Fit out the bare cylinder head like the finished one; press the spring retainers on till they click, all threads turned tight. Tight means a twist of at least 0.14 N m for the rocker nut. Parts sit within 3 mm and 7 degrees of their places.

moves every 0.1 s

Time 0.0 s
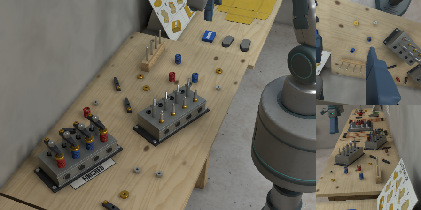C541 R552738650501600500458500409090e598622585

R501499498
B505497500
B515490500
R499499501 B528482500
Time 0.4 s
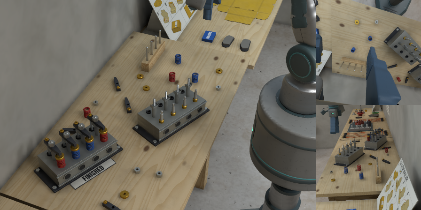C541 R551738651501600500458501409090e596622587

B535478500
R499500502 B533479500
B522486500
hold
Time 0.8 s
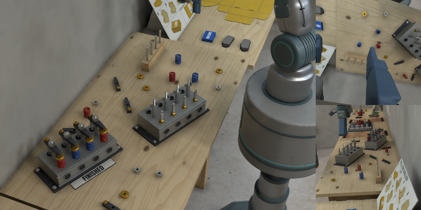C541 R542739666501600499458500409090e588622600

hold
hold
hold
hold
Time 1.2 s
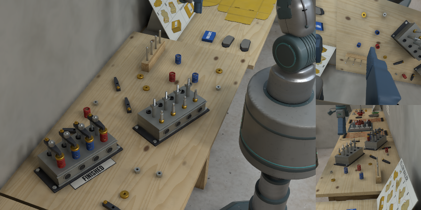C541 R543738665501600500458500409090e588622599

hold
hold
hold
hold
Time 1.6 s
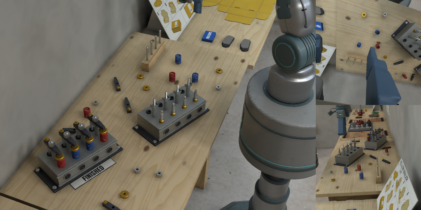C541 R543738665501600500458500409090e588622600

hold
R492496493500496500460
R482494486500492500460
R467499477500486500460
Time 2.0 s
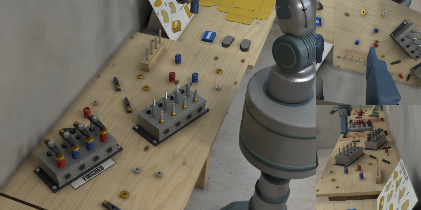C541 R538737662501600500465500406080e587622598

R458507471500482500460
R452511468500479500468
R452511467500479501500
R453511467500479501500
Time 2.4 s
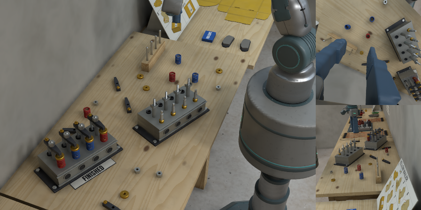C541 R518742649501600500493500400050e578624596

R453511467500479501500
R452511467500479501500
R452511468500479501500
R452511468500479501500
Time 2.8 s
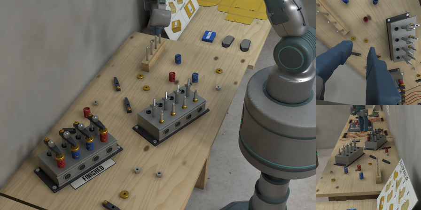C541 R499747636501600501523501403037e567629594

R453511468499479501500
R453511468499479501500
R453511468500479501500
R453511468500479501500
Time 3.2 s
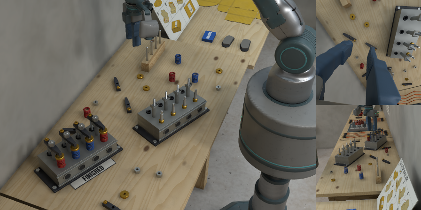C541 R481751625501600501548500412037e554636590

R453511468500479501500
R453511468499479501500
R453511468499480501500
R453511469500480501500
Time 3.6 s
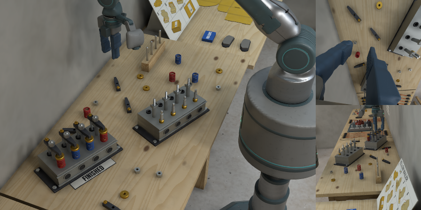C541 R459757611501600500574499433037e541647586

R453512469500479501500
R454513469500479501500
R456514471500480501500
R465514477500485501500
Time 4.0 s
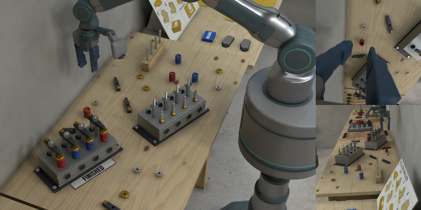C541 R442762599501600501589499454037e528662580

R477513484499489501500
R490508493
hold
hold
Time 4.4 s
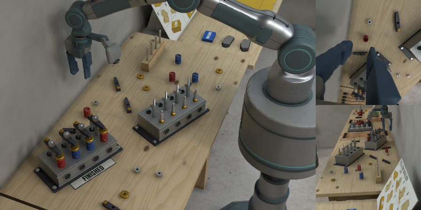C541 R435766595501600500593499463037e524670579

R502498501500500501500
hold
hold
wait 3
R503497501
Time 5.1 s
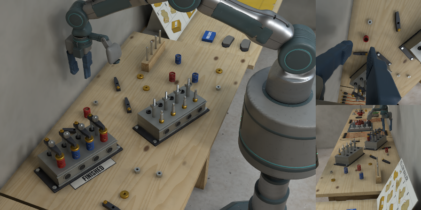C541 R435766595500600500593500463037e524670579

hold
R503497501
hold
hold
R502500500
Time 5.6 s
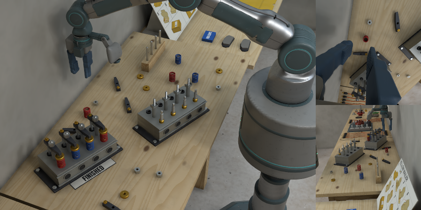C541 R436765595500600500593500463037e525669579

R502504500e497511501
R502510500e498518501
R502518500e498525501
R501523500e497529501
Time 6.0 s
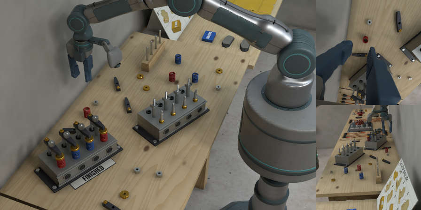C541 R436770595500600500593500463037e524674579

R501527500e496530501
R502524501e497528501
R502520501e498526501
R502518501e498526501
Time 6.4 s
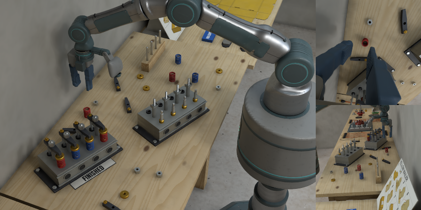C541 R436780595500600500593500463037e524683579

R502519500e498526500
R502520500e498527500
R502520500e498528500
R501521500e498529501
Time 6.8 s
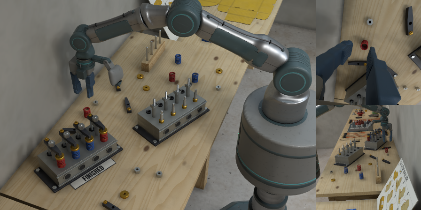C541 R436790595500600500593500463037e524692579

R501519500e498527501
R502514500e499524501
R502506501
hold
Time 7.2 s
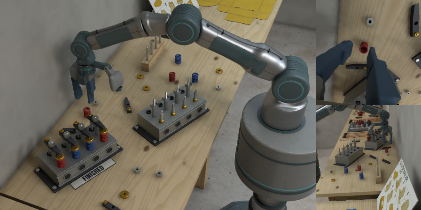C541 R436796595500600500593500463037e525700579

hold
hold
hold
R501499493
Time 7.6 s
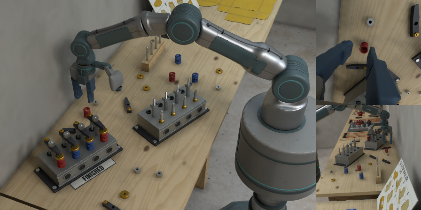C541 R436796595500600500593500463037e524700579

R501500488
R501508489
R502518497
R502525501
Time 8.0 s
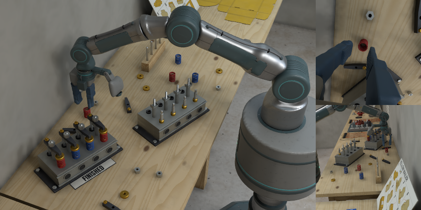C541 R436801592500600500593500463037e524701577

R501525501
R502523500
R502520500
R502512500
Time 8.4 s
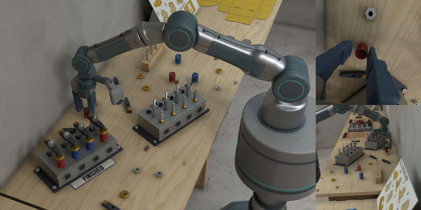C541 R436809592500600500593500463037e522705578

hold
hold
R501497501500500500485
R501498501
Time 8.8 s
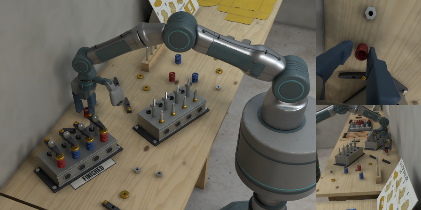C541 R436811592500600500593500463036e521706578

hold
hold
hold
hold
R507489498500505500494
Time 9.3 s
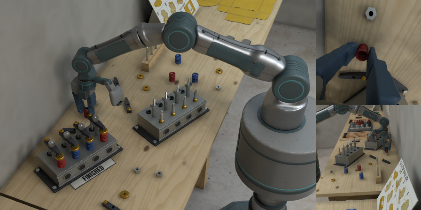C541 R436811592500600500593500463027e521706578

R514479495500510500500
R526470490500520500500
R537469485500529500500
R543468483500535500500
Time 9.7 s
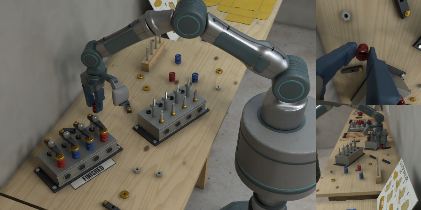C541 R447800587499600501576501435027e528691575

R544468482500536499500
R544468483499536499500
R543468483499535499500
R544468483499535499500
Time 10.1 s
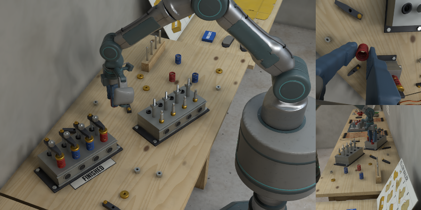C541 R464787580499600501535501406027e542672571

R543468483499535499500
R544468483499536499500
R544468483499536499500
R544469482499536499500
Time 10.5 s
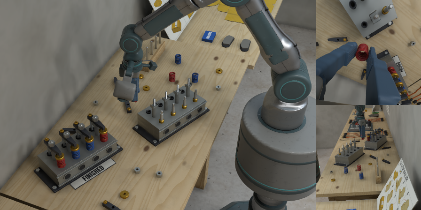C541 R482775573499600500484500401027e559658567

R544471482499536499500
R546479482499538499500
R546490482499538499500
R537502485500530499500
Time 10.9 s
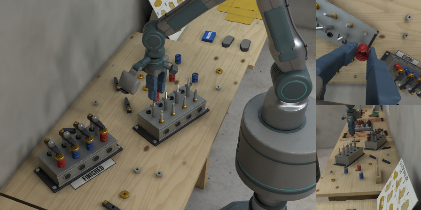C541 R500768566499600500437499423027e576649564

R525509491500520499500
R512509496500510499500
hold
hold
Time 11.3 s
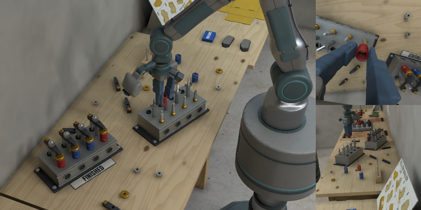C541 R504772564500600500427500431027e579648563

hold
R500506500500500501500
R498516501
R498523501
R499525501
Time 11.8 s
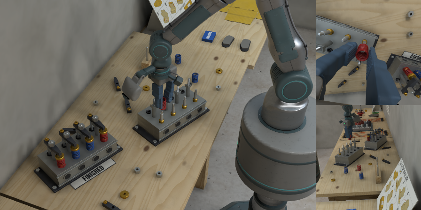C541 R504776564499600500427500431027e575650563

R501527500
R501528500
R501523501
R502517501
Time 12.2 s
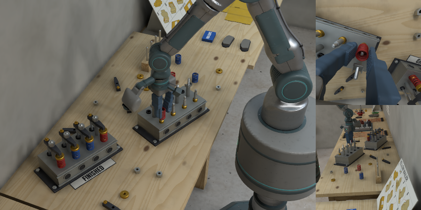C541 R503789564500600500427500431027e567653563

R502512501
R501510500
R501505500
R501501500
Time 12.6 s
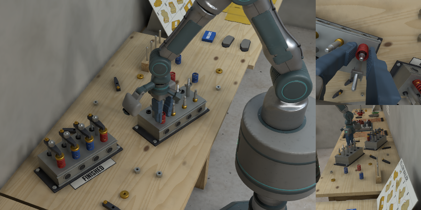C541 R503793564499600500427499431027e564655563

hold
hold
R501499501500500501510
R501499501500500501508
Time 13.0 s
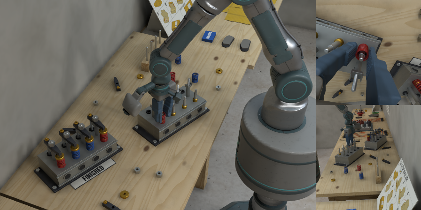C541 R503793564499600500427499431027e564655563

hold
hold
hold
hold
R502491500
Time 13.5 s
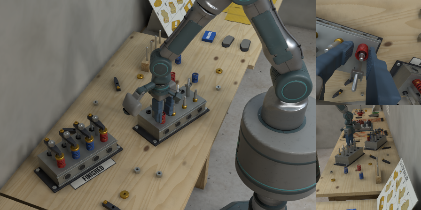C541 R503793564499600500427499431035e564655563

R501479500
R500463501
R501451502
R503451514500500500503
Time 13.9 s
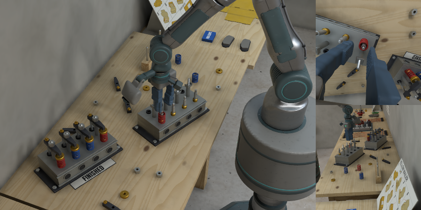C541 R503778565498600500427499431035e573650563

R506463532
R508479548
R510491555
R511499557
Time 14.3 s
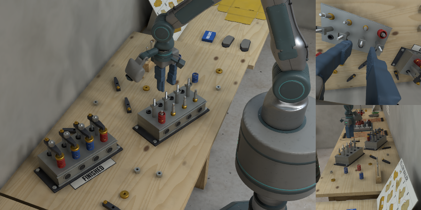C541 R506770581498600499427498431038e581648568

R511504558
R511509558
R511512557501501499500
R510515556
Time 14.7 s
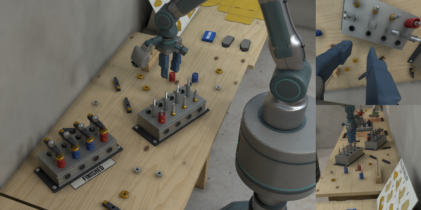C541 R510774607499600499427499432038e579649577

R510515556
R510516556
R511515556
R511516556
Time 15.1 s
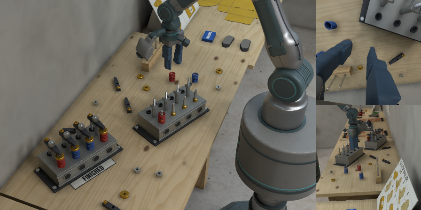C541 R514780630500600499427499432038e575654588

R510516556
R510516556
R510515556
R510515555
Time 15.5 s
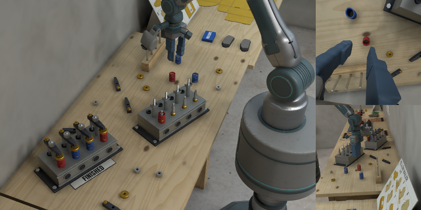C541 R517786650500600499427499432038e571660602

R510516555
R510516554
R510517554
R509517546
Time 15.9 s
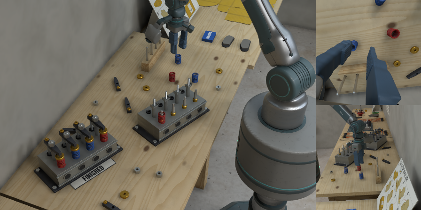C541 R521792672500600499427499432038e570670616

R506518535
R503513520502500500500
R502506508
R501500500
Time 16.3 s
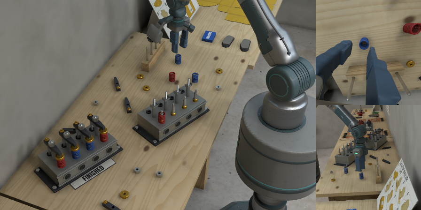C541 R522798683500600500427500432038e569676623

hold
hold
hold
hold
R499499497
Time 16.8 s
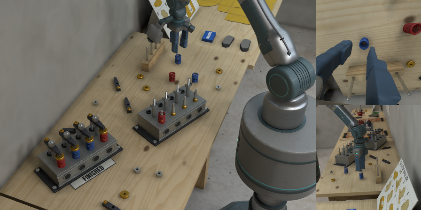C541 R522798683500600500427500432038e569676622

hold
hold
hold
R503499497
R504500496
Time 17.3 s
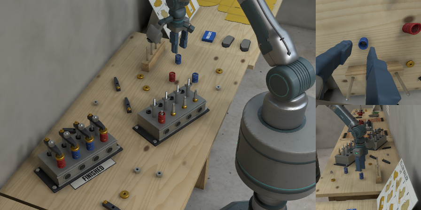C541 R522798682500600500427500432038e568676622

R504506496
R502513498
R501519499500500499500
R500520499
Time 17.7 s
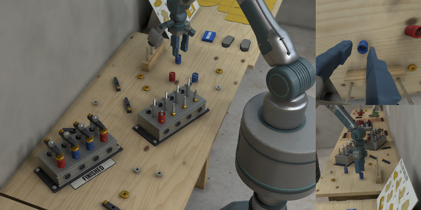C541 R523803682500600500427500432038e567678624

R500518499
R500515499
R501508499
hold
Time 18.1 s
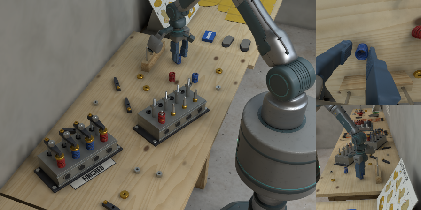C541 R523810682501600500427500432038e566681626

R500498499
R500498498500500500485
hold
hold
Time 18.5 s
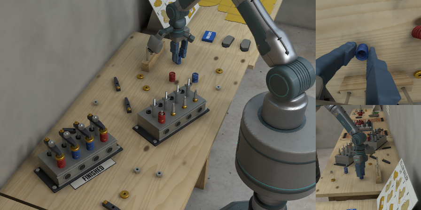C541 R523810682501600500427500432026e566681626

R501499499
hold
R501499499500500500495
hold
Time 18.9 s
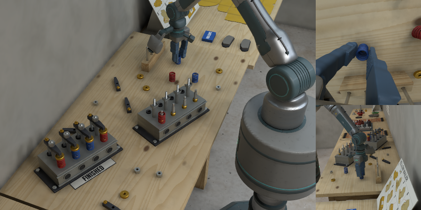C541 R523810682501600500427500432026e566681626

hold
R500489491
R499480481
R497473466
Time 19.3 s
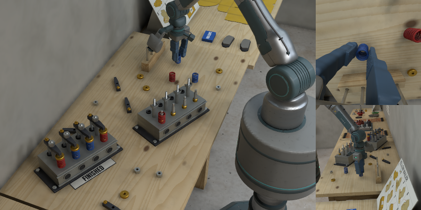C541 R523805677501600500427500432026e566678623

R496473453
R496472447
R496473446
R496473446
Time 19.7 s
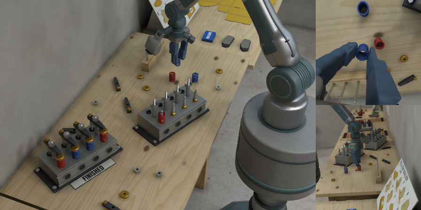C541 R521795656501600501427501432026e569666609

R496473446
R496473446
R496473446
R495473445
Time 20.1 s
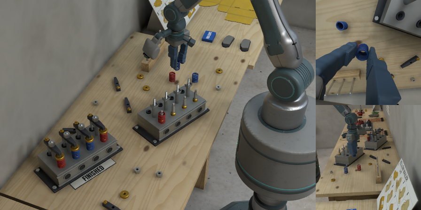C541 R519784635501600501427501432026e574656594

R495473445
R496474446
R496474446499500501500
R496474446
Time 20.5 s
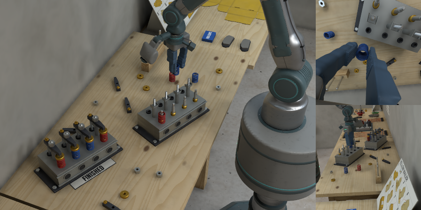C541 R517774613500600501427501432026e581649580

R496475445
R495480444
R495487442
R495499443
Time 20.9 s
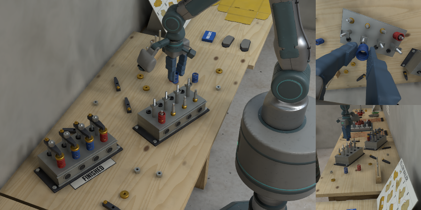C541 R516768590500600501427501432026e588646570

R496510446
R497517458
R498517471
R499511486
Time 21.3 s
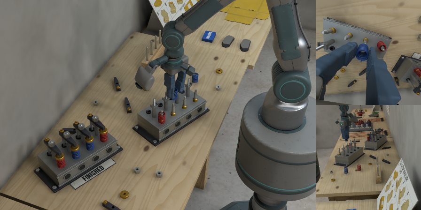C541 R514774575500600501427500432026e585646566

hold
hold
R502499500
R501501500
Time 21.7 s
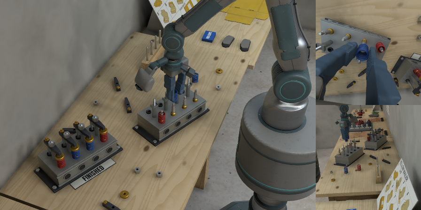C541 R514775574500600500427500432026e584646566

R501509500499500499500
R502519501
R502527502
R502529501
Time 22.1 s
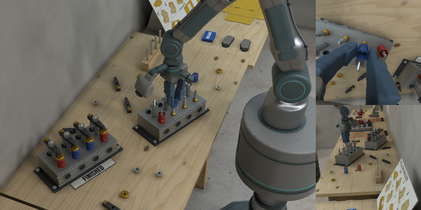C541 R514783575501600499427500432026e579648567

R501526500
R501521500
R501515500
R502511500
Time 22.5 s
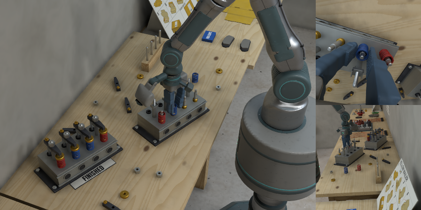C541 R514791574501600499427500432026e571652568

R501505500
hold
R501500501
hold
R501499500
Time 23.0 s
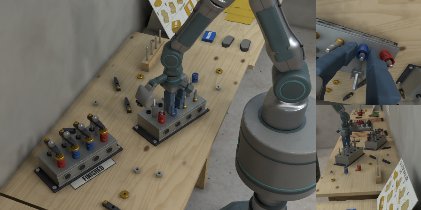C541 R514793574501600499427500432026e570652568

hold
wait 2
R501499500500500500510
R501499500500500500509
hold
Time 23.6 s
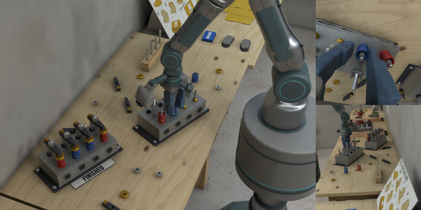C541 R514793574501600499427500432035e570652568

hold
R501498500
R501489500
R501477500
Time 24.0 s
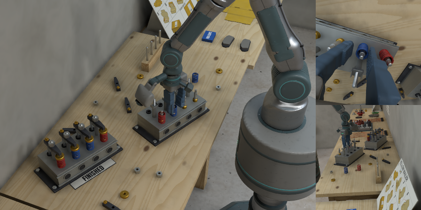C541 R514790574501600499427500432035e571652568

R501462501
R502451503
R506454517500501500500
R512466533
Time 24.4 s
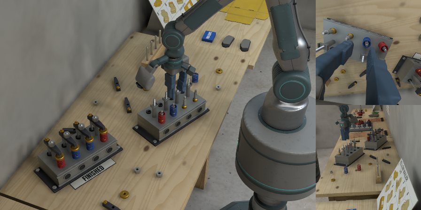C541 R516773578500600499426500432035e584646567

R517482547500502500500
R519493552
R521500554500502500500
R521502554501502500500
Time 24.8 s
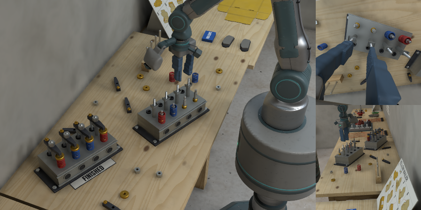C541 R523771599500600498425499434035e590645572

R520508553
R519516551502502499500
R518524549501502499500
R518529548501502500500
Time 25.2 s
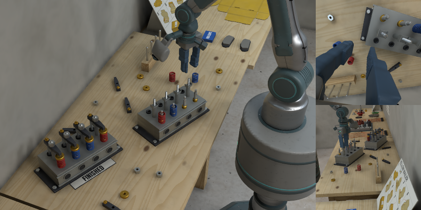C541 R530778620500600499423499436035e587647580

R518531546
R518531545502502500500
R517531544
R517532543502502500500
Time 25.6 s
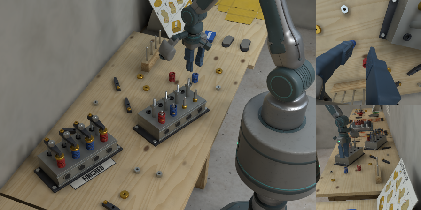C541 R536790638500600499422499437035e581653594

R514528536
R511523526
R506513514
R503506504
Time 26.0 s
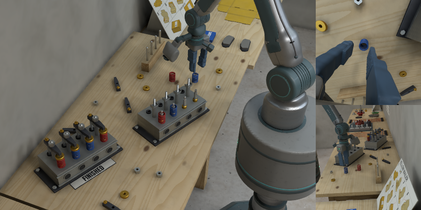C541 R540798648500600500421499438035e578658604

hold
hold
R500506498500501499500
R500513497
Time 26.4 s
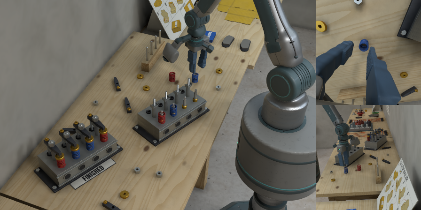C541 R540800647500600500421500439035e578659605

R500519497
R500520498
R500519499
R500516499
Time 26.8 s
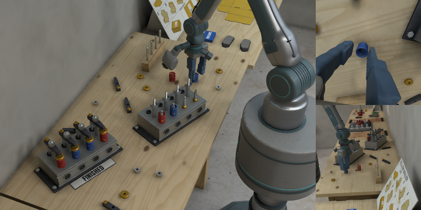C541 R540808647501600500421500439035e573663609

R501509499
hold
hold
R500498499501500500487
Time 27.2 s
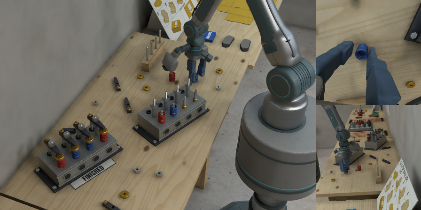C541 R540810647500600500421500439035e572664610

hold
R500499498500500500500
hold
R501499499
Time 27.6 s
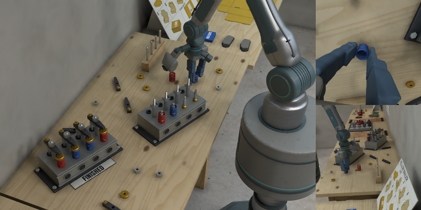C541 R540810647500600500421500439027e572664610

hold
R501499499500500500494
hold
hold
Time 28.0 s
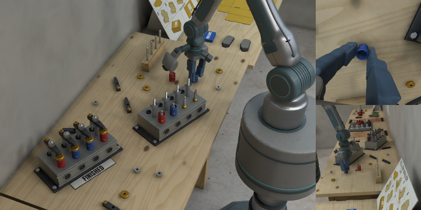C541 R540810647500600500421500439027e572664610

R500488496
R499476491
R496464482500499500500
R494459474
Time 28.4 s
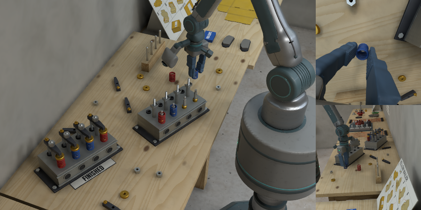C541 R539802644500600500421500439027e576659604

R492458467500499500500
R492460464500498500500
R492461462
R491462461499498500500
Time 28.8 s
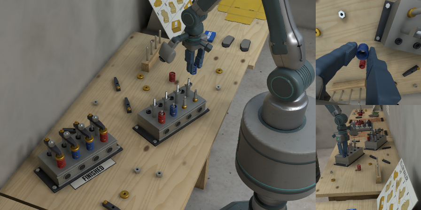C541 R535784628500600501422501437027e583650589

R491462461
R491463461499498500500
R491465459
R490470456499498500500
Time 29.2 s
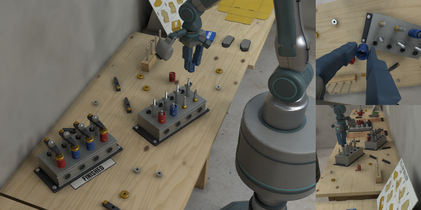C541 R532770612501600501424501435027e593645576

R489480453499498500500
R488492450498498500500
R489505450498498501500
R490515454499498501500
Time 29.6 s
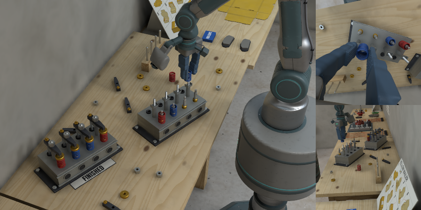C541 R527768593500600501426501433027e597644569

R492519465499498501500
R495518478
R498511490
hold
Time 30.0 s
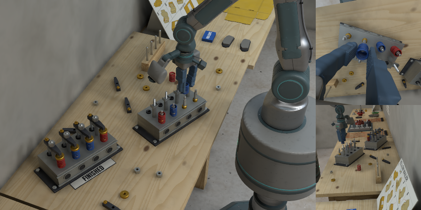C541 R525775585500600500427500432027e592644568

hold
hold
R501500500
hold
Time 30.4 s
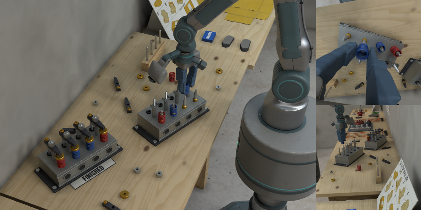C541 R525775585500600500427500432027e592644568

R501505500
R501514500
R501523500
R501529500
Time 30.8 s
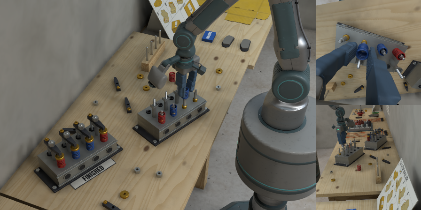C541 R525780585500600500427500432027e587646569

R501529500
R501524500
R502518500
R502513500
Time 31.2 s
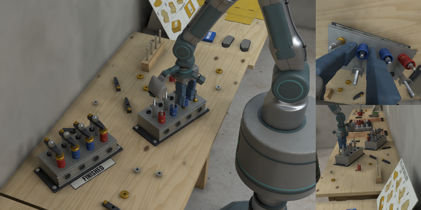C541 R525792585500600500427500432027e578649571

R501509500
hold
hold
R501499500
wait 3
R501499500500500500510
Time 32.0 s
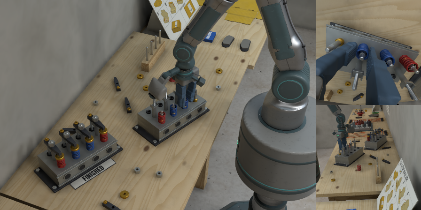C541 R525793585500600500427500432027e577650572

R501499500500500500508
hold
hold
R501498500
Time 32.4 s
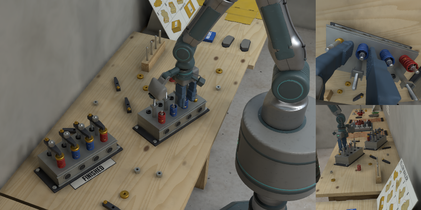C541 R525793585500600500427500432035e577650572

R501489500
R500477500
R500461500
R500450501500500500503
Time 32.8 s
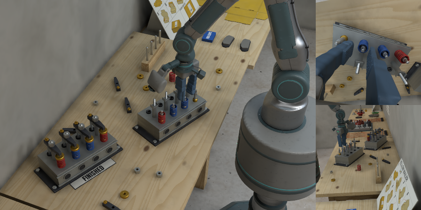C541 R525785585500600500427500432035e584647570

R499451513
R496461529
R494479545
R493496553
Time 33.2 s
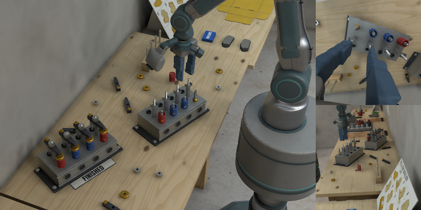C541 R523769595499600500427499432038e592644570

R493512554
R494523552
R494529550
R495531549
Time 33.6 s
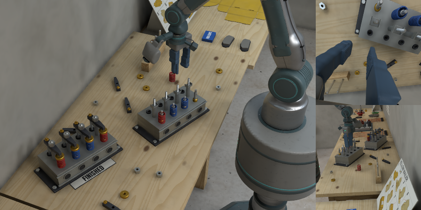C541 R519778619500600499427499432038e581649581

R495531549
R495531549
R494531549
R494531548
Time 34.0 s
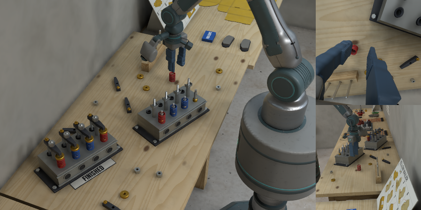C541 R517791639500600499427499432038e571658596

R495527539
R497522527
R499513514
hold
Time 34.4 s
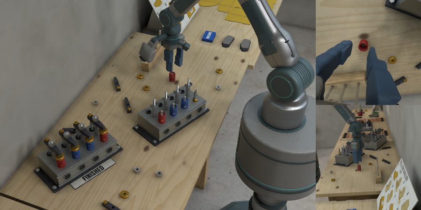C541 R515799649500600499427499432038e565666605

R500500500
R500499498501500500500
hold
hold
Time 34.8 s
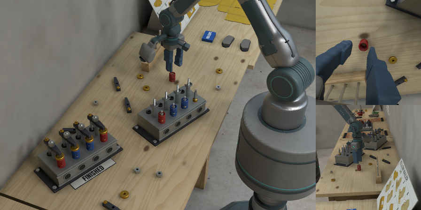C541 R515799649500600500427500432038e565666605

R501506499501500500500
R501514498
R500520498
R500520499
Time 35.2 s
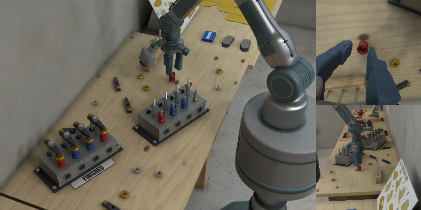C541 R515804648500600500427501432038e563668607

R501518499
R501515499
R501509499
hold
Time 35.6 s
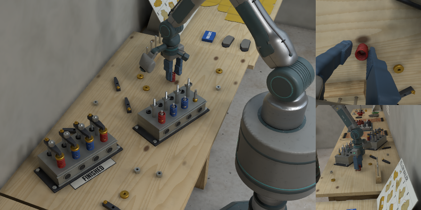C541 R515811648500600500427500432038e560672609

hold
R500498499500500500485
hold
hold
hold
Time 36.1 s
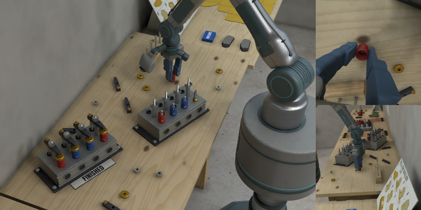C541 R515811648500600500427500432027e560672609

R501498499
hold
R501498499501500500494
hold
hold
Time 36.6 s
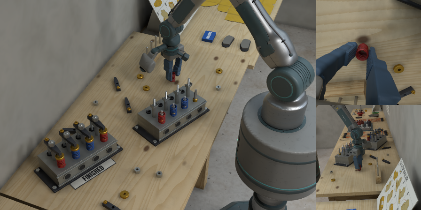C541 R515810648500600501427501432027e560672609

R502488494
R505476488
R509465476
R513462467
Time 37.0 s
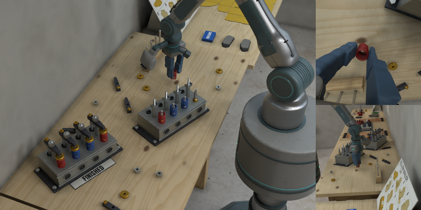C541 R517803644500600501427501432027e564665604

R515460461499500500500
R515459460
R515459461
R515459461
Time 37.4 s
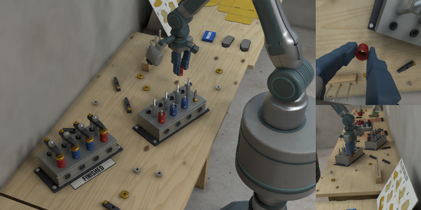C541 R523787629500600501427501432027e577653590

R515460461
R515460460
R516463458
R517470456
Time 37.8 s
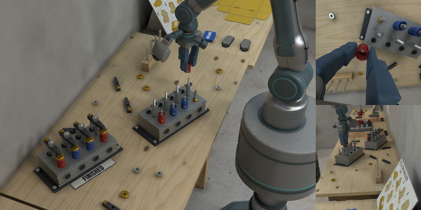C541 R528773615500600501427501432027e592645575

R518487454
R518504455
R513517467
R507521482498500500500
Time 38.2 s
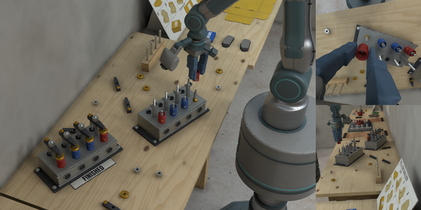C541 R536771596500600501427501432027e601643568

R503515494
hold
hold
hold
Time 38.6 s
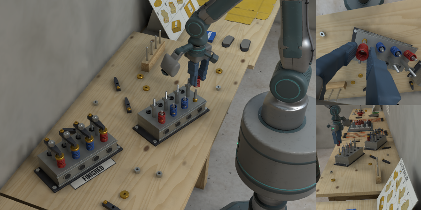C541 R536775595500600500427500432027e599643569

hold
hold
R500500500
R500500501
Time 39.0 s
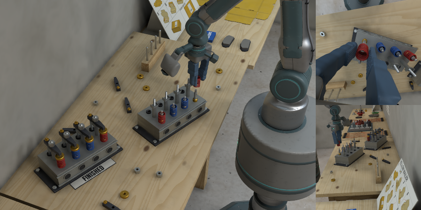C541 R536775595500600500427500432027e598643569

hold
hold
hold
R502508499
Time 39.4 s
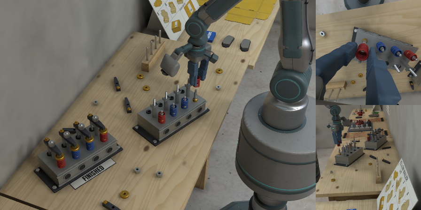C541 R536775595500600500427500432027e598643569

R502519498
R501528498
R501530499
R502526500
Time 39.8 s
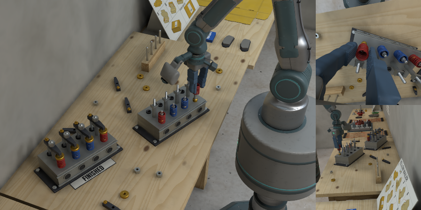C541 R536785594500600499427500432027e590645573

R502520500
R501515500
R501511500
R501506500
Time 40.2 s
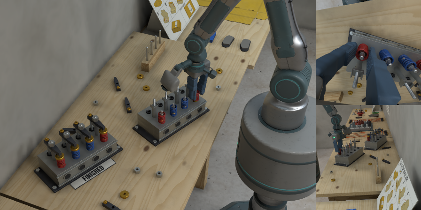C541 R536793595500600499427500432027e583648575

hold
hold
hold
R501499500
R501499500501500500510
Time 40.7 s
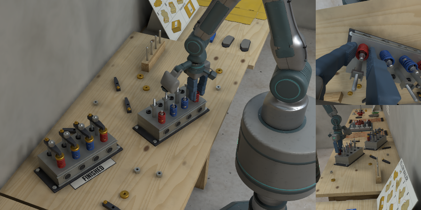C541 R536793595500600499427500432027e583648576

R501499500501500500508
R501499500500500500500
hold
R501492500
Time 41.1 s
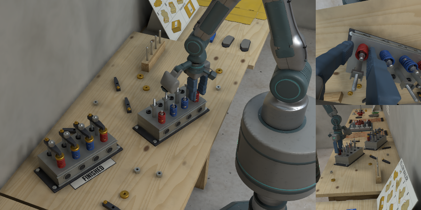C541 R536793595500600500427500432035e583648576

R501480499
R499466497
R497456493
R489462482
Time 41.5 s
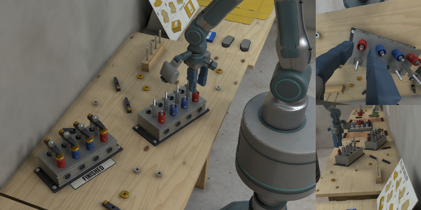C541 R536781594500600500427500432035e593644571

R479482466499500501500
R471500455498500501500
R469507451498500501500
R470507450498500501500
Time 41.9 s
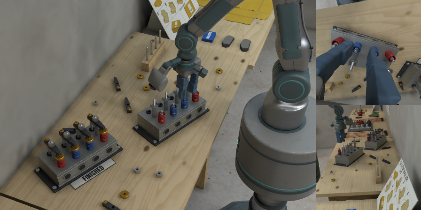C541 R524778576499600499427499432035e591645567

R471507450498500502500
R470507450498500502500
R470510451498500502500
R470513452497500502500
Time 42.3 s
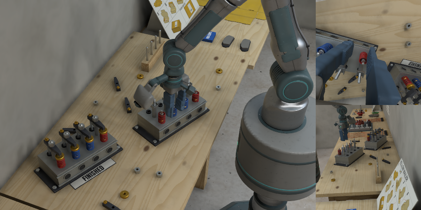C541 R513781558497600498427497432035e580648561

R471515453
R471516453498500502500
R471517453498500502500
R471517453498500502500
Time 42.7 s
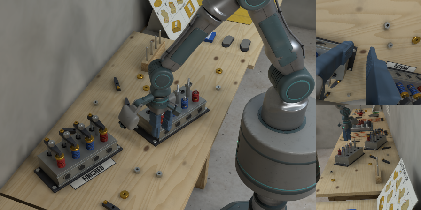C541 R499788537495600496427494432035e568654553

R471517453497500502500
R471517453
R471517454498500502500
R471517454498500502500
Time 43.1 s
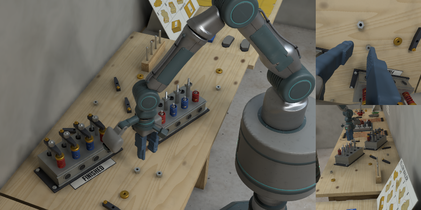C541 R489794520494600494427492432035e556662544

R471517454498500502500
R472518454498500502500
R472519455498500503500
R476519461
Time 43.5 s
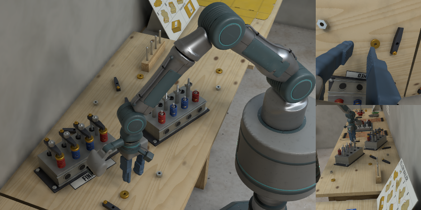C541 R475803499492599493427489433035e547673533

R482518471498500502500
R490513482
R496506493
hold
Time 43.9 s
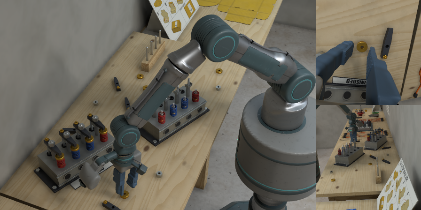C541 R471807493491599492427487433035e542680528

hold
hold
R501499500
R500500500
R499501499
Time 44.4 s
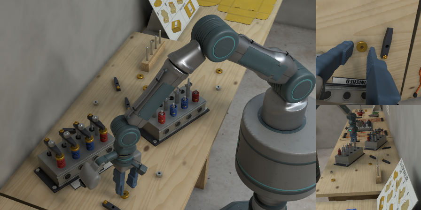C541 R471808492490599491427487433035e542680528

R499505499
R500510499
R501514500
R502515501
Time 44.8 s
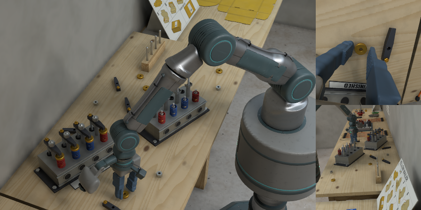C541 R470813492491599491427487433035e540683527

R502511501500500500500
R501506501
R501503500
hold
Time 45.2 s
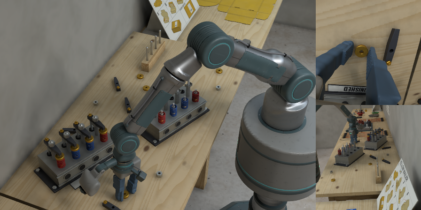C541 R471815492491599492427488433035e539685527

R501503500500500500465
hold
hold
hold
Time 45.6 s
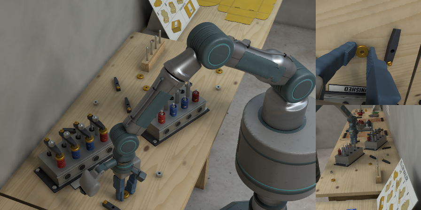C541 R471815492491599492427489433028e539686526

hold
hold
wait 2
R503492505
R507483513
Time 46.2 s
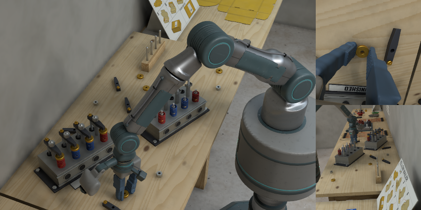C541 R471815493491599492427488433028e539685527

R513474527
R519472539
R521472545
R522473546
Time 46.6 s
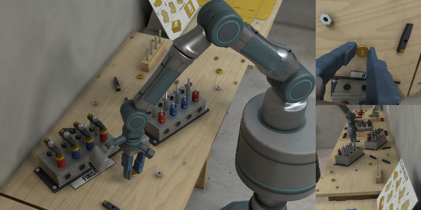C541 R478803509490599491427487433028e546673536

R521473545
R521473545
R522473545
R522473545
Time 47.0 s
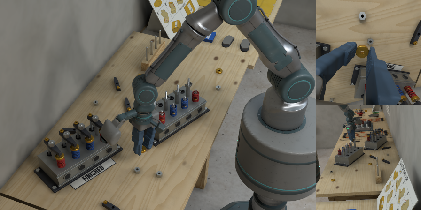C541 R486793527490599491427487433028e556662547

R522473545
R521474546
R521475546
R522477547
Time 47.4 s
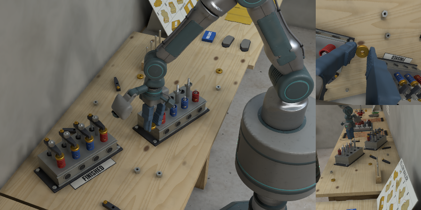C541 R495783546491599491427487433028e567654557

R523481548
R522485546500500500500
R517494536
R512502525
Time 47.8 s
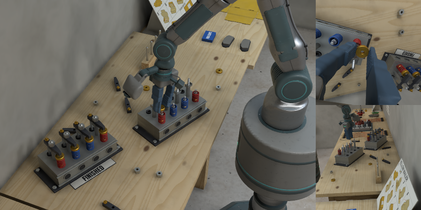C541 R502779562490599490427486433028e577649564

R506505512
hold
R501499500501500500500
hold
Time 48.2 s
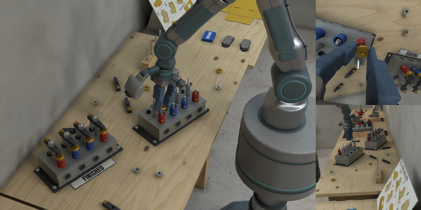C541 R503780564491599491427487433028e576649565

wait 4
R501498501
hold
hold
hold
R501505500
R501510500
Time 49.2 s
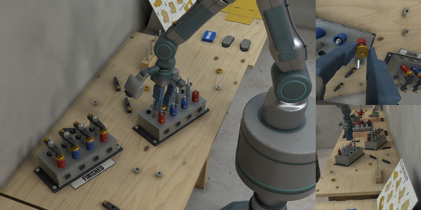C541 R503780564491599491427487433028e576649565

R501512500
R502510500
R502509500
R502509500
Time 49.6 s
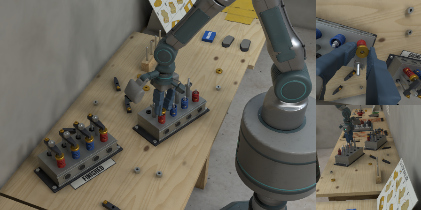C541 R503785564491599491427487433028e572651565

R502509500
R502508500
R502508500
R502507500500500500500
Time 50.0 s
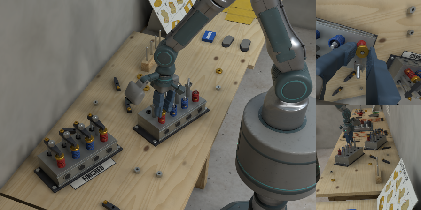C541 R503787564491599492427488433028e571651565

R502503500
R502499500
R502498500
hold
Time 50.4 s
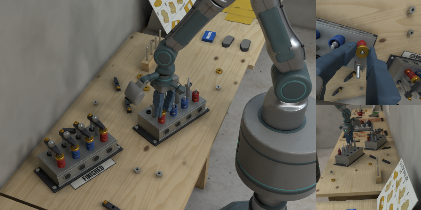C541 R503787564491599492427488433028e572651565

hold
hold
R502498500500500500510
R502498500500500500507
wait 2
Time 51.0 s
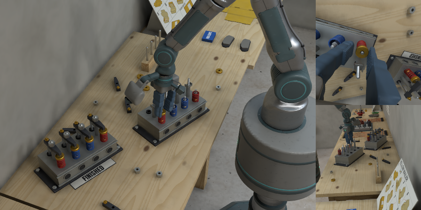C541 R503787564491599492427488433038e572651565

hold
hold
R501498501
R501494500501500499500
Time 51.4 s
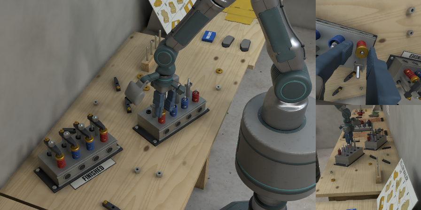C541 R503786564491599492427488433035e572651565

R500489500502500497500
R502489501503500496500
R504493503503500496500
R506498505503500497500
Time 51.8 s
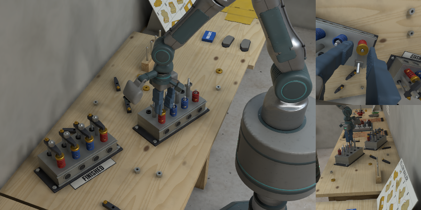C541 R503783564496600495427494432035e573651564

R506501505503500498500
R505504503
R503506501
R501507500500500499500
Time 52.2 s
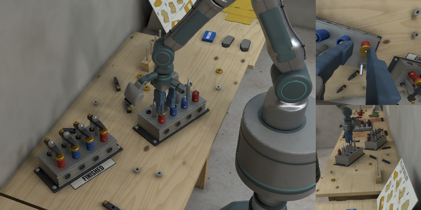C541 R505784565497600498427497432035e572651564

R501509500
R501512500
R501514501500500500500
R501514501
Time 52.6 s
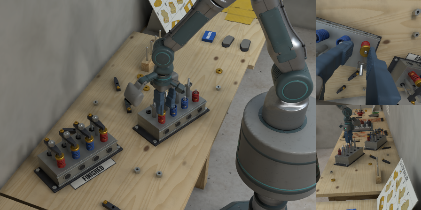C541 R505785565498600498426497432035e571652564

hold
R501509501
R501504500
R501499500
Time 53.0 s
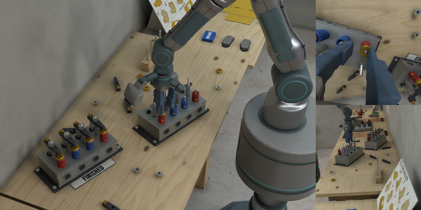C541 R505785565498600498426497432035e571652564

R501495500
hold
R502496500
hold
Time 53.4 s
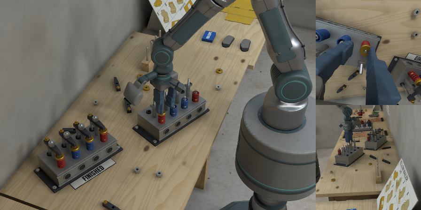C541 R505784565498600498426497432035e572651564

hold
R502486501
R501473502
R499464512499500501500
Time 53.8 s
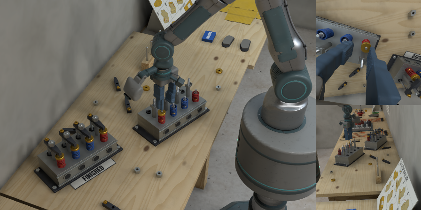C541 R505777566498600498427497432035e576649564

R495467524
R491481540499500501500
R488497549499500501500
R487512553499500502500
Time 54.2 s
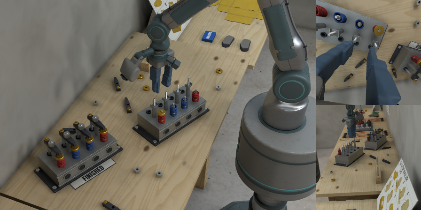C541 R500771582497600496427495432035e577649569

R488520551499500502500
R490527549499500502500
R490530547
R490532546500500502500
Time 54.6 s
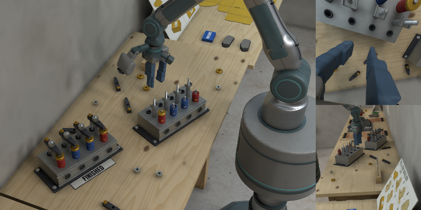C541 R496781600495600494427492432035e567655579

R489532545500500502500
R489532545500500502500
R489532545500500502500
R489532544499500502500
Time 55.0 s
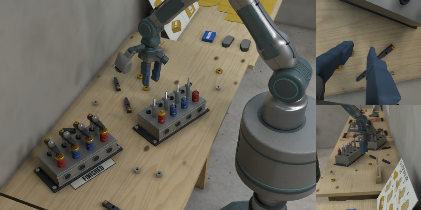C541 R490796621492599492427489432035e557665592

R490532542499500502500
R493528534
R495521524
R498510511501500501500
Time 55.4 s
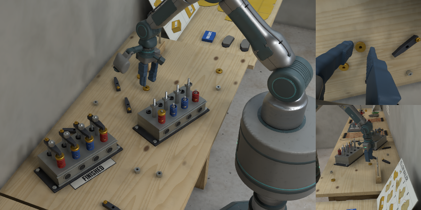C541 R487807634491599491427487433035e551675603

hold
R501499499
R500499499
R500501499
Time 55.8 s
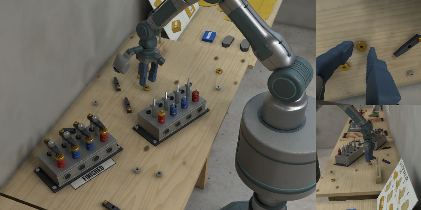C541 R487807634491599491427487432035e550676603

R500506499
R500513499
R500517499
R500516499
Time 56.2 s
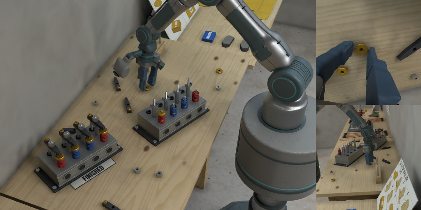C541 R487812634491599491427487432035e548679604

R500510499
R501505499
R501502499
hold
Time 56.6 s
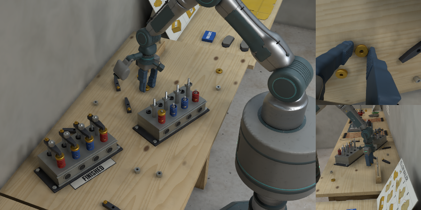C541 R487815634491599492427488432035e547681605

hold
R501502499500500501465
hold
hold
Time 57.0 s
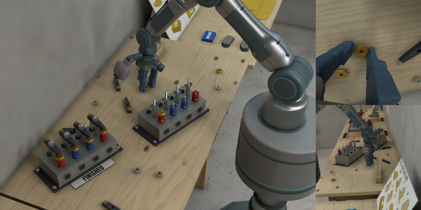C541 R487815634491599492427488432032e547680605

hold
hold
R500501498
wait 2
R503490493
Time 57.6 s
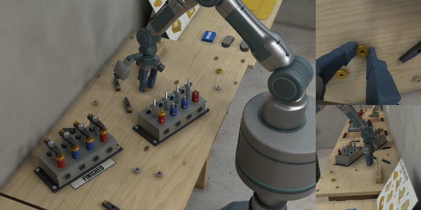C541 R487815634490599492427487432028e547680605

R506479487
R511467477
R515462468
R517460462
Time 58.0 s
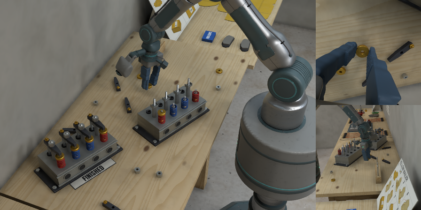C541 R490804626490599492428487432028e554671598

R517460461499500499500
R517460462
R517460462
R518460462
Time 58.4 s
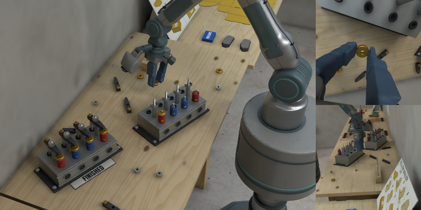C541 R497788610490599492427487433028e565658586

R518461462
R518461461
R518464460
R520472456
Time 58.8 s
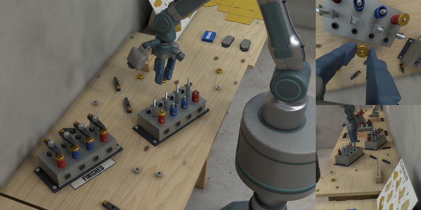C541 R504775597490599492427487433028e580649575

R522484453
R521501455
R518517461
R512526475
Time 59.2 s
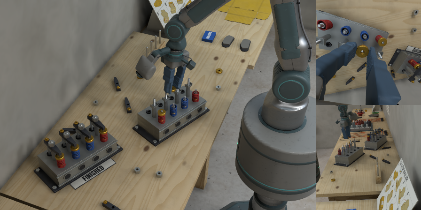C541 R512771579490599492427487432028e588645568

R506525488
R502515497
hold
hold
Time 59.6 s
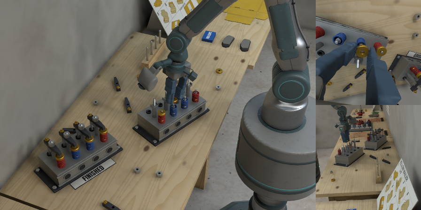C541 R514780574491599491427487433028e584647568

hold
R501504501
R501510502
R502512501
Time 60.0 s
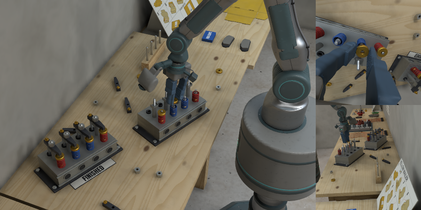C541 R514781574491599491427487432028e582647568

R502510500
R501509500500500500500
R502509500
hold
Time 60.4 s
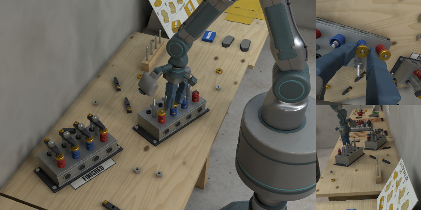C541 R514786574491599491427487432028e579648569

R502501500
hold
hold
R502499500500500500510
R502499500500500500507
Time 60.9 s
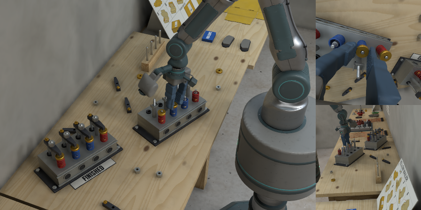C541 R514787574491599491427487432028e579649569

hold
hold
hold
hold
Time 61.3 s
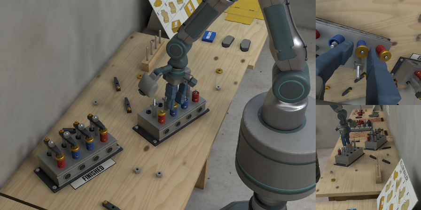C541 R514787574491599491427487432035e579649569

R501497500500500499500
R501492499501500498500
R501489500503500497500
R503489502504500496500
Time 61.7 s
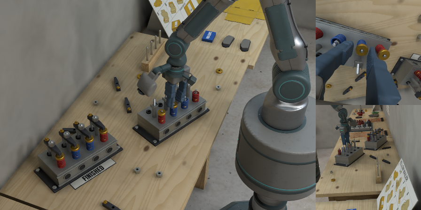C541 R514784574494600494427491432035e580648568

R505494504504500496500
R506498505503500497500
R505502503502500498500
R503505502
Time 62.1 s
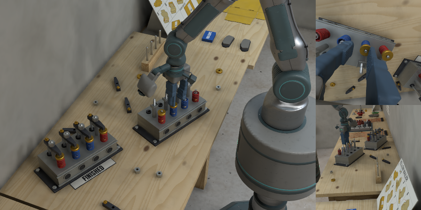C541 R516784576498600498427497432035e580648568

R502507500
R501508500
R502510500
R502513500
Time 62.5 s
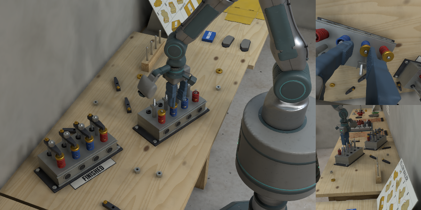C541 R516785576497600498427496432035e578649568

R502514500
hold
R502511500
R502507500
R502502500
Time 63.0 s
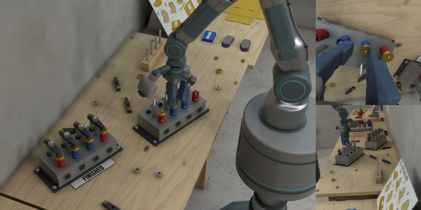C541 R516785576497600497427496432035e578649568

R502497500
R502495500
R502495500
hold
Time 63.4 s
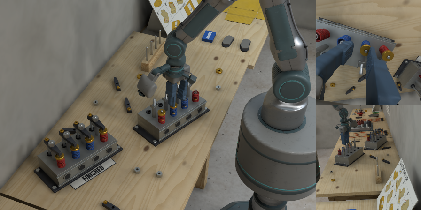C541 R516784576498600498427497432035e579648568

R501498500
hold
R501491500
R501479500
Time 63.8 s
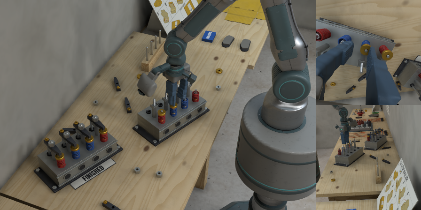C541 R516782576498600498427497432035e580648567

R498467506500502500500
R493462517500505500500
R487470532499510501500
R481487546499514501500
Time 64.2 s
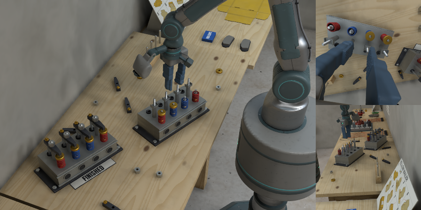C541 R512769584497600497421496439035e587646568

R478504553499516501500
R477516553499516501500
R479522551500516502500
R480525549501515502500
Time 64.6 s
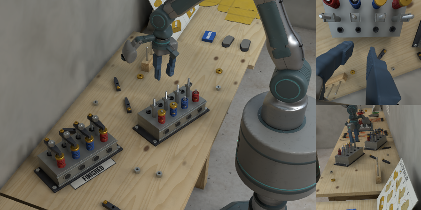C541 R502776606495600496409494459035e576651578

R480527549501515502500
R479528549500515503500
R479528549500515503500
R479527548501515502500
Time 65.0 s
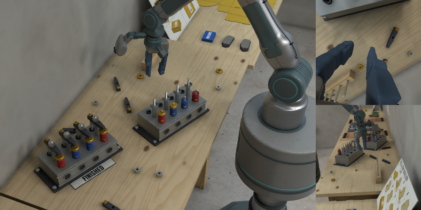C541 R493787626491600497403491479035e564660590

R480528548501515502500
R479528548501515502500
R479528549501515503500
R479528548501515503500
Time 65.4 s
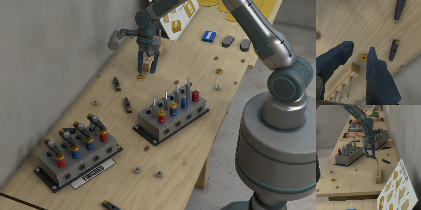C541 R484798646489599499401489500035e554673603

R483526542501513502500
R487523530501510501500
R492516517502506501500
R496508506
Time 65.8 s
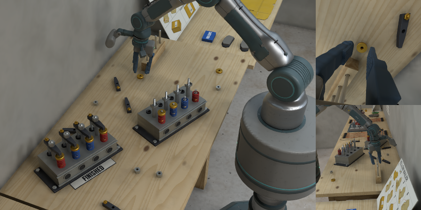C541 R479807657488599501401488512035e548684611

R499501501501501501500
hold
R501499499
R500503499
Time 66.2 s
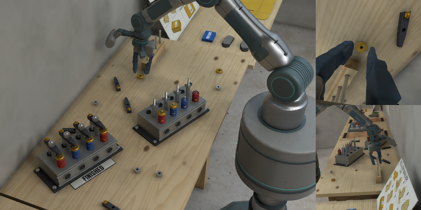C541 R479807657487599501402487513035e548684611

R500510500
R500516501
R500517501
R500513500
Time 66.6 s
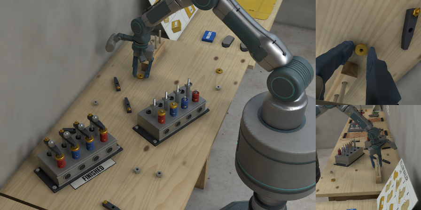C541 R479813658487599501402487513035e546688613

R501508499
R501503499
hold
hold
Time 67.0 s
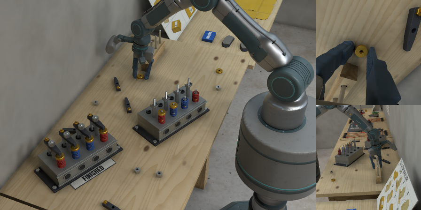C541 R479815658488599502402488513035e546689613

hold
R501501499501500501465
hold
hold
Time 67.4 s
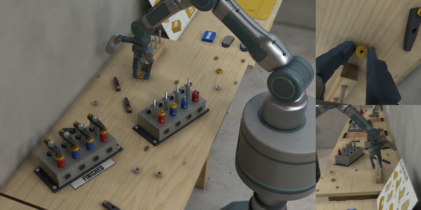C541 R479815658488599502402487512029e546689613

hold
hold
hold
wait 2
R503491493500498500500
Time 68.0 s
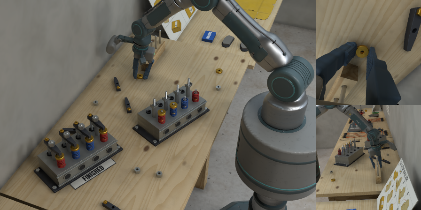C541 R479815658487599502402487512028e546689613

R508480485500495500500
R516470473500491500500
R523467463500488500500
R526467457499486500500
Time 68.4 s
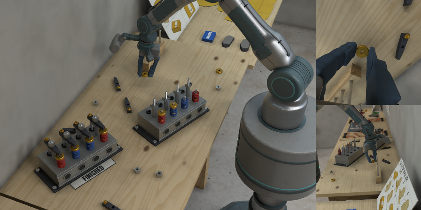C541 R484805649486599501401486501028e551678607

R527467457499486499500
R527468457499486499500
R526468457499486499500
R526467457499486499500
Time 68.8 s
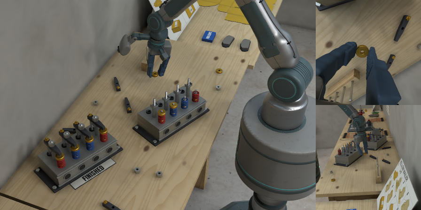C541 R497791629487599498403486479028e562663596

R527467457499485499500
R527467457499485499500
R527468457499486499500
R527467457499486499500
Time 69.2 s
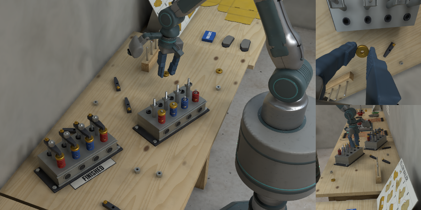C541 R506780614488599496408487462028e576652583

R527469456499485499500
R528475454499485499500
R529484453499484499500
R529499454499484500500
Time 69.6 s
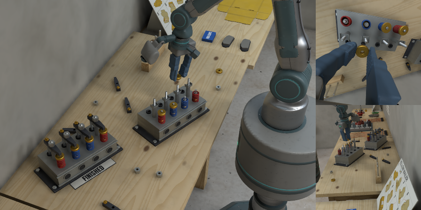C541 R519770594489599493420487441028e591645572

R527513458499486500500
R518523472499491499500
R509524486499496499500
R503516496
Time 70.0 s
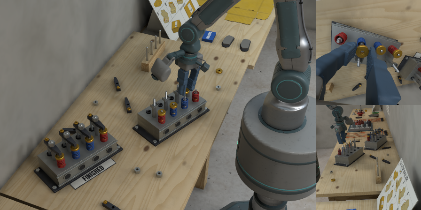C541 R525778584491599491427487433028e592645570

hold
R502499500
hold
R501500500
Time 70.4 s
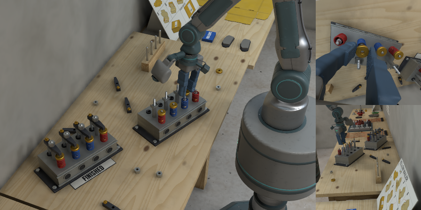C541 R525780584491599491427487433028e591645570

R500505500
R500510500
R501511500
R501510500
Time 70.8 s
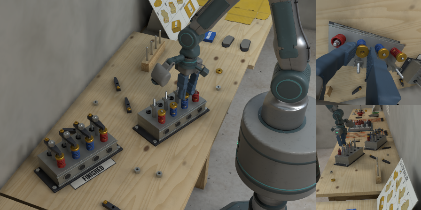C541 R525783584491599491427487433028e588646571

R501509500
R501509500
hold
hold
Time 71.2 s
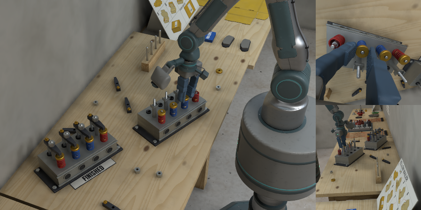C541 R525787584491599491427487433028e585647572

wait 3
R501500500500500500510
R501500500500500500507
hold
hold
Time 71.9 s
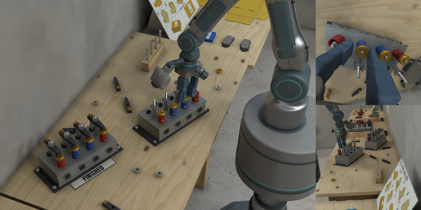C541 R525787584491599491427487433035e585647572

hold
hold
R502498500
R501494499501500499500
R501490499503500498500
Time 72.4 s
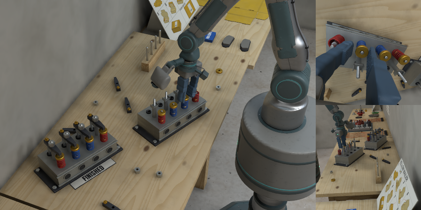C541 R525786584492599491427488433035e585647572

R502489500504499497500
R504492502504499496500
R505496504503500496500
R505500505502501497500
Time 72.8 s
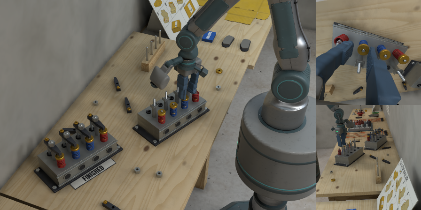C541 R526783585496600496427495432035e587646570

R504504503
R503506501501500499500
R502507500
R501509499
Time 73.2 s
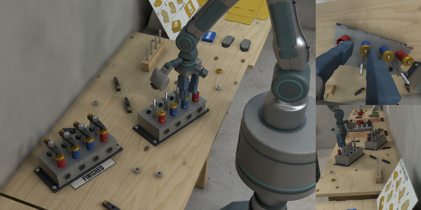C541 R527785586498600498427497432035e585646571

R501512500
R502514500
hold
hold
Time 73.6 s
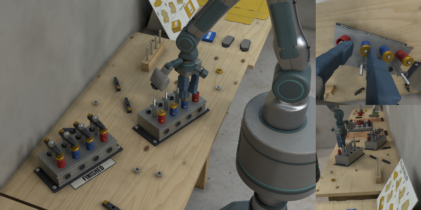C541 R527785586497600498427497432035e585647571

R502510500
R502505499
R502500499
R502496499
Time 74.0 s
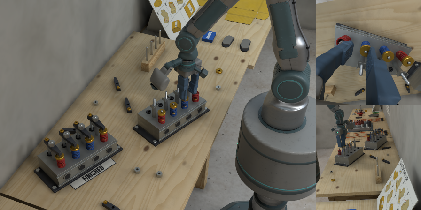C541 R527785586498600498427497432035e585647571

R501495499
hold
R501498500
hold
R501497500
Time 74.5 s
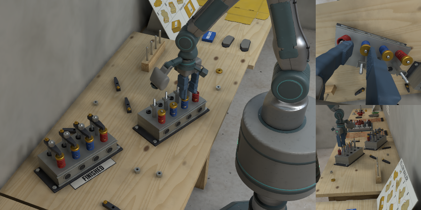C541 R527784586498600498427497432035e586646570

R502486501
R504475505
R510469517499500501500
R518473531499500501500
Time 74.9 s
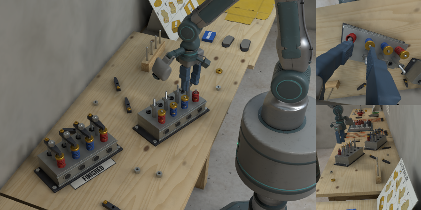C541 R529774590497600497427496432035e593644569

R524484543499500501500
R526496548499500501500
R527506550499500501500
R527513550500500501500
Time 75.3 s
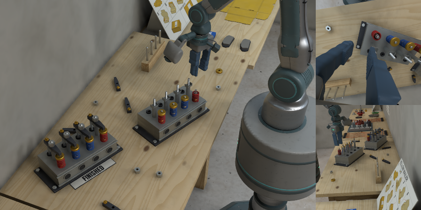C541 R538773607495600495427493432035e599643573

R527519548500500501500
R526524546
R526527545500500500500
R526527545500500501500
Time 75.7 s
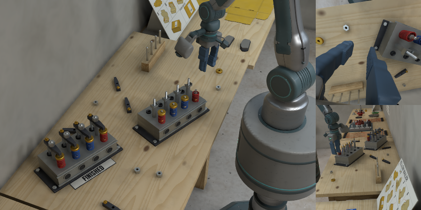C541 R549783628494600493427491432035e594646584

R525527546
R525527545
R525528545500501500500
R525527544500500501500
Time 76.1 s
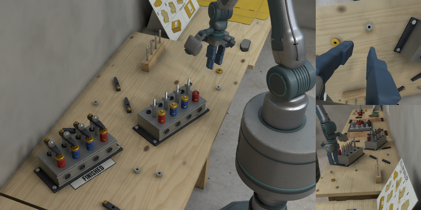C541 R559794647492599491427488433035e592652601

R525528544500500501500
R524527541
R519525533
R513520523501500500500
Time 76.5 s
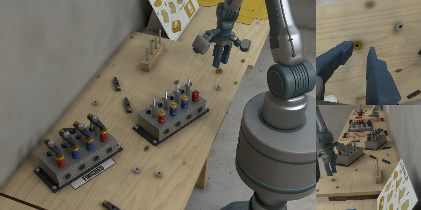C541 R567805663491599491427487433035e592661618

R507511511
hold
hold
hold
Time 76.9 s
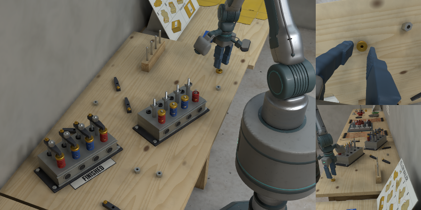C541 R568807664491599491427487433035e593663621

hold
hold
R500499499
R500499498
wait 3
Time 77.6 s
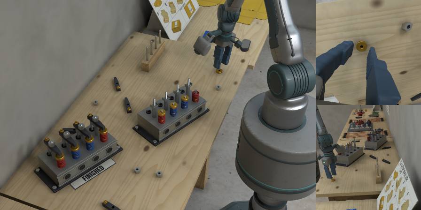C541 R568807664491599491427488433035e592663621

R500506498500500501500
R499514498
R500518498
R500516499
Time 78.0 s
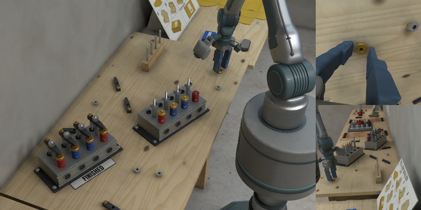C541 R568812664490599491427487433035e591666624

R501510498
R500505498
R500501499
hold
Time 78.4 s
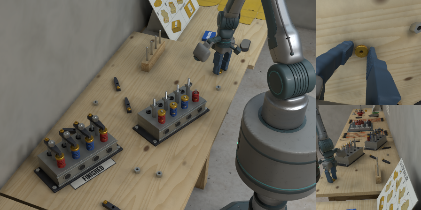C541 R568815664490599491427487433035e591668626

hold
R500501498500500500465
hold
hold
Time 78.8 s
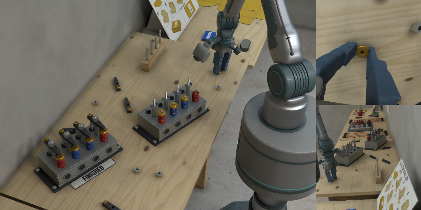C541 R568815664491599492427488433028e590668626

R500500498499500501500
hold
hold
R497490492
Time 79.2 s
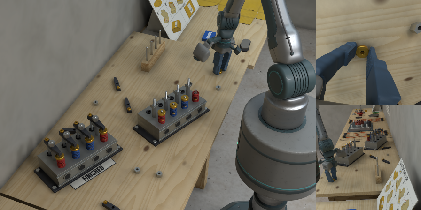C541 R568815664491599491427487433028e591668626

R493479484
R487469472
R483467461
R480467455
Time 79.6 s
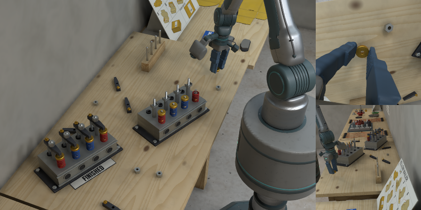C541 R562803652491599492427487433028e590660615

R479467454
R479467454
R479467454
R479467454
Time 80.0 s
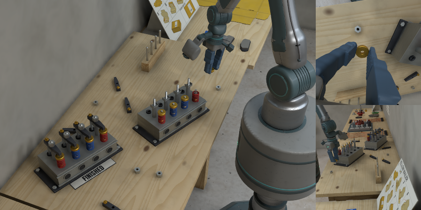C541 R553790634491599492427488433028e592650596

R478467454
R478467454
R479467454
R479468453
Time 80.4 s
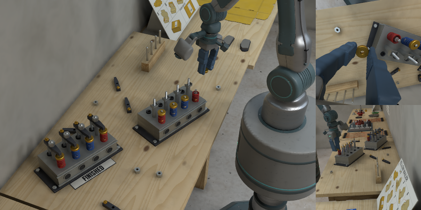C541 R545777615491599492427488433028e598644579

R479472452
R479486451498500500500
R481502454
R487516467
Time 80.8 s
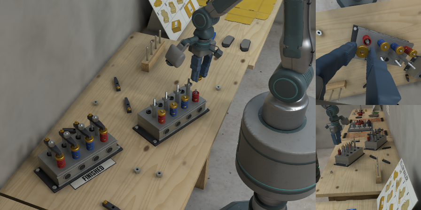C541 R537774597491599492427488433028e602643570

R495521482
R500515494
R501506499
hold
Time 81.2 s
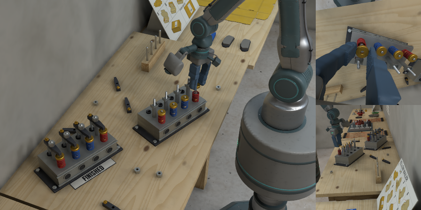C541 R536780594491599491427487433028e597644571

hold
R500505499501500500500
R500510499
R501512499501500500500
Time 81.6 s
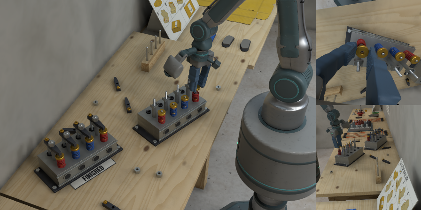C541 R536783594491599491427487433028e595644572

R501510500
R501509500
R501509499
R501505499
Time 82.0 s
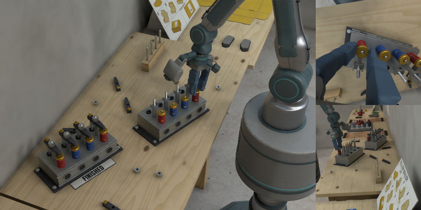C541 R536787594491599492427488433028e591645574

R501501499
hold
hold
R501500499500500500510
R501500499500500500507
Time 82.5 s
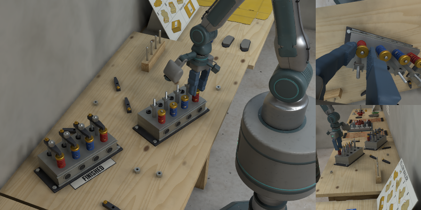C541 R536787594491599492427488433028e591645574

hold
R501499500
hold
hold
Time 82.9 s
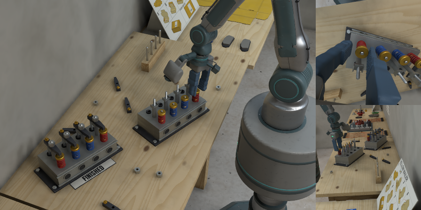C541 R536787594491599492427488433036e591645574

R500496499501500499500
R499491499501500498500
R500489499502500497500
R503490501503500497500
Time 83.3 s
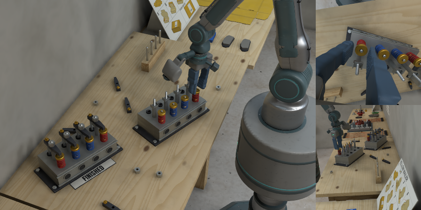C541 R536784594494600494427491433035e592645573

R505494503503500497500
R506498504503500497500
R505502504502500497500
R503505502
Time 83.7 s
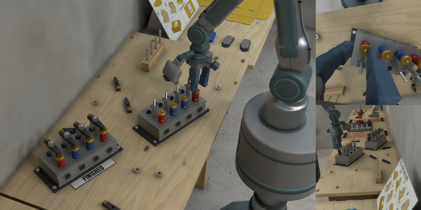C541 R538784596498600497426497432035e592645572

R502507500
R501508499
R502510499
R502513499
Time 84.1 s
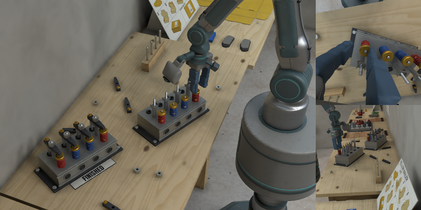C541 R537785596497600498426497432035e591645573

R502515499
hold
R502512499
R502507499
R502502499
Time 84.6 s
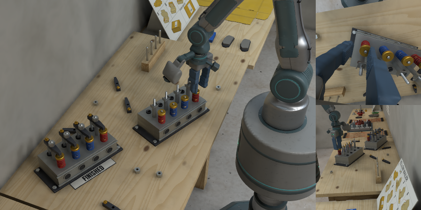C541 R537785596497600498426496432035e591645573

R502497499
R502495499
R501495499
hold
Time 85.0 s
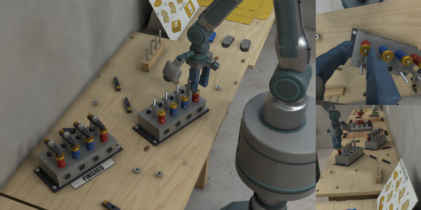C541 R538784596498600497426497432035e592645573

hold
hold
R501486500
R500474502500500500484
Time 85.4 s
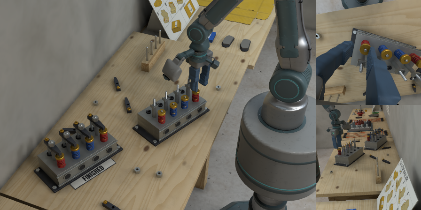C541 R537781596498600497426497432035e594644572

R494465510501502500500
R487466521500504500500
R478477535500507500500
R474492545500508499500
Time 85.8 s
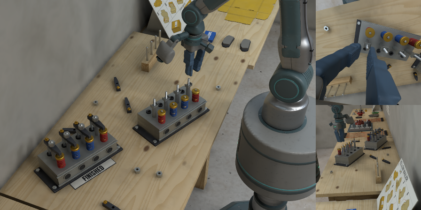C541 R531769606498600498422497438019e597644571

R471502548501509499500
R471504548501509500500
R472504547501509500500
R472505548501509500500
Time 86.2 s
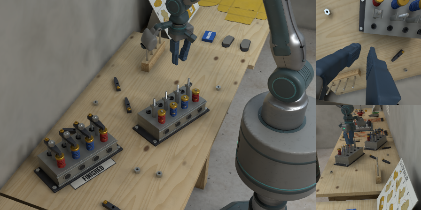C541 R519771626499600498414498448019e584649583

R471505548501510500500
R471505547501510500500
R471505547502509500500
R472505547502509500500
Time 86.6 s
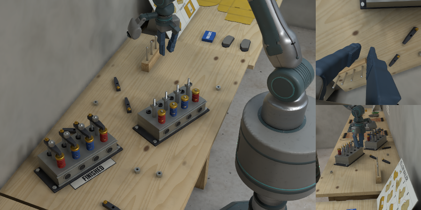C541 R508773643500600499409499459019e572657595

R471504547501509500500
R471505547501509500500
R471506546501509500500
R473508543501508501500
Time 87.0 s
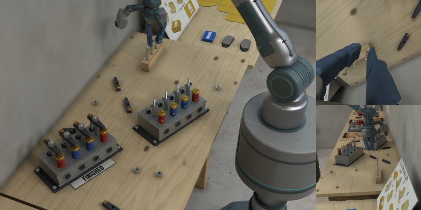C541 R494776665501600499404500473019e561670608

R479510534501507501500
R486512523501505500500
R493508511
hold
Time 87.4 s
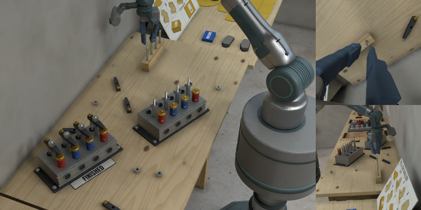C541 R489781674501600499402501478019e555681615

R500498499501500501500
hold
hold
hold
R501506499501500500500
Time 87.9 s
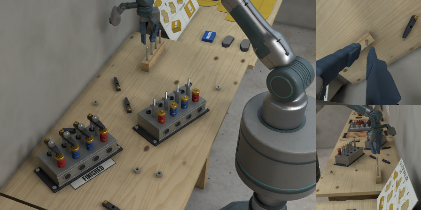C541 R489780674500600500402500478019e555680615

R502514499
R501520499
R501521499
R501519499
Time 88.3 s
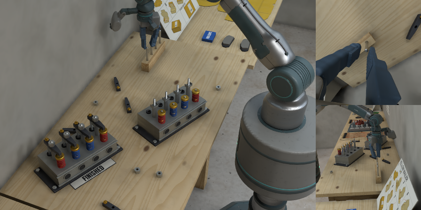C541 R489787674500600500402501478019e554683616

R501516498
R500509499
hold
hold
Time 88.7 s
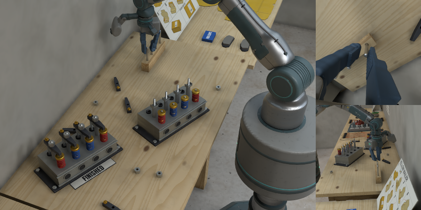C541 R489793674500600500402500478019e553685617

R501498498500500500488
hold
hold
hold
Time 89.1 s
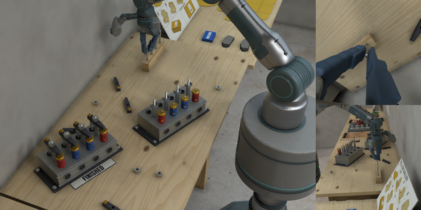C541 R489793674500600500402501478008e553685617

hold
hold
R500498499501500500497
R500496499
R501486498
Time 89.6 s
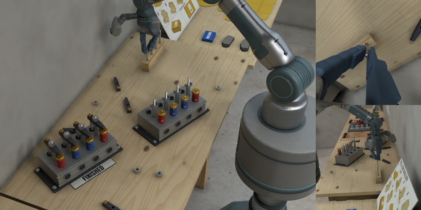C541 R489792674501600501402501478007e553685617

R501474498
R501459498
R500452494500499501500
R500461477500496501500
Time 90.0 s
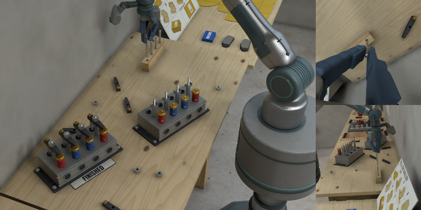C541 R489776673500600501403500477007e556679614

R502477458499493500500
R502490446499492499500
R502493445500492500500
R502495444500492500500
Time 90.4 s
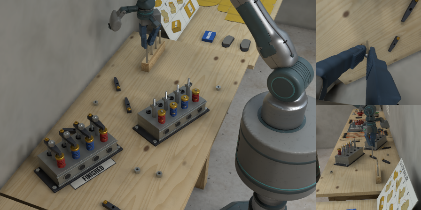C541 R490772652500600501406500467007e560668603

R502494444500491500500
R502495444499491500500
R502495444499491500500
R503495444499492500500
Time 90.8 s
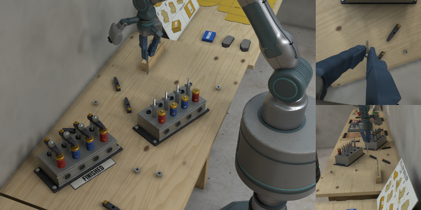C541 R490771629499600501411500455007e564660591

R503494444499492500500
R503494444499491500500
R502495445499491500500
R502495445499491499500
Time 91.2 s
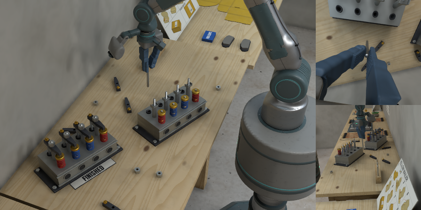C541 R491769606499600500417500444007e568655580

R502495445499492499500
R502495445499492500500
R503497447499492500500
R503501458499493500500
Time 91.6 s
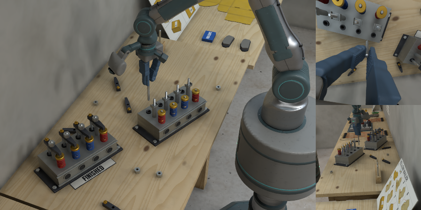C541 R492768587500600500423500436007e571652571

R502505471499495500500
R501505486
hold
hold
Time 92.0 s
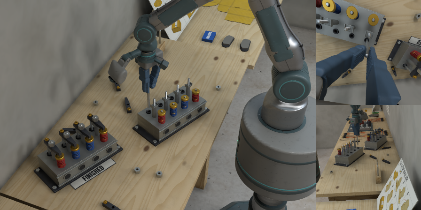C541 R492770579500600500426500432007e570652568

hold
hold
hold
R502498501
hold
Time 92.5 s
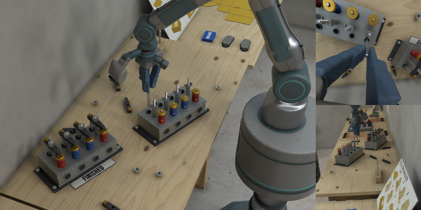C541 R492770579500600500426500432007e570652568

hold
hold
R501505501500500501500
R501511502
R501514502500500501500
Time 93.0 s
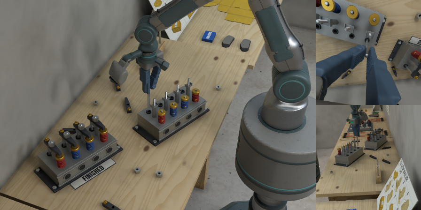C541 R492772580499600499426499432007e570653569

R501511501
R501509500
R502510500
R501515500
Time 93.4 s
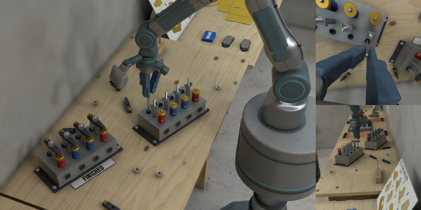C541 R492776580499600499426499432007e567654569

R501521500
R501524500
R502523501
R502518501
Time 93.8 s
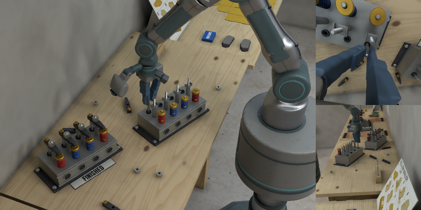C541 R492787580499600499426499432007e562657570

R502513500
R501506500
hold
hold
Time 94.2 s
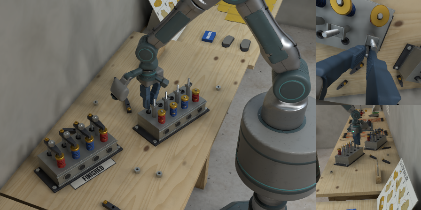C541 R492790580499600499426499432007e560658570

R501500501500500500508
hold
hold
hold
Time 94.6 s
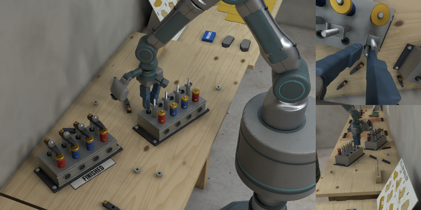C541 R492791580499600499426499432015e559659570

R501491500
R501478499
R501464502
R501455509500501500500
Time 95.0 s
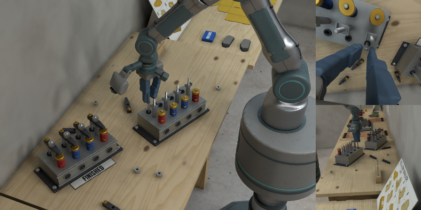C541 R492781580499600499426499433015e564656570

R501462524500504500503
R501480542500506500500
R502496556500508500500
R502502561500508500500
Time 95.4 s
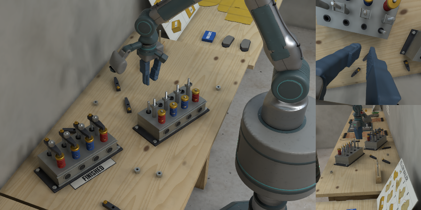C541 R492774598499600499420498439018e568654575

R503502561501508499500
R503501560501509499500
R503501560501509500500
R503501560501508500500
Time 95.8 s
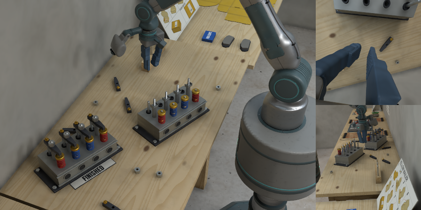C541 R493775623499600499414499449018e565658586

R503500560501508500500
R502501560501509500500
R502501559501509500500
R503501559501508500500
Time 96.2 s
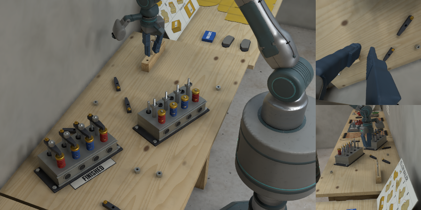C541 R493775647500600499408499460018e562664598

R502501559501508500500
R502501559501508500500
R502502558501508500500
R503502558501508500500
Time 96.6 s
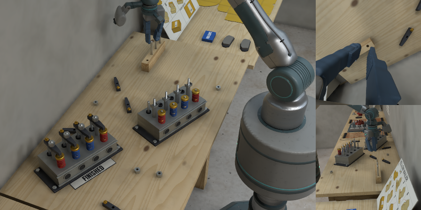C541 R494776672500600499404500471018e559674611

R502506550501507500500
R502510538501506500500
R501510522
hold
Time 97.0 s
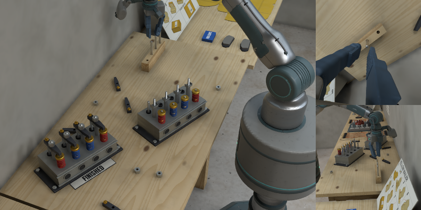C541 R494780686500600499402500478018e557684621

R500499500
hold
hold
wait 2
R500499497
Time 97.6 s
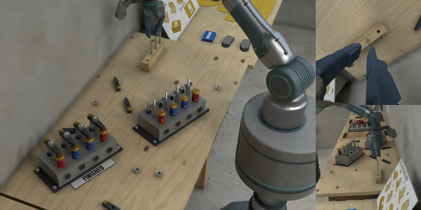C541 R494780686500600500403500478018e557684622

hold
hold
hold
R501505498500501500500
R501513498
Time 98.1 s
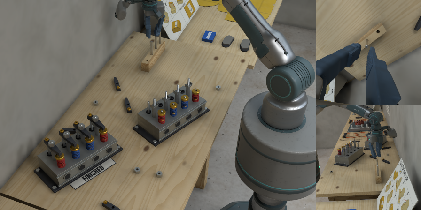C541 R494781686500600500402500478018e557684621

R501520498
R500521498
R501519498
R501515498
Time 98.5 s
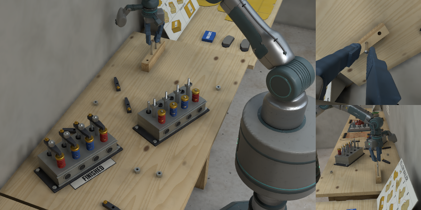C541 R494789685500600500402500478018e555688623

R501508499
hold
hold
R501498498501500500488
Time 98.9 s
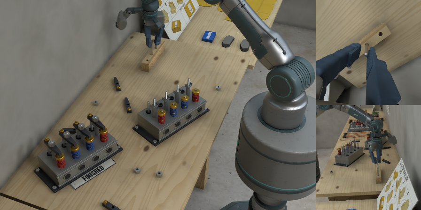C541 R494792686500600500402500478018e555689623

hold
R500499498500500500500
R500499499
hold
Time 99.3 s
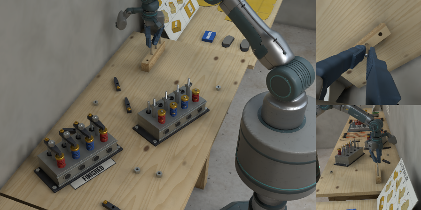C541 R494792685500600500402500478008e555689623

hold
R501499499500500500497
hold
hold
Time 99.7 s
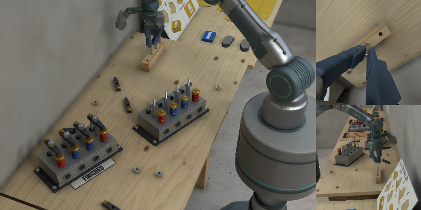C541 R494792686500600500402500478007e555689623

R500487498
R500473498
R500456497
R502451493500499500500
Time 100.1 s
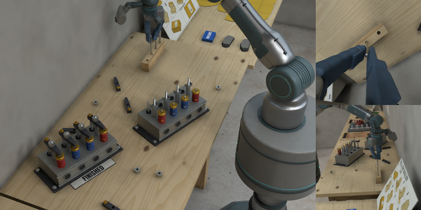C541 R494783685500600500402500478007e556685622

R503461476500496500500
R504478457500493500500
R505491444500492500500
R506493443500492500500
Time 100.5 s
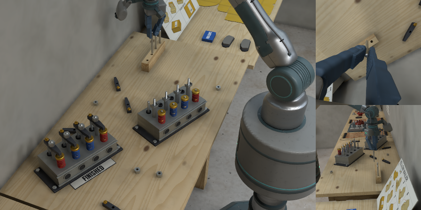C541 R495773674500600500404500472007e561673611

R506494444500491500500
R505494444500491500500
R505495443499491500500
R506495443499492500500
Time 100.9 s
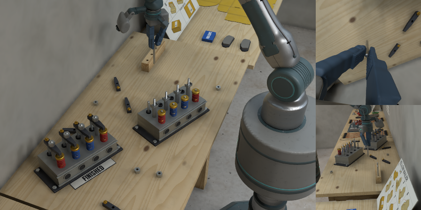C541 R497771648500600501409500459007e566662598

R506494444499492500500
R506494444499491500500
R506494444499491500500
R506495444499491500500
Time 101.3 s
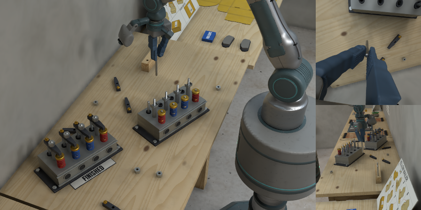C541 R499769629499600500414500449007e571655586

R506494444499491500500
R505494444499492500500
R505495445500492500500
R505497447499492500500
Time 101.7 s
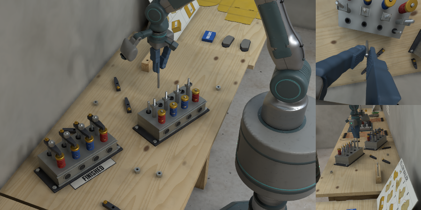C541 R502768603499600501422500438007e577650576

R505501457499493500500
R503504470499495500500
R502504485
hold
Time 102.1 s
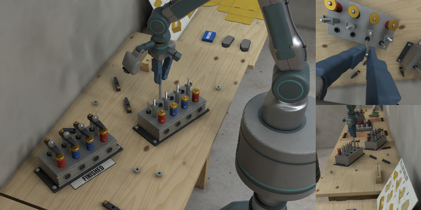C541 R503769590499600500427500432007e578649571

hold
hold
hold
hold
R502499501
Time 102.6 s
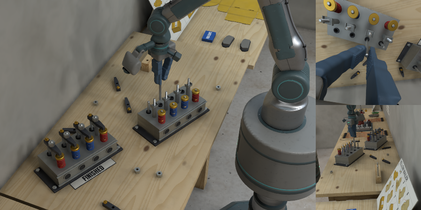C541 R503769590499600500426499432007e578649571

hold
hold
hold
R501505500
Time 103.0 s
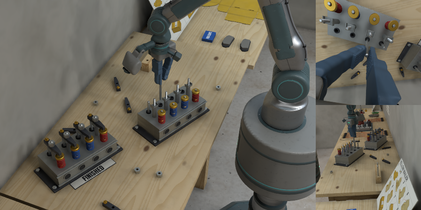C541 R503769590499600500426499432007e578649571

R501512500
R501515500500500501500
R501512499
R501510500
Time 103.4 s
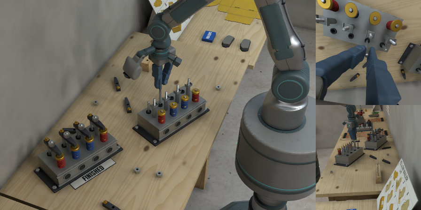C541 R503775590499600500426499432007e576650572

R501510500
R501515500
R501520500
R501524500
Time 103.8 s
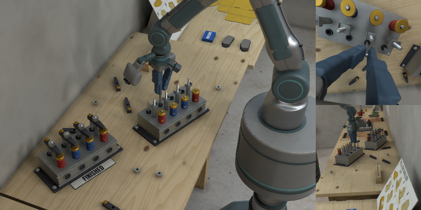C541 R503781590499600500426499432007e572652573

R501524500
R502520500
R502514500
R501506500
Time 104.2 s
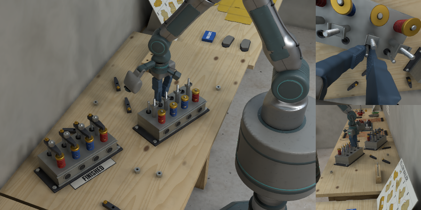C541 R503790590498600500426499432007e566655574

hold
hold
R501499500
hold
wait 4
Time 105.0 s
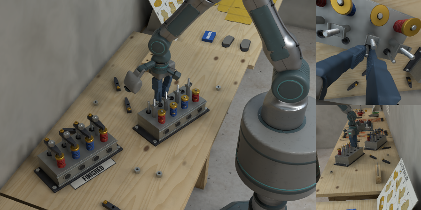C541 R503790590498600500426499432007e566655574

hold
hold
R501499500500500500509
hold
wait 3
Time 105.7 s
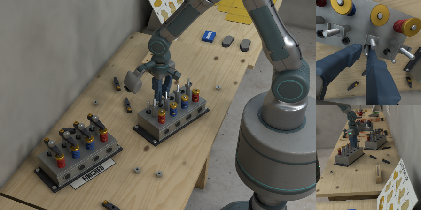C541 R503790590499600500426499432016e566655574

hold
R501496500
R501487500
R501475500
R500461502
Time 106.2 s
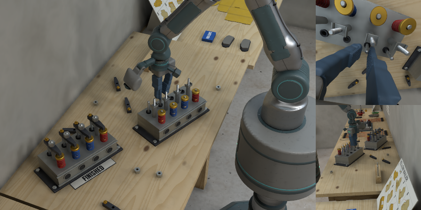C541 R503787590499600500426499432016e569653574

R500457509500501500503
R499470528500504500500
R499489546500507499500
R499500556500508499500
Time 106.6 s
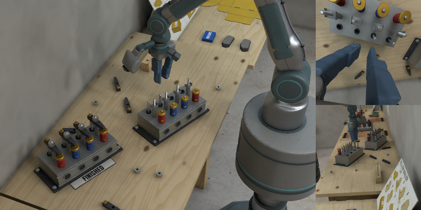C541 R503773600499600500423499436019e574651576

R499501557500508500500
R500500555500508500500
R500501555501508500500
R499501555501507500500
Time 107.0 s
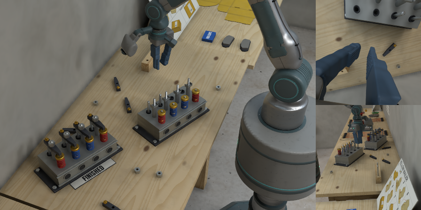C541 R502774620499600499417499444019e571655586

R499501556501507500500
R499501555501508500500
R499501555501508500500
R499500554501508500500
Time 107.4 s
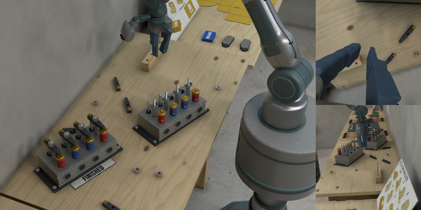C541 R501775646499600499411499455019e567661598

R499500555501508500500
R499501554501507500500
R499501554501507500500
R499501554501508500500
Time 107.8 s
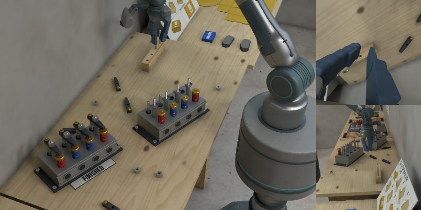C541 R500776668500600499407499464019e563670610

R499501554501508500500
R499502553501507500500
R499504549501507500500
R500508538501506500500
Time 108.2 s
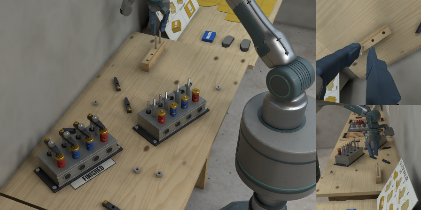C541 R499777690500600499403500475019e560683623

R500510525501504500500
R500507510
hold
hold
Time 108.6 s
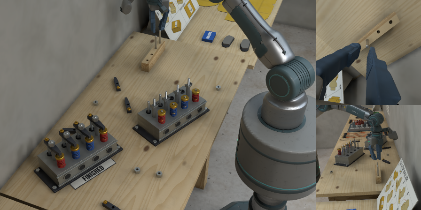C541 R499780697500600499402500478019e559690628

hold
hold
hold
R500498498
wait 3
R500506498
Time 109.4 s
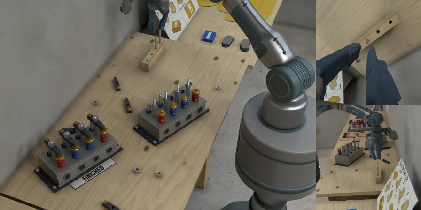C541 R499780697500600500402500478019e559689628

R500514497
R500520497
R501520498
R501519499
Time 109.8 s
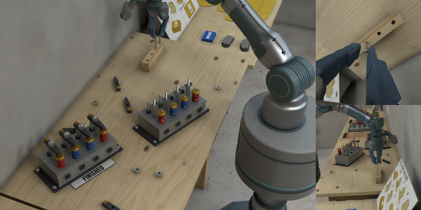C541 R499789697500600500402500478019e557692629

R501516499
R501509499
hold
hold
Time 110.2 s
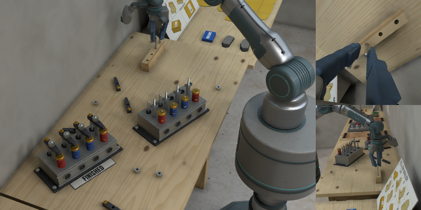C541 R499792697500600500402500478019e557694629

R501498498501500500487
hold
hold
hold
hold
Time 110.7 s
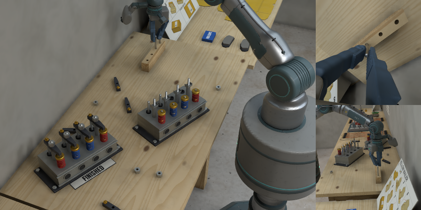C541 R499792697500600501402500478008e557693629

R500498499500500500497
hold
hold
R501499498
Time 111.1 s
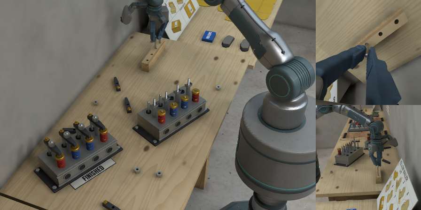C541 R499792697500600500402500478007e557694629

R501496498
R501486498
R501472499
R500457498
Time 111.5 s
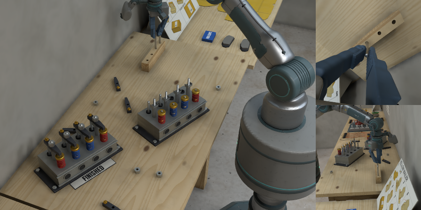C541 R499785697500600500402500478007e558691628

R501449494500499500500
R504459477500496500500
R507476458500494500500
R508489445500492500500
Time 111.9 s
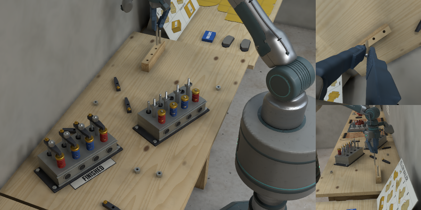C541 R500772686500600501404500472007e561680621

R509493442500491500500
R509495442499491500500
R510495443499492500500
R509495442499492500500
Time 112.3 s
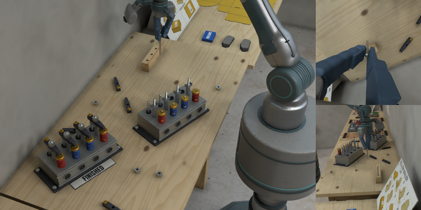C541 R504770663499600501408500461007e567665607

R509495442499491499500
R509495442499491499500
R509495443499491500500
R509495442499492500500
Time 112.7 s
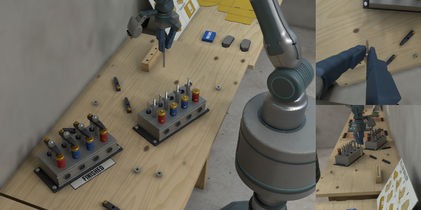C541 R508769640499600500414500449007e573656593

R510495442499492500500
R509496443500491500500
R509496443500491500500
R509496443499491500500
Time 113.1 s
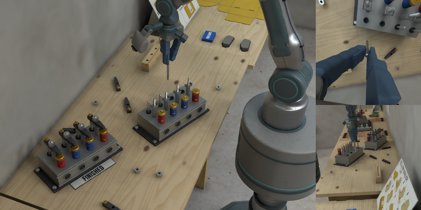C541 R512768616499600501421500439007e580650581

R509496445499492500500
R507501456499494500500
R505505469499496500500
R503505485498498500500
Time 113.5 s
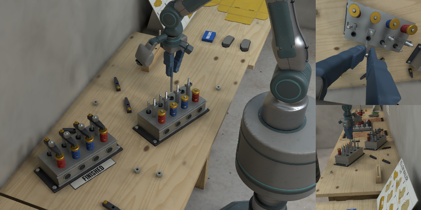C541 R514769600499600501426500433007e585647574

hold
R501499500
hold
hold
hold
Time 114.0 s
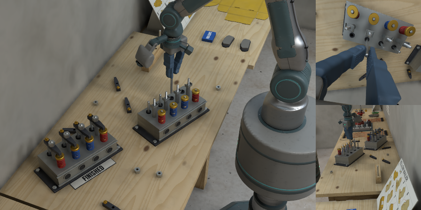C541 R514769600499600499426499432007e585647573

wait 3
R502505501
R502512501
R502514500
R501512499501500500500
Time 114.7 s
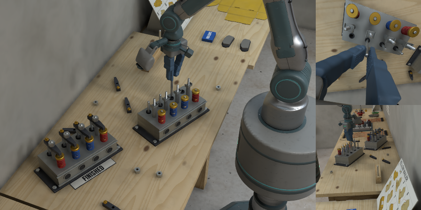C541 R514774600500600499426499432007e583648575

R501509499
R501510500
R501515500
R501521500
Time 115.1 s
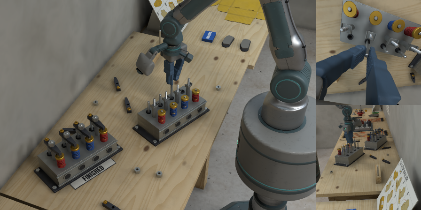C541 R514779600499600500426499432007e579649576

R501524500
R502524500
R502519500
R502513500
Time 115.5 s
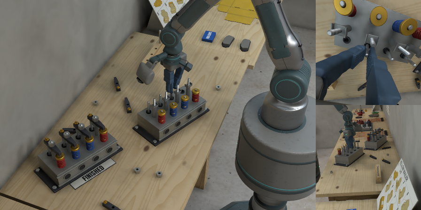C541 R514788600499600500426499432007e573652578

R501506500
R501502500
hold
hold
R501499500
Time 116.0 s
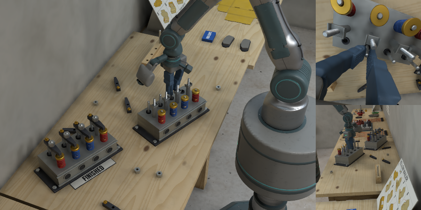C541 R514790600499600500426499432007e572653578

hold
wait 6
R501499500500500500509
hold
hold
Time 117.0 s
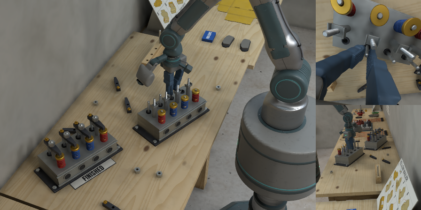C541 R514790600499600500426499432016e572653578

hold
R501496500
R501487500
R501474500
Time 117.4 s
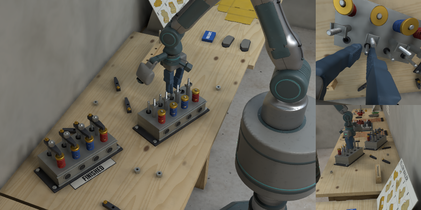C541 R514788600499600500426499432016e573652578

R500461502
R499456509500500501503
R497470528
R496489546
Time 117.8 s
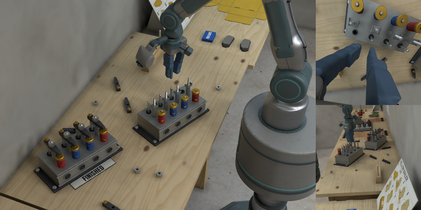C541 R514773607498600500426499432019e582648576

R495501556500500499500
R496501557
R497500555
R497501555
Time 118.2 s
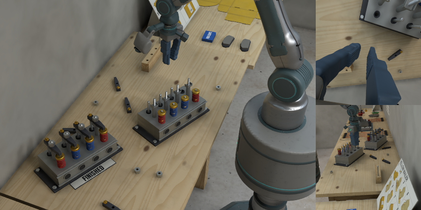C541 R511774630499600499426499432019e576652587

R496502555
R496501555
R496500555
R496501555
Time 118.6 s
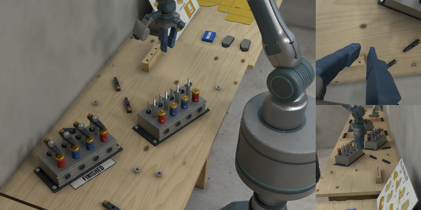C541 R509775653499600499426499432019e571659599

R496501554
R495501554
R495500554
R496501554501500499500
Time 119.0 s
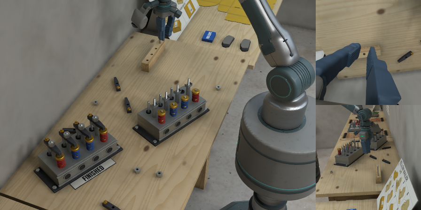C541 R507775676499600499426499433019e567669612

R496501554
R496501554
R496502553
R496504549
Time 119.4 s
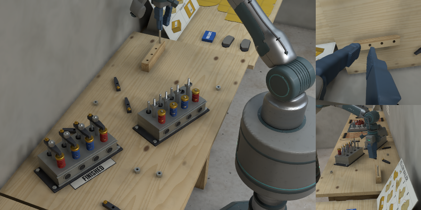C541 R505776696501600499426500433019e563684626

R497509538
R498510525
R499506511
hold
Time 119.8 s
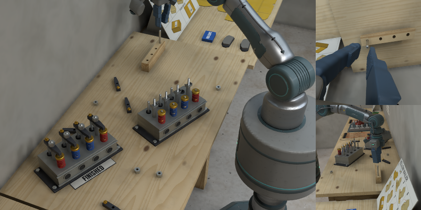C541 R504780708501600499426500433019e560696634

hold
hold
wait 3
R500498497
hold
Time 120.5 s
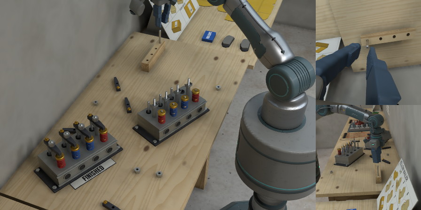C541 R504780708500600500426500433019e560696634

hold
hold
R501507499500499500500
R500515499
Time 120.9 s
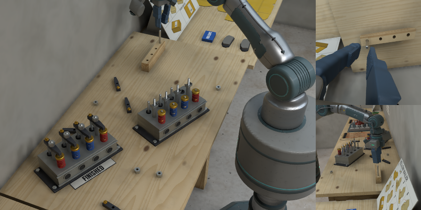C541 R504781708500600500426500432019e560696634

R500521498501499500500
R500520498
R501518498
R501516499
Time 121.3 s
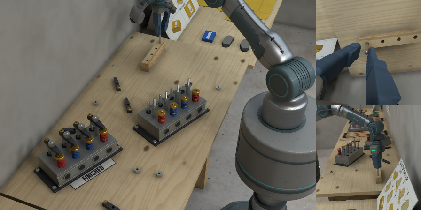C541 R504791708500600501427501432019e559699635

R501509499
R501502498
R501498498
R501498498500500500487
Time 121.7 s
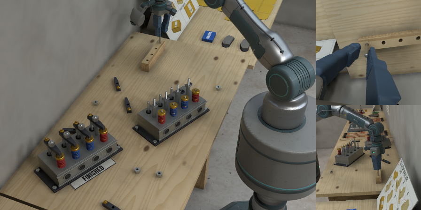C541 R504792708500600501427501432019e559699635

hold
hold
hold
hold
hold
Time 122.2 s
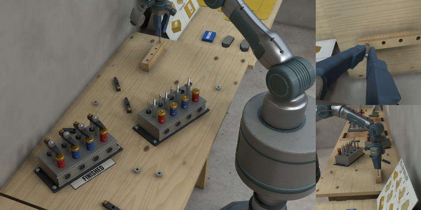C541 R504793708501600500427501432008e559700635

R500498499500500500497
hold
hold
R501498498
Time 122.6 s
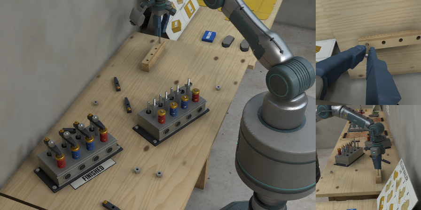C541 R503793708501600500427501432007e559700635

hold
R501496498
R501485498
R500471498
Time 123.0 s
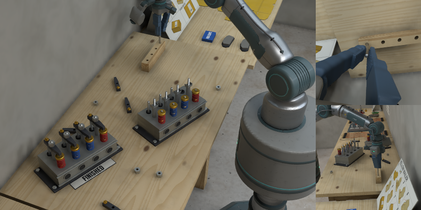C541 R504791708501600500427501432007e559699635

R501455498
R502449494
R505459477
R509477457
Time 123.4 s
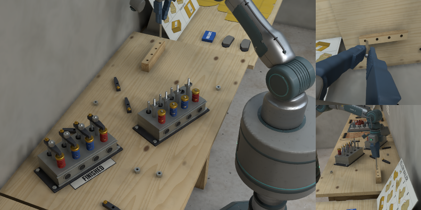C541 R504774705500600500427500432007e562690630

R512490443500500500500
R513493442
R513495442
R513496443
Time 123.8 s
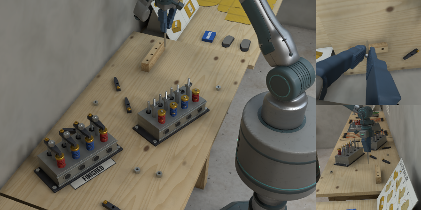C541 R509771682500600501427501432007e568670615

R513496442
R513495442499501500500
R513495442
R513495442
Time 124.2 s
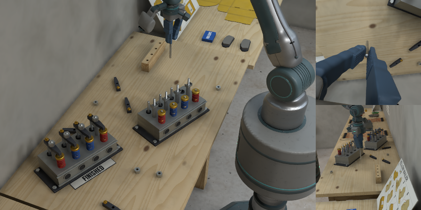C541 R515770656500600501426500432007e575658601

R512495442
R512495442
R513495442
R513495442
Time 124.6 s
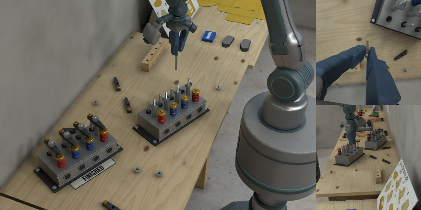C541 R521768633500600501427500432007e582650587

R512496443
R512497445498500500500
R510501455
R507505468
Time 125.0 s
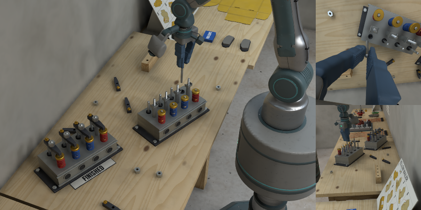C541 R525768612499600500427500432007e590646576

R503505484
R501501495
hold
hold
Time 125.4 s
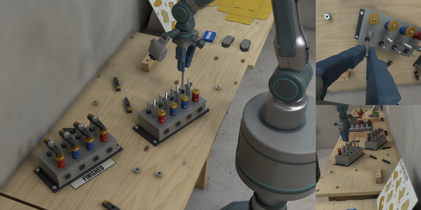C541 R525769610500600499427499432007e591645575

hold
hold
R501499500
hold
R501499500
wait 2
R501505499501500500500
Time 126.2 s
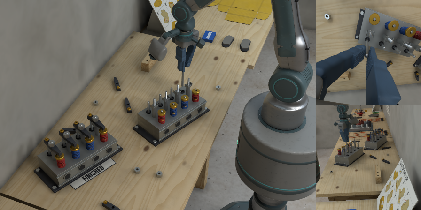C541 R525770610500600499427499432007e591645575

R501512499
R501514498
R501511499
R502509499
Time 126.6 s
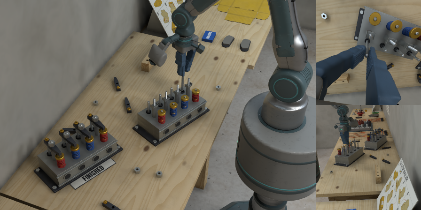C541 R525775610500600500427500432007e588646577

R501510500
R501515500
R501521500
R502524499
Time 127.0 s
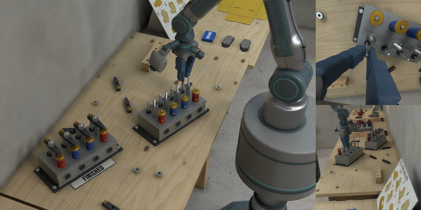C541 R526783610500600500427500432007e583648579

R501524500
R501519500
R501514500
hold
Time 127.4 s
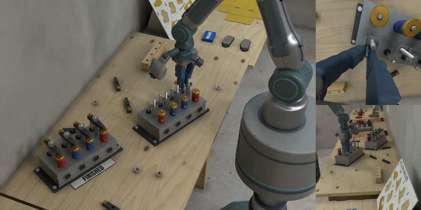C541 R526790610500600500427500432008e578651582

R501501499
hold
hold
R501500500501500500508
hold
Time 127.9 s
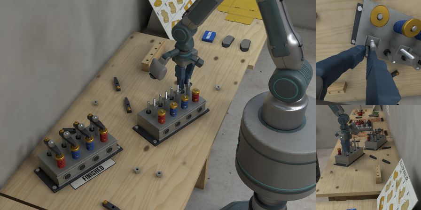C541 R526790610500600500427500432007e577651582

hold
hold
R501492499
R501480499
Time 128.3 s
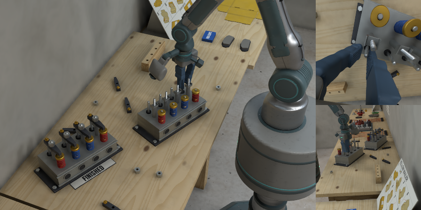C541 R526790610500600501427500432016e578651582

R498466496
R495455490499500501500
R489459478499499501510
R481473463499498501500
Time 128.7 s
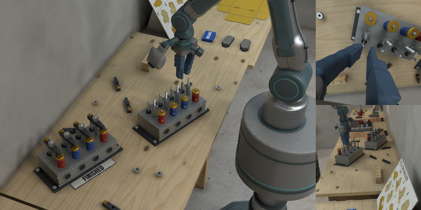C541 R523774606498600500427499432016e588646575

R475489453499498500500
R473496449498498500500
R473499448498497501500
R474500448498497502500
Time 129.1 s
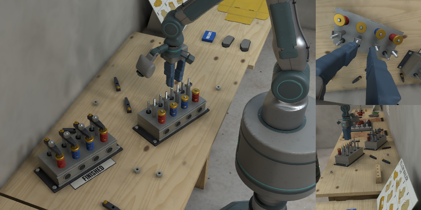C541 R513772586498600499429498430026e585646569

R474500448498497502500
R474501448
R473504449498498501500
R473508449497498502500
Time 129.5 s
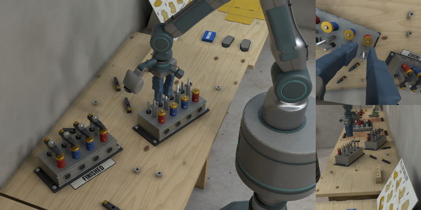C541 R502772566497600498431497427026e578649564

R474512450497497502500
R475515451
R475517452498498501500
R475518452498498502500
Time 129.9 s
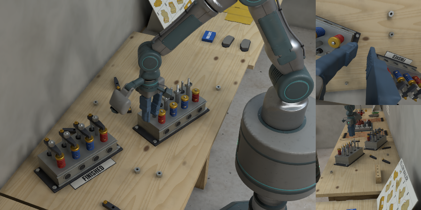C541 R491778545496600496434494425026e567654556

R475518452498497502500
R475517451498497502500
R475517451497498501500
R475518452497498502500
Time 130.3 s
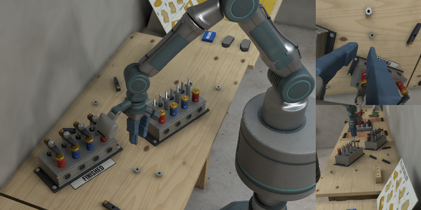C541 R482784528495600494436492423026e556661547

R475518453498498502500
R475517452498498502500
R475517452498498501500
R475518452498497502500
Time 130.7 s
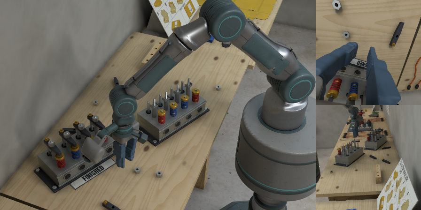C541 R470792506494599492439490422026e547672537

R475518453498497502500
R475519453498498502500
R479519459498498501500
R485518469
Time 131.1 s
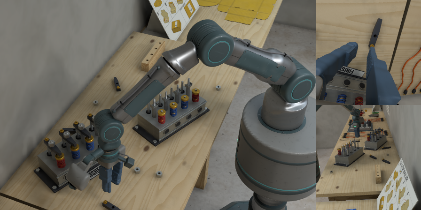C541 R461799489493599490441488420026e538686527

R491513483
R497506493
hold
R501499501499500501500
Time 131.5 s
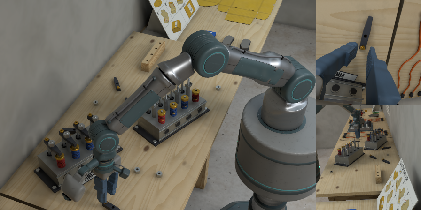C541 R458804482493599489442487419026e536691524

R501499501
hold
R501504501
R501513501
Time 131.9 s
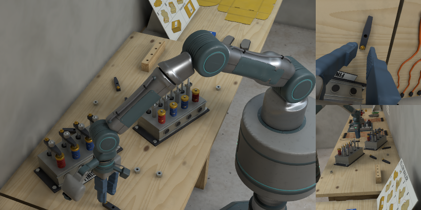C541 R458805482492599489442486420026e536691524

R500521501500499501500
R500523501
R502520501
R502513501
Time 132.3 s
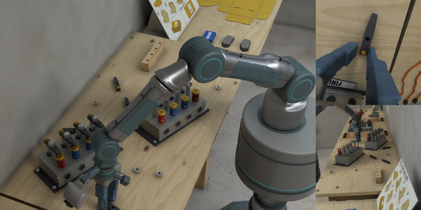C541 R457813482492599489443486419026e534696523

R502505500
R501502500
hold
R501502500500500499474
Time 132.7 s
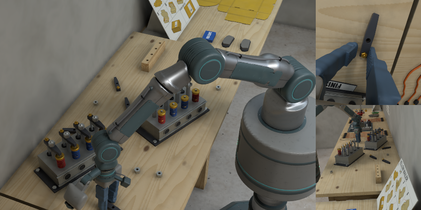C541 R457815482492599489443486419026e533696523

hold
hold
hold
hold
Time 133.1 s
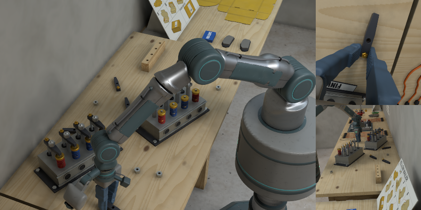C541 R457815482492599489443486419017e533697523

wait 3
R504493507
R507484515500501500500
R511475529499502501500
R516472540499503500500
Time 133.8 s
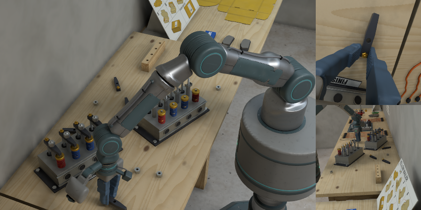C541 R459811488491599489442486420017e536690527

R519473548500503500500
R519474548501503499500
R519475547501503499500
R518475547500503499500
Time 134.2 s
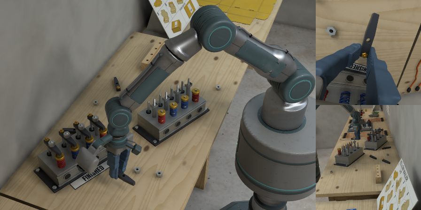C541 R466801507491599488439485422017e542676538

R518475548500503500500
R518475549500503500500
R519475548501503499500
R519475548501503499500
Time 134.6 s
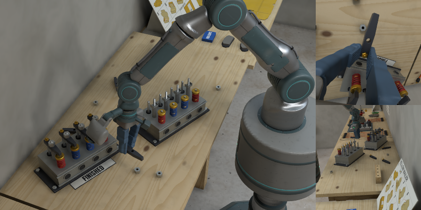C541 R473792524490599488436484425017e551665549

R518475547501503499500
R519475548500503500500
R519475548500503500500
R519475548500503500500
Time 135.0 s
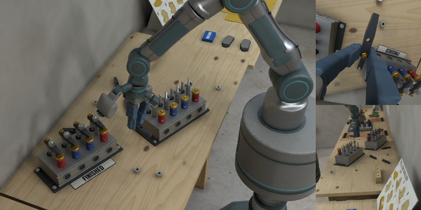C541 R481782546489599489433484428017e561657558

R518475548501503499500
R518476548501503499500
R518479548500503499500
R518483547500503500500
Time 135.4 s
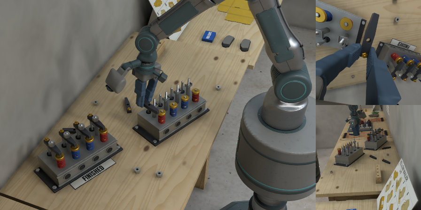C541 R487774563489599489430485430017e570652566

R515492539501503500500
R511500528
R506503515501501499500
hold
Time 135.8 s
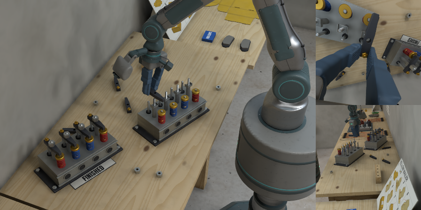C541 R492772578489599490428485433017e574651570

hold
hold
R501503499499500501500
R500508499499501501500
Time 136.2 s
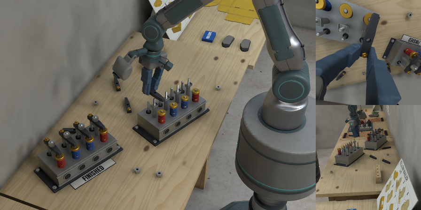C541 R492772578489599490427485433017e573651570

R500510500
R501508500
R501509500
R502511500
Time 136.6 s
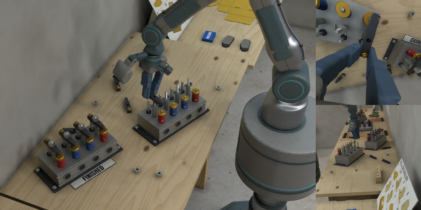C541 R492776578488599489427484434017e571652571

R502512500
R501511500
R501509500
R501507500
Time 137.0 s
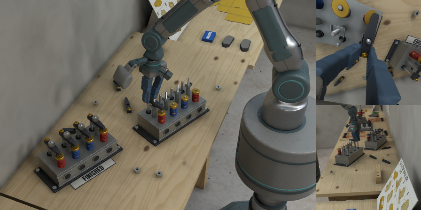C541 R492782578488599489427484434017e568654571

R502503500
R502500500
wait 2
R501499500500500500510
R501499500500500500508
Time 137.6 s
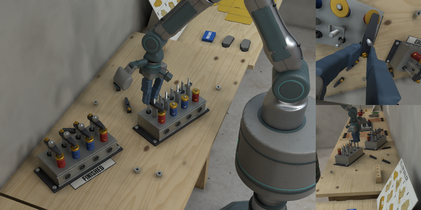C541 R492783578488599489427484434017e567654571

hold
hold
hold
hold
R501492500
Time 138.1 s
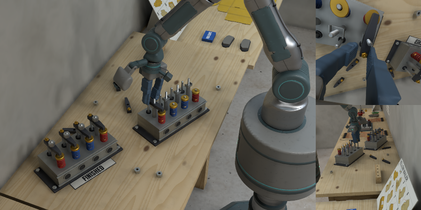C541 R492783578488599489427484434025e567654571

R501479499
R499469501500494501500
R497465503500485501500
R495475508500472501500
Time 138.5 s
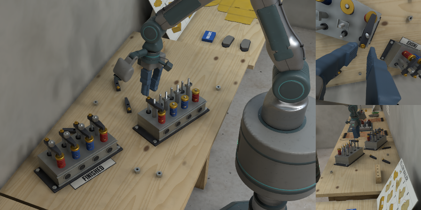C541 R491773578489599489434484427025e572651571

R492492513501459502500
R490508516501450503500
R490514516500447503500
R491518516500447503500
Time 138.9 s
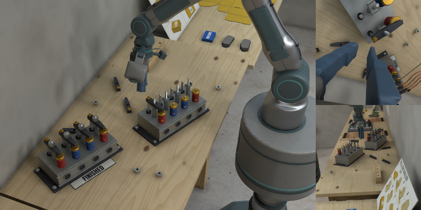C541 R486775585496598483501483401025e565655575

R491522516499447503500
R491527516499447503500
R491529517499447503500
R491529516498447503500
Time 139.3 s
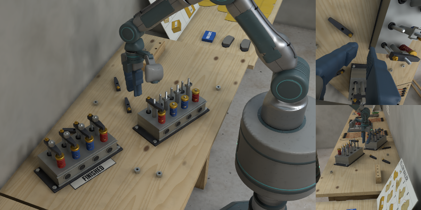C541 R483785590505598481562482423025e553665581

R491528516498447502500
R491529517498447502500
R492529517498448501500
R493526515498454501500
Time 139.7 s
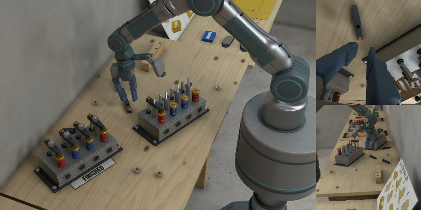C541 R478797597516598485597482487025e541677585

R494519512499464500500
R496511508500477501500
R499504504500489501500
hold
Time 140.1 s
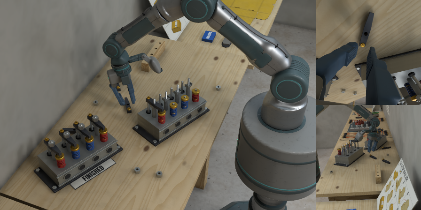C541 R476803601521597490595482524025e536683585

hold
hold
R501509500501501500500
R501519500
R502526500
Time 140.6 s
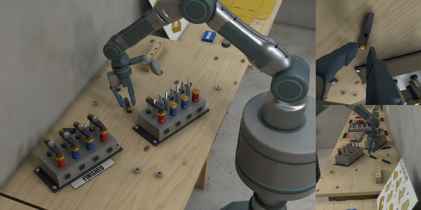C541 R476807601521597491596482523025e535685586

R501524500
R501517500
R501509500
R501503500
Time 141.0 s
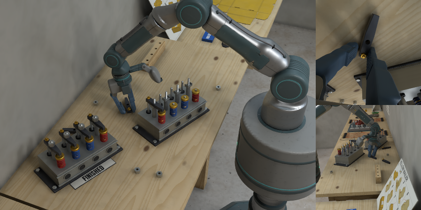C541 R476814601521597491596482523025e532689586

hold
hold
R502501500500500499490
R502501500500500499490
R502501500500500500475
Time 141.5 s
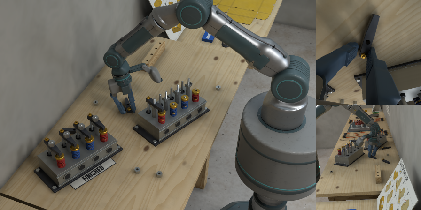C541 R476814601521597491596482523024e532689586

hold
hold
hold
hold
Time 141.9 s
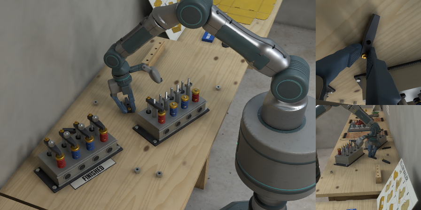C541 R476814601520598491596482523017e532689586

hold
R505490498500508499500
R509478496500518499500
R513466493500533500500
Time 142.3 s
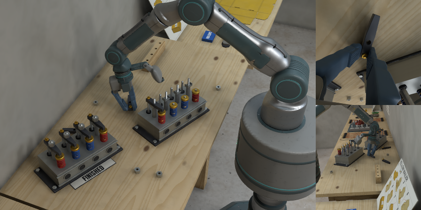C541 R478809600520597488598481507017e534686586

R518461491499545500500
R519459490499551500500
R519460490499553500500
R519461489499553499500
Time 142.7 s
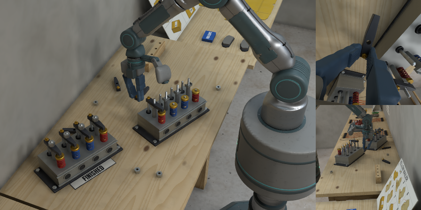C541 R486794596506597478578482440017e548671586

R519461490499553499500
R519461490499553500500
R519461491500554500500
R520462491499554500500
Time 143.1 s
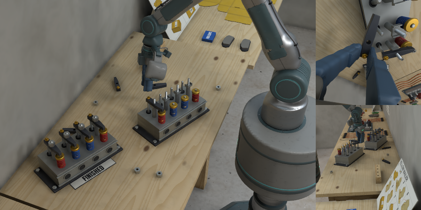C541 R492781592491597479524482405017e566656580

R520465491499553500500
R520474492499552500500
R519484493500551499500
R516495494500543499500
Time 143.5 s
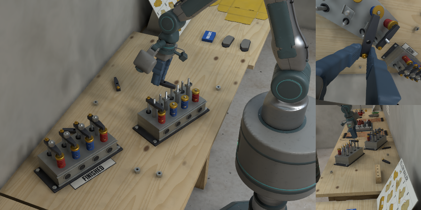C541 R501770589478597492446481418017e584647572

R512502495500531500500
R507503497500516500500
R503500499500506500500
R501498500
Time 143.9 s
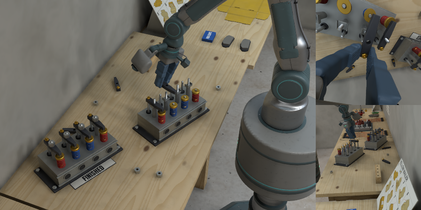C541 R503771588477597497430481431017e587646570

hold
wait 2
R501504500499501500500
R501509500498502500500
R501511500
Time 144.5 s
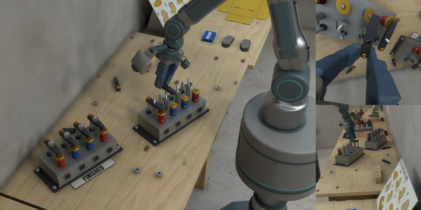C541 R503773588476597496429480433017e585646571

R501509500
R502509499
R502511499
R501512500
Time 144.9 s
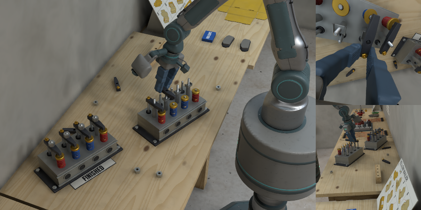C541 R503778588476597496429480433017e582647572

R501512500
R501510500
R502507500
R502503500
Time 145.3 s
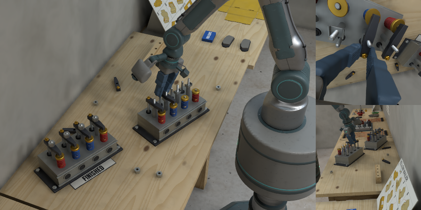C541 R503782588476597496429480433017e579649573

hold
hold
R501499500500500500510
R501499500500500500508
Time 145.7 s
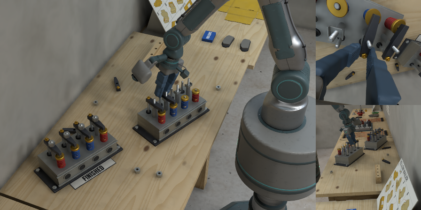C541 R503783588476597496429480433026e579649573

hold
hold
R502497500
R501486500
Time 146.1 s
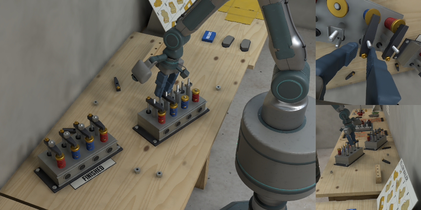C541 R503783588476597496429480433025e579649573

R500473500500499500500
R496464504500491500500
R491467510500482499500
R483488520500468498500
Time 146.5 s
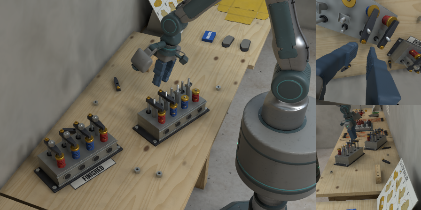C541 R500770590478597493441481422025e584647572

R477510527500456497500
R474523532500448497500
R474524533500446497500
R475523533501445498500
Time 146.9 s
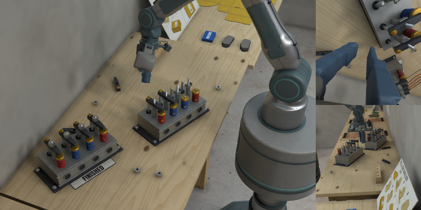C541 R489779603493598481507482402025e566657583

R475524533502446498500
R475524534503446499500
R474524534503446499500
R474524535504446500500
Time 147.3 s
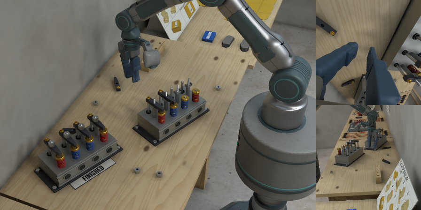C541 R480787616508598483567483428025e548673593

R474524535504446501500
R473524535504446502500
R473524534504447502500
R477523529504456502500
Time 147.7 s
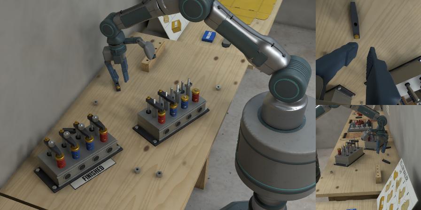C541 R468798630515599496599485494025e536690598

R483519522503467502500
R491511512502481502500
hold
hold
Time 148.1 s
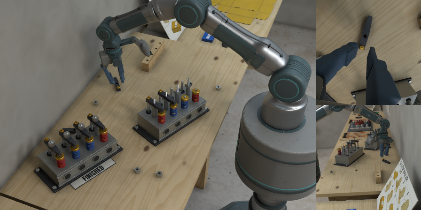C541 R463804636514599503596486525025e532697599

hold
R500509499501501500500
R500519498
R500525498501501500500
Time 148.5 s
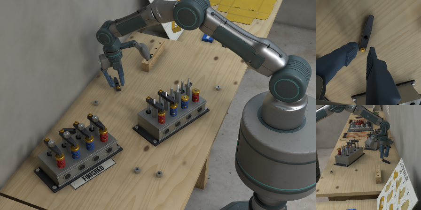C541 R463809636514599504596486524025e531699599

R501523499
R501517499
R501509499
hold
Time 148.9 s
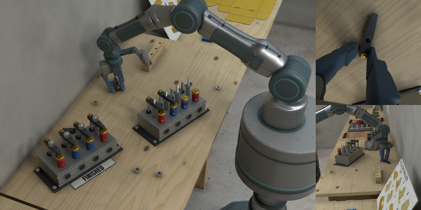C541 R463815636514599504596486523025e529703600

R501501499500500500475
hold
hold
hold
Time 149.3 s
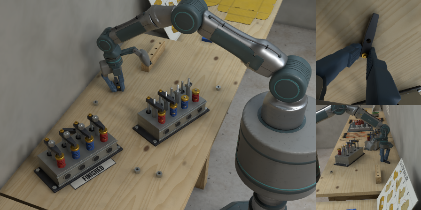C541 R463815636514599504596485523018e529703600

hold
hold
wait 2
R506490496500507500500
R513479491500517500500
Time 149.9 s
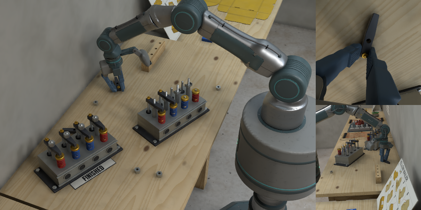C541 R464814635515599503597485520017e530702600

R524467483500533500500
R533463475500546500500
R537462472500552500500
R538462471499554499500
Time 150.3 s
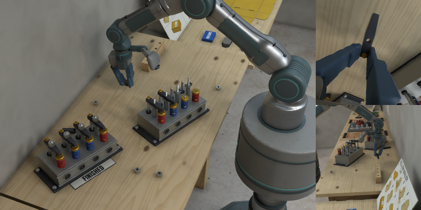C541 R475801627513599496592487464017e539684596

R537463472498554499500
R537463472498555499500
R537463472499554499500
R537463472499554499500
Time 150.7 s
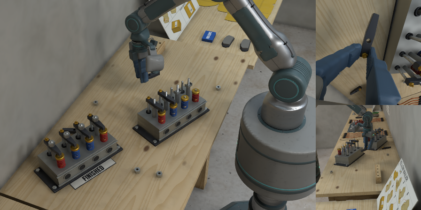C541 R490787615506599487541486410017e555666591

R537463473499554500500
R536464473499554500500
R536468474499554500500
R535475475499552500500
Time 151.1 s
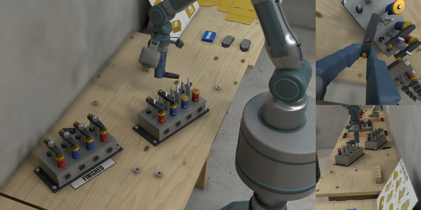C541 R505774604495599486466485407017e576651581

R529488479499543500500
R521499484499531499500
R511503492499517499500
hold
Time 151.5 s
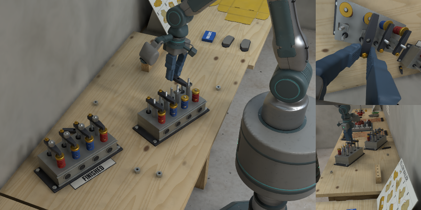C541 R514772598489599489428485433017e587646575

hold
hold
R502504499
R502509499
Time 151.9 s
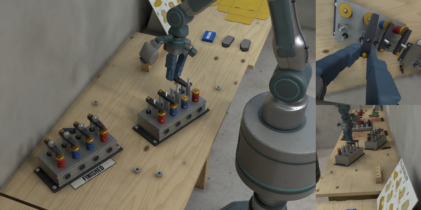C541 R514772598489599489427484433017e587646575

R501510499
R500508500
R501509500500501500500
R501512500
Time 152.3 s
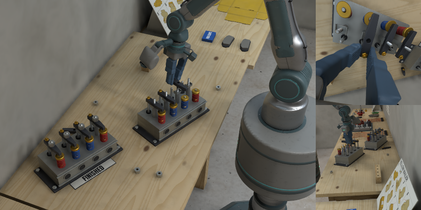C541 R514776598489599489427485433017e584648576

R501512500
R501511500
R502509500
R502507499
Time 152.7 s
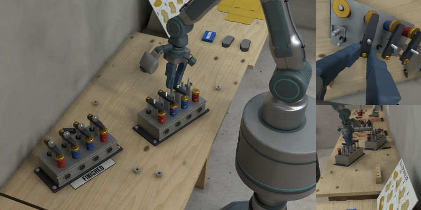C541 R514782598489599489427484434017e580649578

R501504499
R501501500
hold
hold
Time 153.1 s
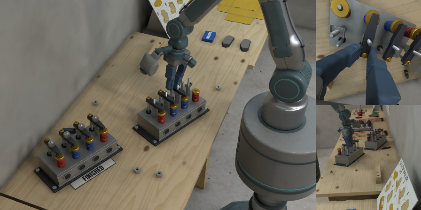C541 R514783598489599489427484434017e580649578

R502499500500500500510
R502499500500500500508
hold
hold
R501497500
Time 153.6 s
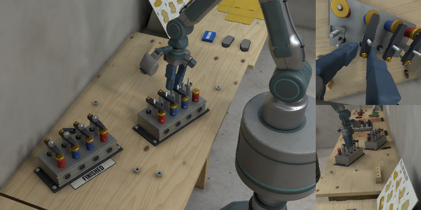C541 R514783598489599489427484434025e580649578

R501487499
R498476498501498501511
R484472494503490502500
R469477490505480503500
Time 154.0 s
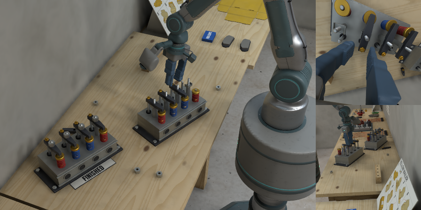C541 R512776597488599490431485430036e583648576

R455489488507472505500
R450501487507469507500
R449510485506468508500
R449514485505468509500
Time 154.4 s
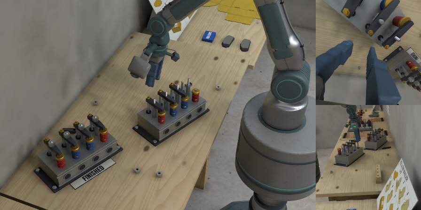C541 R495775593484599494461488409036e573651575

R449515485504468510500
R449516486503469511500
R449516486502469511500
R450516485501469511500
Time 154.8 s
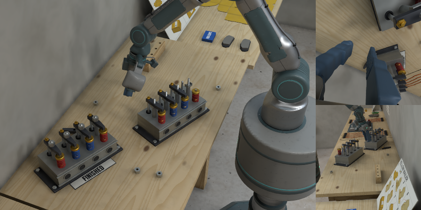C541 R471782586475596489512492401036e559660576

R450516484499469511500
R450516485498469511500
R450515485497469511500
R450515484496469511500
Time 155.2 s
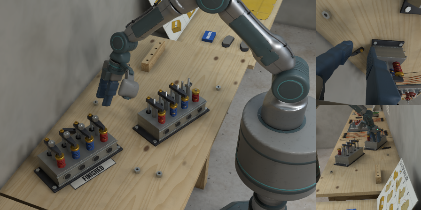C541 R450789579470592474555494416036e544672578

R451515484495469510500
R452516484494470510500
R454515485493472509500
R457515486493473508500
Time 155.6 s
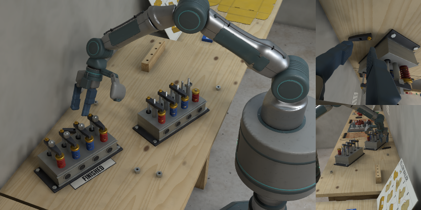C541 R430796572475586455585497447036e528694582

R466515489494478506500
R477516492495484504500
R489510495496492503500
R497503498498497502500
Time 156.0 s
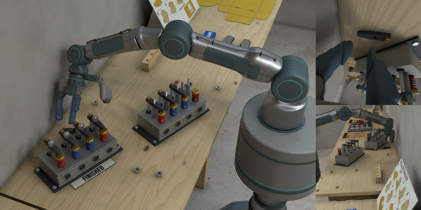C541 R419802568484582445595499470036e518719584

hold
R502498501
hold
hold
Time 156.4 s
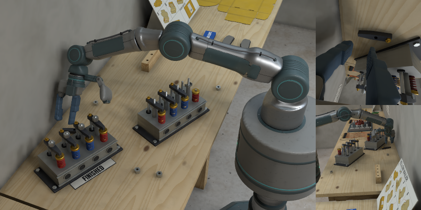C541 R419802568483581444595500470036e518719584

hold
R503498501
hold
hold
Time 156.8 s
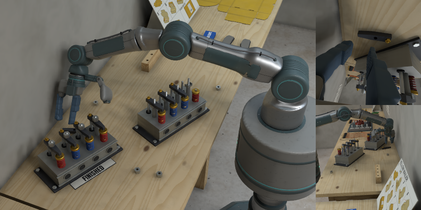C541 R419802569483581444595500470036e519719584

R502499501
hold
R502501500
R502506500
R502511499
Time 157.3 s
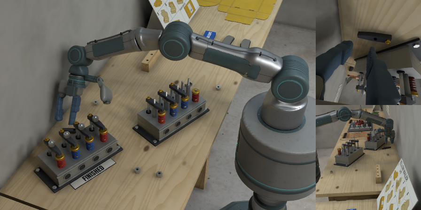C541 R419803569483581444595500470036e518720584

R502512500
R502510500
R502507500
R502505500
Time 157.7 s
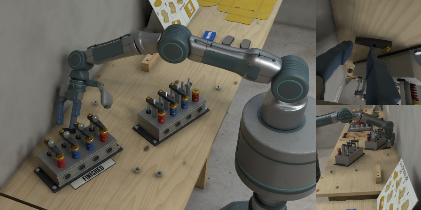C541 R419808568483581444595500470036e518723585

R502502500
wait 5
R502498500
hold
hold
hold
R502499500
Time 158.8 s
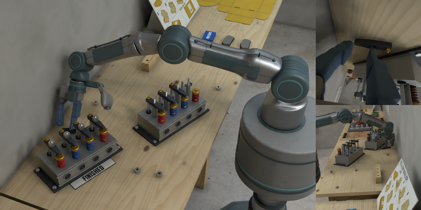C541 R419809568483581444595500470036e518723585

R504500501
R508501504
R512501507
R513501509
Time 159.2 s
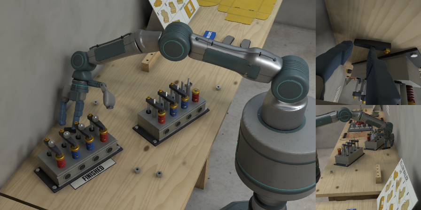C541 R421809569483581444595500470036e518721585

R514500510
R514500510
R514500509
R513500508
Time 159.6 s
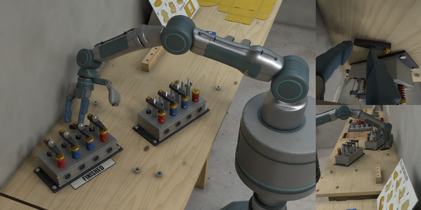C541 R427809573482581444595500470036e520715587

R514500509
R514500509
R514500509
R514500508
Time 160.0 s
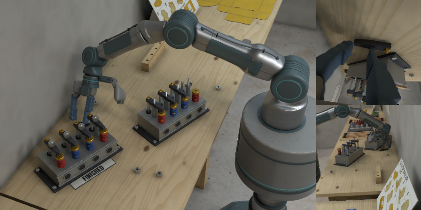C541 R431809577482581444595500470036e522711589

R514500509
R514500509
R513500509
R513500509
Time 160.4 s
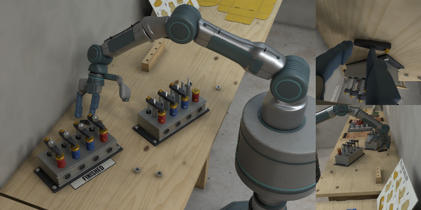C541 R436809580482581444595500470036e524707591

R514500508
R514500508
R514500509
R513500509
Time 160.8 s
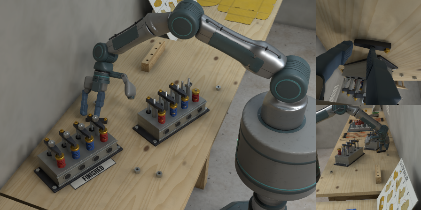C541 R441809584483581444595500470036e526704593

R513500509
R513500508
R513500509
R514500509
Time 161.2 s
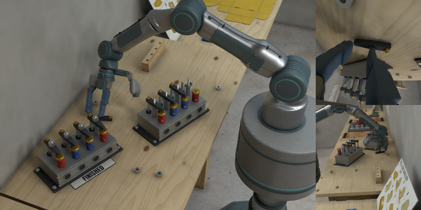C541 R446809587483581444595500470036e528701595

R514500509
R513500508
R510500506
R507500504
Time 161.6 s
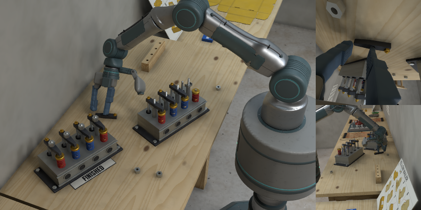C541 R450809590483581444595500470036e530699597

hold
hold
hold
R501489500501502499500
R502477499502505499490
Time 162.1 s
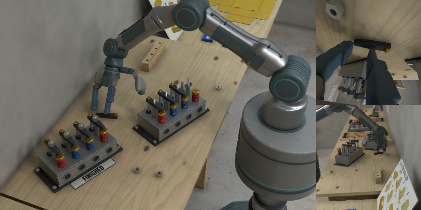C541 R450809590483581444595499469036e531698597

R504462499504513497500
R506456499506521494500
R508460499508528491500
R509473498508532489500
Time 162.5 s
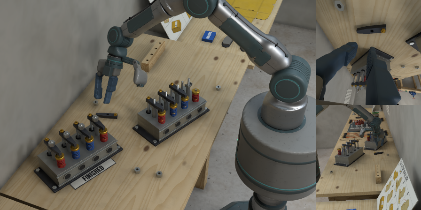C541 R452793590475587457583496445026e540681591

R509491498506533488500
R509504499505534487500
R511514499503534486500
R511517498501534486500
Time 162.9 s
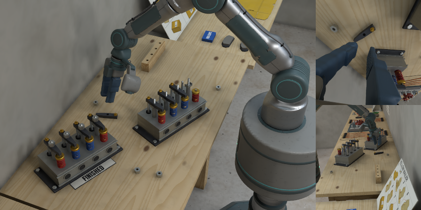C541 R455793589475594476547490412026e543674583

R512520498499534487500
R511520498498533487500
R510517498498527490500
R507512499498519493500
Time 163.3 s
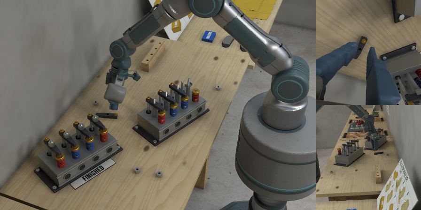C541 R459802589483597484502484401026e540677581

R505505499498510496500
hold
R501499500
hold
hold
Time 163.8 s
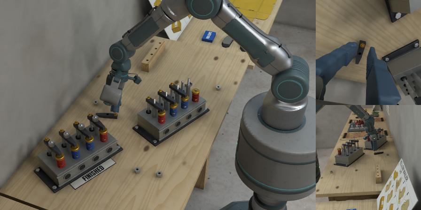C541 R460803589485598484493482402026e539678581

hold
hold
R500499500
hold
R501499500
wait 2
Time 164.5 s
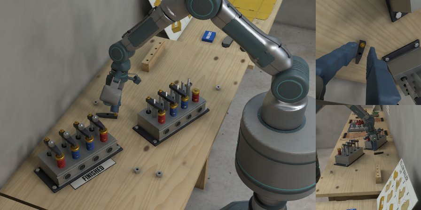C541 R460804588485598484493482402026e539678581

R500508500
R500518500500500501500
R500524500
R501522501
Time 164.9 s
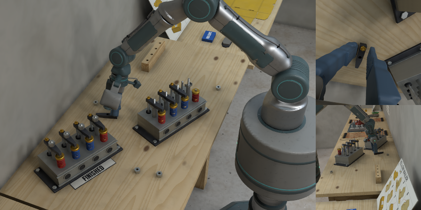C541 R460810588485597484493482402026e537681582

R501516501
R501509500
R501503500
hold
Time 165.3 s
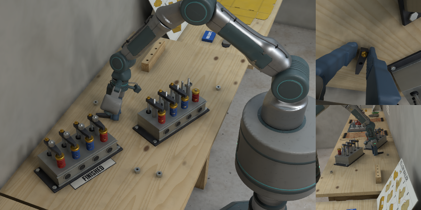C541 R460814589484597484493483402026e535684583

hold
R501501499500500500474
hold
hold
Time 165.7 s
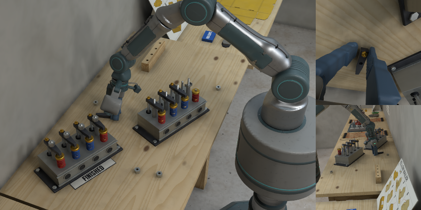C541 R460814589485598485493484402019e535684582

hold
hold
hold
R502488499
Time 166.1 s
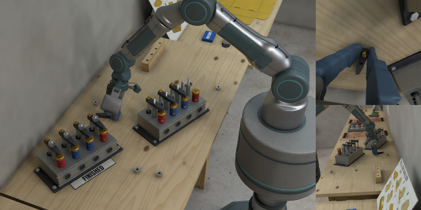C541 R460814589485598484493483402017e535684582

R504475499500498500500
R513460503500487500500
R526455507499475500500
R536456511499465500500
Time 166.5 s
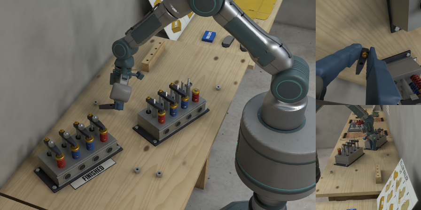C541 R466800590488597481516482403017e542676582

R543460512499460500500
R545462512500457499500
R546463513500456499500
R546463513500456499500
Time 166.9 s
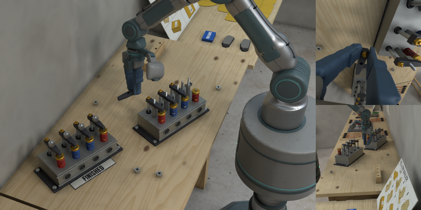C541 R484785595502597477568482429017e553666584

R546464514500456499500
R548467515500453498500
R550473516501451498500
R552480517501449499500
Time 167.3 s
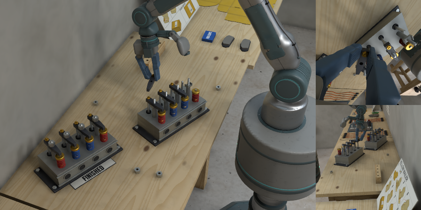C541 R503773602516597483597481486017e564658583

R554486518501448499500
R554489518501448498500
R551491517501450498500
R541496514501459499500
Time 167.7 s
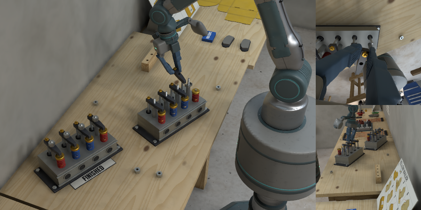C541 R523769609524597499583480553017e576651579

R530502510501470499500
R516504506500484499500
hold
hold
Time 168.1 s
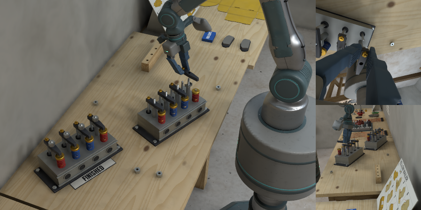C541 R529771611525597504570480568017e580649578

hold
hold
hold
R501503502
R501509503501500500500
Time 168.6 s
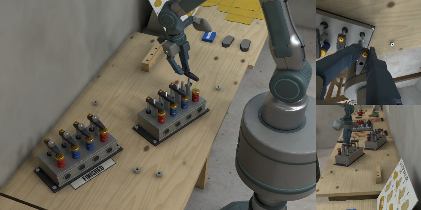C541 R529772611525597504571479568017e580649578

R501511503
R501509501
R502509500
R502511499
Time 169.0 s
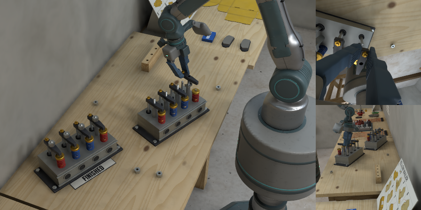C541 R529777612525597504571479568017e577650579

R501513500
R501512500
R501510500
R501507500
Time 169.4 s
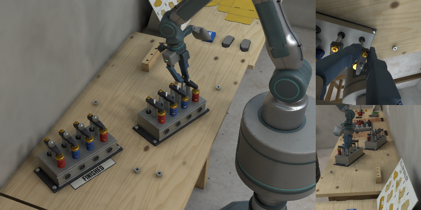C541 R529782612525597504571479568017e574652581

hold
R501501500
hold
hold
R501499500500500500510
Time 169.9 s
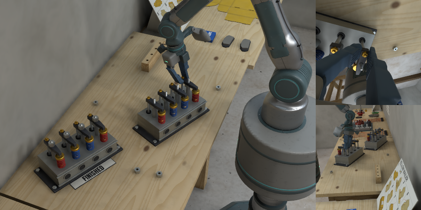C541 R529783612525597504571479568017e573652581

R501499500500500500508
hold
hold
R501497499
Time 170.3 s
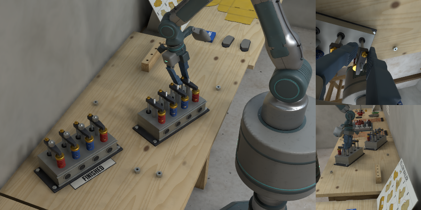C541 R529783612525597504571479568025e573652581

R501486499
R501473499
R500461496500501501500
R498457490500503501503
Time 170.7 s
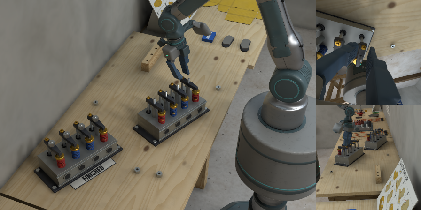C541 R529776612524597504571479568025e579650579

R490472473500509502500
R481493457499515503500
R476506448499518503500
R476508447500518503500
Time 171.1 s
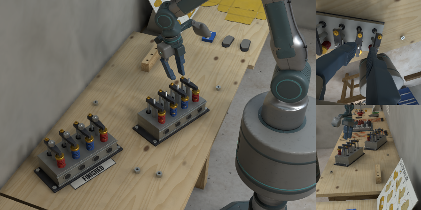C541 R522768597521598501582482554028e581648573

R477507447500518504500
R477507447500518504500
R477508448500518504500
R477510448500518504500
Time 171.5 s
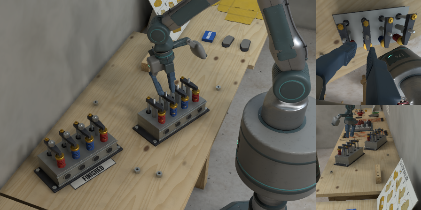C541 R512771576516599498594486531028e577649567

R477513449500518505500
R477517450500517505500
R479523453500516504500
R480528455501515503500
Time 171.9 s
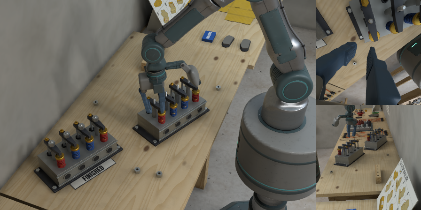C541 R503778556509600497599491508028e570652561

R480532457501515503500
R480532457501515503500
R482533458501515503500
R482532458501515504500
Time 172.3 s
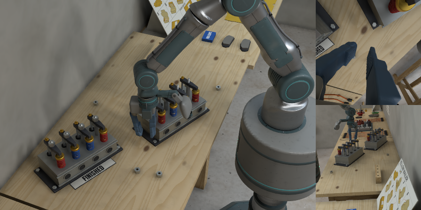C541 R495791539505600498599495487028e558659552

R482533459502515503500
R482532461502514503500
R486528468501511502500
R491521478500507502500
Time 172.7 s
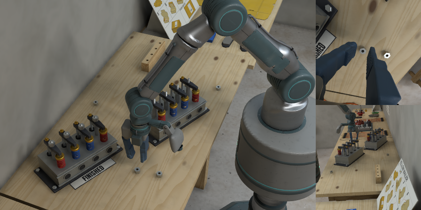C541 R488802524502600501595498470028e548669542

R496511489500504502500
hold
hold
hold
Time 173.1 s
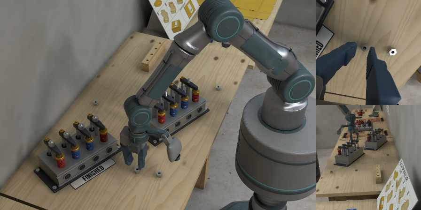C541 R486806520500600501594500465028e547671539

hold
hold
R502507500499499500500
R502515500499498500500
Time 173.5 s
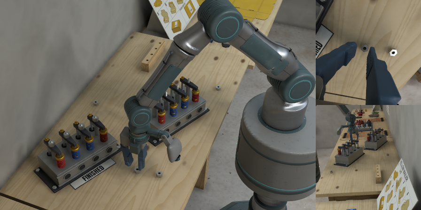C541 R486807520500600500594500465028e546672539

R502520501
R501517500500499500500
R502512500
R502506500
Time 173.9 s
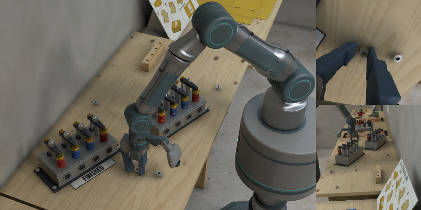C541 R486815520501600500594499467028e543676538

hold
R501501501500500500472
hold
hold
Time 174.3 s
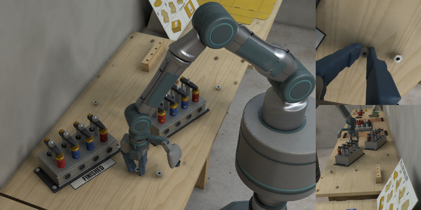C541 R486815520501600500594500467018e542676538

hold
hold
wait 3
R503492505500497500500
R504481511500492500500
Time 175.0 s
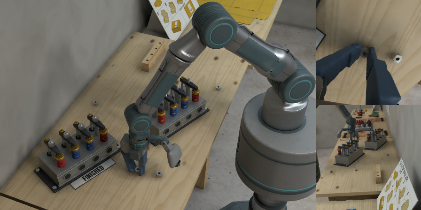C541 R487814520501600500595499468018e543676539

R507470523499483500500
R510465534500475500500
R511464540500471500500
R510464540501470500500
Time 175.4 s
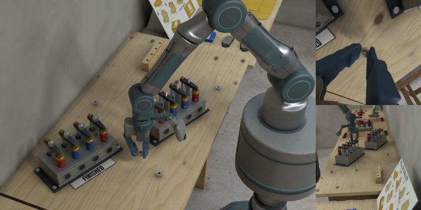C541 R489804530500600500600499494018e551666547

R510464539501470499500
R511464540501469499500
R511464540501469499500
R511464540501470499500
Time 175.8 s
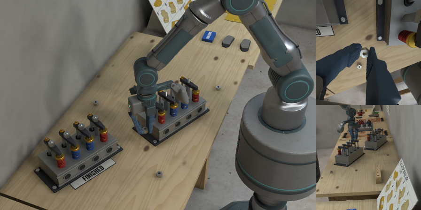C541 R493788548501600500591499542018e561657556

R510464540501470500500
R511465541501469500500
R511468542501468500500
R511473542501469500500
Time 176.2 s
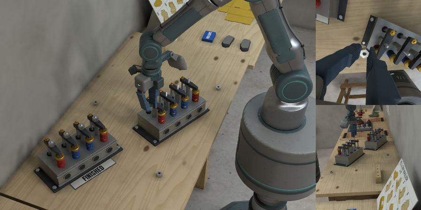C541 R497774565501600501564498576018e571651563

R509486535501474499500
R508498526501481499500
R504502514501489500500
R502500505
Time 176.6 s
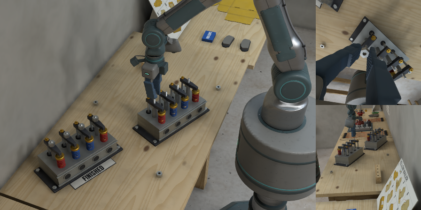C541 R500772576502600502540498592018e574650566

hold
hold
R501504500
R501509501500500501500
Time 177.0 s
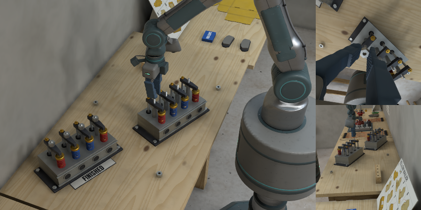C541 R500772576501600502539497592018e574650566

R501510501
R501508500
R501506500
R501506500
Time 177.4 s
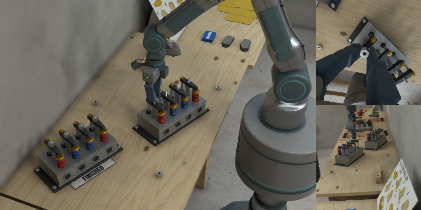C541 R500776576501600502539497592018e572651567

R501506500
R501505500
R501502500
hold
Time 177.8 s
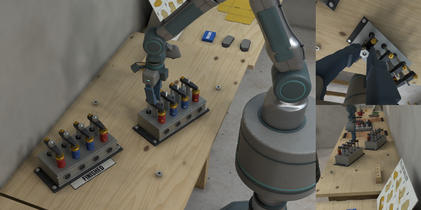C541 R500778576501600502539498592018e571652567

R501499500
hold
R501499500500504500500
R503499499500525500500
R504499498500547500500
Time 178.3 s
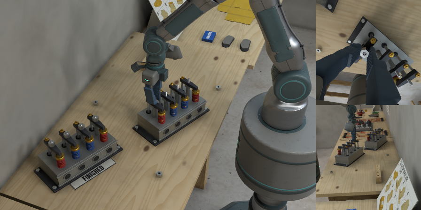C541 R500779576501600502551497586018e571652567

R504498497500559501500
R503498496500562501500
R502498496500562501500
R501498496500562500500
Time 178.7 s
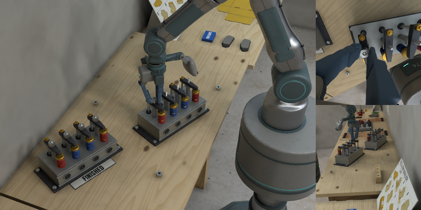C541 R501779575502600502596498528018e571652566

R500498496500562501500
R499498496500562501500
R498498497500562501500
R498498497500562501500
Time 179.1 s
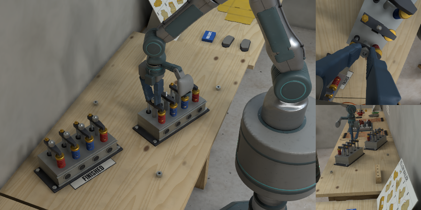C541 R501779573502600500583498444018e570652566

R497498498501562501500
R497498499501562501500
R497498500501562501500
R497498501501562501500
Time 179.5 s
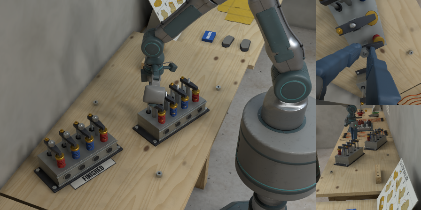C541 R499779572502600500509499400018e570652566

R497498502501562501500
R498498503501562500500
R498498504501562500500
R499498505502562500500
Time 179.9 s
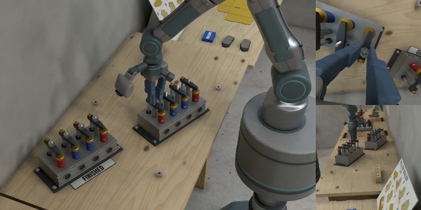C541 R497779573500600499422500438018e569653566

R500498505502563500500
R501498505502563499500
R502498505501562499500
R503498504501562499500
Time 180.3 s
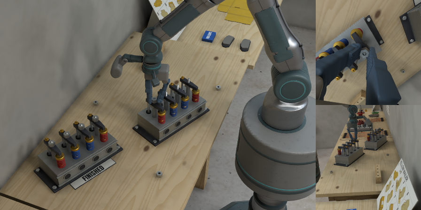C541 R497779575500600500402500522018e569653567

R504498504501562499500
R505498503501562499500
R505498502500562499500
R505498502500558499500
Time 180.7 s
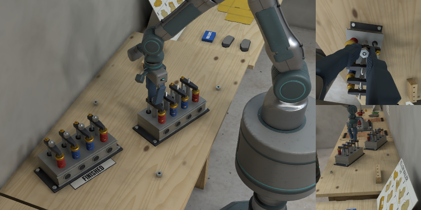C541 R498779576499600501455499589018e570652567

R504498501500538499500
hold
hold
R501498500500500499500
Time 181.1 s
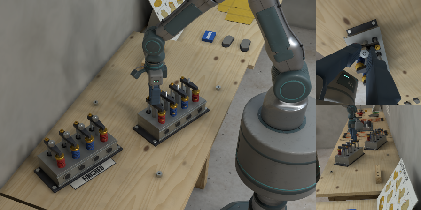C541 R499779576500600501487499599018e570652567

hold
hold
R501498500499500499510
hold
hold
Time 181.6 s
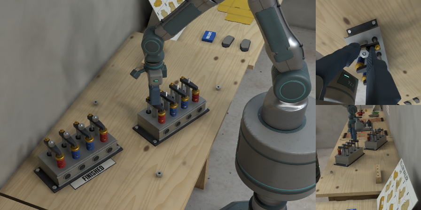C541 R498779576501600501487499599021e570652567

R501498499500500500500
hold
R501496501
R501493502500496500500
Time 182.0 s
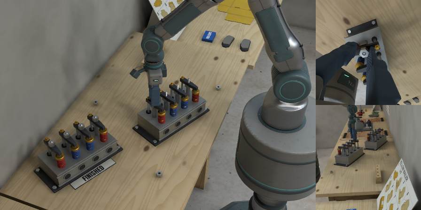C541 R498778577501600501486499599028e570652567

R499491502499476500500
R497493500499454500500
R495496498500441500500
R495498496500438500500
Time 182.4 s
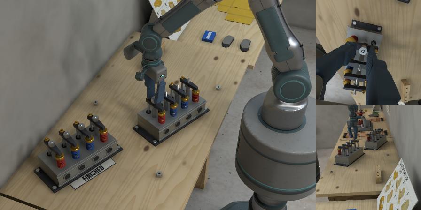C541 R496776576501600501429500571028e570652567

R497499495500438500500
R499499494499439500500
R500499494499439500500
R501498493499439500500
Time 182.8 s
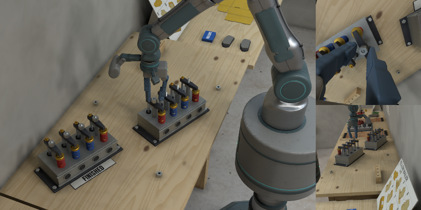C541 R496776574501600501400501491028e569653566

R503498494499439500500
R505498494499439500500
R506499495499439500500
R506499496499439500500
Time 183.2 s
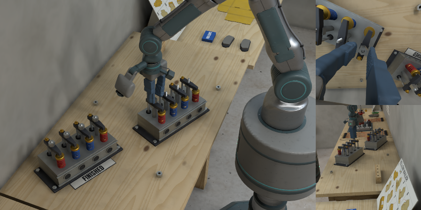C541 R497776571501600501442501418028e570652565

R507499498499438500500
R508499499499438500500
R508499500499439500500
R508499501500439500500
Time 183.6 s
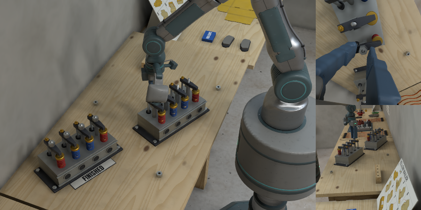C541 R500776571501600501526500403028e572651565

R507499503500439500500
R507498504500439500500
R506498506500439499500
R505499507500439499500
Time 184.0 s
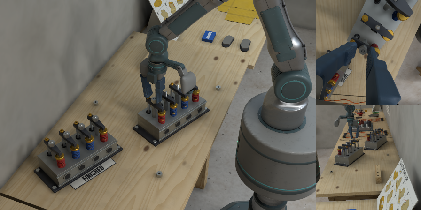C541 R502776573501600501590500457028e574650566

R503499507500438500500
R502500507500438500500
R500501507500439500500
R499504506500443500500
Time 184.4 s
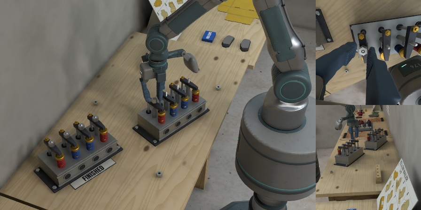C541 R502777575501600500591499542028e573651567

R498506503500463500500
R499505500500485500472
R499502499
hold
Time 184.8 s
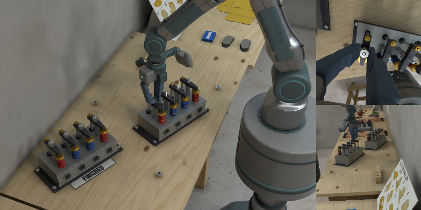C541 R501779576501600500579499561018e571652567

hold
R502499500500504500500
R502499498500524501500
R503499497500547501500
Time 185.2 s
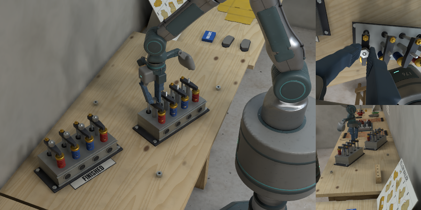C541 R501779575501600501591499542018e571652567

R502499495500559501500
R501499495500561500500
R500499495500561500500
R499499495500561501500
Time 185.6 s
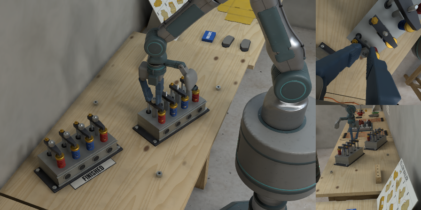C541 R501779573501600501591499458018e571652566

R498499496501561501500
R497499497501562501500
R497499498500562501500
R496499499500561501500
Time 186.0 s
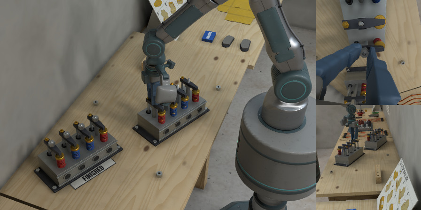C541 R500779572501600500526500403018e570652566

R496499500501561501500
R496499501501561501500
R496499502501561501500
R497499503501561501500
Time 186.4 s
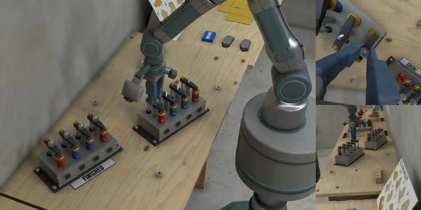C541 R498779572501600500443500418018e569653566

R498499504501561500500
R498499504502561500500
R500499505502561500500
R501499505501562500500
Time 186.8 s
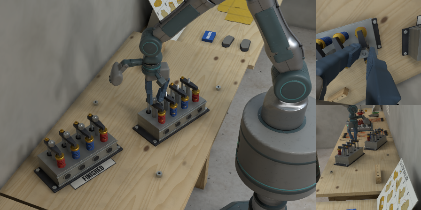C541 R497779574500600500400500490018e568653567

R502499505501562499500
R503499505501561499500
R504499504501561499500
R505499504501561499500
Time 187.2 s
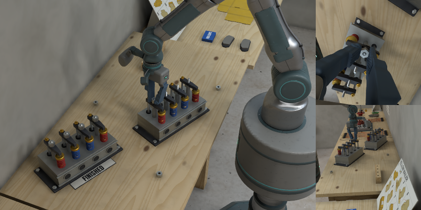C541 R497779576500600500429500570018e569653567

R505499503501562499500
R506499502501558499510
R504499501500537499500
R503499500500514499500
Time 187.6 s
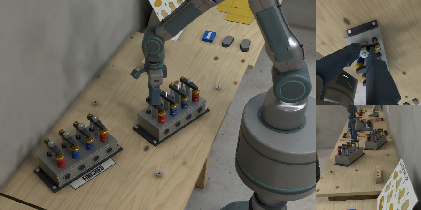C541 R498779576500600500487499599026e570652567

R502499500500502499500
hold
hold
R501496501
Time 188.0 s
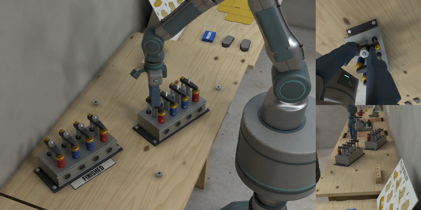C541 R498779576501600501487499599028e570652567

R501493502500496500500
R498491502500476500500
R496493500500453500500
R495496498500441500500
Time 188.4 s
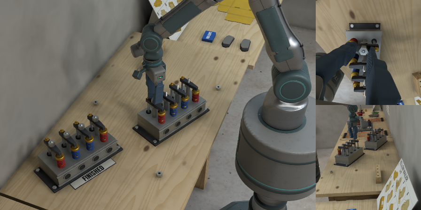C541 R497777577501600501446500584028e570652567

R496498496499439500500
R497499495499439500500
R498499494499438500500
R500498494500438500500
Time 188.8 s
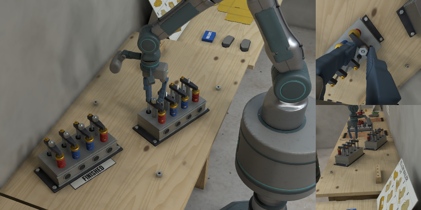C541 R496777574501600501401501513028e569653567

R501498494500439501500
R503498494499439501500
R504499494499439500500
R506499495499439499500
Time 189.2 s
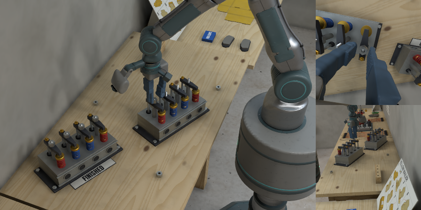C541 R496776572501600501426501433028e570652566

R507499496499439500500
R507499497499438500500
R508499499500438500500
R508499500500439500500
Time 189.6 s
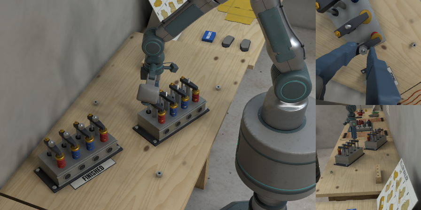C541 R498777571500600501494501400028e571651565

R508498502499439499500
R507498503499439499500
R506499504500439500500
R506499505500439500500
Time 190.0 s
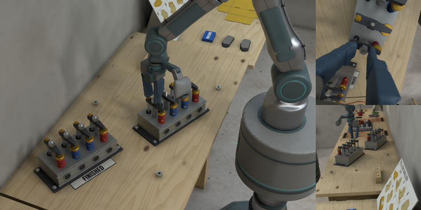C541 R501776572500600501579500439028e573651565

R505499506500439500500
R503499507500439500500
R502499507500438500500
R500501507500438500500
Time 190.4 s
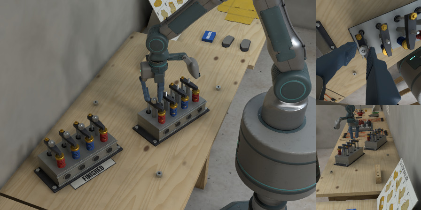C541 R502776575501600500598499522028e574650566

R499505507500443500500
R498506504500463500500
R499505500501485500472
hold
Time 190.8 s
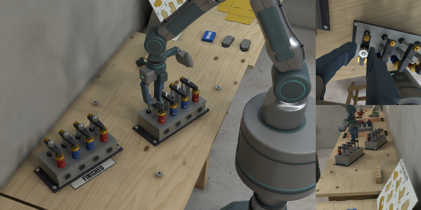C541 R501779576501600501579499562028e571652567

R501500499
hold
hold
hold
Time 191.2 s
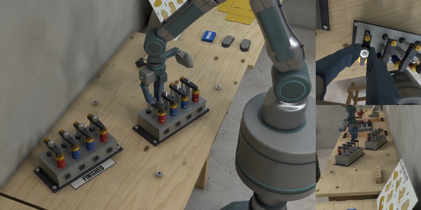C541 R501779575501600501579498561018e571652567

R502499500499504501500
R502499499499524501500
R502499497500547501500
R502499496500559501500
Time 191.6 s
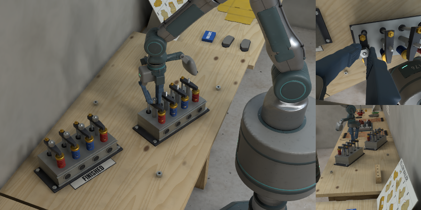C541 R501779575501600501595498532018e571652567

R501499496500561501500
R500499496500561501500
R499499496500561501500
R498499497500561501500
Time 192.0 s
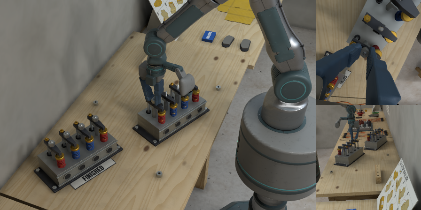C541 R501779573502600501580499440018e571652566

R498499497501562501500
R497499498501562501500
R497499499501561501500
R497499500501561501500
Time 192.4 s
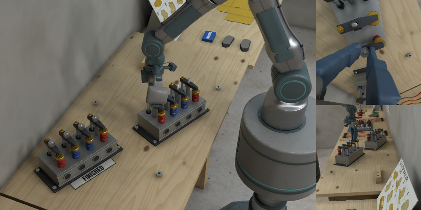C541 R499779572501600500516500401018e570652566

R497499501501561501500
R497499502501561501500
R498499503502561500500
R498499503502562500500
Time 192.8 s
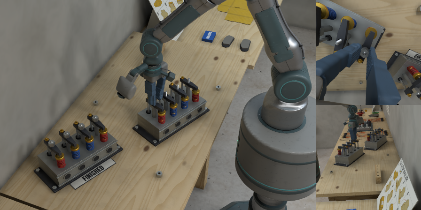C541 R497779573501600500427501432018e569653566

R499499504502562500500
R500499504501561500500
R501499505501561500500
R502499504501561499500
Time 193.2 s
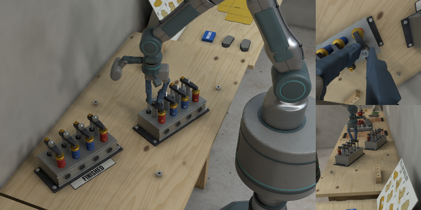C541 R497779574500600500401500513018e568653567

R503499504501561499500
R504499504501561499500
R504499503501562499500
R505499502501562499500
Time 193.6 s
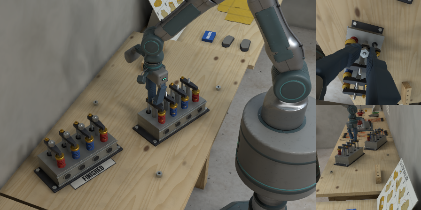C541 R497779576499600500437500578018e569653567

R505499502501557499510
R504499501500537499500
R502499500500515499500
hold
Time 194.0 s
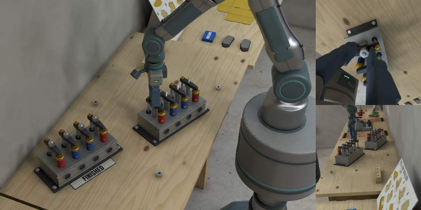C541 R498779576500600501487499599028e570652567

hold
hold
R501496501
R500493502500496500500
R498491502500476500500
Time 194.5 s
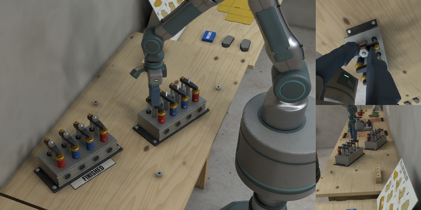C541 R498778577501600501485499599028e570652567

R496493500500453500500
R496496498499441500500
R496498496499439500500
R497499495500439500500
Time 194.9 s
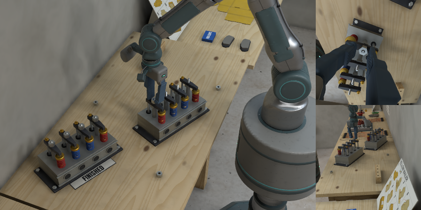C541 R497777576501600501430500571028e569653567

R498498494500438500500
R500498493499438500500
R501498493499439500500
R503499494499439500500
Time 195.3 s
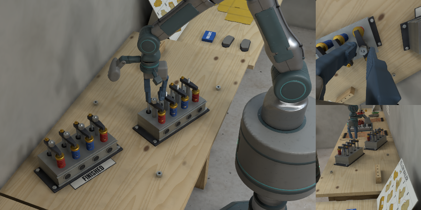C541 R496777573501600501402501481028e569653566

R504499494499439500500
R506499495499439500500
R507499496499439500500
R508499498499438500500
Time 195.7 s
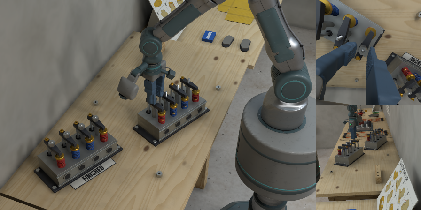C541 R497777571501600501442501418028e570652565

R508499499499438500500
R508498500500439500500
R508498502500439500500
R507499503499439500500
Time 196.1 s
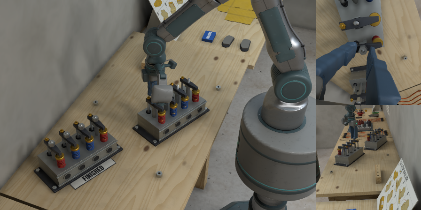C541 R500777571500600501536501407028e572651565

R506499505499439499500
R505499506500439499500
R505499506500439500500
R504499506500439500500
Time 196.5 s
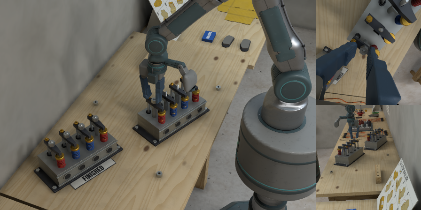C541 R501777573501600501590499457028e573651566

R502499507500438500500
R500502507500438500500
R499505506500443500500
R498506503500463500500
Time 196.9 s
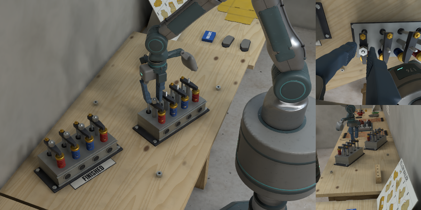C541 R502778576501600500587499550028e572651567

R498504500500485500472
hold
hold
hold
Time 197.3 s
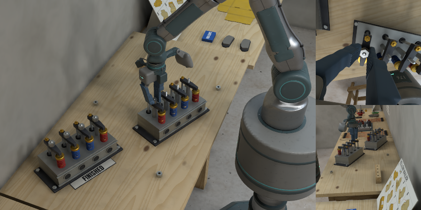C541 R501779576501600500579499561018e571652567

R502499500500504501500
R502499498500524501500
R502499496500547501500
R502499495500559501500
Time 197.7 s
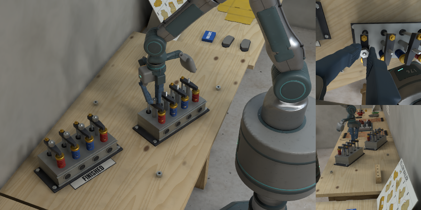C541 R501779575501600501595498533018e571652567

R501499495500561501500
R500499495501561501500
R499499495501561501500
R498499496501561501500
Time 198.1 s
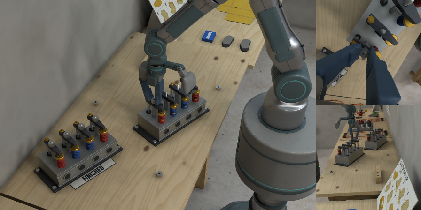C541 R501779573502600501586499449018e571652566

R497499496500562501500
R497499497500562501500
R496499498501561501500
R496499500501561501500
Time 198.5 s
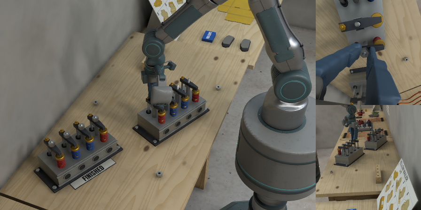C541 R500779572502600500526500403018e570652566

R496499501501561501500
R496499502501561501500
R497499503502561500500
R497499504502561500500
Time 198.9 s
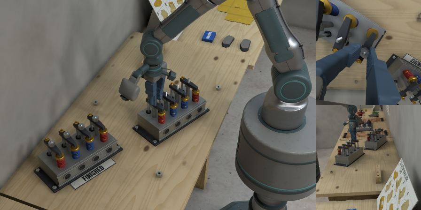C541 R497780572501600500435500424018e568653566

R498499504502561500500
R499499505502561500500
R500499505501561500500
R502499505501562500500
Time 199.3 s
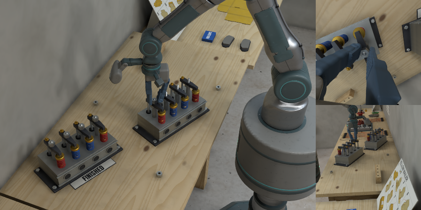C541 R497780574501600500400500490018e568653567

R503499505501562499500
R504499504501561499500
R504499504501561499500
R505499503501561499500
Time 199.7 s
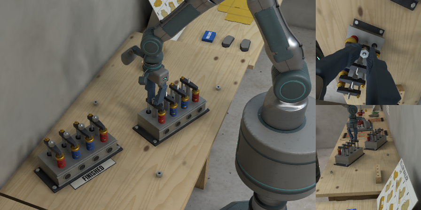C541 R497780576500600500437500577018e569653567

R505499502501558499510
R504499501500537499500
R503499500500515499500
hold
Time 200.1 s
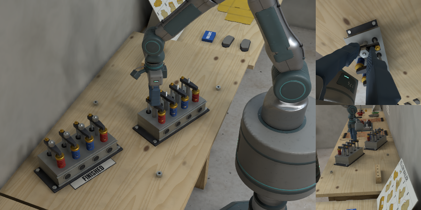C541 R498780576500600501487499599028e569652567

hold
hold
hold
hold
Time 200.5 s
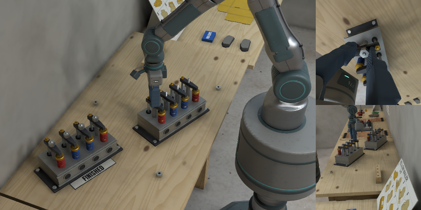C541 R498780576501600501487499599028e569653567

R501496501
R500493502500496500500
R498492502500477500500
R496493500500455500500
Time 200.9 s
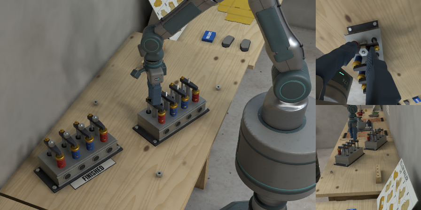C541 R498778577501600501467499594028e570652567

R495496498500443500500
R496498496499441500500
R498499495499441500500
R499498495499441500500
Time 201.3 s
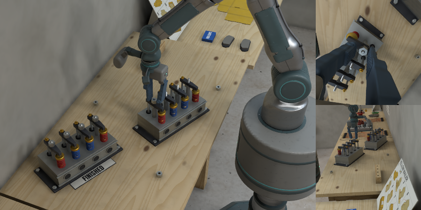C541 R496777575501600501408501538028e569653567

R500498494500441501500
R500499494500441501500
R502499494499441500500
R504499494499442499500
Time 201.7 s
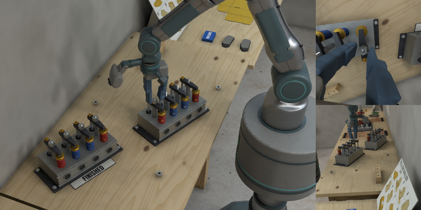C541 R496777573501600501410501457028e569653566

R505499495499442500500
R506498496499441500500
R507498497499441500500
R507499498500441500500
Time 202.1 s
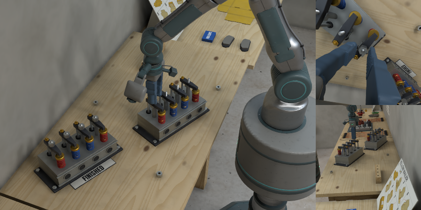C541 R498777571501600501471501404028e570652565

R507499499500441500500
R508499501500441500500
R508499502499442499500
R507499504499442499500
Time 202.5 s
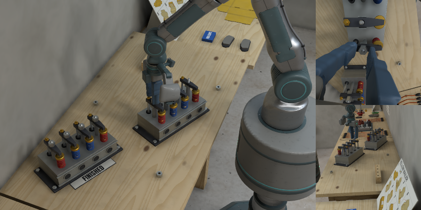C541 R500777571501600501552500415028e572651565

R506502505500441500500
R505505505500445500500
R503505504500464500500
R500504503500486500472
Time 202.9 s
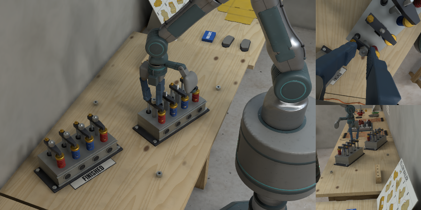C541 R501779573500600500593500462028e572651566

R499502501500498500500
hold
hold
hold
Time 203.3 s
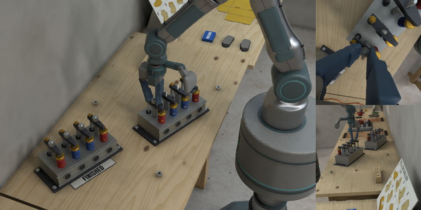C541 R501780573501600500593499462018e571652566

hold
R501499500500504500500
R500499498501524500500
R499499497501546501500
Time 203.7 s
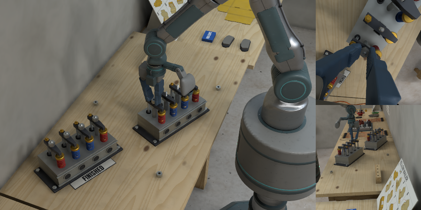C541 R501780573501600501587499451018e571652566

R498499497501558501500
R497499498500561501500
R497499499501560501500
R496499499501560501500
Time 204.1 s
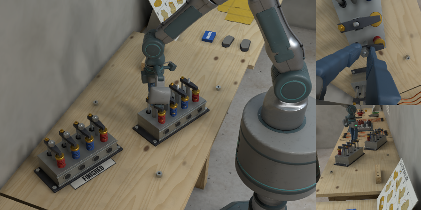C541 R499780572501600500522500402018e570652566

R496499500501560501500
R497499501501561501500
R497499502501560500500
R498499503501560500500
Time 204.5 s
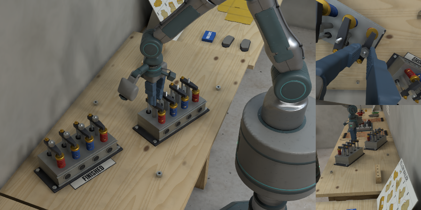C541 R497780572501600500432500426018e569653566

R498499504501560500500
R499499504502561500500
R500499504502560500500
R501499504501560499500
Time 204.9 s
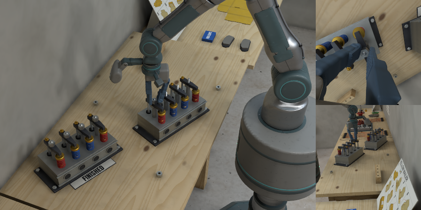C541 R497780574500600500400500503018e568653567

R502499504501560499500
R503499504501558499500
R503499503501546499500
R502499502501531499500
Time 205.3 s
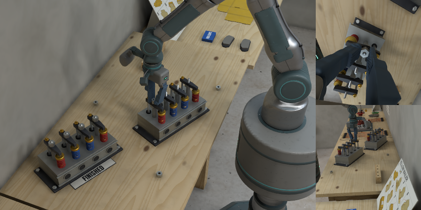C541 R497780576500600500424500565018e568653567

R502499501500520499500
R502499500500514499500
hold
R501499500500503500500
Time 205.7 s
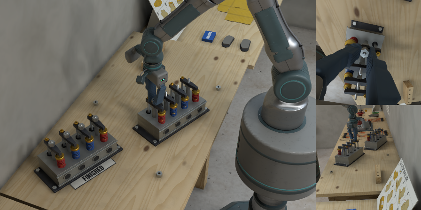C541 R497780576500600501439500579018e569653567

hold
hold
R501499500500500500510
hold
hold
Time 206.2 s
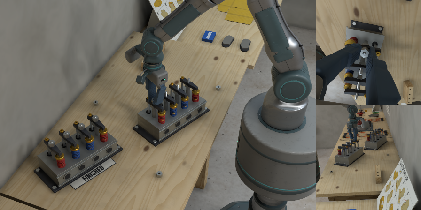C541 R497780576500600501440499580018e569653567

hold
hold
hold
R501496500
R501486500
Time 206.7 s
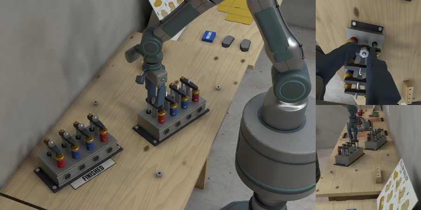C541 R497780576500600501440499580028e569653567

R501475498500498500500
R502476485500484500500
R503488471500468500500
R504506458500455499500
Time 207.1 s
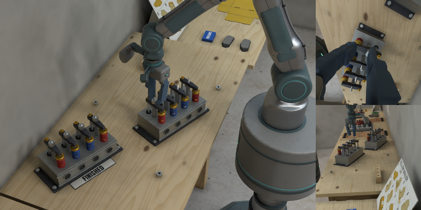C541 R498772568500600501419499559028e573650565

R504519452499449500500
R505527450499447500500
R505529451499448500500
R506530451499448500500
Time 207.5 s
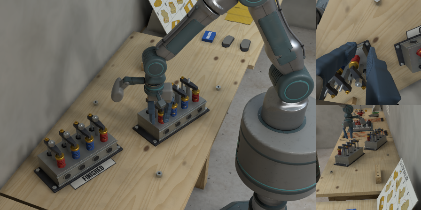C541 R499783548501600502401501488028e568653557

R505530451499447500500
R506530451499447500500
R506530451498448500500
R505530451498448500500
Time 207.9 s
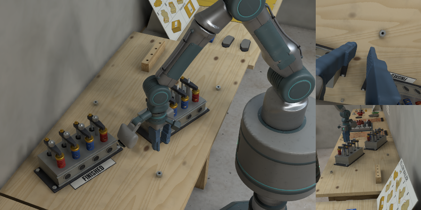C541 R501796528501600501436501423028e561658547

R505530454498450500500
R504526463499460500500
R503520474499473500500
R502511487499486500500
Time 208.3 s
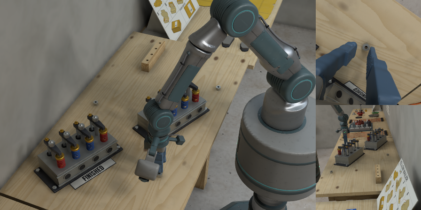C541 R502805515501600502479502402028e555665536

hold
R501499500
hold
R501500500
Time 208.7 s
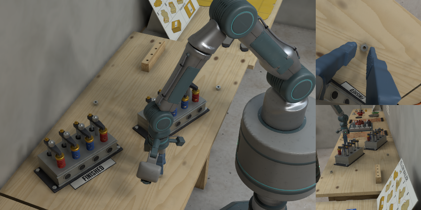C541 R502807514501600501483501401028e554666536

R501506500499499501500
R502513501
R502517501
R501516501
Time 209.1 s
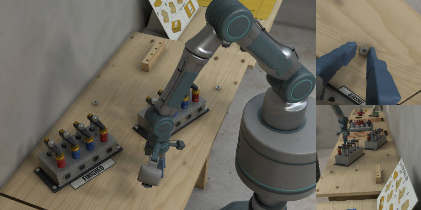C541 R503812514500600500484500401028e552668535

R501512500
R501506500
hold
R502500501500500500472
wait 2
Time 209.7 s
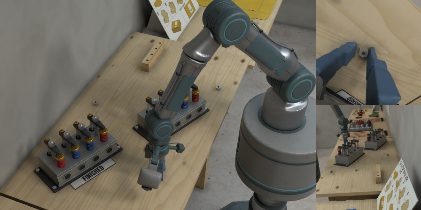C541 R503815514500600500484500401028e550670534

hold
hold
hold
hold
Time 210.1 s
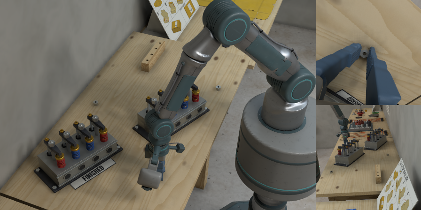C541 R503815514500600500484500401018e550670534

hold
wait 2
R502490506500493500500
R503479514500485500500
R505468527499471500500
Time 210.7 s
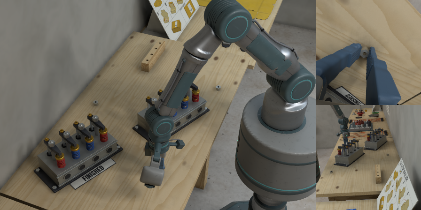C541 R503811516500600500494500400018e552668536

R506465538500460500500
R506464544500453500500
R506464545500452500500
R507464545500451500500
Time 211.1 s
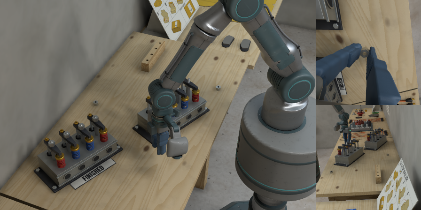C541 R505798532500600498553499415018e561658548

R507463545501451500500
R507463545501451500500
R506464545501451500500
R507467546501450500500
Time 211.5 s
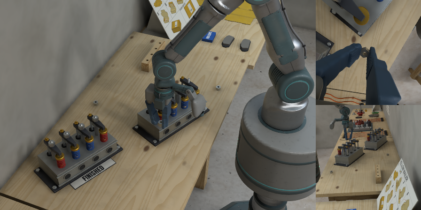C541 R507783550501600498595499469018e573651558

R507470547502449501500
R507476548502448501500
R507481549502448500500
R506485549502448500500
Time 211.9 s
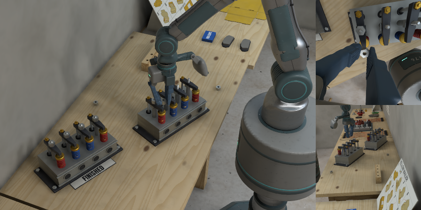C541 R509774567501600499595500532018e581647565

R506488547502450500500
R505495538502459500500
R504501527501471500500
R502503514501484500500
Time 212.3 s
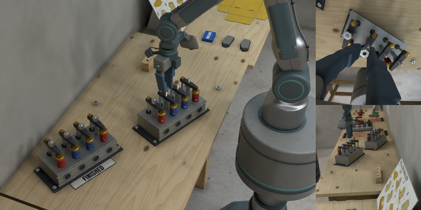C541 R511771585501600500554499584018e583647569

R501501506
hold
hold
R501504499501500501500
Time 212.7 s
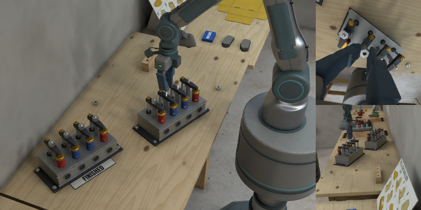C541 R511772586501600501549498587018e582647569

R501509499502500501500
R501510499
R500507500
R501505500
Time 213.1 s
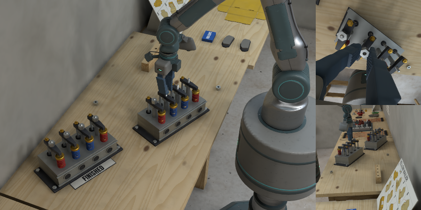C541 R511775586500600503549497587018e580648569

R501505500
R501506500
R501506500
hold
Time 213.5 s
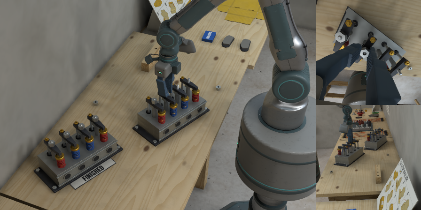C541 R511778586500600503549497587018e579649570

R501500500
hold
hold
R502498499500524500500
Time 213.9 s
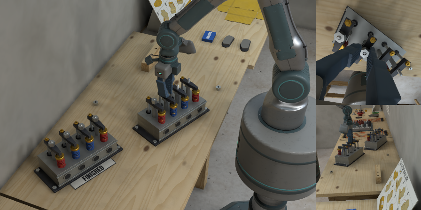C541 R511779586501600503549497587018e578649570

R503498497499549500500
R503498496499562500500
R503498496499563500500
R502498495499563500500
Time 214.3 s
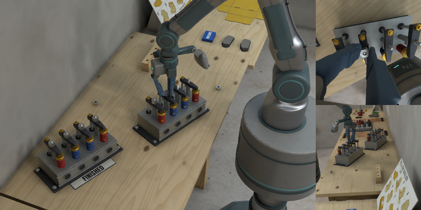C541 R512779584503600502598497518018e578649570

R501498496499562500500
R500498496499562500500
R499498496499562501500
R498498497499562501500
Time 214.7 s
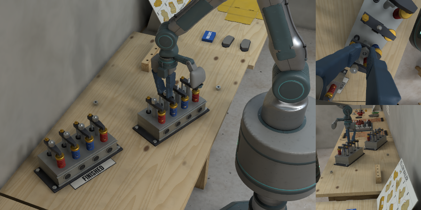C541 R512779583503600500576498435018e578649569

R497498498499562501500
R497498499500562500500
R497498500500562500500
R497498501500562501500
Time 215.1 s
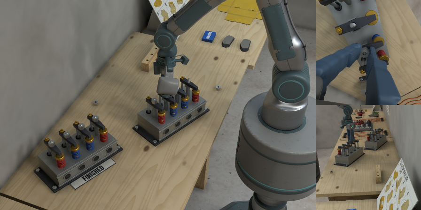C541 R510779582501600498499498400018e577649570

R497498502500562500500
R498498503500562500500
R498498503501562500500
R499498504501562499500
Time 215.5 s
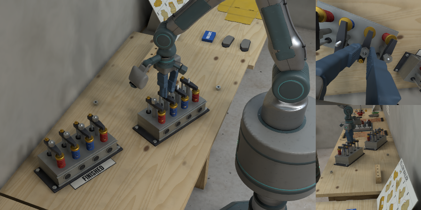C541 R508779583499600498422498437018e577649570

R500498504501562499500
R501498505500562499500
R502498505500562498500
R503498504500562498500
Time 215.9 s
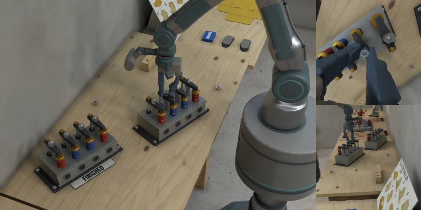C541 R508779585499600499402499520018e577649570

R504498504500562498500
R504498503500562498500
R505498503499562498500
R505498502499562498500
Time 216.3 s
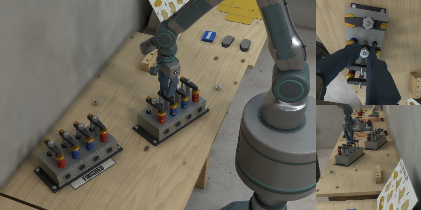C541 R509779586499600500454499589018e577649571

R505498501499558498500
R504498500499538499500
hold
R501498500499503499500
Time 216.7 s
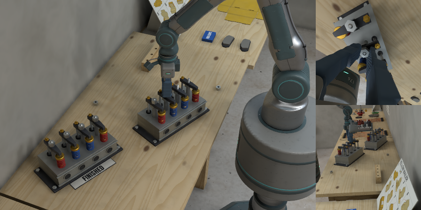C541 R510779586499600501496499600018e578649571

hold
hold
R501498500499499500510
hold
R501498500499500499500
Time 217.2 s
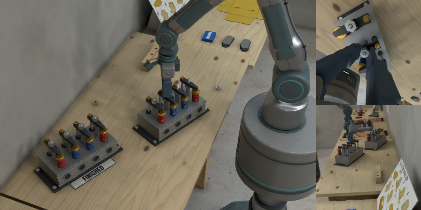C541 R510779586499600501496499600018e578649571

hold
hold
R501496501
R501493502500496500500
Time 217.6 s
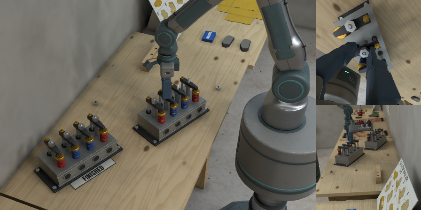C541 R510779587500600500497500600028e577649571

R498492502500476501500
R496493501500453501500
R495495499500441501500
R496497496500439500500
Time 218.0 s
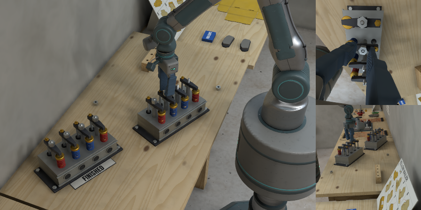C541 R508776587500600500446500584028e578649571

R497499494500439501500
R497499494500438501500
R499499494500438501500
R500499493500439501500
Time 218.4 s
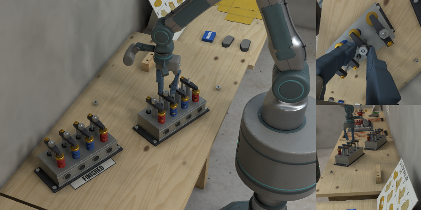C541 R507776585500600500401500512028e577649570

R502499493500439501500
R504499494500439501500
R505498495500439500500
R506499495500439500500
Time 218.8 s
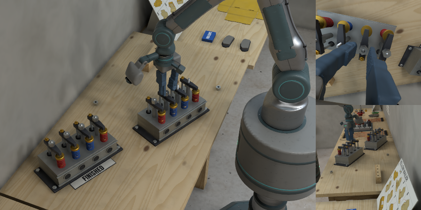C541 R507776582500600500420500440028e578649569

R507499496500438500500
R508499497499438500500
R508498500499439500500
R508499501500439501500
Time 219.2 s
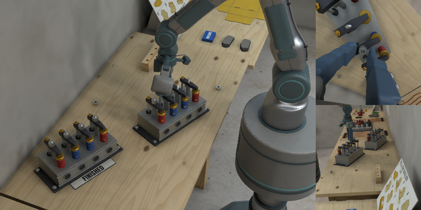C541 R510776581500600500495500400028e580648568

R507499502500439501500
R507499503500439500500
R506499505500439500500
R505499506501438501500
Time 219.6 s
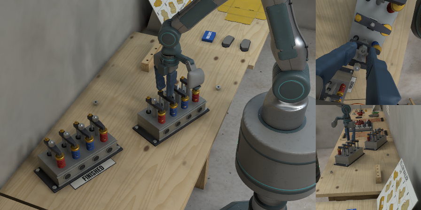C541 R512776582500600499573499431028e581648569

R503499507501438501500
R502499507501439500500
R501502507500439500500
R500505506500443500500
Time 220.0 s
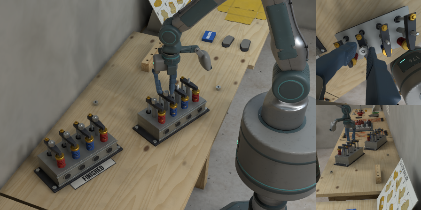C541 R513777585500600499597500522028e581648570

R499506503501463501500
R498504500501485501472
hold
R500500499
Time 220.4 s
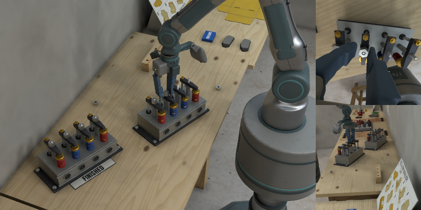C541 R512779586500600500584500553027e579648570

hold
hold
hold
R502499500499504500500
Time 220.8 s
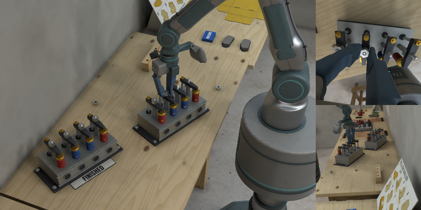C541 R512779585500600500585500553018e579649570

R502499498499524500500
R502499496499547500500
R502499495499559500500
R501499495499561500500
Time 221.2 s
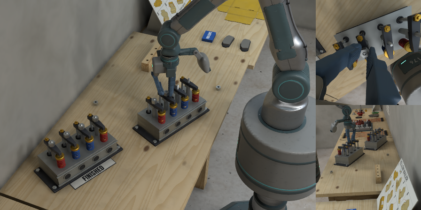C541 R512779584500600500600500502017e579648570

R500499495499561500500
R499499496499562500500
R498499496499562500500
R497499497499561500500
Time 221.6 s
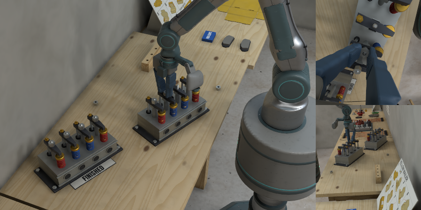C541 R511779583500600500565500424017e579649569

R497499498499561500500
R496499499499561500500
R496499500500561500500
R496500501499561500500
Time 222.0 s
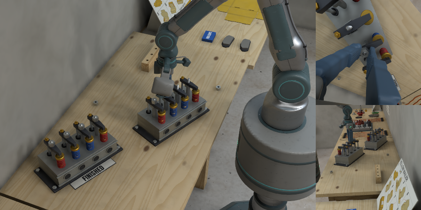C541 R510779582500600500484500401017e577649569

R497500502499562500500
R497500503500562500500
R498500504500561499500
R499500504499561499500
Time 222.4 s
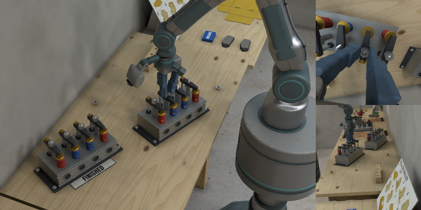C541 R508779583500600500414500449017e576650570

R500500505500561500500
R501500505500561500500
R502500505500561499500
R503500505500561499500
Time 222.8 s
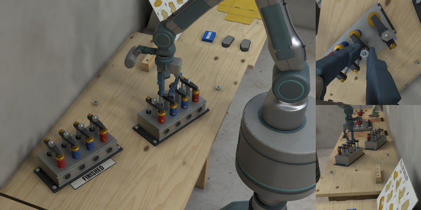C541 R508779585499600499402500522017e576650570

R504500504500561499500
R505500504500562499500
R506500503499562498500
R506500502499557498510
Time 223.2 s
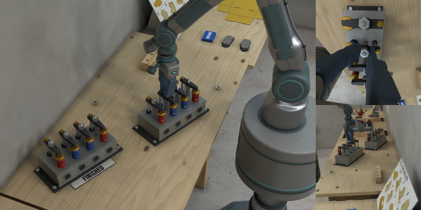C541 R509779586499600500465500594018e577649571

R504500501499537499500
hold
hold
hold
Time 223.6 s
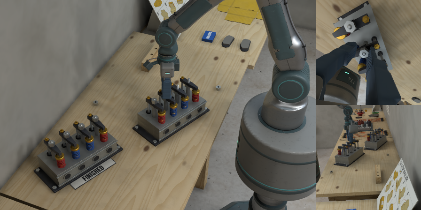C541 R510779587499600499497501600028e577649571

hold
R502495501
R501493502500496500500
R499492502500476500500
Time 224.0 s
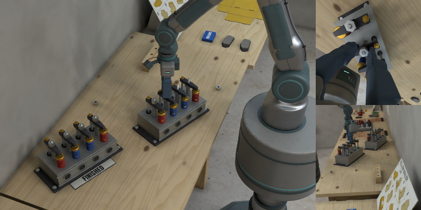C541 R510778587500600499496501600028e578649571

R496493500500454500500
R494495498500441501500
R495498496500439501500
R497499495500439501500
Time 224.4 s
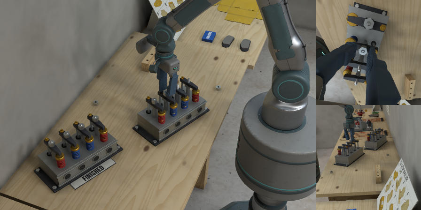C541 R507776586500600499429501570028e577649571

R498499494500438501500
R499498493500438501500
R501499493500439501500
R502499494500439501500
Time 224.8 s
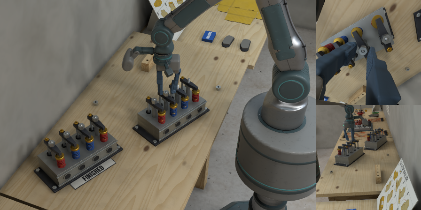C541 R507776584500600500400500490028e577649570

R504499494500439501500
R505498494500439501500
R506499495500439501500
R507499497500438500500
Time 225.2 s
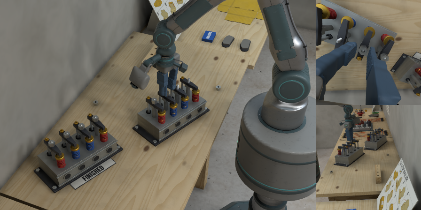C541 R508776582500600500435500424028e578649569

R507499498500438500500
R507499499500439500500
R508499501500439500500
R508499503500439500500
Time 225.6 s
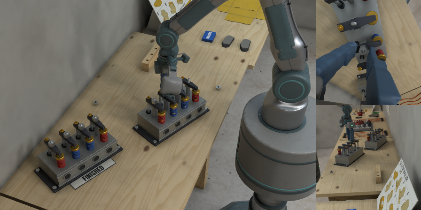C541 R510776581500600500516500401028e580648568

R507499504500439500500
R506499504500439500500
R505498505500439500500
R504498506500438501500
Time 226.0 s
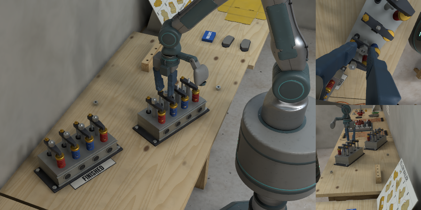C541 R513776582500600500586500449028e581648569

R502499507500438501500
R501503507501439501500
R499505506501443500500
R499506503501463500500
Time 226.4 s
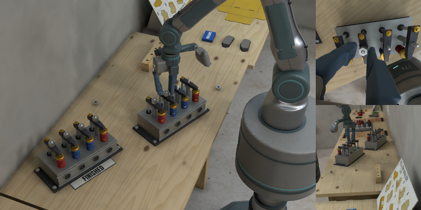C541 R513778585500600499591500541028e580648570

R498504500500485500472
hold
R500500499
R501499500
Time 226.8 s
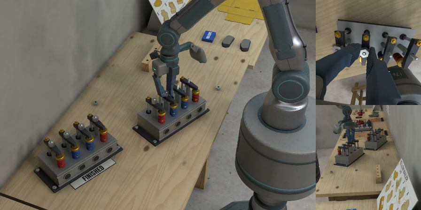C541 R512779585500600499585500553018e579649570

R502499500500504500500
R502499498500524501500
R502499496500547501500
R501499495500559500500
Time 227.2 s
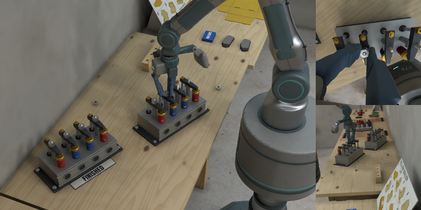C541 R512779585500600500597500523018e579649570

R501499495500561500500
R499499495500561500500
R499499496499562500500
R498499496499562500500
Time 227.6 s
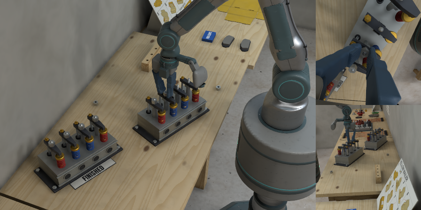C541 R512779583501600500586500450018e579649569

R497499497500561500500
R497499498500561500500
R496499499499561500500
R496499500499561500500
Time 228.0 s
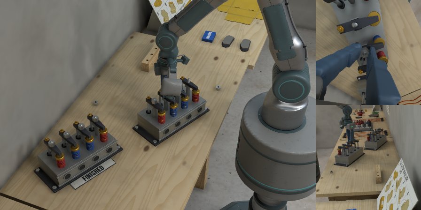C541 R510779582500600500506500400017e577649569

R496499501500561500500
R497499502500561500500
R497499503500561500500
R498499504500562500500
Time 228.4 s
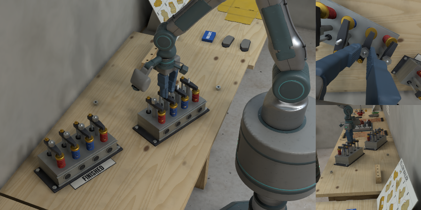C541 R508779582500600500436500424018e576649570

R499499504500562500500
R500499505499561499500
R501499505499561499500
R502499505500561499500
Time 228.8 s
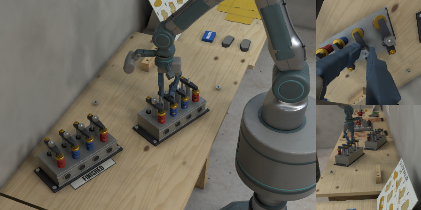C541 R508779584500600499401500511018e576650570

R503499505500561499500
R504499504500561499500
R505499503500561499500
R505499502499562498500
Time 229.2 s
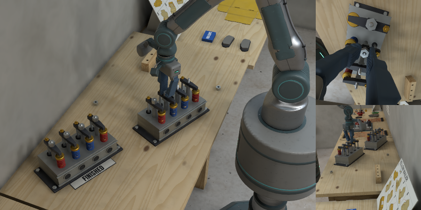C541 R509779586499600500445499583018e577649571

R505499501499558498510
R504499501499537499500
R503499500500514499500
R502499499500502499500
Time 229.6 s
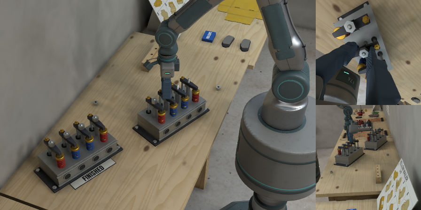C541 R510779587499600500497500600028e577649571

hold
hold
R501496501
R501494502500496500500
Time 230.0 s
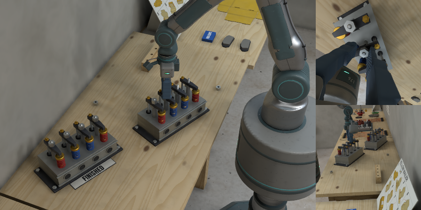C541 R510779587500600500497500600028e577649571

R499492502500476500500
R496493500500453501500
R494495498500441501500
R495498496500439501500
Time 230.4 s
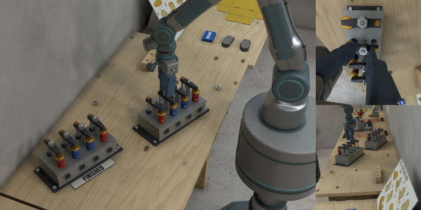C541 R508777587500600500446500584028e577649571

R497499495500438500500
R498499494500438501500
R499499493500439501500
R501499493500439501500
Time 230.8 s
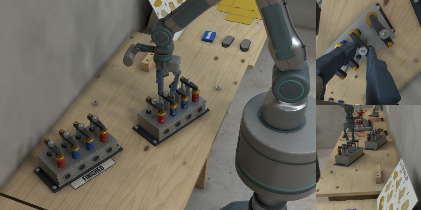C541 R507777584500600500401500512028e577649570

R502499494500439501500
R503498494500439501500
R505498494500439500500
R506499495500438500500
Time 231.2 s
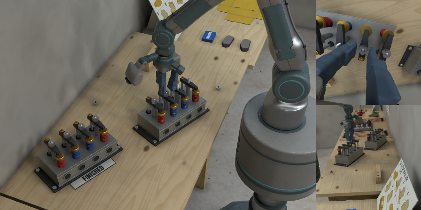C541 R507777582500600500427500432028e578649569

R507499497500438500500
R507499498499439500500
R508498499499439500500
R508499501500439501500
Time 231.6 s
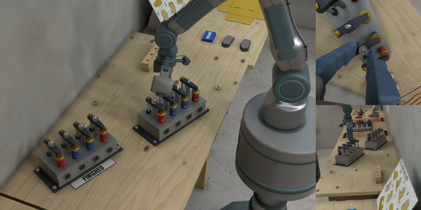C541 R510777581500600499505499400028e579648569

R508499502500439501500
R507499503500439500500
R506499505500438500500
R505499506501438501500
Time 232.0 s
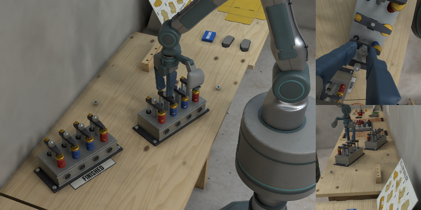C541 R512777582500600499573499431028e581648569

R504499507501439501500
R502499507501439500500
R500502507500439500500
R499505506500443500500
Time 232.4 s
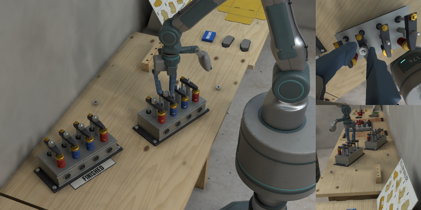C541 R513777585500600499597500522028e581648570

R499506503501463501500
R499504500501485501472
R500502498
R500500499
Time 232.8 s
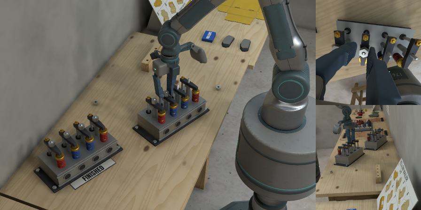C541 R512779585500600500585500553025e579649570

hold
R501499500500500500500
hold
R502499500499504501500
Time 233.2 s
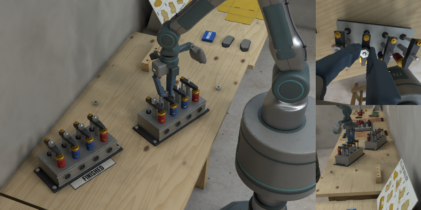C541 R512779585500600500585500553018e578649570

R502499498499524500500
R502499496499547500500
R501499495499559500500
R500499495499561500500
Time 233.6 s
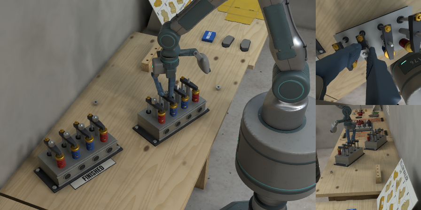C541 R512779584500600500599500512018e578649570

R499499495499561500500
R499499496499561500500
R498499496499561500500
R497499497500562500500
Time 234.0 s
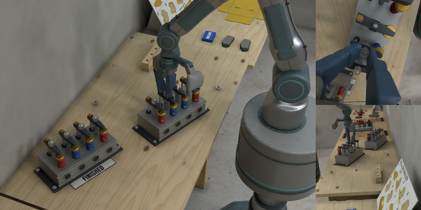C541 R511779582500600500566500425018e578649569

R497499498500562500500
R496499499499561500500
R496499500499561500500
R496499501500561500500
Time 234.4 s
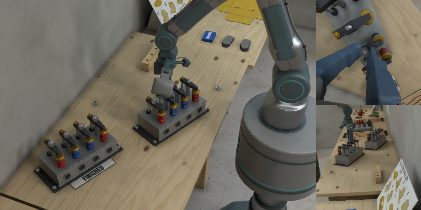C541 R510779582500600500495500400018e577649569

R497499502500561500500
R497499503500561500500
R498499504500561499500
R499499504500561499500
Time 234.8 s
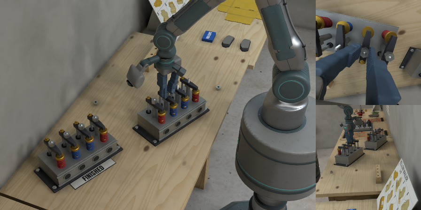C541 R508779583500600500414500448018e576650570

R500499505500562499500
R501499505500562499500
R502499505500561499500
R503499504500561499500
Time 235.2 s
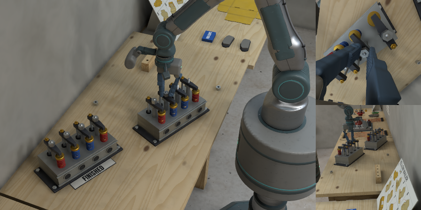C541 R508780585499600500403500522018e576650570

R504499504499561499500
R505499503499561499500
R505499502499561499500
R505499501499558499510
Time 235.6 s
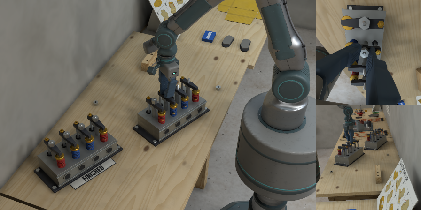C541 R509780586499600500464499593018e577649571

R504499500499538499500
R502499500
R501499500499502499500
hold
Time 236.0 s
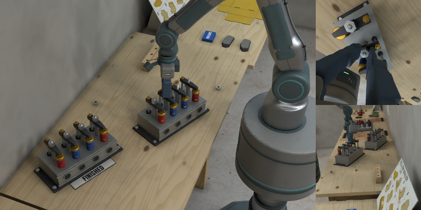C541 R510780586499600501497499600018e577649571

hold
hold
hold
hold
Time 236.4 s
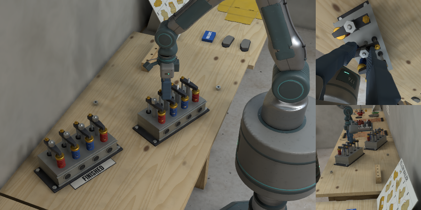C541 R510780587500600500497500600028e577649571

hold
R501496501
R501493502500496500500
R499492502500477500500
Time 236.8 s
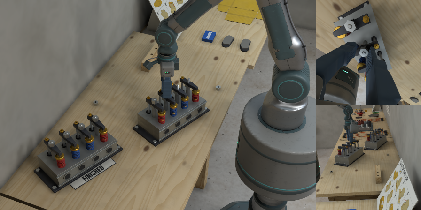C541 R510778587500600500492500600028e577649571

R496493501500455500500
R495495499500443501500
R496498496500441501500
R497499495500441501500
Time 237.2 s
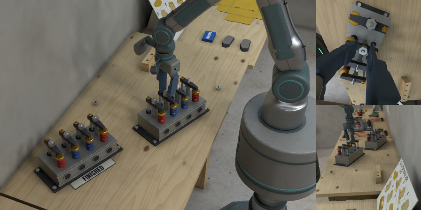C541 R507777586500600500424500565028e577649571

R497499494500441501500
R499499494500441501500
R500499493500441501500
R502498494500441501500
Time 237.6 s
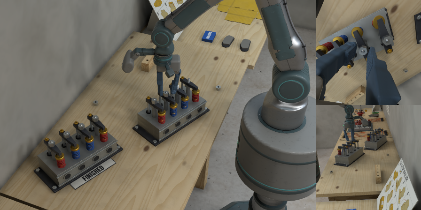C541 R507777584500600500401500486028e576649570

R503498494500442500500
R504499494500442500500
R505499495500441500500
R506499496499441501500
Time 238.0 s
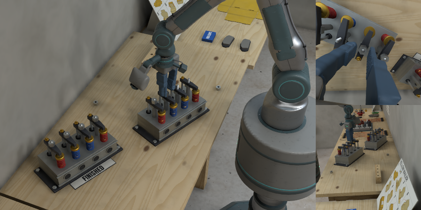C541 R508777582500600500444500417028e577649569

R507499497499441501500
R508499499500441501500
R508499500500441500500
R508499501500441500500
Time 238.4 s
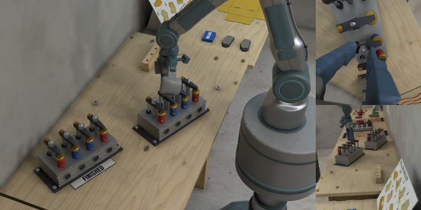C541 R511777581500600499524499403028e579648569

R507499503500441500500
R506502504500441501500
R505505504501445500500
R503506504501465500500
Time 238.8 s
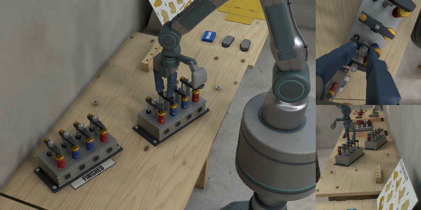C541 R512779582500600500586500449028e580648569

R500504502500486500472
R499502501
hold
R501500500
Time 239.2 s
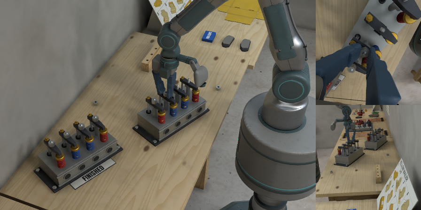C541 R512779583500600499589499454018e578649570

hold
hold
R501499500501504501500
R500499499501524500500
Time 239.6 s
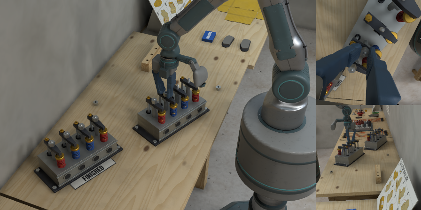C541 R512779583500600499586499449018e578649570

R498499498500546500500
R497499498500558500500
R497499498500560500500
R497499499500561500500
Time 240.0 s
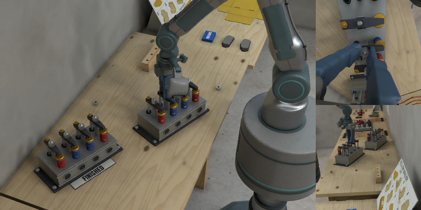C541 R510780582500600499533499406017e578649569

R497499500500561500500
R497499501500560499500
R497499502500560499500
R498499502500561499500
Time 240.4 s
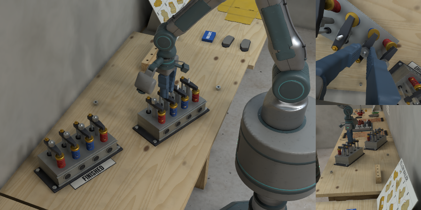C541 R508780582500600499441500419018e576650570

R498499503500561500500
R499499504500560499500
R500499504500560499500
R501499504500561499500
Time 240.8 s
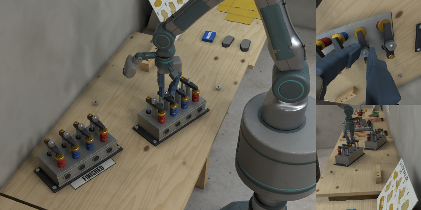C541 R508780584500600499400500492018e576650570

R502499504500561499500
R502499504500560499500
R503499503500558499500
R503499502500545499500
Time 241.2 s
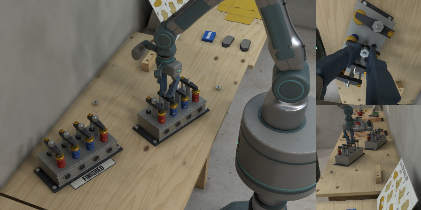C541 R508780586499600500427499569018e576650571

R502499501499531499500
R502499500499520499500
R501499500499514499500
R501499500500508499500
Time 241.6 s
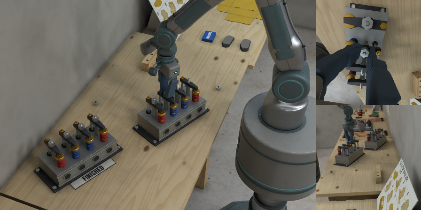C541 R509780586500600500447500585018e576650571

hold
hold
hold
R501499500499501500510
hold
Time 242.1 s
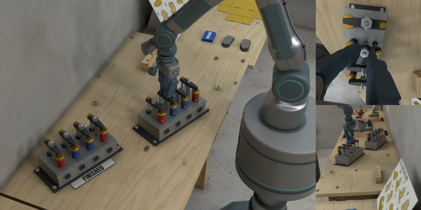C541 R509780586500600500448500586018e576650571

hold
hold
R501492500
R500481501500499500500
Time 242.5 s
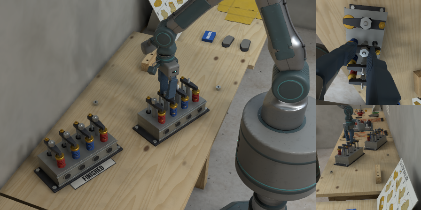C541 R508778586500600499449501586028e577650571

R489478504500489500500
R472486510501472500500
R456499515501458500500
R451507517500453500500
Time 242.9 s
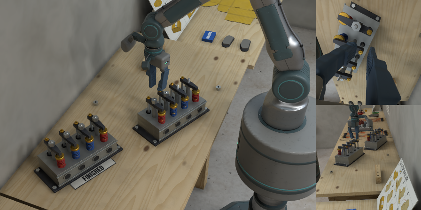C541 R498774590500600500423500564028e572652572

R452513516500453501500
R454518515500454502500
R455522515500455502500
R456524515500455502500
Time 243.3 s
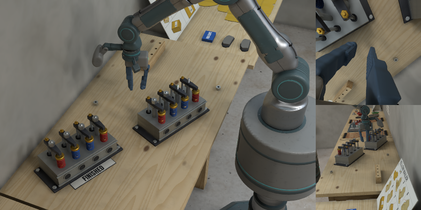C541 R476782597501600499400501495028e555663577

R456525515500456502500
R456525515500456502500
R456525515500456502500
R455526514500456502500
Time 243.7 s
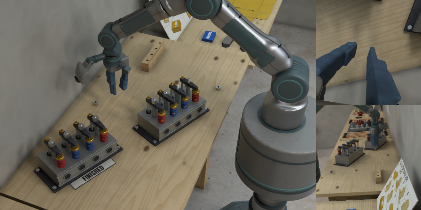C541 R458793603500600499422500437028e539678582

R456526514500457502500
R457526514501457502500
R464523512501463502500
R473520509500473501500
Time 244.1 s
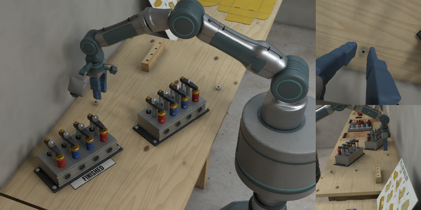C541 R441803608500600499467499406028e527698585

R484513506500484501500
R494506503500493501500
hold
hold
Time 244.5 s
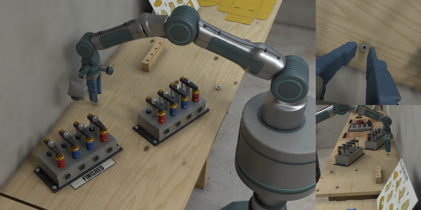C541 R438806609500600499477499403028e523706587

hold
R501507500501500500500
R502515500
R502520500501499500500
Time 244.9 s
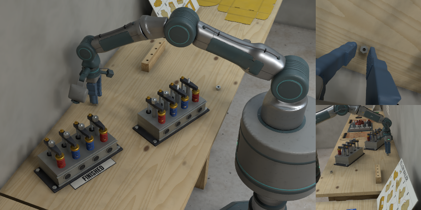C541 R438810609500600500477500403028e523707586

R501517500
R501512500
R501506500
hold
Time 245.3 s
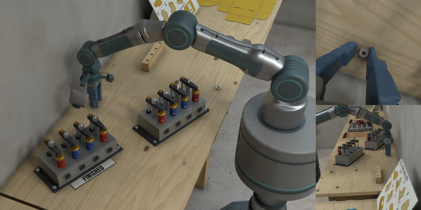C541 R438815609500600500478500403028e522710587

R502500500
R502500500500500500472
hold
hold
hold
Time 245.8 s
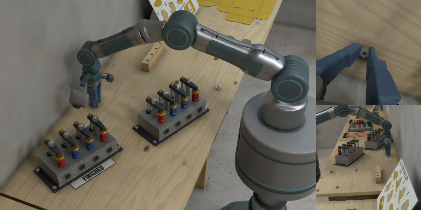C541 R438815609500600501478501403018e522710587

hold
hold
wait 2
R509490498500494500500
R518479497500485500500
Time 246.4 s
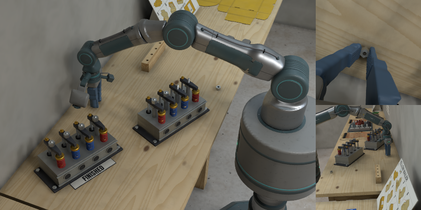C541 R439814609500600500480501402018e522709586

R532468495500472501500
R544466494500461500500
R551467493500454500500
R553468492499453499500
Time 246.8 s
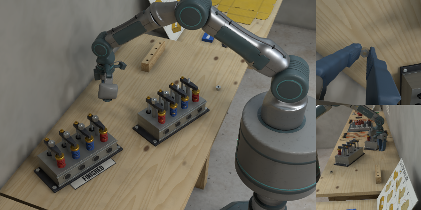C541 R454802606498600501530501405018e533687584

R553469492499452499500
R553470492500452499500
R553471492500451499500
R553471492500451499500
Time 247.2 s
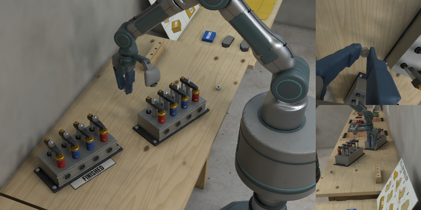C541 R476790603498600499584501445018e549668582

R554470492501451498500
R554470492501451498500
R554471492501451499500
R554472493500451499500
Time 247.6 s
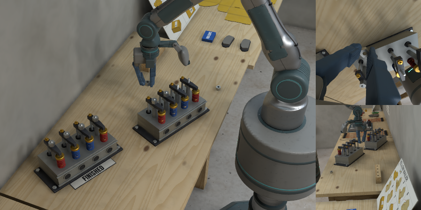C541 R497779600500600500599500512018e568654577

R554474492501450499500
R553478492501451499500
R545489493501459499500
R534498495501469499500
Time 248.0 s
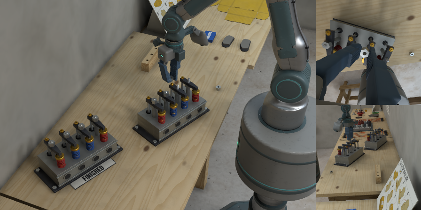C541 R516771597500600501575500566018e587646572

R518502498501483499500
R506500499500494499500
hold
hold
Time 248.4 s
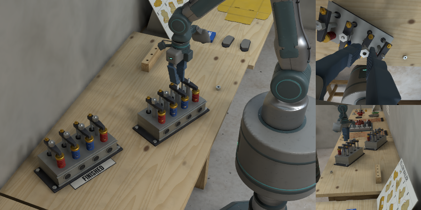C541 R522772596501600501559498581018e589645571

R501504499501500500500
R501509499
R501510499
R501507500
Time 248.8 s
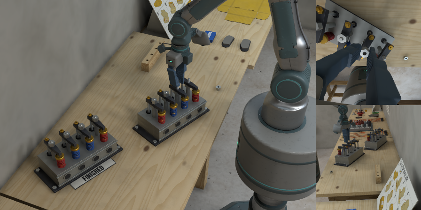C541 R522775596502600502559498581018e587646572

R501505500
R501505500
R501506500
R501506500
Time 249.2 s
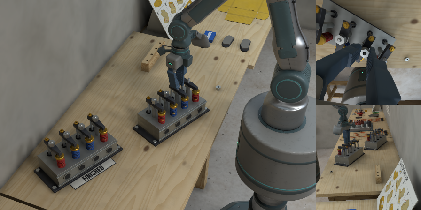C541 R522777596501600502559498581018e585646572

hold
hold
hold
R502499498500525501500
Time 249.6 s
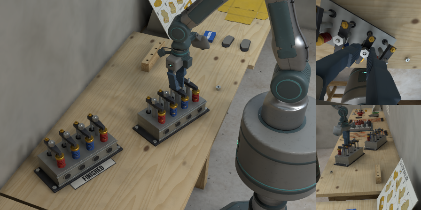C541 R522779596502600502559497581018e585647573

R503499497500549501500
R503499496500561500500
R502499495499562500500
R501499495499562500500
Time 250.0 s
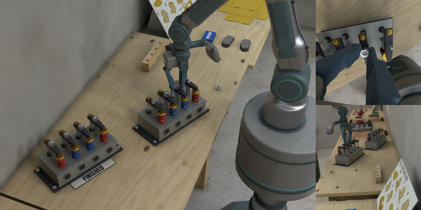C541 R523779595502600501599497517018e585647572

R500499495499562500500
R499499496499562500500
R498498496499562500500
R497498497499562501500
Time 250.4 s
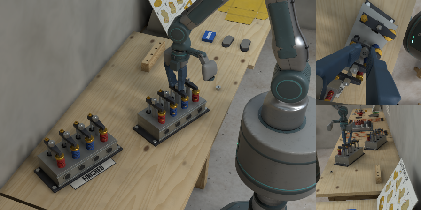C541 R523779593503600499576498435018e584647572

R496498498500562501500
R496498499500562500500
R496498500500562500500
R496498501500562500500
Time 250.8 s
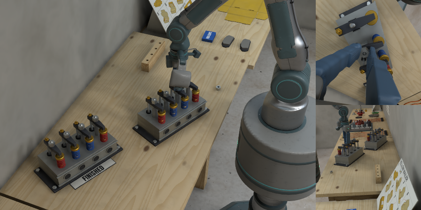C541 R521779592501600498498498400018e584647572

R497499502500562500500
R497499503500562500500
R498499504500562500500
R499499504500562499500
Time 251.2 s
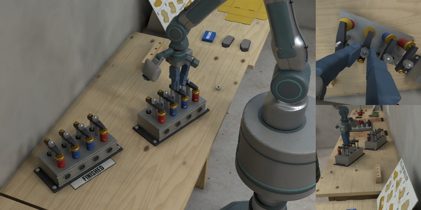C541 R519779593499600498429498430018e583647573

R500499504500562499500
R501499505500562499500
R502499505500562499500
R503499504500562498500
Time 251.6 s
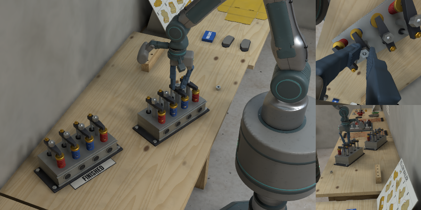C541 R519779595498600499401499511018e583647573

R504499504500562498500
R505499503500562498500
R505499502500562498500
R505499501499561497500
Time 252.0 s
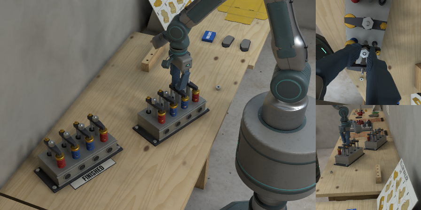C541 R520779596499600500445499584018e584647573

R505499500499557497500
R504499500499538498500
hold
hold
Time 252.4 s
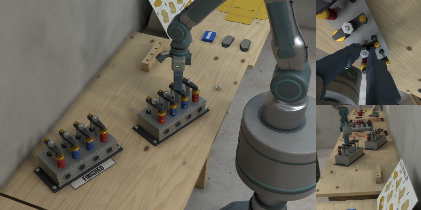C541 R521779596501600500508500600018e584647573

hold
R501499500499501501510
hold
hold
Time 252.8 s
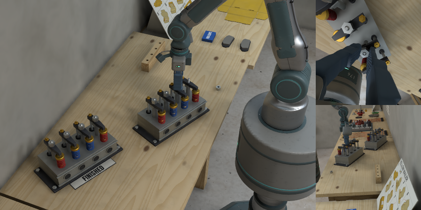C541 R521779597500600500509500600021e584647573

hold
R501499499
hold
R501497500
R501494502
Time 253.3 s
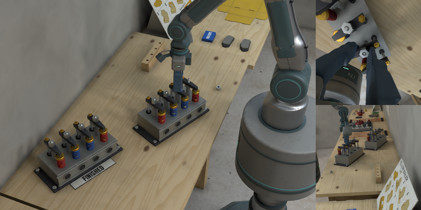C541 R521779597500600499509501600028e584647573

R500491502500487500500
R497492502500464500500
R495494500500446501500
R494497498500439501500
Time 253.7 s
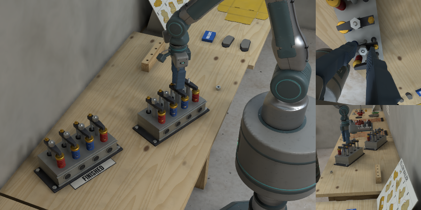C541 R520776597500600499477501597028e585647573

R496498496500438501500
R496499495501438501500
R498499494500439501500
R499499493500439501500
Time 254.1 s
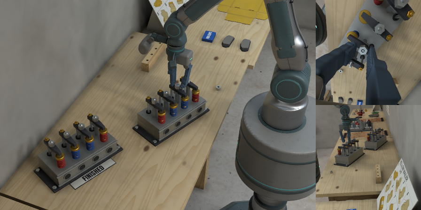C541 R518776596500600500406500534028e584647573

R501499493500439501500
R502499493500439501500
R503499493500439501500
R504499494500438500500
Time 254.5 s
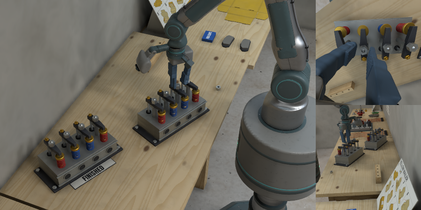C541 R518776593500600500408500460028e584647572

R506499495500438500500
R507499496500439500500
R508499497500439501500
R508498499500439501500
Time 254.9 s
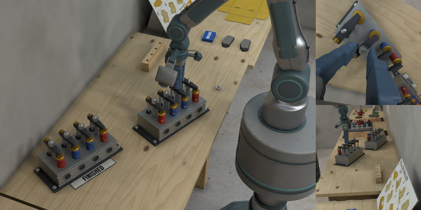C541 R520776591500600500482500402028e586646571

R508499501500439500500
R507499502500439500500
R506499503500439500500
R506499504500439500500
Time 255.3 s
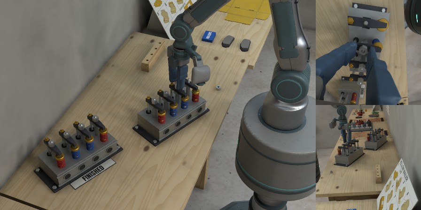C541 R523776592500600499564500423028e588646571

R505499505501438500500
R503499506501438501500
R502500507500439501500
R501504507500439500500
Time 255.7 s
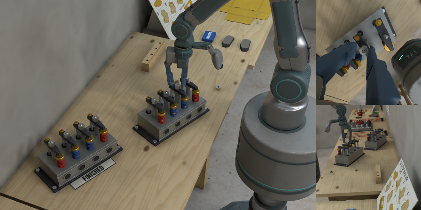C541 R524776594499600499600500499028e588646572

R500506505501452500500
R498505502501475500500
R499503499501493500472
hold
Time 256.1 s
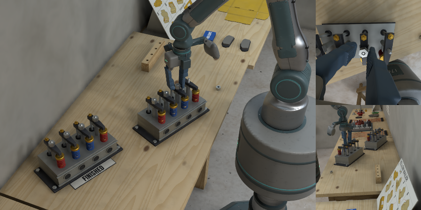C541 R523778596500600499591500542028e586646573

hold
hold
hold
hold
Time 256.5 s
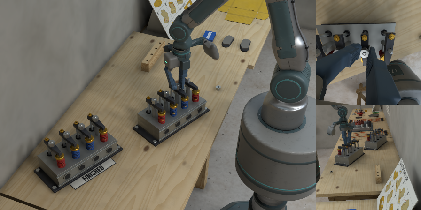C541 R523779595501600500591499542018e585647573

R502499499499513501500
R502499497499536501500
R501499496499554501500
R500499495499561500500
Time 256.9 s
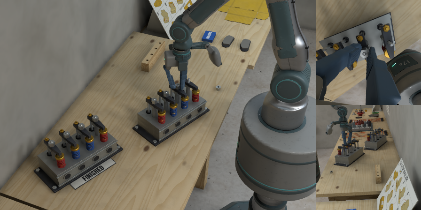C541 R523779594501600500600499501018e586646572

R499499495500562500500
R498499496500562500500
R498499496500561500500
R497499497500561500500
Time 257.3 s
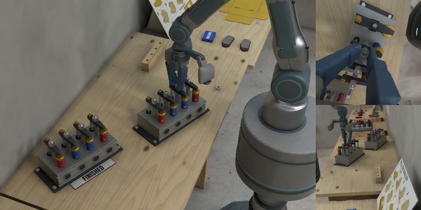C541 R522779593501600500564499423018e585647572

R496499498500561500500
R496499499500561500500
R496499500500561500500
R496499501500561500500
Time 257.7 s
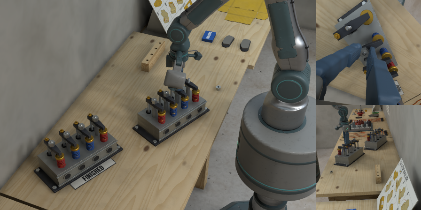C541 R521779592500600500483500401018e584647572

R497499502500561500500
R497499503500561500500
R498499504500561500500
R499499504500562500500
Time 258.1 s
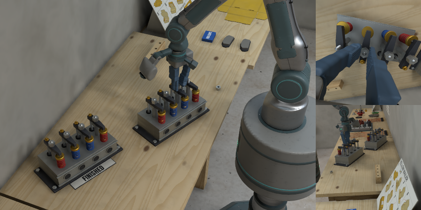C541 R519779593500600500414500449018e583647572

R500499505500562499500
R501499505499561499500
R502499505500561499500
R503499505500561499500
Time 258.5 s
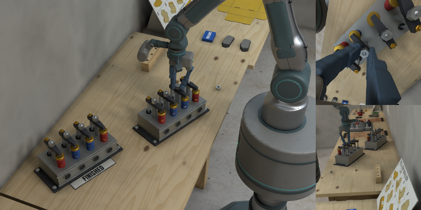C541 R519779595500600499406500534018e583648573

R504499504500561499500
R505499503500561499500
R505499502499561499500
R506499501499561499500
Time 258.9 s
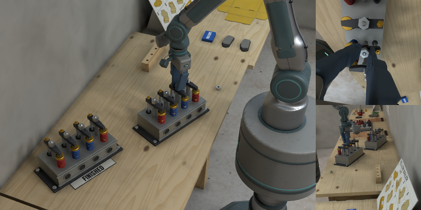C541 R520779596499600500465500594018e584647573

R505499501499548499510
R503499500499526499500
hold
hold
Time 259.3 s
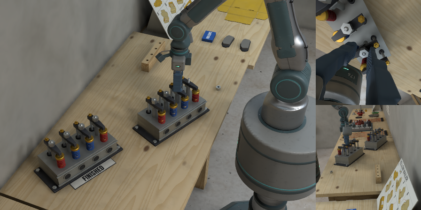C541 R521779597500600500510500600028e584647573

hold
hold
R502496501
R501493502500496500500
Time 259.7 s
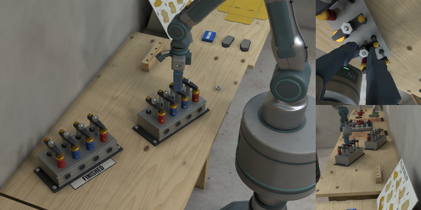C541 R521779597500600500509500600028e584647574

R498492502500476500500
R496493501500453500500
R494496499500441501500
R495498496500439501500
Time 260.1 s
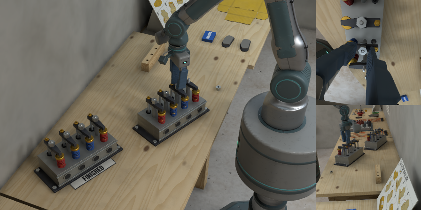C541 R519777597500600499447501585028e584647573

R496499495500438501500
R497498494500438501500
R498498494500439501500
R500499493500439501500
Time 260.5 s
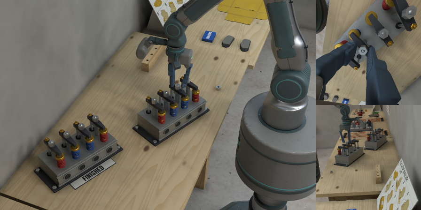C541 R518776595500600500401500514028e583647573

R502499493500439501500
R503499493500438501500
R504499494500438501500
R505499494500439500500
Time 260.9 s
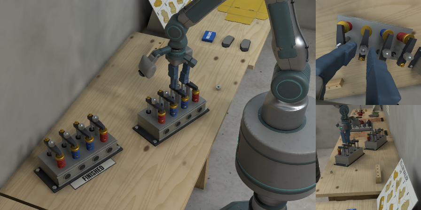C541 R519776592500600500426500432028e584647572

R506499495500439500500
R507499497500439500500
R508499499500439501500
R508499500500439501500
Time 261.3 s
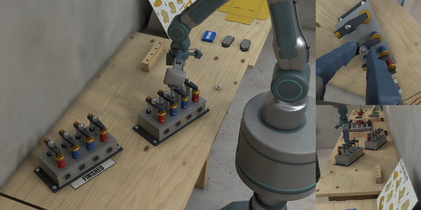C541 R521776591499600500504500400028e586646571

R508499501500439500500
R507499503500439500500
R506498504500438500500
R505498505500438500500
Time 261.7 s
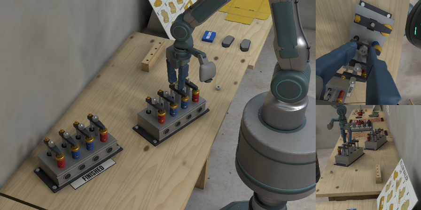C541 R523776592500600499579500439028e588646571

R504499505501439500500
R503500506501439501500
R502502507501439501500
R500505506500443500500
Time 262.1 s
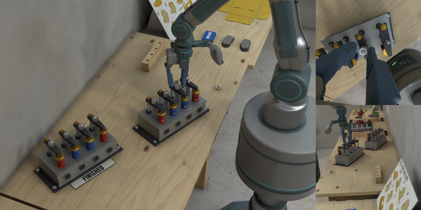C541 R524777595500600499598501521028e588646572

R498506503500463500500
R498505500501485500472
hold
hold
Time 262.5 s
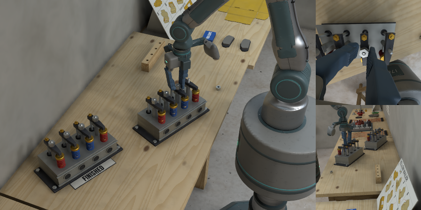C541 R523779595500600500591500542024e585647573

hold
R501499500
hold
R501499500499504501500
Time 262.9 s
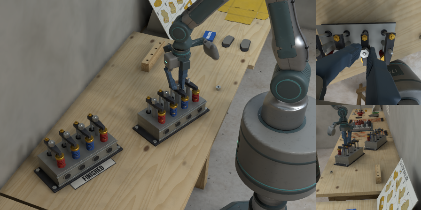C541 R523779595501600500591499542018e585647573

R501499498499524501500
R501499496499546501500
R501499495500559500500
R500499495500561500500
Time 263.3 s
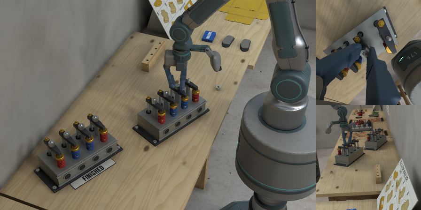C541 R523779594501600500599499490018e585647572

R499499496500562500500
R498499496499562500500
R497499497500561500500
R497499498500561500500
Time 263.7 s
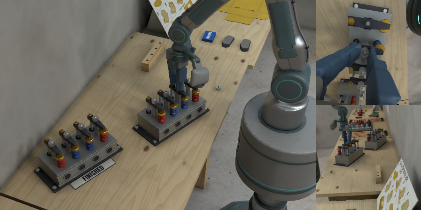C541 R522779592501600500547499412018e585647572

R496499499500561500500
R496499499500561500500
R496499501500561500500
R496499502500561500500
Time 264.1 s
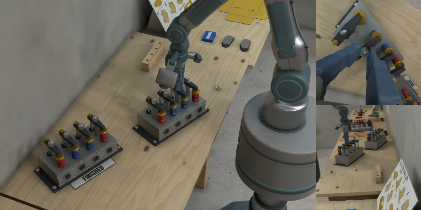C541 R520779592500600499472500404018e584647572

R497499503500561500500
R497499503500561500500
R498499504500562499500
R499499504500562499500
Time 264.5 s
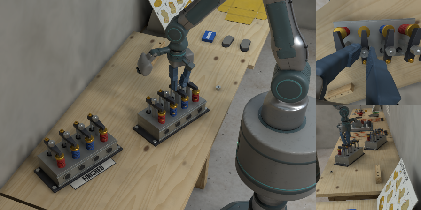C541 R519779593500600499405500470018e583647573

R500499505500561499500
R501499505500561499500
R502499504500561499500
R503499504500561499500
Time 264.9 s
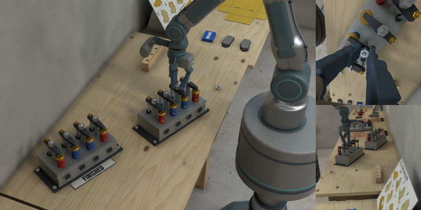C541 R519779595499600500415499553018e583648573

R504499503500561499500
R505499503499562499500
R505499502499562499500
R505499501499557499510
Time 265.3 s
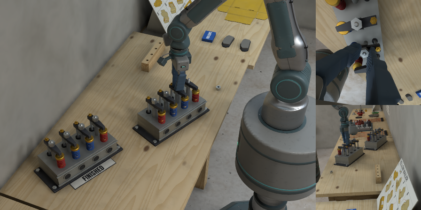C541 R520779596499600500476499597018e584647573

R504499500499537499500
R502499500499515499500
hold
hold
hold
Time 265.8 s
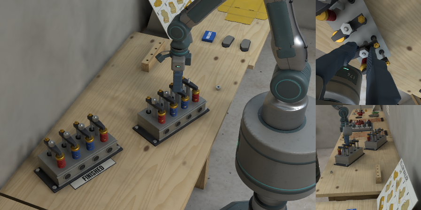C541 R521779597500600500509500600028e584647574

hold
R502496500
R501493502500496500500
R498492502500476500500
R496493501500454500500
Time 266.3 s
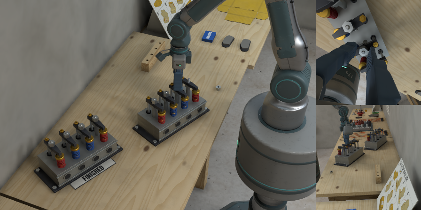C541 R521778597500600500496500600028e585647573

R494496499500441501500
R495498497500438501500
R496499495500438501500
R497499494500439501500
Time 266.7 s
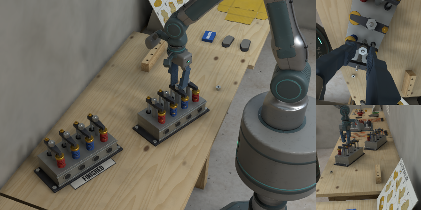C541 R519777597500600500429500571028e583647573

R498499493500439501500
R500499493500439501500
R502498493500439501500
R503498493500439501500
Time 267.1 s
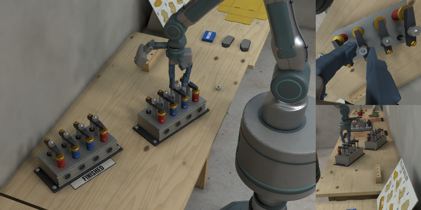C541 R518777594500600500400500492028e584647572

R504499494500438500500
R505499495500438500500
R506499496500439501500
R507499496500439501500
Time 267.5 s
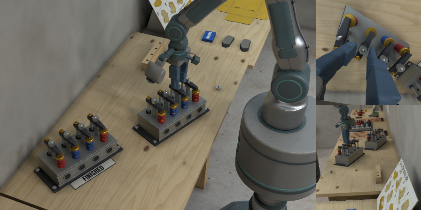C541 R519777592500600500452500412028e585647571

R508499498500439500500
R508499500500439500500
R507499502500439500500
R507499503500439500500
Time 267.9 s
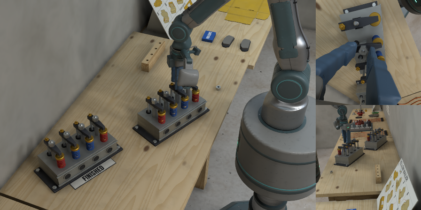C541 R522777591500600500536500407028e587646571

R506499504500438500500
R506499505500438501500
R504499505500439501500
R503499506501439501500
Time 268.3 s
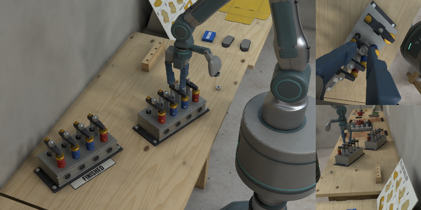C541 R524777593500600499595500467028e588646571

R501502506501439500500
R500505506501442500500
R499506503501463500500
R499504500501485500472
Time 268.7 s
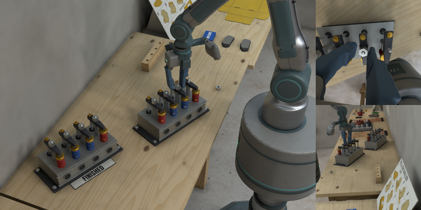C541 R523779596500600499591500541028e586646573

R499502499
hold
hold
R501499500500505501500
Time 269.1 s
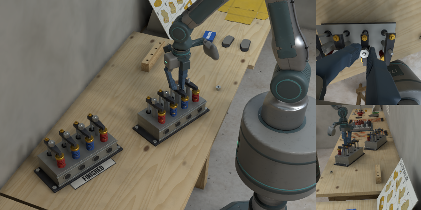C541 R523779595501600500590499543018e585647573

R501499498499525501500
R501499496499547501500
R501499495500559501500
R500499495500561500500
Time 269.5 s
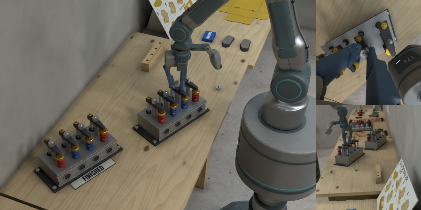C541 R523779594501600500599499489018e585647572

R499499495500561500500
R498499496500561500500
R497499497500561500500
R496499497500561500500
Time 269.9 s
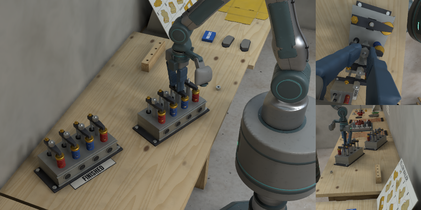C541 R522780592501600500556499417018e585647572

R496499498500561500500
R496499499500561500500
R496499501500561500500
R496499502500562500500
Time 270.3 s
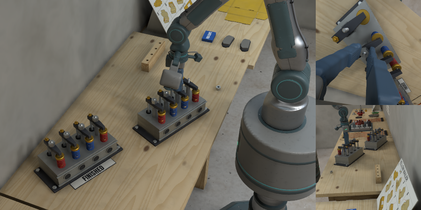C541 R520780592500600499473500404018e583647572

R497499503500562500500
R497499503500561500500
R498499504500561499500
R499499504500561499500
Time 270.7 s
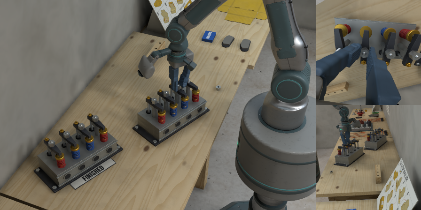C541 R519780593500600500409500459018e582648573

R500499505500561499500
R501499505500561499500
R502499504500561499500
R503499504500561499500
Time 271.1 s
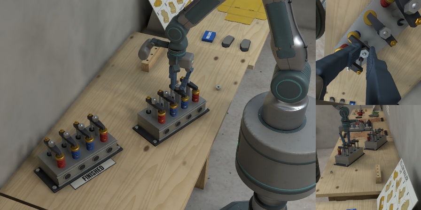C541 R519780595499600500410500544018e582648573

R504499503499562499500
R505499503499562499500
R505499502499561499500
R505499501499557499510
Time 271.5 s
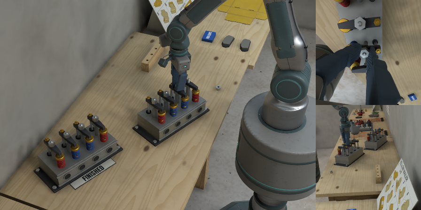C541 R520780596499600500476499597018e583647574

R504499500499537499500
R502499500499515499500
hold
hold
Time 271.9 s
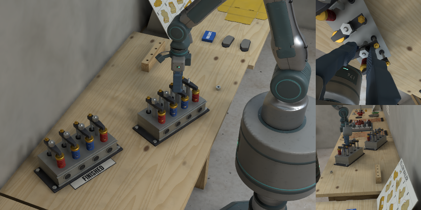C541 R521780597500600500509500600028e583647574

hold
hold
hold
R502499498
hold
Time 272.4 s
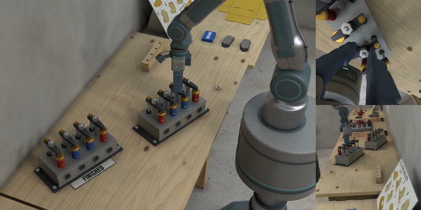C541 R521780597500600500508500600028e583647574

hold
hold
R501496500
R501493501500497500500
R498492502500477500500
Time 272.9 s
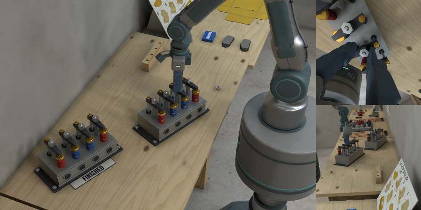C541 R521779597500600500508500600028e584647573

R496493501500455500500
R495496499500443501500
R495498497500441501500
R496499496500441501500
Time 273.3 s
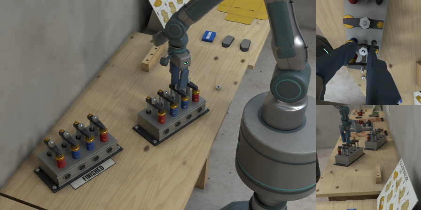C541 R519777597500600500440500580028e584647573

R497499495500441501500
R498499494500441501500
R499499493500441501500
R501499493500442501500
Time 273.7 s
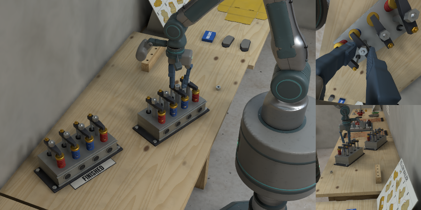C541 R518777594500600500400500509028e583647573

R502499493500442501500
R504498494500441500500
R505499494500441500500
R506499495500441500500
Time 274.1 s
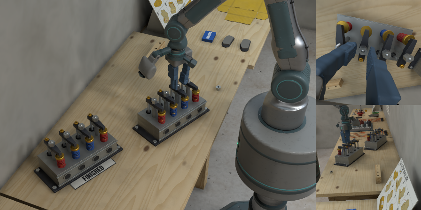C541 R519777592500600500427500432028e584647572

R506499496500441501500
R506498498500441501500
R507499499500442500500
R508499501500442500500
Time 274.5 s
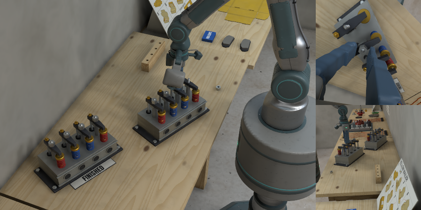C541 R521777591500600500501500400028e586646571

R508500502500441500500
R507502503500441500500
R506505503500445500500
R503506503500464500500
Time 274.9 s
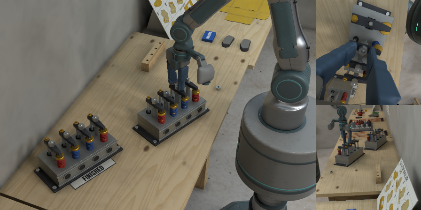C541 R523778592500600499574500433028e587646571

R500504503500486500472
R499502501
R500500500
hold
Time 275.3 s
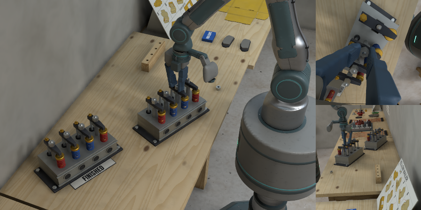C541 R523780593500600499582500443018e585647572

hold
hold
R502499499501504500500
R500499498501524500500
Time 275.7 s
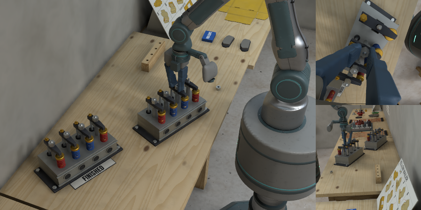C541 R523780593501600499582499442018e585647572

R498499498501546500500
R497499498500558500500
R497499498500561500500
R497499499500561500500
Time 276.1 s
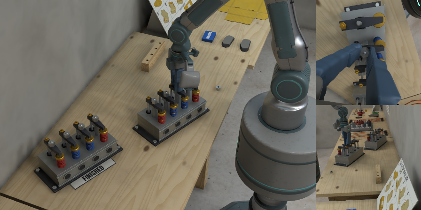C541 R521780592500600499521499402018e584647572

R497499500500561499500
R497499501500560499500
R498499501500561499500
R498499502500561499500
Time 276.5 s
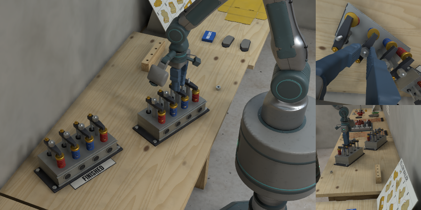C541 R519780593500600499439499421018e583647572

R499499503500561499500
R500499503500560499500
R501499503500561499500
R502499503500561499500
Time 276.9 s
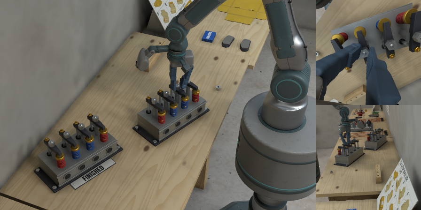C541 R519780594499600499400499495018e582648573

R502499503500561499500
R503499502499561498500
R504498502499558498500
R503498501499545499500
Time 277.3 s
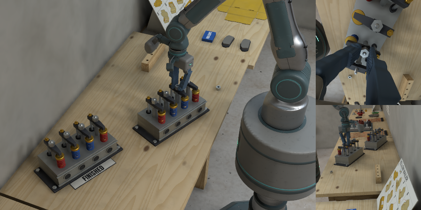C541 R519780596499600500430500572018e583648574

R502498500500531499500
R502498499499520499500
R501498499499514499500
R501498499499508499500
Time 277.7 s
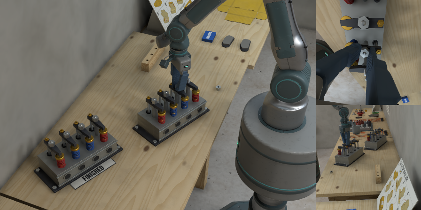C541 R520780596500600500458500591018e583647574

hold
hold
R501498499500501500510
hold
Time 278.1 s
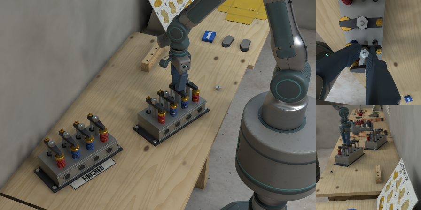C541 R520780596499600500460500592018e583647574

hold
R501499498499501499500
R501497498
R501486499
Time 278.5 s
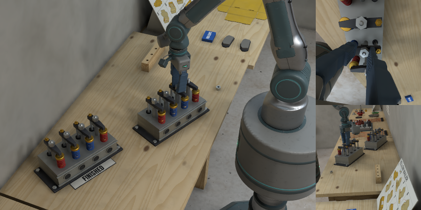C541 R520779596500600500461501592028e583647574

R503475501500496500500
R511475508500479501500
R521485516500462501500
R527495522500451500500
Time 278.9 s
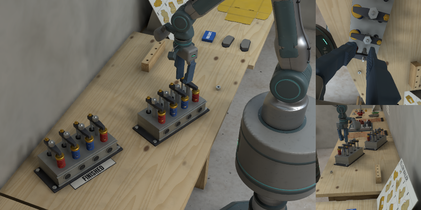C541 R525772601499600499431500573028e590645572

R528500523501448500500
R528503522501447500500
R528505521501447501500
R528511521501446501500
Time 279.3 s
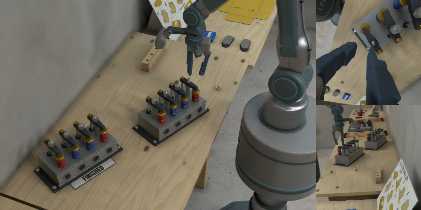C541 R536774610499600499400499506028e595644574

R528519521501446500500
R528525521501447500500
R528528521501447500500
R529528521501447500500
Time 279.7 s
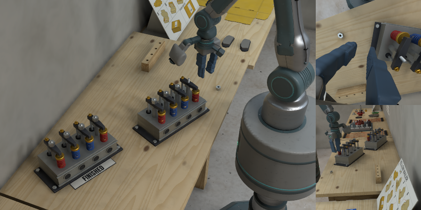C541 R547784619499600499423499436028e594645579

R529528521501447500500
R528528521501447500500
R529529521501447500500
R529529520501447500500
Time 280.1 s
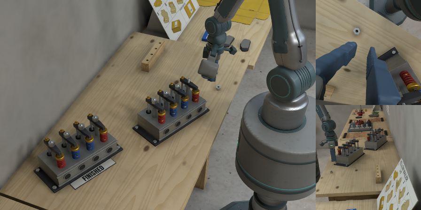C541 R559796628499600498488498401028e590649591

R529529518502449500500
R524524513502458500500
R518518509501469499500
R510509504501483499500
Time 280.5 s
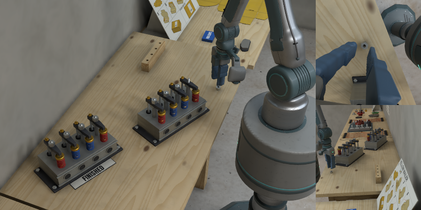C541 R567805633499600499538499407028e588654602

hold
hold
hold
R500499499500500500500
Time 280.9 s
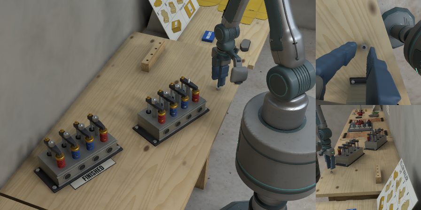C541 R568806633500600499543499410028e588654603

hold
R501503500
R501511500501500499500
R500517500
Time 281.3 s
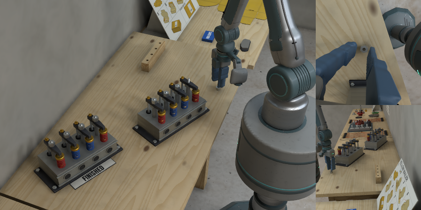C541 R568809633500600500543499410028e587655605

R500518499
R501514499501500500500
R501509499
R500504499
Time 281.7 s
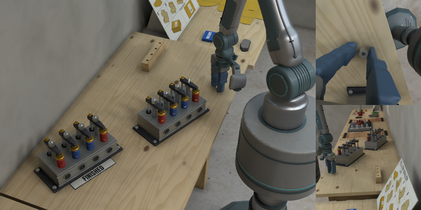C541 R568815633501600500543500410028e583659610

hold
R500500499
hold
R500500499500500500472
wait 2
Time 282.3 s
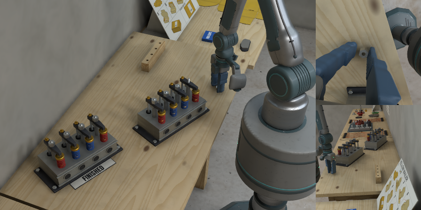C541 R568815633500600500543500410025e583660610

hold
hold
hold
hold
hold
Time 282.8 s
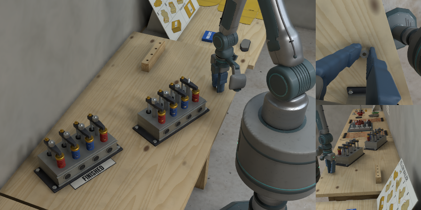C541 R568815633501600500543500410018e583660610

R497489497500495500500
R491476494500487500500
R482463488500474500500
R475458482500463500500
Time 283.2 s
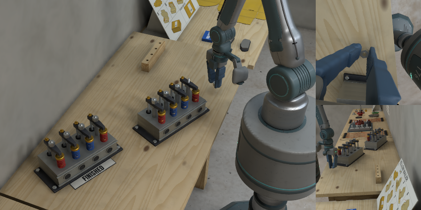C541 R564807631501600500559500419018e585655602

R472455478499457500500
R472455477499456500500
R473455476499456500500
R473455476499455500500
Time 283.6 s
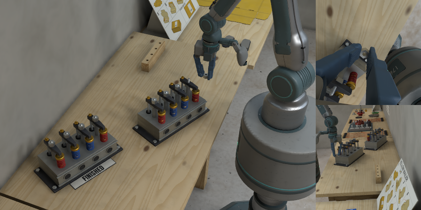C541 R552787621502600501597499476018e592647584

R472456475499454500500
R472459474499453500500
R471467474499451500500
R471478474499452500500
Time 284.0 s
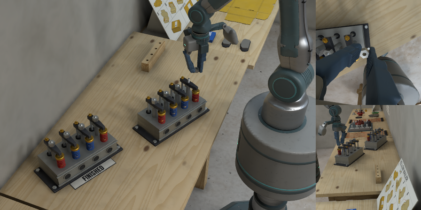C541 R540772611502600501590497543018e598644573

R475492478499459500500
R482501484500470500500
R491503492500484501500
hold
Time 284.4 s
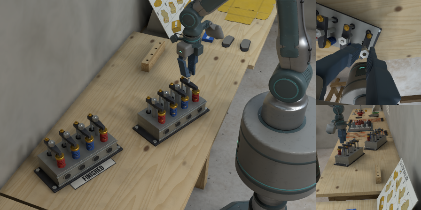C541 R533772606502600502569497572018e595644572

R501499499
hold
hold
hold
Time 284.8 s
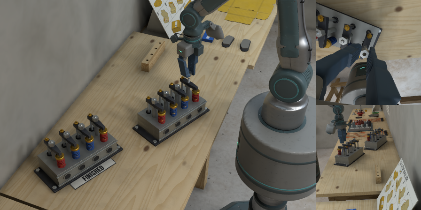C541 R533772606502600502569498572018e595644572

hold
R500499500
hold
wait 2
R502504500
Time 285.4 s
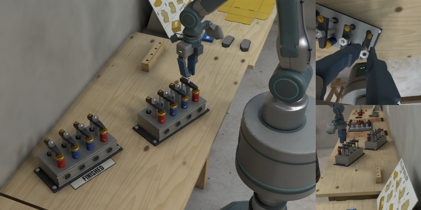C541 R533772606502600502569498572018e595644572

R503509500
R502510500
R501507500
R501506499
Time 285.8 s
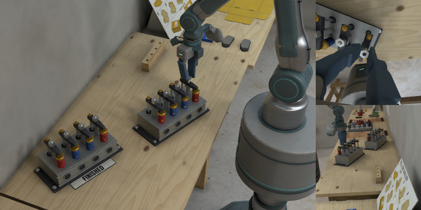C541 R533775606502600502569498572018e593645574

R501505499
R501505500
R501505500
hold
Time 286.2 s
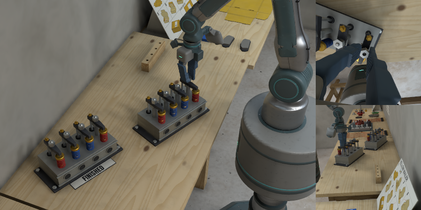C541 R533778606502600502569498572018e591645575

R501501499
hold
hold
R502498498500524500500
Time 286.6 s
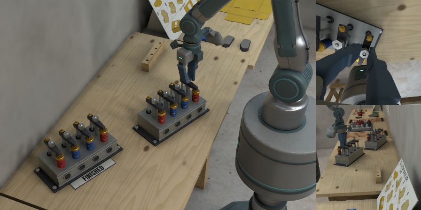C541 R533779606502600502570497572018e591645575

R503498497500549500500
R503499496500561500500
R502499495500562501500
R501499495500562501500
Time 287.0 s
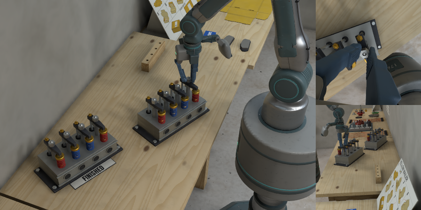C541 R534779605503600501600497504018e591645574

R500499495500562501500
R499499496500562501500
R498499496500562501500
R498499497500562501500
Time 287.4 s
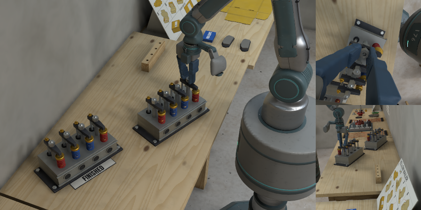C541 R534779603502600499566498425018e591645574

R497499498501562501500
R497499499501562501500
R497499500501562501500
R497499501501562500500
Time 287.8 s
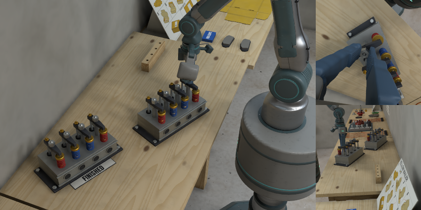C541 R532779602501600498484499401018e590645574

R497499502501563500500
R498499504501563500500
R499499504501562500500
R500499505501562499500
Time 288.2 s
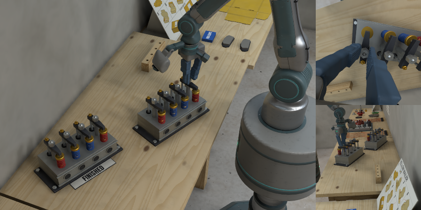C541 R530779603499600499413499450018e589646575

R501499505501562499500
R502499505501562499500
R503499505501562499500
R504499505500562498500
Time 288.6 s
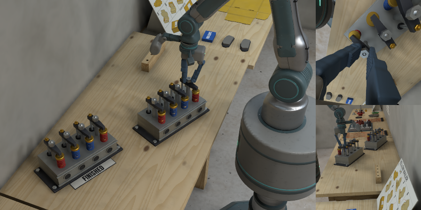C541 R530779605499600500403499525018e589646575

R505499504500562498500
R506499503500562498500
R507499502500562499500
R507499501499562499500
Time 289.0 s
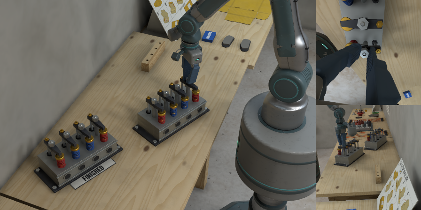C541 R531779606499600501468499595018e590646575

R507499500499558499500
R506499499499537499500
R504499499499515499500
hold
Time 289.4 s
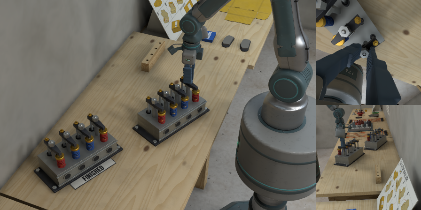C541 R532779607500600501523499597018e590645575

hold
R501499500500500500500
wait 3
R501499500500500500510
hold
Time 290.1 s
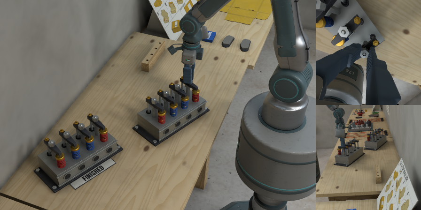C541 R532779607500600502524499597018e590646575

hold
hold
hold
R502496500499499500500
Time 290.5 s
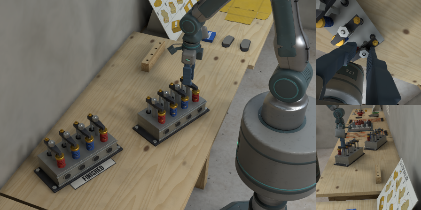C541 R532779607500600501524499597028e590646575

R503493501499497500500
R501491502499480499500
R497493501500457499500
R494496500500442500500
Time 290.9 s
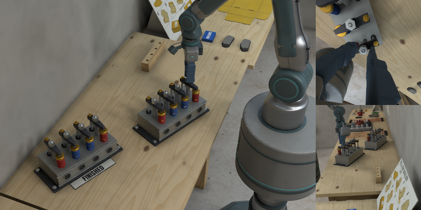C541 R532776608501600500484500599028e591645575

R494498498500439501500
R495498496500439500500
R496498494500439500500
R497499494500438500500
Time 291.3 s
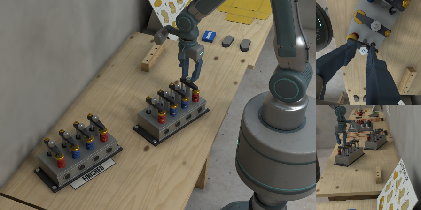C541 R529776606501600501414501552028e590646575

R498499493499438501500
R500499493499439501500
R501499493500439501500
R503499493500439500500
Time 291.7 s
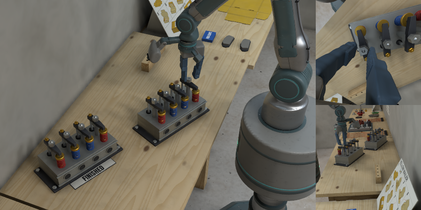C541 R529776604500600501403500478028e590645574

R504499493500439500500
R505499495499439500500
R506499496499439500500
R507499497500439500500
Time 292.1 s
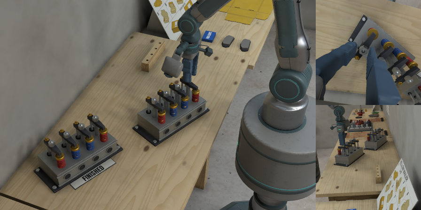C541 R531776601500600500464500407028e592645573

R508499498500438500500
R508499499500438500500
R508499501500439500500
R507499503500439500500
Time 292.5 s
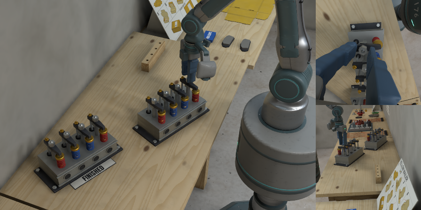C541 R534776601500600500549500413028e594644572

R506499504500439499500
R505499505500439499500
R504499506500438500500
R503501506500438500500
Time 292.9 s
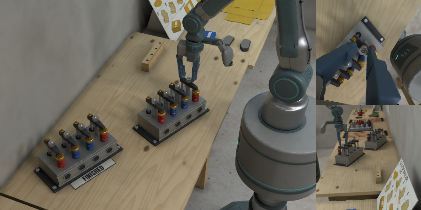C541 R535776603501600500596499471028e594644573

R502504506501440500500
R500506504501459500500
R498505501500482500472
R498503499
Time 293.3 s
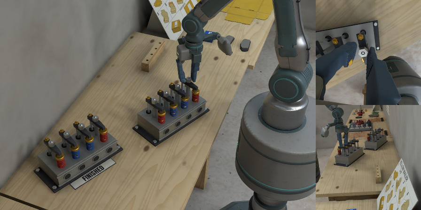C541 R535779605501600500596499529027e592645574

hold
hold
R502499499500502501500
R502499498500519501500
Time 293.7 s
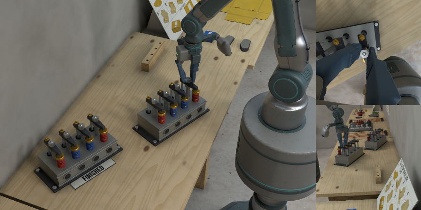C541 R534779605501600500596499527018e591645575

R502499496500543500500
R501499495500558500500
R500499495500562500500
R499499495500561500500
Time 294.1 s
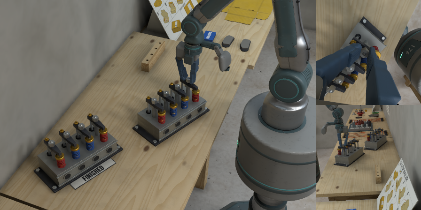C541 R534779603501600500591499459018e591645574

R498499496500561500500
R498499497500561500500
R497499498500561500500
R497499499500562500500
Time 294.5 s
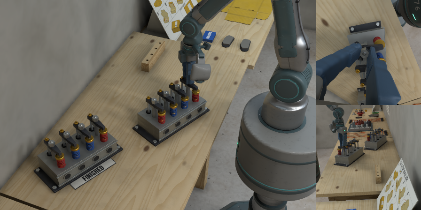C541 R533779602501600500528500404018e591645574

R497499500500562500500
R497499501501561500500
R497499502501561500500
R498499503500561500500
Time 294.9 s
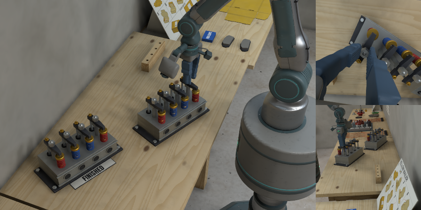C541 R531779603501600500435500424018e589646574

R498499504501561500500
R499499504501561500500
R500499505501562500500
R502499505501562500500
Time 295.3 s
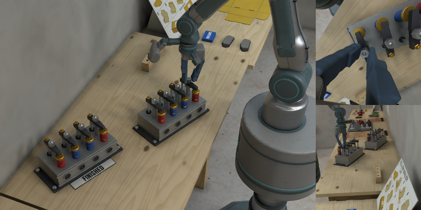C541 R530779604500600500400500501018e589646575

R503499505501561499500
R504499504500561499500
R505499504500561499500
R505499503500561499500
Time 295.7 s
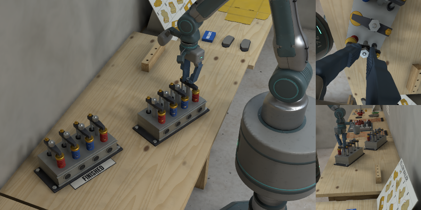C541 R530779606500600500436500577018e589646576

R506499502500561499500
R507499501500561499500
R507499500500560499510
R505499500500542499500
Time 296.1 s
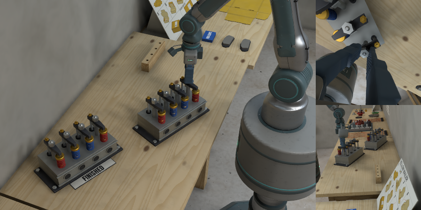C541 R532779607500600501516499599024e590646575

hold
R501499499500503499500
hold
hold
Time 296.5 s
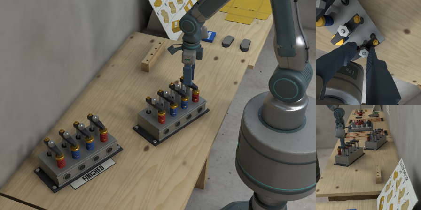C541 R533779607501600501523499597028e590646575

R501496501
R501493502500496501500
R499491502500476501500
R496493501500454500500
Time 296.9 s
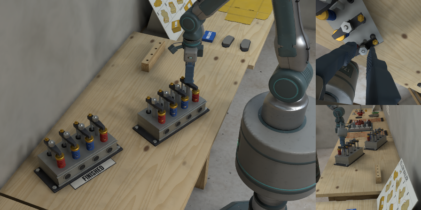C541 R533777607500600501510499599028e591645575

R494496499500441500500
R494498497500438500500
R496499496500438500500
R497499495500439500500
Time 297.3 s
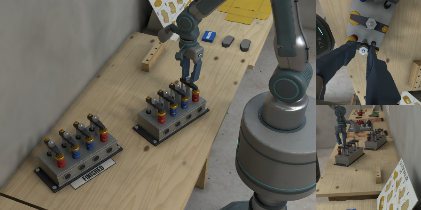C541 R530776607501600501432500573028e590646575

R497499494500439500500
R498499493499439500500
R500499493499438500500
R502499493499439501500
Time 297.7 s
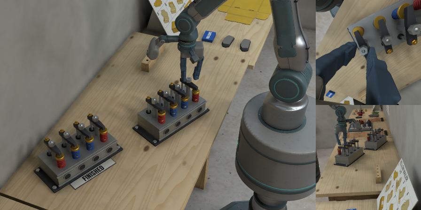C541 R529777604501600500400501495028e589646574

R503499493500439501500
R504499493500439500500
R505499494500438500500
R506499496499439500500
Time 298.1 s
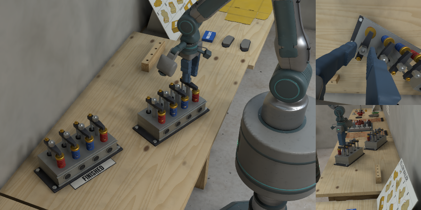C541 R530777602500600501449501414028e591645573

R508499498499439500500
R508499499500439500500
R508499500500438500500
R507498501500438500500
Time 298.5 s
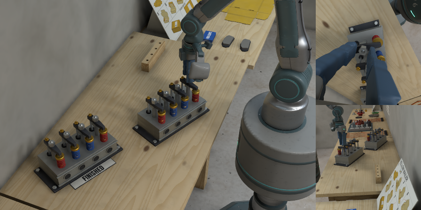C541 R533776601500600500533500406028e593644572

R507499503500439499500
R506499504500439500500
R505499505500439500500
R504499506501439500500
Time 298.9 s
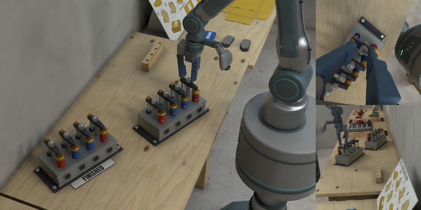C541 R535776603500600500593500464028e594644573

R502502506501439500500
R501505506500442500500
R499506503500463500500
R498505501501485500472
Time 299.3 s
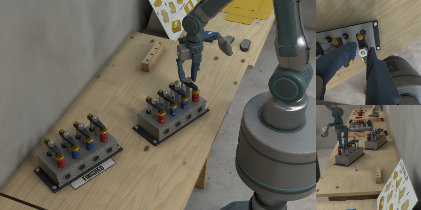C541 R535779605500600500596500529028e592645574

hold
hold
hold
R502499499500505500500
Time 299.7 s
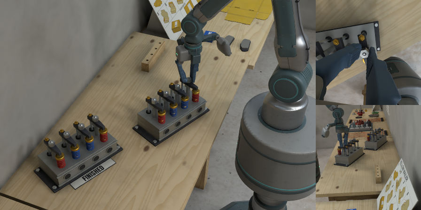C541 R534779605501600501596499529018e591645575

R502499497500525500500
R502499495500547501500
R501499494500559501500
R500499494500561501500
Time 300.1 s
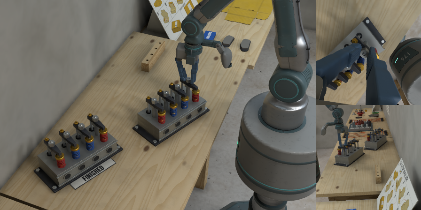C541 R534779604501600501594499465018e591645574

R499499495500561500500
R498499495500561501500
R497499496500562501500
R496499497500562501500
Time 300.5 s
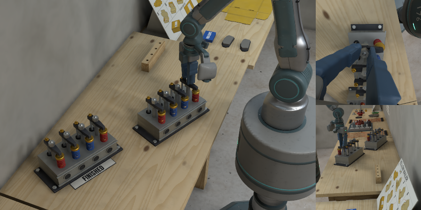C541 R533779602501600500533500406018e591645574

R496499499500561501500
R496499500500561501500
R496499501500561500500
R496499502501561500500
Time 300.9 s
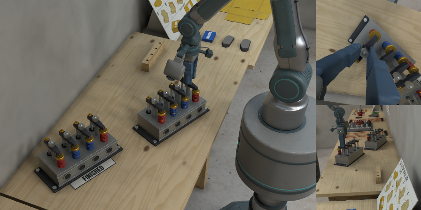C541 R531779602501600500450500414018e589646574

R497499503501561500500
R498499504501562500500
R499499505501562500500
R500499505501561500500
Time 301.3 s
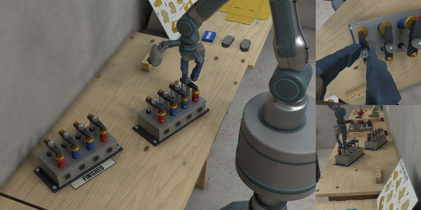C541 R530779604500600499401500484018e589646575

R502499505501561500500
R503499505501561499500
R504499505501561499500
R505499504500561499500
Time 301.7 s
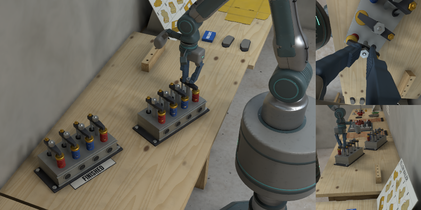C541 R530779606500600500424500565018e589646576

R506499503500561499500
R506499502500561499500
R507499501500561499500
R507499500500557499510
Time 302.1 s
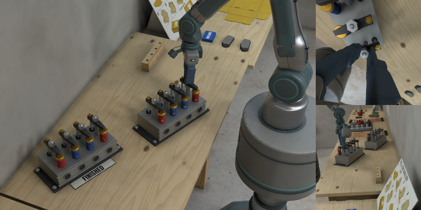C541 R532779607500600501500499600018e589646575

R505499500499537499500
R504499499499515499500
hold
R501499499
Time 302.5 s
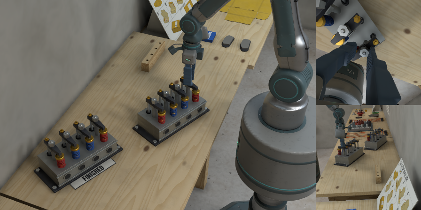C541 R533779607500600500523500597028e590646576

hold
hold
hold
R501496501
R501493502500496500500
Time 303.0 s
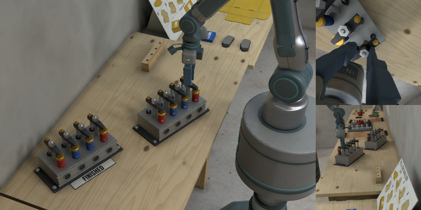C541 R533779607501600500523500597028e590646576

R499492502500476500500
R496493501500453500500
R494496499500441501500
R494498497500439501500
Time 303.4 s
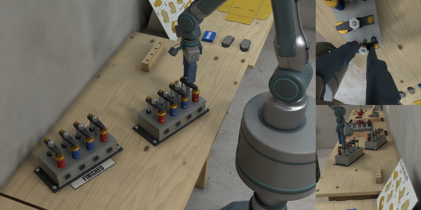C541 R531777607501600500469500595028e590646575

R496499496500438501500
R496499495500438500500
R497499494500439500500
R498499493500439501500
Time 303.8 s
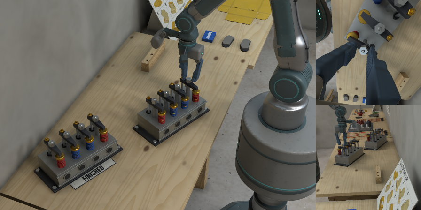C541 R529777606501600500412501547028e589646575

R500499493500439501500
R502499493500439500500
R504499493500439500500
R505499493499438500500
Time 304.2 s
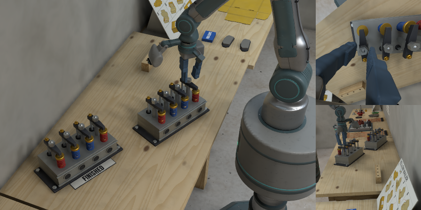C541 R529777603500600501412501453028e590645574

R506499495499438500500
R506499496500439500500
R507499497500439500500
R508498498500439500500
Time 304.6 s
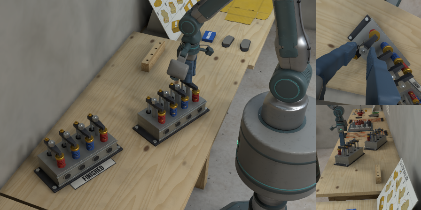C541 R531777601500600501469501405028e592645573

R507498500500439500500
R507499502500439500500
R507500503500439499500
R506499504500439499500
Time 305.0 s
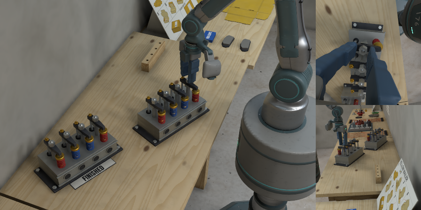C541 R534777602500600500561500421028e594644572

R505499505500438500500
R504499506500438500500
R503502506501439500500
R501505506501443500500
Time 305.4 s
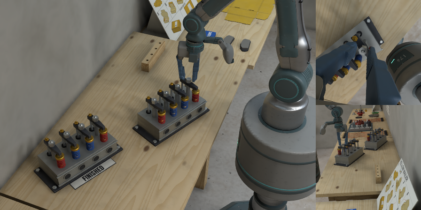C541 R535777604500600500599500486028e594644573

R499506503500463500500
R498505501500485500472
R499502499
hold
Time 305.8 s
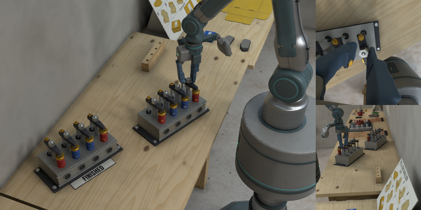C541 R534779605500600500596500529027e591645575

hold
hold
hold
R502499499500504500500
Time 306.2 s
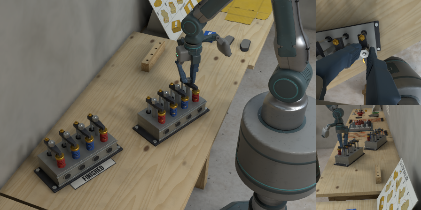C541 R534779605501600500596499529018e591645575

R502499498500524500500
R501499496500547501500
R501499495500559501500
R500499495500561501500
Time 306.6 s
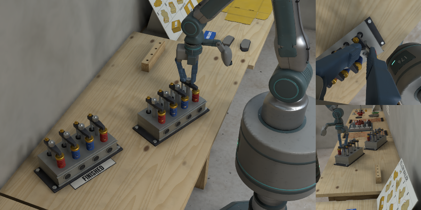C541 R534779604501600500597499476018e591645574

R499499495500561500500
R498499496500562500500
R497499497500562500500
R497499498501561501500
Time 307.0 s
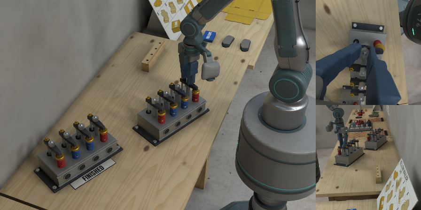C541 R533779602501600500544499410018e590645574

R497499499501561500500
R496499500501561500500
R497499501501562500500
R497499502501562500500
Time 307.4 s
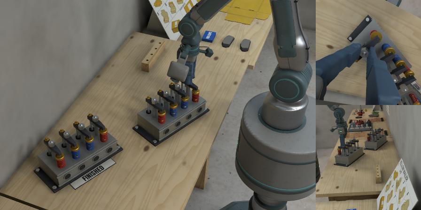C541 R531780602501600500459500409018e589646574

R498499503501561500500
R499499504501561500500
R500499504501561500500
R500499504501561500500
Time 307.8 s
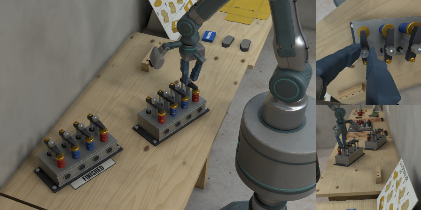C541 R530780604500600500404500473018e588646575

R502499505500561499500
R503499504500562499500
R504499504500562499500
R504499503500561499500
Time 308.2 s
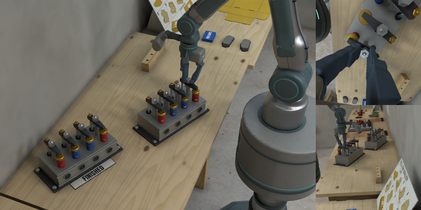C541 R530780606500600500417500556018e588646576

R505499503500561499500
R506499502500561499500
R506499501500561499500
R506499500499557499510
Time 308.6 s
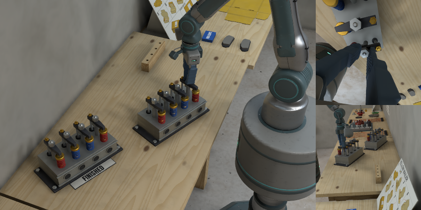C541 R532780607500600501490499599018e589646576

R505499499499537499500
R503499499500515499500
hold
hold
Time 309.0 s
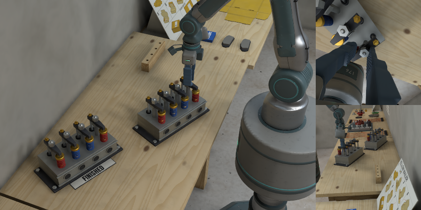C541 R533780607501600501523499597028e590646576

hold
hold
hold
R501496501
R501493502500496500500
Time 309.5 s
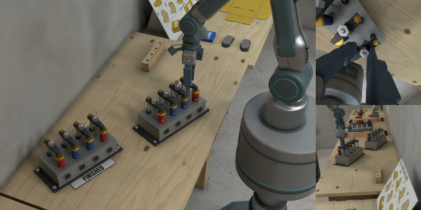C541 R533779607501600501522499597028e590646576

R499492502500477501500
R496493501500456501500
R494495500500444500500
R494498498500441500500
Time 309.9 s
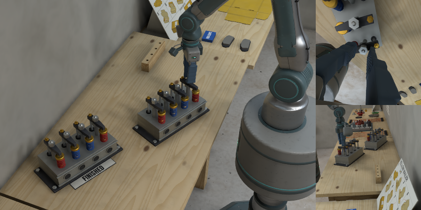C541 R532777607500600501482499598028e590645575

R495499496500441500500
R496499495500441500500
R497499494500441500500
R499499493499441500500
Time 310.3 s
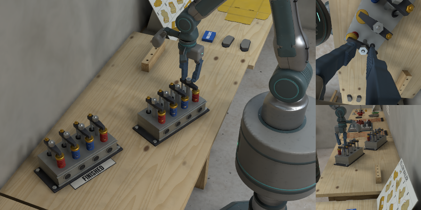C541 R529777606501600501410500543028e589646575

R500499493499441500500
R501499493500441501500
R502499493500441501500
R504499494499441500500
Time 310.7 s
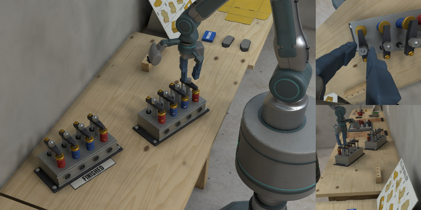C541 R529777603500600501408501461028e590645574

R505499495499441500500
R506499495500442500500
R507499496500442500500
R507499497500441500500
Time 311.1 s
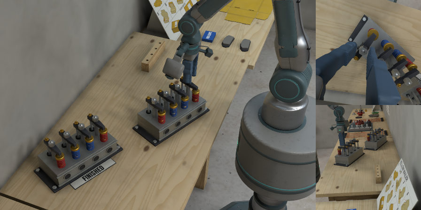C541 R531777601500600501457501410028e591645573

R507499500500441500500
R507499501500441500500
R507502502500441500500
R506505503500445499500
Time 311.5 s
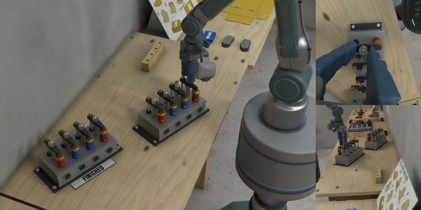C541 R533777601500600500539500408028e593645573

R503506503500465499500
R500504502500486500472
R500502501
R501500500
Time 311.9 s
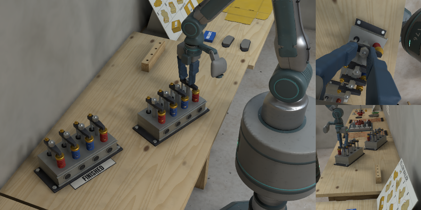C541 R534780603500600500573500432019e591645574

hold
R501499499500504500500
R500499498501524500500
R498499498501546500500
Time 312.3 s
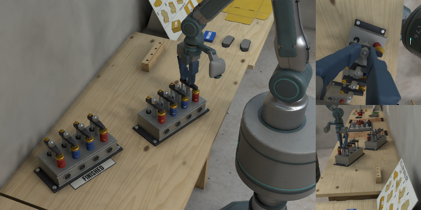C541 R533780603500600500564500423018e591645574

R497499498500558500500
R496499499500561500500
R496499500500561500500
R497499501500560500500
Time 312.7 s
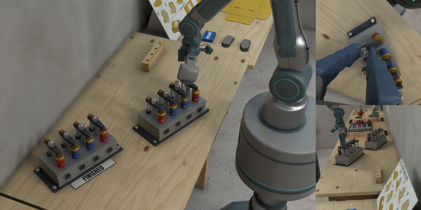C541 R532780602501600500485500401018e590646574

R497499502501560500500
R498499503501560500500
R498499503500561500500
R499499504500561500500
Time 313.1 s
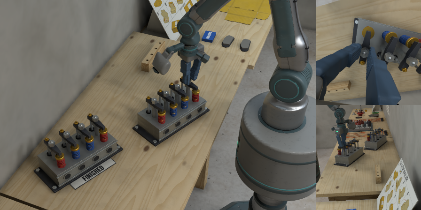C541 R530780603500600500416500446018e589646575

R500499504500560500500
R501499504500560499500
R502499504500561499500
R503498504500561499500
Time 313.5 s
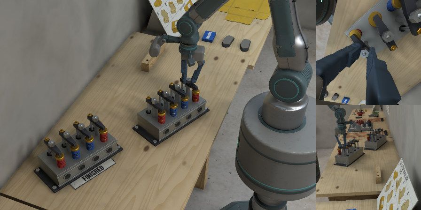C541 R530780605500600500402500519018e588646576

R504498503500560499500
R505498503500558499500
R504498502500545499500
R504498501500531499500
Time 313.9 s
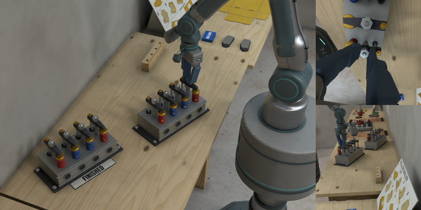C541 R531780606500600500448500585018e589646576

R503498500500520499500
R502498500500514499500
hold
R502498500499503500500
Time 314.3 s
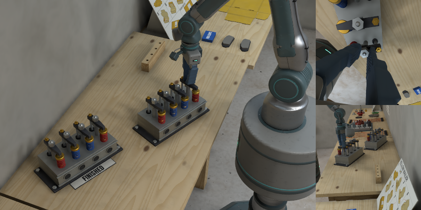C541 R531780606500600501471499596018e589646576

hold
hold
R502498500500501499510
hold
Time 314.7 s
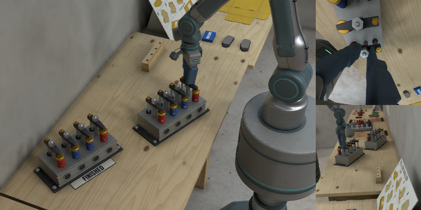C541 R531780606500600501472499596018e589646576

hold
R501498499499501500500
R501497499
R501488499
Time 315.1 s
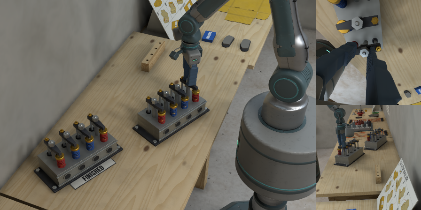C541 R532779607500600500473500596028e589646576

R501477500
R500466500
R500462500500500500532
R500457500
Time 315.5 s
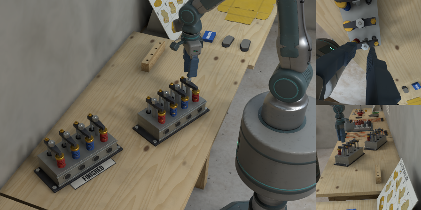C541 R532770607500600500473500596028e596644572

R500454500
R501459500
R501469499
R501483499
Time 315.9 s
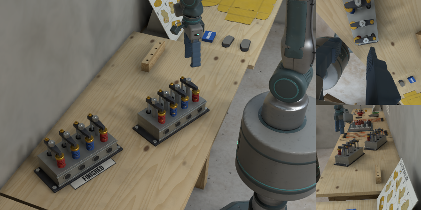C541 R531752607500600500473500596060e605642567

hold
R501499500
hold
hold
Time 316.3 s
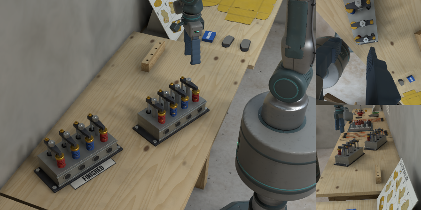C541 R531750607501600500473500596060e605642567

R501499499
hold
hold
hold
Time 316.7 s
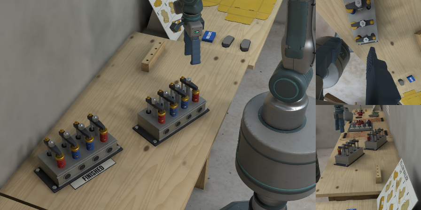C541 R531750607501600500473500596060e605642567

hold
hold
hold
hold
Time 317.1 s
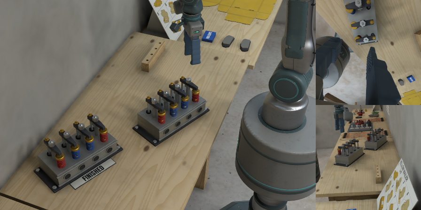C541 R531750607501600500473500596060e605642567

done
